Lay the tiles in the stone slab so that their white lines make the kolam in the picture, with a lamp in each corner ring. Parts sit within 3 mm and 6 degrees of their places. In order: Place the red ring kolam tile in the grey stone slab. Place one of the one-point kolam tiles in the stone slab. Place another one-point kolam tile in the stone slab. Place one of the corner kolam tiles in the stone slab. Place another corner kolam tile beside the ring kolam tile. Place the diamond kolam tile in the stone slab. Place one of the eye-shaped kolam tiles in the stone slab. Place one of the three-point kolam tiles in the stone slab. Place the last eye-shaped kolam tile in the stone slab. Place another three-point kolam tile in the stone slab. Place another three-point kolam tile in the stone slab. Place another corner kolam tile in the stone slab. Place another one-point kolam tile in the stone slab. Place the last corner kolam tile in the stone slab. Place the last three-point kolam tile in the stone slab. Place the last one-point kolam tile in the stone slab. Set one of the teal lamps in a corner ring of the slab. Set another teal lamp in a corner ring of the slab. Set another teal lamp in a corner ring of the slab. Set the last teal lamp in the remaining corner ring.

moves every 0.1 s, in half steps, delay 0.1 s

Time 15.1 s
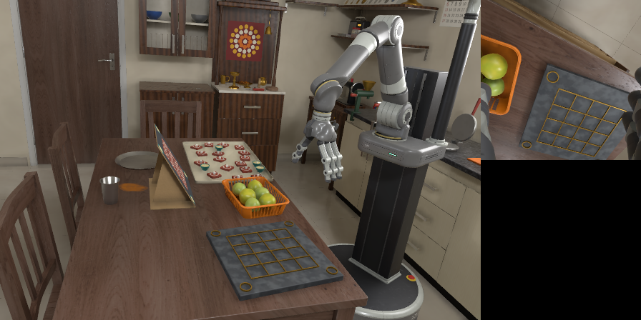C521 R581619564500600500562500422152t500408676i530590678m500590678r470590678e642500623

hold
B500500496
B500500487
B500500474
R498500502 B500500462
R497500503 B500500451
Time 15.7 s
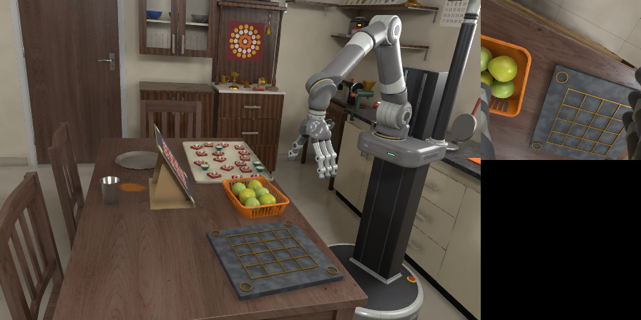C521 R574619572500600500556500417152t500408676i530590678m500590678r470590678e639500626

B500500442
B500500434
B500500429
R500500502 B500500426
B500500425
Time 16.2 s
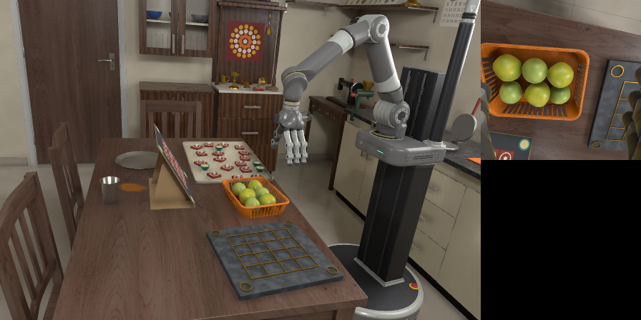C521 R553619609500600500531500405152t500408676i530590678m500590678r470590678e632500641

B500500426
B500500431
B500500437
B500500445
R500500498 B500500454
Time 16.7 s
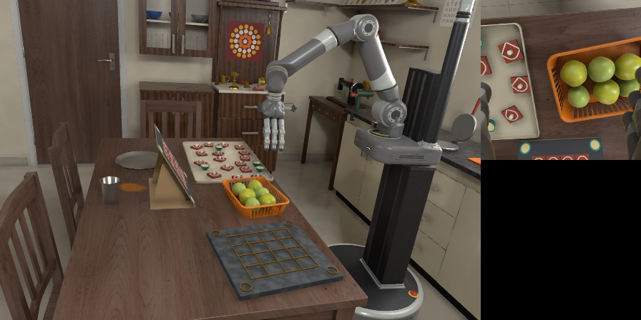C521 R545619644500600500507500400152t500408676i530590678m500590678r470590678e629500657

B500500465
B500500478
R500498498 B501500491
R501498496 B508500499
B521500501
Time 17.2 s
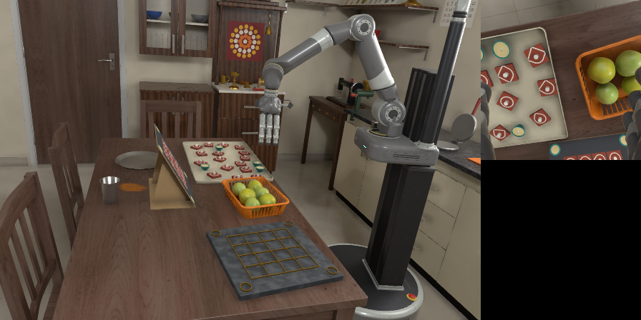C521 R543619652500600500501500400152t500408676i530590678m500590678r470590678e627500661

B536500500
B547500500
B553500501
B552500501
R500500500 B546500500
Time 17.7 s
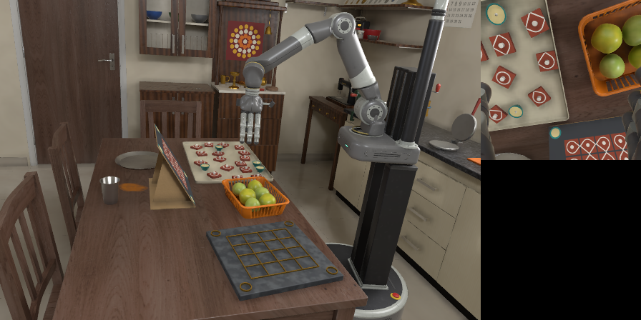C521 R515619651500600500502500400152t500408676i530590678m500590678r470590678e603500661

B536500500
B521500500
hold
hold
hold
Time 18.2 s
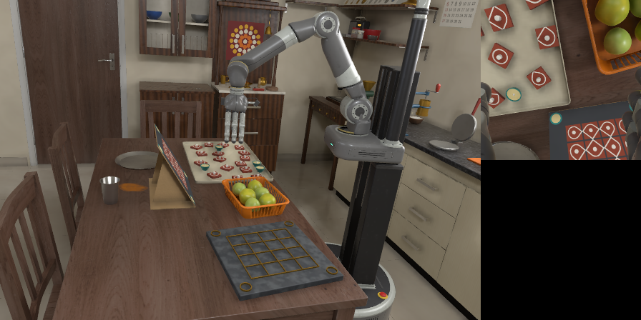C521 R508619651500600500502500400152t500408676i530590678m500590678r470590678e592500661

hold
hold
R502508500e500508500
R500524500e500524500
R500540500e498538500
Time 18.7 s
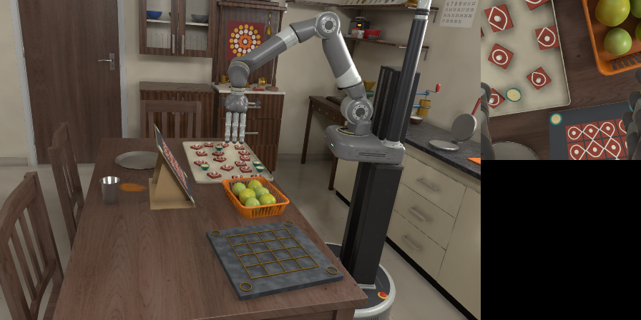C521 R508623651500600500502500400152t500408676i530590678m500590678r470590678e592502661

R500548500e498542500
R500548500e496542499
R500542500e500540500
R500532500e504538501
R500516500e506528501
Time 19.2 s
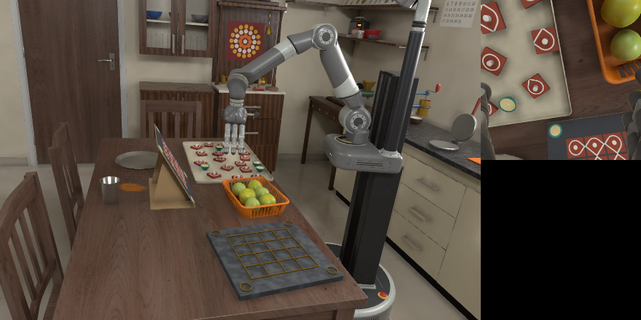C521 R508634651500600500502500400152t500408676i530590678m500590678r470590678e592514661

hold
hold
hold
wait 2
Ri500504499r500504499
Ri500514494r500514494
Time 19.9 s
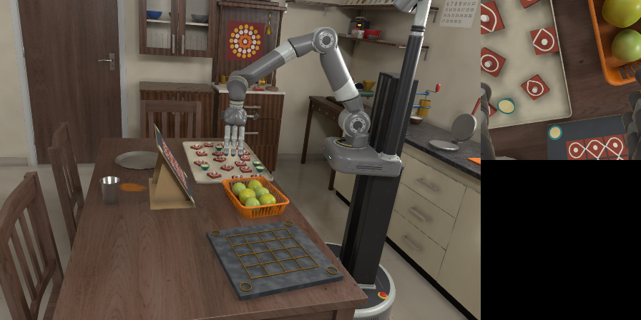C521 R508634651500600500502500400152t500408676i530590678m500590678r470590678e592515661

Ri500522488r500522488
Ri500520488r500520488
Ri500516489r500516489
Ri500515489r500515489
Ri500511491r500511491
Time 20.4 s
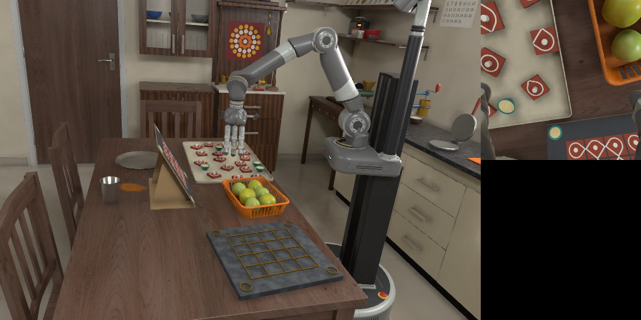C521 R508634651500600500502500400152t500407676i530616664m500590678r470616664e592515661

hold
Rt500502500m500499500
R501500504t500510500m500490500
R500502508498498498500t500512500m500488500
R498504516t500511499m500489499
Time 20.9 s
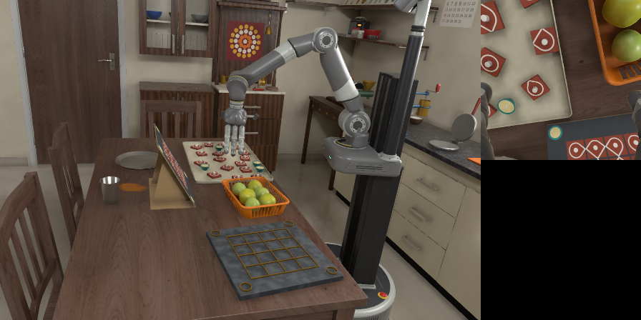C521 R508634652501600500502500400142t500416677i530625657m500581679r470625657e592515661

R497508524498496498500t500509499m500490499
R497510532497496495500t500507500m500489500
R497512540495494493500t500507500m500488500
R496516544495494493500t500507500m500488500
R494518544495494495500t500507500m500488500
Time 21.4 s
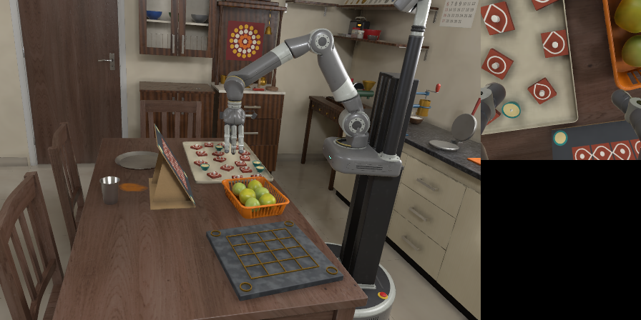C521 R507638661506600497507496400114t500427676i530625657m500564678r470625657e588518666

R494516544495494493500t500507500m500488500
R496518544497494493500t500508499m500488500
R496520544497494493500t500509500m500488498
R496520542495494493500t500509500m500488493
R495522542495494493500t500510500m500488487
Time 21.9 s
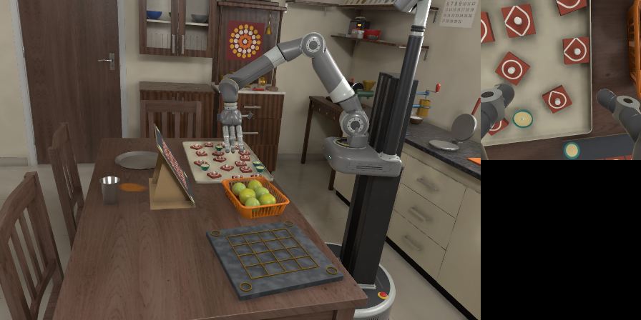C521 R506642672512599494512492401088t500437676i530625657m500548677r470625657e582523672

R495522542497494493500t500510500m500487485
R495524540497494493500t500510500m500489489
R495526538497496493500t500509498m500490494
R496530536497496493500t500511490m500491498
R496532534497494493500t500512486m500488499
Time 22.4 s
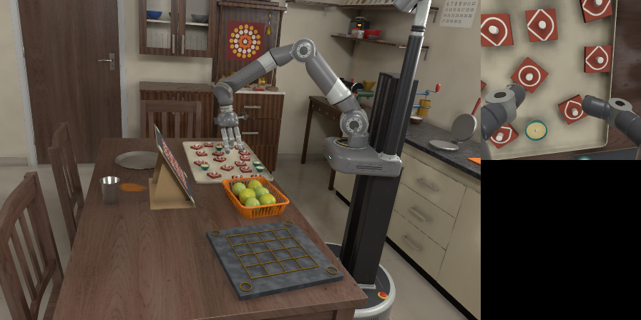C521 R504650684520598491517487402052t500452674i530625657m500528660r470625657e574531679

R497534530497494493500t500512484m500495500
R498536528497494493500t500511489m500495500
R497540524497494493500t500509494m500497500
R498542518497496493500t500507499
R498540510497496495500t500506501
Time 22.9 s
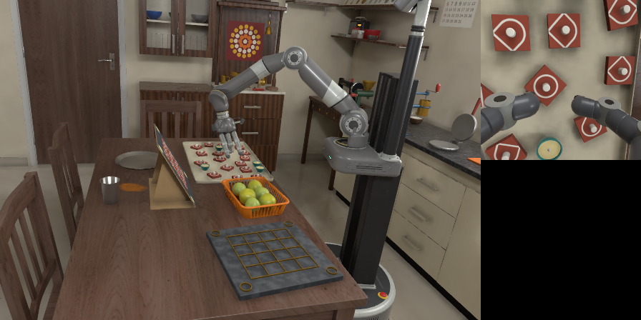C521 R504660691527596489521483404027t500469657i530625657m500519660r470625657e567541684

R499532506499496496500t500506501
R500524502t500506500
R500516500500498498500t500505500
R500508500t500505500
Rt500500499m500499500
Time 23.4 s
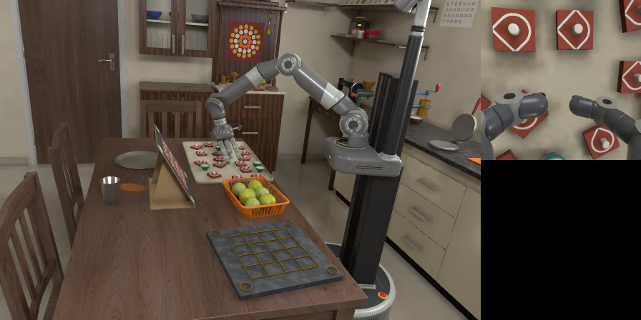C521 R504666692530595489523482404020t500476658i530625657m500519660r470625657e563546685

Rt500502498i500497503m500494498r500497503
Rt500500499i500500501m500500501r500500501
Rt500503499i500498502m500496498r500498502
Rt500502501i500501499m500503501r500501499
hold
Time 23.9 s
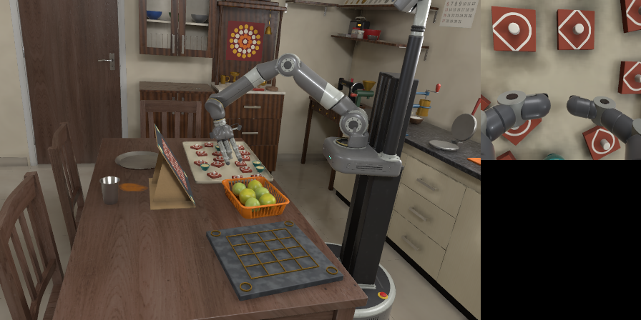C521 R503666692530595489523482404014t500479657i530623658m500516659r470623658e564546685

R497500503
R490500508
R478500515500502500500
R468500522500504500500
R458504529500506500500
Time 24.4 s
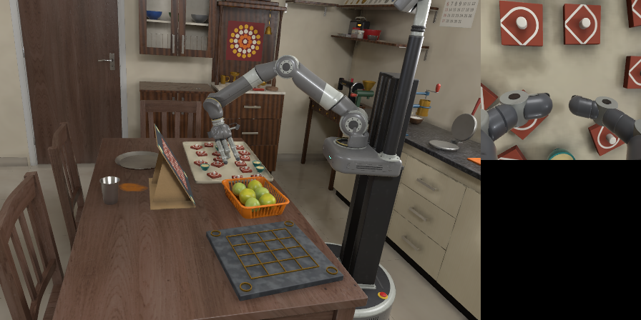C521 R499666695530595489522482404016t500479658i530623658m500518660r470623658e561550686

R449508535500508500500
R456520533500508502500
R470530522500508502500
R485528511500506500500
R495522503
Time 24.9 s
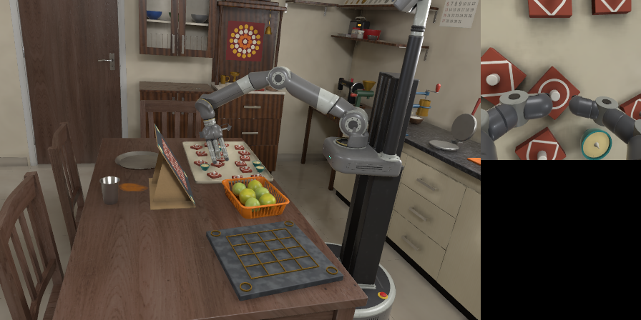C521 R489671702530595486515481403016t500479658i530623658m500518660r470623658e555563689

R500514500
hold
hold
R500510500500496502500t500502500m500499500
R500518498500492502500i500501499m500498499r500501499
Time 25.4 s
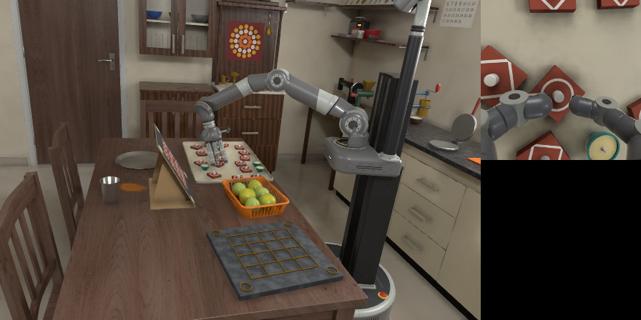C521 R489675702529595487517481403015t500480658i530623658m500518660r470623658e555564689

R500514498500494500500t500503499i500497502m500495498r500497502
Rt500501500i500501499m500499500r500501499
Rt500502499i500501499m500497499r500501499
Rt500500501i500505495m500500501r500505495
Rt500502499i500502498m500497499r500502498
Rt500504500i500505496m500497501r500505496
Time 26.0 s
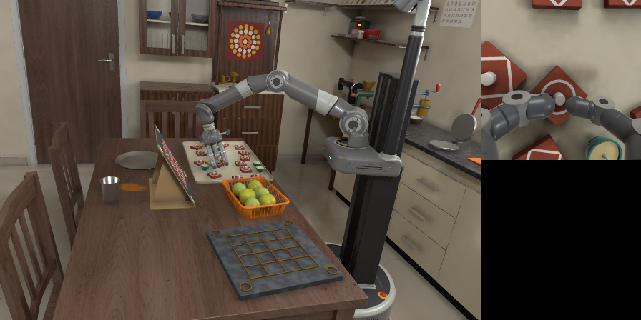C521 R489676702529595487519481404010t500482658i530619662m500515659r470619662e554565689

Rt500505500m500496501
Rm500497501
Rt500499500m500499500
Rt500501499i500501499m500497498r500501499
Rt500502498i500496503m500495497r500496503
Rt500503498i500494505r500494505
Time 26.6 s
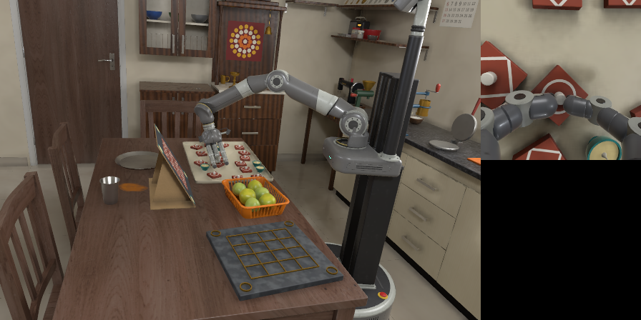C521 R489676702529595487519481404005t500484658i530621661m500512660r470621661e554565689

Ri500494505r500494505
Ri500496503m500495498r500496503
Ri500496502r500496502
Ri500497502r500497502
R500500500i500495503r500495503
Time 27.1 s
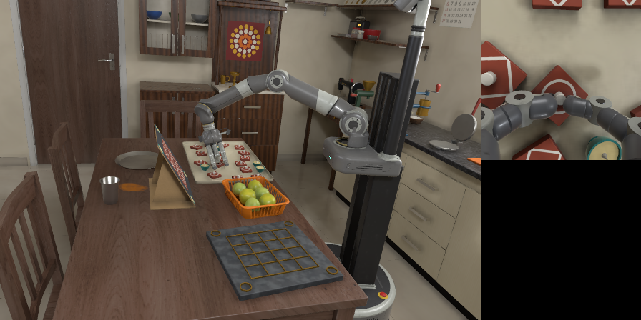C521 R489676702529595487519481404005t500484658i530611668m500512660r470611668e554565689

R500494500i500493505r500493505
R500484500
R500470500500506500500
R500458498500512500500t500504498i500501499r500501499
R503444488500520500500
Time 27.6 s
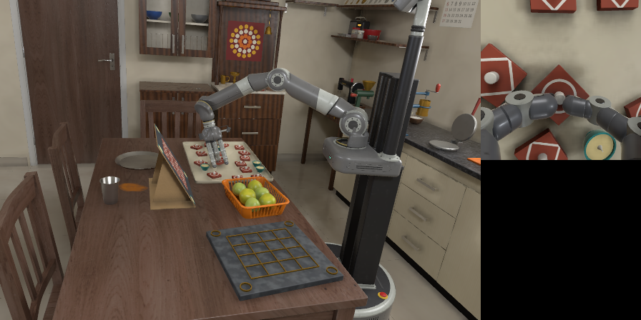C521 R489668701528595486512481403005t500484658i530605672m500512660r470605672e556562689

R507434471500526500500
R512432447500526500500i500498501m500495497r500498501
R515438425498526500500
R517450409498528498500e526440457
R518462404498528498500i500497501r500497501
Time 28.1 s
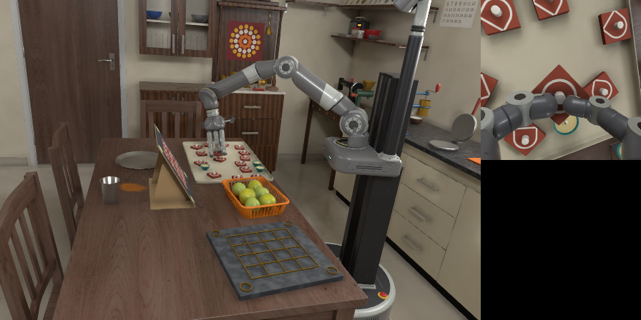C521 R493652682524595479486481403004t500484658i530604672m500512660r470604672e563545682

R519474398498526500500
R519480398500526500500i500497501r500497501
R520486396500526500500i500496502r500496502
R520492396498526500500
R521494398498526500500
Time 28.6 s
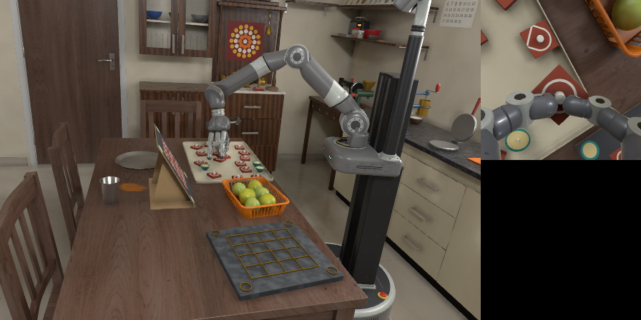C521 R498649656518595474464481408004t500484658i530599674m500512660r470599674e571533670

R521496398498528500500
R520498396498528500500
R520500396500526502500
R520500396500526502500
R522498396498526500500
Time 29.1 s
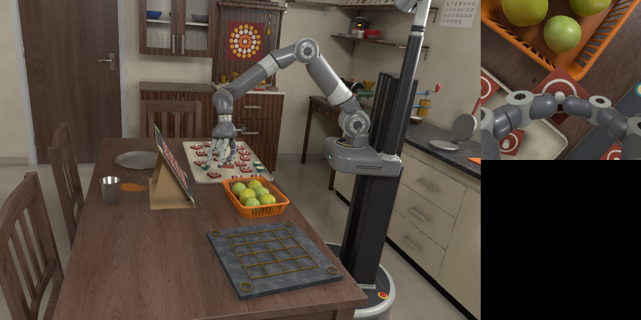C521 R504648624509595469440481423004t500484658i530598675m500512660r470598675e577526659

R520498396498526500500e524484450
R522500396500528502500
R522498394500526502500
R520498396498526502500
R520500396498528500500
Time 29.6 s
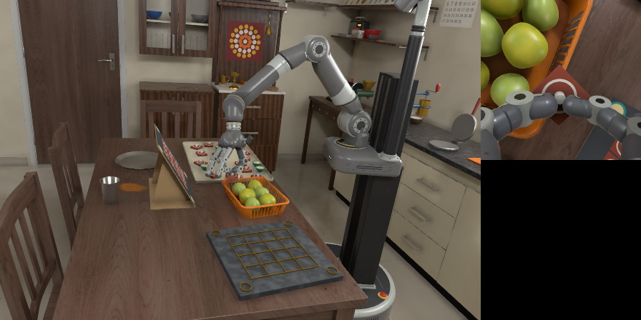C521 R509648595501595467422480441004t500484658i530598675m500512660r470598675e583523645

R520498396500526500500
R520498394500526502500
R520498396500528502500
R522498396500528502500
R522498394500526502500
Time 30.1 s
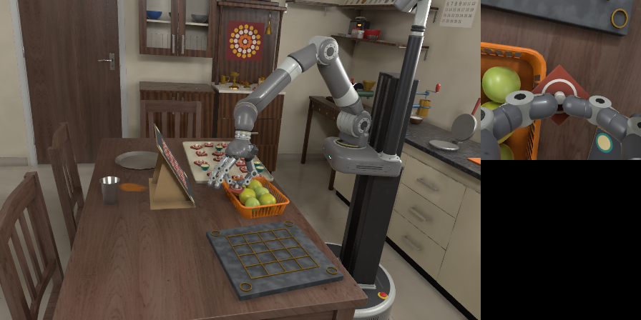C521 R515648566492595469409480464004t500484658i530598675m500512660r470598675e588524630

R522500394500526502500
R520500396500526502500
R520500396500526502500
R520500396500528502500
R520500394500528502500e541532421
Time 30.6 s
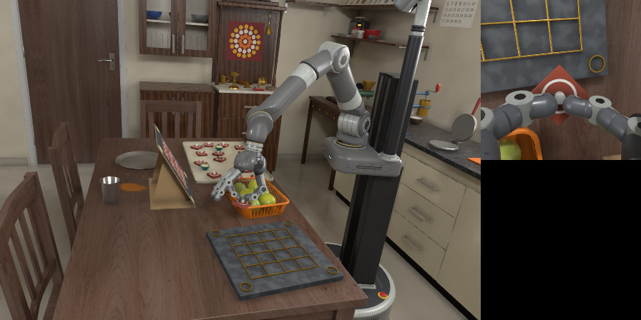C521 R520648537484595472403480489004t500484658i530598675m500512660r470598675e596529611

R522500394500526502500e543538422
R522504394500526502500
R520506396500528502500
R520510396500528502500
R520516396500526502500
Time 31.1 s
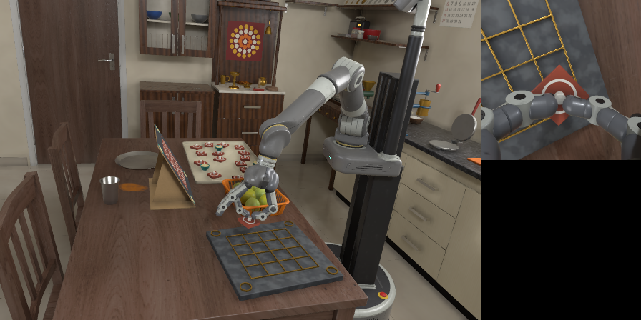C521 R526650508477595478403480514004t500484658i530598675m500512660r470598675e606544589

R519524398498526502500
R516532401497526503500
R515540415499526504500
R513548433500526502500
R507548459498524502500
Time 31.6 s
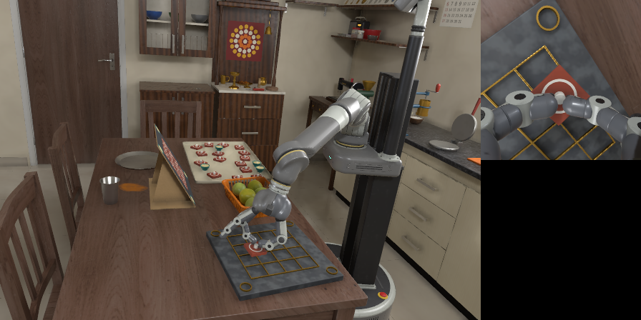C521 R530661485471594485410479538004t500484658i530598675m500512660r470598675e608571574

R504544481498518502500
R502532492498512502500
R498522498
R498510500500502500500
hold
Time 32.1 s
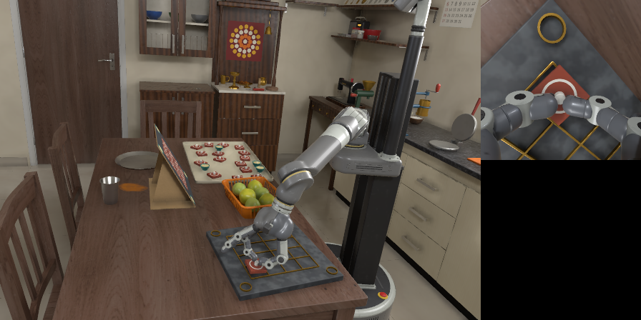C521 R530668484469594487414478546004t500484658i530598675m500512660r470598675e607581572

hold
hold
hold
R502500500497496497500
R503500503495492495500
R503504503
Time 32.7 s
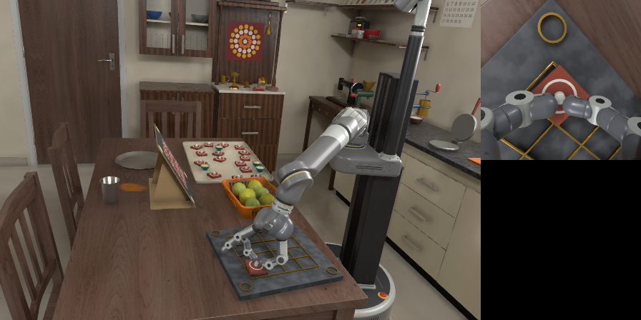C521 R531668484471594485413480544004t500484658i530598675m500512660r470598675e607579572

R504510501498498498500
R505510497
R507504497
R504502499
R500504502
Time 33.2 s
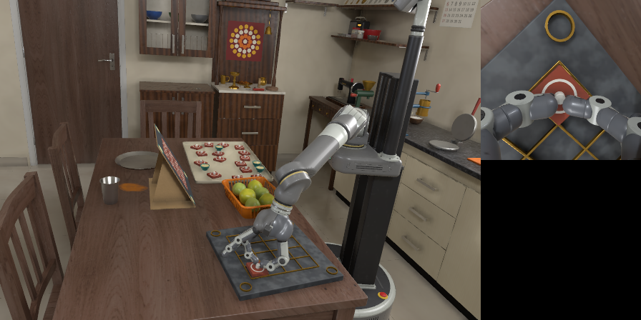C521 R532670483472595483412482543004t500484658i530598675m500512660r470598675e607579572

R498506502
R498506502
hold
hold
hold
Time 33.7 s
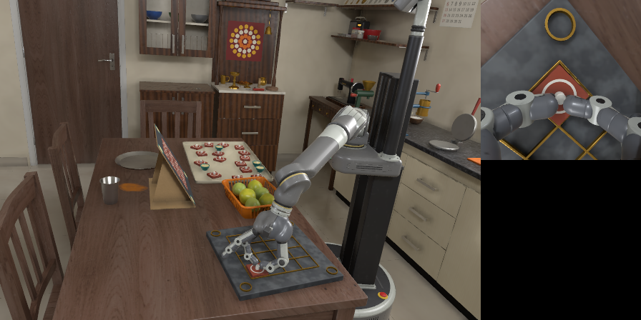C521 R532671483472595483412482543005t500485657i530598675m500513660r470598675e607580572

R498500502t500502499m500495497
Rt500501500m500498499
R498498502t500499500m500501500
Rt500498500m500502500
Rt500496500m500504500
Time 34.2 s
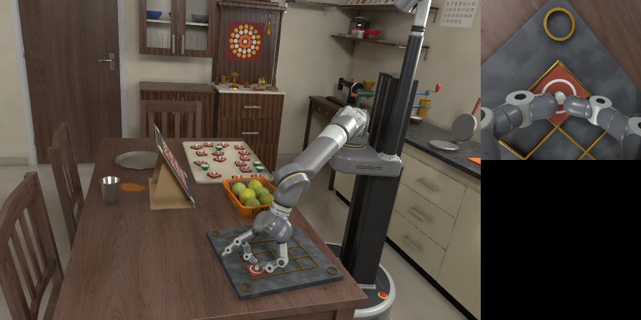C521 R531671484473595483411482543006t500484657i530598675m500513660r470598675e607580572

Rt500495500i500510495m500505500r500510495
Ri500517490r500516490
Ri500519487r500519487
R502496500i500513490r500515490
R502488500i500511491r500511492
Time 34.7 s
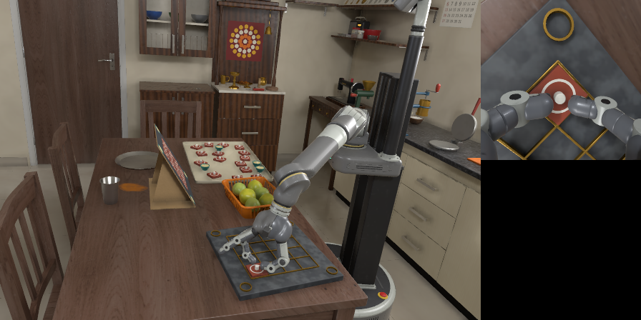C521 R531671484472595483412482543015t500480657i530615665m500518660r470614665e607579572

R500476502i500508494r500507494
R498458508
R496442519r500503498
R489434547500498500500
R484438572500496500500
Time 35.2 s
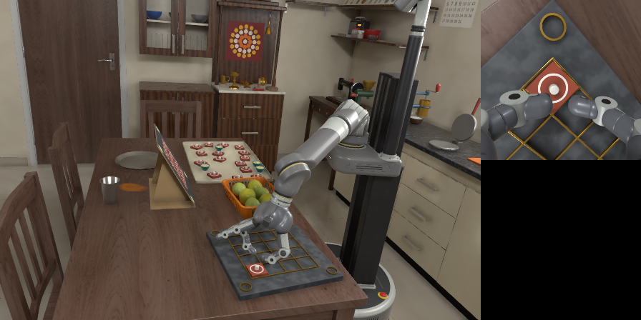C521 R530660487472595483411482543015t500479657i530625657m500518660r470624657e609567575

R480450590500496500500
R478464597502496498500
R476476603502496498500e502428544
R474482605502496498500
R474486605502496500500
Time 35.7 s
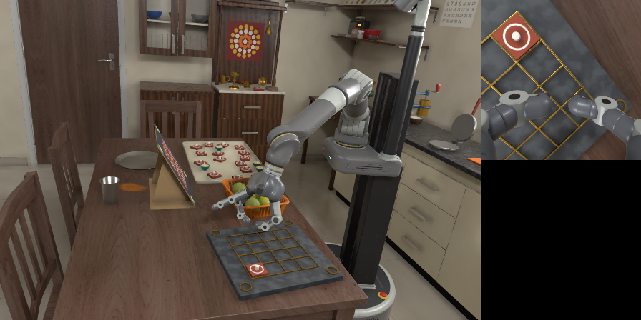C521 R524650513473594481410482539015t500479657i530624657m500518660r470625657e610544588

R474492605502496500500
R476496605
R476498605500496498500
R476498605500496498500i500500499
R476498605502496498500
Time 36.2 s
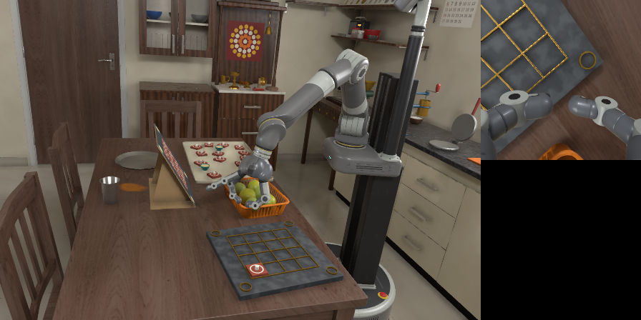C521 R517648542474594480408482535015t500479657i530624657m500518660r470625657e606530603

R476500605i500501499
R474500605500496500500i500503497
R474500607500496500500i500503497
R476500607500496498500i500505496
R476500603500496498500i500503497
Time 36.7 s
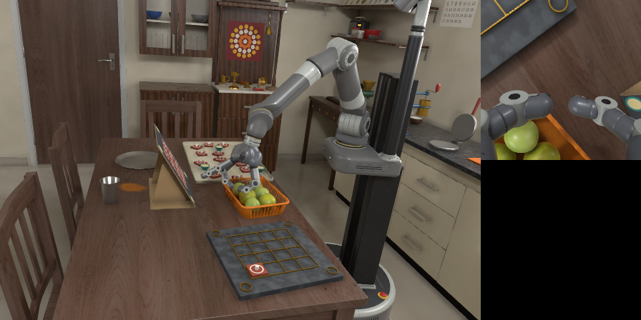C521 R510648571474595480407481531016t500479657i530620661m500518660r470625657e599522619

R474500605
R476500605500496500500i500504496
R474498605500496500500e483490547
R474500607502496498500i500505496
R476500605i500505496
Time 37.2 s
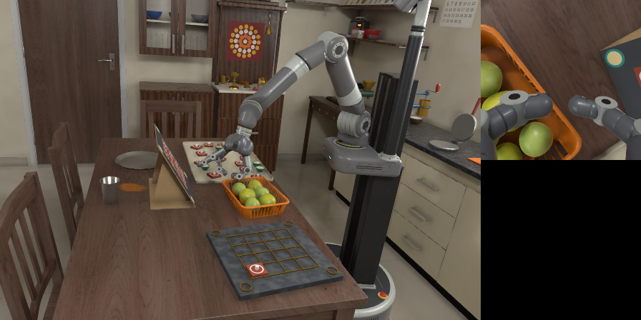C521 R503648603476595479406482527016t500479657i530622660m500518660r470625657e594519633

R476500605500496500500
R476502605i500501499
R474506605500496500500i500501499
R474508603
R474512605500496500500
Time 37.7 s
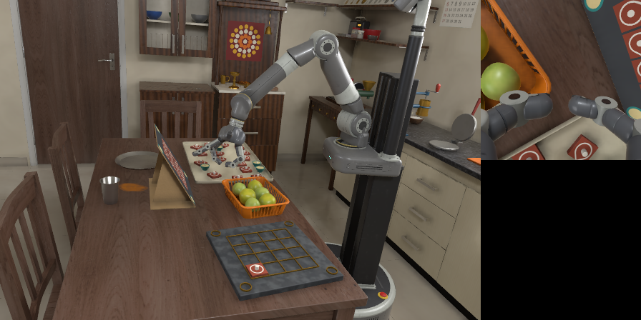C521 R496649629476595478405481524016t500479657i530623658m500518660r470625657e587520647

R476518603500496500500
R477526601500496500500
R478536597
R478552589500496500500
R483564576
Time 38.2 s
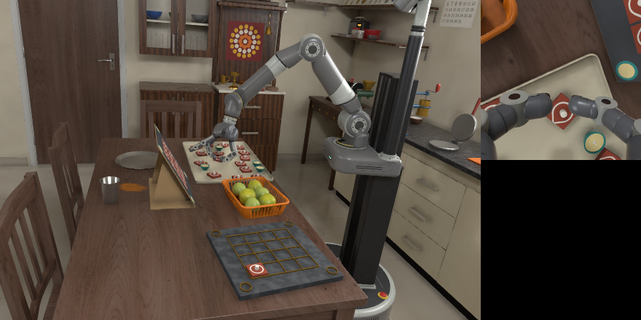C521 R490656657477595477404482520016t500479657i530623658m500518660r470625657e577526661

R488568553502498500500
R494560527502498502500
R498546510
R500530502
R500514500500500500500
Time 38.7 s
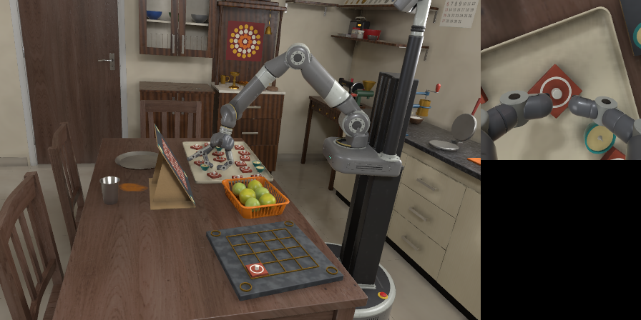C521 R487672667478595477403482518016t500479657i530623658m500518660r470625657e569535668

hold
R500498500
hold
hold
hold
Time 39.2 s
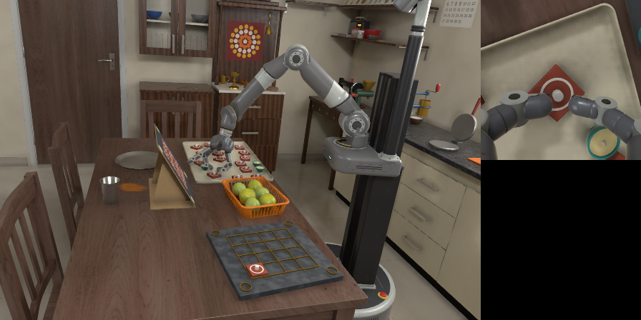C521 R487673666478595477403482518016t500479657i530623658m500518660r470625657e568535668

R500512500t500501500i500501499m500498499
R500520500t500502499i500498502m500495498r500494505
R498516500t500505501i500501499m500495500r500501500
Ri500502498m500496501r500501499
Rt500504501m500496501
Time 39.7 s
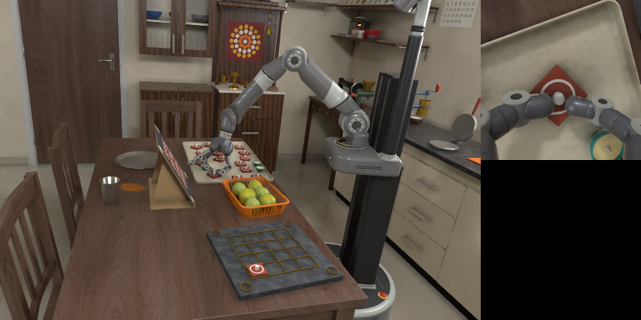C521 R487676666478595477403482518008t500483658i530622659m500514660r470623658e567537668

Rt500504500m500495500
Rt500500499m500498499
Rt500502498i500500499m500496497r500496503
Ri500496503m500495497r500493506
Rt500503498i500494505m500495497r500492506
Ri500496503m500495498r500492506
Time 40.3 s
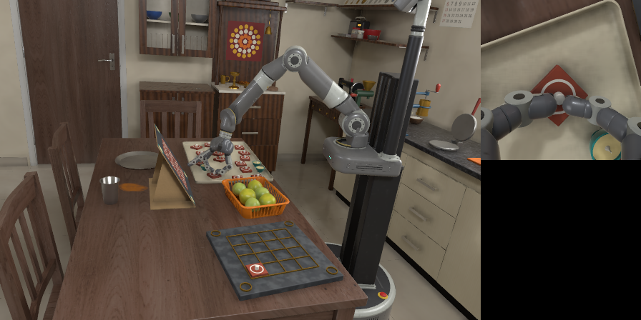C521 R487676666478595477403482518005t500483658i530615665m500512660r470619662e567537668

Ri500498501r500492506
Rt500504498i500498501r500492505
Ri500499500r500492505
Rr500492505
R500494500i500503498r500493504
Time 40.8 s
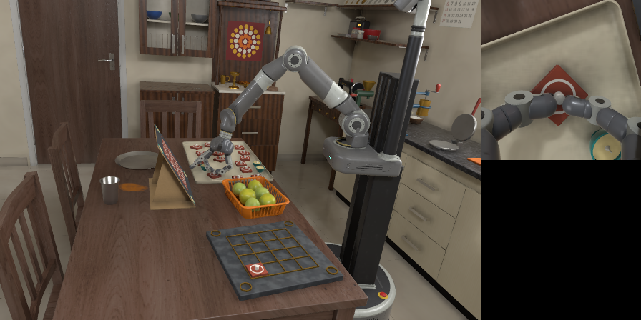C521 R487676666478595477403482518005t500484658i530605672m500512660r470607670e567537668

R500484498r500493504
R500470498r500493504e514484485
R501458496
R503444486500504500500
R506434473
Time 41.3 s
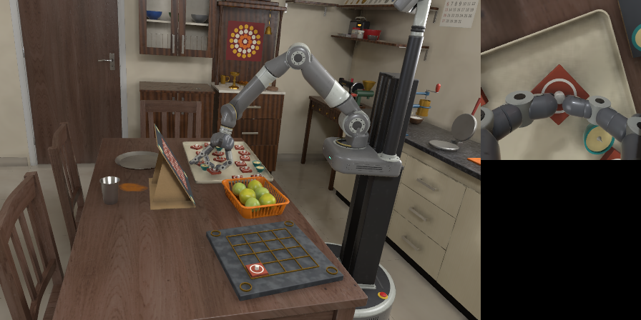C521 R488665664477595477404481519004t500484658i530607671m500512660r470598675e572532665

R512434449502504500500
R517440424500504500500
R520450410500504500500
R522462404500504500500
R523476399500504500500
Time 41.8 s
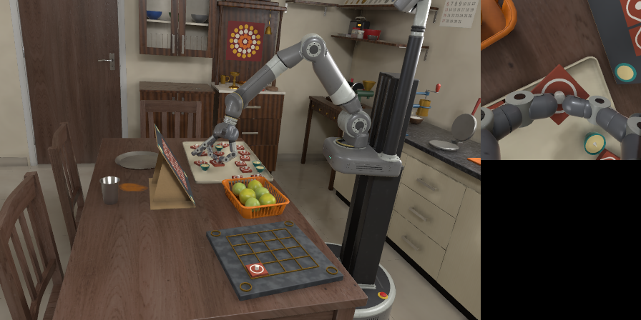C521 R493651642476595478405481523004t500484658i530607671m500512660r470598675e584522653

R524482397500504500500
R524488397500504500500
R524492397500504500500
R524496397500504500500
R522496396500504500500
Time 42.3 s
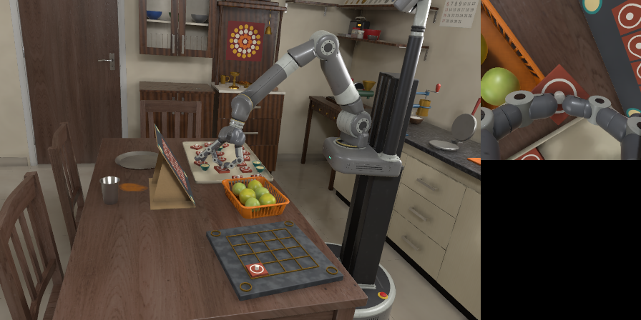C521 R499648616474595480406480527004t500484658i530607671m500512660r470598675e591519640

R524498395500504500500
R524500397500504500500
R524500397500504500500e522510437
R524498397500504502500
R524500395500504502500
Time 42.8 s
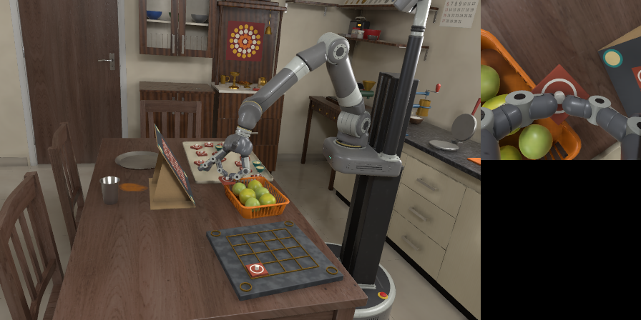C521 R505648587474595481407480531004t500484658i530607671m500512660r470598675e597521624

R524500397500504502500
R524500397500504500500
R524498397500504500500
R524498397500504502500
R524498397500504502500
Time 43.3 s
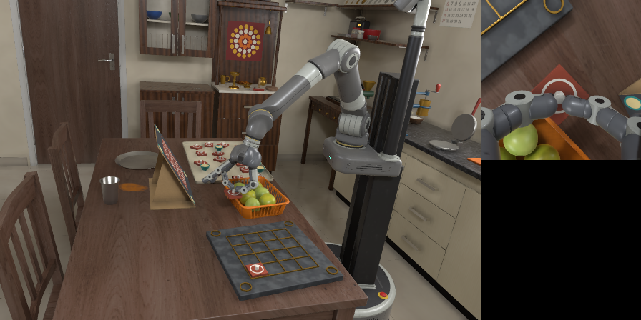C521 R512648558472594482409480535004t500484658i530607671m500512660r470598675e604527608

R524500395500504502500
R524502395500504502500
R524504397500504500500
R524508397500504500500
R521512398500504502500
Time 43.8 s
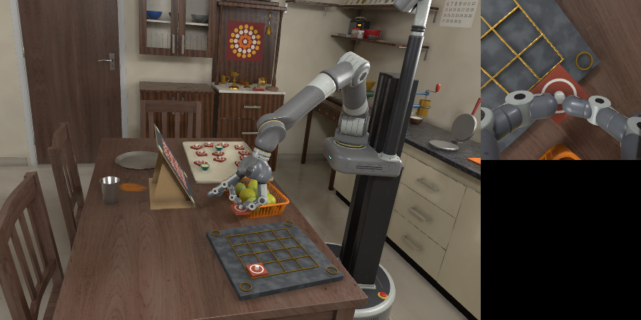C521 R519649529471594484410480539004t500484658i530607671m500512660r470598675e609539592

R523516399500504502500
R523522401500504502500
R522530404500504502500
R519540418498504502500
R515548436498504502500
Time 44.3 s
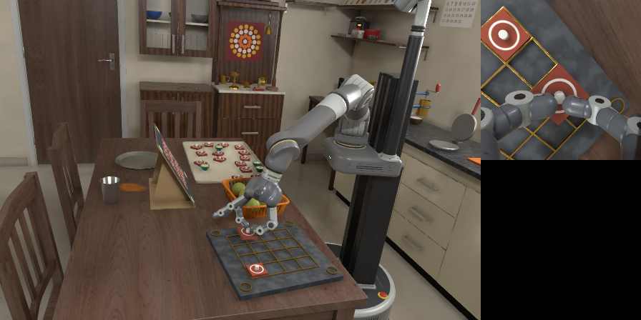C521 R525658501470594486413478543004t500484658i530607671m500512660r470598675e611557579

R509548461498504502500
R503544480
R500532492498502500500
R500520500i500502498m500494497
R500508500
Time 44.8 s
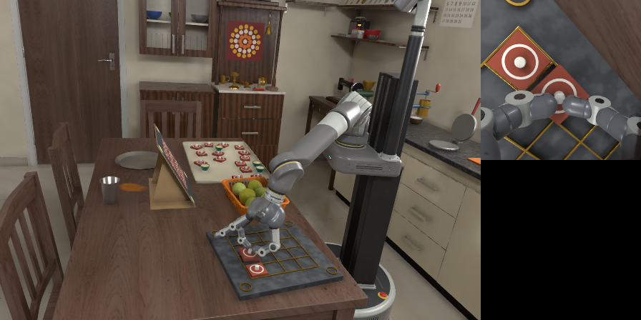C521 R526667497469594486414479546004t500484658i530607671m500512660r470598675e610568575

hold
R500500502
hold
hold
R502502502498498498500
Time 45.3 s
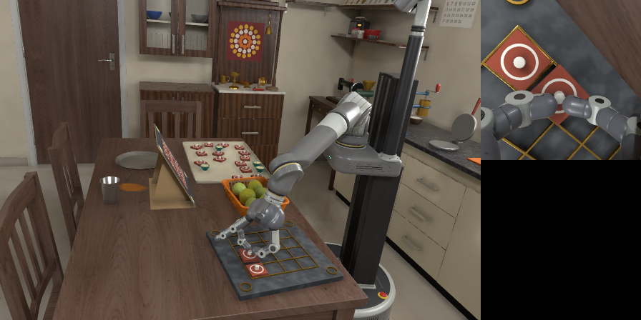C521 R526668497469594486414479545004t500484658i530603673m500512660r470598675e610568575

R501506504497494495500
R501508504
R502510502
R507508497
R507504495
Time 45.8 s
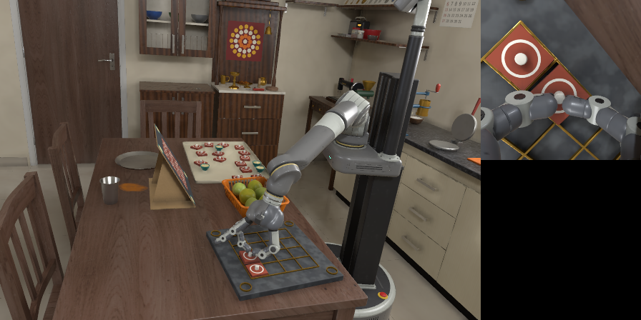C521 R527670497472595484412481543004t500484658i530603673m500512660r470598675e608567575

R504502499
R500504502
R498506502
R498506502
hold
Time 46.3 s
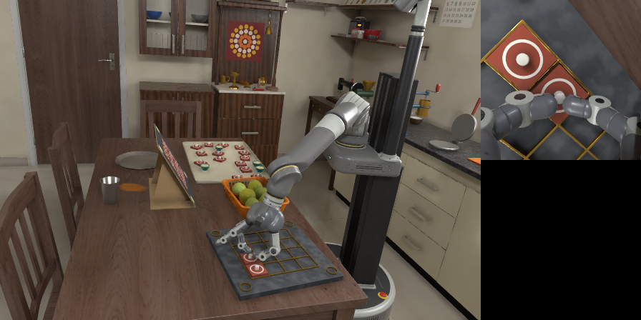C521 R526671497472595484412481543004t500484657i530603673m500512661r470598675e608568575

R500502502
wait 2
Rt500501499i500503498m500497498
R498502502t500500499i500501500m500499500
R498500502t500498500m500502500
Rt500497500m500503500
Rt500496500m500505500
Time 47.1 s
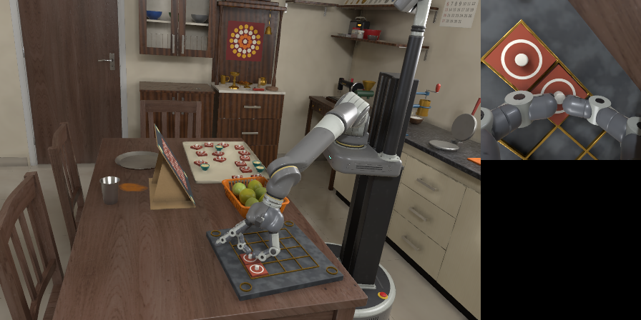C521 R526671497472595484412481543006t500483657i530603673m500513661r470598675e608568575

Ri500507495m500506500r500509495
Ri500513491r500516490
R500498500t500499501i500516488m500502500r500516490
Ri500513490r500515490
Ri500509492r500511492
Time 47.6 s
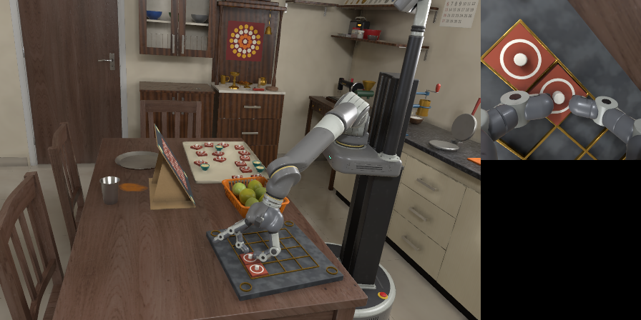C521 R526671497472595484412481543016t500480658i530617664m500519661r470613666e608568575

R500492500i500506495r500509493
R500482500r500506495
R501466506500498500500
R499450514500496498500
R494438536500494498500r500501499
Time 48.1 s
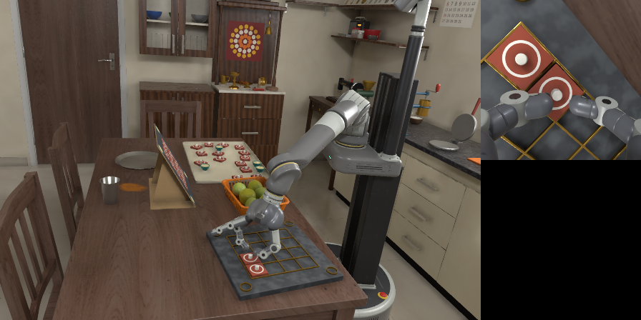C521 R526664498472595483411481542016t500479658i530624657m500519661r470624658e609563577

R489436567502494498500e511426533
R486444589502492498500
R486458599502490498500
R482472607502490498500
R483482609502490498500
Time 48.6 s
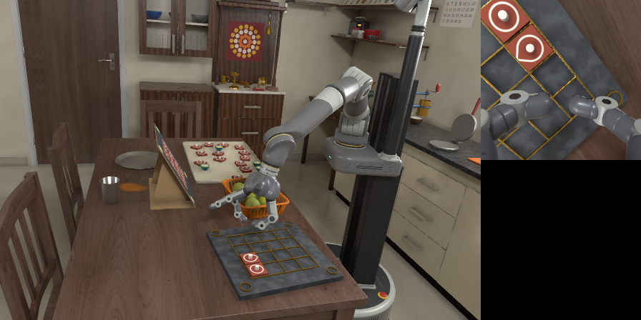C521 R523652519474595482408481535016t500479658i530624657m500519661r470624657e609541590

R483488609502492498500
R483492611502492498500
R483494609503490497500
R483496611503492497500
R483498611502492498500
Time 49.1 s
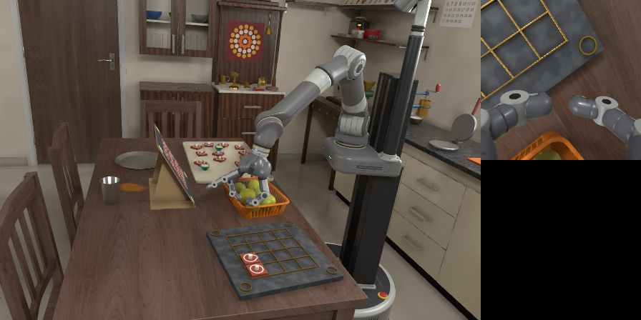C521 R517649553477595481405482526016t500479658i530624657m500519661r470624657e604527607

R483500611502490498500
R481500609502490498500
R481500609502492498500
R483500609502492498500
R483500611502492498500
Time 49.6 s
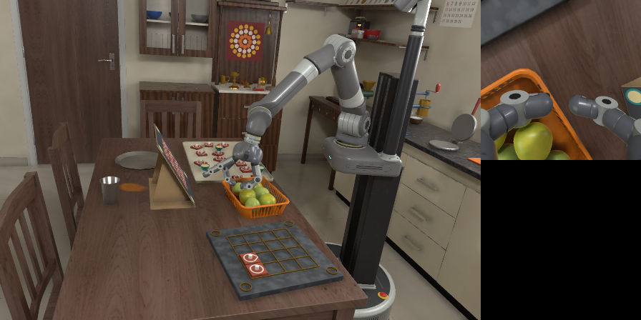C521 R513649580479596481403482517016t500479658i530624657m500519661r470624657e598520624

R483500611502490498500e484488552
R483500611502490498500e485490550
R483500609502492498500e483492549
R483500611500492498500e483496549
R483500611500492498500
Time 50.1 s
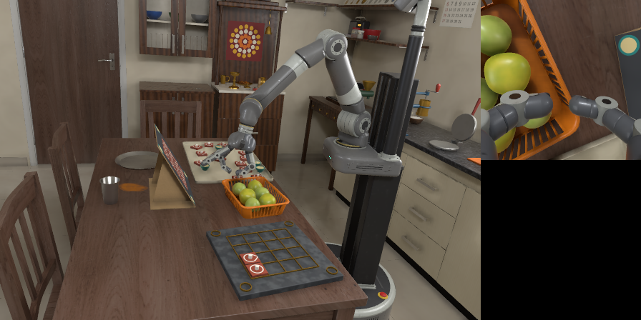C521 R508649613481596480402482507016t500479658i530624657m500519661r470624657e594517639

R483500611502490498500
R483500609502490498500
R483500609502492498500
R481500611502492500500
R481500611502490500500
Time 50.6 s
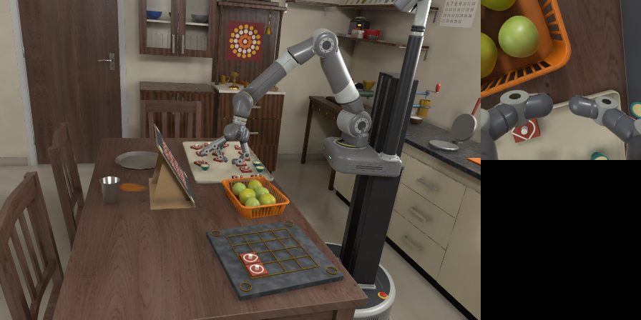C521 R504649641484597480401483499016t500479658i530624657m500519661r470624657e589518652

R483500609502490498500
R483500609502492498500
R483502609502492500500
R483500609502492500500
R483500611502492498500
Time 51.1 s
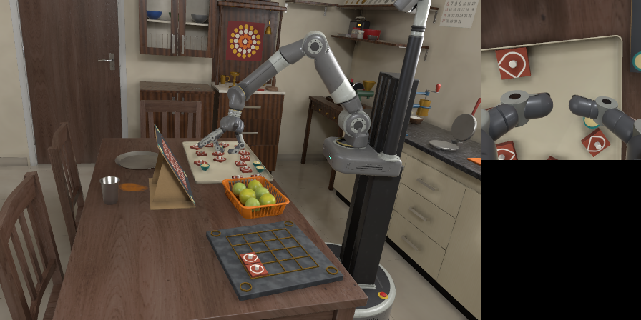C521 R499649671486597480402483489016t500479658i530624657m500519661r470624657e583522665

R481500609502490500500
R483502609502490500500
R483502609502492500500e472530543
R483506611502492500500
R483510609502492500500
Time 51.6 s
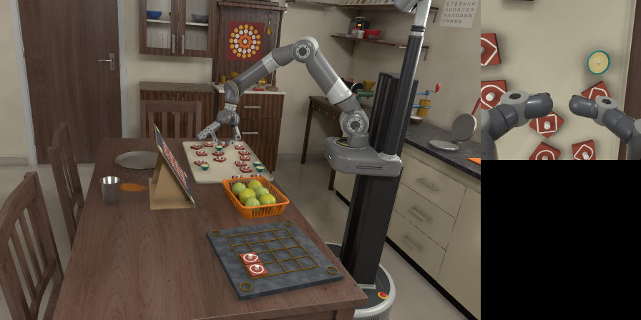C521 R494649702488597480403484480016t500479658i530624657m500519661r470624657e575530679

R483514609502492500500
R484518607504490501500
R483530603504490501500
R484542599502492500500
R488552581502492500500
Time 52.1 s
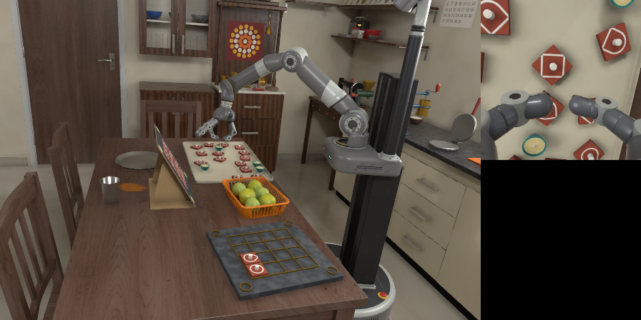C521 R489655731490598481405485471016t500479658i530624657m500519661r470624657e568546696

R492556554502494502500
R496550528502496502500
R498536510
R498522502502498502500
hold
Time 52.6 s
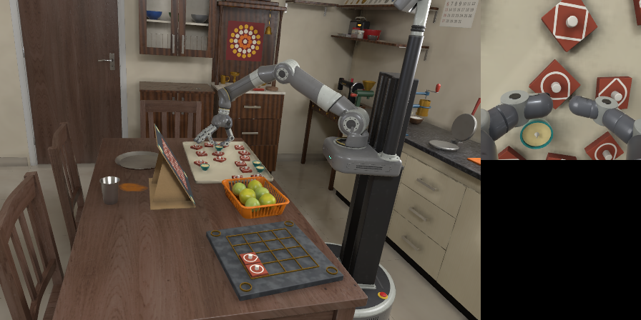C521 R487668742491598481407485467016t500479658i530624657m500519661r470624657e564556702

R502500500502500500500
hold
hold
R500524498
R501544496500498500500m500499499
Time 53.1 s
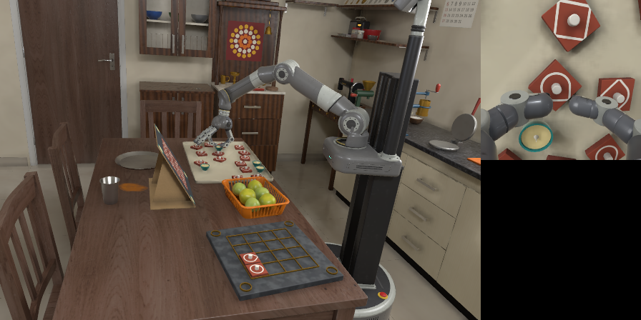C521 R488669742490598482407484466016t500479658i530624657m500519661r470624657e564556702

R501538496t500502499i500499501m500496498r500498502
R500516498t500502500i500500499m500498500r500501500
Rt500502499i500499500m500497499r500499501
R500502500t500503498i500496504m500496498r500494505
Rt500500499i500503497m500499500r500499500
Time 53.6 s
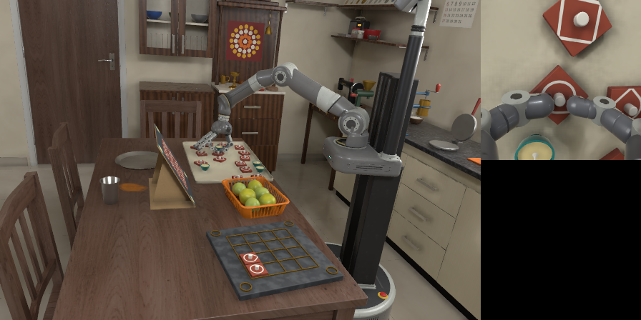C521 R488676741491598481408485465010t500481657i530620662m500515659r470621660e563559703

Rt500503500m500497501r500504496
R500498500t500503501m500497501
Rt500504501m500496501
Rt500499500m500499500r500505495
Rt500501499i500498502m500497498r500503497
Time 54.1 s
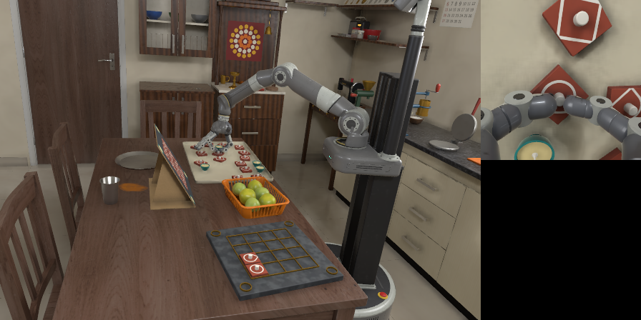C521 R488676741491598482408484465006t500484658i530624657m500513661r470620661e563559703

Rt500502498i500493506m500495497r500499501
Rm500496497r500497502
Rt500503499i500492506m500495498r500496503
Ri500492506m500496499r500496503
Ri500492506r500498501
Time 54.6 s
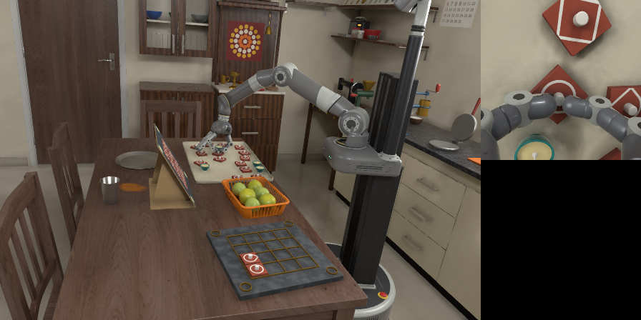C521 R488676741491598482408485465005t500483658i530616664m500512659r470613667e563559703

Rt500503498i500492505m500496498r500499500
R500500500i500492505
R500494500i500492505r500502498
R500484500i500492505
R500470498500502500500
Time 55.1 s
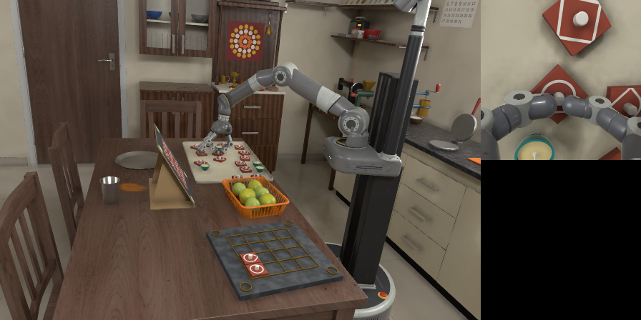C521 R488674741491598482408485465005t500484657i530603672m500512660r470604673e563558703

R501458496500504500500
R503446486500506500500
R505436470500508500500
R507432444500510500500e517438451
R510438420500510500500
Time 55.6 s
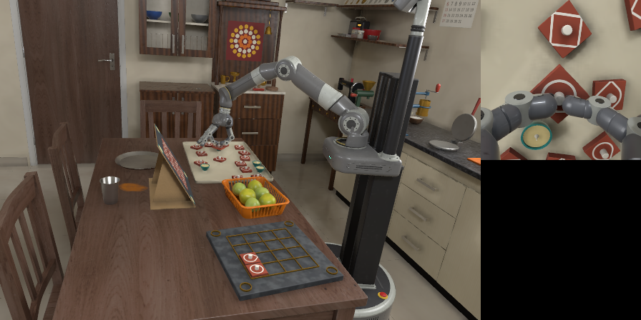C521 R489659734489598482405484472005t500484657i530600674m500512660r470604673e568546695

R513452407498508500500
R514464401498508500500
R515476399500510498500
R514482394500510498500
R514488394498508500500
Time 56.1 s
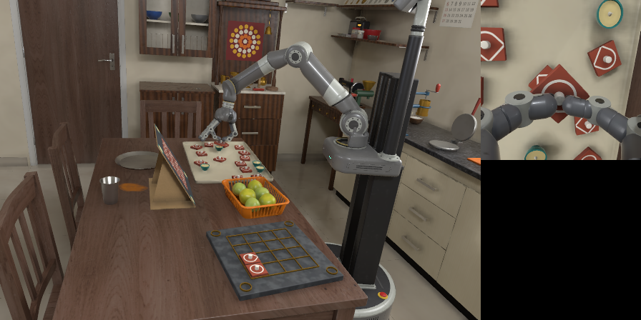C521 R492650710487598484403484480005t500484657i530600674m500512660r470604673e575530679

R515492397498508500500
R516496395500508500500
R514496394500508500500
R516498395498508500500
R516500395498510500500e521484445
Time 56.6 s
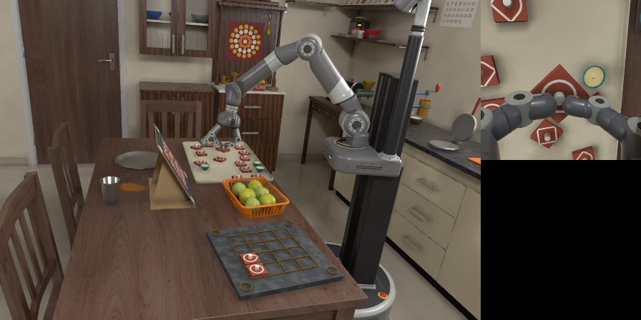C521 R497649678485598484402483489005t500484657i530600674m500512660r470604673e582522665

R514500394500510500500
R514498392500508500500
R516498395500508500500
R515500397500508500500
R514500392500508500500
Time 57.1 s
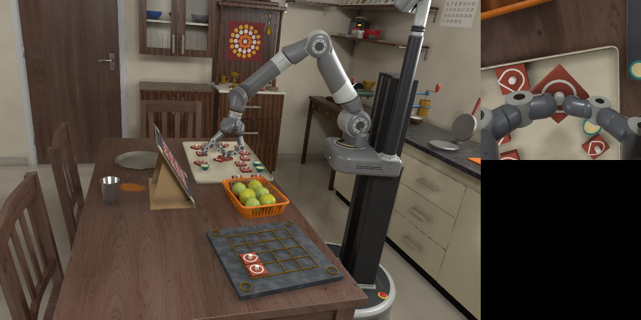C521 R501649652483598485402483497005t500484657i530600674m500512660r470604673e588518651

R514500394500508500500
R516498395498510500500
R516498395498510500500
R516500395500508500500
R514500394500508500500
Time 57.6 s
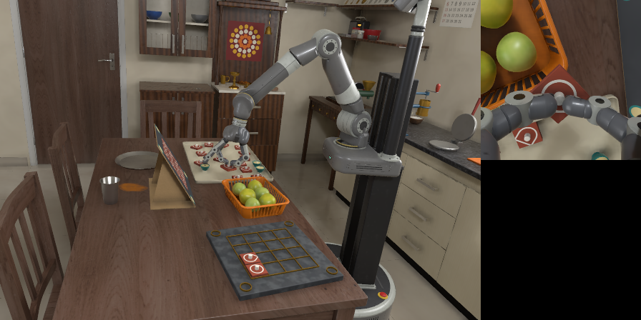C521 R505649619482598487402483507005t500484657i530600674m500512660r470604673e593518638

R514500394500508502500
R516500395500508502500
R516498395500510500500e519514437
R514498394500510500500
R514500392500508502500
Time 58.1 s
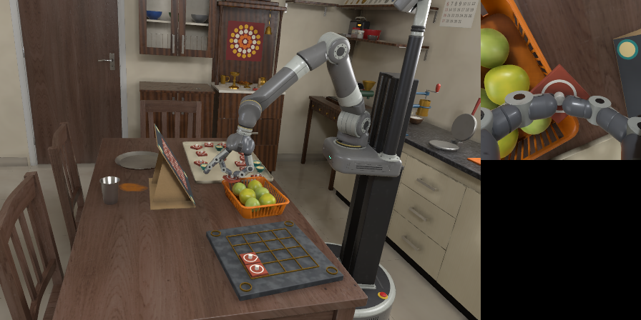C521 R509649590481598489403483516005t500484657i530600674m500512660r470604673e598522622

R516500395500508502500
R516500395500510502500
R514500394500510502500
R516500395500508500500
R515500397500508500500
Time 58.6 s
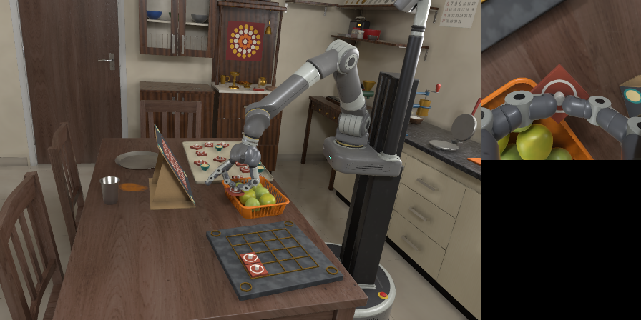C521 R513649564479597491405482524005t500484657i530600674m500512660r470604673e602529606

R514504394498508502500
R514506394498508502500
R515510397500508502500
R515514397500510502500
R513522396500510502500
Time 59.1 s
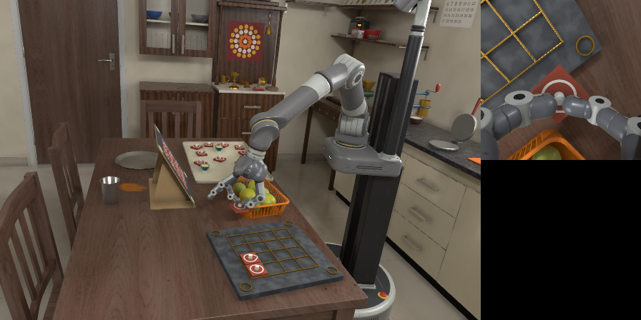C521 R517651535478597493407481532005t500484657i530600674m500512660r470604673e605543591

R512530402500508500500
R513540417498508500500
R509546434498508502500
R505546458498508502500
R503542478498506502500
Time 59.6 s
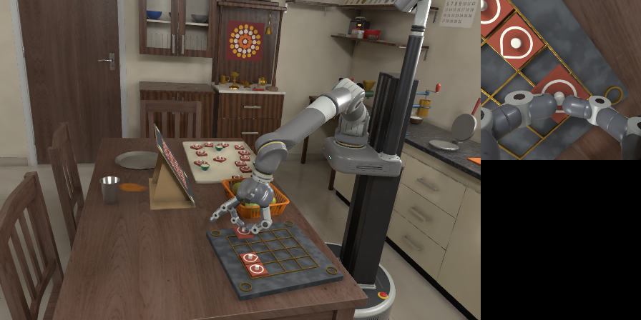C521 R521662511477597495411481541005t500484657i530600674m500512660r470604673e603562579

R500532492498504502500
R498520498
R500510502
R500502502
hold
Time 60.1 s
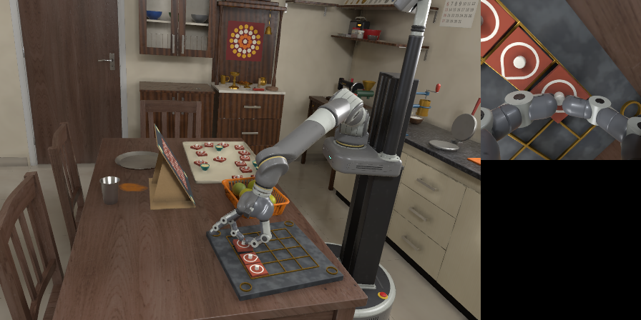C521 R521668510477597495412481543005t500484657i530600674m500512660r470604673e603566578

hold
R500506502501500496500
R500512502501498494500
R502512500
R507508497498500498500
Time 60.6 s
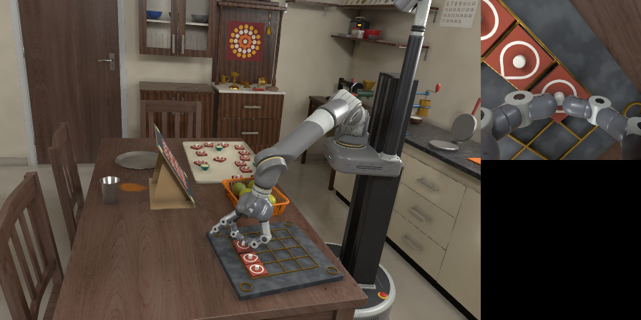C521 R521669510479598495411483542005t500484657i530600674m500512660r470604673e601567578

R507504497
R500506502
R500506502
R498504502
R498502502
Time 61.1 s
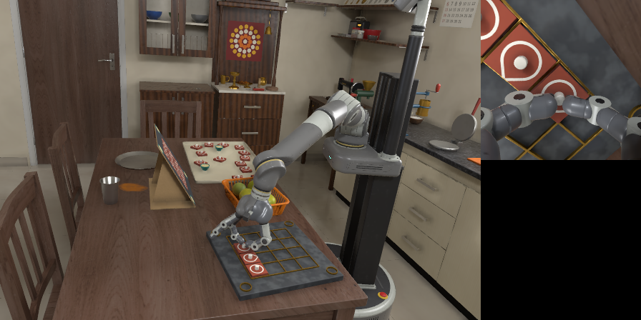C521 R521671510480598495411484542005t500484657i530600674m500512660r470604673e601568578

hold
hold
Rm500497499r500505497
R498500502t500501500m500499500r500502499
R498498502t500499500m500501500r500499500
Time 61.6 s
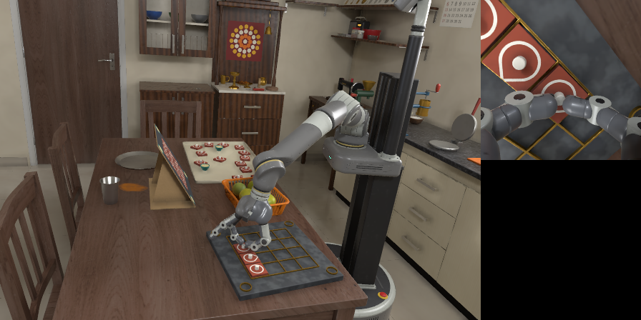C521 R521671510480598495411484542005t500484657i530600674m500512660r470606672e601568578

Rt500497500m500502500r500498501
Rt500496500m500504500
Ri500509495m500506500r500507496
Ri500515490r500514490
Ri500519487r500516488
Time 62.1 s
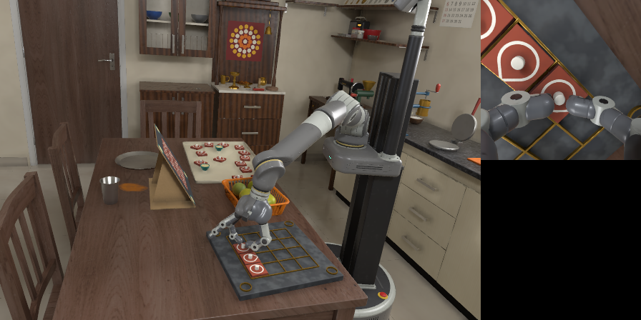C521 R521671510480598495411484542014t500480657i530607670m500517660r470609669e601568578

R500496500t500499501i500514490r500513489
R500488500i500511492r500509493
R500476502i500506495
R500458508500498498500i500503497r500503497
R496444519i500502498r500501499
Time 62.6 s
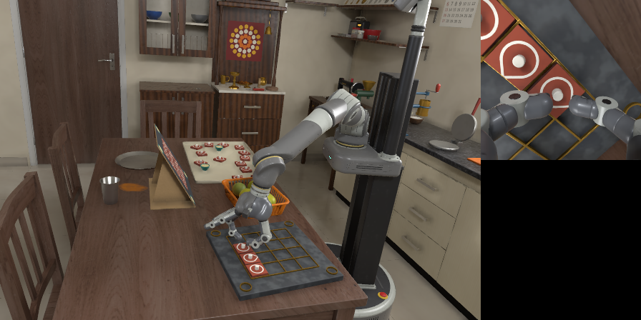C521 R521666511480598495410484542016t500479658i530622659m500519660r470624658e601565579

R487438546500496500500i500503497
R479440573500494500500i500504496e511428533
R475450591500494500500
R474464597
R473476600502496498500i500504496
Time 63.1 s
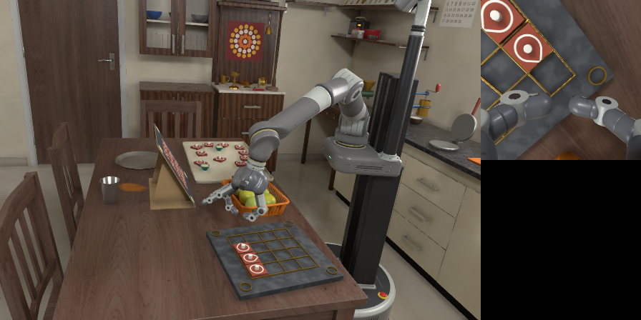C521 R515652530480598493409484538016t500479658i530622660m500519660r470625657e602546589

R472484602502494498500
R470488604500494500500
R472492604500496500500
R472496602500496500500
R471498602502494500500
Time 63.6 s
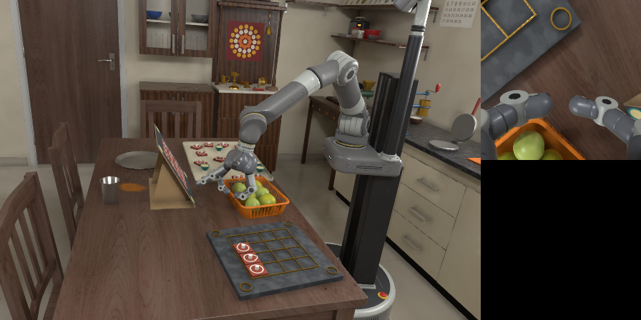C521 R507649559481598492407484533016t500479658i530622660m500519660r470625657e598534603

R470498604502494498500
R472498604500496498500
R472500604500496500500
R472500604500496500500
R472500602500496500500
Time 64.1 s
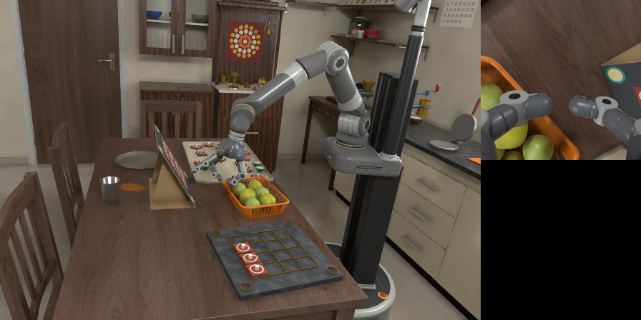C521 R499649588481598491405484528016t500479658i530622660m500519660r470625657e592528617

R470500604500494500500
R472500604500494500500
R472498604500496500500e478496542
R472498602500496500500
R472500602500496500500
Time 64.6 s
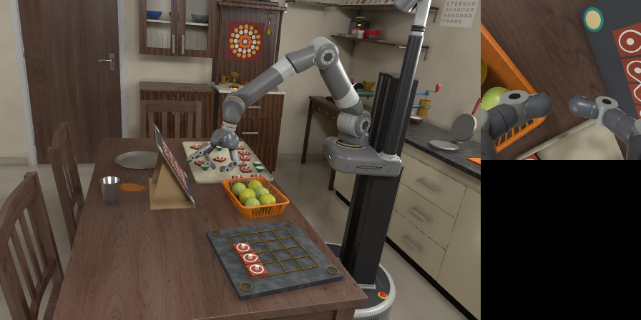C521 R491649619481598490404484522016t500479658i530622660m500519660r470625657e586526631

R470500604500496498500
R472500604500494498500
R472502602500494500500
R472500604500496502500
R470500604500496500500
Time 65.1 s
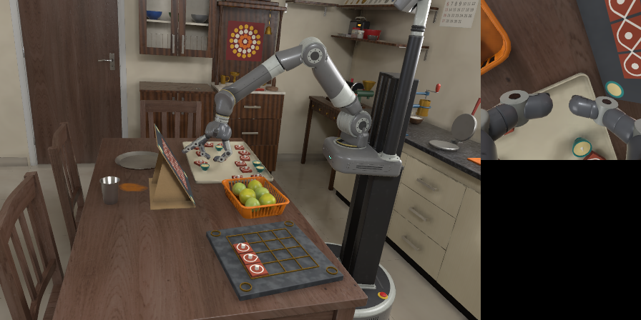C521 R483649648482598489403484518016t500479658i530622660m500519660r470625657e578527645

R471500602500496500500
R472506602500496500500
R472508604500494502500
R472512604500494502500
R472516602500496500500
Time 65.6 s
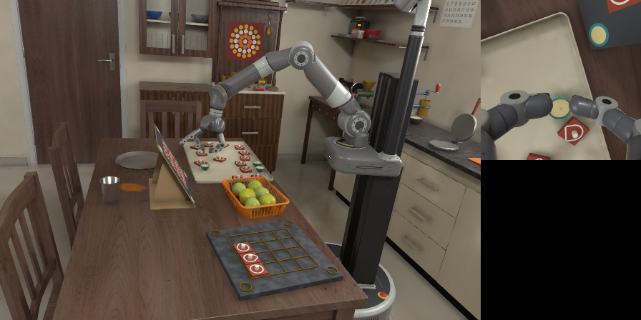C521 R475651676483598488402485512016t500479658i530622660m500519660r470625657e570533660

R473524599500496500500
R472536596500496500500e465550547
R476552589500494502500
R479562575500494502500
R486564552
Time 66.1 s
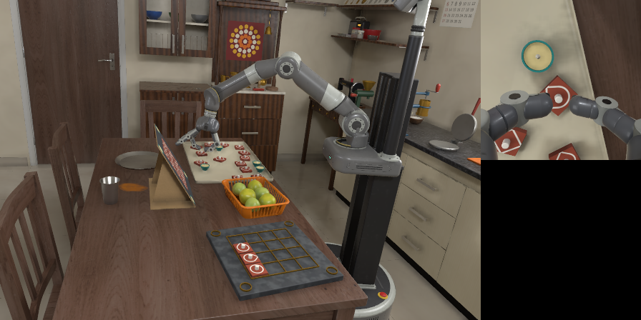C521 R468662698484598487401485508016t500479658i530622660m500519660r470625657e560548674

R494560527502498502500
R498546510502498502500
R500530502
R500514500
hold
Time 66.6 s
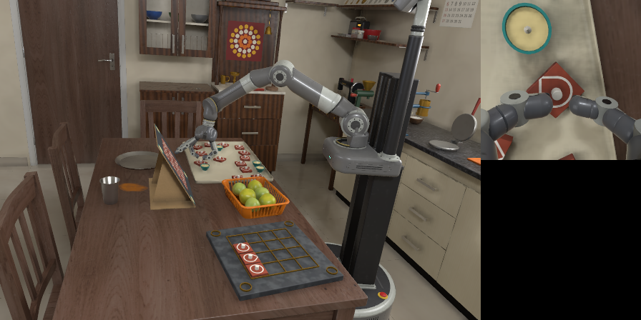C521 R467673702484598487401485506016t500479658i530622660m500519660r470625657e556555677

hold
R500510498i500503497
R502518498t500502499i500502498m500497499r500498502
R502514498t500502500i500503497m500497500r500501500
Rt500502499i500503497m500497499r500499501
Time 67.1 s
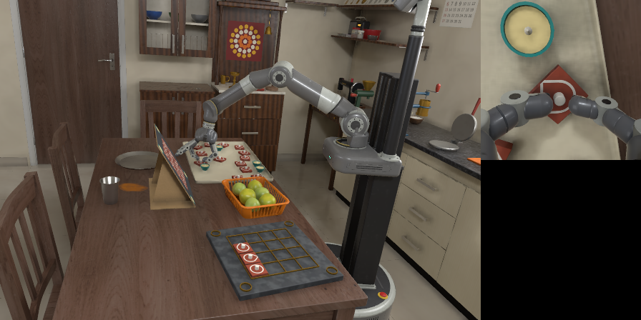C521 R468676702484598487401484506012t500481658i530621661m500516660r470625657e556556678

Rt500501500i500504496m500499500r500501499
Rt500501499i500503497m500498499r500499501
Rt500502500i500504496m500497500r500502498
Rt500504500i500505496m500496500r500502498
Rt500504501m500496501
Rt500504500m500496500
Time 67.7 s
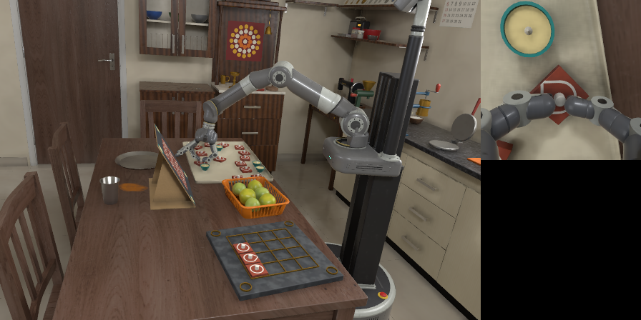C521 R468676702484598487401484506007t500483658i530621661m500513660r470623659e556556678

Rt500500499m500499500
Rt500501498i500499500m500496497r500500499
Rt500502498i500495504r500496503
Rt500503498i500494505m500495497r500494505
Ri500496503r500496503
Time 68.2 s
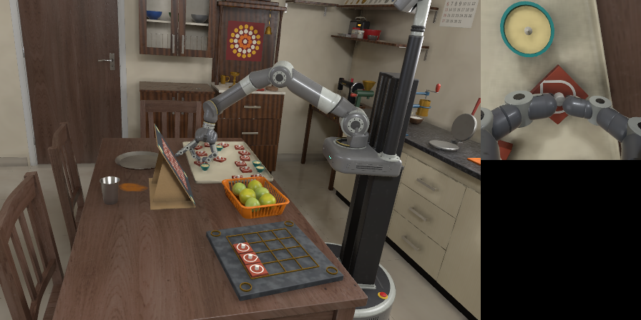C521 R468676702484598487401484506005t500483658i530617664m500512659r470617664e556556678

Ri500497502r500497502
Ri500497502r500497502
Ri500499501
hold
R500494500
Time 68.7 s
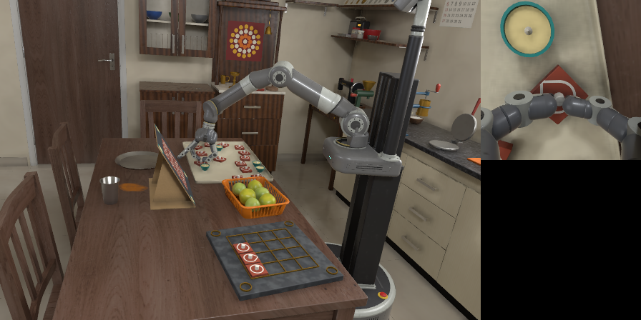C521 R468676702484598487401484506005t500484657i530609670m500512659r470608671e556556678

R500484500r500502499
R500470500
R501460496500502500500
R503446486500504500500
R507434471500504500500
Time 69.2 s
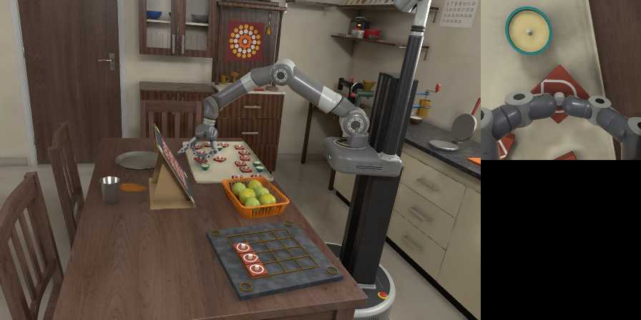C521 R468667701483598487402484508005t500484657i530610669m500512659r470609670e559550676

R514432446500506500500
R521440425500506500500
R524452411500504498500
R526464403500504498500
R525476399500506500500
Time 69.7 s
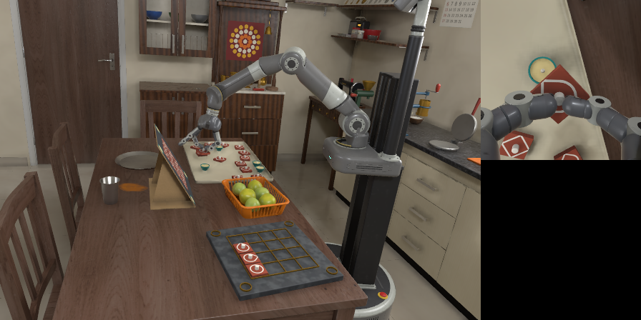C521 R473652680482598488402483513005t500484657i530610669m500512659r470609669e568535663

R528484398500506500500e530468439
R527488400500506498500i500499501
R528492398500504498500
R528496398500504500500
R528498398500506500500
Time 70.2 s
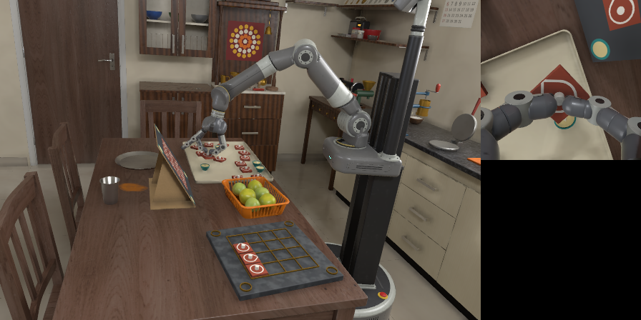C521 R480649655481598489403483518005t500484657i530609670m500512659r470609669e577528648

R528498398
R528500398498504500500
R528500398500506500500
R528498398500506500500
R528500398500504500500
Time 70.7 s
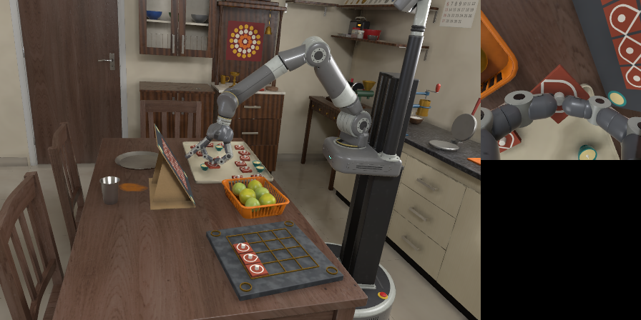C521 R489649624480598490404483524005t500484657i530608671m500512659r470609669e584525634

R527500400500504500500
R528500398500506500500
R528500398500506500500e527508443
R528500398500504500500
R528500398500504502500
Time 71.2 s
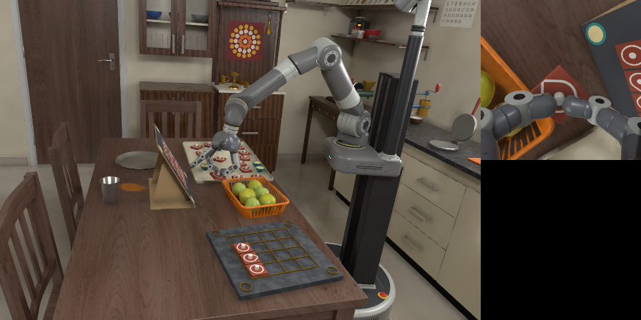C521 R496649598480598492406483528005t500484657i530608671m500512659r470609669e591527620

R528498398500504502500
R527500400500506500500
R528500398500506500500
R528502398500504500500
R528504398500504502500
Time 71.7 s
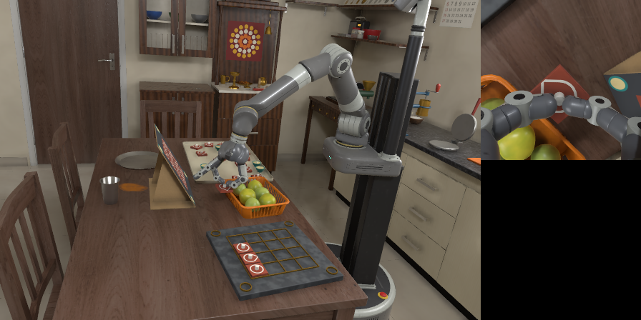C521 R504649567479597493407482533005t500484657i530608671m500512659r470609669e597532606

R527508400500506502500
R527510400
R527514400500504500500
R527522401500506502500
R526530403498506502500
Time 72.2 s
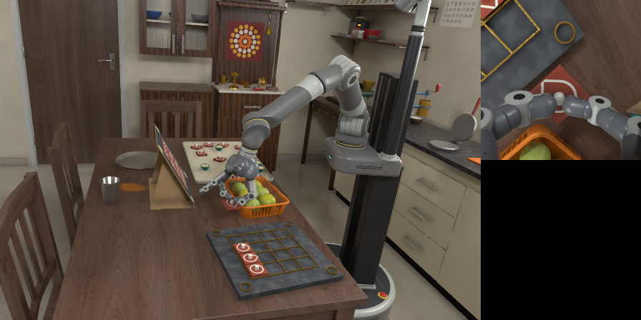C521 R512653539478597495409481538005t500484657i530608671m500512659r470609669e602543592

R523538419498504502500
R516546438500504500500
R511548459500504500500
R505542479498504502500
R502530492
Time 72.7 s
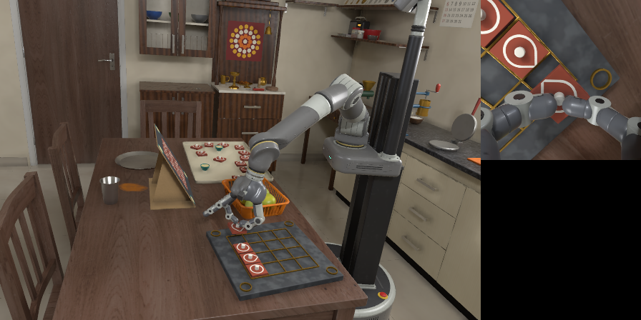C521 R516664524477597496411481542005t500484657i530608671m500512659r470609669e602557583

R500520500
R500510502
hold
R500498500500502500500
hold
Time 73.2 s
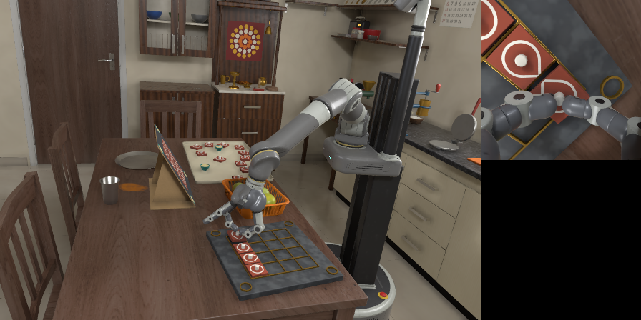C521 R516668524477597495412481543005t500484657i530608671m500512659r470609669e602558582

hold
R500506502499498496500
R500512502495498493500
R502512500
R509506498
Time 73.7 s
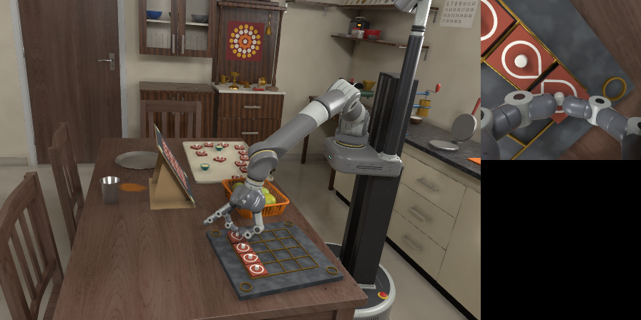C521 R516670524480598494411484543005t500484657i530608671m500512659r470609669e600559583

R507504497
R498506500
R498506502t500503499m500496499
R498504502e501508494
R498502502m500495498
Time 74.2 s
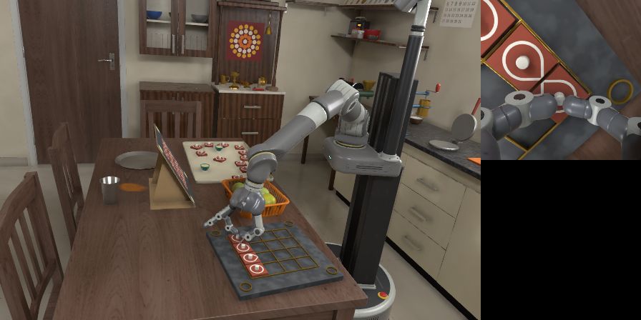C521 R516671523480598493411485543005t500484657i530608671m500512660r470609669e600560582

Rt500503499m500494497
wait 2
Rt500502499i500501499m500497498
R498502502t500500499i500501500m500499500
Rt500498500m500502500
R498500502t500497500i500501499m500503500
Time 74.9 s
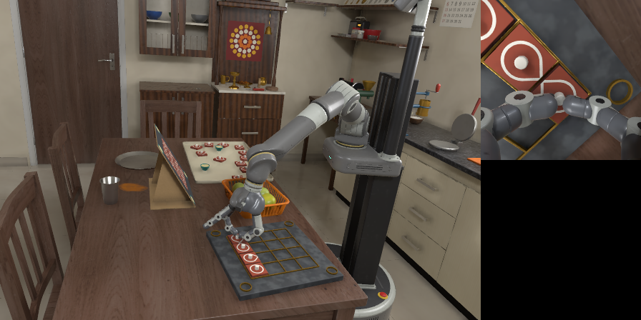C521 R516671523480598493411485543005t500484657i530607671m500512660r470609669e600560582

Rt500496500m500505500
R500498500t500496500i500498501m500504500
Rt500498500i500506496m500504500r500506496
Ri500512491r500508494
R500498500t500499501i500514490
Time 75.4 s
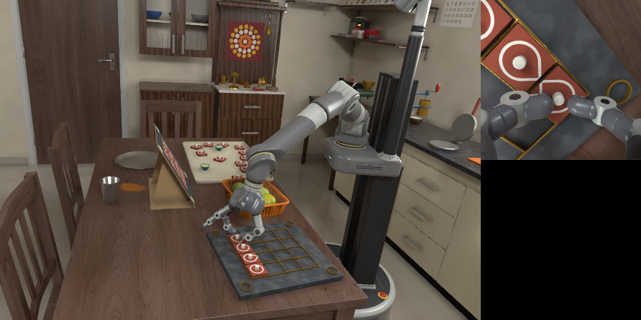C521 R516671523480598493411485543015t500480657i530612667m500518660r470613667e600560582

R500488500i500511491r500505496
R500476502i500507494r500505496
R502458509i500504496r500505496
R501444521r500505496
R500436545i500502498r500505496
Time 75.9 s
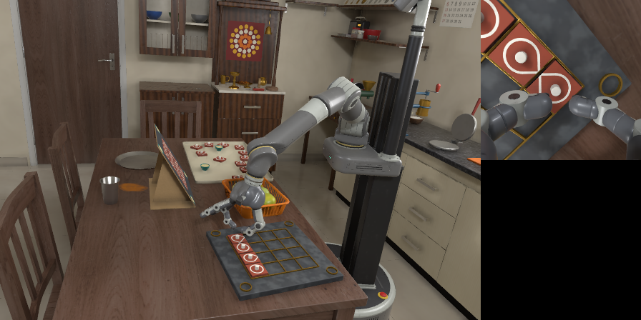C521 R516663525480598493411484543016t500479658i530623658m500519660r470618663e602554585

R500440574502502498500r500505496
R499452592r500505495
R502466601500504498500r500504496
R501476605r500504496
R500482607502502500500r500503497
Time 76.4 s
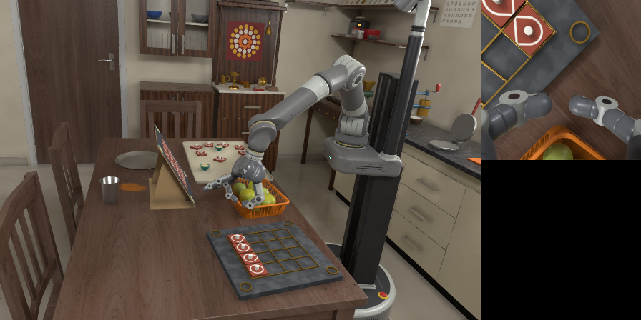C521 R516651550480598493412485545017t500479658i530624657m500519660r470620661e605535598

R500488607502502500500
R501494605
R500496607502504498500r500503497
R500498607r500503497
R500498607r500503497
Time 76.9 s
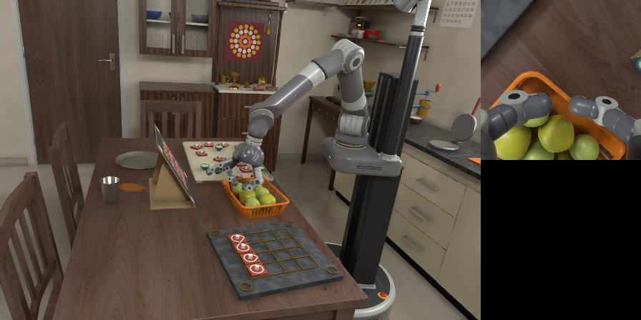C521 R516649582479598495413484546017t500479658i530624657m500519660r470618663e605524612

R500500607500502500500r500503497
R500500607500504500500r500503497e498476543
R500500607
R502500607502502498500r500505496
R502500607500504498500
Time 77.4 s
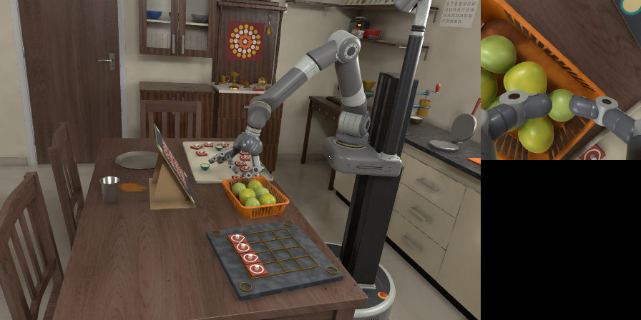C521 R516649612480598495414484548017t500479658i530624657m500519660r470617664e604517625

R500500607r500505496
R500502607502502500500r500505496
R500506607502504500500r500504496
R501514605
R499524602r500504496
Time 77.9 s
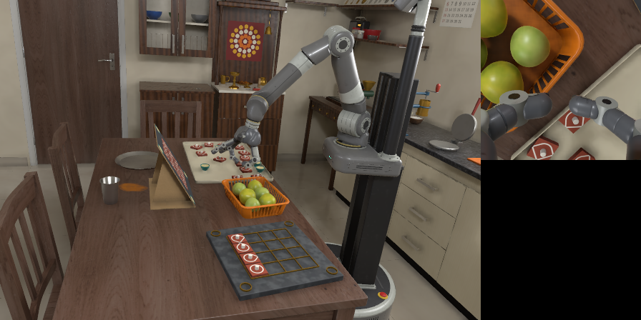C521 R516651641479598495415484550017t500479658i530624657m500519660r470621661e601514638

R500536598500502500500
R501554586500504500500
R500568572
R501570548
R501562525500502500500
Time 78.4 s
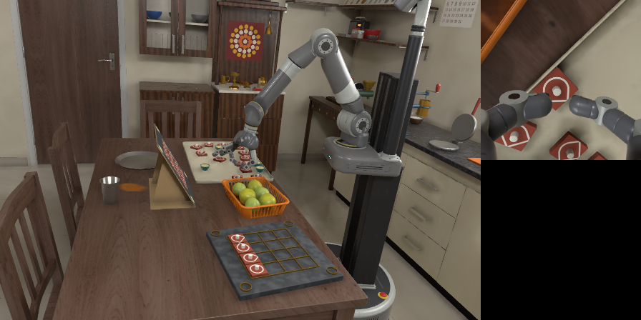C521 R516668661480598496416485552017t500479658i530624657m500519660r470621660e588519648

R502546509
R502530500
R500514500
R500504500
hold
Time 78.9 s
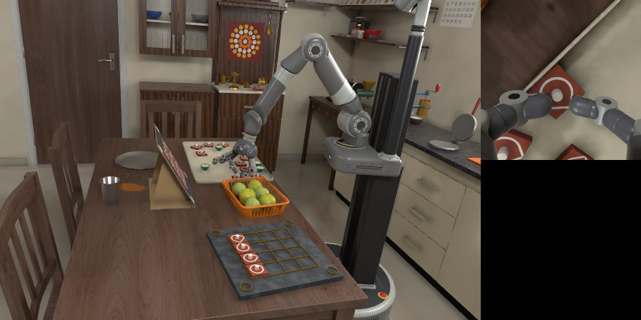C521 R516673661480598496416485552017t500479658i530624657m500519660r470621660e582523651

hold
R500508498t500501499i500500501m500498499r500503497
R502518498t500503499i500496504m500495498r500500499
R502514498t500505500i500500501m500495500r500504497
Rm500496500
Rt500504500m500496501
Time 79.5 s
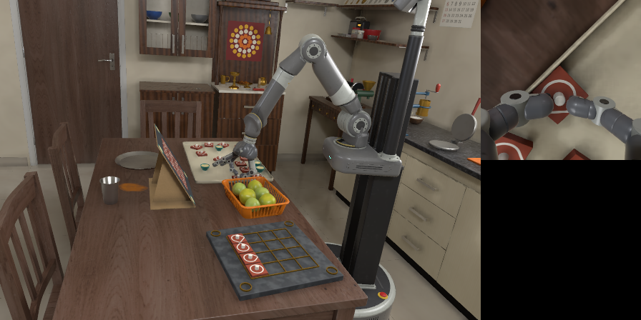C521 R516676661479598496416485552008t500482658i530624658m500514660r470621661e581524651

Rt500504500m500495500
Rt500504500m500500501
Rt500500499m500498499r500501499
Rt500501498i500498502m500495497r500498502
Ri500494505r500495504
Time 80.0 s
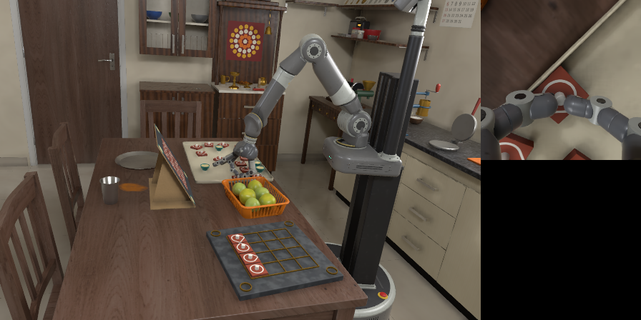C521 R516676661479598496416484552006t500484658i530623659m500513660r470622660e581524651

Rt500503498i500492506m500494497r500493505
Ri500493506m500495498r500494505
Ri500493505r500497502
Ri500492505
R500500500i500495504r500500499
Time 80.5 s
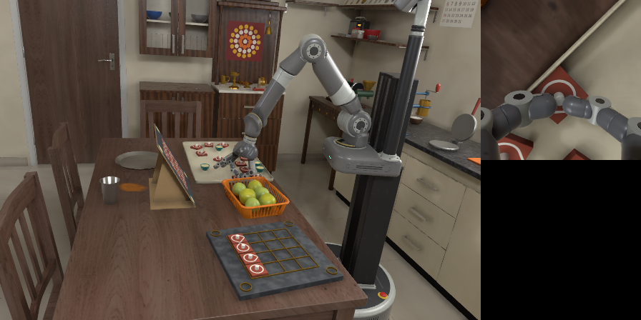C521 R516676661479598496416485552005t500484658i530611668m500512659r470610669e581524651

R500494500i500495503r500502499
R500484500
R500470500i500500499r500503498
R500458498e532482478
R500442492e543474473
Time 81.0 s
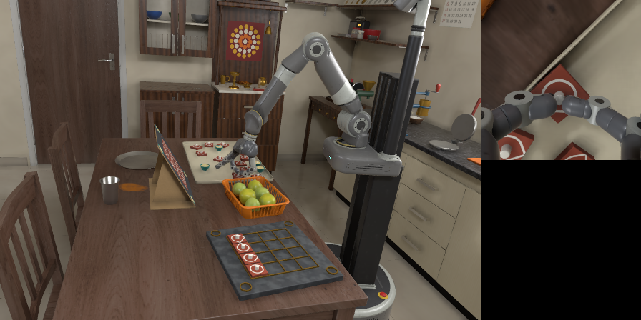C521 R517668660479598496416484552004t500484658i530604673m500511660r470609669e585521649

R503428480502498500500i500506496r500500499
R507424459
R511428433500498500500
R512446412
R514466401
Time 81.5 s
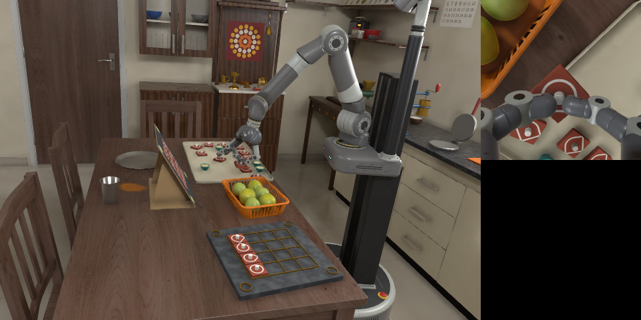C521 R519651647478598496416484551004t500484658i530605672m500511660r470604673e602513642

R516482395502498498500
R516492393
R517500391500498500500
R516502393
R516500393500498500500
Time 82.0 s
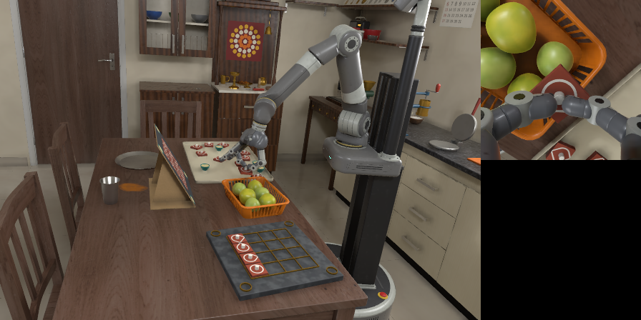C521 R524649614479598497415483550004t500484658i530605672m500511660r470603673e609513630

R516498393500496500500
R518500393
R518500393498498502500
R518500393e520520447
R518500393500498500500e521524445
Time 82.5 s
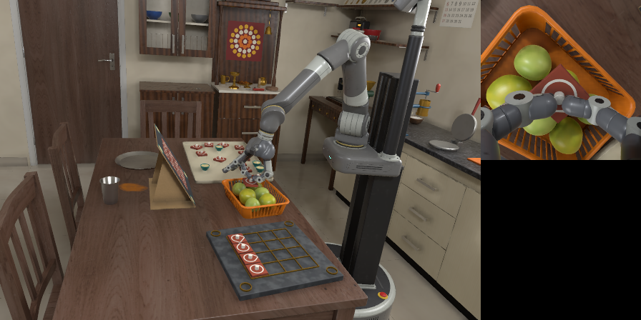C521 R528649588478598496414483548004t500484658i530605672m500511660r470603673e614517616

R516500393
R516500395500498502500
R518500395
R518500393500498500500
R516500393500496500500
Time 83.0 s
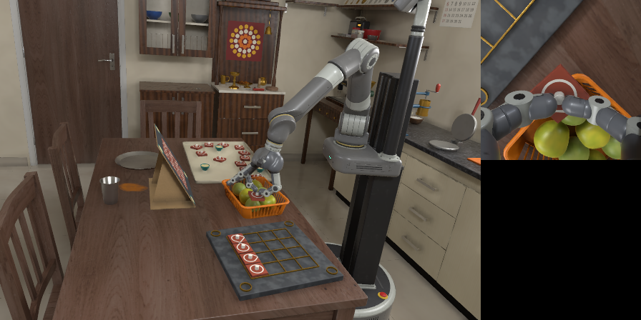C521 R534649555478598497413482547004t500484658i530605672m500511660r470603673e618526602

R516500393
R518500393498498502500
R518500395
R518504395
R516506395500498502500
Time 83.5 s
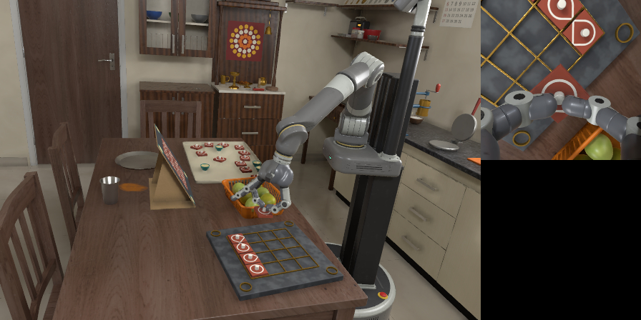C521 R538649528478597496413482546004t500484658i530605672m500511660r470603673e620538589

R516510393500496502500
R516514393
R515522397
R516530401498498500500
R513540415
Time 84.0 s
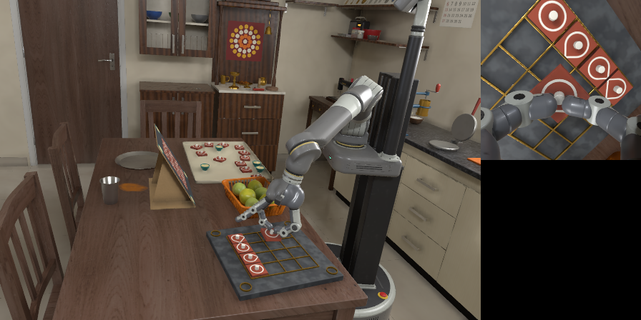C521 R543656497478597496412481544004t500484658i530605672m500511660r470603673e617559576

R509546434498498502500
R505548458498498502500
R503542478
R500532492
R498522498
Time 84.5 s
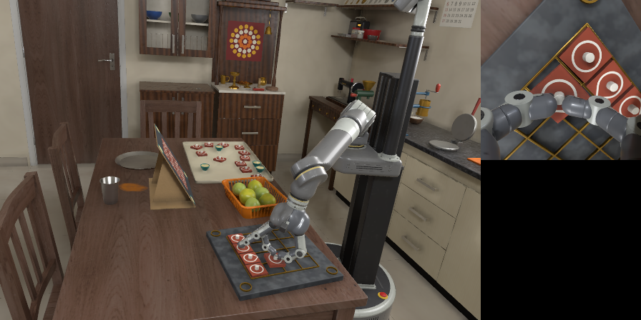C521 R545667488477597496412481543004t500484658i530605672m500511660r470603673e613575571

R498510500
hold
R500498502
hold
R500500500500498500500
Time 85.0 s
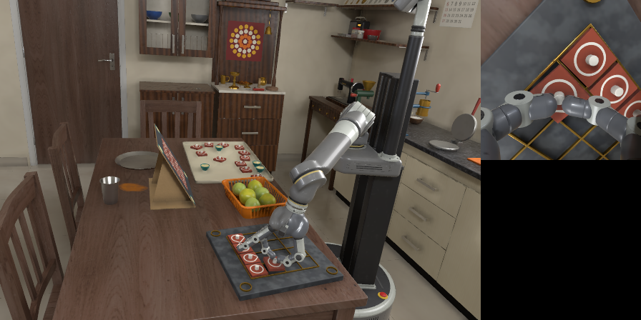C521 R544668488477597495412481543004t500484658i530605672m500511660r470603673e613575571

R500506502498496498500
R500510502495496495500
R502508500
R507504497
R506504499
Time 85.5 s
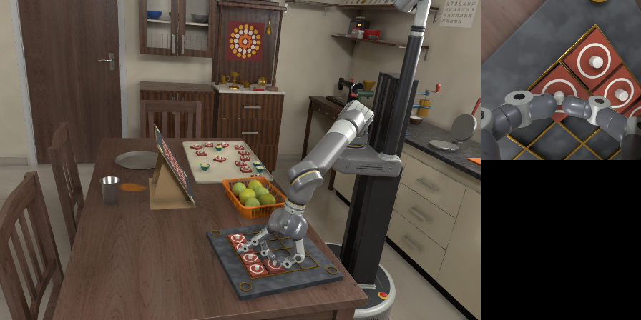C521 R545670488479598493410484541005t500484658i530605672m500512660r470603673e612574572

R500504502
R498506502r500506496
R498506502m500494497
R498502502t500503499
hold
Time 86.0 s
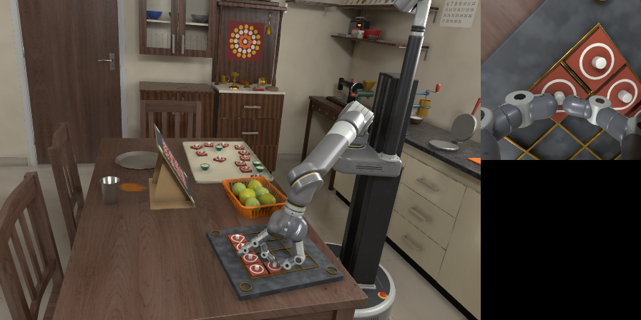C521 R545671488480598493410484541004t500484657i530605672m500512660r470605672e612575572

hold
R498500502t500501499i500502499m500497498r500502499
Rt500500499i500501500m500500499r500500501
Rt500498500m500502500r500501500
R500498502t500497500m500503500
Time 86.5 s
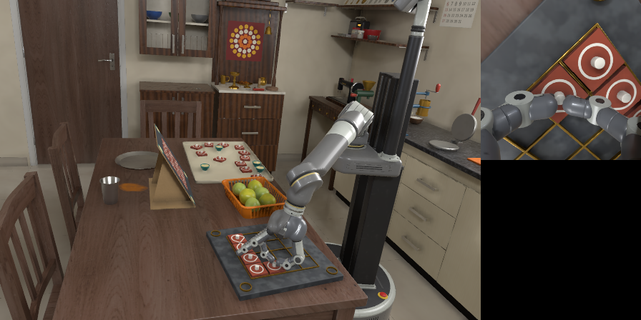C521 R544671489480598493410484541005t500484657i530605672m500512660r470602674e612575572

Rt500495500i500501499m500505500r500505497
R500498500i500509494m500505500r500509494
Rt500498501i500511493r500514490
Rt500499501i500517487r500510493
R500498500i500511491r500514489
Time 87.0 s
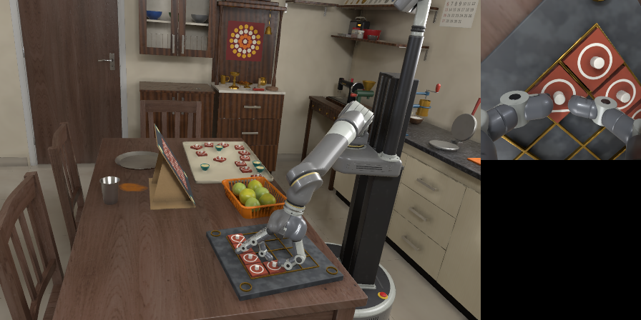C521 R544671489480598493410484541015t500479658i530616664m500518660r470615666e612575572

R500488500i500510492r500509492
R500474502i500506495r500508493
R500456510500498498500
R495446521502496498500i500501499r500503497
R487440548502494500500i500501499e516430520
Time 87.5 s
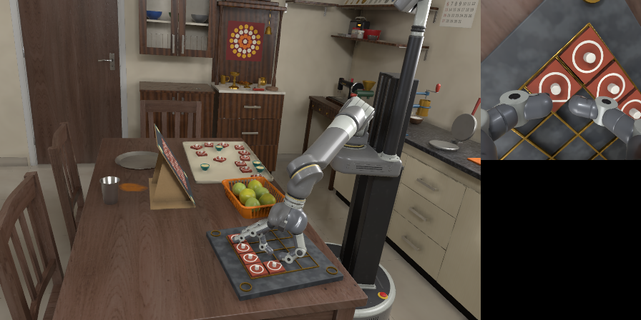C521 R544662491480598493410484540016t500479658i530623658m500518660r470624658e612568573

R483442576502492498500e519410533
R481452594500492498500i500502498
R477466601502492498500
R476478603504492499500
R476484603504492499500i500503497
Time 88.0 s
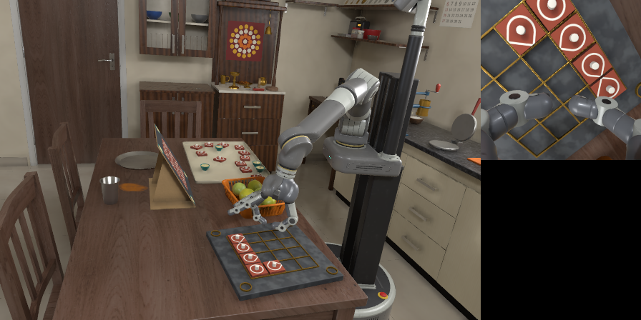C521 R537651518481598492406485532016t500479658i530622659m500518660r470624657e615544585

R476490605502492498500
R476494605502494498500
R476496605504494499500
R476498605504492499500
R476498605502492498500
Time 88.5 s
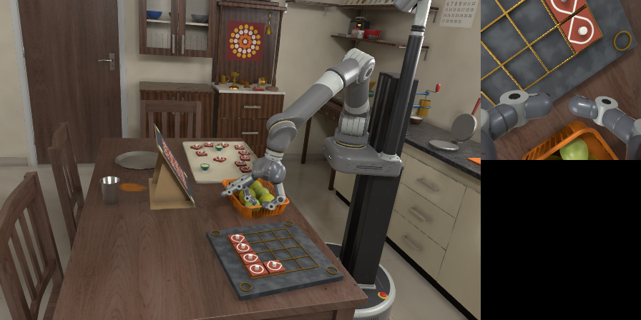C521 R531650548483598493404485524016t500479658i530622659m500518660r470624657e612530599

R476498607503492497500
R476500605503492497500
R476500605502492498500
R476500605502492498500
R476500607502492498500e486482542
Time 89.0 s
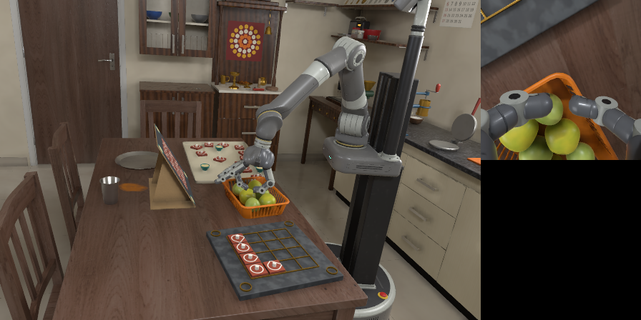C521 R525649574485599493402486517016t500479658i530622659m500518660r470624657e606522614

R476500605502492500500e487484540
R476500603504494499500e484484544
R476498605504494499500e482488545
R476500605502492498500e482490545
R476500605502492498500
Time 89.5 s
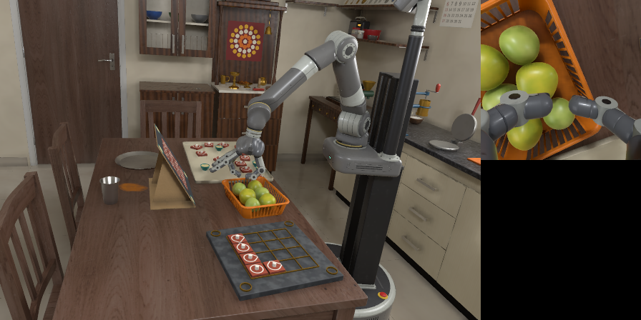C521 R518649603486599494401486509016t500479658i530622659m500518660r470624657e601518626

R476500605502492500500
R476500605502492500500
R476498605502492498500
R476500605502492498500
R476500605502492500500
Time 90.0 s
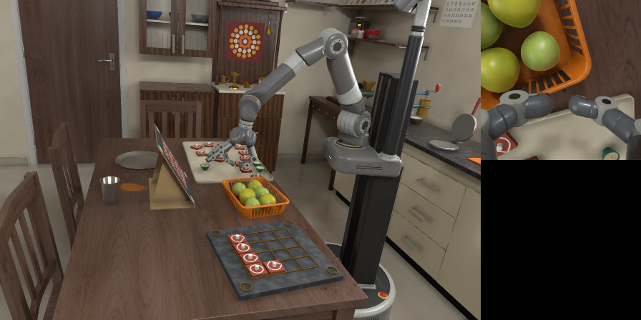C521 R511649632487599494401487500016t500479658i530622659m500518660r470624657e595517639

R476500605502494500500
R476500605502494498500
R476500605502492498500
R476500605502492500500
R476500605502492500500
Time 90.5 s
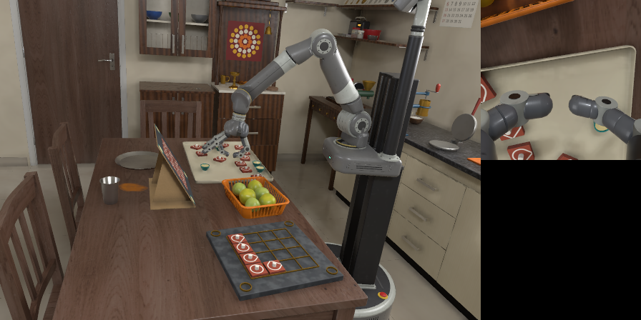C521 R504649665488599494401487492016t500479658i530622659m500518660r470624657e588518651

R476500605504492501500e472516535
R476504605504492501500e470518534
R476506603502492500500
R476510603502494500500
R476516603502494500500
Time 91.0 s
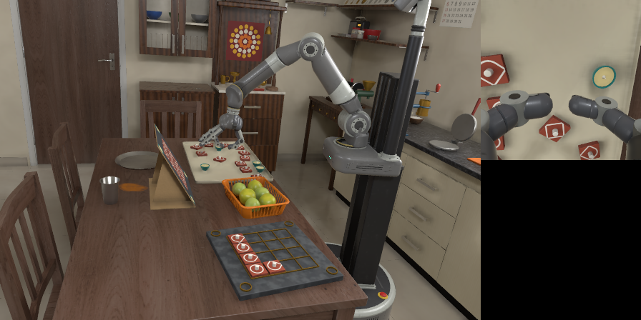C521 R497651691488599495402487485016t500479658i530622659m500518660r470624657e579524663

R477524601502492500500
R477534599502492500500
R479548592504492501500
R482560580504492501500
R488564553502494502500
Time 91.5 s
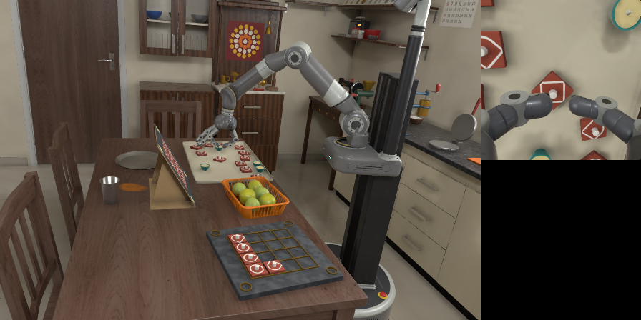C521 R491662716489599496403489476016t500479658i530622659m500518660r470624657e568537678

R495560530502494502500
R497546512
R500530502
R500514498
hold
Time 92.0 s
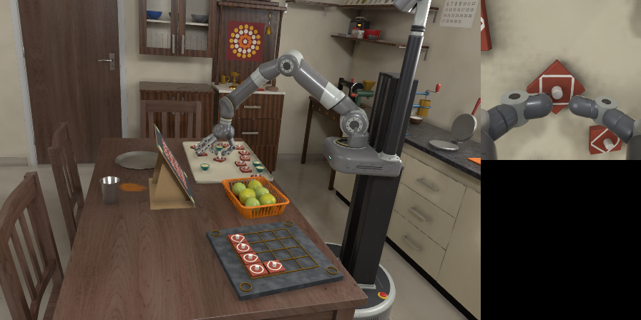C521 R491673721488599496404488474016t500479658i530622659m500518660r470624657e564543682

hold
R500500500
R500502500i500502498m500499500
R502510500t500502499i500501499m500496498r500498502
R502518500t500503500i500502498m500498500r500501500
R502514498t500502499i500502498m500497499r500499501
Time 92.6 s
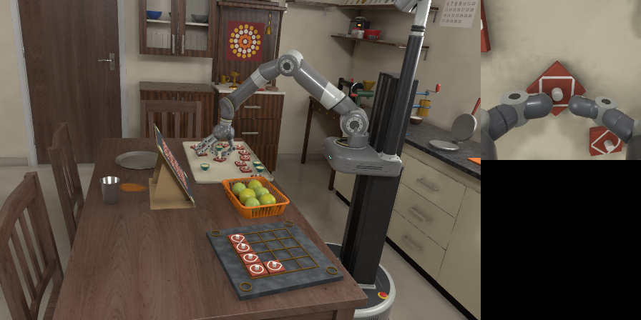C521 R491675721488599497404488474012t500480658i530621660m500516659r470624657e564544682

Rt500501500i500503497m500500501r500501499
R500500500i500505496
Rt500503500i500504496m500496500r500501499
R500500500t500504500m500495500
Rt500505500m500495500
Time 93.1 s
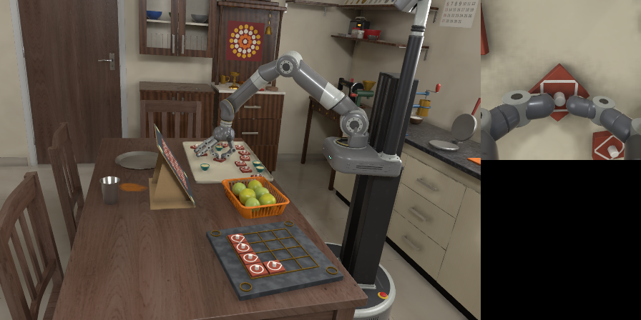C521 R491676721488599497404488474007t500483658i530624658m500513660r470625657e564544683

Rt500499500m500499500
Rt500501499i500498502m500497498r500497503
Rt500502498i500493506m500495496r500493506
Rt500503498m500494497r500493506
Ri500492506m500495498r500492506
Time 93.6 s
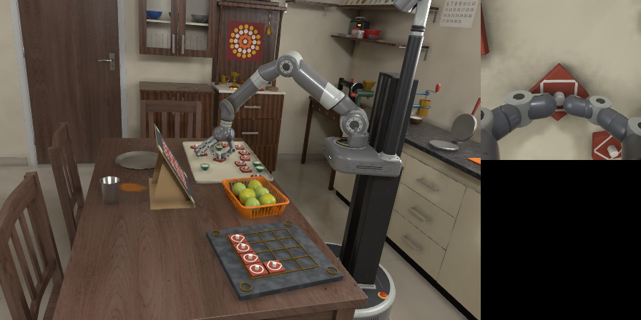C521 R491676720488599497404488474005t500483658i530619661m500512659r470619661e564544682

Ri500492506r500492506
Ri500492506r500492506
Ri500492505r500492505
R500500500i500492505r500492505
R500494500i500493504
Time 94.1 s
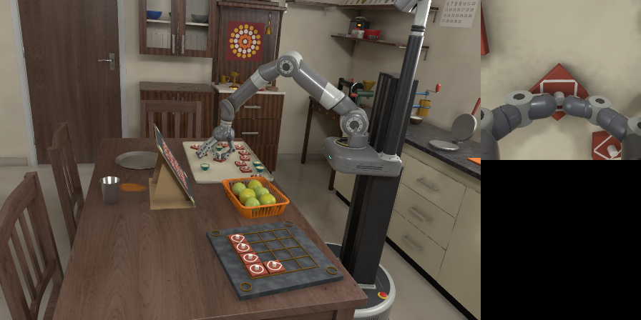C521 R491676720488599497404488474005t500483658i530609669m500512659r470609669e564544682

R500484500500498500500i500494503r500494503
R500470500
R501458496500496500500t500504499i500496502r500495503e513478487
R504444484500492500500i500496502r500496502e519468480
R507436469500490500500
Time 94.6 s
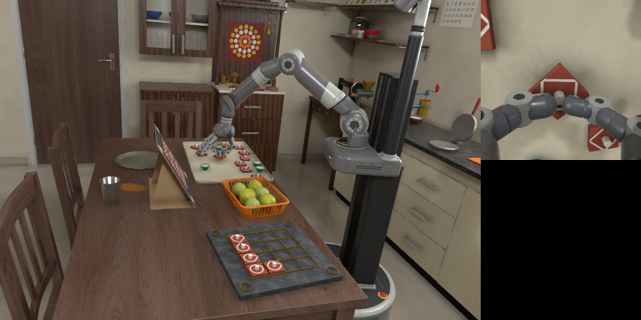C521 R491668720488599496405488471004t500484658i530601673m500512660r470601673e567539680

R512434445500490500500
R516442420500490500500
R519456406500488500500
R523468401500488498500
R523476399498490498500
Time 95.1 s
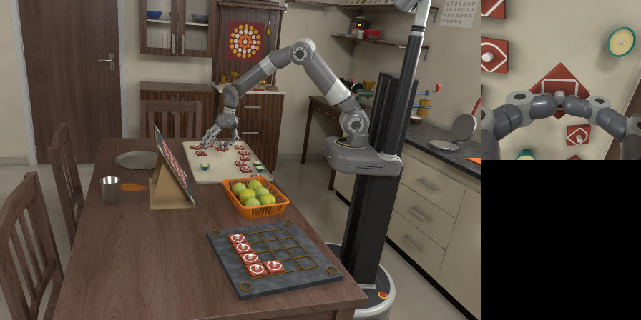C521 R495653700487599495409487461004t500484658i530599674m500512660r470598674e578526669

R522482396498490500500
R522490396500490500500i500499501m500495497r500499501
R522494396500490498500
R522496394498488498500
R524498395498488500500
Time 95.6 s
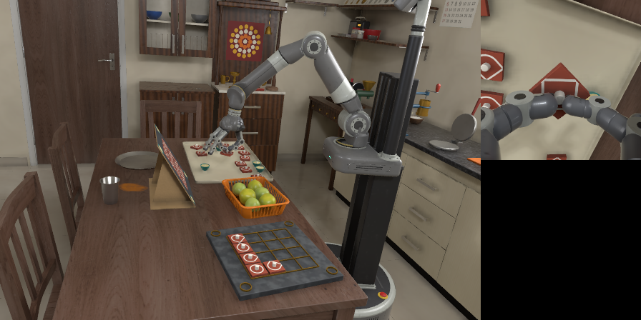C521 R502650671488599494413487453004t500484658i530598675m500512660r470598675e586519658

R524500397498490500500
R522500394500490500500e520492457
R522500394500488500500e520494457
R524498395498488500500
R524498397498490500500
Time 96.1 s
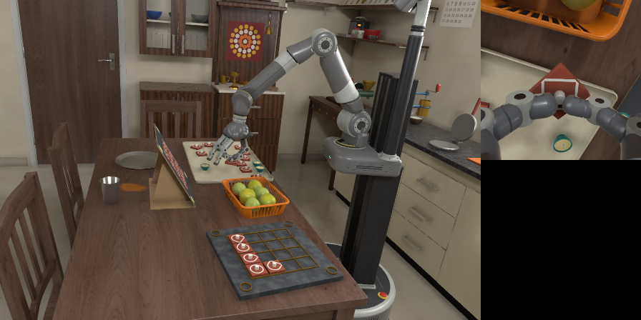C521 R508650642489599493419487443004t500484658i530598675m500512660r470597675e592517648

R522500396500490500500
R522500394500490500500
R524500397498490500500
R524500397498488500500
R524500395500488502500
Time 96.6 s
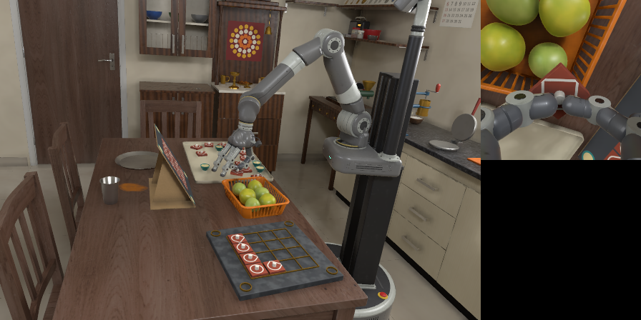C521 R515650613490599491424486436004t500484658i530598675m500512660r470597675e595517638

R524500395500490502500
R522498396498490500500
R522498396498488500500
R522500396500488500500e507514452
R524500395500490502500
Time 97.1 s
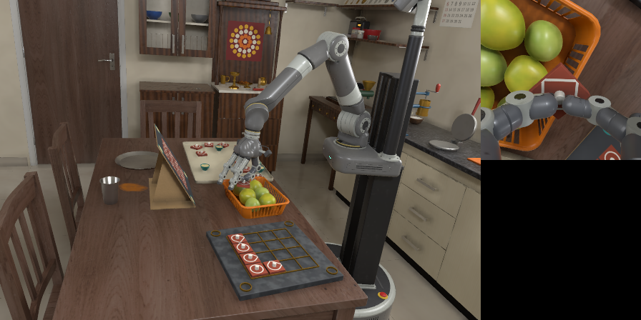C521 R521650584491599490432486428004t500484658i530598675m500512660r470597675e596520626

R524500395498490502500
R524498397498488500500
R522498396500490500500
R522500394498490502500
R524502395498488502500
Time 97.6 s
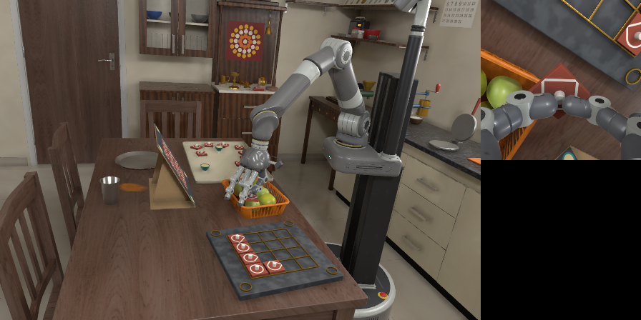C521 R528650552491599488440486421004t500484658i530598675m500512660r470597675e597527614

R523504399498488502500
R522506396498490502500
R524510397500490500500
R524514397500490500500
R523520399498490502500
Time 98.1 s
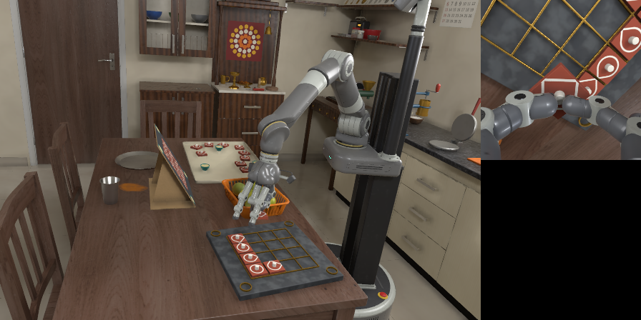C521 R535652523493599488448486416004t500484658i530598675m500512660r470597675e597539599

R520526402498488502500
R517536416498488502500
R513546433498490502500
R507546459498492502500t500504497m500495498
R505542479498492502500e498534481
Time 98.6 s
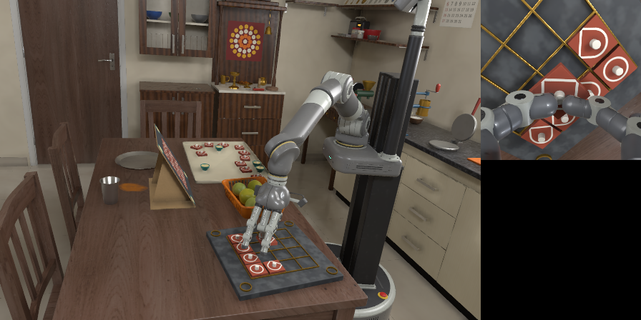C521 R539661503493599487456485411004t500484658i530598675m500512660r470597675e595556587

R502532492e500518490
R500520498498498500500e497510495
R500508502
hold
hold
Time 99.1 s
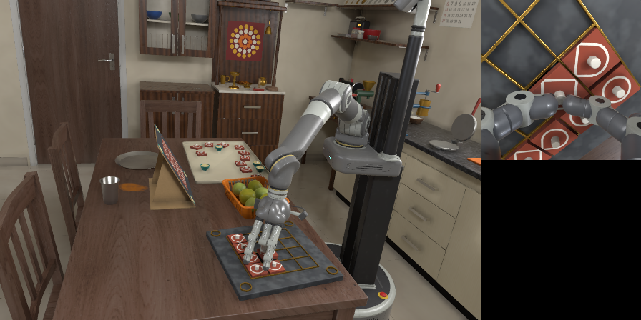C521 R540668501494599486459485410004t500485658i530598675m500512661r470597675e595559586

hold
R498500500
R498500500498500502500
R498500502494498507500
R497502503491498510500
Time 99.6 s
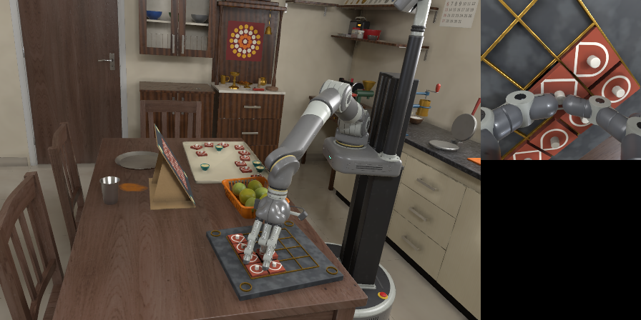C521 R539668501492598484460482410004t500485658i530598675m500512661r470597675e595557586

R498506502492498508500
R500510502
R501508504
R504506509
R503504505504500499500
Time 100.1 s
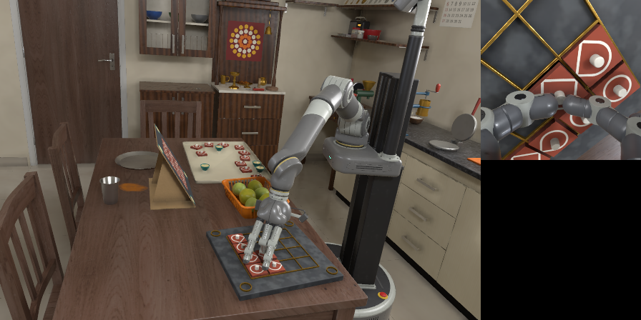C521 R539670502488597480461477411004t500485658i530598675m500512661r470597675e596555587

R500504500507500495500
R498506498509500496500
R498504498509500496500
hold
hold
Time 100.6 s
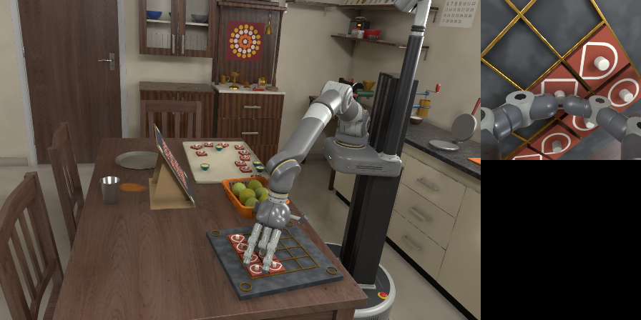C521 R539671502491599487461485409004t500485657i530598675m500512661r470597675e595560585

hold
R500502498t500501499m500497498
R498502498t500499500m500499500
Rt500498500m500502500
R498500500t500497500m500504500
R500498500t500496500m500505500
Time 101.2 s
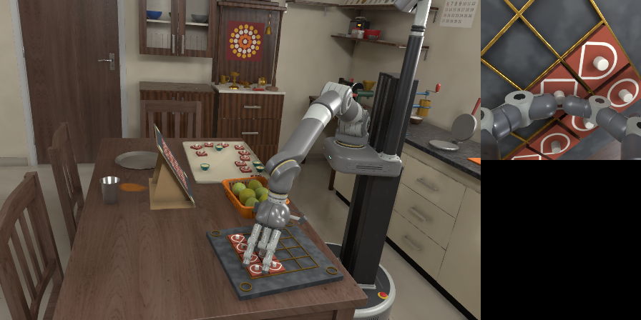C521 R539671502491599487461485409006t500483657i530598675m500513661r470597675e595561584

Ri500509495m500506500r500509495
Ri500517490m500504500r500517490
Ri500516490r500521487
R500498500i500516489r500516489
R500488500i500512491r500511491
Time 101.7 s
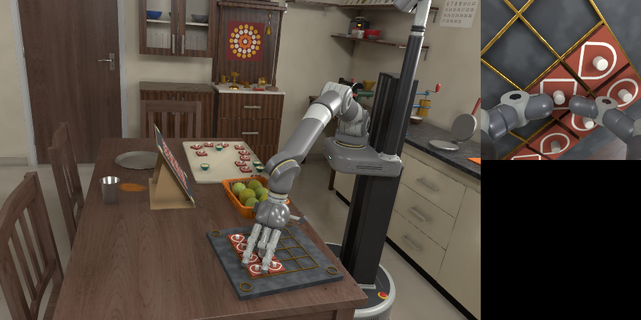C521 R539671501491599487461485409016t500480657i530615665m500519661r470618663e595561585

R500476502i500509493r500506495
R498458508500502500500i500505496
R496444519r500505496
R490436545502502502500i500501499
R484438572502502502500
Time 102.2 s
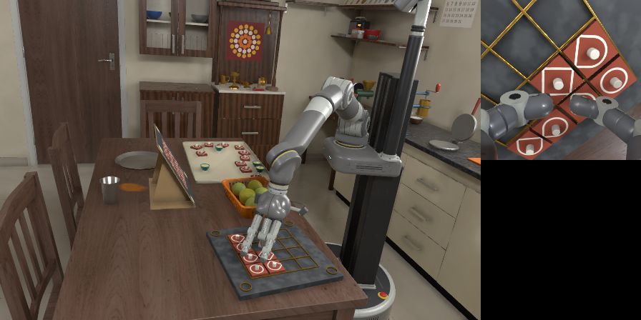C521 R538661505491599487460484410016t500480657i530625657m500519661r470623658e597551589

R477448591502504502500
R475462599i500502498
R477476601502504500500
R476484603502504500500
R476488605502504502500
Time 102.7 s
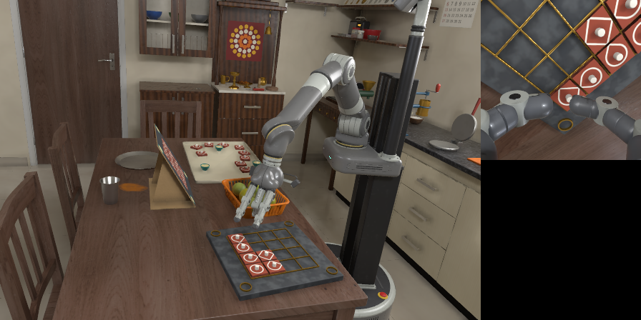C521 R531649533488598487457483411016t500480657i530622659m500519661r470624657e598533605

R474492605
R476496603504502501500
R474498603504504501500
R474498605502504502500e505474542
R476500605502504502500
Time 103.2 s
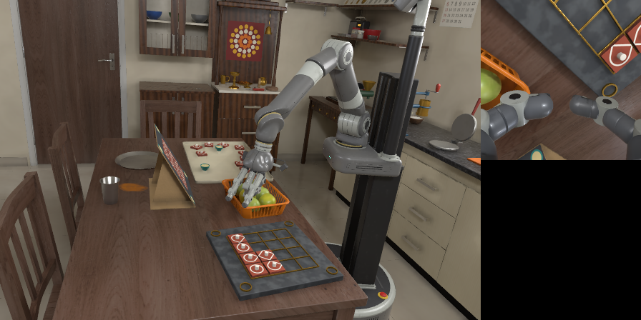C521 R524648562485598489455483412016t500480657i530622659m500519661r470624657e598523619

R476500605
R474500605502504500500
R474500605502504502500
R476500603503504503500
R476500603
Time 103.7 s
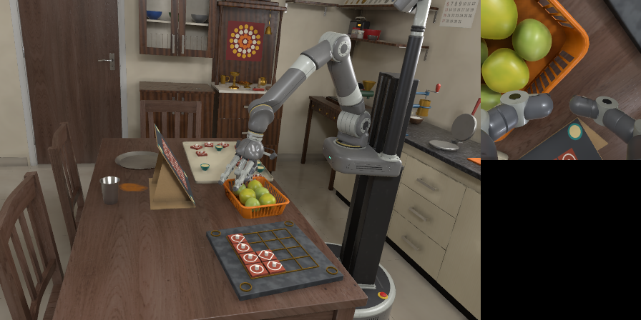C521 R517648591482598490453483413016t500480657i530622659m500519661r470624657e597518632

R474500605502504502500
R474500605502504502500
R476498605
R474498605502504502500
R474500605
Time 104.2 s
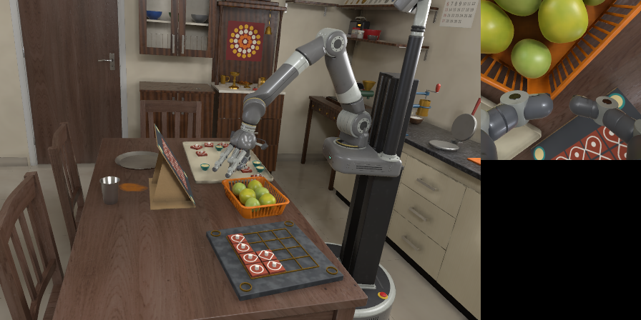C521 R511648617481598491451483414016t500480657i530622659m500519661r470624657e596515644

R476500603502504502500
R476500603
R474500603502504502500
R474500605502504502500e485504529
R474500605502504502500e485506529
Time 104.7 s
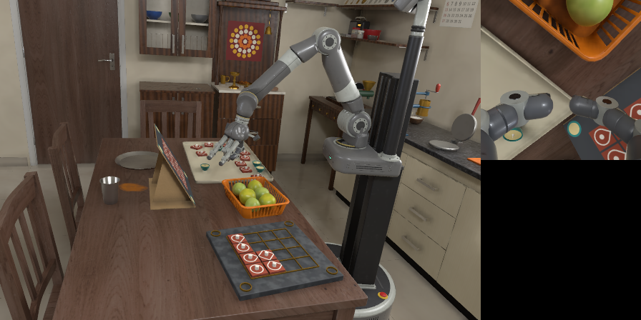C521 R503648646478597493449482416016t500480657i530622659m500519661r470624657e592516655

R474500603502504502500e483508537
R476500605
R476500605503504503500
R476502605
R474500603502504502500
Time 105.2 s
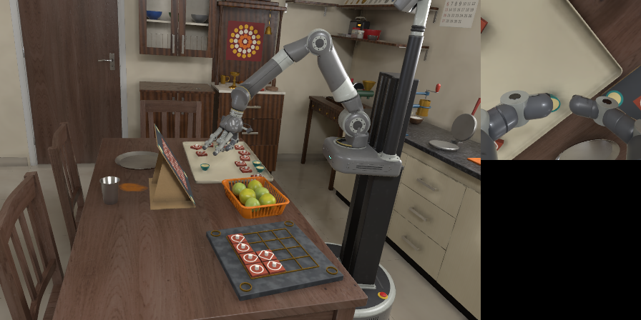C521 R496648678476597495447483417016t500480657i530622659m500519661r470624657e587519666

R474500605502504502500
R474498605502502502500
R476500603502502502500
R476500605501504504500
R474500605501504504500
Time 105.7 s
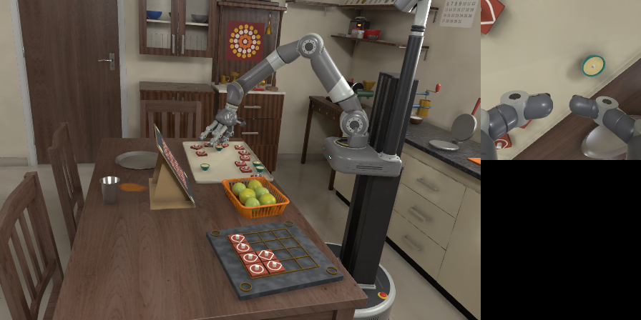C521 R489648704475597496445482418016t500480657i530622659m500519661r470624657e582525680

R474500603503504503500
R476500603503504503500
R476502603e478538544
R476504605502504502500
R474508605501504504500
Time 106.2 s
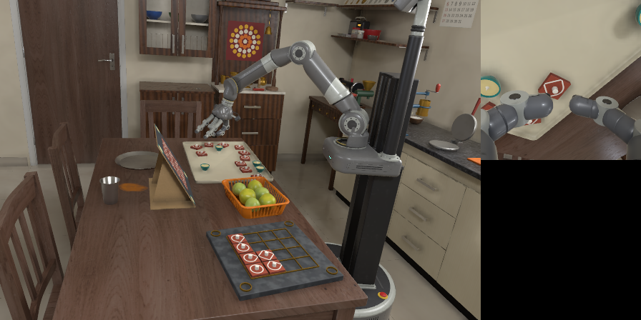C521 R482648733473596498443482420016t500480657i530622659m500519661r470624657e575535693

R474512603501504504500
R477518601
R475528599503502503500
R476536597503504505500
R478552587503504505500
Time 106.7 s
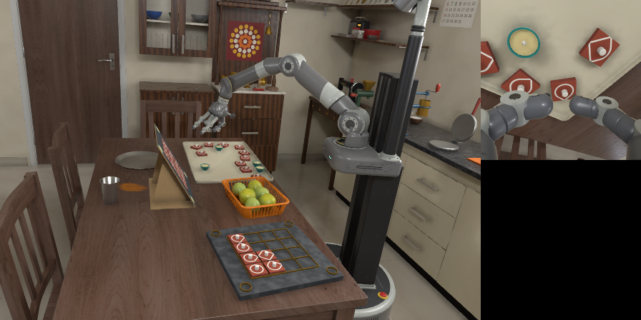C521 R475655764471596500440482422016t500480657i530622659m500519661r470624657e569554708

R483564576503504505500
R486568550
R494562527
R496546509503502503500
R498530502
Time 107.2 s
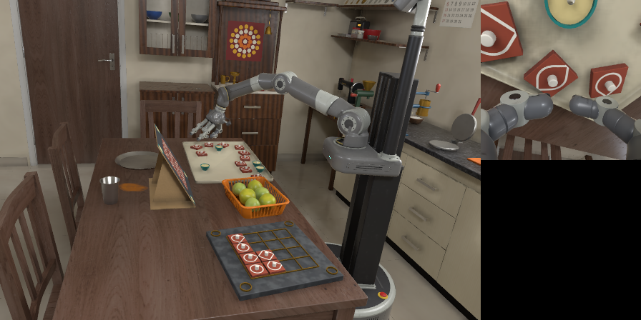C521 R472670776469595501439482423016t500480657i530622659m500519661r470624657e566573717

R500514500
hold
hold
hold
hold
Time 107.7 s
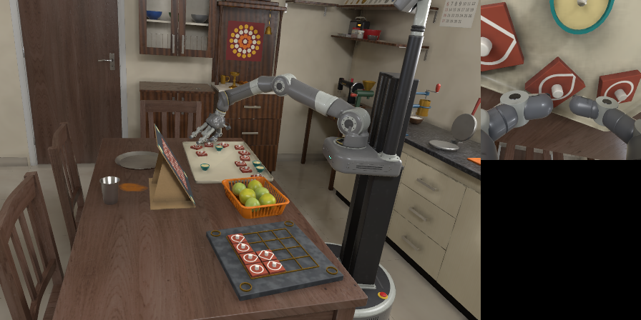C521 R472673776468595503439482423016t500480657i530622659m500519661r470624657e566573717

hold
R502502498
R504504499i500502498m500499499
R502510498t500501500i500501499m500496498r500498501
R500516500t500502501i500502498m500497500r500500499
R500512500t500501500i500502498m500497499r500499501
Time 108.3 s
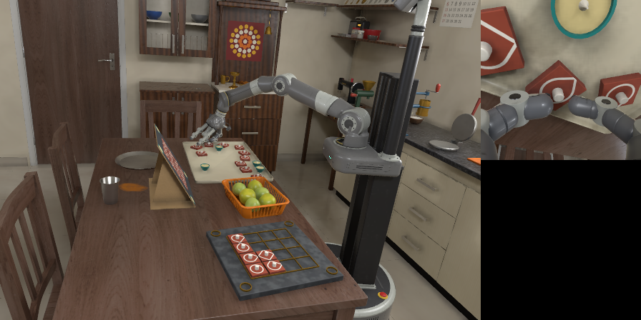C521 R472675776468595503439482423013t500480657i530621660m500516660r470623658e566574717

Rt500503499i500499501m500496498r500496504
Rt500500499i500503497m500499500r500501500
Rt500503500i500504496m500497501
Rt500504501m500497502r500503497
Rm500496501
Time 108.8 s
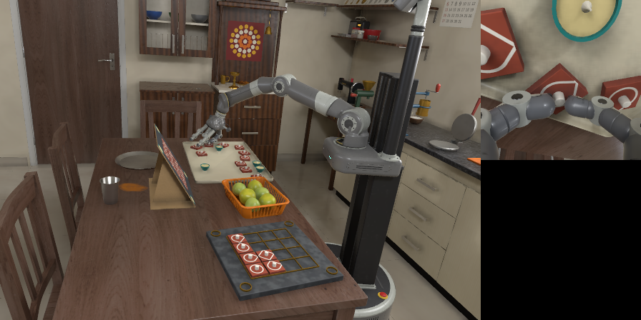C521 R472676776468595503439482423006t500483658i530620661m500513661r470624658e566574717

Rt500499500m500499500
Rt500501499i500503497m500497498r500499501
Rt500502498i500499500m500495496r500493506
Ri500497503
Rt500503499i500496503m500495498r500492506
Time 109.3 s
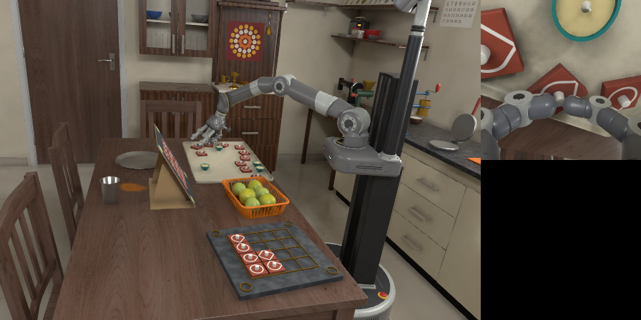C521 R472676776468595503439482423005t500483658i530616664m500512659r470620661e566574717

Rt500504498i500497502r500492506
Ri500496503r500492506
Ri500493505r500492505
Rr500492505
R500494500i500496503r500492505
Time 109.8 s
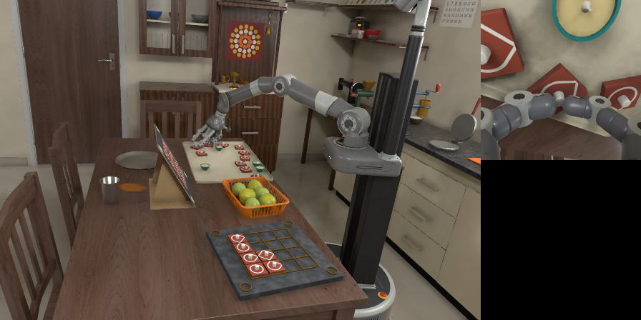C521 R472676776468595503439482423005t500483658i530609669m500512660r470608669e566574717

R500484500i500498501r500492505
R500468498500498500500
R501456496i500501499r500496502
R504442484500498500500i500498501
R507432469500496500500i500496502m500495497r500498500
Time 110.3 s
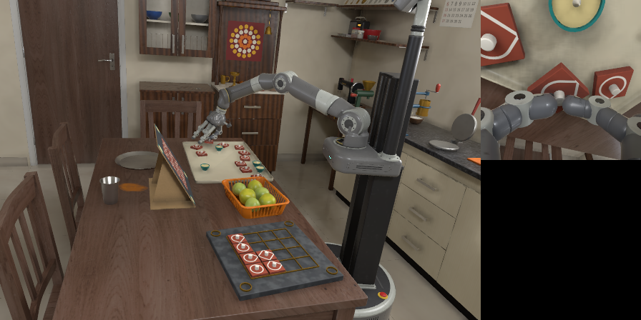C521 R473666775468595502440482422005t500484658i530608670m500512660r470599674e567567715

R513430442e513418460
R519438418498496500500i500496502r500498501e518408447
R520450402i500496502
R524462397498498500500
R526476395498496498500i500496502m500495498
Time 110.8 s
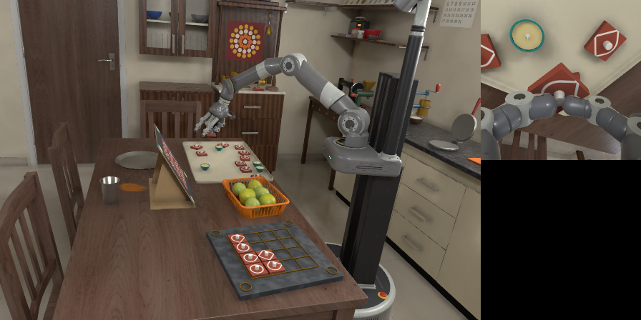C521 R478650750467594501442481420004t500484658i530601674m500512660r470597675e574542702

R526484393498496498500
R525490391498496500500
R525492391
R525496391500496498500
R525498391500496498500
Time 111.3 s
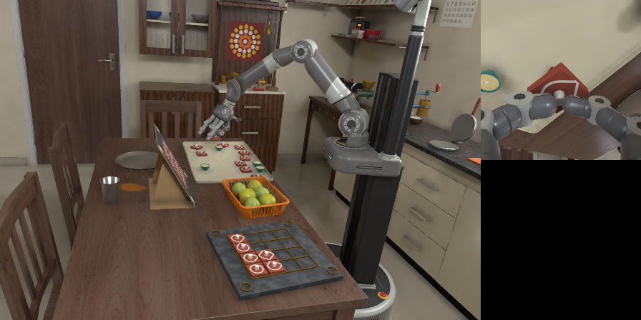C521 R485648720467595500445481418004t500484658i530599675m500512660r470597675e581527687

R527500391498496498500
R526500393498496500500
R524500393
R525498391498496498500e519476443
R527498391
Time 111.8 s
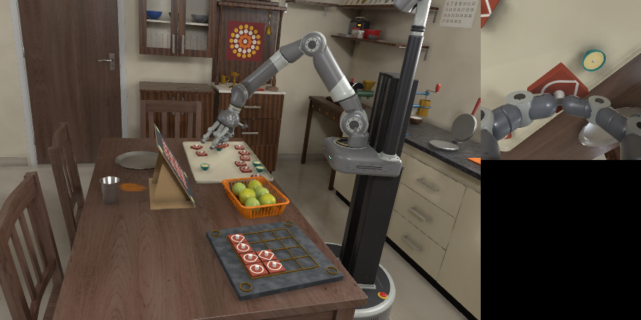C521 R492648693467595498448480417004t500484658i530599675m500512660r470597675e587519673

R524500393500496500500
R526500393500496500500
R525500391498496500500
R525500391498496500500
R526500393
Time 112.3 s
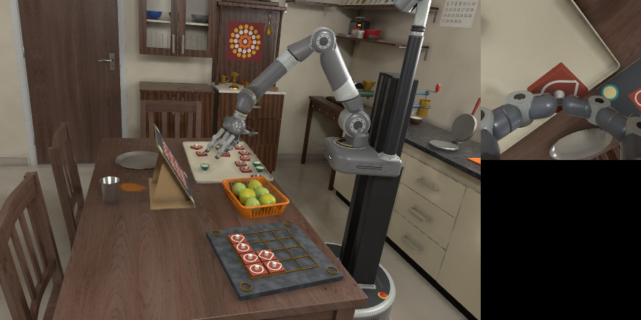C521 R499648663467594497450480416004t500484658i530599675m500512660r470597675e593515659

R526500393500496498500
R525498391
R524500393498496500500
R525500391
R526500393500496500500
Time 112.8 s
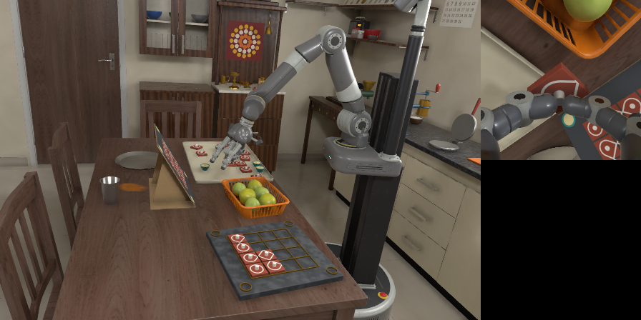C521 R506648633468595495453480414004t500484658i530599675m500512660r470597675e598513646

R527500391500496500500
R525500391500496500500e520506441
R524500393500496500500
R525500391
R526498393500496502500
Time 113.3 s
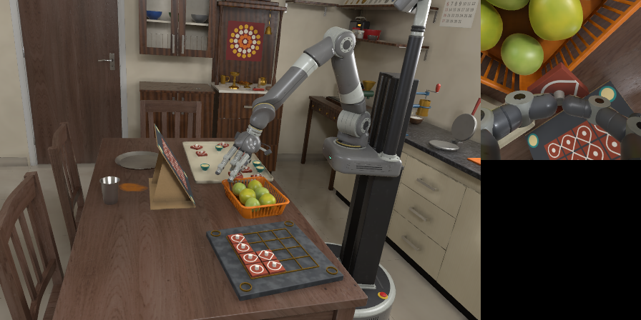C521 R514648600468595495456480413004t500484658i530599675m500512660r470597675e603515631

R527498391
R527500391498496500500
R524500393498496500500
R524500393
R525500391500496502500
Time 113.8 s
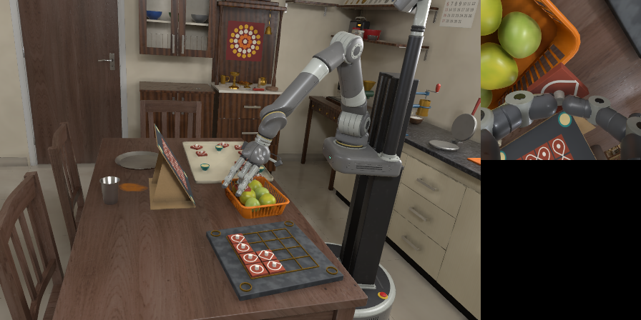C521 R521648573468594493458479412004t500484658i530599675m500512660r470597675e608520617

R527502391
R526504393498496500500
R526504393498496500500
R524510393498496500500e513538443
R524514393498496502500
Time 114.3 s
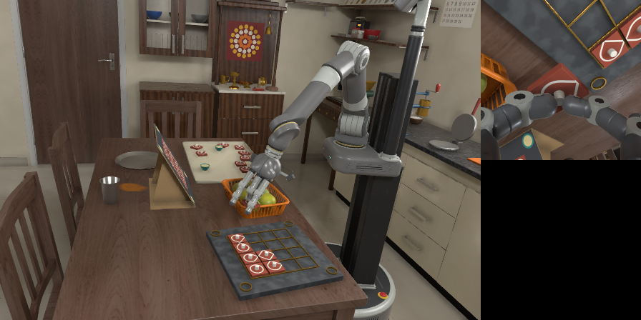C521 R528650543468594492461479410004t500484658i530599675m500512660r470597676e611528602

R524522395500496502500
R523530401500496502500
R519542416498496500500
R517548434498496500500
R509548459498496502500
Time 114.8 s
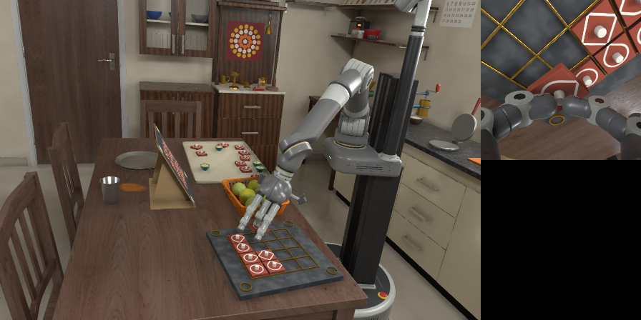C521 R534661516468594491464479409004t500484658i530599675m500512660r470597675e611543588

R507544479
R502534492
R500522498498498500500
R500508500
R500502502
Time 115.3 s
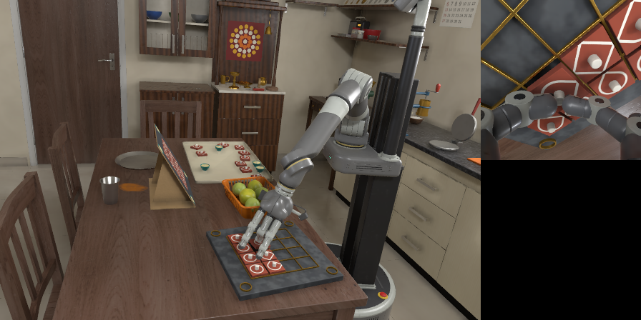C521 R535668514468594490465479409004t500484658i530599675m500512660r470597675e610548584

hold
hold
R498498502504504501500
R497500503506506499500
R498506502
R500510502
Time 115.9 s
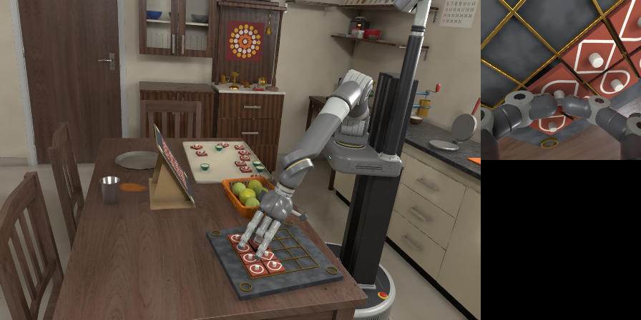C521 R534668515468595493463481409004t500484658i530599675m500512660r470597675e610550583

R501508504
R505504507
R503504505
R500504500502502500500
R500506500
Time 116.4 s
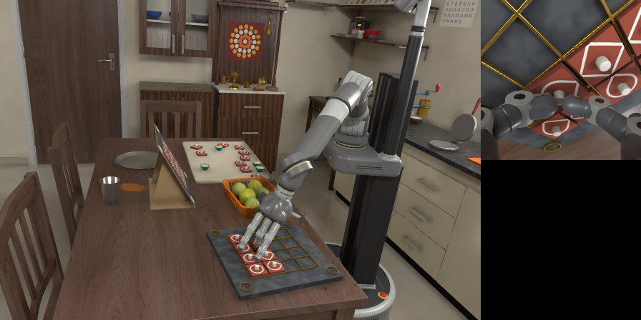C521 R535670515468594493463481409004t500484658i530599675m500512661r470597675e611551583

R498506498
hold
hold
hold
Rt500502499m500497498
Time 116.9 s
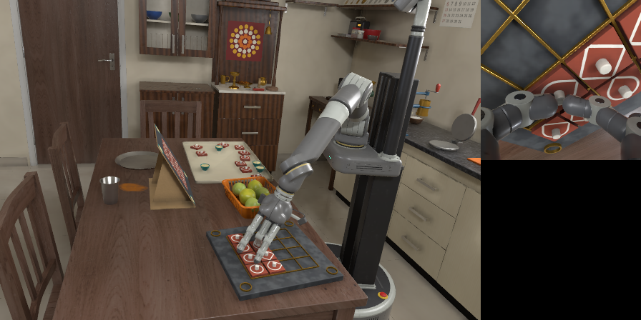C521 R534671515468595494462482409005t500484657i530599675m500512661r470597675e610552582

Rt500500499m500499500
Rt500498500m500502500
R498498500t500497500m500503500
Rt500495500m500505500
Ri500511494m500506500r500512494
Ri500516490r500517490
Ri500516490m500502499r500520487
R502498500t500500501i500515489r500516488
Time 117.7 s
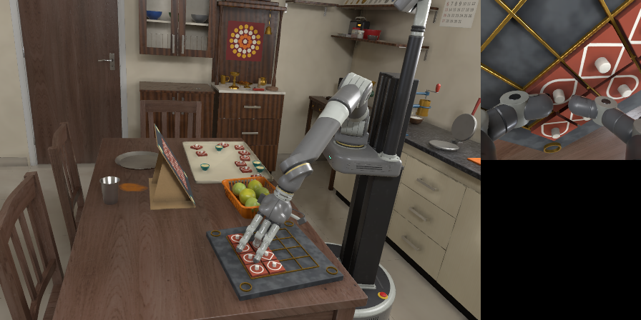C521 R534671515468595494462482409016t500479657i530614666m500519660r470615665e610552582

R502488500t500500501i500511491r500511491
R500474502i500508493r500507494
R498456508500502498500
R497444522500504498500i500503498
R493438550500506500500r500501499
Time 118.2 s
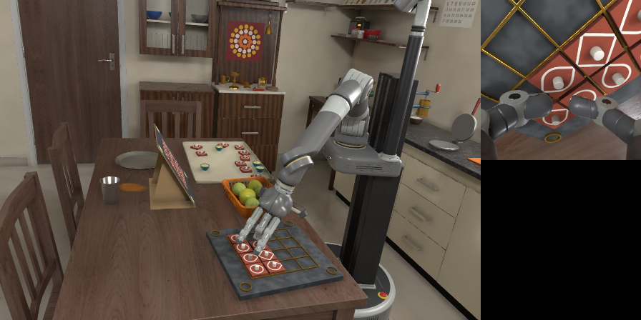C521 R534662517468595495461482410016t500479658i530624657m500518660r470624658e611546585

R488440579500508498500
R484452597500510498500
R482466605500510498500
R481478609500510498500
R481484609500510498500e502458546
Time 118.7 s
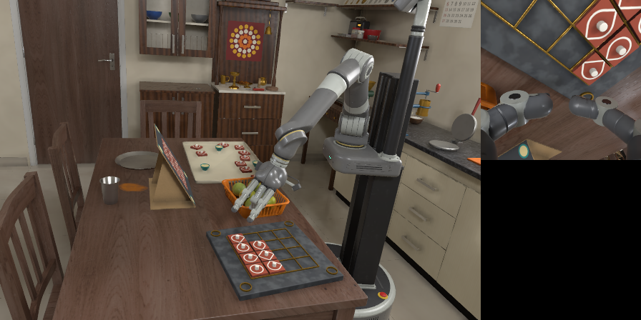C521 R530650543469595496454481413016t500479658i530625657m500518660r470624657e612529600

R483490611500512498500
R483494609501510496500
R483496609501510496500
R483498609502510498500
R483500609502510498500
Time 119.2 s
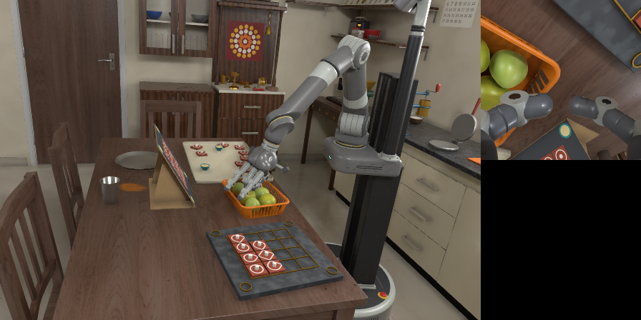C521 R525649573470595499445482418016t500479658i530625657m500518660r470624657e611520614

R481500609500510498500
R481500611500510498500
R483500611500510498500
R485498609500510498500
R483498609500510498500
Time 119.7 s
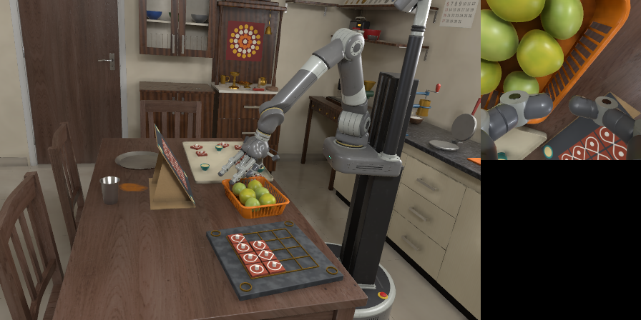C521 R520649603472596501438483424016t500479658i530625657m500518660r470624657e608515627

R483500609500510498500
R481500609500510500500e490492537
R483500609500510500500e488494534
R483500609500510498500e485496540
R483500609498510498500e482498541
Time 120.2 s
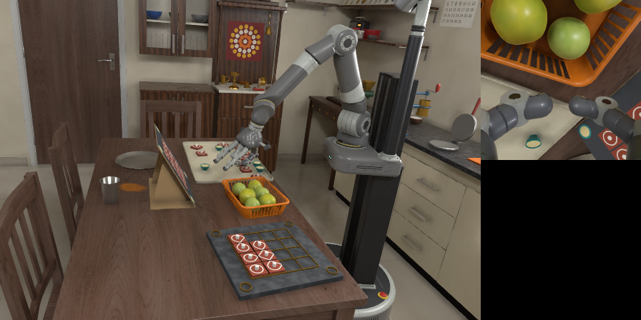C521 R515649634473596503431483430016t500479658i530625657m500518660r470624657e604512639

R483500609498510498500
R483498609500510498500
R483500611500510500500
R483500609500510500500
R483500609500510498500
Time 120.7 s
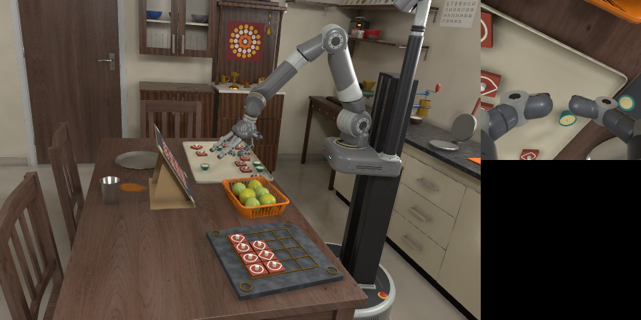C521 R511649664474597505424483437016t500479658i530625657m500518660r470624657e598513650

R483500609500510498500
R481500609500510500500
R483500609500510500500
R483498611500510500500
R483500609498510500500
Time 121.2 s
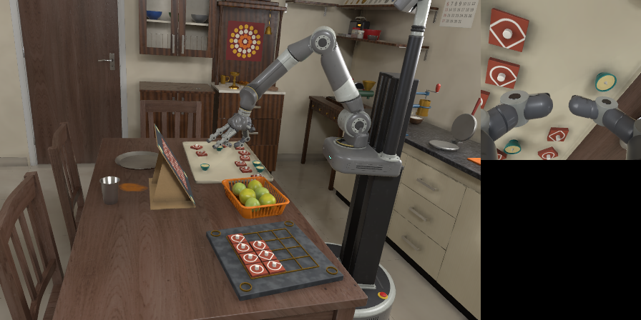C521 R506649695476597506419484444016t500479658i530625657m500518660r470624657e591516662

R483500609498510500500e468522540
R483500609500510500500
R481500609500510500500
R483500611500510500500
R485500611500510500500
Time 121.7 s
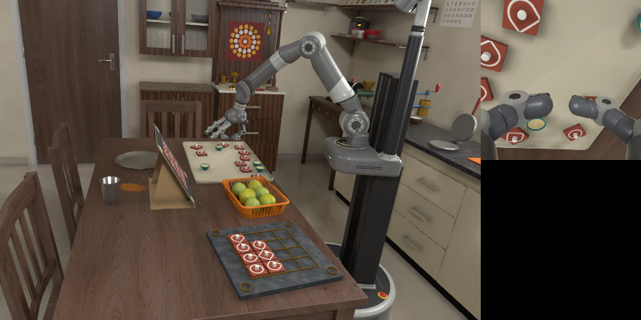C521 R501649725478597507414484452016t500479658i530625657m500518660r470624657e582523675

R483502609500510500500
R484506607500510500500
R484512607500508500500
R484516607500508500500
R484524607500510500500
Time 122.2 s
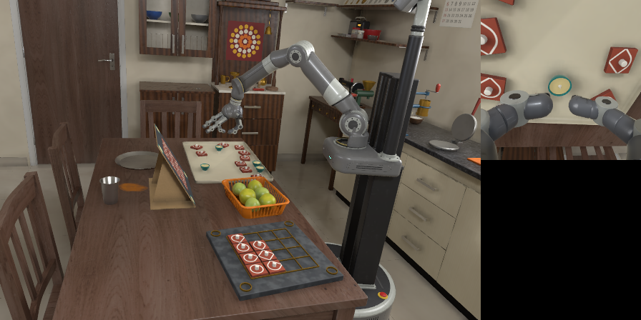C521 R496651755480598508410485460016t500479658i530625657m500518660r470624657e574536691

R483534603500510500500
R484550595500510502500
R488564581500510502500e473580553
R491566555500508500500
R493562529502506500500
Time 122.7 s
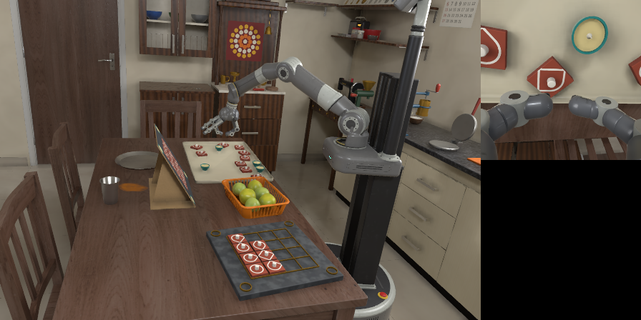C521 R493666778482598508406485469016t500479658i530625657m500518660r470624657e566557706

R497546512502504502500
R500532502502502502500
hold
R498504498
hold
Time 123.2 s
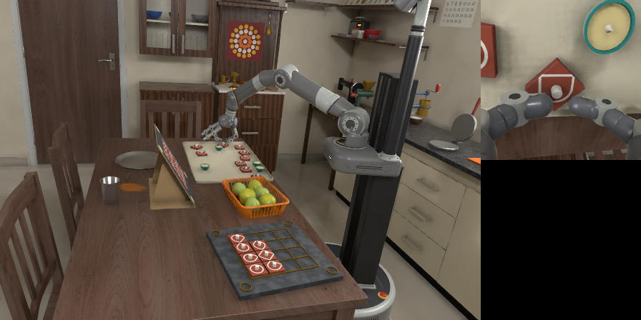C521 R492673780481598509406485471016t500479658i530625657m500518660r470624657e565562708

hold
R502502498
R505504497500502500500
R505512497t500502499i500499501m500497499r500498502
R502516498t500502500i500499500m500498500r500501500
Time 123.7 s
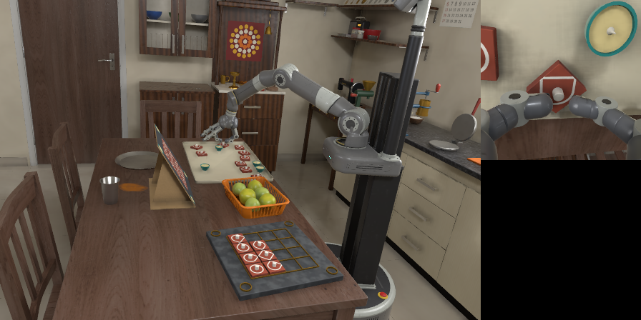C521 R493674780481598509405485472015t500480658i530625657m500518660r470624657e565562708

R500512500t500502499i500499501m500498499r500499501
Rt500503499i500496503m500496498r500493506
Rt500499500i500503497m500499500r500500499
Rt500501499i500500499m500497499r500498502
Rt500504501i500504497m500497502r500505496
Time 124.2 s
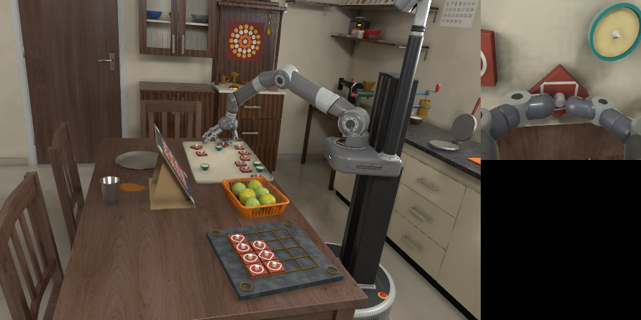C521 R493676780481598509405485472010t500481657i530622659m500515659r470622659e565562708

hold
Rt500504501m500500501r500502498
Rt500500499m500499499
Rt500501498i500496503m500496497r500497502
Rt500501498i500493506m500495497r500493506
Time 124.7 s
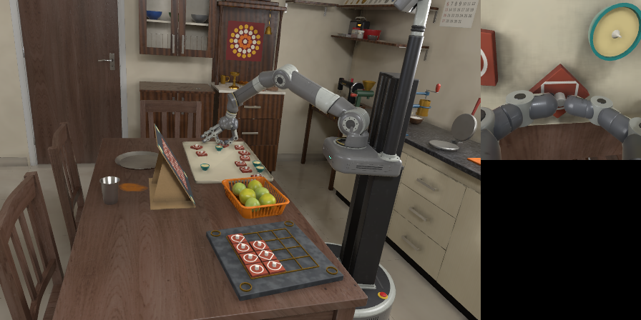C521 R493676780481598509405485472006t500484658i530622659m500513659r470623658e565562708

Rt500502499i500493506m500495498r500493506
Ri500492506r500492506
Ri500492506r500492506
Ri500492506r500492506
R500500500i500492505r500492505
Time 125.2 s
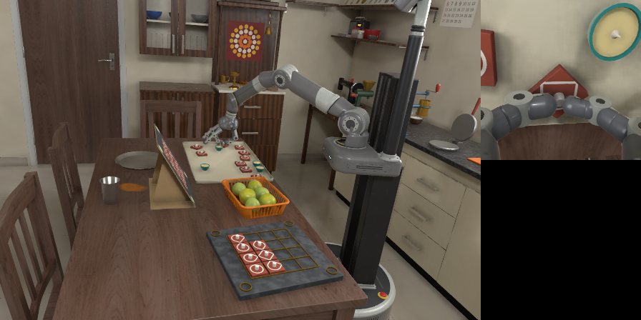C521 R493676780481598509405485472005t500483658i530612667m500512659r470612667e565562708

R500494500r500493504
R500484500
R500468500t500504498i500495503r500494503
R501456496500502500500i500494503m500496498r500494503
R502442484500506500500i500493503r500494503
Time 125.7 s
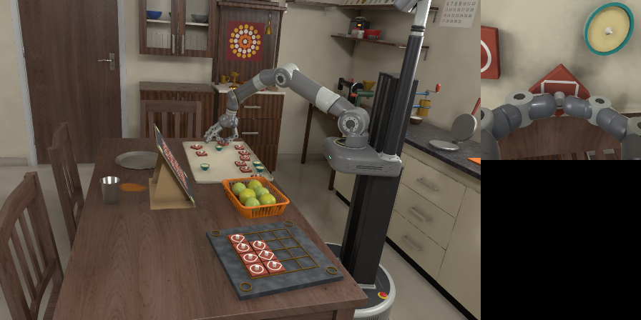C521 R493670779481598510405485472005t500484658i530603672m500512659r470602672e566559707

R506434466500508500500i500495502r500496502
R509432443500508500500r500497502
R510440418498508500500i500499501
R512452402498508500500e515432424
R513466396500508498500
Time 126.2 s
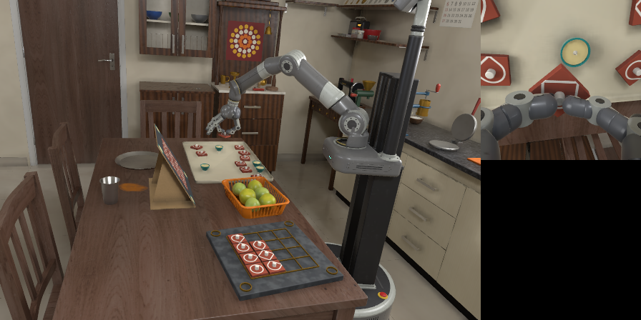C521 R496653762481598511404483480005t500484658i530598674m500512659r470598675e570540692

R514476392500508498500
R516484393498508498500
R517490391498506498500
R515494391500506500500
R515496389500508500500
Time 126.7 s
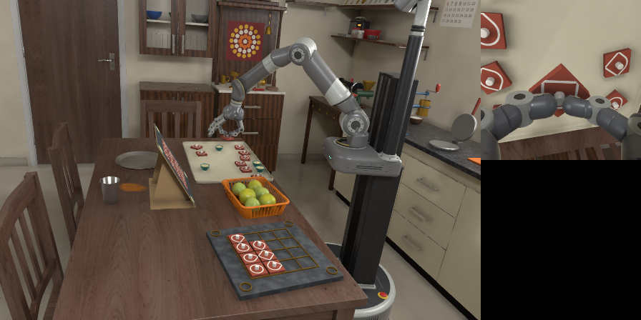C521 R500649732481597512402483486005t500484658i530598675m500512659r470598675e577527672

R515498391498508498500
R514500392498508498500e521480433
R515500391500508500500e524482432
R515500389500506500500e525484436
R515500391500506498500
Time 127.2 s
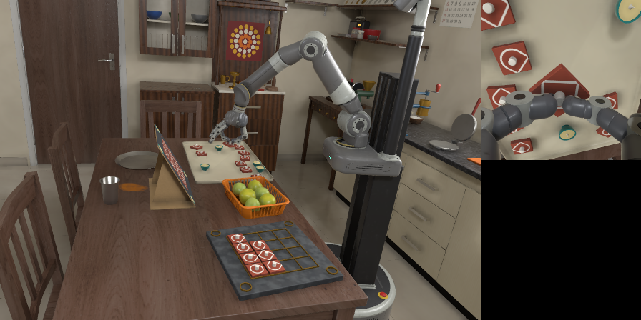C521 R504649702482597513402483494005t500484658i530598675m500512659r470598675e584521654

R514500392498508498500
R515500391498508500500
R517500391500508500500
R515500391500506500500
R515500391500506500500
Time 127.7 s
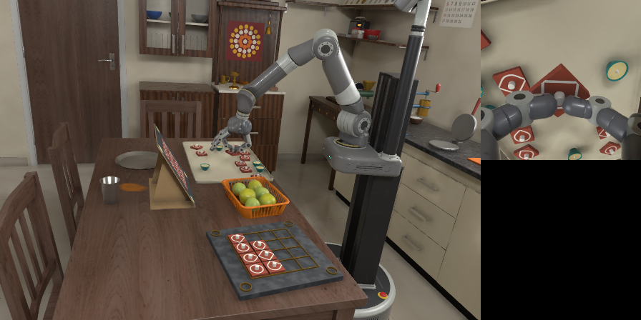C521 R509649668483597514402482502005t500484658i530598675m500512659r470598675e593518638

R514500392500508498500
R516500393500508498500e526508440
R515500391500508500500e527508443
R515500391500506500500e529510447
R514500392500506500500e526512449
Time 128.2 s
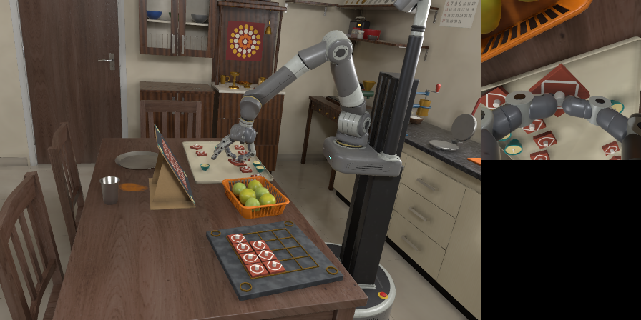C521 R513649641484597516402483509005t500484658i530598675m500512659r470598675e601520623

R515500391498508500500e526514450
R517500391498508500500
R516500393500506500500
R515500391500506500500
R515500391500508500500
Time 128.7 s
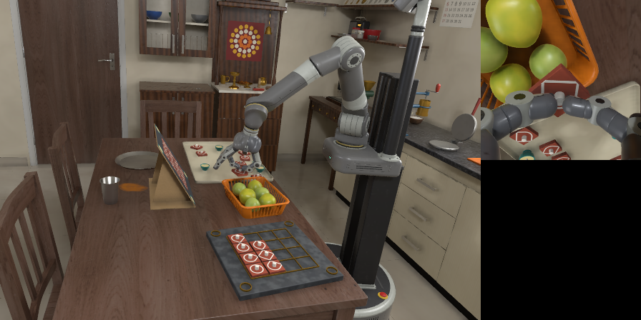C521 R517649611485597517403482516005t500484658i530598675m500512659r470598675e608524609

R515500391500508500500
R515500391500506500500
R514500392498506500500
R514502392498508500500
R514502392500508502500e515540452
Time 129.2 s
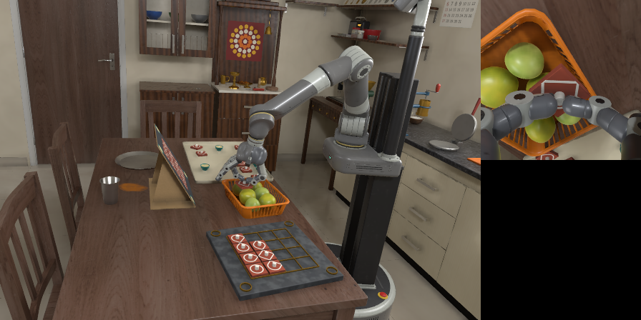C521 R522649578486597518405482524005t500484658i530598675m500512659r470598675e612533597

R517504391500506502500e515544450
R517506391500506500500
R514510394498508500500
R514514392498508500500
R514522394500506502500
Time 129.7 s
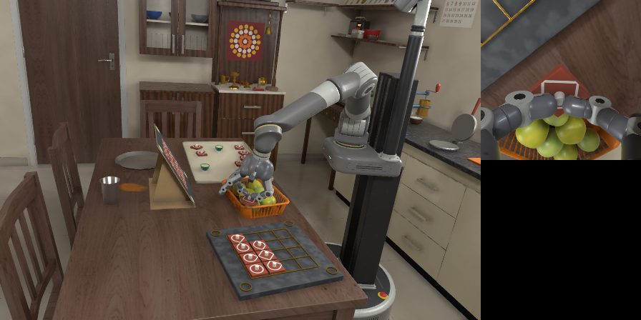C521 R526651551487597520406482530005t500484658i530598675m500512659r470598675e613547584

R515530399500506502500
R511540414498508500500
R507546432498508500500
R504548456498506502500
R503544478498504502500
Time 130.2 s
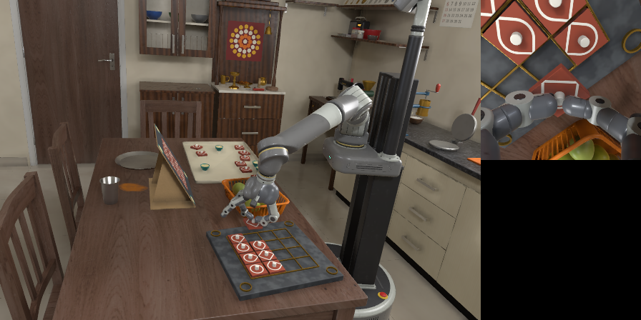C521 R529663529488597521409481536005t500484658i530598675m500512659r470598675e609565576

R499534494
R498522500498502500500
R500510500
hold
hold
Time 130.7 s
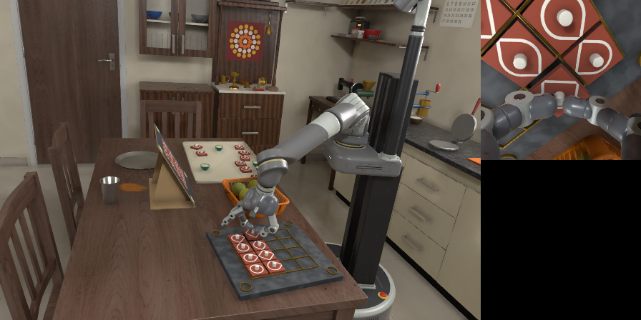C521 R529668528489597520409481538005t500484658i530598675m500512659r470598675e608569575

hold
R498504500497500497500
R498510500495500495500
R500508500
R507504497
R507504497
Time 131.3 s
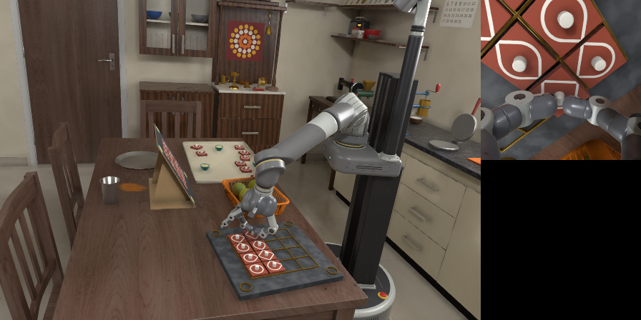C521 R529670528491598518409484538005t500484658i530598675m500512659r470598675e607569575

R500504500
R498506502
R498506502
hold
hold
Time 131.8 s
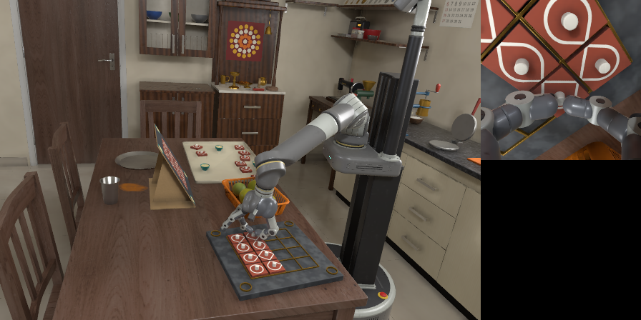C521 R529671528491598518409484538005t500485657i530598675m500513660r470598675e606570575

hold
R498500502t500501500m500497499
Rt500499500m500499500
R498498502t500498500m500502500
R500498502t500497500m500503500
R500498502t500496500m500505500
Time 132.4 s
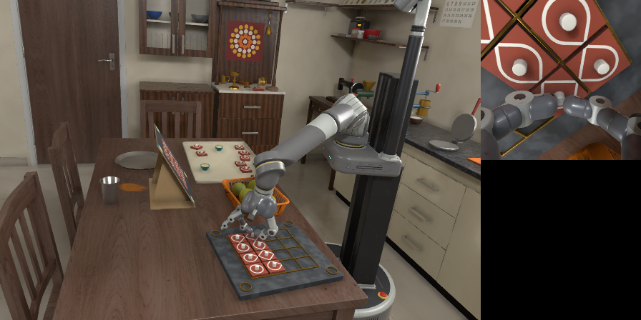C521 R529671528491598518409484538006t500484657i530598675m500513660r470598675e606570575

Ri500512493m500505500r500512493
Ri500518489r500517490
Ri500519488r500516490
R500498500i500515489r500515489
R500488500t500499501i500510492r500511491
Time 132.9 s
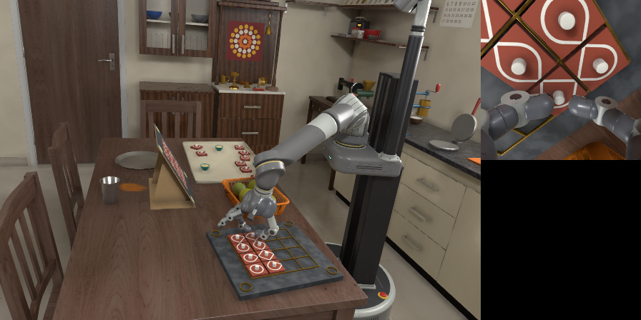C521 R529671528491598518409484538015t500480657i530616664m500518660r470614666e606569575

R500474502r500509493
R500456510i500504497
R501444523e518458510
R500438553e525438518
R500440582498498500500
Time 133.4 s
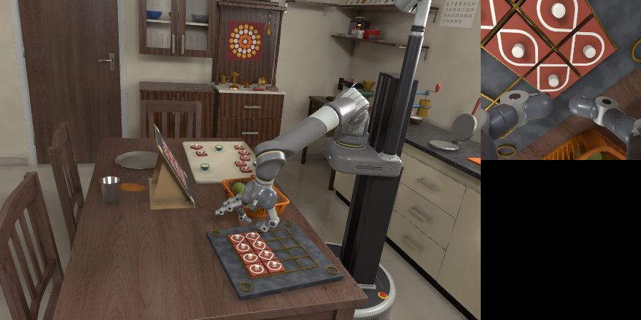C521 R529659534491598518409484538016t500479658i530625657m500519660r470624657e610559578

R498452600498498500500
R498468606500498500500
R498480608500498500500
R497484610500498500500
R497488612500498500500
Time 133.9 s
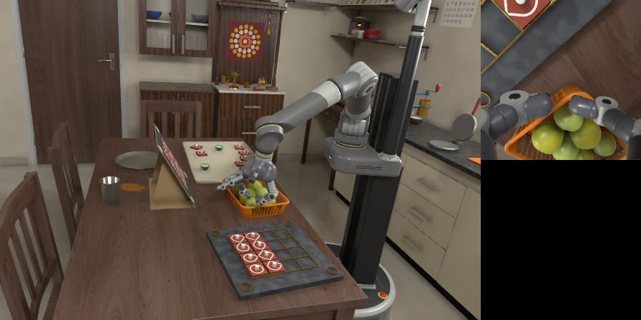C521 R528650563490598515408485537016t500479658i530625657m500519660r470624657e615538591

R499494613500498500500e505454540
R499498613500498500500e503460540
R497498610500498500500
R497498612500498500500
R499500613
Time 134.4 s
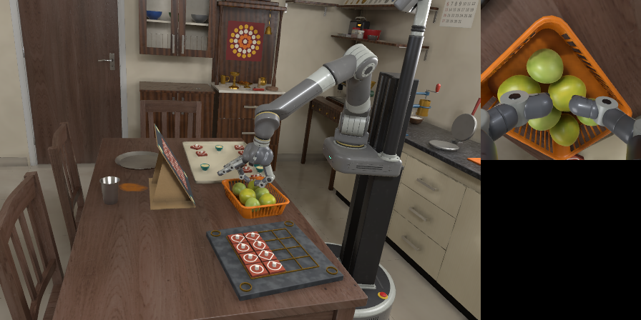C521 R527649594489599513407485534016t500479658i530625657m500519660r470624657e614526604

R499500611500498500500
R497500610498498500500
R497498612498498500500
R497498612
R499500611500498500500e486484544
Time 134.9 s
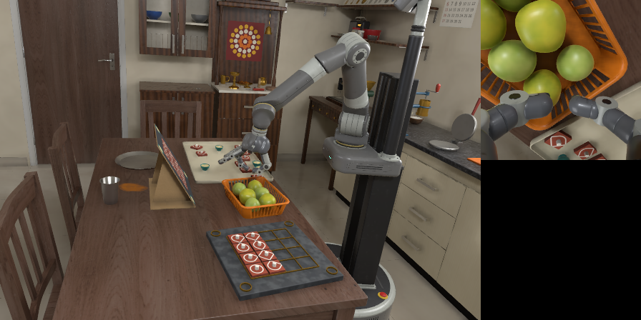C521 R527649622489599512407486533016t500479658i530625657m500519660r470624657e610518619

R499500611e484486544
R497500612498498500500e481486547
R497498612e478488550
R497500612500498500500e478490550
R499500611500498500500e479494548
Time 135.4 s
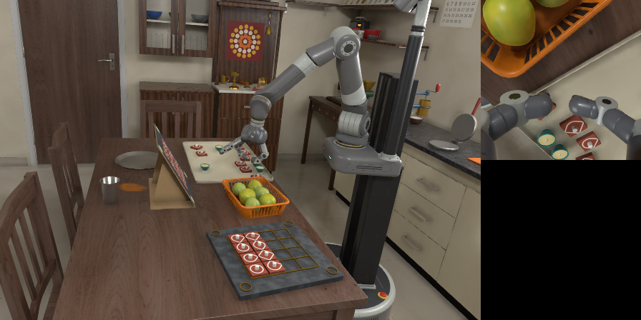C521 R526649653489599510406487531016t500479658i530625657m500519660r470624657e604514633

R497500610e477496546
R497498612498498502500e475498548
R497498612e475500548
R499500611500498500500
R497500610500498500500
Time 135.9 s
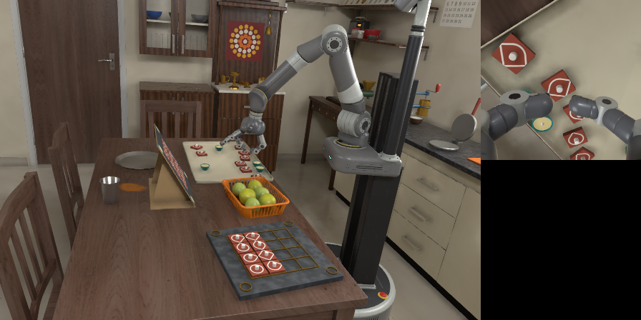C521 R525649684489599508405487529016t500479658i530625657m500519660r470624657e597514646

R497500612
R499500613498498500500
R499502611
R499506611500498502500
R497510610498498502500
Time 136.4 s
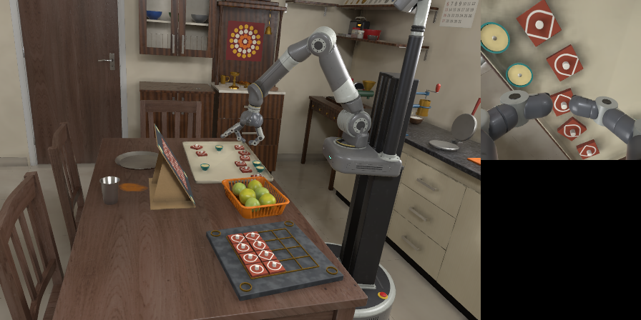C521 R525650717489599506405488527016t500479658i530625657m500519660r470624657e588518662

R497516610e460532561
R497522610500498502500e460536561
R499532604500498502500
R501544597500498502500
R498552571500498502500
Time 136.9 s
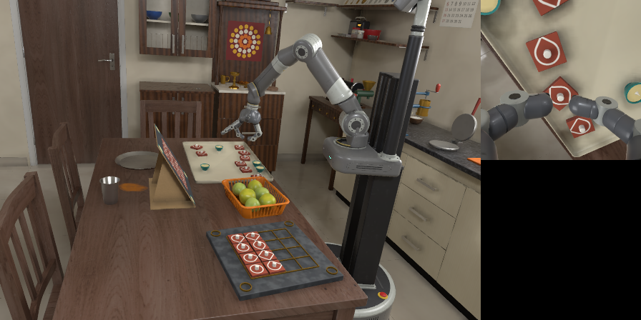C521 R524656744489599504404488526016t500479658i530625657m500519660r470624657e577529680

R498552543
R500542516
R499530504
R500516500500500500500
hold
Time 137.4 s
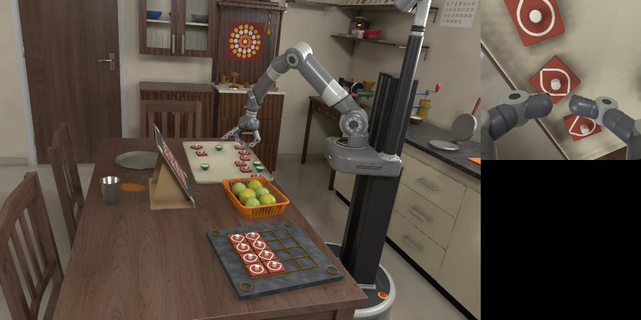C521 R524668753489599503404488525016t500479658i530625657m500519660r470624657e573535687

hold
hold
hold
R500526498500498500500
R501548496m500499500
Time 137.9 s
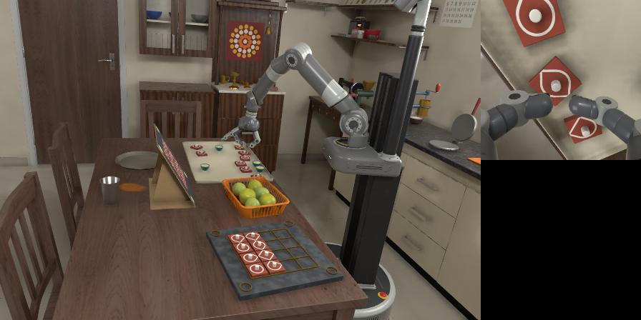C521 R524670752488599503404488524016t500479658i530625657m500519660r470624657e572536688

R500542498t500502499i500499501m500497499r500499501
R500518500t500502500i500500499m500498500r500500499
Rt500502499i500499501m500497499r500499500
Rt500501500i500501499m500499500r500501499
Rt500501499i500501499m500497499r500500501
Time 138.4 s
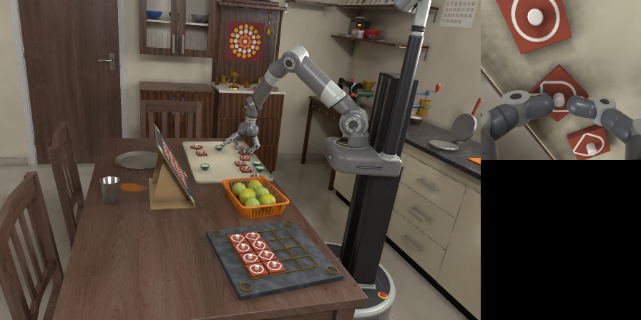C521 R524676752489599503404488524011t500481658i530622659m500516660r470624657e570539690

Rt500502500i500502498m500497500r500501499
Rt500504500i500502498m500496500
Rt500504501m500496501
Rt500504500m500496500
Rt500500499m500499499r500504496
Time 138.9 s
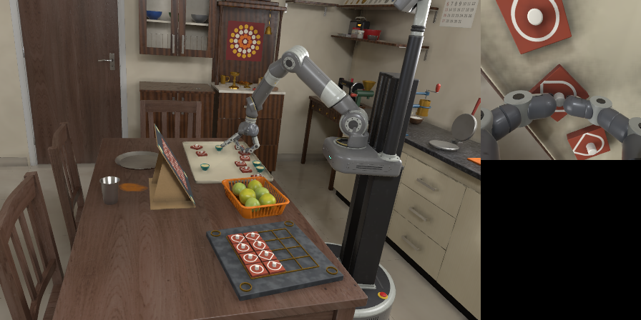C521 R524676752488599503404488524006t500483658i530622660m500513660r470620661e570539690

Rt500502498i500499500m500496497r500502498
Ri500496503r500498501
Rt500503499i500495504m500495498r500497503
Ri500497503r500497502
Ri500499501r500499501
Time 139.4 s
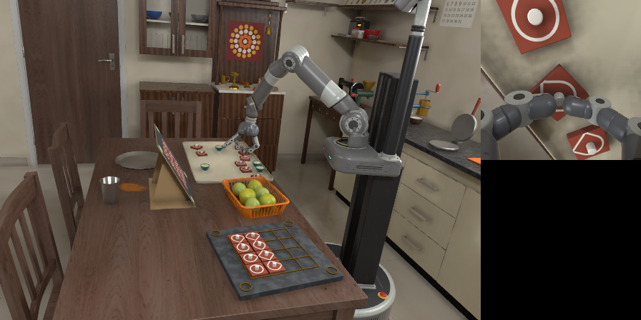C521 R524676752489599503404488524005t500484658i530613667m500512659r470614666e570539689

Rt500503498i500499501r500497502
Ri500497502r500494504
Rr500495503
R500494500r500495503
R500484498i500497502r500495503
R500470498500496500500t500504498i500496502r500494503
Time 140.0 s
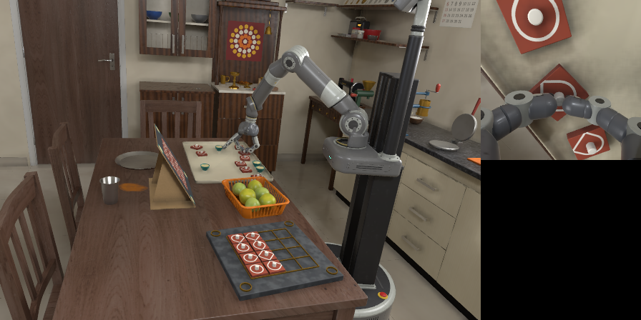C521 R524675752489599503404488524005t500484658i530610669m500512660r470608670e571538689

R501458496500492500500
R501444486500490500500i500497502m500495497r500496502
R503436468500486500500i500495503r500495502
R507436442500486500500e537450453
R510442420500486500500i500498501e542448442
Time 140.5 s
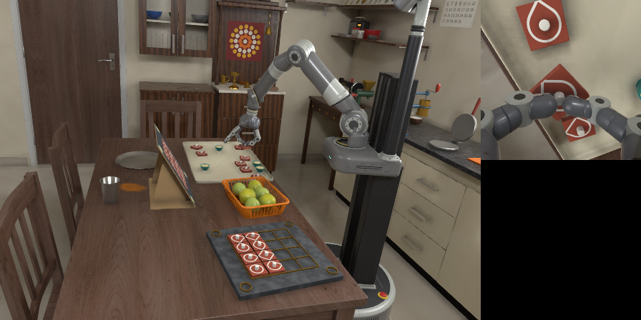C521 R525661747488599502402488515005t500484658i530604672m500512660r470600674e579528682

R512454404500484500500i500499500e546450443
R513466396500484500500e547456445
R514478394498486498500i500498501
R514484394498486498500i500497501
R512490394498486500500
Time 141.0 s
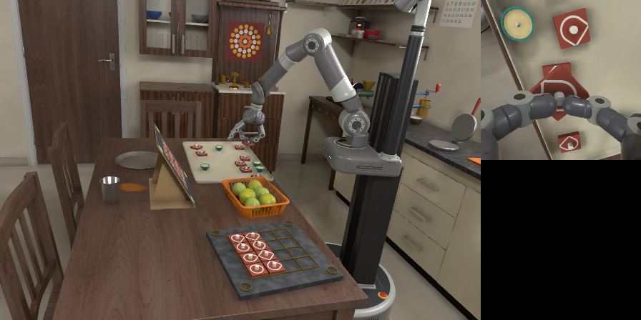C521 R528651720487599501401487501005t500484658i530601673m500512660r470598675e592516667

R512494394498486500500i500497501
R514498392500484498500
R514498392500484498500
R514498392498486500500
R514500392498486500500
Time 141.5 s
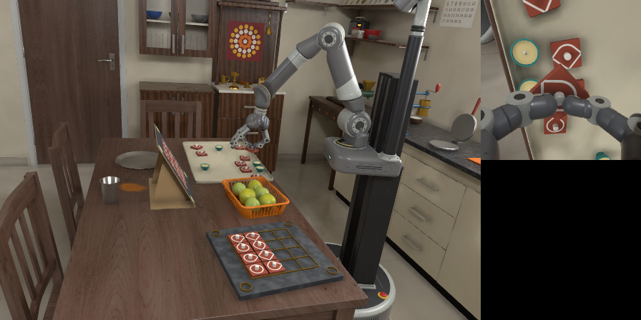C521 R533649687487599499402487486004t500484658i530598675m500512660r470598675e603510658

R514500394498484500500
R512500394498484500500
R512500392500486500500
R514500392500486500500
R514498392498484500500
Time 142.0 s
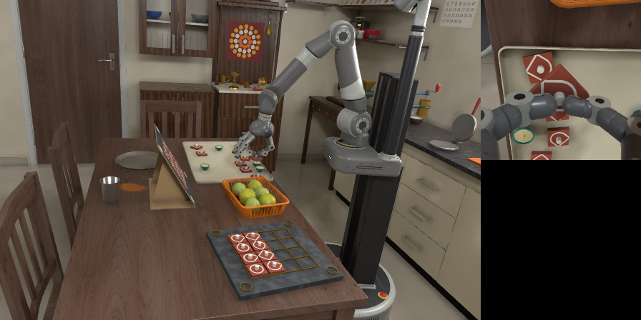C521 R536650657487599497405487472004t500484658i530598675m500512660r470598675e611508652

R514500394498484500500
R512500394498486500500e511500468
R514500394498486500500
R514500392498484502500
R514500394498484502500
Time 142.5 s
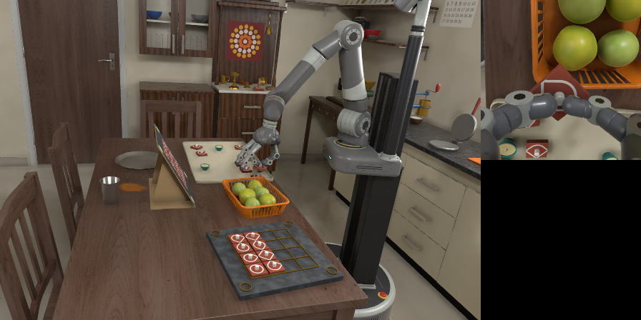C521 R540650631488599495409487460004t500484658i530598675m500512660r470598675e614508644

R514498394500486500500
R512498392500486500500
R514500392498486500500
R514500394498484500500
R512498394498484502500
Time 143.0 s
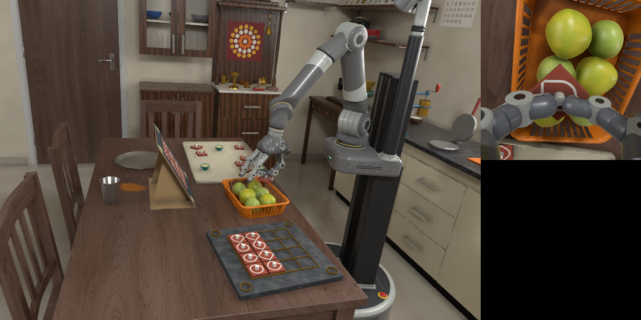C521 R544650601488599493416487447004t500484658i530598675m500512660r470598675e614510634

R514498394498486502500
R514498394498486500500
R512500394498484500500e499520451
R512500392498484502500e499522449
R514500392498486502500
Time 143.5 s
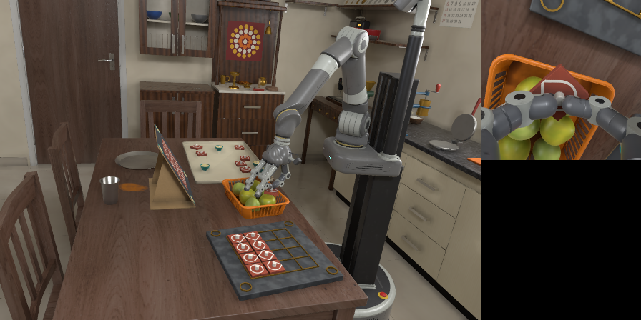C521 R547650571489599491425486436004t500484658i530598675m500512660r470598675e613515621

R514500394500486500500
R514500394500486500500
R514500392498484502500
R514500394498484502500
R512502394498486502500
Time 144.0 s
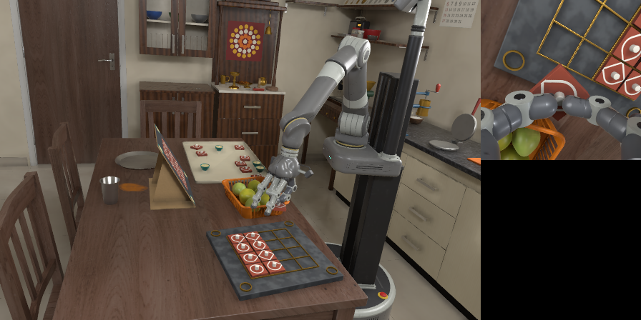C521 R551650542490599490435486426004t500484658i530598675m500512660r470598675e611524607

R512506394498486500500
R514510394498484500500
R513514396498484502500
R513520398498486502500
R513526400498486502500e496570444
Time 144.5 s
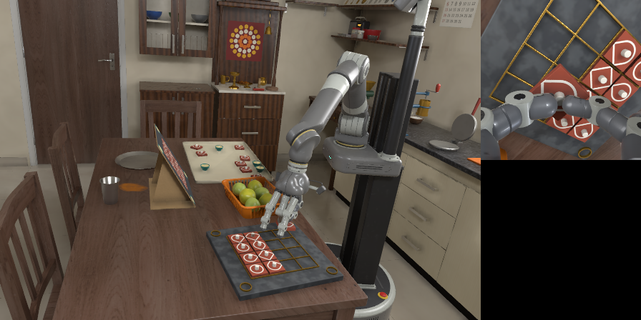C521 R556653509492599488447486417004t500484658i530598675m500512660r470598675e608540592

R509536414498484502500e496572448
R508544430498486502500
R506546456496488501500
R503542478496488499500
R500532492
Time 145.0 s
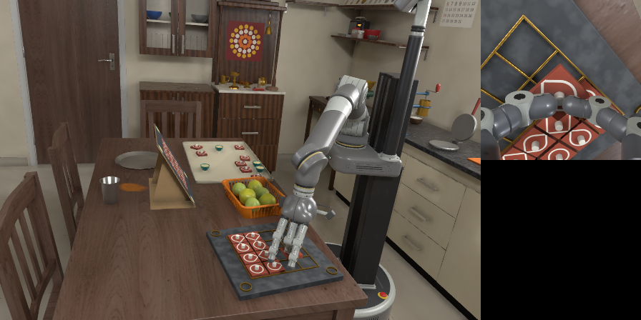C521 R558664493494599487457485411004t500484658i530598675m500512660r470598675e606556581

R498522498498498502500
hold
R500502502
hold
hold
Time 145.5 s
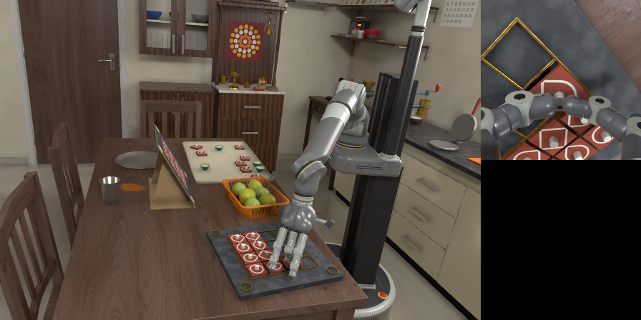C521 R558668493494599486459484410005t500484658i530598675m500512660r470598675e606558581

R500506502500498498500
R499512504
R501512506
R504504509
R503502507502500500500
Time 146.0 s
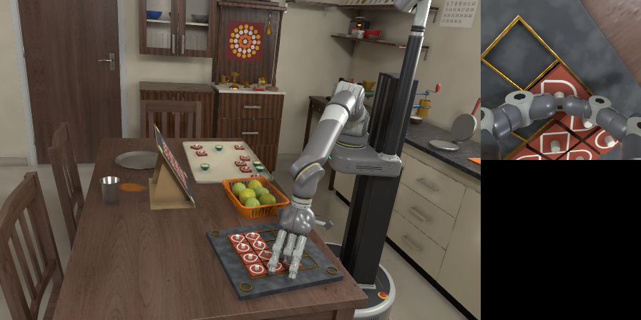C521 R558670493495599486460485410005t500484658i530598675m500512660r470598675e605558581

R500504502504500499500
R498508498505500497500
R498506498
hold
R500500500
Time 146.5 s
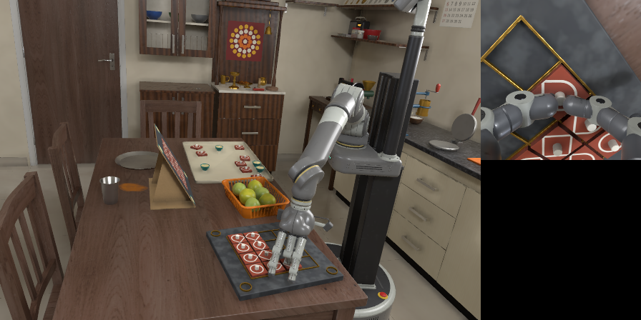C521 R558671493496599488459488409005t500485657i530598675m500513660r470598675e604561580

hold
hold
R498500498502500500500t500501499m500496498
Rt500500499m500499500
Rt500498500m500502500
R500498500t500497500m500504500
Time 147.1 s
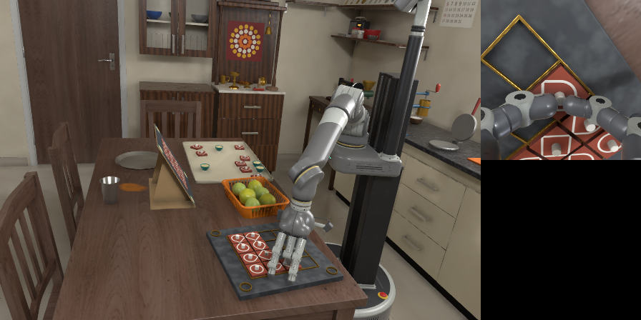C521 R558671493495599489459488409005t500484657i530598675m500512660r470598675e604562579

Rt500496500m500505500
Ri500511494m500505500r500511494
Ri500519489r500516491
Rt500498501i500520488r500516490
R500498500i500515489r500514490
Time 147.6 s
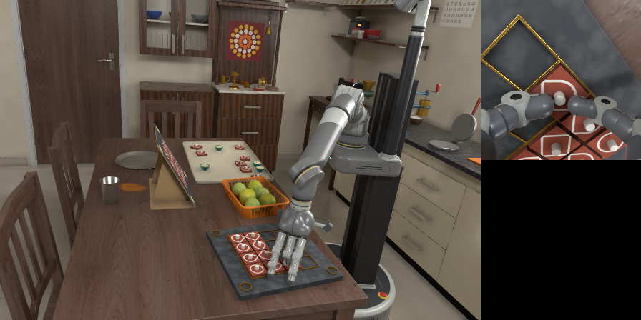C521 R558671493495599489459488409015t500480657i530615665m500518660r470611667e604562579

R500488500i500509493r500512491
R500474502i500506495
R500458510500504500500r500506496
R499446522500510500500
R497438551500516500500
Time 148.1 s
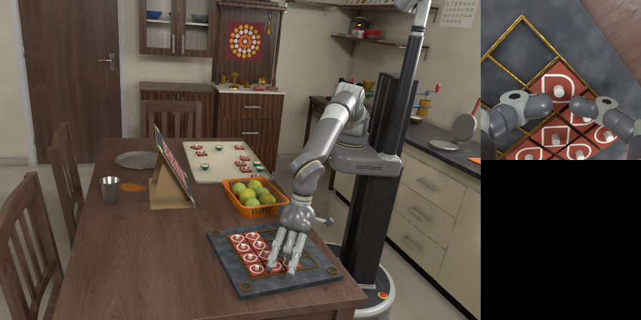C521 R557664494495599489457488410016t500479658i530624657m500519660r470625657e606555582

R492440578500520498500
R490452596500524498500r500502498
R489468604502524500500
R490480608502522500500
R490484608502522498500
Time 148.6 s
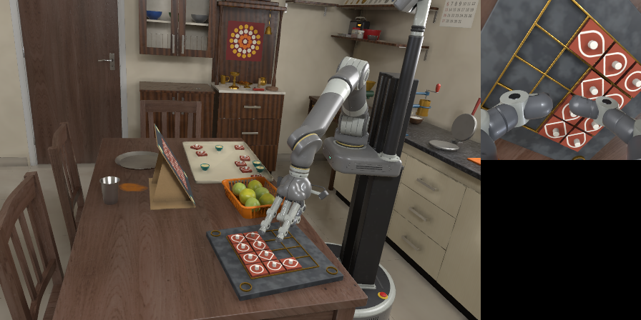C521 R555652518493599489440487421016t500479658i530624657m500519660r470623659e610533597

R489490610502524498500
R490494608502524498500e516456547
R490496608502522498500e516462545
R490498606502522500500
R490500608502524500500
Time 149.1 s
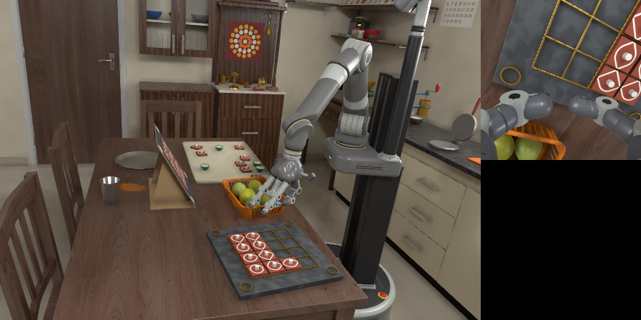C521 R552650548491599491424488436016t500479658i530624657m500519660r470623659e614520612

R490500608502524498500
R490500608502522498500
R490500608502522500500
R490500608502522500500
R490500608502524498500
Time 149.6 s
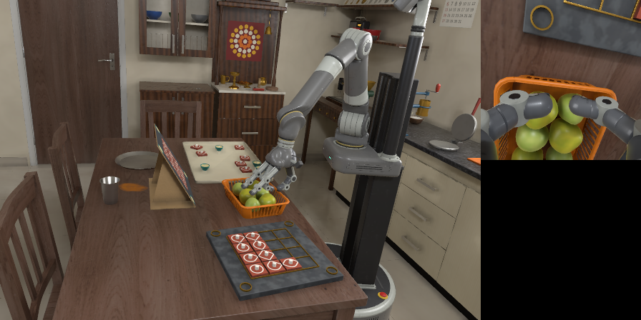C521 R549650581489599494411487456016t500479658i530624657m500519660r470623659e616513625

R490500606500524498500
R490500608500522500500
R490500608502522500500
R488500608502522500500
R488500606502522500500
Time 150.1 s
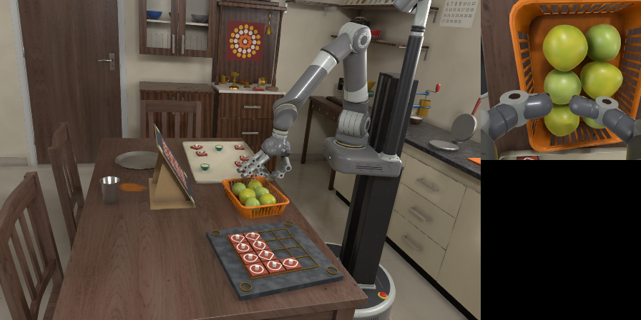C521 R546650608488599496404488475016t500479658i530624657m500519660r470623659e617509637

R490500608502524498500e502492525
R490500608502524498500e499494522
R490500606502522500500e497494524
R488502608502522500500
R490506608502524500500
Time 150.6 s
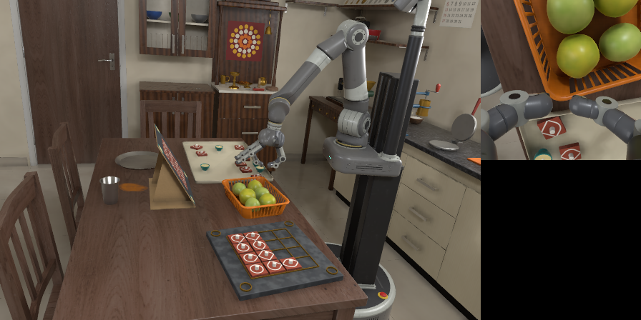C521 R543650641488599499401488498016t500479658i530624657m500519660r470623659e616507645

R488518606502524500500
R489532600502522500500
R493556587502522500500
R493574566502522500500
R496574542502520500500
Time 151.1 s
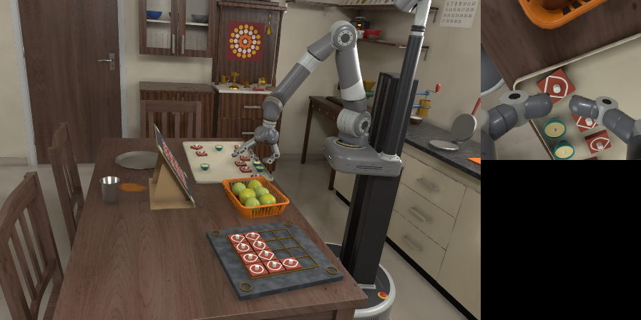C521 R540662666489599502403488520016t500479658i530624657m500519660r470623659e601512647

R497564520500516500500
R501548506500510502500
R500532500502506502500
R500514498
R500502498
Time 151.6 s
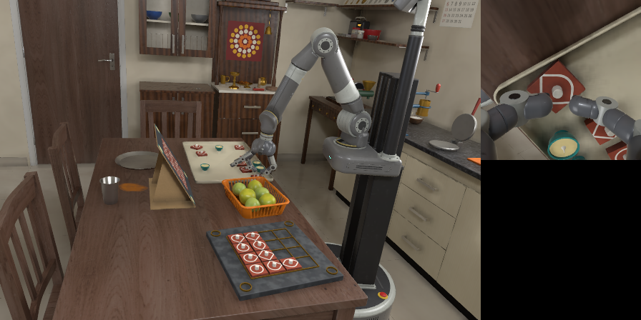C521 R540673669489599504405488529016t500479658i530624657m500519660r470623659e590517648

hold
hold
R500510500r500502498
R500518498t500502499i500499501m500497499r500501499
R500512498t500504500i500500499m500496500r500502498
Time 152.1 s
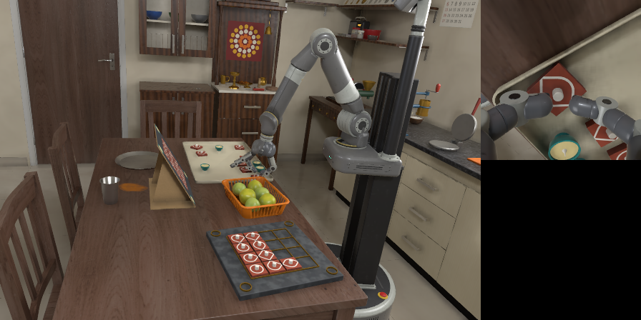C521 R540675669488599504405488529016t500479658i530624657m500518660r470622659e589518649

R500504500t500505500m500495500
Rm500495500
Rt500504500m500495500
Rt500499500m500495500
Rt500500499i500504496m500498499r500502498
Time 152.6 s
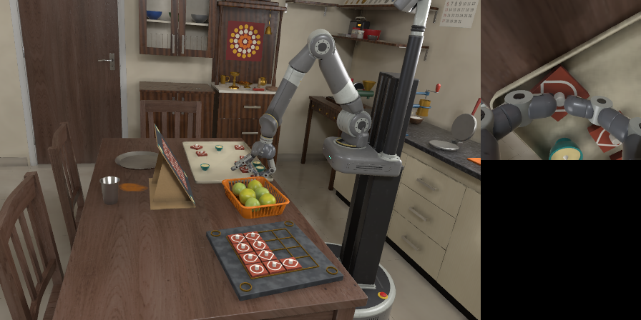C521 R540676669488599504405488529006t500483658i530619662m500513661r470622660e588518649

Rt500502498i500501499m500496497r500499501
Ri500498502r500496504
Rt500504498i500497503m500495497r500494505
Ri500497502m500496498r500494505
Ri500497502r500495504
Ri500498501
R500498500
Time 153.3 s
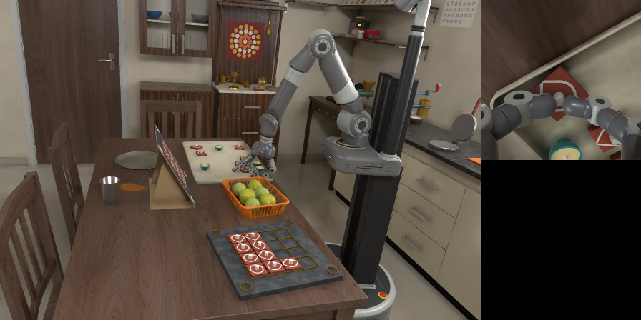C521 R540676669488599504405488529005t500483658i530610669m500512659r470614666e588518649

R500492500
R500484500500498500500
R500472500500494500500i500504497m500495498r500498501
R500458498500490500500
R502442492500484500500i500503498r500498501
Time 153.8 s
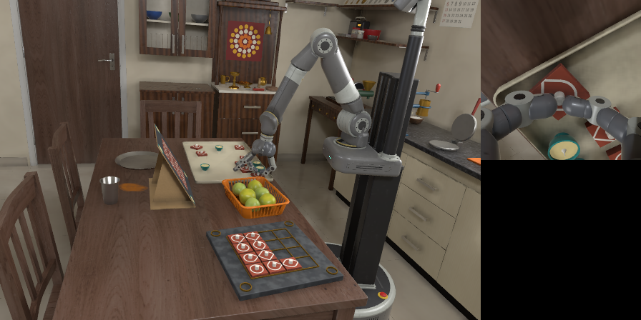C521 R540671669488599503404488526005t500484658i530607671m500512660r470611668e594515648

R503430480500480500500r500495503
R504426456500478500500r500494504
R503432431500478500500
R506448411500478498500r500496502
R507468399500476498500
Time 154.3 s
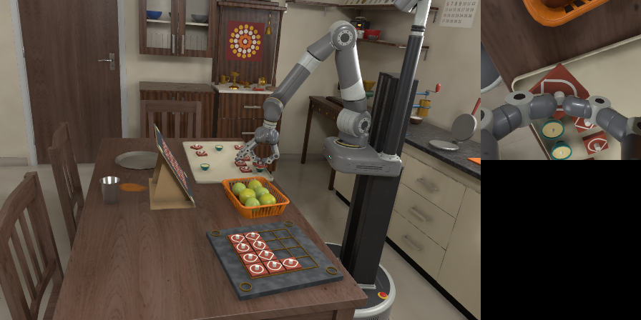C521 R541653657487599501401487506005t500484658i530607671m500512660r470605672e613507648

R508486395500476500500
R508494393500478500500r500497501e513502470
R508498391500478500500
R507500391498476500500r500496502
R508500393498478500500
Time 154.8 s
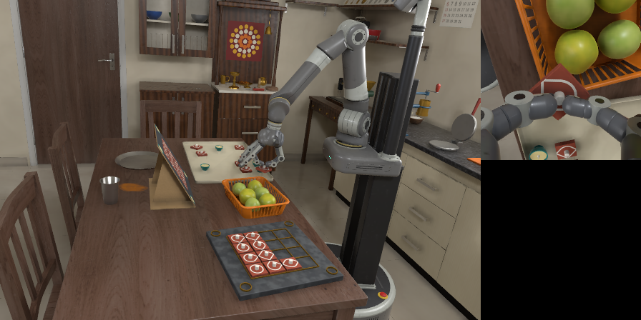C521 R543650627487599499402487484005t500484658i530607671m500512660r470600674e617508640

R508498393498478500500
R508498391498478502500
R508500393498476502500
R508500395498476500500
R508500393498478500500
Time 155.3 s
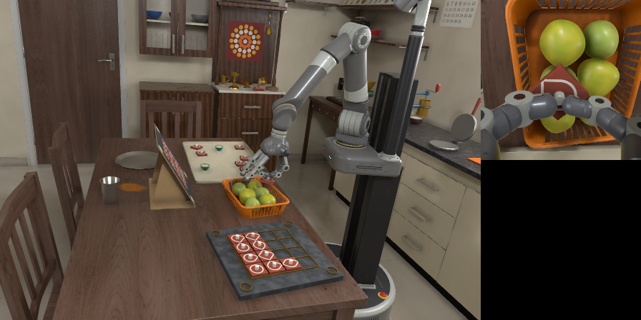C521 R546650597487599495408487463005t500484658i530607671m500512660r470598675e616511630

R508500393498478502500
R508500393498476502500e498520454
R508498393498476500500
R508498393498478500500
R508500395498478502500
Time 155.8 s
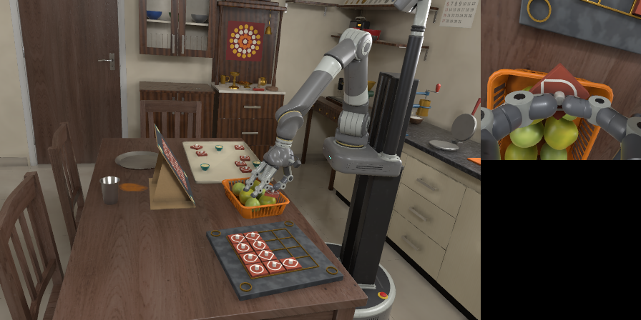C521 R548649564489599492419487442005t500484658i530607671m500512660r470598675e614517617

R508502393498478502500
R508504393498478502500
R506506393498478502500
R506508395498478502500
R508512395498476500500
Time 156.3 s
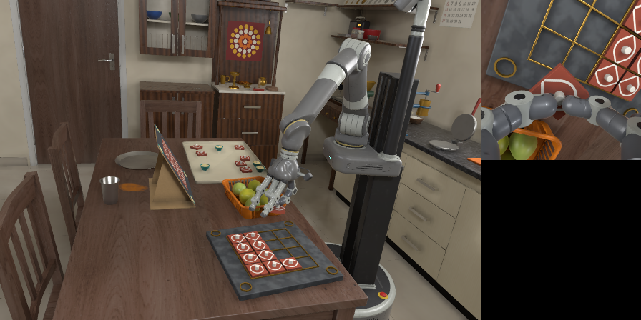C521 R550651535490599489434486427005t500484658i530607671m500512660r470598675e610527604

R510520395498476500500
R507528399498478502500
R507538413498478502500e489560448
R505544433498478502500
R502544457498480502500
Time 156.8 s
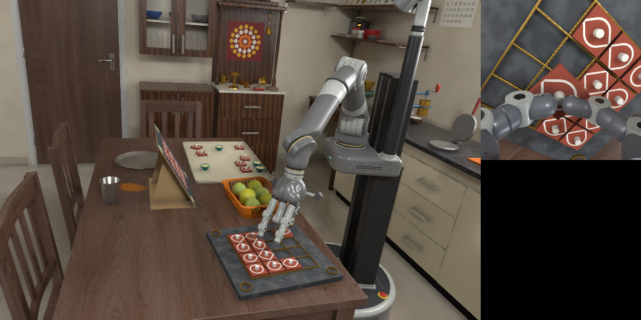C521 R552659511493599488449486415005t500484658i530607671m500512660r470598675e606544589

R499542477498484502500
R498532491496490501500
R498522500498494500500
R500508502498498500500
hold
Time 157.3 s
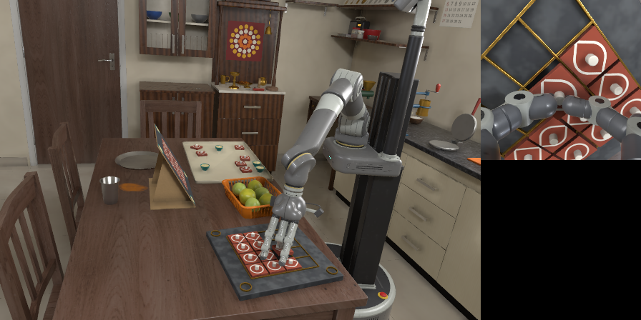C521 R552668506494599486459485410005t500484658i530607671m500512660r470598675e603549587

hold
hold
R500508502502500500500
R502516502
R503514507
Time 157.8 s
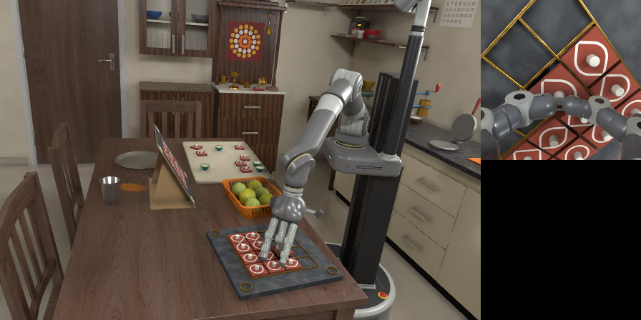C521 R553669506494599486459485410005t500484658i530607671m500512660r470598675e603550587

R504506509
R501502504502500500500
R500504500504500499500t500503499r500499500
R500508498
R498506500502500498500m500494497
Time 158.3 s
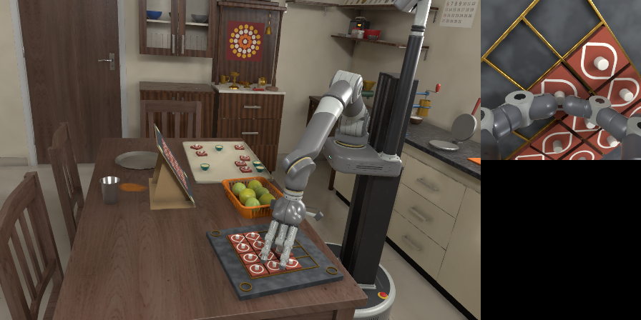C521 R553671507494599488459487410004t500485657i530607671m500512660r470597675e603551586

hold
R500502500
hold
hold
R498502498t500501499i500501499m500497498
Rt500500501i500501500m500499500
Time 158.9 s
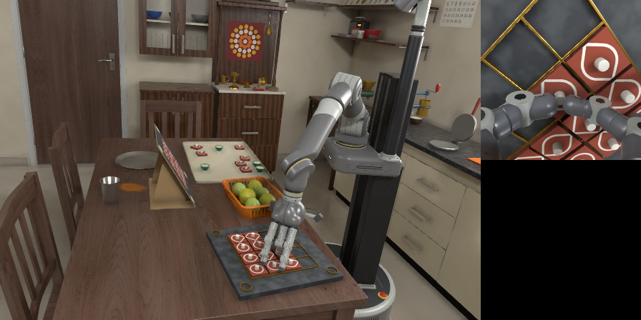C521 R553671507495599489459488410005t500484657i530606672m500512660r470597675e603552585

Rt500498500i500501500m500502500
R500500500t500497500m500503500
R500498500t500496499m500505500
Rt500496500i500505497m500506500r500508496
Ri500508495m500504500r500517490
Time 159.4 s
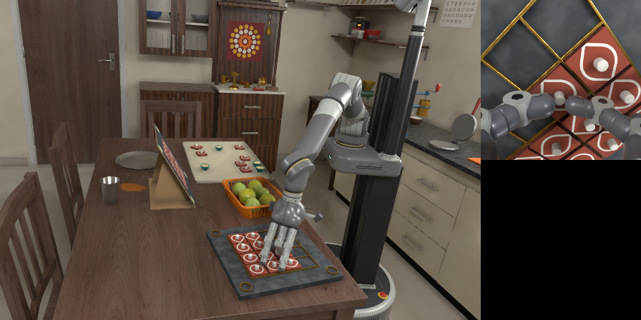C521 R553671507495599489459488409014t500480657i530609670m500517660r470601673e603552585

Ri500513490r500520488
R500498500i500511491r500518488
R500488500i500509493r500512491
R500476502i500509492
R498458508i500509492r500503497
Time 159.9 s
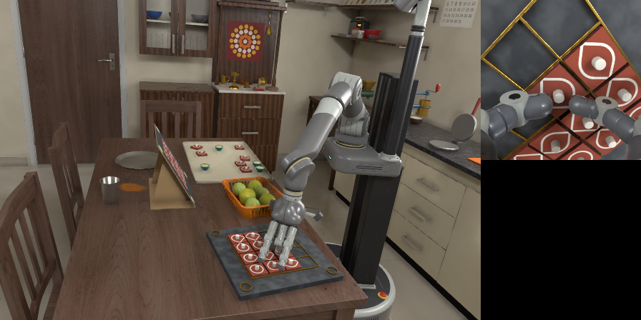C521 R553669507495599489459488409016t500479658i530619662m500519660r470622659e603551586

R494444519i500505496r500503497
R483438545502500500500i500505496
R472440569r500504496
R466452587
R464466594502500502500
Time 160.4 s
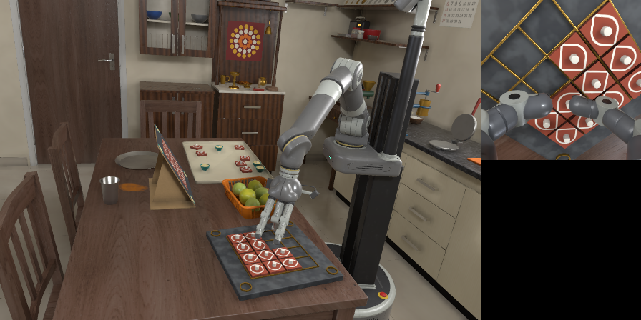C521 R546653523494599489460487409016t500479658i530623658m500519660r470622660e603537597

R463478598r500503497
R463482600i500502498
R463488600
R463492600502500500500e496470544
R463496600502500502500r500503497
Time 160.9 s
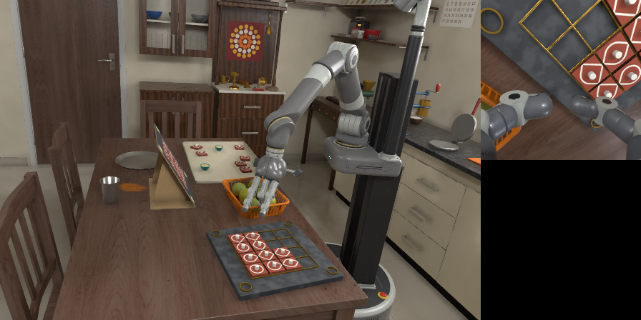C521 R537649548492599489460487409016t500479658i530623659m500519660r470621660e601525612

R463498600
R462500602
R463500600502500500500r500503497
R463500598502500502500
R463500600
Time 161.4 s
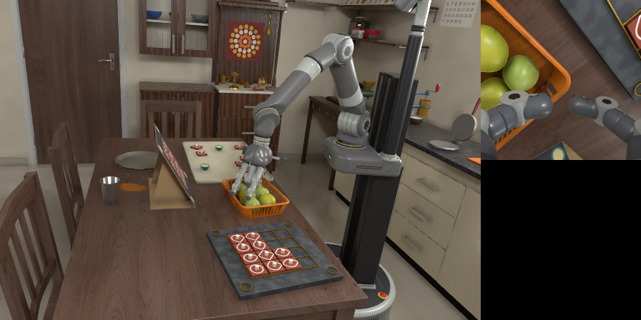C521 R526649576490599489461486409016t500479658i530623659m500519660r470619662e598520625

R463500600r500503497
R461500600502500502500
R463500600r500503497
R463500600r500503497
R463500600e489498532
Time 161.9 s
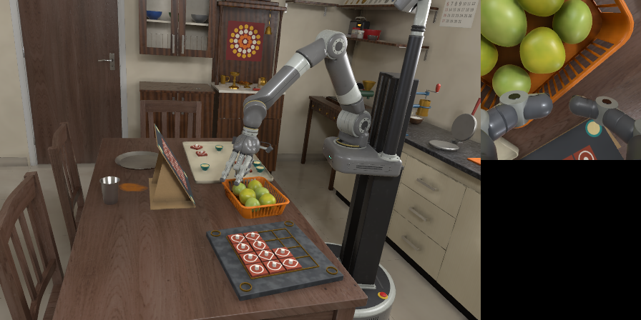C521 R516649604489599490461486409016t500479658i530623659m500519660r470617664e594517637

R463500600502500502500
R463498598
R463498600r500506495
R462500602
R463502600502500502500
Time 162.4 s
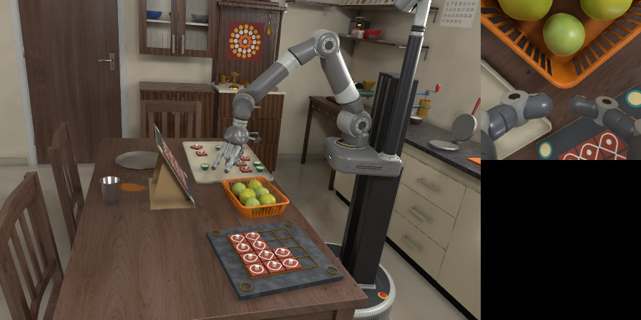C521 R505649631488599490461486409016t500479658i530623659m500519660r470617664e589518648

R463500600r500505496
R463500600r500505496
R463500600500500502500r500505496
R463500598r500504496
R463500598502500502500
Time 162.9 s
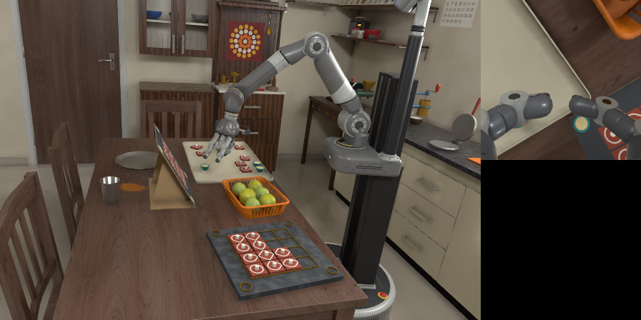C521 R495649659487599490462486409016t500479658i530623659m500519660r470623659e583522659

R461500600
R463500600502500502500e473524537
R462500602e475526539
R463500600e474528543
R463502600500500502500e473532545
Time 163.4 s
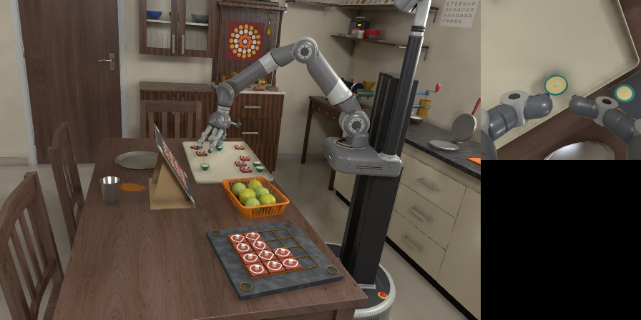C521 R484649687486599491462486408016t500479658i530623659m500519660r470624657e575529671

R463506600499500504500
R463508598
R463512598502500502500
R463518598
R466526597501500504500
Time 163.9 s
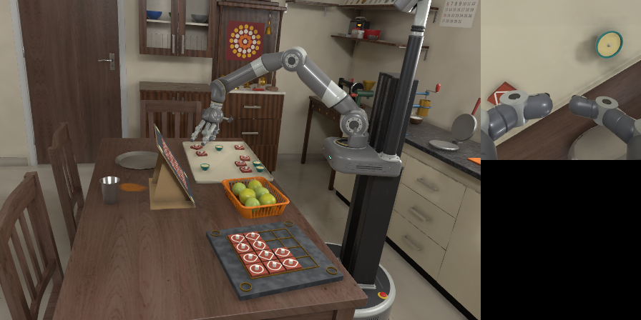C521 R473653717484598490463485408016t500479658i530623659m500519660r470624657e566542685

R466534595
R468550585
R471564573
R481568549501500504500
R492560527
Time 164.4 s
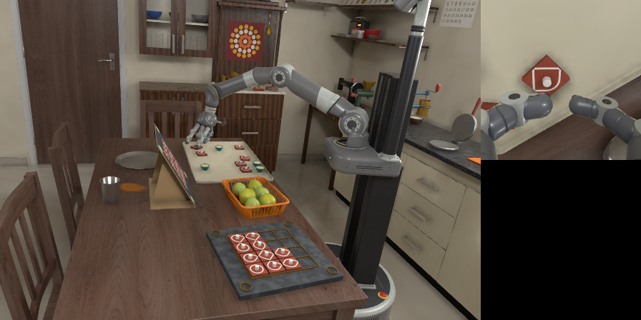C521 R466668736483598490464484408016t500479658i530623659m500519660r470624657e559563699

R496544509
R498530500
R500516498
hold
hold
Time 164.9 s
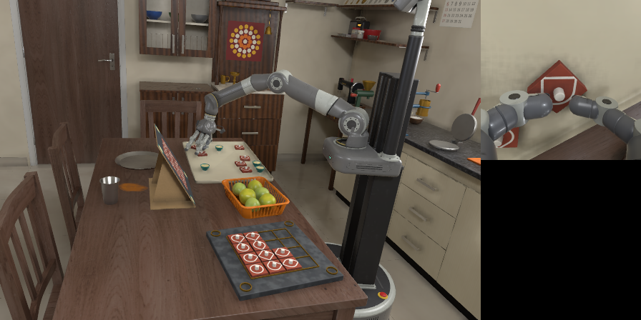C521 R465674737482598491464484408016t500479658i530623659m500519660r470624657e558567700

hold
R498508500t500501500i500502498m500498499
R498514498t500503499i500499501m500495498r500496504
R498512498t500505500i500502498m500495500r500501500
Rm500496500
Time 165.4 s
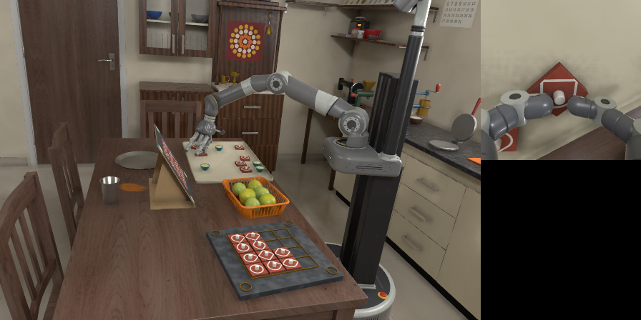C521 R465676737482598491464484408010t500481657i530622660m500515659r470623658e558568700

Rt500504501m500496501
Rt500503500m500495500r500501499
Rt500499500m500499500
Rt500500499i500502498m500498498r500500499
Rt500502498i500498501m500496497r500497503
Ri500495504r500494505
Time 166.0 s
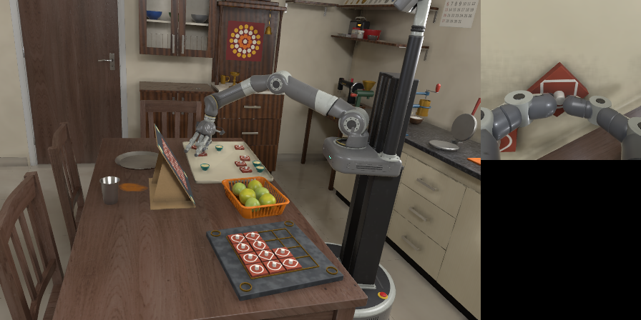C521 R465676737482598491464484408005t500483658i530620661m500512659r470621661e558568700

Rt500503499i500495504r500494505
Ri500497502m500496498r500494505
Ri500498502m500495498r500494504
Ri500498501r500495504
Rr500496503
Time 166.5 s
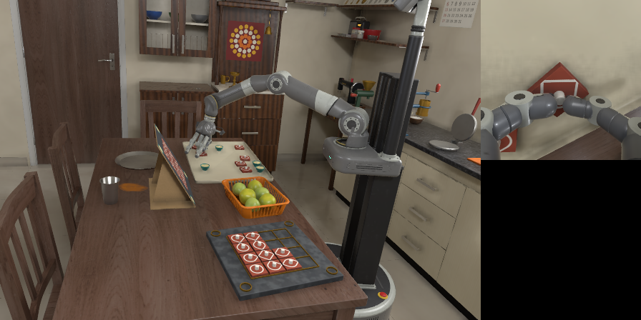C521 R465676737482598491464485408005t500484658i530610669m500512660r470612668e558568700

R502494500t500503498i500499501r500494504
R502484500i500495503r500497502
R500468500
R501456496i500497502r500499500
R506442483i500497501
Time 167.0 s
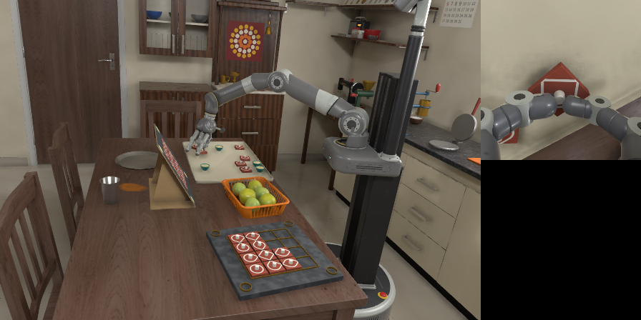C521 R465670736481598491464485408005t500484658i530606671m500512660r470607670e559564700

R511432468e515440469
R519432443t500504498r500496502
R528440420i500496502r500495503
R535452408i500494503r500494503
R537464402
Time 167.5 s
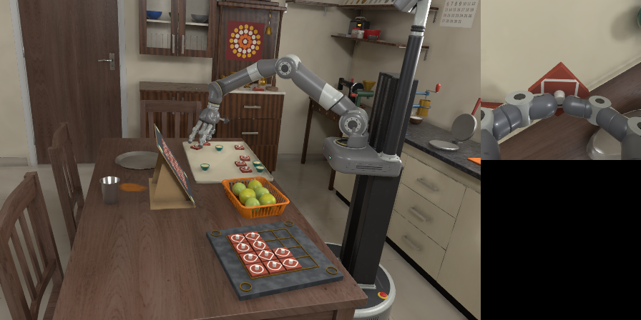C521 R472653719481598491464484408005t500484658i530600674m500512660r470602673e566544688

R538476398
R538484396r500497501
R540490396498500500500
R540494396
R540496396
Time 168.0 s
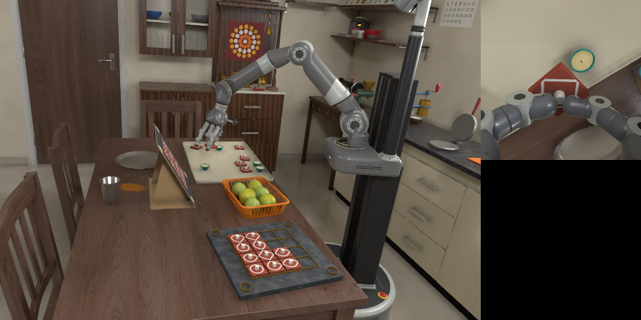C521 R484649688480598491463484408004t500484658i530597675m500512660r470597675e576528674

R538498396e527468447
R538498396
R538498396
R540500396
R540500396498500500500
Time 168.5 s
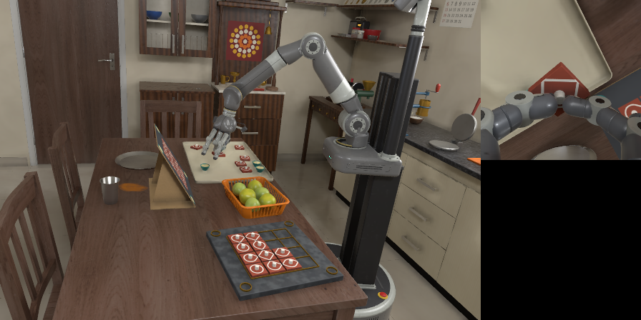C521 R493649662481598490463484408004t500484658i530597675m500512660r470597675e584520661

R538500396
R538500396
R540500396
R540498396
R540498396498500498500
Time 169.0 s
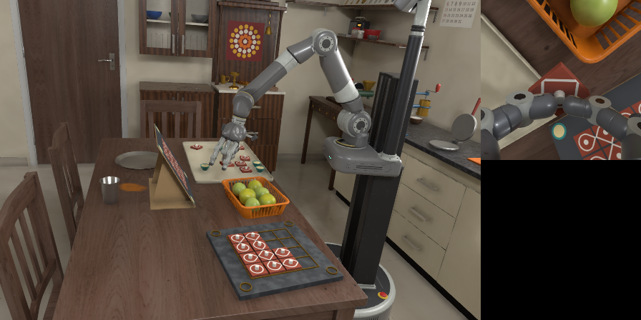C521 R504649633480598490463483409004t500484658i530597675m500512660r470597675e592516649

R538500396
R538500398e524498450
R538500396e526500450
R541500394e522500456
R538500396
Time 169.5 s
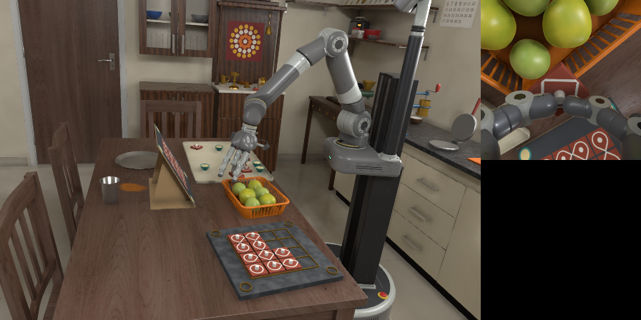C521 R515649604481598490463483409004t500484658i530597675m500512660r470597675e598516637

R538498398500500502500
R540498396
R540500396498500500500
R540500396
R538500396
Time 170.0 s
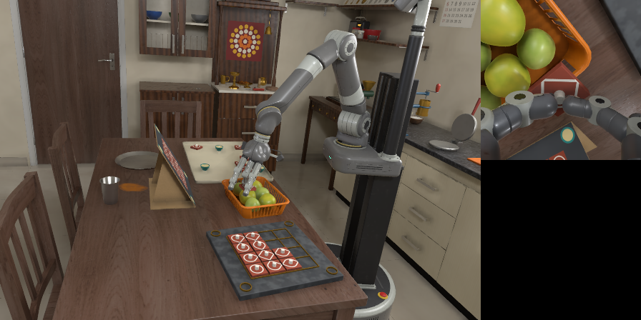C521 R526649576481598489463483409004t500484658i530597675m500512660r470597675e603518624

R538500396
R540504398
R540506396498500502500
R540510396
R538514398e520534439
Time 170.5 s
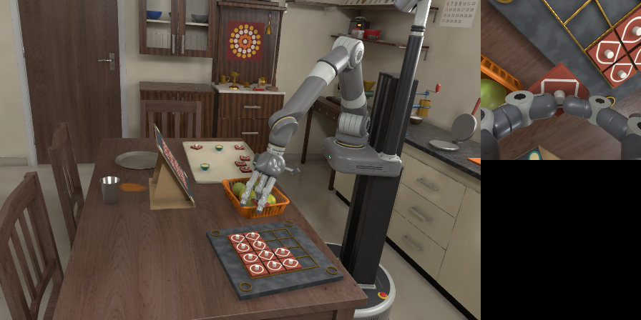C521 R538651544480597489463482409004t500484658i530597675m500512660r470597675e607524610

R537522400e519540437
R539528402
R531538419
R523546435
R516548458498502502500
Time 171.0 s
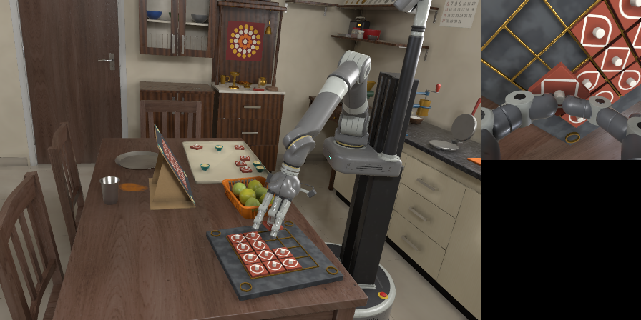C521 R546660522480597489462482409004t500484658i530597675m500512660r470597675e610536594

R509544477
R504532493
R500522500
R500510502
hold
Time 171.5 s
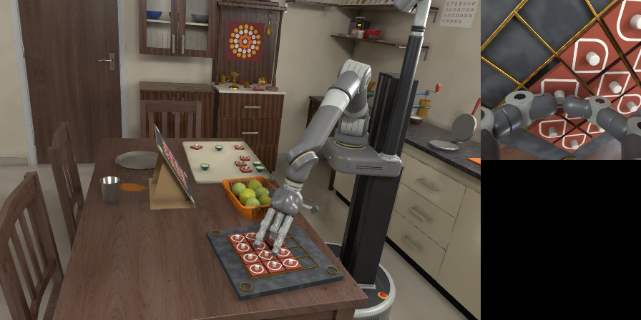C521 R547668519480597489462481410004t500484658i530597675m500512660r470597675e610541590

hold
hold
R498506502503500497500
R500512502505502495500
R501512504
R505504507500500498500
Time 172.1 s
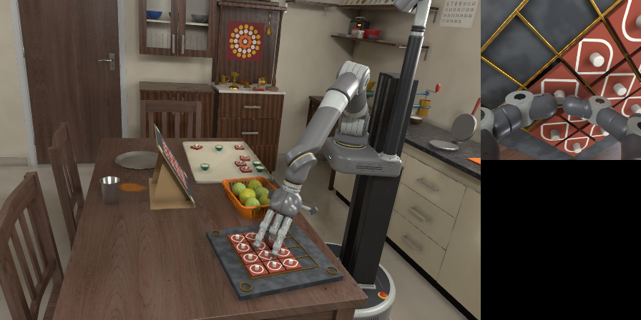C521 R547670520482598491461484409004t500484658i530597675m500512660r470597675e609543589

R503502507
R500504500
R500508498
R498506498
hold
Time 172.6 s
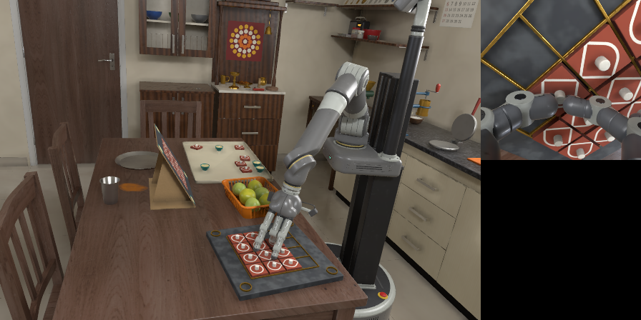C521 R548671520482598491461484409005t500485657i530597675m500513660r470597675e608544589

hold
R500500500
hold
Rt500502499m500495497
Rt500501500m500498499
R498500498t500499500m500501500
Rt500498500m500502500
R500498500t500496500m500504500
Rt500495500i500506497m500506500r500507497
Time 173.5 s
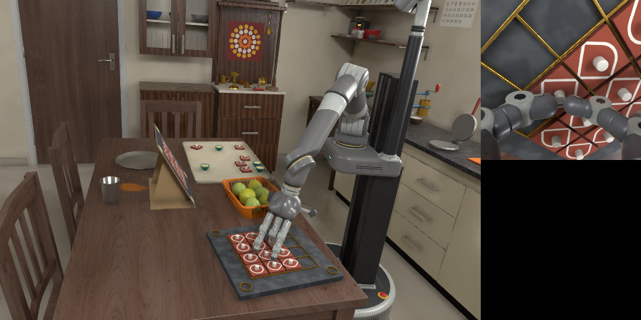C521 R547671520482598491461484409007t500484657i530597675m500514660r470597675e608544589

Ri500516491r500515491
Ri500517490r500516490
Ri500516489m500501500r500516489
R500498500i500513490r500512492
R500488500i500510492r500509494
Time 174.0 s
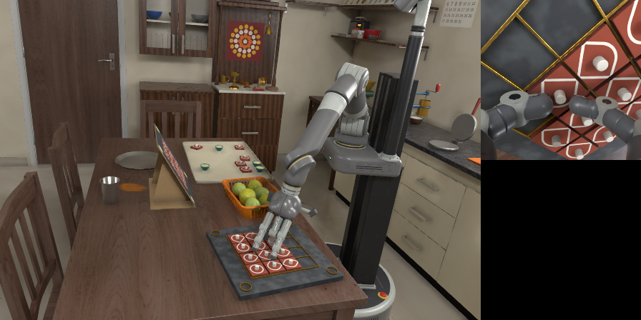C521 R547671520482598491461484409016t500479657i530618663m500519660r470618662e608544589

R500474502r500506495
R500456510i500503497r500503497
R497444522502502500500r500502498
R493438550r500503497
R490440578500502500500r500503497
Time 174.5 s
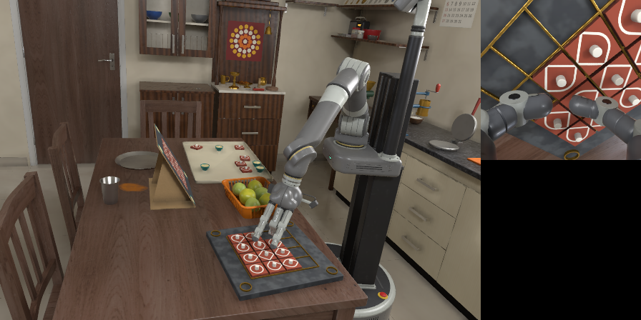C521 R547659525482598491460485410016t500479657i530624657m500519660r470621660e610535595

R488450598r500505496
R488466606500502498500
R488478608502504498500
R487484610
R487490610e506466553
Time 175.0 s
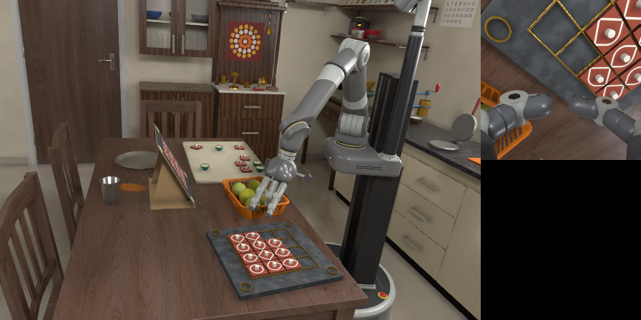C521 R543650554482598491458484411016t500479657i530624657m500519660r470623658e611520614

R485494611502502500500
R487498610502504500500
R487498610
R487500612502504498500
R487500610
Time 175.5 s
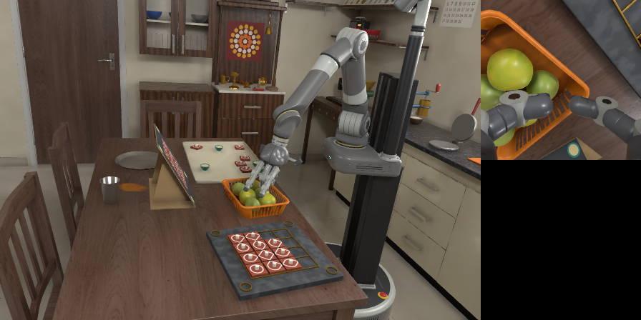C521 R540649582481598492457484411016t500479657i530624657m500519660r470623658e612512629

R487500610
R487498610500502500500
R487500610500504500500
R487500610
R487500610502502500500
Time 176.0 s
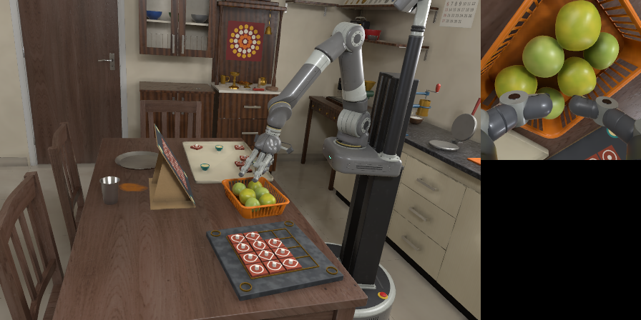C521 R536649612481598492455484412016t500479657i530624657m500519660r470623658e612508643

R487500610502504500500
R487500610
R487500610
R487500612502504498500
R487500612e489502522
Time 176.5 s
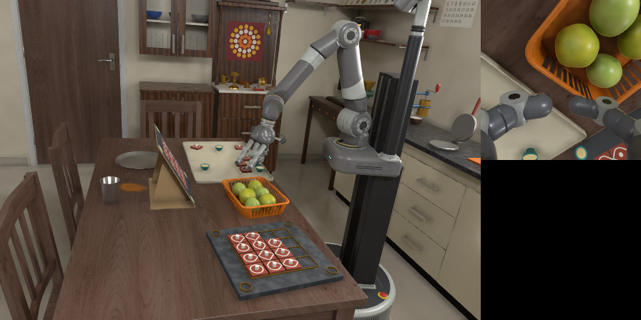C521 R532649646481598493452485413016t500479657i530624657m500519660r470623658e611507654

R487500610500502500500e486502524
R488500608500502500500
R487500612502504500500
R487500610
R487500610
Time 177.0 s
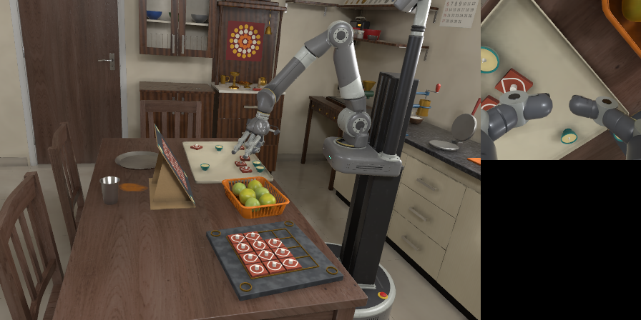C521 R529649673481598493451485414016t500479657i530624657m500519660r470623658e607509662

R487500612502504500500
R487500610
R488500608
R487500610500502500500
R487500612500504500500
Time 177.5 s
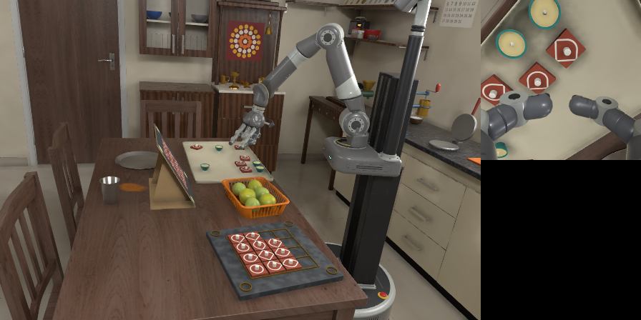C521 R525649704481598494449485415016t500479657i530624657m500519660r470623658e599513673

R487500612e466524540
R487500610502502500500
R486504608502502500500
R487508610502504502500
R487512610
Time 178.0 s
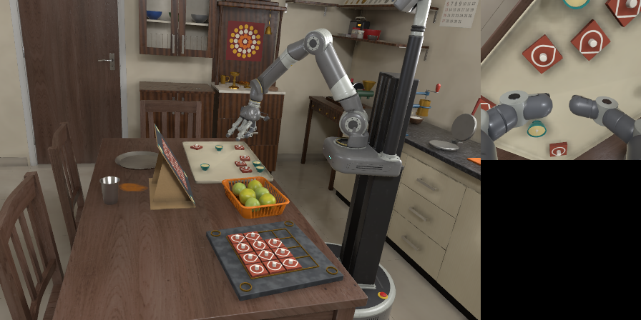C521 R522649734481598494447485416016t500479657i530624657m500519660r470623658e589521686

R488516608502502500500
R488524606502502500500
R489534604500504502500
R490548596e468564560
R491562584502502500500e469568554
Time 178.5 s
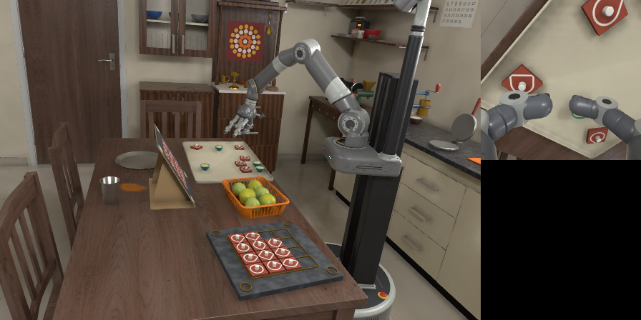C521 R518656764481598494445484418016t500479657i530624657m500519660r470623658e581536704

R493568556504502501500e478556544
R498562528e485542529
R498546510502502502500
R498532502
R500516500
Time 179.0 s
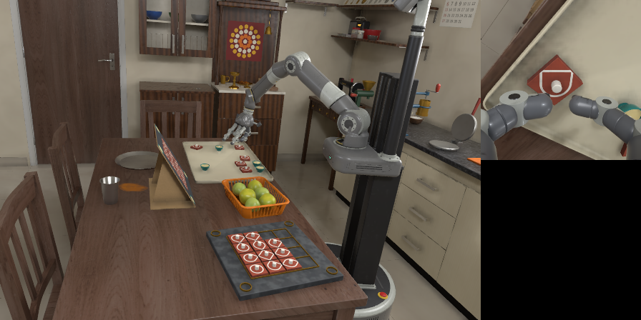C521 R517672775480598495444485419016t500479657i530624657m500519660r470623658e576548712

hold
hold
hold
hold
R502510498t500501500m500498499r500501499
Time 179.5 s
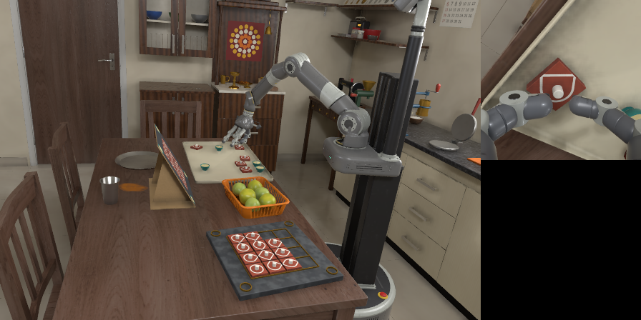C521 R517673775480598495444485419016t500479657i530624657m500519660r470623658e577548712

R502520498t500502500i500497503m500495498r500499501
R502516498t500505501i500501500m500495500r500501499
Rm500496501r500502498
R500500500m500496501
Rt500504500m500495500
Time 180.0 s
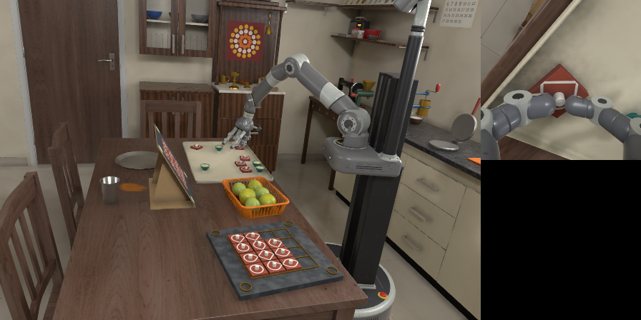C521 R517676775480598495444485419006t500483658i530625657m500513661r470622659e576549713

Rt500499499m500499499
Rt500501499i500498502m500497498r500502498
Rt500502498i500494505m500495497r500498502
Ri500493506r500495504
Ri500492506r500494505
Rt500503498i500492506r500495504
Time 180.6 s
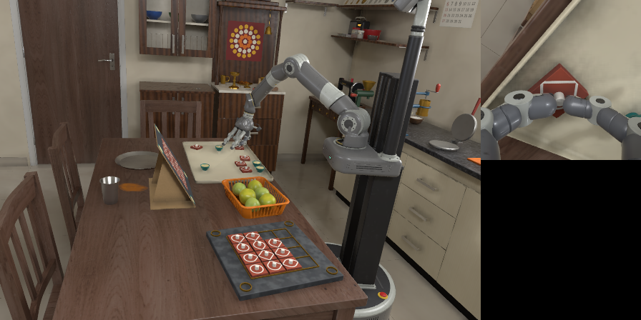C521 R517676775480598495444485419005t500483658i530618662m500512660r470616665e576549713

Ri500492506r500497502
Ri500492505
R500500500i500492505r500498501
R500492500i500494504r500497502
R500484500i500494503r500495503
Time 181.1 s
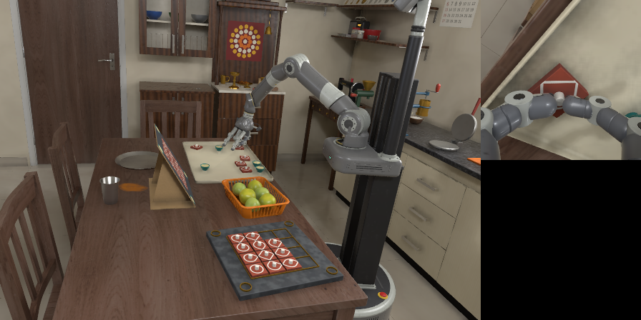C521 R517675775480598495444485419005t500484658i530607670m500512660r470612667e576549713

R500470498500504500500i500494503m500495498r500494504
R501456496500508500500
R502442484500512500500t500503499i500496502r500495503
R504434466500514500500
R506434440500514500500
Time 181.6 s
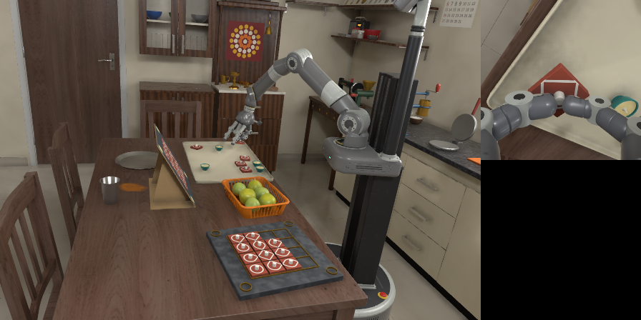C521 R518661769479598498436485425004t500484658i530599674m500512660r470604672e579539706

R507438417500516500500t500504498i500498501r500497501
R508452401498516500500e519438418
R511466396498516498500r500497501
R510478392498516498500m500495497r500496502
R510484392500514500500
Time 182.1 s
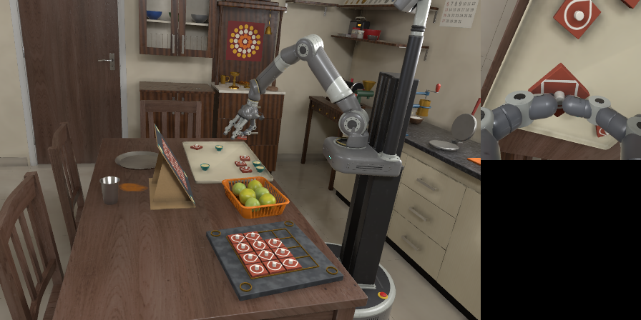C521 R520651745479598500426484434004t500484658i530598675m500512660r470600674e586523685

R511490390500514500500
R511494390498516498500
R511496390498516498500
R511498390498514500500
R511500390500514500500
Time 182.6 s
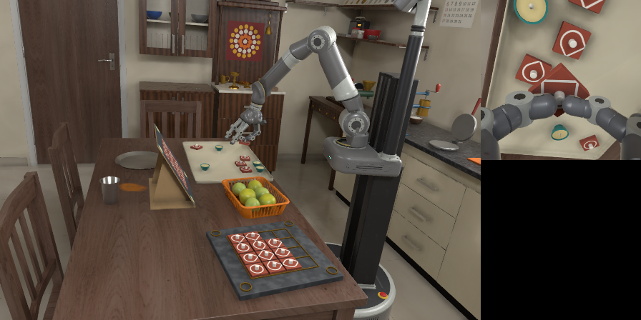C521 R523649714479598503417484446004t500484658i530598675m500512660r470598675e595514668

R511500390500514500500
R511500390498516500500e528486441
R512500392498516498500
R511500390498514498500
R511500390500516500500
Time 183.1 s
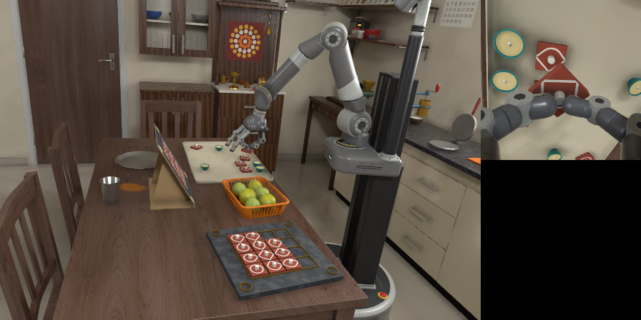C521 R527649684480598506410484459004t500484658i530598675m500512660r470598675e604510652

R511500390500516500500
R511500390500514500500
R510500392500516500500
R511500390498516500500e524506442
R511500390498516500500
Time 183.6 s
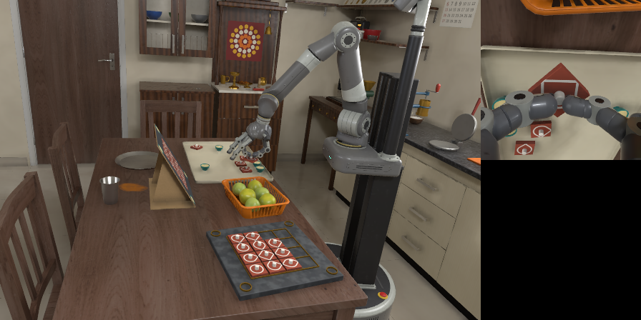C521 R530649650480598509405483475004t500484658i530598675m500512660r470598675e611510638

R511500390500516500500
R511500390500514500500
R511500390500514500500
R511500390500516500500
R511500390498516500500
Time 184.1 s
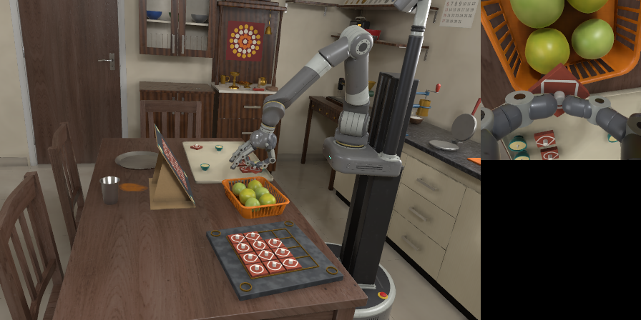C521 R533649620482597513402483490004t500484658i530598675m500512660r470598675e618514621

R511500390498514500500e524526440
R510500392498514500500e525530436
R511500390500514502500e522530439
R511500390500516502500e519532445
R510502392500516500500
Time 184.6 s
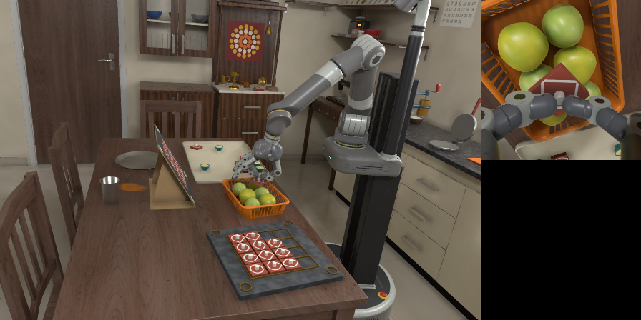C521 R536649589483597516402482505004t500484658i530598675m500512660r470598675e624522604

R510502392498514500500
R510504392498514500500
R510506392500516500500
R511512390500516502500
R510516392498514502500
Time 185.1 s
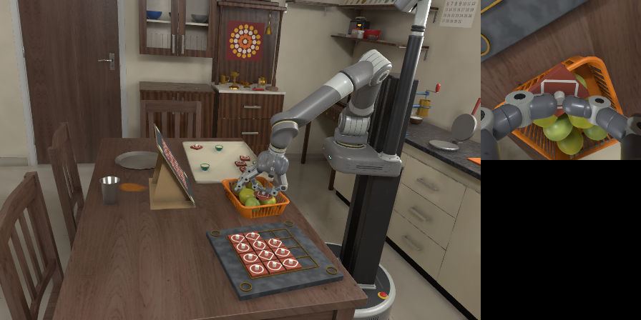C521 R539651562485597518403482518004t500484658i530598675m500512660r470598675e626536589

R510520395498514500500e499566449
R509528399500514500500e496574448
R510542410500514500500
R505548431498516502500
R502548457498514502500
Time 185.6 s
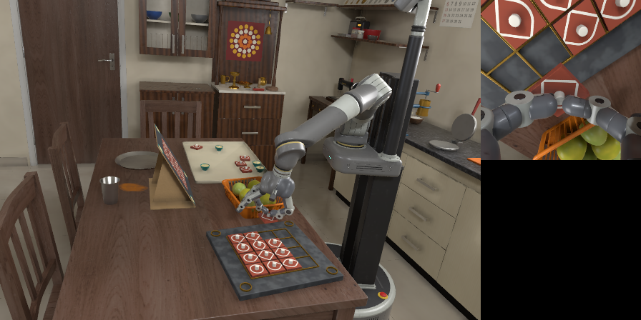C521 R542660536488597521407482532004t500484658i530598675m500512660r470598675e624555576

R501542478498510502500
R500532492498506500500
R498520500498504500500
R500510502
hold
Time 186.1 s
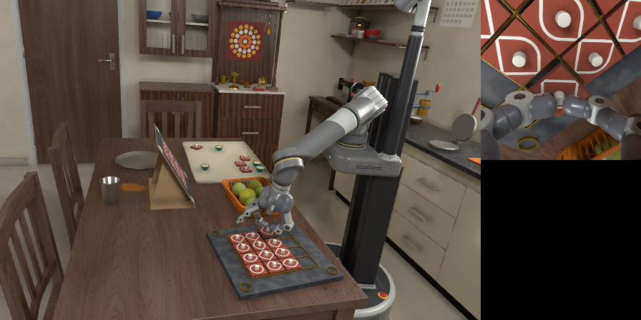C521 R542668533489597521409482538004t500484658i530598675m500512660r470598675e622561574

R500498500
hold
hold
hold
R500504502496500501500
R502510502492502498500
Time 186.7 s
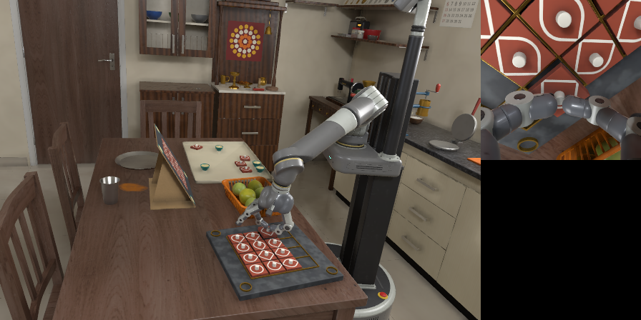C521 R542669533489598519409483538004t500484658i530598675m500512660r470598675e622561574

R504508499
R507504497498500500500
R507504497
R500504500
R498506502
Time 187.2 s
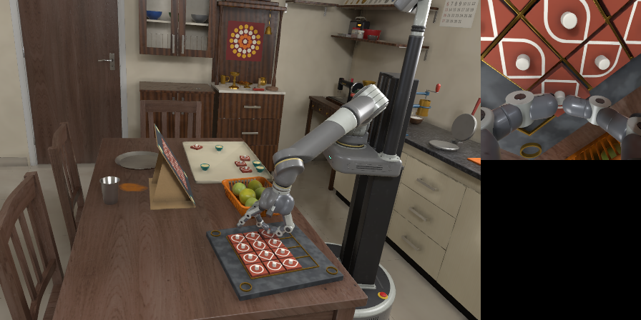C521 R543670533490598517409484539004t500484658i530598675m500512660r470598675e622560574

R498506502
hold
hold
hold
R498500502t500501500m500496498
Rt500499500m500499500
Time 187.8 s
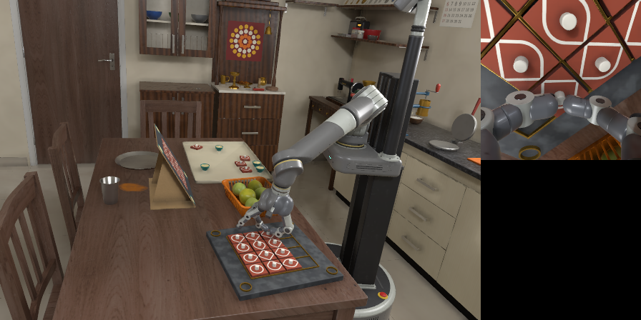C521 R543671533490598517409484539004t500485657i530598675m500512661r470598675e622561574

R498498502t500498500m500502500
Rt500497500m500503500
Rt500496500m500505500
Ri500513493m500505500r500513493
Rt500497500i500519489r500518489
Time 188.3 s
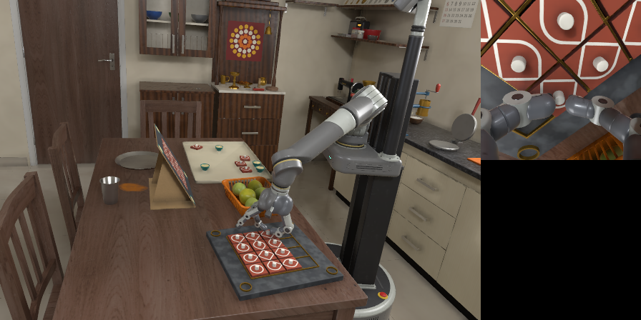C521 R542671533490598517409484539012t500481657i530600674m500517661r470600674e622561574

Ri500519488r500518489
R500498500i500514489r500515489
R500488500i500509492r500510492
R500474502i500506495r500506495
R498458508500498500500i500504497m500500499r500505496
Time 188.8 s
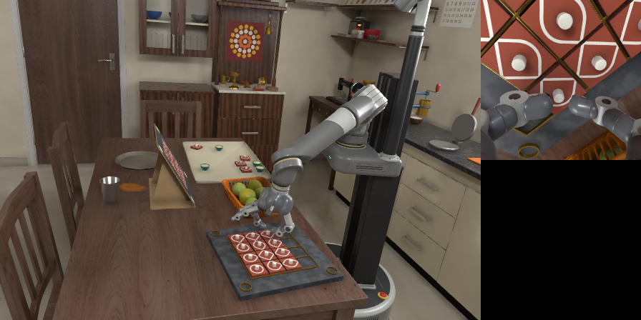C521 R542668533490598517409484539016t500479657i530623658m500518661r470621661e622559575

R494444519500496498500
R484438544500494498500
R474440570502494498500
R468450585502494498500r500502498
R465464592502492500500e495454532
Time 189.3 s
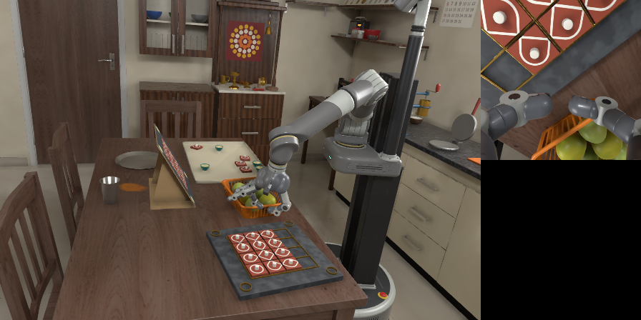C521 R536652550489598517407484533016t500479657i530625657m500518660r470623659e621545583

R463476598504492501500
R463482598504492499500r500503497
R461488600502492498500
R463492600502494500500
R465494599502494500500
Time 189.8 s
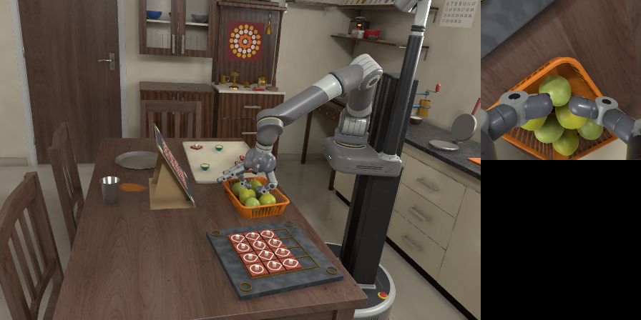C521 R526648577488598518405484526016t500479657i530625657m500518660r470623659e617535592

R463496598504492499500
R463498600504492499500e473486527
R463500600502492500500
R463500600502492500500
R463500600502494500500
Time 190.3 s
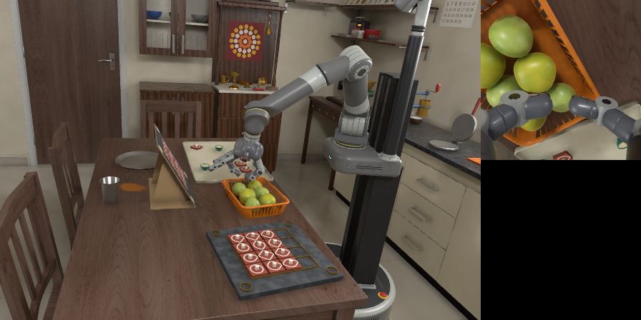C521 R515648605487597519403484518016t500479657i530625657m500518660r470623659e609530602

R463500598502494500500
R463498598502492500500
R463498600502492500500
R463500600502492500500e466498533
R463500600502492500500e464500533
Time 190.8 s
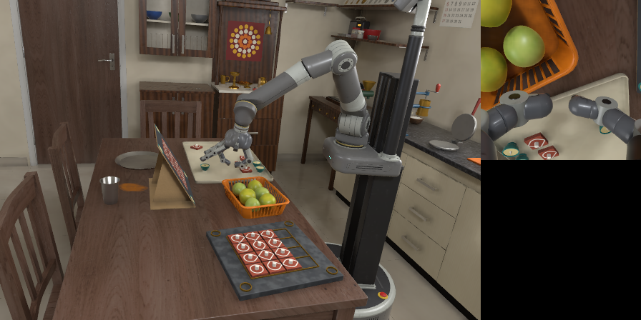C521 R506648630486597519402484511016t500479657i530625657m500518660r470623659e598527612

R463500600503494503500
R463500600503494503500
R463500598502492500500
R463498600502492500500
R463498600502492500500
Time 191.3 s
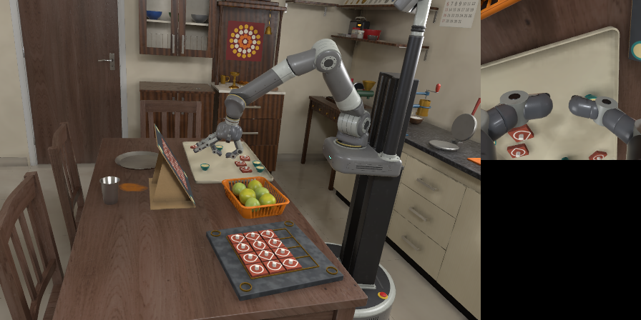C521 R495648658485597520401484503016t500479657i530625657m500518660r470623659e587528624

R463498600502492502500
R463500598502492502500
R463500600502492500500
R463500600502492500500
R463500600502494502500e464518551
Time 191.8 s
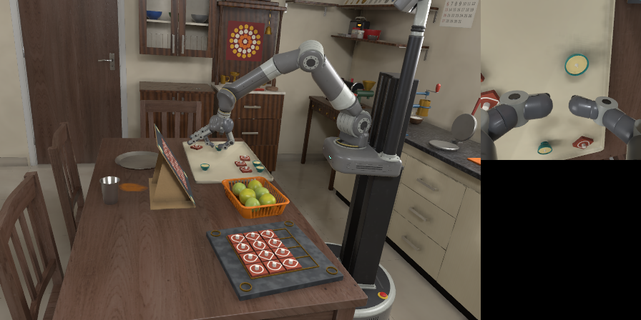C521 R484648685483596520401484495016t500479657i530625657m500518660r470623659e575531639

R465500601502494502500e466522552
R463498598502492502500e466524558
R463500598502492502500
R463500600502492502500
R463502600502492502500
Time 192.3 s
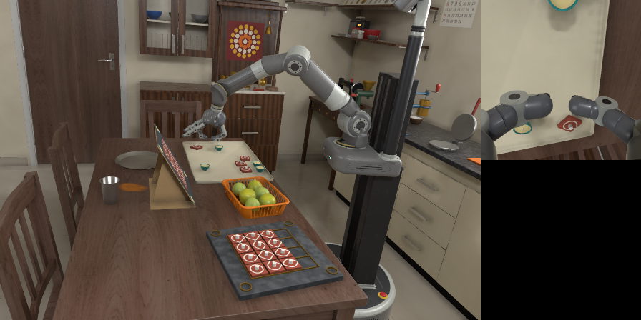C521 R474648713481596520402483488016t500479657i530625657m500518660r470623659e565539656

R463504600502492502500
R463508598502492502500
R463512598503492503500
R465518599503492503500
R464526596502492502500
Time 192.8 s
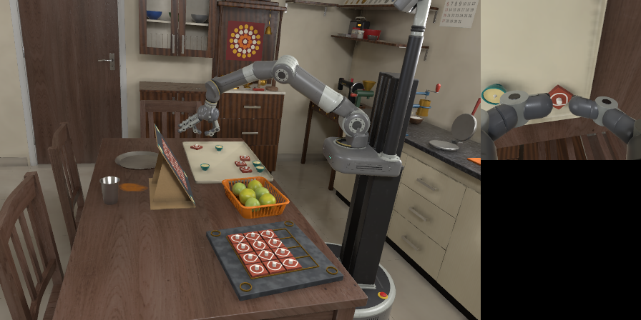C521 R463652743479596521404483479016t500479657i530625657m500518660r470623659e557553676

R464536594502492502500
R469554583502492502500
R474566570502492502500
R481568549503492505500
R490562526503494505500
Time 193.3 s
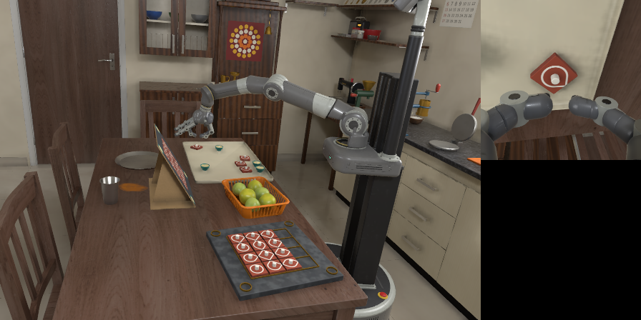C521 R456668762477595520406483472016t500479657i530625657m500518660r470623659e553577695

R494544509
R496530499
R498516498
hold
R500498498500498500500
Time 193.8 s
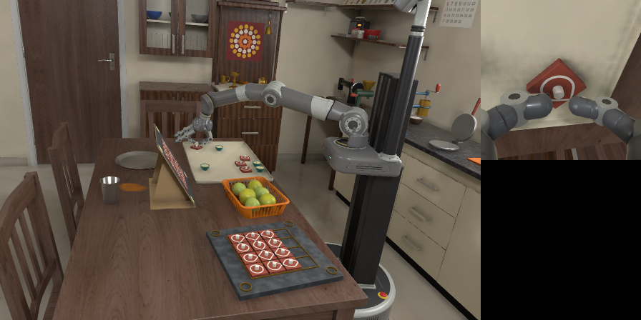C521 R455673762476595520406482472016t500479657i530625657m500518660r470623659e552582696

R500500500
hold
R500500500
Rr500502498
R500510498t500502500i500499501m500497499r500501499
R500518500t500503500i500500499m500497500r500502498
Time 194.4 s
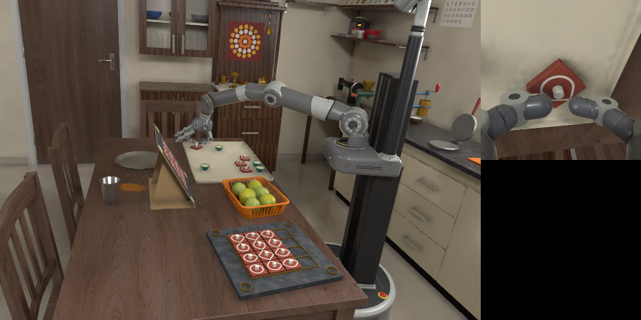C521 R455674762476595520406482471015t500479657i530625657m500518660r470622660e552582696

R500514500500502500500t500505500m500496500
R500504500m500496501
Rt500504501i500503497m500496501
Rt500503500m500495500
Rt500499500m500499499
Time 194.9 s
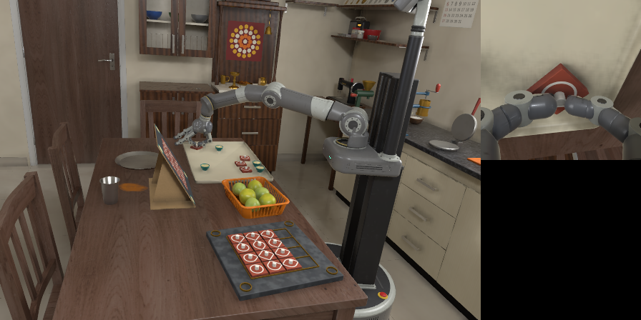C521 R455676762476595520406482472006t500484658i530621661m500513661r470621660e552583696

Rt500501498i500502498m500496497r500501499
Ri500498502m500495497r500497502
Rt500503499i500496504r500495504
Rt500503499i500495504r500495504
Ri500496503r500498502
Ri500496503
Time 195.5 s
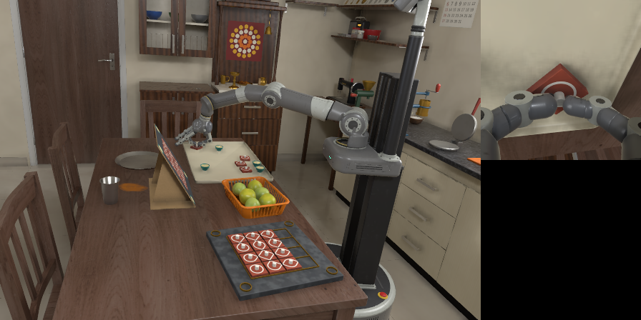C521 R455676762476595520406482472005t500484658i530614666m500512660r470613667e552583696

hold
R500500500i500497502r500499500
R500494500
R500484500i500498501r500497502
R500470498500498500500t500503498i500497502m500495498r500494504
R501456496500496500500i500495503r500492505
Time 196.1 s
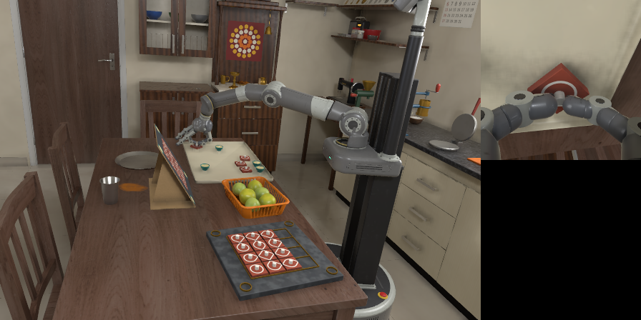C521 R456671762476595520406482471005t500484658i530609669m500512660r470608670e552581696

R505442487500492500500i500494503r500495503e506450481
R513432472500492500500t500504498r500496502
R523430446500492500500i500495502r500496502
R533436426500492500500i500494503
R538450412500490500500i500494503r500496502
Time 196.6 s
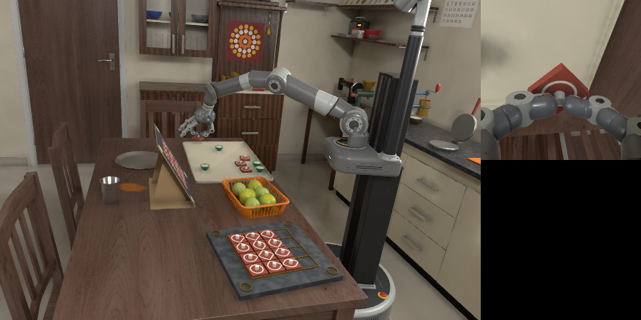C521 R461654749473594518409481463004t500484658i530600673m500512660r470601673e556558686

R540464405498490498500
R543476403498492498500
R543482401500492498500r500497501
R545488400500492498500e537442439
R544494399498492498500e536450441
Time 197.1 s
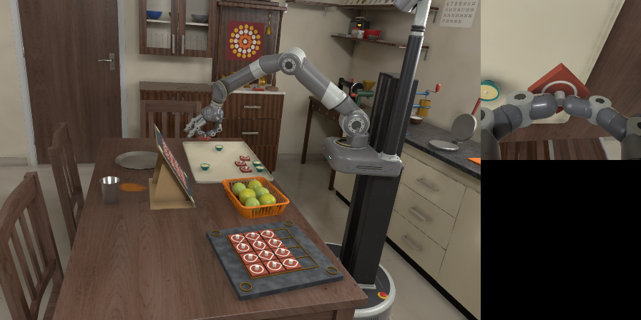C521 R472649724471594516412481456004t500484658i530598675m500512660r470597675e567537669

R544496399498492498500
R544498399498490498500
R544500399500490498500
R544500399500492500500
R544500399498492500500
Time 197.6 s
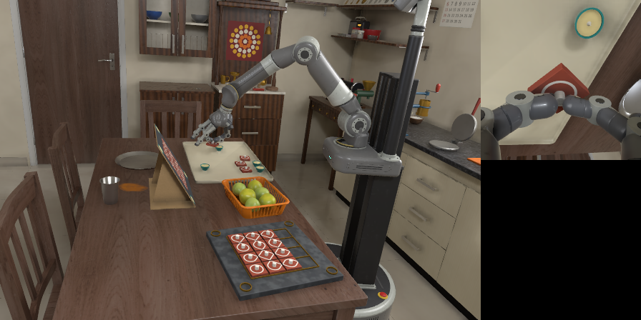C521 R485648693470594513417480448004t500484658i530598675m500512660r470597675e579525656

R543500401498492498500
R543500401500490498500
R544500399500490498500
R544500399498492500500
R543500401498492500500
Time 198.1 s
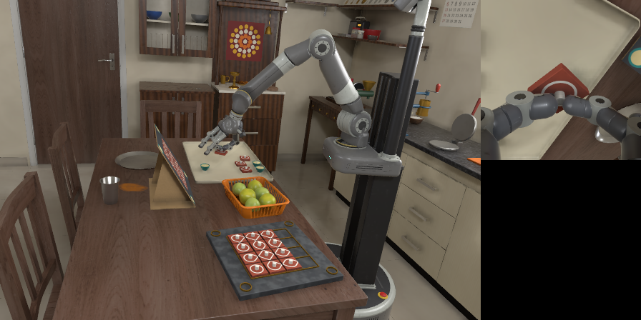C521 R496648668469594510421480442004t500484658i530598675m500512660r470597675e591518645

R543500401500492498500e541486456
R544498399500490498500e541490454
R544500399500490500500
R543500401498492500500
R543500401498492500500
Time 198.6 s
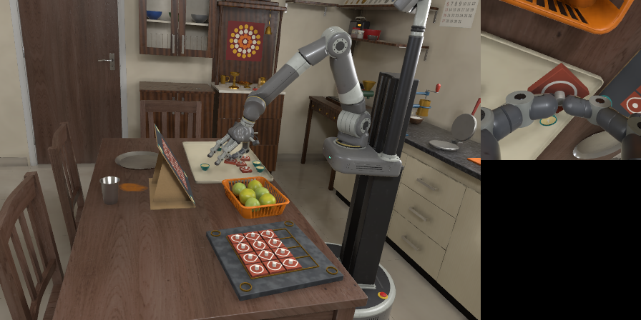C521 R510648638468595507427480435004t500484658i530598675m500512660r470597675e602515635

R544500399500490500500
R544500399500490498500
R543500401500490498500
R544500399500492500500
R545500400498492500500
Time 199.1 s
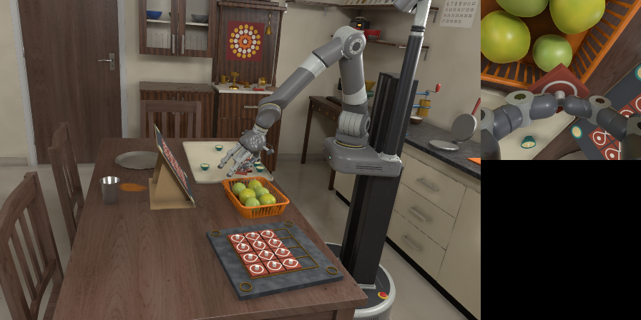C521 R521648613468595505432480429004t500484658i530598675m500512660r470597675e612514625

R543500401498490500500e533504464
R541500401500490500500
R544500399500490500500
R545500400498490500500
R543498401498490500500
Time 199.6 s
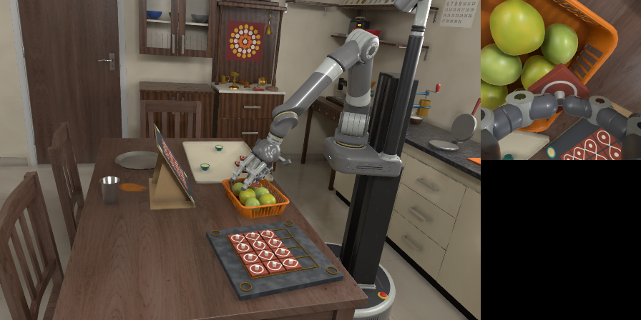C521 R534648582467595501440480423004t500484658i530598675m500512660r470597675e621516615

R543500401500492500500
R544500399500492500500
R544500399498490500500
R543500401498490500500
R543500401498490500500e527524461
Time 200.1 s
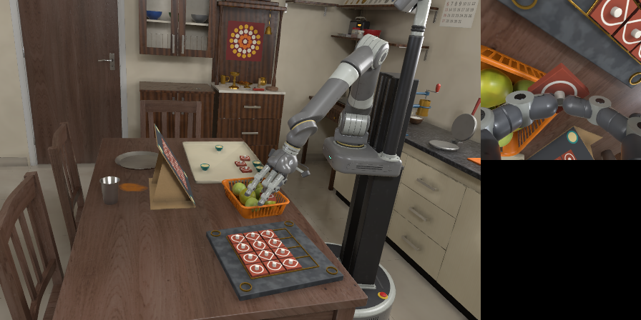C521 R546648554468595498446480418004t500484658i530598675m500512660r470597675e628521606

R545500400498490500500e528526459
R544500399500492502500e521528462
R541504401500492502500e517530463
R543508401498490500500e515534460
R543510401498490500500
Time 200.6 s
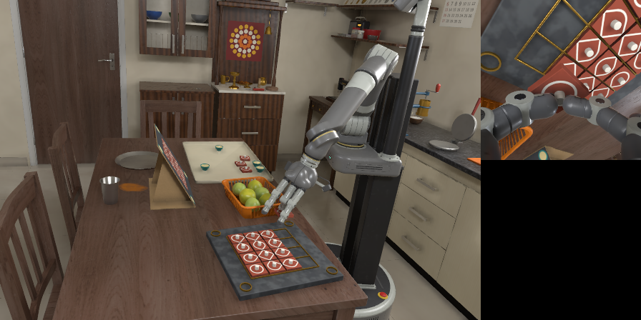C521 R558650526468594495453480414004t500484658i530598675m500512660r470597675e634529594

R543514403498490500500
R543522403498490500500
R539530408498490502500
R534540422498490502500
R528548439498492500500
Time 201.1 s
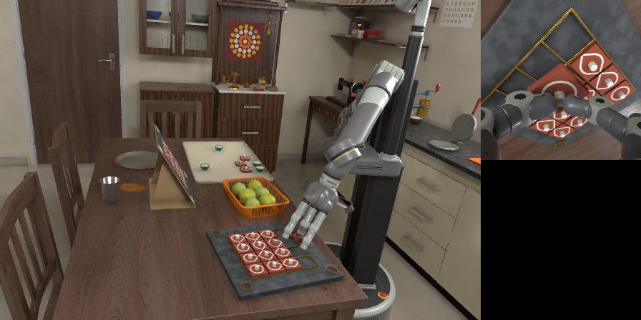C521 R569658502468594492461479410004t500484658i530598675m500512660r470597675e636543582

R517548461498492500500
R506544481498492502500
R501532494
R500522500498498500500
R500510500
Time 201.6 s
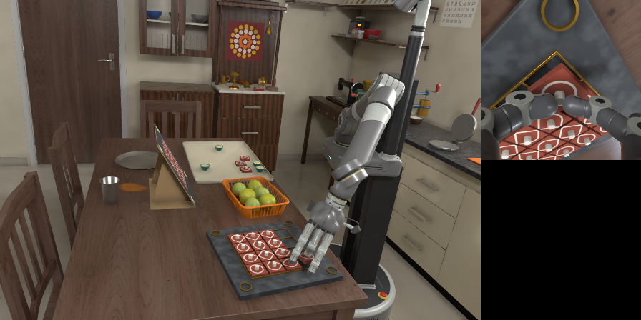C521 R571667498468594490465479409004t500484658i530598675m500512660r470597675e636550577

R500502502
hold
hold
R500504500504504501500
R502510502506506501500
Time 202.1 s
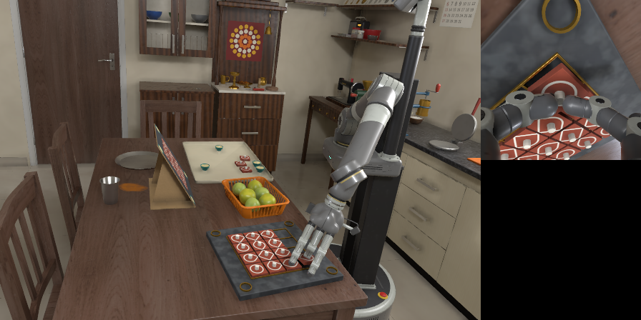C521 R571668498468594491464479409004t500484658i530598675m500512660r470597675e636551577

R505512505504504501500
R502504509502502500500
R501502506
R500504500
R500508498
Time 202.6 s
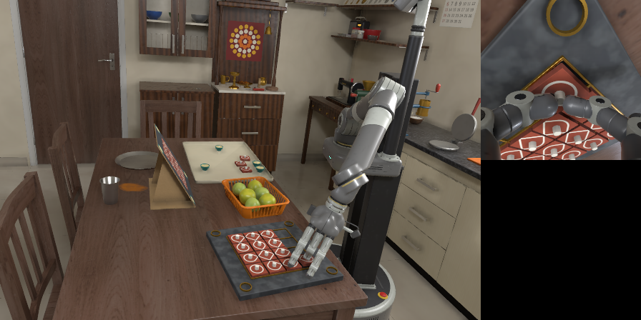C521 R572670499467594494462481409004t500485658i530598675m500512660r470597675e636553576

R498506498
hold
hold
hold
Rt500501499m500497498
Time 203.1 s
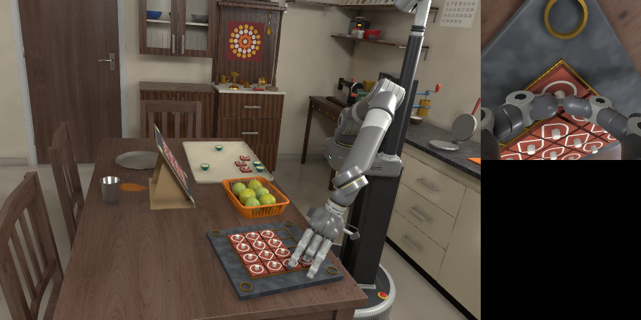C521 R571671498467594494462481409004t500485657i530598675m500513661r470597675e636554575

R498500498t500500499m500499500
R498498498t500498500m500502500
Rt500497500m500503500
Rt500495500m500505500
Ri500513493m500505500r500514493
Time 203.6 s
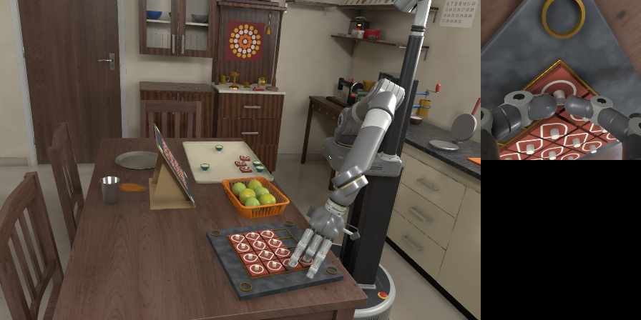C521 R571671498467594494462481409010t500482657i530598675m500515661r470597675e636554575

Rt500497501i500519489r500519489
Ri500519488r500518488
R500496502i500515489r500513490
R500488502i500509492m500500499r500510492
R500476502i500506495r500508494
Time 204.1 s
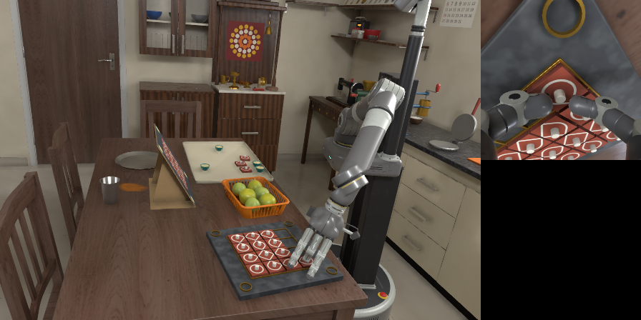C521 R571670498467594494462481409016t500479658i530621660m500518661r470620661e636553576

R498458508500500498500i500503497
R495442521i500502498
R486438550501502496500i500501499e504442538
R480442578499502496500
R476454595
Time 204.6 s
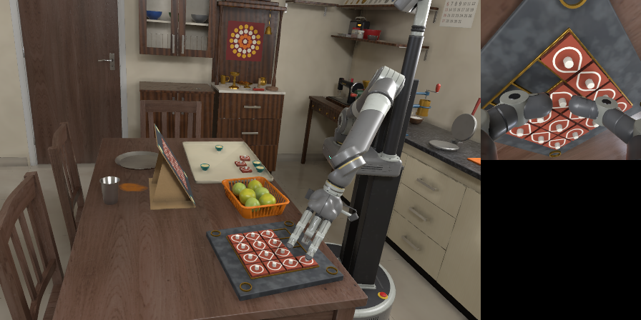C521 R568654511470595493462481410016t500479658i530625657m500518660r470625657e636540584

R474468603501502496500
R474480605501502494500
R474486605
R474490607501502496500
R474492607501502496500
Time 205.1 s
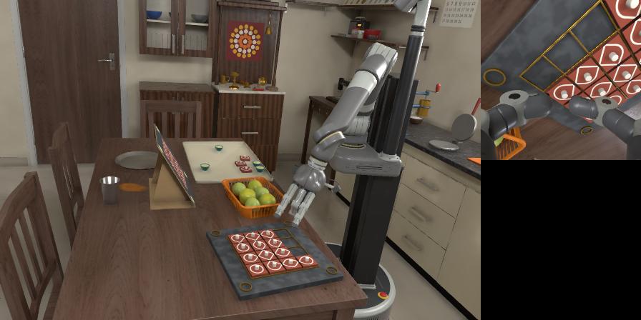C521 R562650537473596493460482410016t500479658i530625657m500518660r470624657e632523601

R474496607501502496500
R474498605501502496500
R474500605501502494500e482472551
R474500607e482476551
R474500607501502496500e482476553
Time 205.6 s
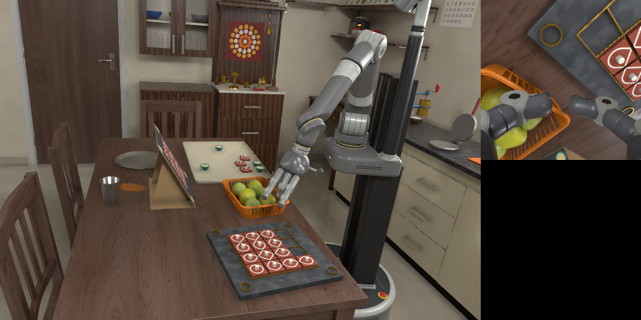C521 R554649567476597493459483411016t500479658i530625657m500518660r470624657e626514617

R474498607499502496500e480478553
R474500607499502496500
R474500607501502496500
R474500607501502496500
R474500607501502496500
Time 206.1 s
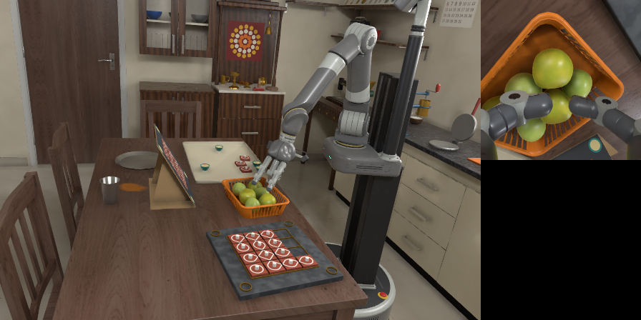C521 R546649599480598492457484411016t500479658i530625657m500518660r470624657e620509632

R474500607501502496500
R474500605501502496500
R474500607501502496500
R474500607501502496500
R474500607499502496500
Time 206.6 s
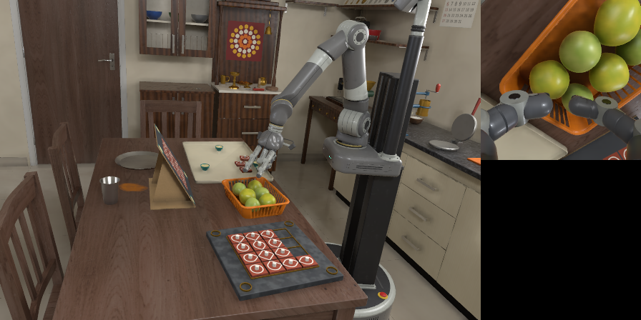C521 R540649626483598492455485412016t500479658i530625657m500518660r470624657e615507644

R474500607499502496500
R474500607501502496500e475506519
R472500606501502496500e472508516
R474500605e467510519
R474500607501500496500
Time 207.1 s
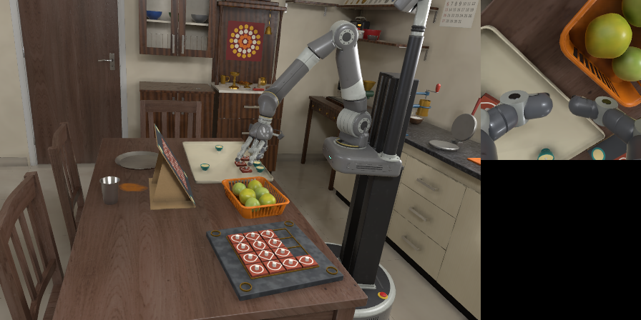C521 R532649655486599491454486413016t500479658i530625657m500518660r470624657e608509651

R474504607501502496500
R474506607499502496500
R474510607
R474516605501502496500
R474524603501502496500
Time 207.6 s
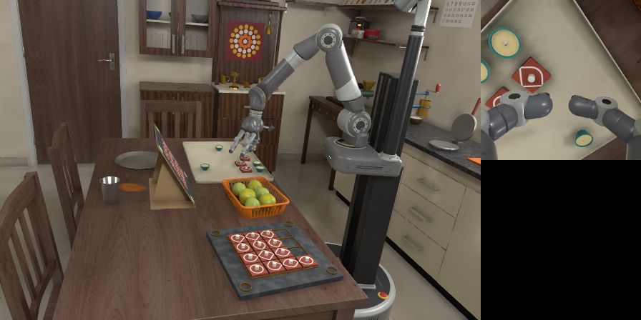C521 R525652685491599490452487413016t500479658i530625657m500518660r470624657e595514659

R475534601e438540537
R479548594498502498500
R482560580499502496500
R486564554
R493560531
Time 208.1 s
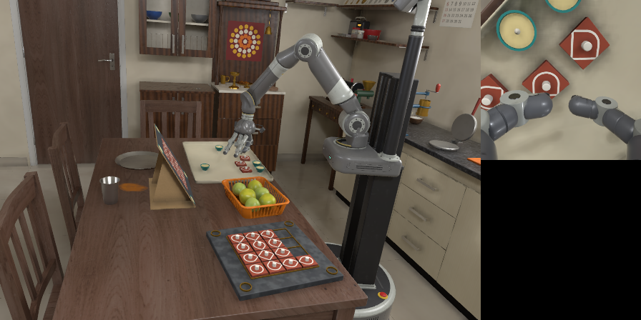C521 R519666708495599489451488414016t500479658i530625657m500518660r470624657e577527671

R497546512502500500500
R500530502
R500514498
hold
R500500500
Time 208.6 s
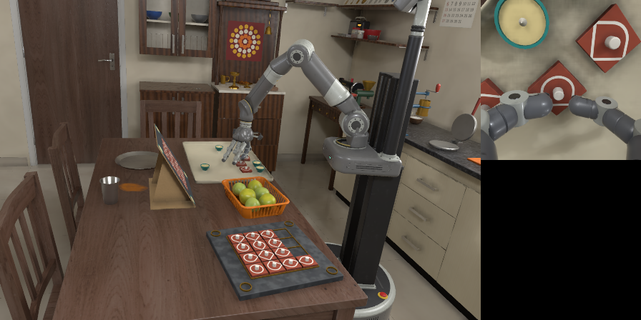C521 R519673709494599490451488414016t500479658i530625657m500518660r470624657e573531673

hold
R500500500
hold
R502504500t500501499m500498499
R500516500t500503498i500495505m500496498r500497502
R500518500t500505500i500500501m500495500r500500499
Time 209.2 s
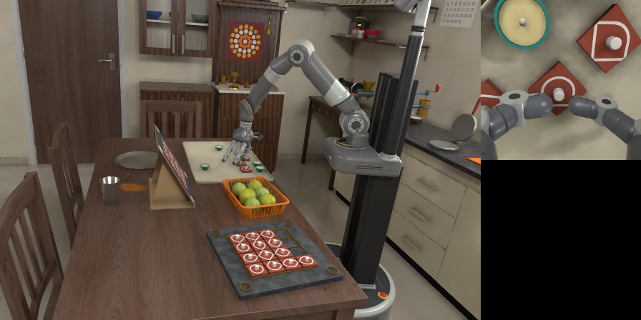C521 R519675709494599490451488414014t500480657i530624657m500517659r470624658e573532674

Rr500501499
Rt500504501i500502498m500497502
Rt500504500m500496500
Rt500501500m500495500
R500502500t500500499i500501499m500498499r500499501
Rt500502498i500498502m500495497r500494505
Ri500495504m500496497r500493506
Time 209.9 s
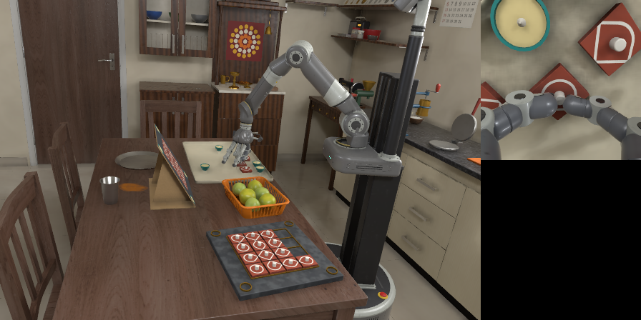C521 R519676709494599490451488414005t500484658i530622660m500512660r470623658e572532674

Rt500504498i500493505m500495497r500493506
Ri500494505m500495498r500492506
Ri500497502r500492506
Rr500492505
Ri500499500r500492505
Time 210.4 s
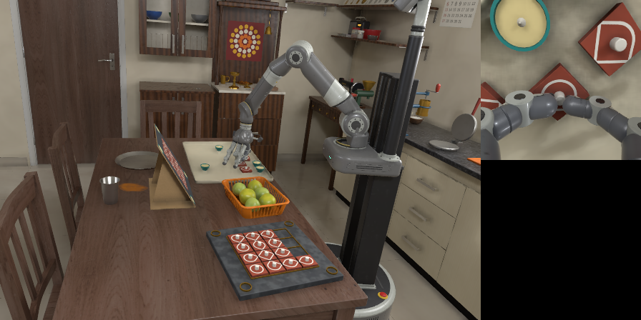C521 R519676709494599490451488414005t500484658i530611668m500512660r470613667e572532674

R500496500r500493505
R500490500i500502499r500492505
R500478498
R500464498i500504497r500499500
R502450490m500495497r500499500e523474479
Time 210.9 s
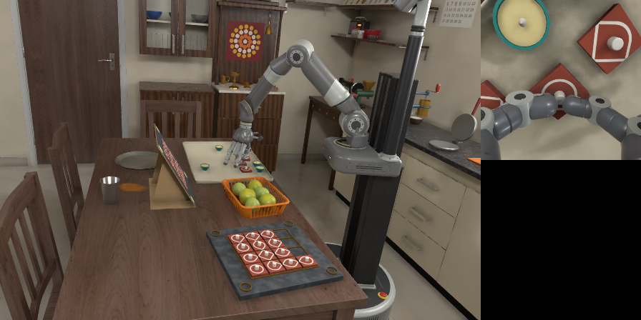C521 R519672709494599490451488414005t500484658i530607671m500512660r470602674e575530673

R505438479r500499500e531466470
R508434455498498500500r500497502e543460465
R516438430r500496502
R520450412
R523462401500498498500r500499500
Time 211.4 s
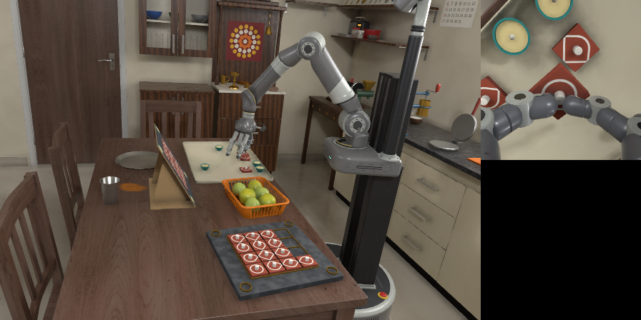C521 R522656697494599489452487413004t500484658i530604673m500512660r470599675e587518663

R524474397r500499500
R524480397498498500500
R524486395498498500500
R524492395
R524496393e532488466
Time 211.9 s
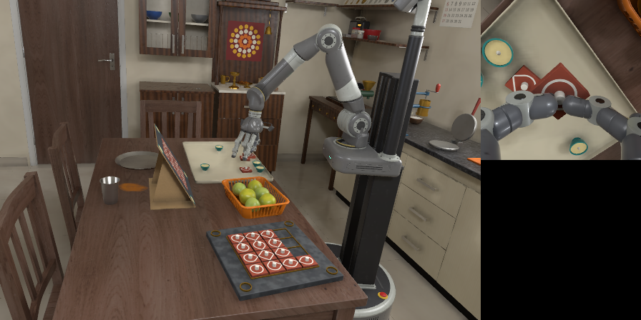C521 R529650666494599489453488413004t500484658i530604673m500512660r470597675e601511653

R524498395498498500500e530490466
R524500395
R524498395498498500500
R524498393
R524500395498498500500
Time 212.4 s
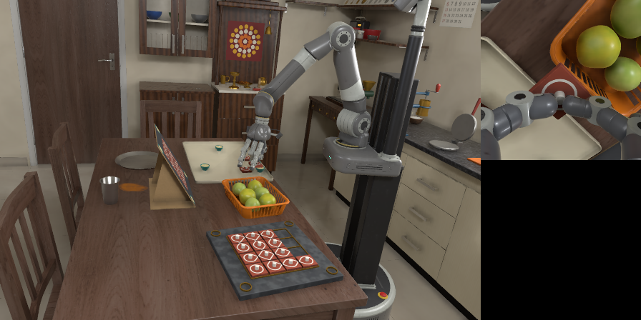C521 R536649636494599489454487412004t500484658i530604673m500512660r470597675e608509645

R524500395
R524500395
R524498395
R526498393498498500500
R526500395e513506460
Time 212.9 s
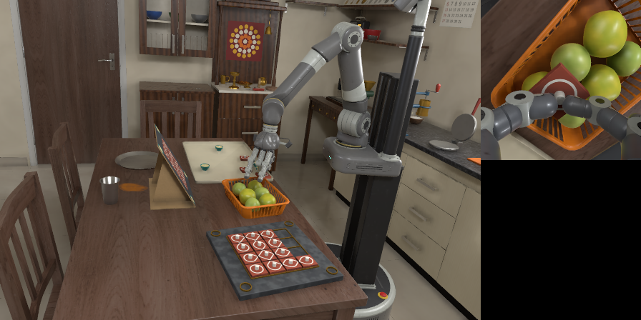C521 R542649610495599488454487412004t500484658i530604673m500512660r470597675e612510637

R526500395498498502500
R524500393498498502500
R524500395
R524500395498498500500
R524500395
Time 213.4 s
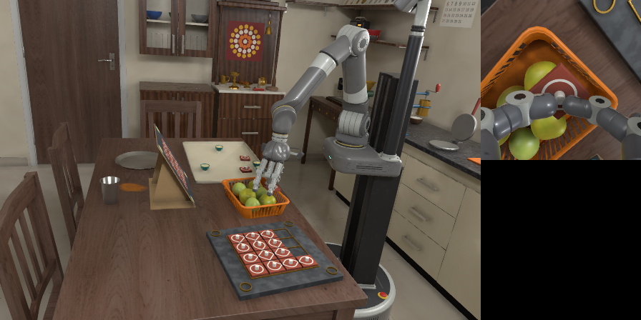C521 R549650580494599487456486411004t500484658i530604673m500512660r470597675e614513625

R524498395
R526500395500498500500
R526502395e513526443
R524504395498498502500e515528444
R524508395
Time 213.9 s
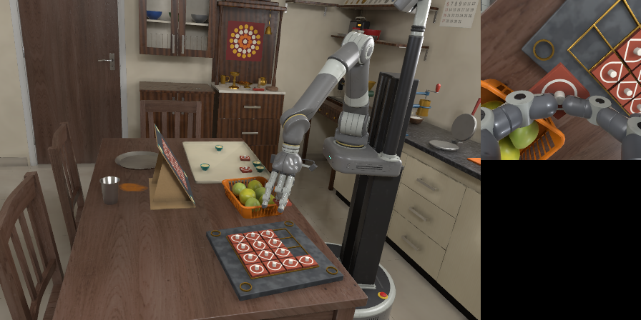C521 R557650548495599488457486411004t500484658i530604673m500512660r470597675e617520610

R524512397498498502500
R524516397
R525522399498498500500
R523532409
R518542422498498502500
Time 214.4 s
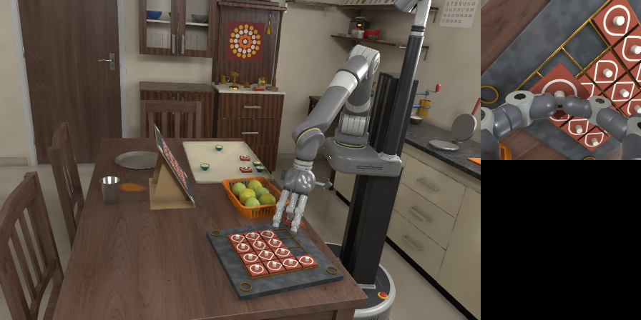C521 R563655522495599487458486410004t500484658i530604673m500512660r470597675e618533594

R513546443
R507544469
R501536486
R501528496
R500516500
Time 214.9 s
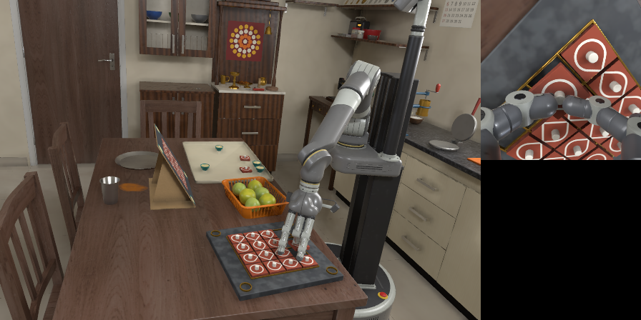C521 R566667511494599487459486410004t500484658i530604673m500512660r470597675e617542586

hold
hold
hold
hold
R500508502500500502500e509502496
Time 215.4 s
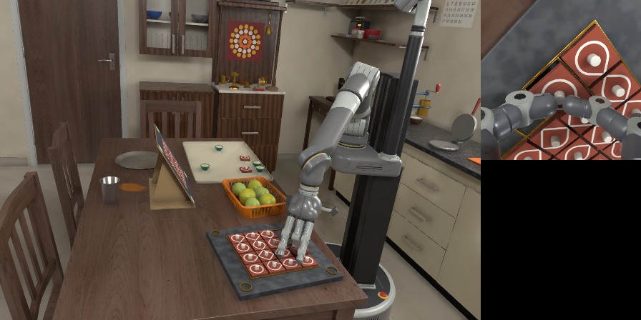C521 R566668511494599486459485410004t500484658i530604673m500512660r470597675e616542586

R499514504499498504500
R503510507
R504504509
R503502505
R500506500504502499500
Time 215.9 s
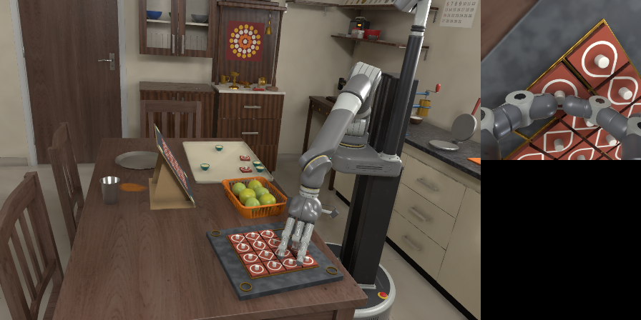C521 R566670512493599486460484410004t500485658i530604673m500512660r470597675e618542586

R498508498505502497500
R498506498505500497500
hold
hold
R498502498t500502499i500504497m500495498
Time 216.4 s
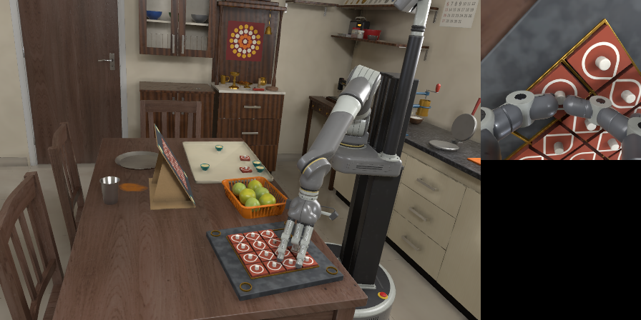C521 R566671512494599489459488409005t500485658i530604673m500513660r470597675e617545584

Rt500501500i500502499m500498500
R498500498t500499500i500501500m500501500
Rt500498500m500503500
R500500500t500496500m500504500
Rt500495500i500499500m500505500
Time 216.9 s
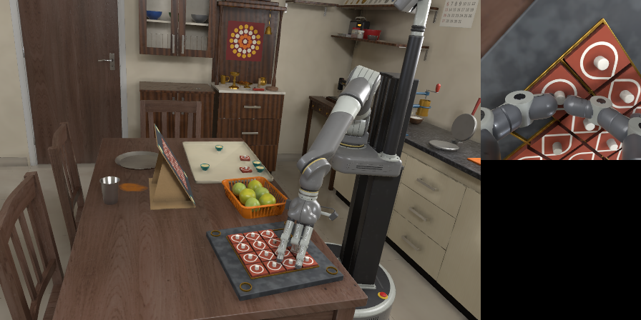C521 R566671512494599489459488410008t500483658i530604673m500515660r470597675e617545584

Ri500508495m500504500r500510495
Rt500498500i500514490r500517490
R500496500i500514490r500516490
R500488500i500507495r500516489
R500476502i500505496r500512491
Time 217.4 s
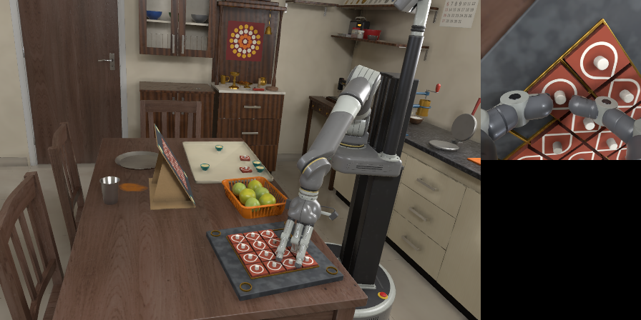C521 R566670512494599489459488410016t500479658i530615666m500518660r470615665e617544584

R498458510i500505496r500509493
R495444523i500507494r500505496
R488436551i500507494
R482440578r500501499
R478454596
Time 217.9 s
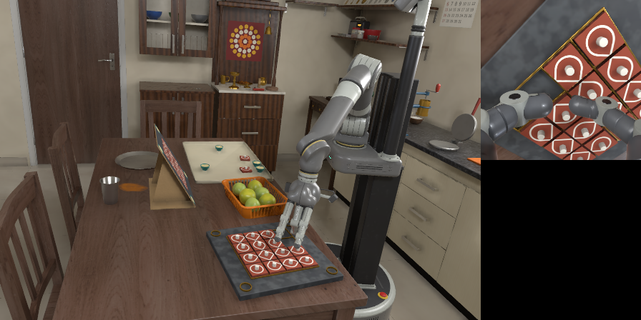C521 R563656522494599488459487410016t500479658i530624658m500519660r470625657e618532595

R476468603502502498500e501448558
R476480607r500503497e500456555
R476486607e495460556
R475490609e493464556
R475494609e494468554
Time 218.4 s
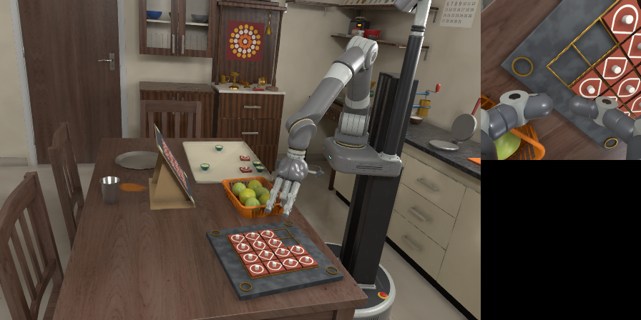C521 R557650551494599489459487410016t500479658i530624657m500519660r470622659e617519611

R476498607502502498500
R476498607
R475500609500502500500
R477500610500502500500
R477500608
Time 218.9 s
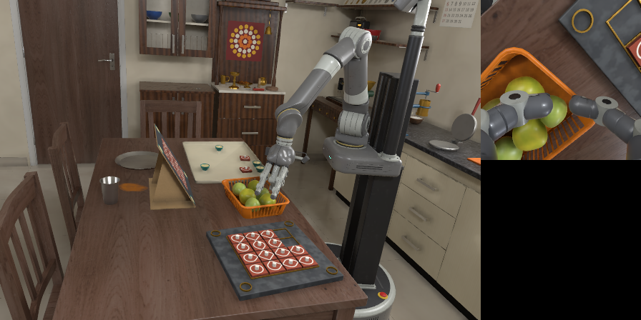C521 R550650581494599488457487410016t500479658i530624657m500519660r470622659e615512627

R476500607
R476500607502502498500
R475500609e494492534
R475500609e495494532
R477500608e492494533
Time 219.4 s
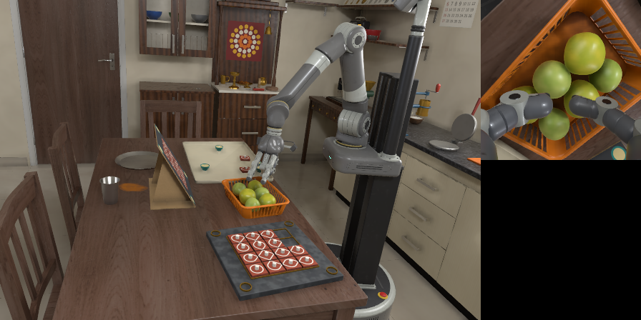C521 R542650614495599489457488411016t500479658i530624657m500519660r470622659e613510638

R477500608502502500500e489496532
R476498607e485498529
R476500607e482500527
R476502607e478504526
R475504609500502498500e474506525
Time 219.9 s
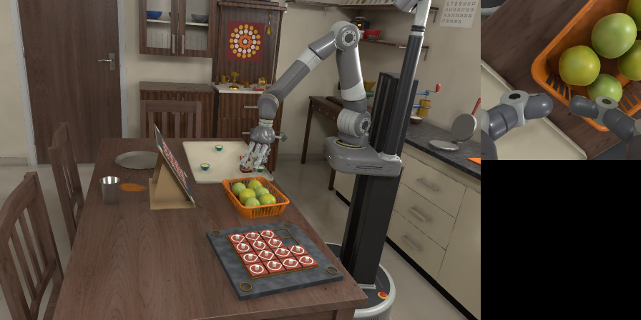C521 R536650644495599489456488411016t500479658i530624657m500519660r470622659e608509647

R477506608e470510524
R476510607502502500500e464512523
R476516605
R476524605
R476532603
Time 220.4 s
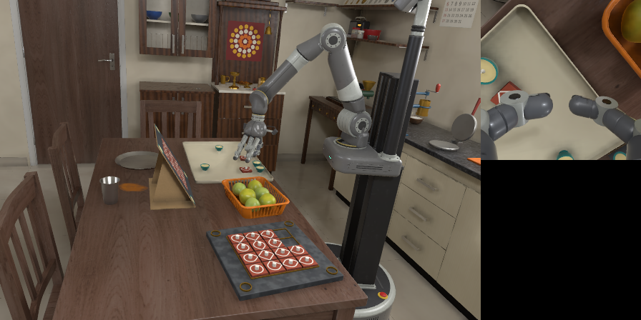C521 R530653671495599489455488411016t500479658i530624657m500519660r470622659e597513654

R480546596500502500500
R483560582
R489564557
R493560529
R497546512e468526505
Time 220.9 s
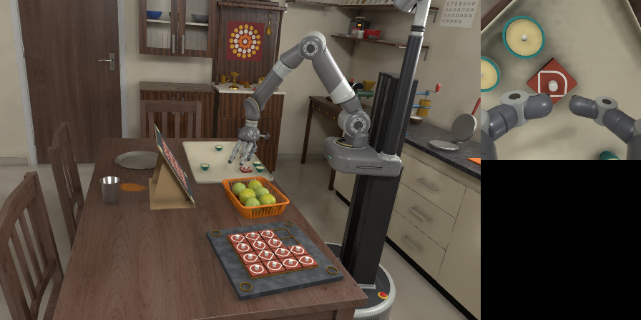C521 R526669690496599489454488412016t500479658i530624657m500519660r470622659e581523664

R499532504e480516497
R500514498e492506500
hold
hold
hold
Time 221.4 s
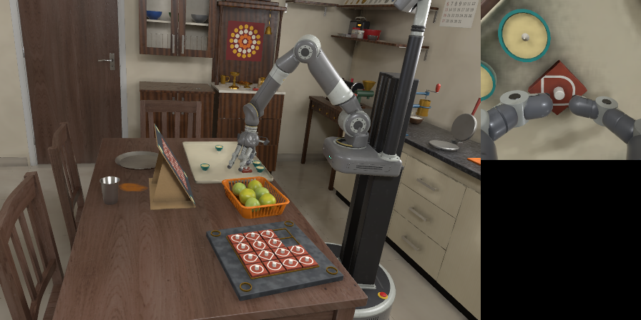C521 R526673690495599489454488412016t500479658i530624657m500519660r470622659e578525664

R500512500m500499500r500503497
R502520498t500502499i500499501m500496498r500501499
R500516498t500503500i500500499m500496500r500503497
Rt500505500m500495500r500503497
Rm500496501
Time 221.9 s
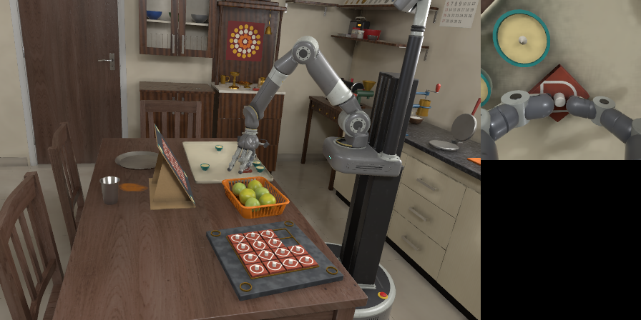C521 R526676690495599489454488412008t500482658i530621661m500514660r470621660e576527665

Rt500504500m500495500
Rt500499500m500499500
Rt500500499i500504497m500497498r500503498
Rt500501498i500500499m500495497r500499501
Ri500497503m500496497r500495504
Rt500503499i500493505m500496498r500493506
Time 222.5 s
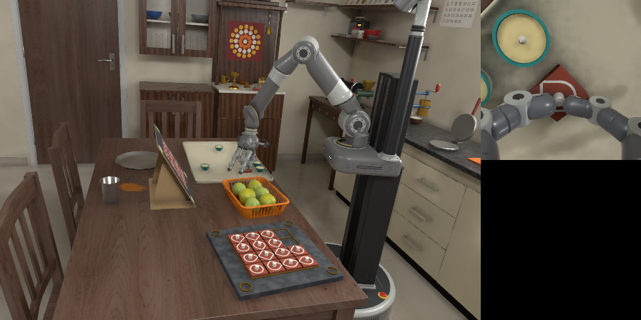C521 R526676690495599489454488412006t500483657i530619662m500512659r470620661e576527665

Ri500492506r500493505
Ri500492506r500495504
Ri500492505r500496503
R500500500i500493504r500495503
R500494500r500498501
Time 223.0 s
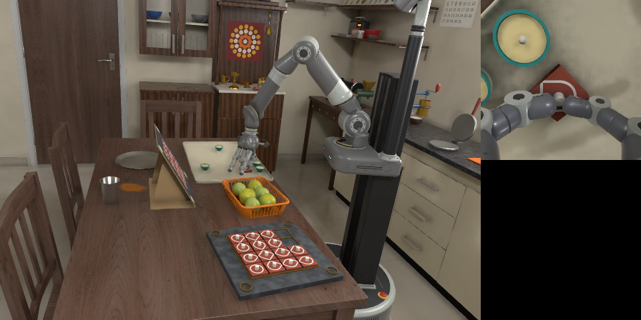C521 R526676690495599489454488412005t500483657i530606670m500512659r470610669e576527664

R500484500i500495503r500499501
R500470500500494500500t500503498i500496502m500496498r500496502
R501458496500488500500i500495503r500495503
R504444484500482500500i500495502r500497501
R506434466500476500500i500496502r500496502
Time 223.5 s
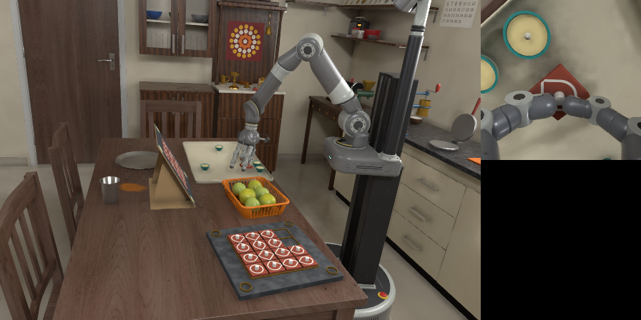C521 R526666688495599489462488408005t500484657i530600674m500512659r470606671e583521663

R511436441500474500500r500495503
R517444418500474498500r500493504
R520456404498476498500
R521466398498476500500
R522478396498474500500
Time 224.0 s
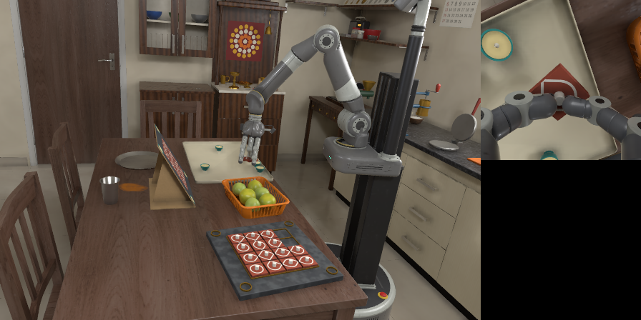C521 R531652666498599488485488402005t500484657i530598675m500512659r470599675e598512656

R523484392498474498500e530490468
R521490392498474498500
R523494392498474500500
R522498394498474500500
R522498394498474500500
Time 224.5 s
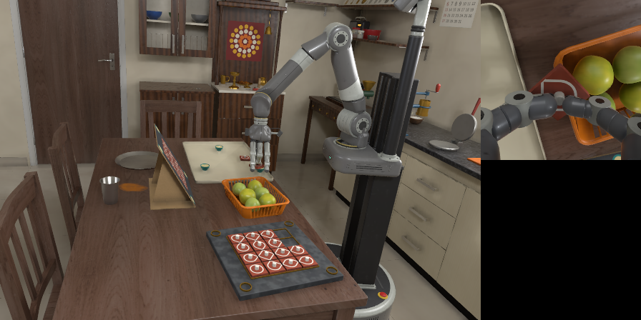C521 R538650634502599487513487402005t500484657i530598675m500512659r470599675e605510649

R523500392498476500500
R523500392498474500500
R523500392498474500500
R523498392498474500500e501508461
R524500393498474500500
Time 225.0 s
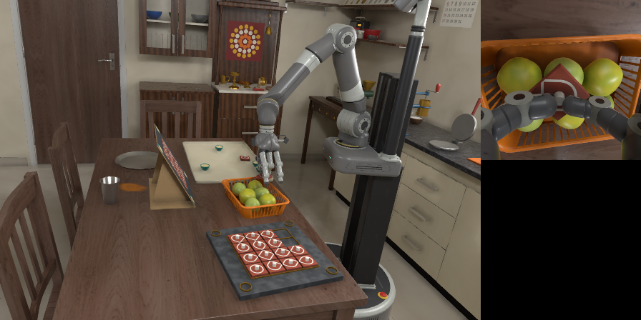C521 R543650607505599488534486407005t500484657i530598675m500512659r470599675e605512640

R523500392498476500500
R520500394498476500500
R522500394498474500500
R524500393498474500500
R523500392498474500500
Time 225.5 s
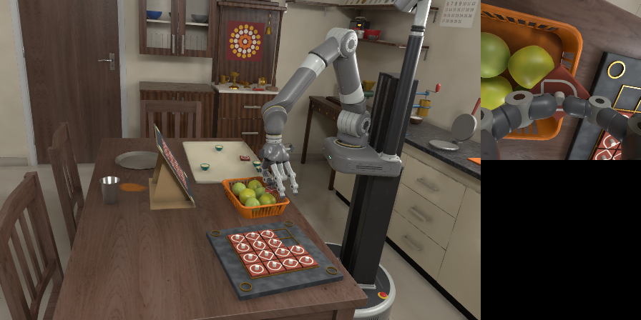C521 R550650577509599489556486418005t500484657i530598675m500512659r470599675e603516629

R522504394498474500500
R522506394498474500500e492530445
R522510394498476500500
R524514393498476500500
R522520396498474500500
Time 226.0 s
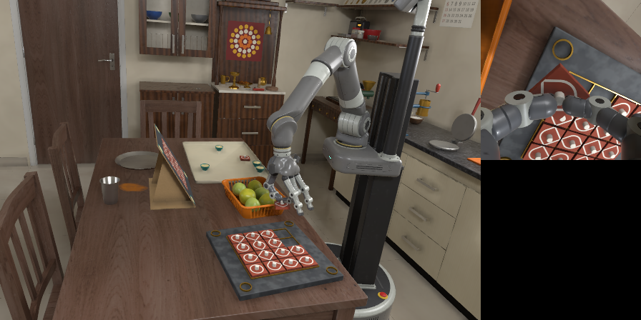C521 R556652547512599491574485434005t500484657i530598675m500512659r470599675e600525614

R521526400498474502500
R518538412498474502500
R516544430498476500500
R510546455498478500500
R503542478498482500500
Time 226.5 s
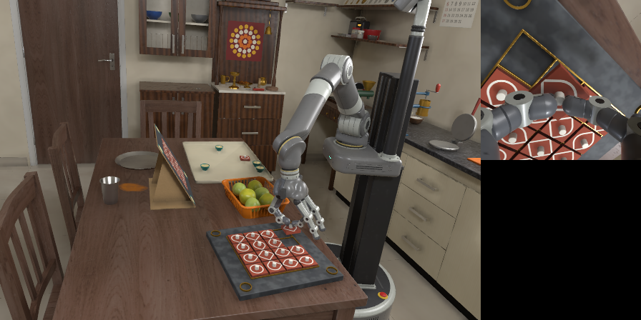C521 R561663526514599494587485454005t500484657i530598675m500512659r470599675e595540599

R502532492498488500500
R498522498498494502500e500510492
R500510500
hold
hold
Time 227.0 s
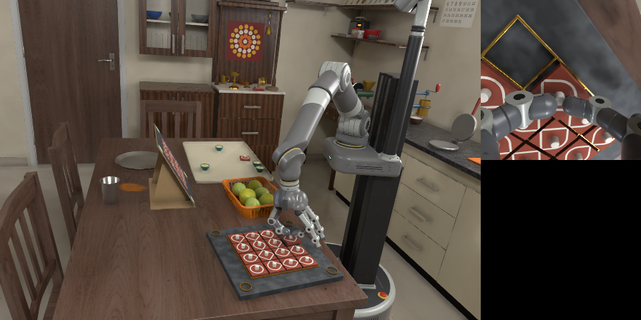C521 R562668525515599494590484459005t500484657i530598675m500512659r470599675e594543597

hold
R500506502502500502500
R498510502503502507500
R495508503
R493504505
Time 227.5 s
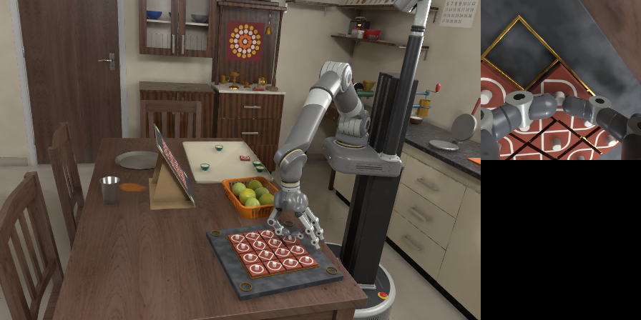C521 R561670525512599495590487458005t500484657i530598675m500512659r470599675e595543596

R495504503
R500506500t500503498i500499500m500496499r500499500
R502508500
R502506500t500503499r500499500
Rm500495498
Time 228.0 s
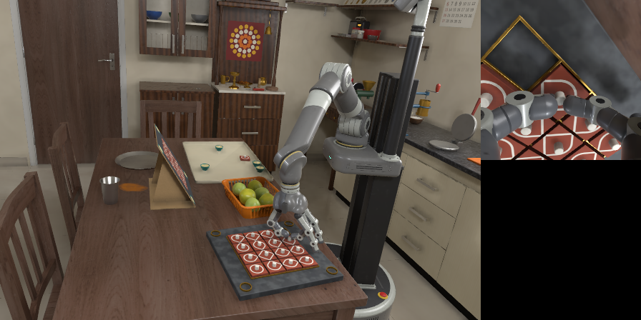C521 R561671525512599495590487458005t500484657i530597675m500512660r470597675e595544596

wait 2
R502502498t500501500m500497499
Rt500500499m500499500
Rt500498500m500502500
R502500500t500497500m500503500
Rt500496500m500505500
R500498500i500510495m500505500r500510495
Rt500498501i500519489r500516490
Ri500520488r500516490
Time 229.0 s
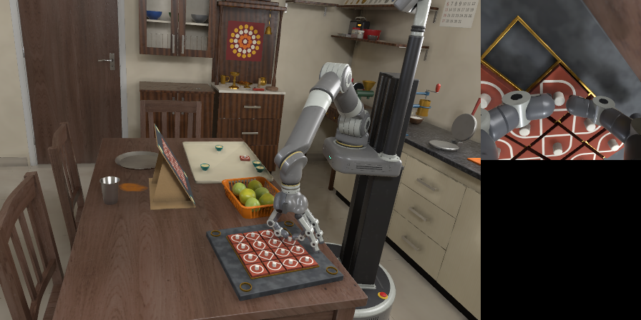C521 R561671525512599495590487458013t500481657i530602673m500517660r470602673e595544596

R500498500t500499501i500517489r500516489
R500488500i500510492r500513491
R500474502i500506495r500509493
R498456510500506500500i500504497
R497444524500512500500r500501499
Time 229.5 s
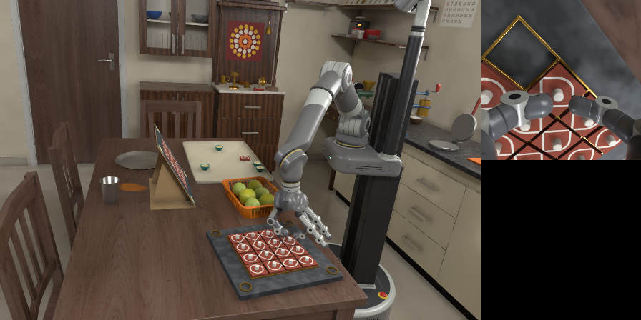C521 R561666525511599495589487457016t500479658i530624658m500518660r470622659e596541598

R490438553502518500500i500501499r500504496
R486440581502522500500
R484454597500526500500r500504496e521438560
R482468605500526498500r500504496e519446560
R481478609502526498500e515456559
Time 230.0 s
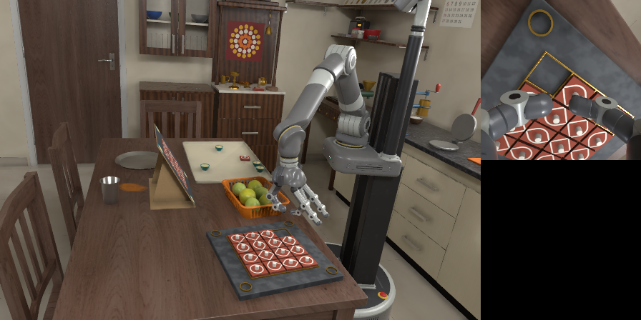C521 R558653544510599493579488440016t500479658i530624657m500518660r470622660e601525613

R481486611502526498500e514462556
R481490611500524498500e512466554
R481494609500524500500
R481496609502526500500
R481498611502526498500
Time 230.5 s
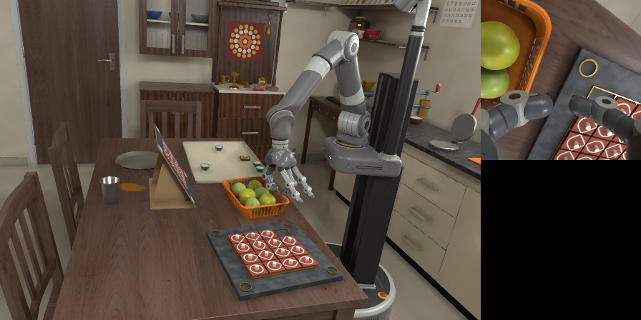C521 R552650574508599490563487423016t500479658i530624657m500518660r470622660e605515629

R481500611502526498500
R481500611502524500500
R481498609502524500500
R481500609502526500500
R481500611502526500500
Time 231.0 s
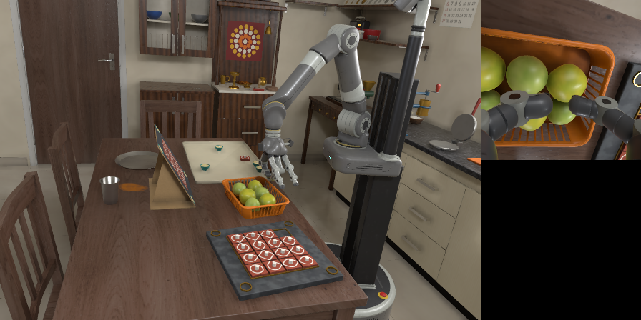C521 R547649605505599489542488410016t500479658i530625657m500518660r470622660e607510641

R483500611500524498500
R481500611500526498500e501496525
R479500608502526500500e499496520
R481500609502526500500
R483500611502526500500
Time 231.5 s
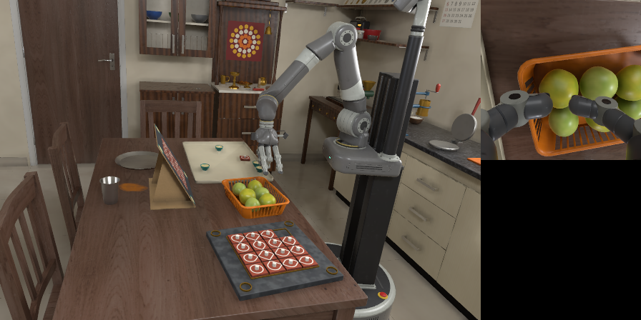C521 R541649635503599488518488403016t500479658i530625657m500518660r470622660e607509650

R481500611502524500500
R481500609502524500500
R481500609502526500500
R481500609500526500500
R481500611500526500500
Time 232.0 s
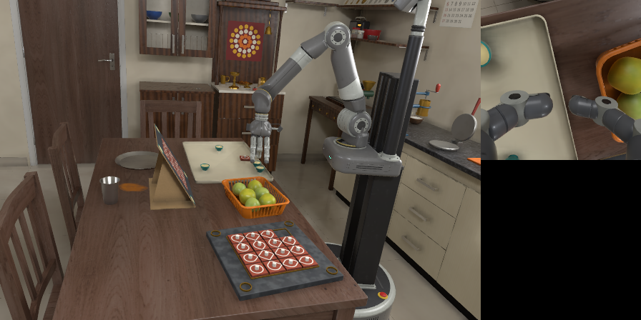C521 R536649666500599488494488401016t500479658i530625657m500518660r470622660e602510657

R481500611502526500500e471514520
R483502609502526500500e465518519
R481506609502524500500
R481512609502524500500
R483516609502526500500
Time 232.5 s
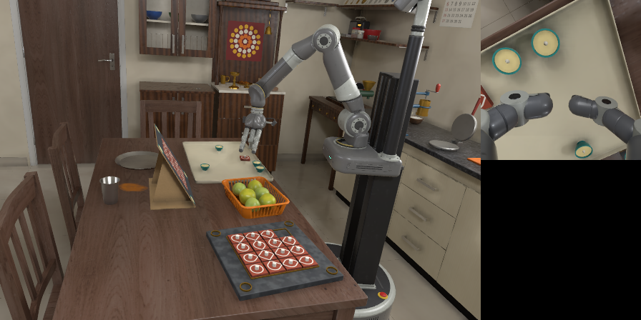C521 R531650696497599488470488405016t500479658i530625657m500518660r470622660e592515665

R482522607502526500500
R483532603502526500500
R484548597500526500500
R487560585502524502500e445552543
R491566557502522502500
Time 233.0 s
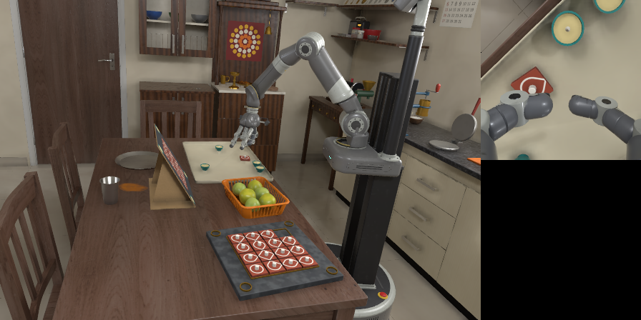C521 R526660724495599489448488416016t500479658i530625657m500518660r470622660e578527678

R495562530502518502500
R497546512502512502500
R500532500502506500500
R500516498
hold
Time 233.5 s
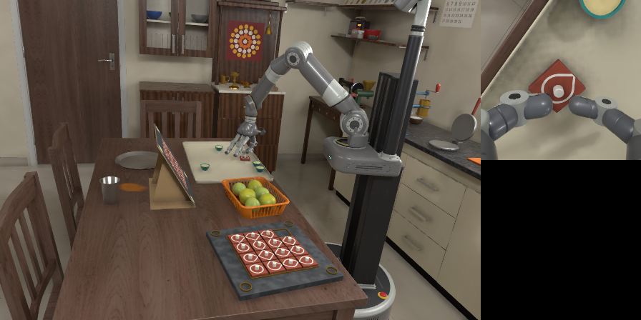C521 R525673731494599490438489423016t500479658i530625657m500518660r470622660e572534682

hold
hold
hold
hold
R500510500t500501499m500498499r500503498
R498520500t500503499i500495505m500495498r500499500
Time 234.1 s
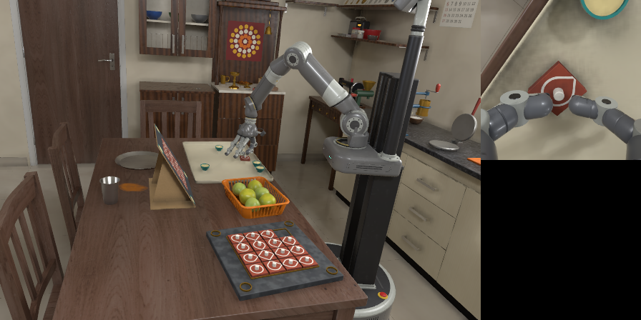C521 R525673731493599491438489423016t500479658i530625657m500518660r470622659e571535682

R498516500t500505500i500501500m500495500r500502498
Ri500501499m500496500
Rt500504501m500496501
Rt500504500m500495500
Rt500500499i500502498m500499499
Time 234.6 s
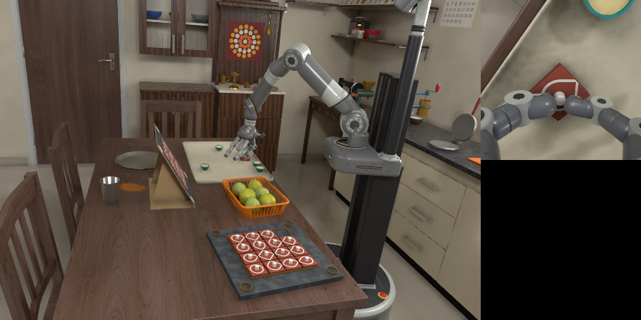C521 R525676731493599491438489423006t500484658i530622660m500513661r470624657e571536682

Rt500501498i500500499m500496497r500495504
Ri500496503r500493506
Rt500503498i500495504m500495498r500493506
Ri500496503r500492506
Rr500492506
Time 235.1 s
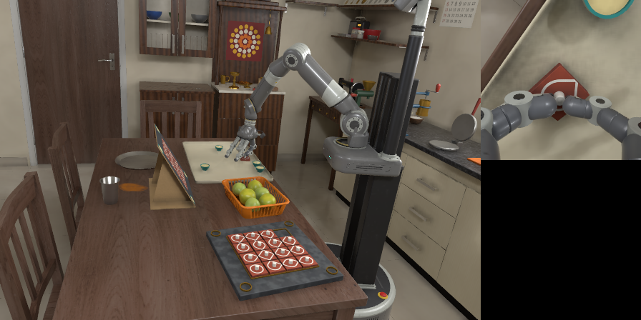C521 R525676731493599491438489423005t500484657i530612668m500512659r470615665e571536682

Ri500499500r500492506
Ri500500499r500492505
R500500500i500501499r500493505
R500494500
R500484500i500503498r500495503
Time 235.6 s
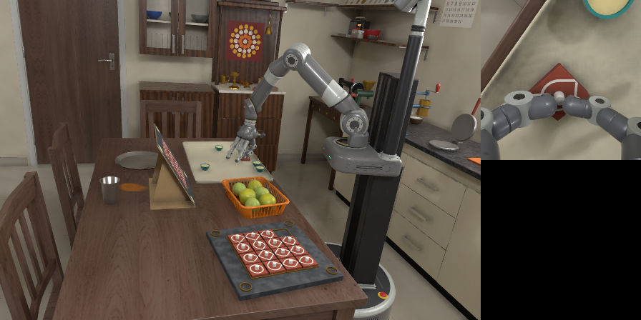C521 R525675731493599491438489423005t500484658i530606671m500512660r470606672e571535682

R500470498500498500500t500504499r500499501
R501456494
R504442484500498500500
R506434466500496502500m500495497r500504497
R508436440e542454450
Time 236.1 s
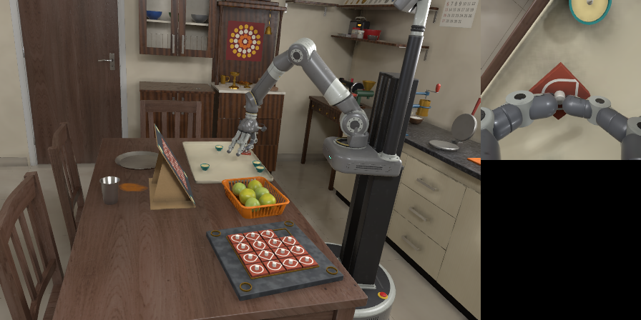C521 R525662727492599491440488421004t500484658i530606672m500512660r470606672e578527678

R513442417498496500500
R514456401498496498500
R516468395500496498500
R516478393
R517484391498496500500
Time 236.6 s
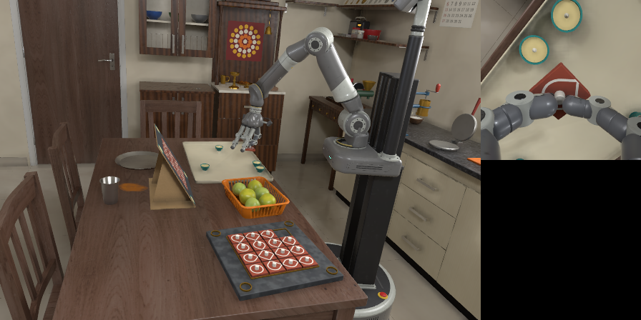C521 R530651697493599491442488419004t500484658i530606671m500512660r470604673e593515663

R517490391
R517494391498496500500e538482461
R517498391
R517500391498496498500
R517500391498496500500
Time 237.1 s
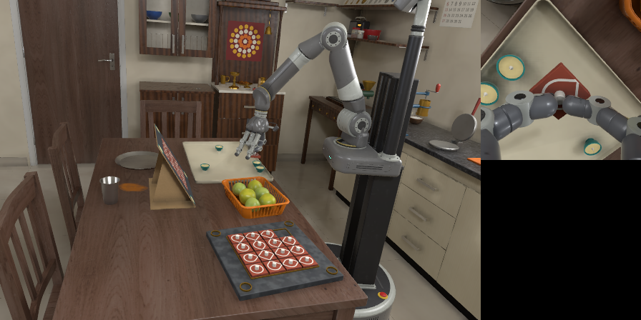C521 R534650670493599490445488417004t500484658i530606671m500512660r470604673e603510653

R517500391498496500500
R517498391498496500500
R515498391498496500500
R517500391498496500500
R519500391498496500500
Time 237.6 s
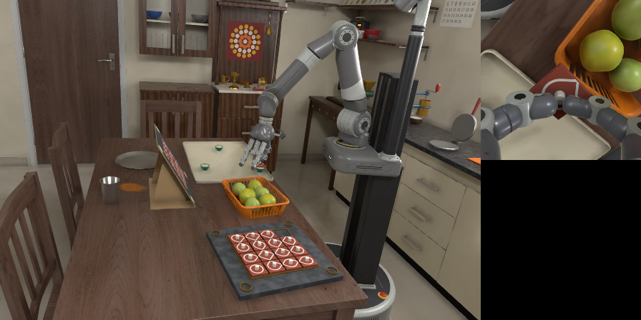C521 R539650640493599489448487416004t500484658i530606671m500512660r470604673e610508647

R519500391498496500500e516502465
R517500391
R517500389498496502500
R517498391498496502500
R517498391498496500500
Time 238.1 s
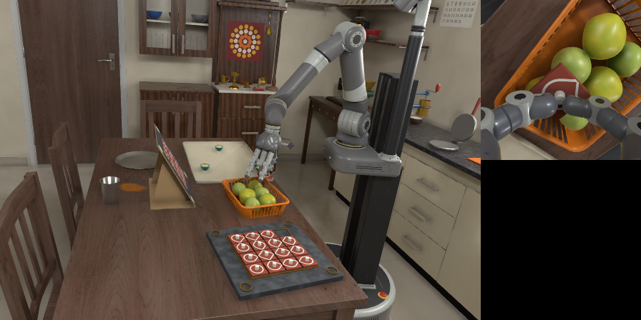C521 R544650609493599488451486414004t500484658i530606671m500512660r470604673e614509637

R517500391498496500500
R517500391498496502500
R517500391498496502500
R519502391498496500500e506518446
R516506393500496500500e507522442
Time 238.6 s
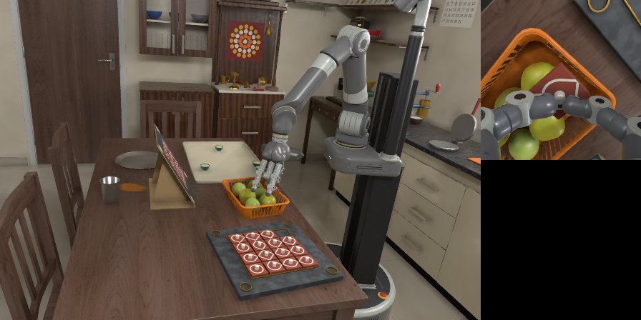C521 R549650579494599487454486413004t500484658i530606671m500512660r470604673e615514624

R516510393500496502500
R516512393498496502500
R516518393
R517528397498496500500
R514538411498496500500
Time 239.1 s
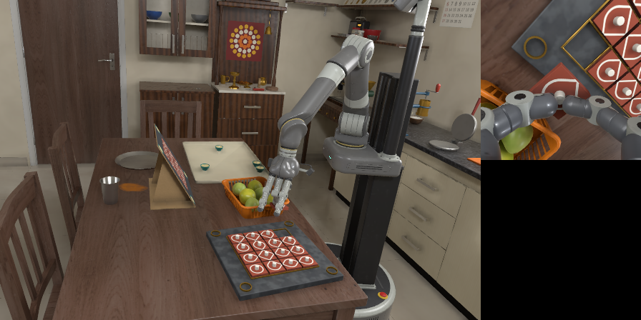C521 R554656547495599487457486411004t500484658i530606671m500512660r470604673e614523608

R510544430498496502500
R508546455
R503542476496498501500
R499532494e493518484
R500522500498498500500e498512489
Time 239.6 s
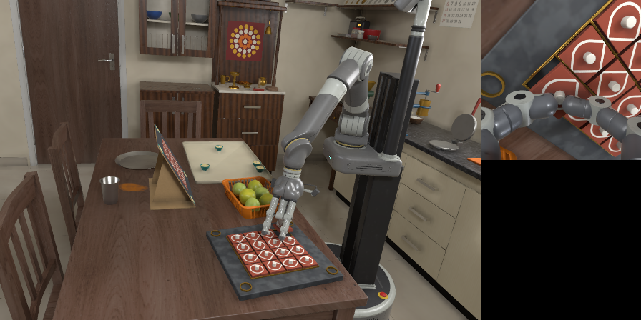C521 R555667538494599486458485410004t500484658i530606671m500512660r470604673e612532598

R502510500e497504495
Re498500500
hold
hold
R500500502504500501500
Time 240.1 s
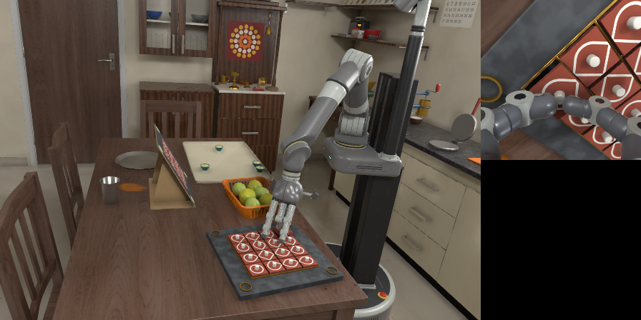C521 R555668538495599486459485410004t500484658i530606671m500512660r470604673e612532597

R501500504508500502500
R502504502
R502510500
R501510504
R503506507502500500500
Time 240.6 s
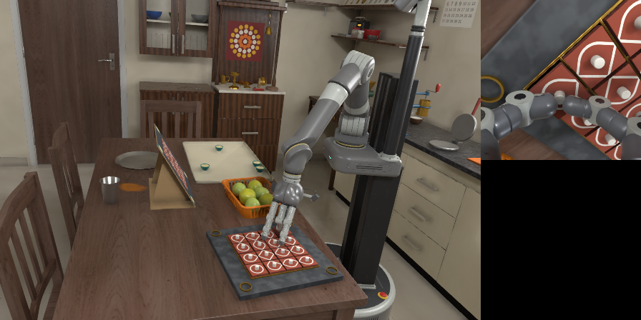C521 R556670538494599489459488410004t500484658i530606671m500512660r470604673e613534595

R503502505
R502504500
R498506500
R498506498
hold
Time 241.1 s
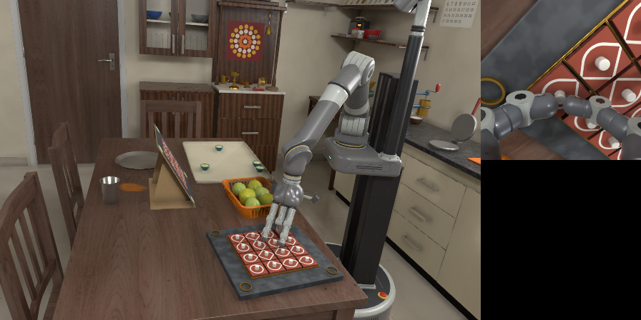C521 R556671539494599490459488409004t500485658i530606671m500512660r470604673e613535594

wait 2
Rt500502499i500502499m500497499r500503498
R498500498t500500501i500501500m500499500r500501500
Rt500498500m500502500
R500500500t500497500m500503500
Rt500495500m500505500r500500501
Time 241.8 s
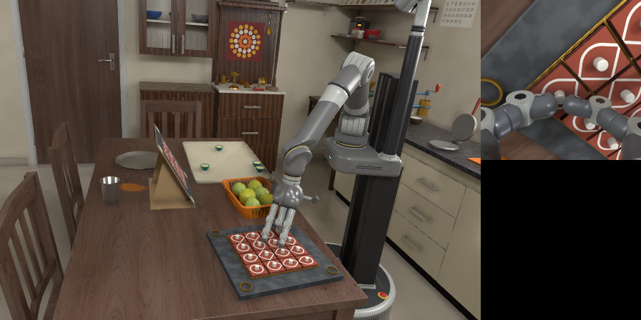C521 R556671538494599490459488409006t500484658i530606671m500513660r470604673e613535594

R500498500i500506496m500505500r500507496
Ri500512491r500513491
Ri500509493r500513490
R500498502i500513490r500508494
R500490502i500511491r500505496
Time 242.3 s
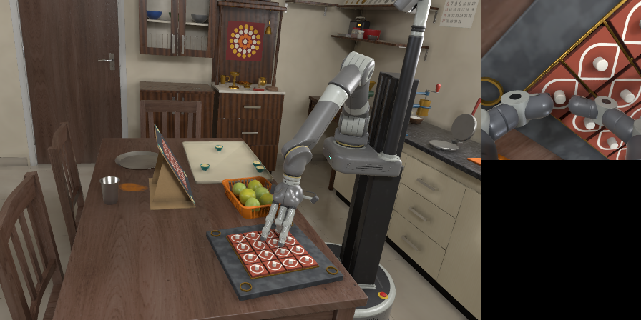C521 R556671538494599490459488409015t500480658i530612667m500518660r470615665e613535594

R500478500500502500500i500511491r500505496
R500460502498504498500i500508493r500505496
R497444505499508496500i500505496r500505496
R490426516497514493500r500505495
R484418527497518493500r500504496
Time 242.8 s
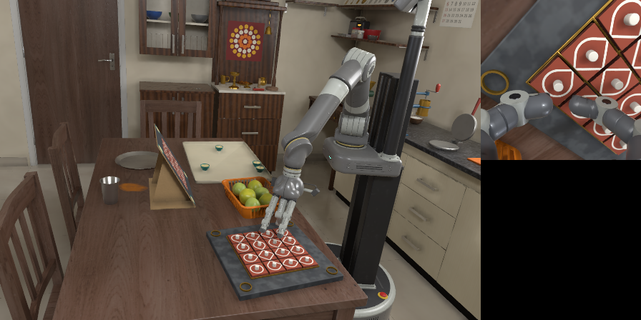C521 R555658540496599489453488412016t500479658i530624657m500519660r470621660e615528600

R472428549498520491500r500504496
R464446566496520491500r500503497
R456470578496520491500
R454490584496518491500
R459500573497516493500r500503497
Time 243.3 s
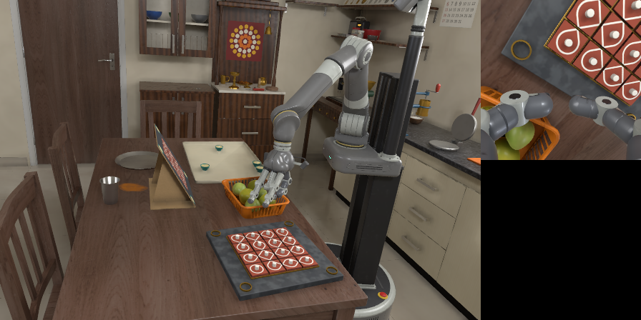C521 R545646558501599485437489423016t500479658i530625657m500519660r470619662e611520613

R469500556497514495500r500503497
R479500540499510496500r500503497
R486500526r500507494e496500501
R493500511
R500500502500500500500
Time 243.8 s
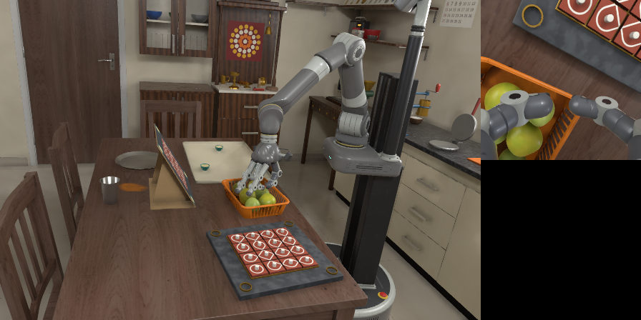C521 R539646568502599484431490428016t500479658i530625657m500519660r470620661e608519616

R500500502r500503497
hold
hold
Rt500492508m500508507
Rt500472518m500530518
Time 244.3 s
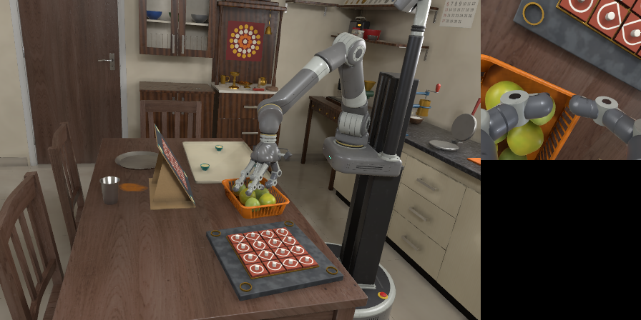C521 R539646568502599484431490428018t500478660i530625657m500520662r470625657e608519617

Rt500447520m500549519
Rt500439511m500557510
Rt500455502
Rm500526497
Rt500488497
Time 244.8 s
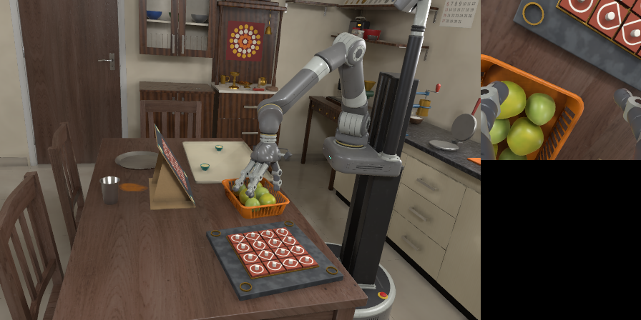C521 R539646568502599484431490428143t500416679i530625657m500582680r470625657e608519617

Rm500506499
R500500502t500500499m500496500
R494500509498504500500t500510499m500488500
R489500522498508498500
R479500538499508496500t500510499m500490499
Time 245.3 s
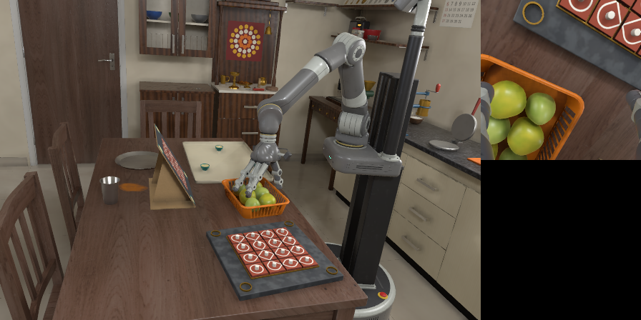C521 R538646569502598483429490430143t500415677i530625657m500582679r470625657e607519617

R471500553497510495500t500508499m500490499
R461500573495514495500t500507500m500489500
R453498588493518494500t500506500m500488500
R450500593493520494500t500507500m500488500
R450500593493520494500t500507500m500488500
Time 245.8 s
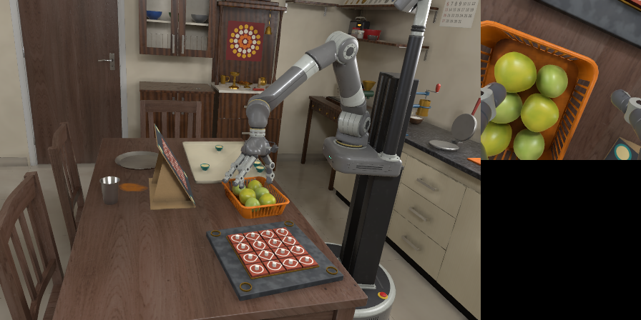C521 R527646590505597478419491442113t500427676i530625657m500564678r470625657e600519625

R450500593493520494500t500508499m500488500e465508527
R450500595493520494500t500508499m500488500
R450500593493520494500t500508499m500488500
R450502593493520494500t500509500m500488500
R450500593493520496500t500510500m500488500
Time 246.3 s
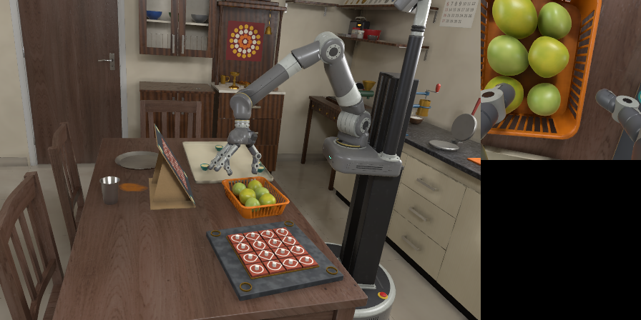C521 R514646613505596471410492457087t500437676i530625657m500548678r470625657e589522634

R450500593493518496500t500510500m500495500
R450500593493518496500t500510500m500495500e457522535
R450502593491520496500t500511500e457526535
R450500593490520498500t500512500e458526540
R451500596492520498500t500501500m500498500
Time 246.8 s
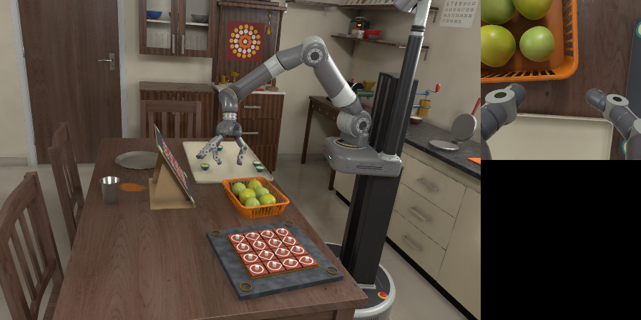C521 R500646639503593463403493475064t500451676i530625657m500538678r470625657e577528645

R452502594492520498500t500502500i500497502m500493499r500497503
R450502591490520498500t500503500i500500499m500499500r500501500
R450500593490520500500t500505500i500501499m500501500
R452502594492520500500t500505500r500501499
R452510592492520500500t500501500i500501500m500500499
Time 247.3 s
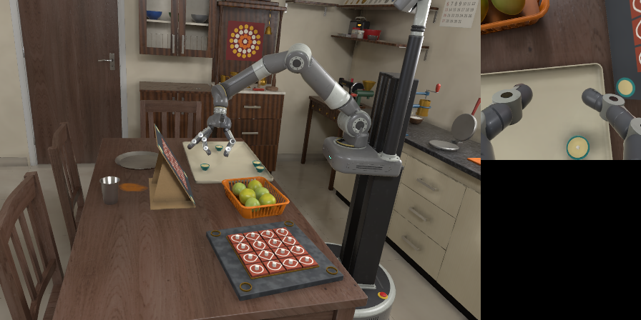C521 R485646667497589454400494496056t500457676i530625656m500536678r470624657e565538660

R453524588492520500500t500503500m500501500e461554553
R462550575492520500500e463560547
R471572557491520502500e467560544
R482576533491518502500e478548532
R493566515493516503500e484534517
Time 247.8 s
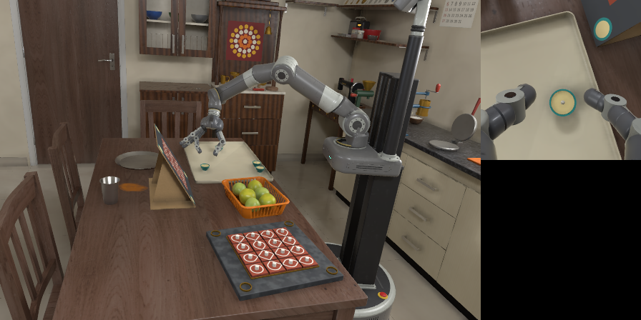C521 R475660685489585448401496514054t500460676i530625657m500537678r470623658e556554673

R499546504497510503500
R502530498500506502500
R502516498
hold
hold
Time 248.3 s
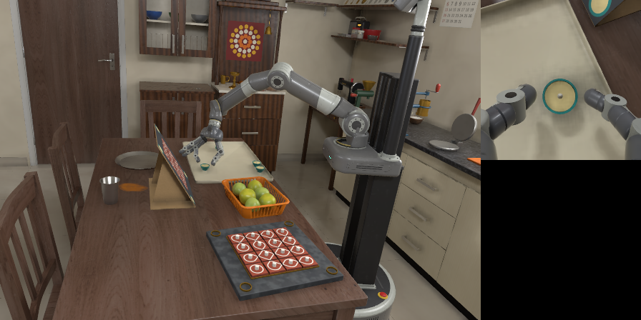C521 R475668686485584447402495520054t500460676i530625657m500537678r470623658e554558674

hold
hold
R498514500
R496528499
R498530500t500504499i500499501m500495499r500500499
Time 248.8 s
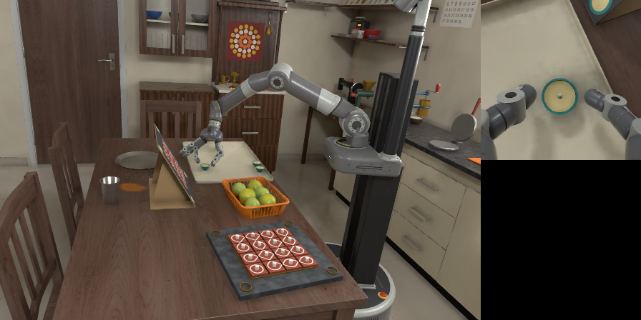C521 R475671685485584448402495520054t500460676i530625657m500537678r470623658e553559674

R500522500t500503500i500500499m500498500r500501498
R500510500i500499501m500496500r500501499
Rt500499500i500501499m500501500r500504496
Rt500501500i500504497m500501500
Rt500504500i500502498m500497500
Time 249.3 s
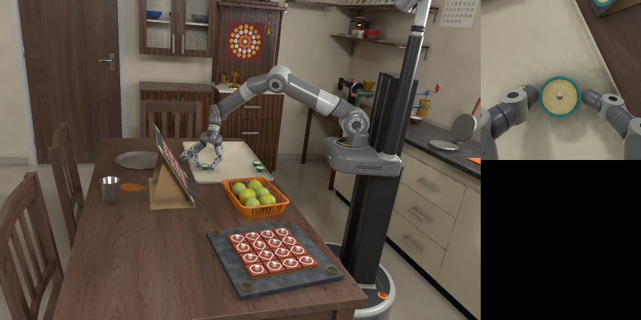C521 R475674685485584448402495520049t500462676i530624658m500535678r470620661e553561675

hold
Rt500505500
Rt500505500m500496500
Rt500505500m500496500
Rt500501500m500499500
Rt500503499i500495504m500495499r500502498
Ri500493506r500499501
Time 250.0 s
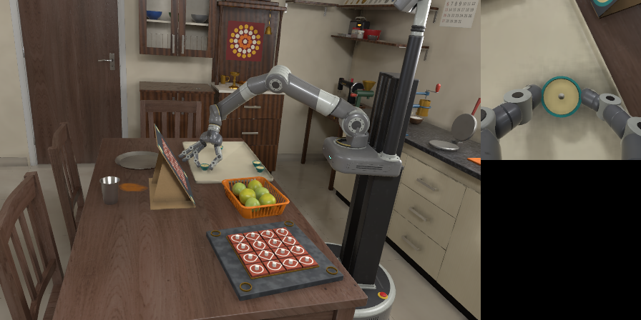C521 R475674685485584448402495520040t500468676i530622659m500531678r470619662e553561675

Rt500504499i500492506m500493499r500497502
Ri500492506r500498502
Ri500492506r500497502
Ri500492505r500495503
Ri500493505m500494498r500496503
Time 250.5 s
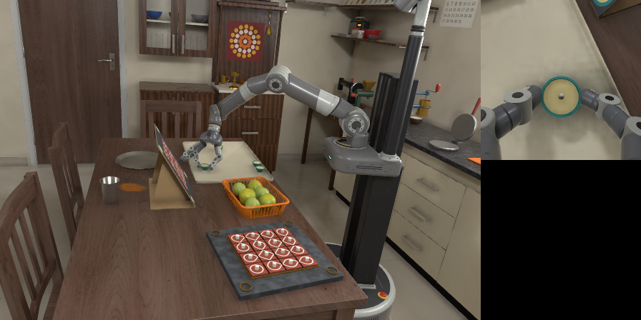C521 R475674685485584448402495520039t500468676i530611667m500530678r470614666e553561675

Ri500495503r500495503
R500492500i500497502r500495503
R500484500
R500470500r500496502
R501458496
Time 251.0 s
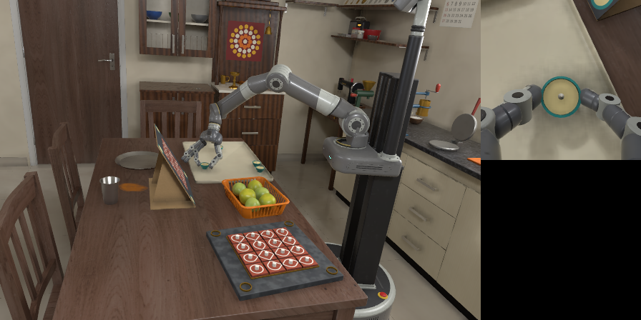C521 R475670685485584448402495520039t500468676i530606671m500530678r470607670e554559674

R504444484
R507434469
R513434443
R516440420e529444445
R519452406e530450439
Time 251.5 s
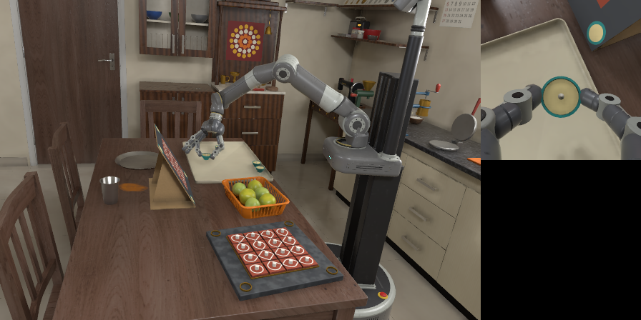C521 R477654673484584448402494520039t500468676i530606671m500530678r470605671e561545666

R521466400e532456442
R521476398e531462446
R522482396e530466447
R524488395e530472449
R524492395e530476451
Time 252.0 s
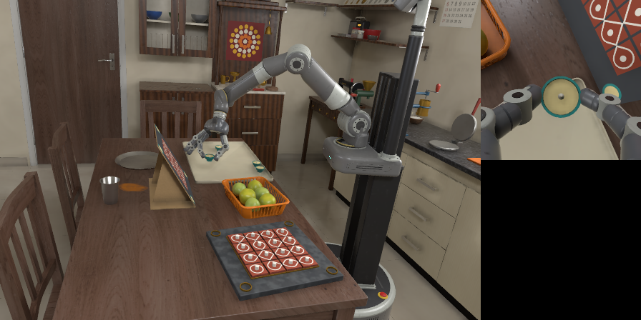C521 R484647642485584448402495520039t500468676i530606671m500530678r470605671e570534650

R522496394498498500500e529480453
R522498394
R522498394
R524498395
R524500395
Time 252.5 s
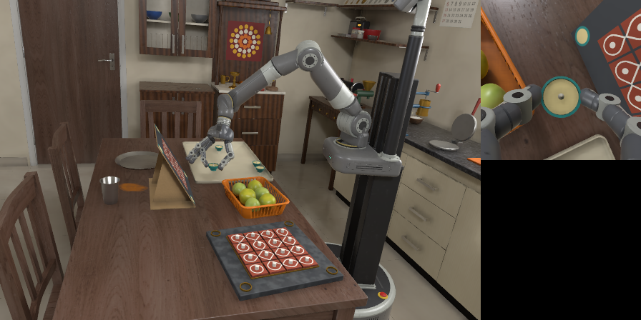C521 R490647613485584447402495519039t500468676i530606671m500530678r470605671e578530638

R522500394
R522500394e528496451
R524498395
R524498393
R522498394
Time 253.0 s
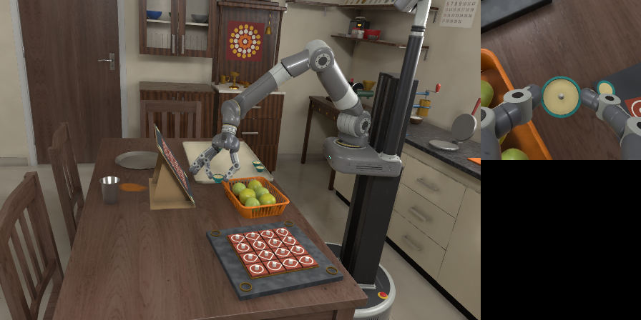C521 R496647586486584447402495519039t500468676i530606671m500530678r470605671e585529626

R522500394
R522500396
R524500397
R524498395e524514450
R524500395
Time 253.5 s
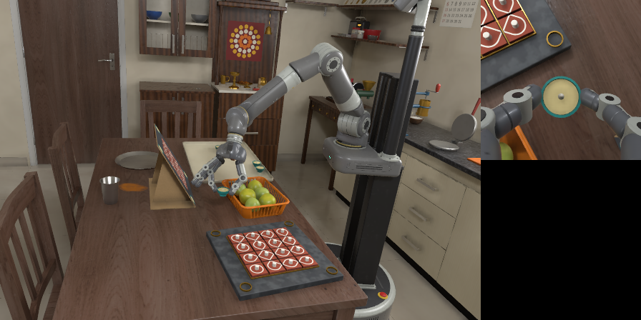C521 R503647557486584447402495519039t500468676i530606671m500530678r470605671e590531614

R522500394
R522500396
R522498394
R522498394
R522498396e524534448
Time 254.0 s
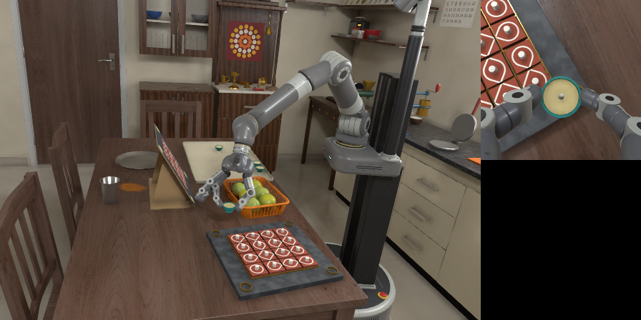C521 R509647528486584447402495519039t500468676i530606671m500530678r470605671e595538601

R524500397
R524502393
R522504394
R522506396
R522510396
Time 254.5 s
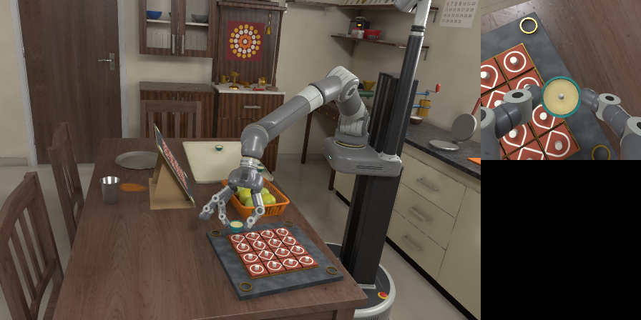C521 R515648498486584448402495519039t500468676i530606671m500530678r470605671e600552587

R522516396
R521524400
R520532404
R515544417
R510552437
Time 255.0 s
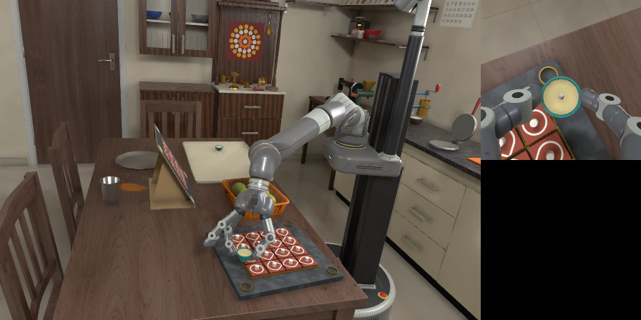C521 R521656472486584448402495519039t500468676i530606671m500530678r470605671e598576577

R507550463
R500544482
R497532495
R498522500
R500510500
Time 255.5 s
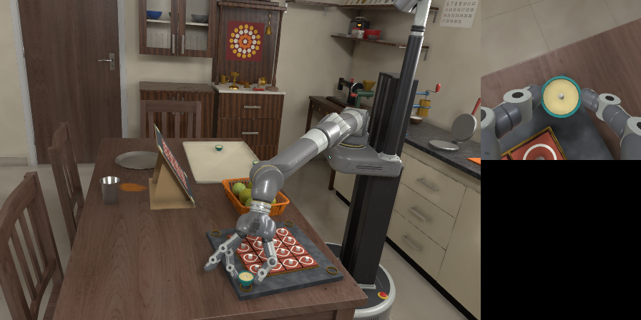C521 R523667466485584447402495519039t500468676i530606671m500530678r470605671e595588576

hold
hold
hold
R502500502
hold
R502502500
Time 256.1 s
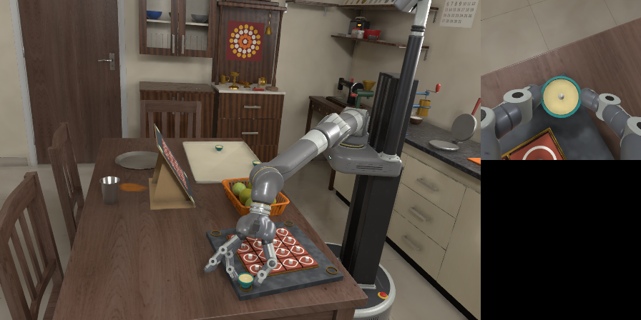C521 R523668466485584447402495519039t500468676i530606671m500530678r470605671e596588576

R502504500
R502506500
R500508500
R500508500
R500506502
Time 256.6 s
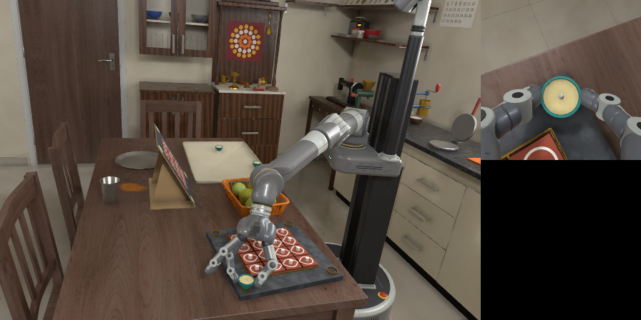C521 R523669466485584447402495519039t500468676i530606671m500530678r470605671e596589576

R500502502
hold
hold
Rt500502500m500497500
Rt500501500m500500501
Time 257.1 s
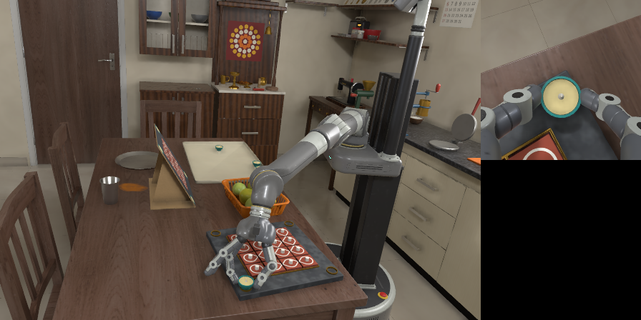C521 R523670466485584447402495519040t500467676i530606671m500530678r470605671e596589576

Rt500499500m500502500
R500500500t500497500m500503500
Rt500496500m500504499
Rt500494500i500505497m500505500r500505497
Ri500512492r500512492
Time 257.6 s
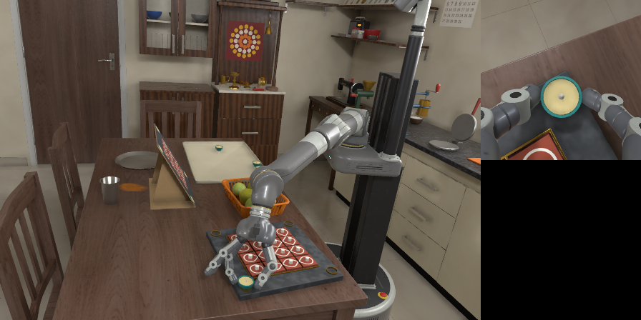C521 R523670466485584447402495519049t500463676i530608669m500536678r470607670e596589576

Ri500514490r500514491
Ri500512491r500512491
Ri500508493m500501500r500508493
Ri500505496r500504496
Rr500503497
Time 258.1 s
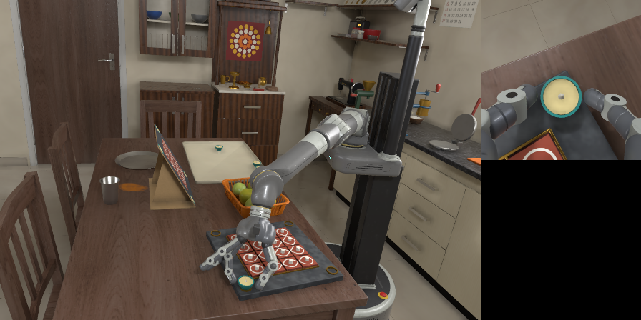C521 R523670466485584447402495519053t500461676i530624658m500537678r470619662e596589576

Rr500506495
hold
Rr500504497
R500494500i500500499r500503497
R500482500
R501466504502502500500i500501499
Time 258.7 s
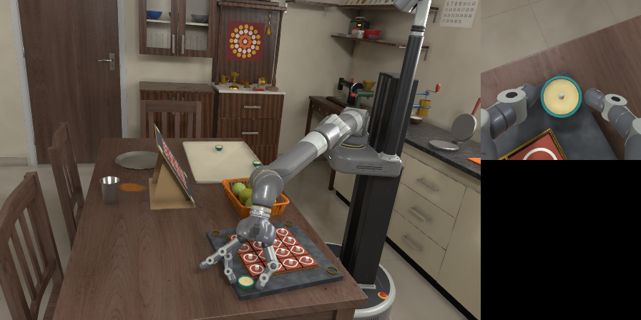C521 R523669466485584447402495519053t500461676i530623659m500537678r470623658e596588576

R503452515502504498500e521458497
R505444532502506498500i500503497
R504446554504508499500i500504496
R508450572506508499500
R511462589506508499500i500503497
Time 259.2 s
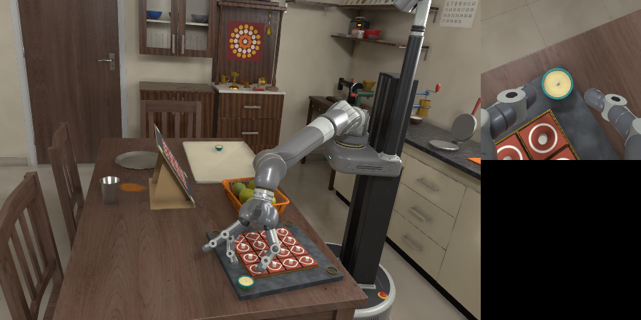C521 R523656475483585450403495524053t500461676i530621660m500537678r470624657e605568577

R512472599507510497500
R511480605507510497500e536420529
R510486607509510498500i500503497
R512492607509510496500
R510494607507510495500i500503497
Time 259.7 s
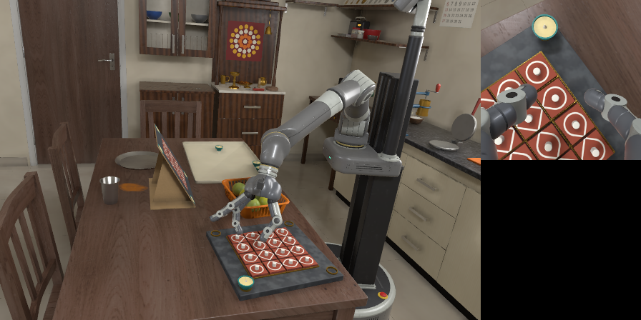C521 R527650502480587455406495533053t500461676i530619662m500537678r470624657e614544586

R508498607507508497500i500503497
R510500607509510498500i500503497
R510500607509510496500i500503497e517458533
R510500607507510495500e515460534
R508500607507510495500e510462537
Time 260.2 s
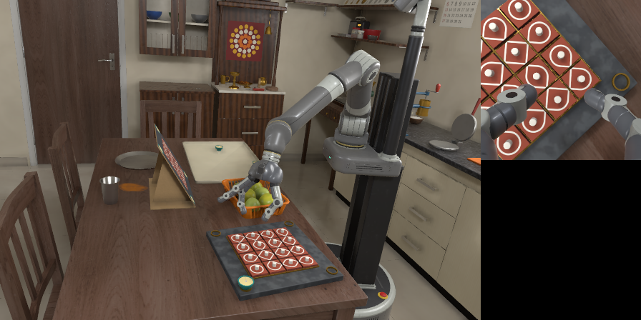C521 R529649532478590462409495541053t500461676i530616664m500537678r470624657e617530597

R508500607507510495500e508464539
R508502607507510497500e508466539
R510502607507510497500i500506495e506468538
R510500609507508495500e505472540
R508500607507510495500
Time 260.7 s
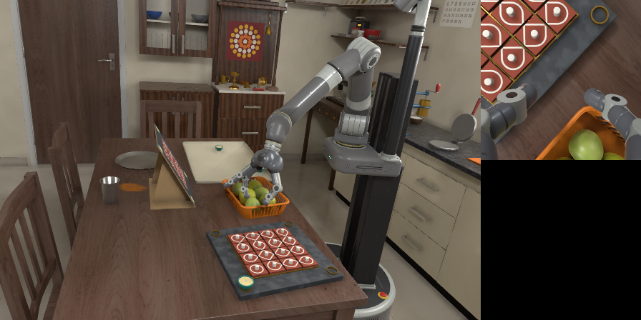C521 R532649564477592469414495550053t500461676i530617663m500537678r470624657e619520609

R508502607507510495500i500505496
R510500607507510495500i500505496
R508500609507510495500i500505496
R508500607505510495500i500504496
R508502607505510495500
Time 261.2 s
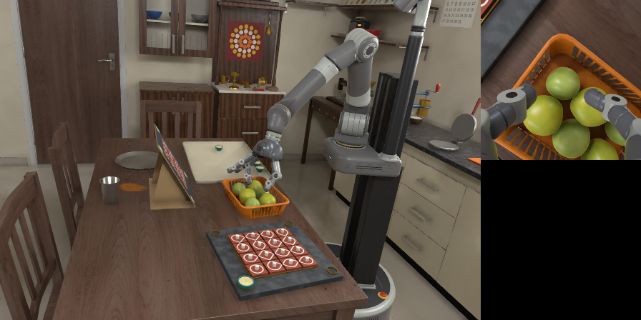C521 R535649591477594475418496557053t500461676i530623659m500537678r470624657e619513622

R508502607505510497500i500503497e501484533
R511500605505510497500
R511500605507510495500
R509500605507510495500
R509502605505510495500i500504496
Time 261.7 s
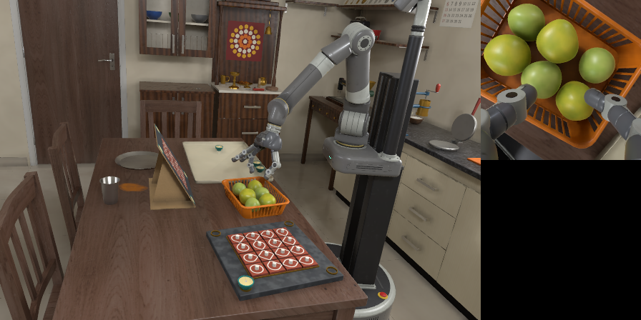C521 R538649620478596481424496565053t500461676i530622659m500537678r470624657e619509633

R509500605505510495500
R510502607505510495500
R508502607505510495500e484500515
R509504605505510495500e480504508
R509508605505510495500
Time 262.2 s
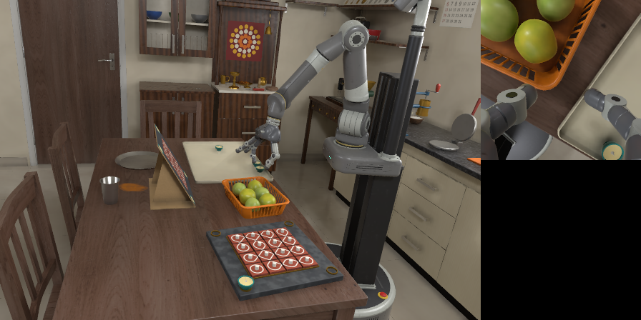C521 R541649653481597486431496572053t500461676i530622659m500537678r470624657e615508640

R509512605505510495500
R509518605505510495500
R509524603505510495500
R508534598505510495500
R508544590505510495500
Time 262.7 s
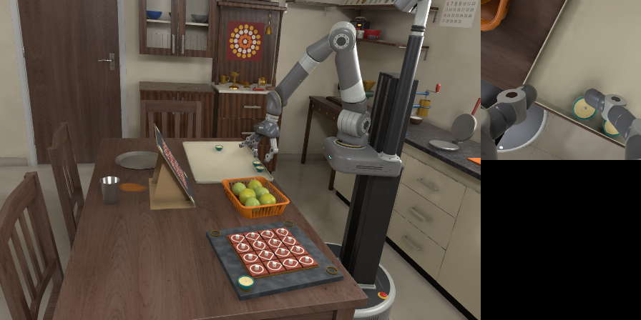C521 R543655681485598491437497578053t500461676i530622659m500537678r470624657e602512644

R506550565505510497500e428536508
R504550538503508497500e439534505
R501540515502504498500e460526503
R501528504502502500500
hold
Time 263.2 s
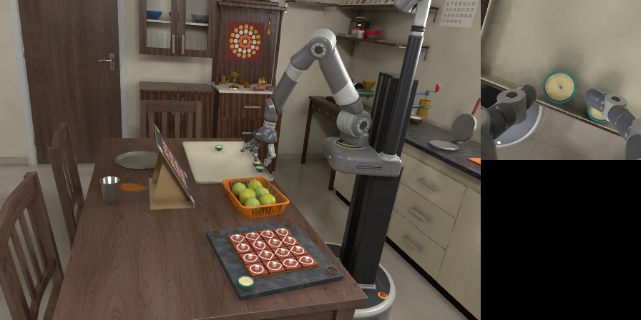C521 R544667691487599494442497581053t500461676i530622659m500537678r470624657e587520646

R500502498
hold
hold
R498514500
R498528500t500501500i500503498
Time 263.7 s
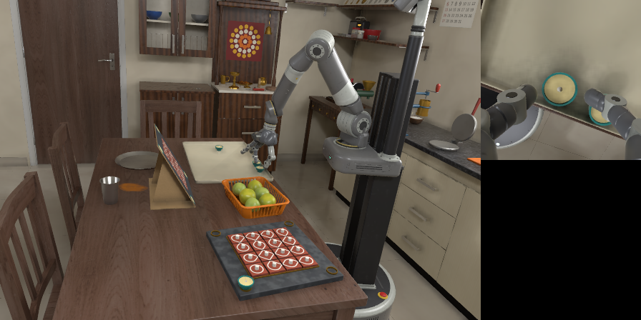C521 R544669691487599495442497581053t500461676i530622659m500537678r470624657e586521646

R498528500t500504499i500501499m500495499r500498502
R500520500t500502500i500502498m500498500r500501500
R502510500t500503499i500499500m500496499r500499501
Rt500500501i500501499m500500501r500501499
Rt500499500
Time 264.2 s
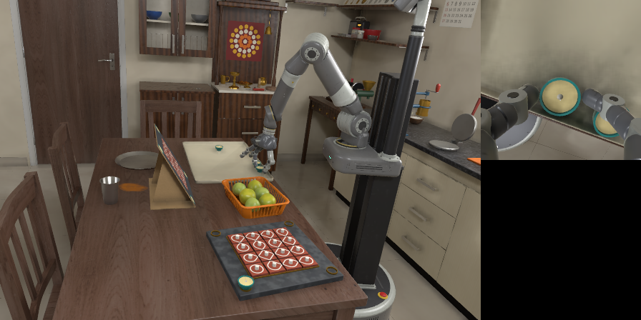C521 R544674691487599495442497581048t500463676i530623658m500534677r470624658e582523647

R500500500t500504500m500497500r500502498
Rt500505500m500495500
Rt500505500m500495500
Rt500505500m500495500
Rt500502499m500497499
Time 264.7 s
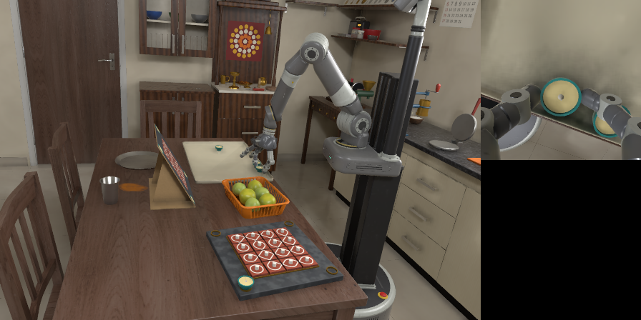C521 R544673691487599495442497581041t500467676i530624657m500531679r470622659e582523647

Rt500503499i500494505m500494498r500499500
Rt500503499i500493506r500496503
Rt500505499i500492506m500493498r500495504
Ri500492506m500494499r500498502
Ri500492506
Ri500492505r500501499
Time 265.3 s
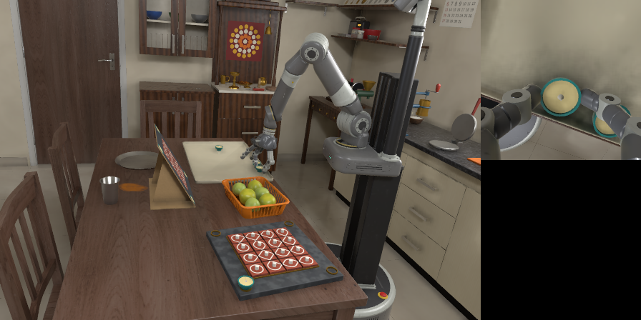C521 R544674691487599495442497581040t500467676i530615665m500531678r470614666e582523647

R500498500t500504499i500492505
R500492500
R500484500r500497502
R500472498
R499460496r500496503
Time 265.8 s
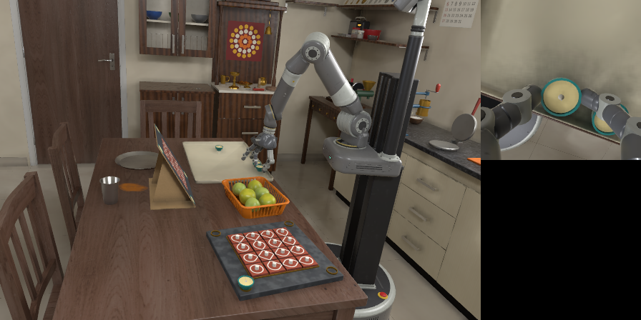C521 R544671691487599495442497582040t500467676i530606670m500531678r470613666e585521647

R496446483
R489438467
R483440441
R476448419r500501499e557482449
R470460405
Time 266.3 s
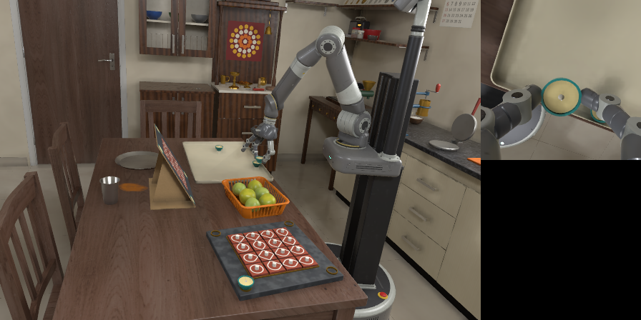C521 R541656681486599495442496582040t500467676i530606671m500531678r470610669e601514638

R469472401
R470482399r500498501
R470486399
R470492397
R470494397m500493498r500497502e512520445
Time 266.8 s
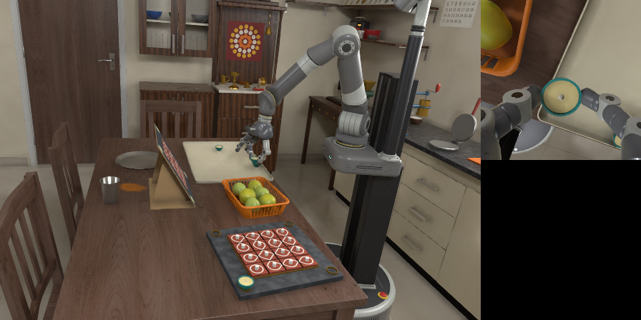C521 R532649651487599495442496582040t500467676i530606671m500531678r470609669e609515625

R470498397
R470498397
R470500399
R470500399
R470500397
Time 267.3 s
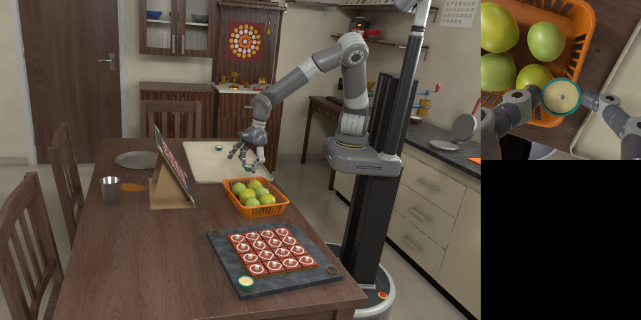C521 R525649625487599495442496582040t500467676i530606671m500530678r470606671e611522610

R470500397e503536449
R470500399
R468500398
R470498399
R470498399
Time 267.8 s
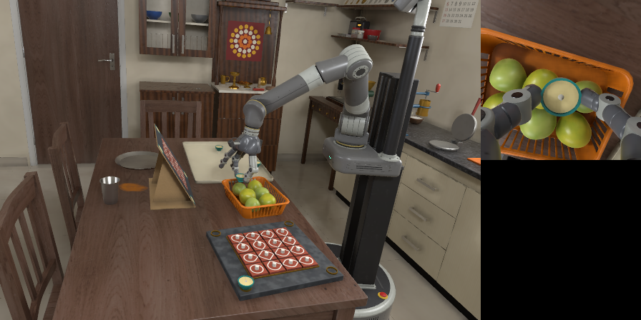C521 R516649596487599495442496582040t500467676i530606671m500530678r470606671e611533597

R470500399
R470502399
R468504398e486554462
R468506398
R470510397
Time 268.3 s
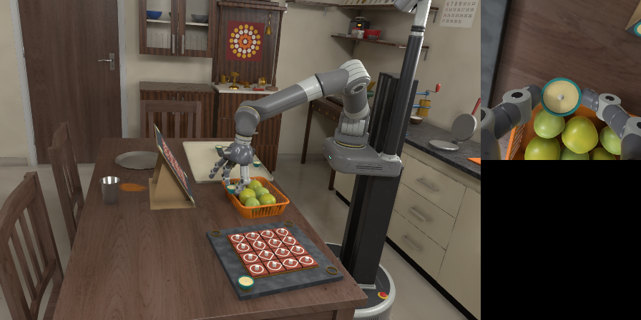C521 R508650568487599495442496582040t500467676i530606671m500530678r470606671e607547587

R470512399
R471520401
R470528405
R474536418
R478542435
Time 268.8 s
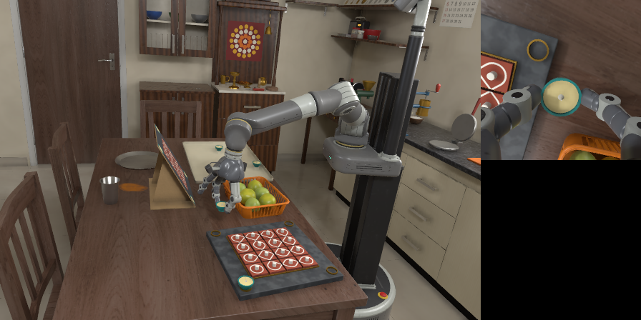C521 R500655540487599496442496582040t500467676i530606671m500530678r470606671e596567581

R485546458
R493542478
R496532491
R498520500
R498510502
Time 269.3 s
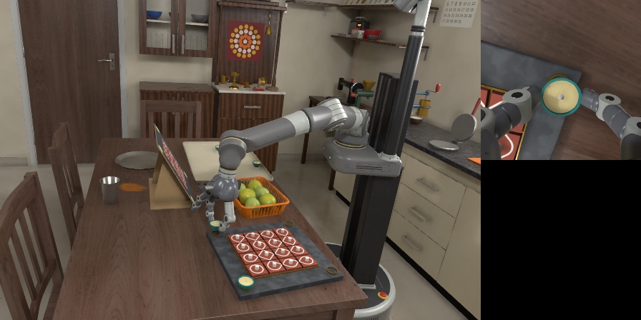C521 R497667532487599495442496582040t500467676i530606671m500530678r470606671e592576581

hold
hold
hold
R502500498
R504502499
hold
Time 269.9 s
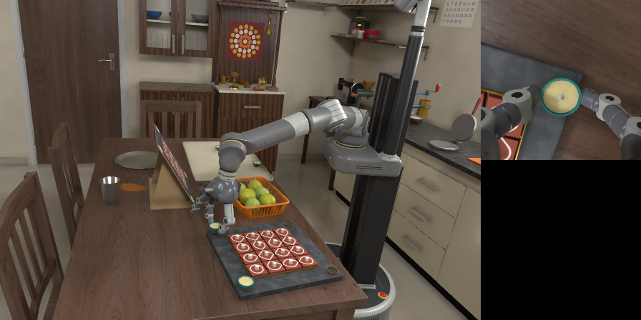C521 R498667532487599495442497581040t500467676i530606671m500530678r470606671e592576580

R500504500
R500506500
R500508500
R500508500
R500508502
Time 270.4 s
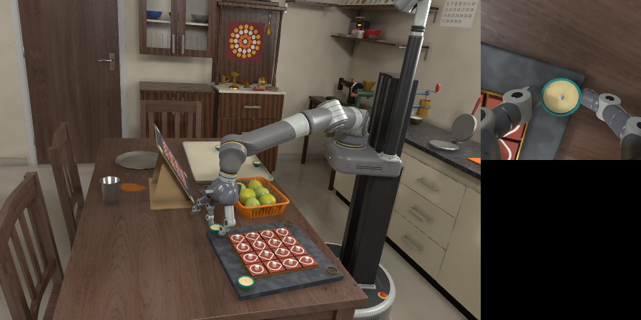C521 R498669532487599495442497581040t500467676i530606671m500530678r470606671e592577580

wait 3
Rt500503499m500495499
Rt500501500m500498500
Rt500499500m500501500
Rt500498500m500502500
Rt500496500m500503500
Rt500495500m500504500
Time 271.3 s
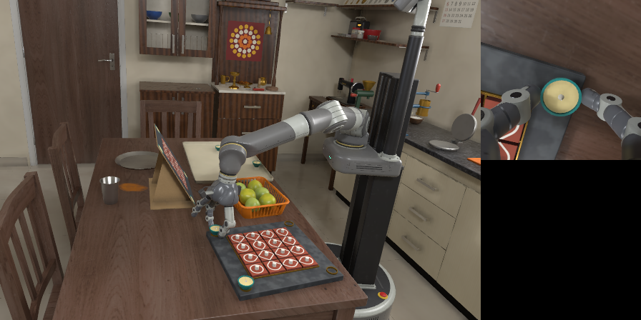C521 R498670532487599495442497581045t500464676i530606671m500533678r470606671e592577580

Rt500495500i500509494m500505500r500509494
Ri500513491r500513490
Ri500514490r500514490
Ri500510492r500510492
Ri500507495r500506495
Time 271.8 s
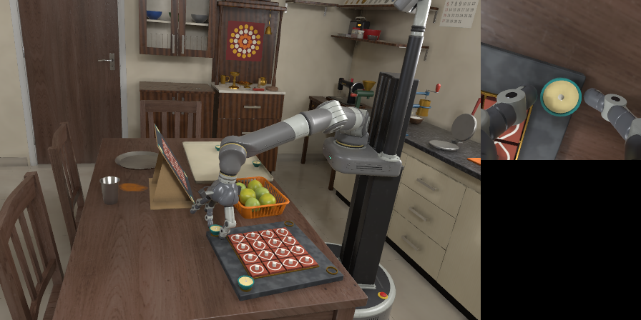C521 R498670532487599495442497581054t500460676i530620661m500537678r470622660e592577580

Ri500505496r500503497
Rr500505496
hold
hold
R500488500r500501499
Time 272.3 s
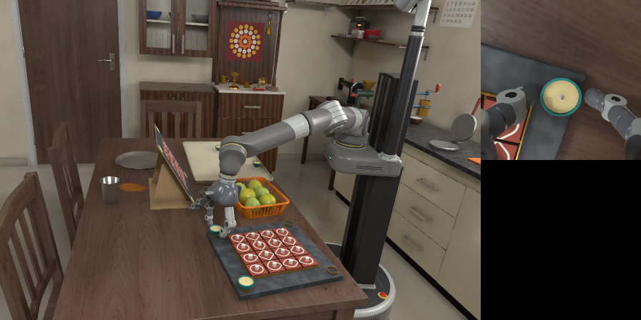C521 R498670532487599495442497581054t500460676i530625657m500537678r470625657e592577580

R502474502e507492497
R504458509
R505446522500502498500
R511440550500504498500
R517446578502504498500
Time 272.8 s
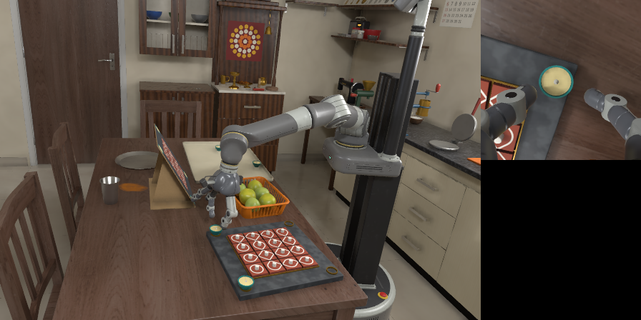C521 R499658538487599495443497582054t500460676i530625657m500537678r470625657e596568581

R524458592502504498500
R524470600503504497500
R525482604503504497500e529442517
R525486604503504497500e527450518
R528490603503504497500
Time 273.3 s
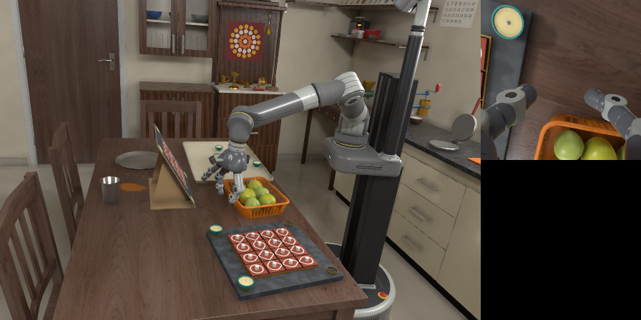C521 R506650565488599496446497584054t500460676i530625657m500538678r470625657e605549586

R525494606503506497500
R525498606
R525500604503504497500
R525500604505504497500
R525500606505504497500e504470526
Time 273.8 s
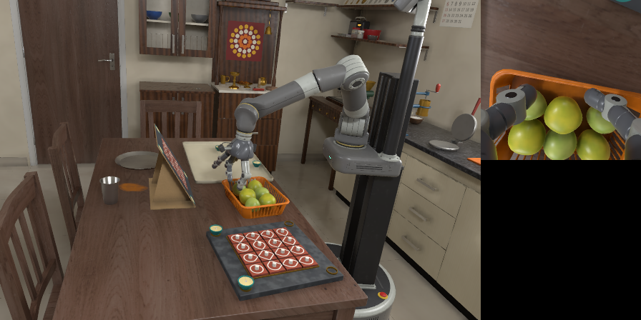C521 R513650594490599498450497586054t500460676i530625657m500538678r470625657e608536595

R525498604503506497500e500472527
R525498604e497472532
R525500604503504497500
R525500604503504497500
R523500604502504498500
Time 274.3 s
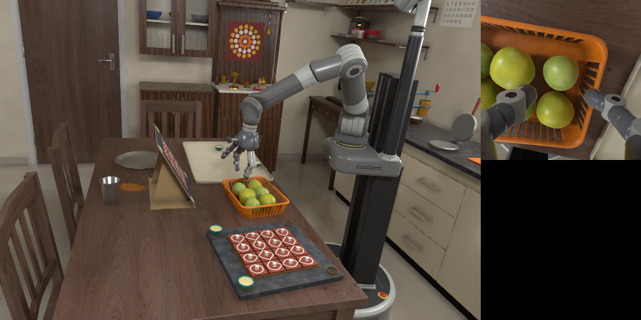C521 R521650626492600499453497588054t500460676i530625657m500538678r470625657e607528605

R525500604502504498500
R525500604503506497500
R525500604e482486535
R525500604501504496500e480488534
R525500604502504498500
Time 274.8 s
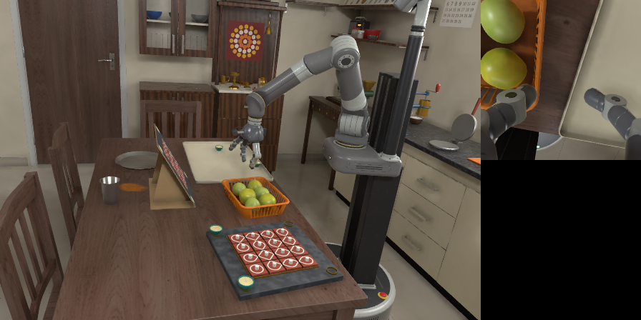C521 R527650652494600500456497590054t500460676i530625657m500538678r470625657e603522616

R525502604502506498500
R526504602
R523506604503504497500
R525508604503504497500
R526514602502504498500
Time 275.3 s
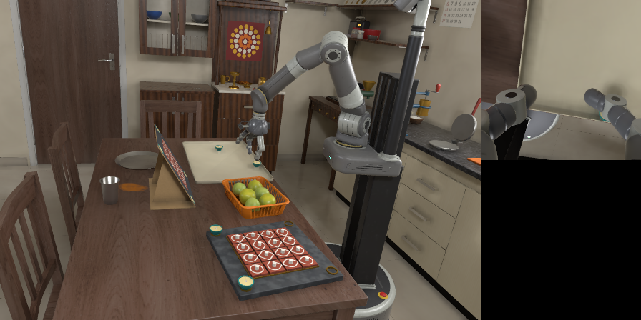C521 R534651681496600502460497592054t500460676i530625657m500538678r470625657e595520629

R524520602502506498500e454512541
R523530598e446522541
R520542591503504497500e444526547
R517548568e450528540
R511550541500504500500
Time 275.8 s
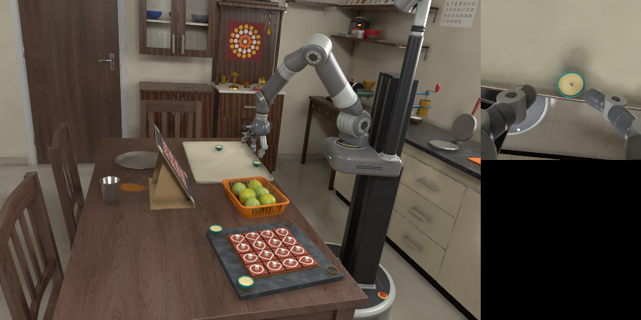C521 R540661705499600503463497593054t500460676i530625657m500538678r470625657e581526641

R504540517
R501528506502502500500
R500514500
hold
hold
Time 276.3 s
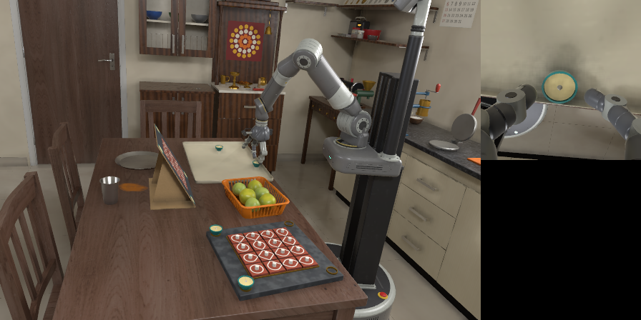C521 R540668708499600503465497594054t500460676i530625657m500538678r470625657e576530644

R500514498
R500528498m500499500
R500528500t500503499i500497502m500495499r500497502
R500520500t500502500i500501500m500498500r500499500
Rt500503499i500499501m500496499r500499501
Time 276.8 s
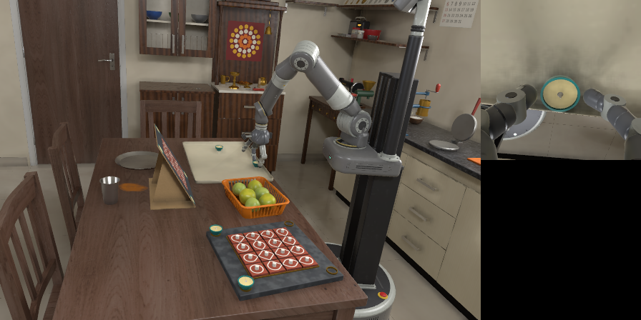C521 R540673708499600503465497594050t500462675i530623658m500535678r470623658e573532645

Rt500501500i500502499m500500501r500502498
R500500502
Rt500504501m500496501
R500500500m500495500
Rt500504500m500494499
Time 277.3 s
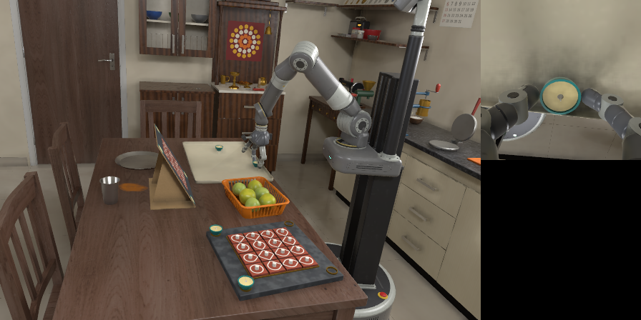C521 R540673708499600503465497594043t500465676i530625657m500531679r470624657e572532645

Rt500505500m500494500
Rt500502499m500497499
Rt500504499i500497502m500493498r500498502
Ri500494505r500496504
Rt500505499i500493506r500494505
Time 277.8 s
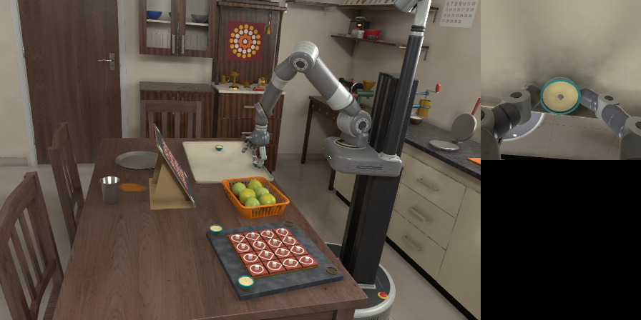C521 R540673708499600503465497594040t500466676i530622659m500529678r470623658e572532645

Ri500492506r500492506
Ri500492506r500492506
Ri500493505r500493505
R500496500i500493505r500494504
R500488500i500494504r500494504
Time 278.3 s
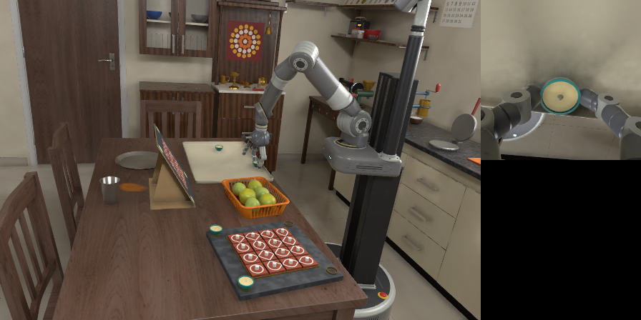C521 R540673708499600503465497594040t500466676i530611668m500529678r470612666e573532645

R500476500500498500500
R500464498500494500500r500496503
R503452486500488500500i500498501r500496503
R507442471500482500500
R512440447500480498500e565458466
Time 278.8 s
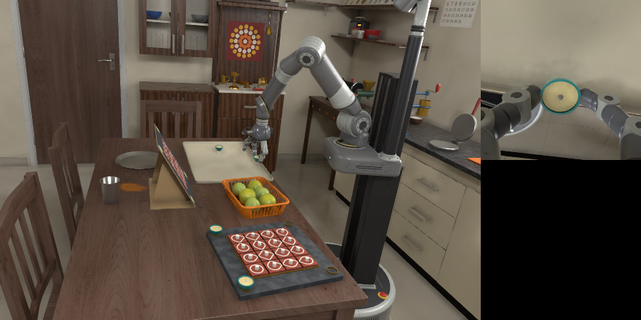C521 R541660703498600503455496589040t500467676i530606671m500529678r470606671e582524643

R518444422500480498500e578458456
R522456404500480498500e586460458
R524468397500480498500
R524480393498480498500e583464488
R523486390498480498500e578468499
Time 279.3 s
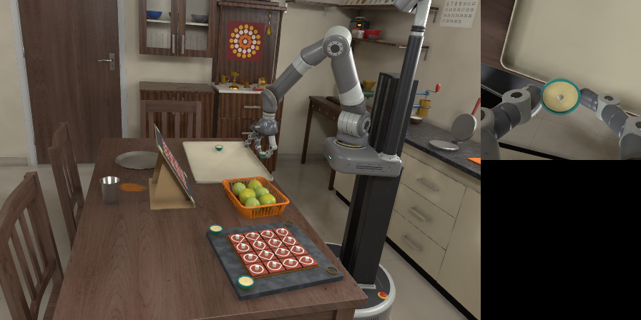C521 R547651679498600503441496580040t500467676i530606671m500529678r470605671e605513634

R523490392500480500500e569476493
R525494391498480500500e560484489
R525498389498480498500e552490487
R525498391498480498500e546494488
R524500393498480500500
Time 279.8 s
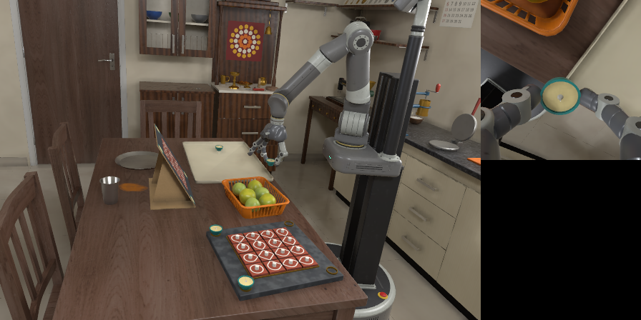C521 R554649649497600503426496567040t500467676i530606671m500529678r470605671e622509631

R524500393498480500500
R524500393498480500500
R523498390498480500500
R523498390498480500500
R525500391498480498500
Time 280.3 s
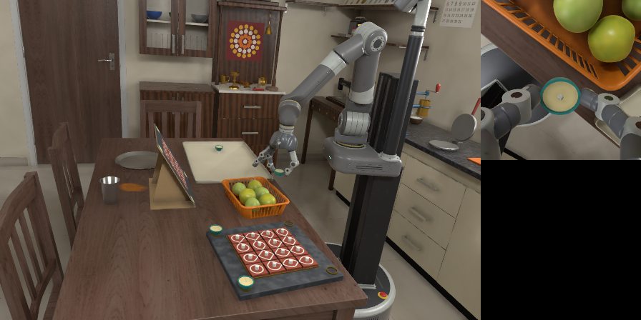C521 R561649616497600502414496550040t500467676i530606671m500529678r470605671e631509626

R524500393498480500500e523512462
R524500393498480500500e523514462
R524500393498480500500
R523500392498480500500
R524500393498480500500
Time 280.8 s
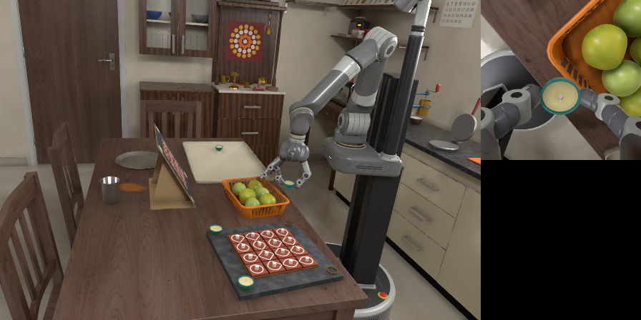C521 R567649589497600502406496535040t500467676i530606671m500529678r470605671e637514615

R524500393498480500500
R523498390498480500500
R523498392498480500500e516528456
R524500393498480500500
R524500393498480500500
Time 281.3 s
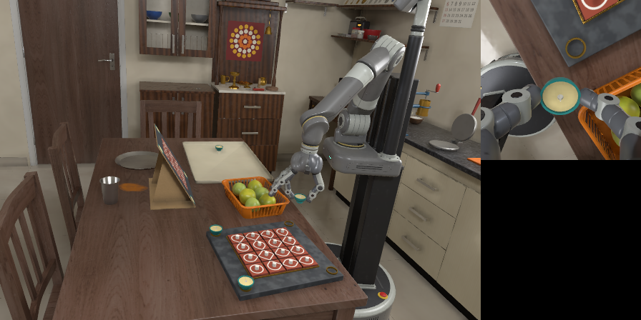C521 R575649555497600501401497514040t500467676i530606671m500529678r470605671e642521603

R523500392498480500500
R523500392498480500500
R523502392498480500500
R523504392498480500500e504546454
R523506392498480502500
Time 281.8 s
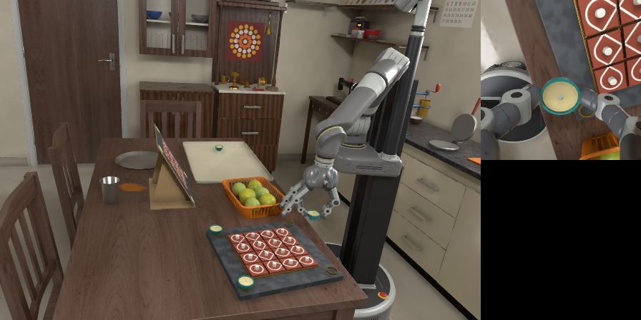C521 R582650525497600501400497495040t500467676i530606671m500529678r470605671e642532591

R524510393498480502500
R522514394498480500500
R522522394498480500500
R520530404498480500500
R517538418498480500500
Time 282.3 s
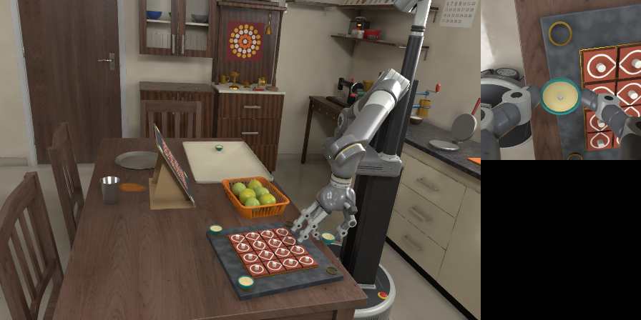C521 R588656497497600500403497475040t500467676i530606671m500529678r470605671e639550577

R509542441498482502500
R506544464498486502500
R504538482496488499500
R499528494
R498516502498498500500
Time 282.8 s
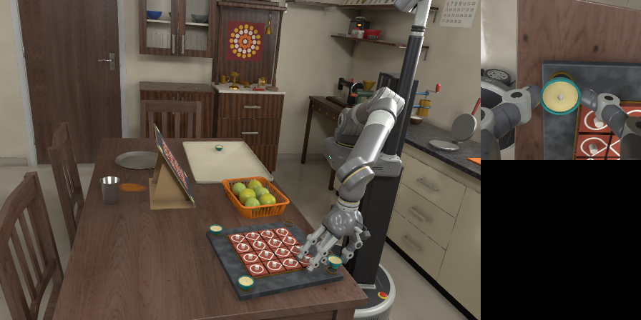C521 R590666490497600499406497465040t500467676i530606671m500529678r470605671e635561572

hold
hold
hold
hold
R498502500
R496504501
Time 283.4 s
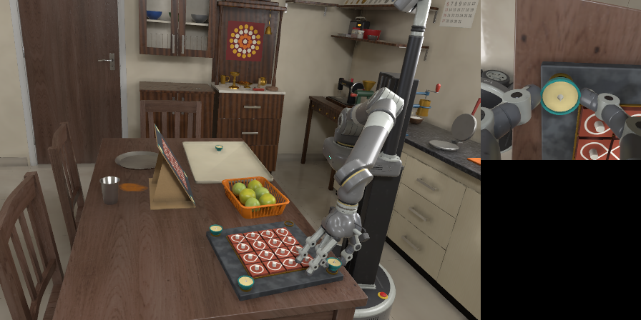C521 R590667490497600499406497465040t500467676i530606671m500529678r470605671e635562572

R498506502
R500504502
R500506500
R500508500
R500508500
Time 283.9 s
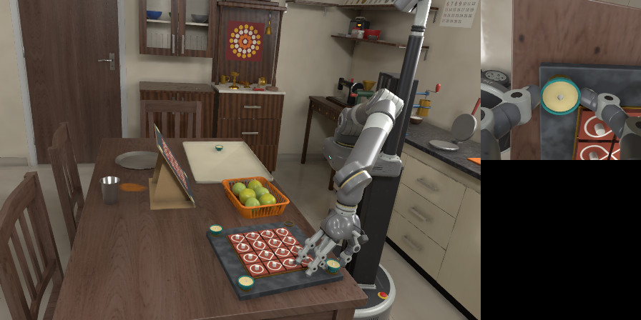C521 R589669490497600499406497465040t500467676i530606671m500529678r470605671e635563571

R500506500
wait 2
Rt500503499m500496499
Rt500501500m500499500
Rt500499500m500501500
Rt500498500m500502500
Rt500496500m500503500
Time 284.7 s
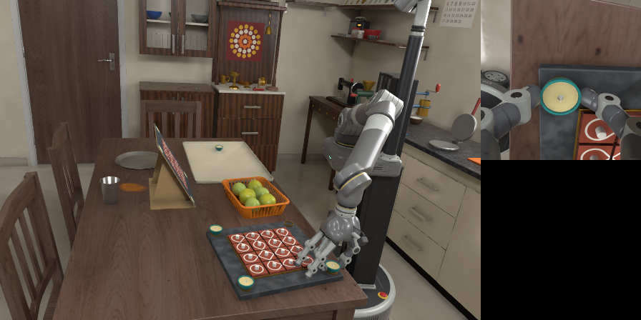C521 R589670490497600499406497465041t500466676i530606671m500531678r470605671e635563571

Rt500495500m500504500
Ri500509494m500506500r500509494
Rt500497500i500514490r500514490
Ri500515489r500515490
Ri500511492r500511492
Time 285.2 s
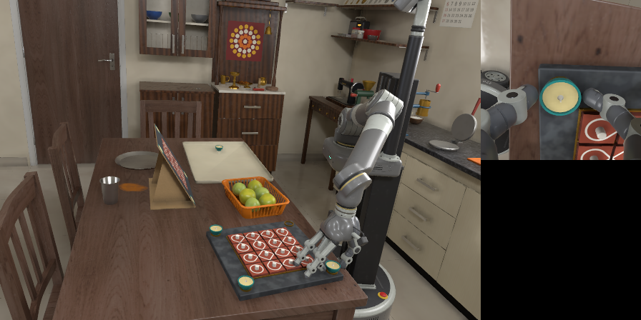C521 R589670490497600499406497465053t500461676i530615664m500537678r470615665e635563571

Ri500507495r500507495
hold
Ri500501499
Rr500502498
Ri500502498
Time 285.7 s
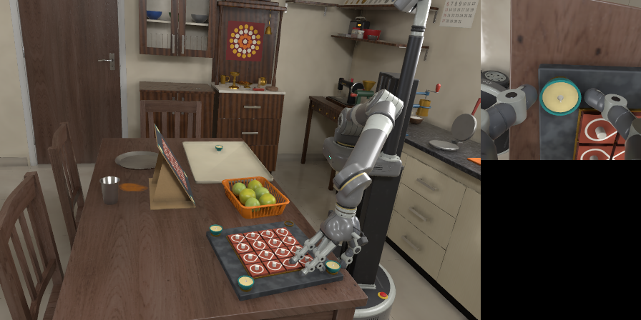C521 R589670490497600499406497465054t500461676i530623659m500538678r470623659e635563571

R500498502
R500488502i500503497r500503497
R500476502e509490504
R496460509
R493448521
R483442549
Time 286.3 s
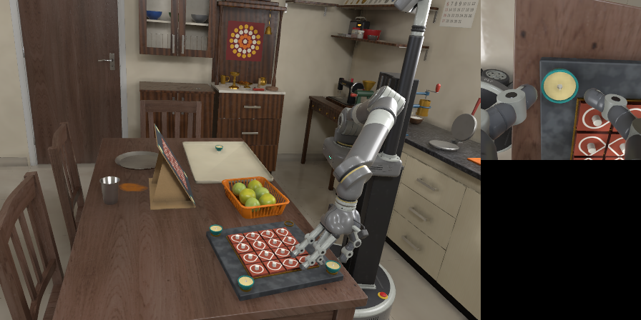C521 R588662492497600499406497465054t500461676i530622659m500538678r470622659e636557574

R472446576
R467456591
R464470596
R463480600
R462486602502500500500e498448545
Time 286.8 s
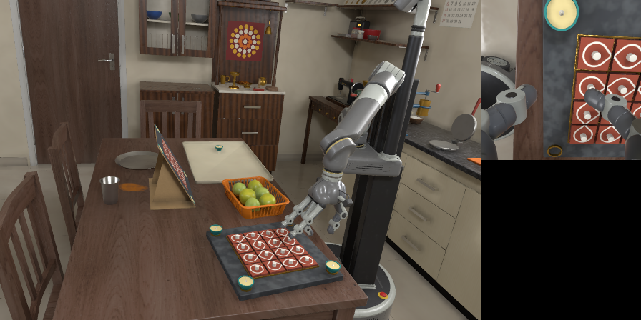C521 R578651519497600498406496465054t500461676i530622659m500538678r470622659e636537587

R462490602
R465494601
R463498600
R460498602
R463498600
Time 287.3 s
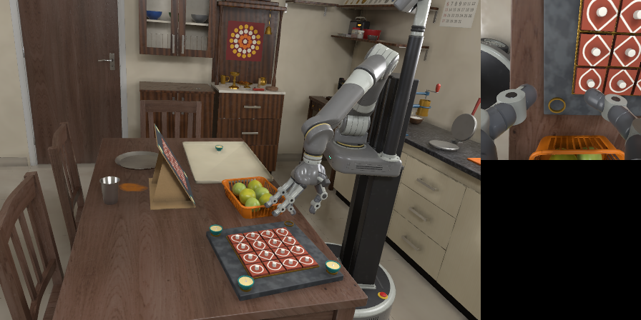C521 R569650544497600498406496465054t500461676i530622659m500538678r470622659e632525600

R463500600e485472538
R463500600e486476536
R463500600
R463500600
R463500600
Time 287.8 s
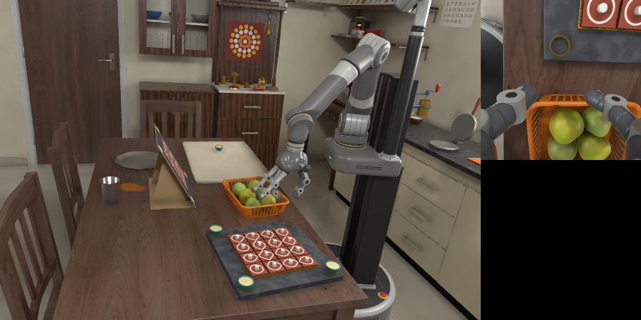C521 R558650572497600498406496465054t500461676i530622659m500538678r470622659e627517611

R463500600
R463498600
R462498602e479488530
R462500602
R463500598
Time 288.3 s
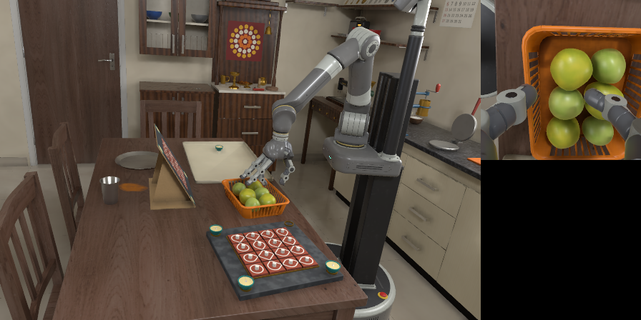C521 R548650600497600498406496465054t500461676i530622659m500538678r470622659e620513621

R463500600
R463500600
R463500600
R463500600
R462500602e469504520
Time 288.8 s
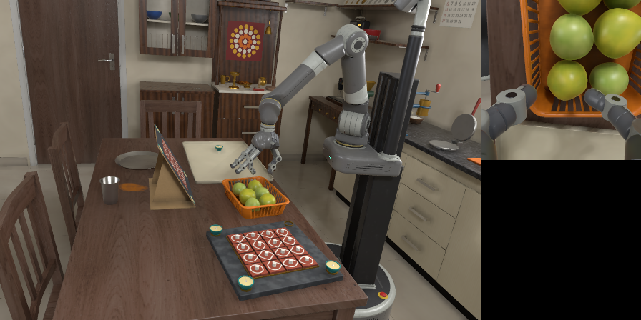C521 R538650628497600498406497465054t500461676i530622659m500538678r470622659e611512630

R463500600e467508517
R463500598e463508520
R463500600e460510524
R462500602e457512525
R463500600e457514527
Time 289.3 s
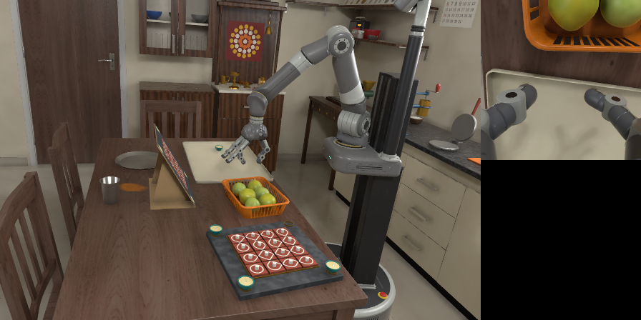C521 R526650659497600498406497465054t500461676i530622659m500538678r470622659e600515636

R463500600e454516529
R463498600e454518531
R463500600e454520532
R463500600e453522534
R462500602e452524538
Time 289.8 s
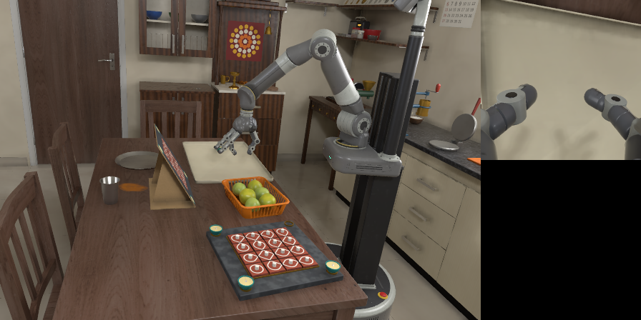C521 R516650686497600498406497465054t500461676i530622659m500538678r470622659e587520645

R463500600e453526543
R463500600e455530545
R463500600e456532547
R465500601e458536550
R465502601
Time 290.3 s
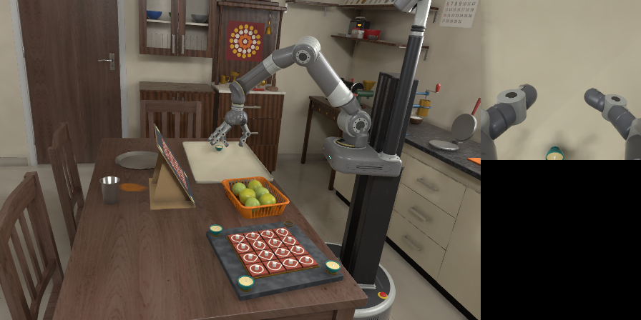C521 R505650714498600498406497465054t500461676i530622659m500538678r470622659e573530659

R463504600
R463506600
R463510600
R463514598
R463520598
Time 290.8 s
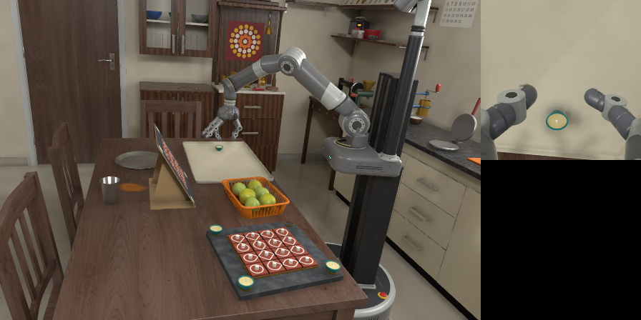C521 R495652742498600498406497465054t500461676i530622659m500538678r470622659e563544677

R466532595e470574569
R467542589e475580566
R475550564e482570553
R485552540
R492540517
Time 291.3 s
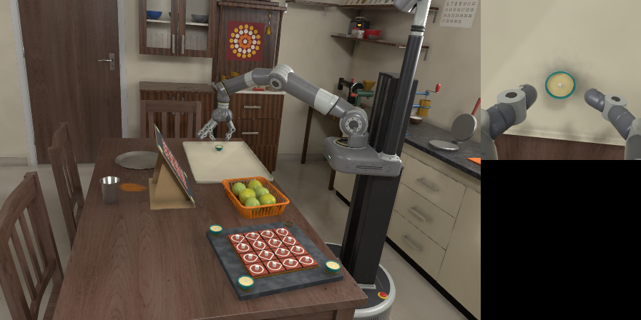C521 R489664759498600498406497465054t500461676i530622659m500538678r470622659e557564694

R497528503
R500514500
hold
hold
hold
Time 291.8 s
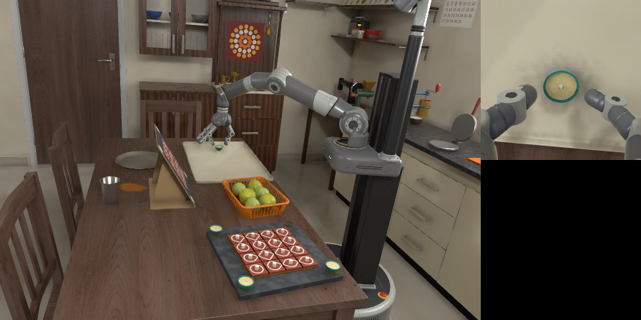C521 R488667760497600499406497465054t500461676i530622659m500538678r470622659e556566695

hold
hold
R498514498
R498528498i500502498m500499500r500502498
R498530498t500503500i500501499m500495499r500501499
R500522500t500502500i500503498m500497500r500503498
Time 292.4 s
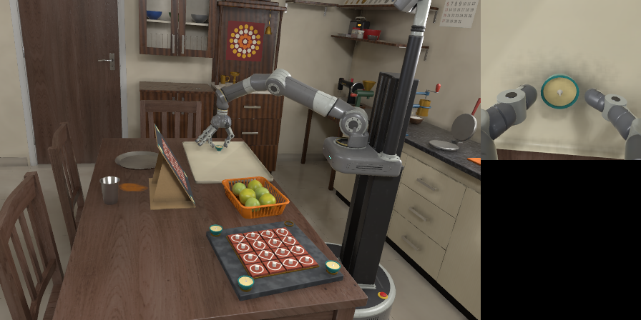C521 R488672760497600499406497465052t500461676i530622660m500536678r470622660e555568695

Rt500503499i500502498m500496499r500502498
R500502500t500501500i500503497m500501500r500503497
Rm500501500
Rt500503501m500497501
Rt500504500
Rt500505500m500495500
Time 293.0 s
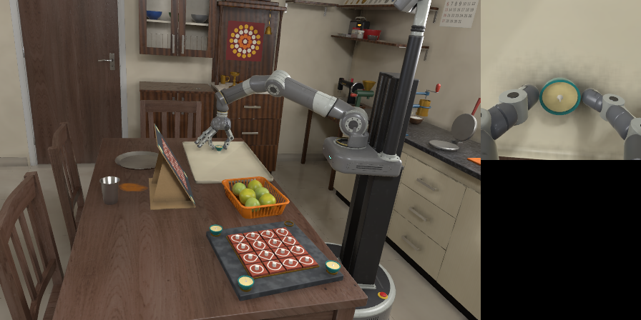C521 R488673760497600499406497465046t500464676i530625657m500533678r470625657e555569695

Rt500505500m500494500
Rt500505500m500494500
Rt500501499m500497499
Rt500503499i500494505m500494498r500494505
Ri500493506r500493506
Rt500505499i500493506m500493498r500493506
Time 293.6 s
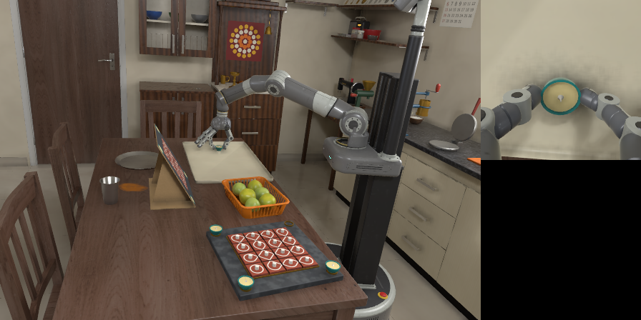C521 R488673760497600499406497465039t500467676i530622659m500529678r470622659e555569695

Ri500492506r500492506
Ri500492506r500492506
Ri500492506r500492505
Ri500493505r500493504
R500498500
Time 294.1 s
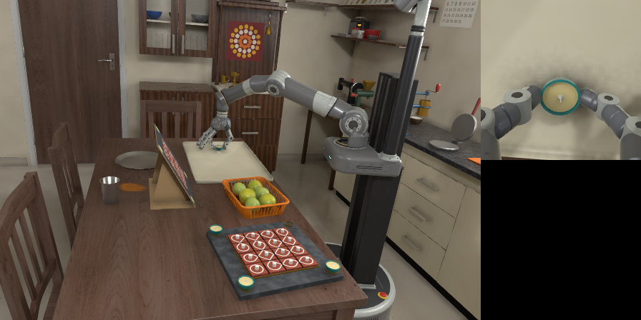C521 R488673760497600499406497465039t500467676i530611668m500529678r470610668e555569695

R500492500i500498501r500497502
R500482500
R500470498
R503458495i500498501r500499501
R508448481
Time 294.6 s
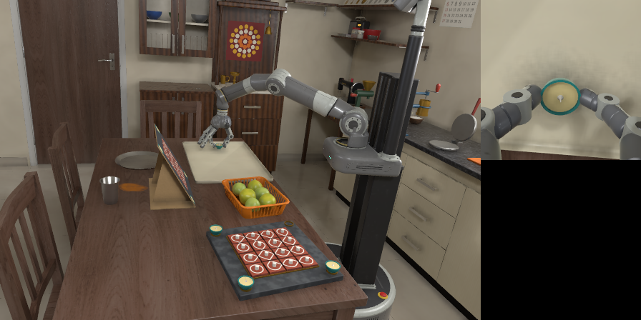C521 R488669759497600499406496465039t500467676i530607670m500529678r470606670e556565694

R514438464
R522440437e516428440
R529448416e521424425
R534462403e528426422
R537472400e531432425
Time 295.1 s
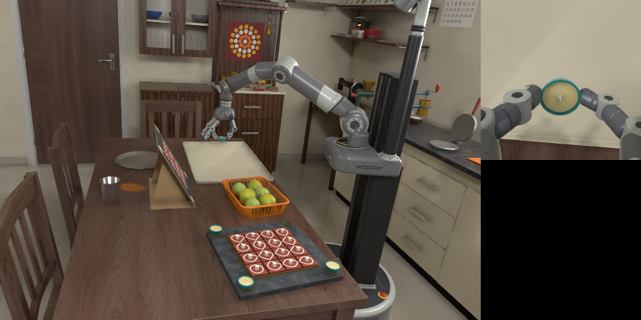C521 R495653741496600499406496465039t500467676i530606671m500529678r470606671e562545678

R538482398
R538488396
R538492396
R538494396
R538498398
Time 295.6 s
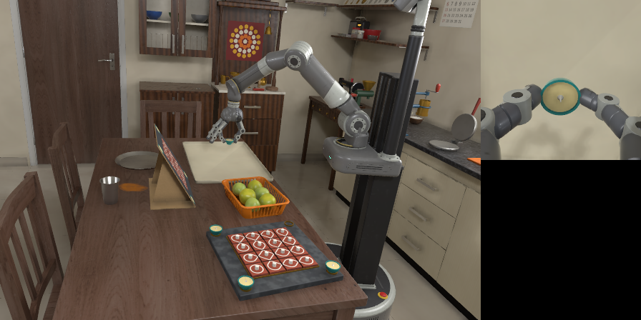C521 R506650713496600499406496465039t500467676i530606671m500529678r470606671e574529660

R538500398e542466442
R538500398e542470444
R538500396e546470451
R538500398e547472457
R538500398e548476460
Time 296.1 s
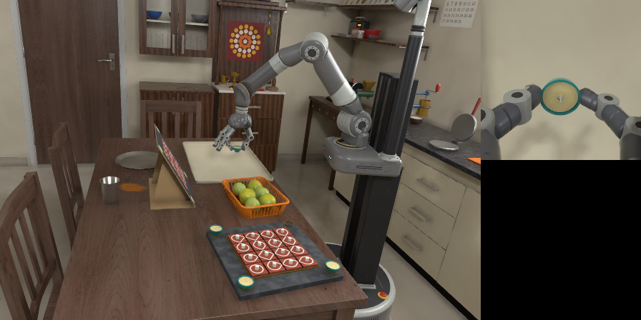C521 R515650687496600499406496465039t500467676i530606671m500529678r470606671e587520646

R538500398e548478462
R538498398e549480464
R538498398
R538500398
R538500398
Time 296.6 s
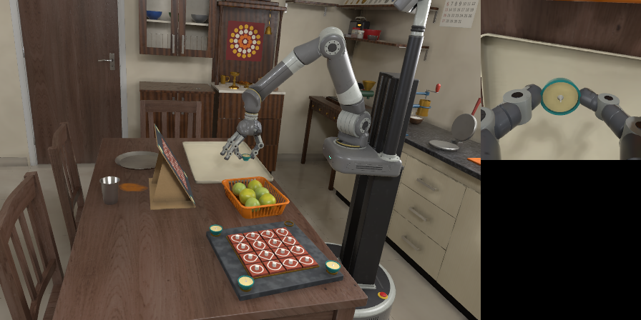C521 R526649659496600499406496465039t500467676i530606671m500529678r470606671e600515636

R538500398
R538500398
R538500398e540494470
R538500398e536498467
R540500396
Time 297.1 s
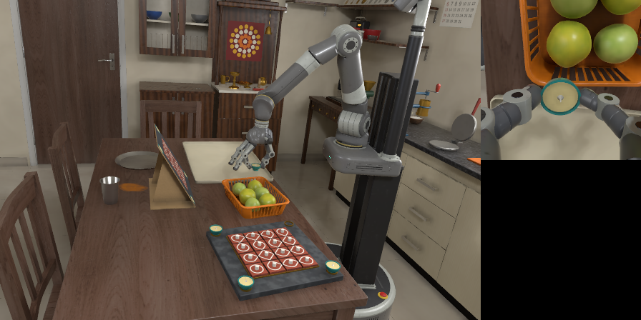C521 R537650628496600499406496465039t500467676i530606671m500529678r470606671e612513629

R540500398
R537500400
R536500397
R538500398
R538500398e529510464
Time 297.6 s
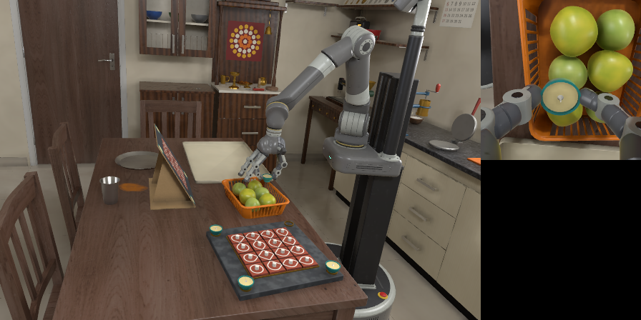C521 R548650599497600499406497465039t500467676i530606671m500529678r470606671e620513621

R540500398e530514460
R538500398
R537504400
R537514402
R536526404
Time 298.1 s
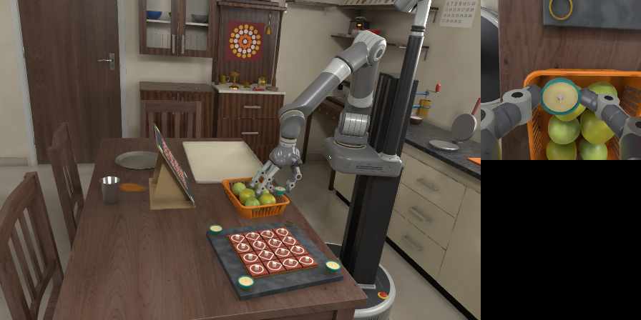C521 R559651571497600499406497465039t500467676i530606671m500529678r470606671e627519609

R530540421
R522550441
R512552466
R506546485e495526470
R503534497
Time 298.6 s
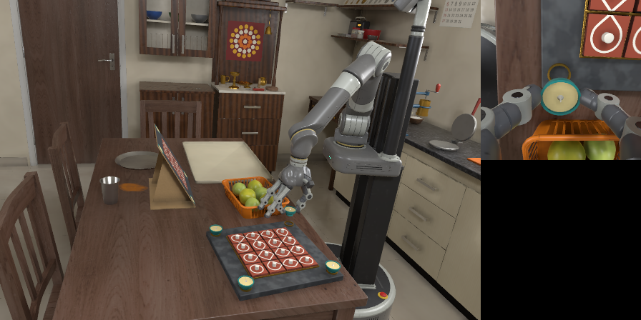C521 R564663557497600500406497465039t500467676i530606671m500529678r470606671e627528597

R500522500
R498512502
hold
hold
hold
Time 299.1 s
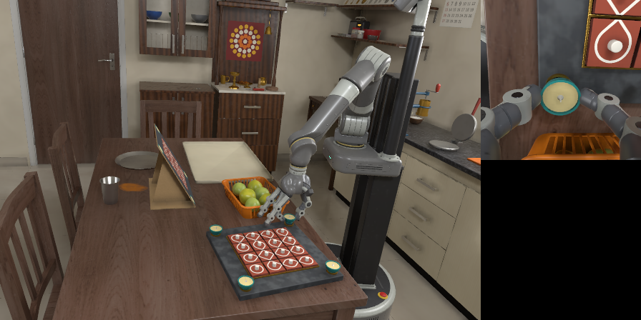C521 R564667557497600499406497465039t500467676i530606671m500529678r470606671e626529596

R502500502
R502504502
R502506500
R502508500
R500508500
R500508500
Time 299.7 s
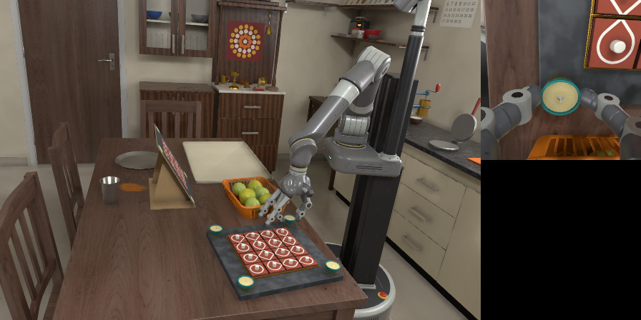C521 R564669557497600499406497465039t500467676i530606671m500529678r470606671e626530595

R500504500
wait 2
Rt500503499m500497499
Rt500501500m500499500
Rt500498500m500501500
Rt500497500m500503500
Rt500495500m500504500
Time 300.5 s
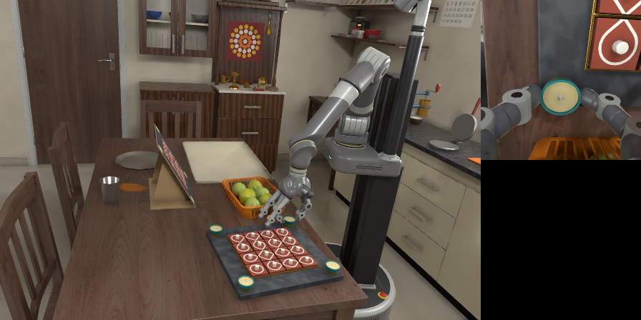C521 R564670557497600499406497465042t500466676i530606671m500531678r470606671e625530595

Rt500494500i500505497m500507500r500505497
Ri500512492m500505500r500512492
Rt500497500i500515490r500514490
Ri500512491r500512490
Ri500508493r500508493
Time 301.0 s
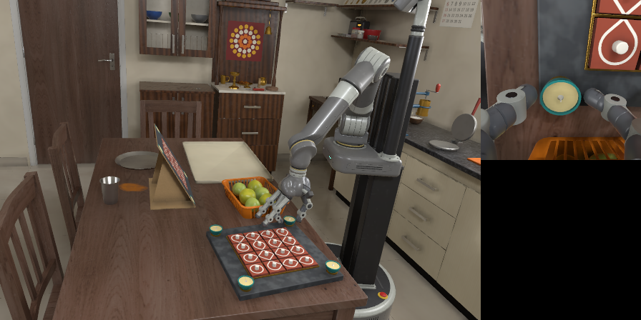C521 R564669557497600499406497465053t500460676i530621661m500537678r470620661e625530595

Rr500505495
Ri500503497r500503497
Rr500502499
hold
hold
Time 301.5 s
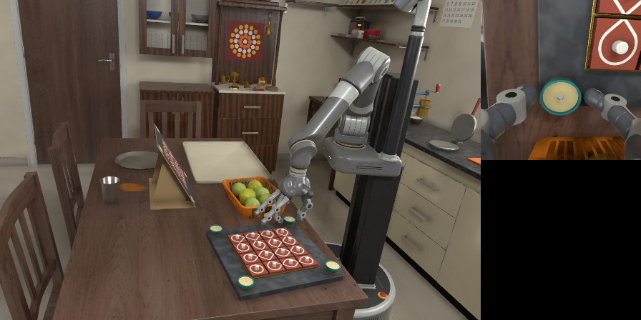C521 R564669557497600499406497465054t500460676i530624657m500537678r470625656e625530595

R500488500
R500476500
R502458502
R502442500t500496500m500504500
R508422500t500488500m500513500
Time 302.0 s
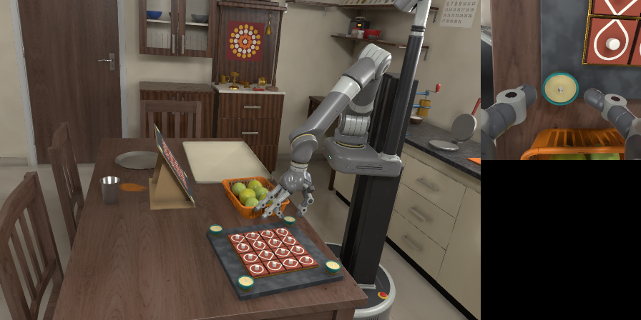C521 R564661557497600498406496465055t500460676i530624657m500538678r470625657e628526599

R523410499502500498500t500480500m500520500
R544412498t500480500m500519500
R565426494
R584448492503500497500e547470546
R596468493e537474543
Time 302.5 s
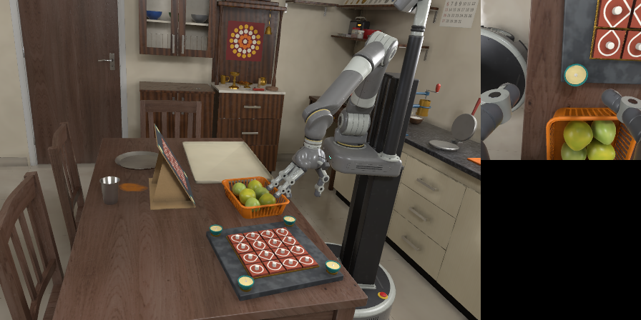C521 R578640556498600499406497465098t500439676i530624657m500559678r470625657e638515614

R602486493e516474547
R604496493e502478546
R602500493501498496500e497484540
R600500492e499488531
R586500493e501490521
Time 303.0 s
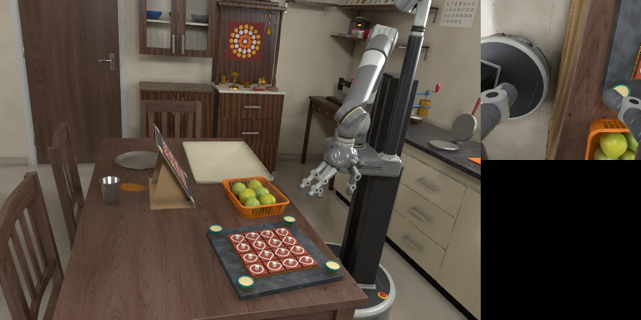C521 R609638554499600500407499464099t500437676i530624657m500560678r470624657e641509626

R569500495e501494513
R546500496e500498508
R529500498e499500504
R515500499500500498500
hold
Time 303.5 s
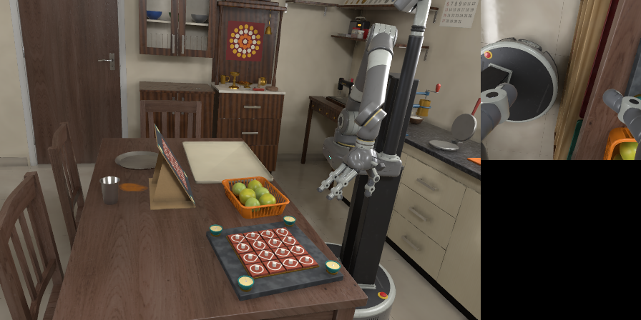C521 R618638553499600500406499465099t500437676i530624657m500560678r470624657e641508628

hold
hold
hold
hold
hold
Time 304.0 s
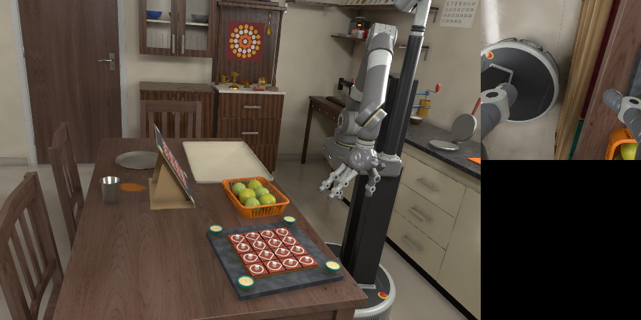C521 R618638553500600500406500465099t500437676i530624657m500560678r470624657e641508628

hold
hold
hold
hold
hold
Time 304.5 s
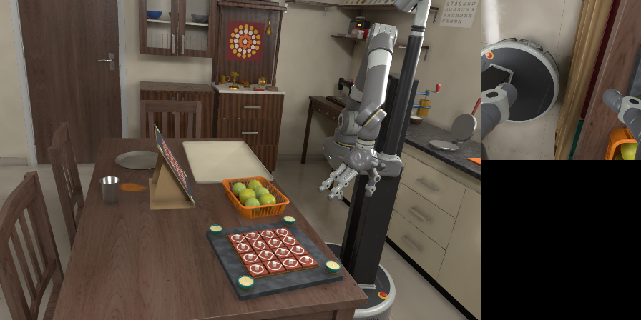C521 R618638553500600500406500465099t500437676i530624657m500560678r470624657e641508628

done
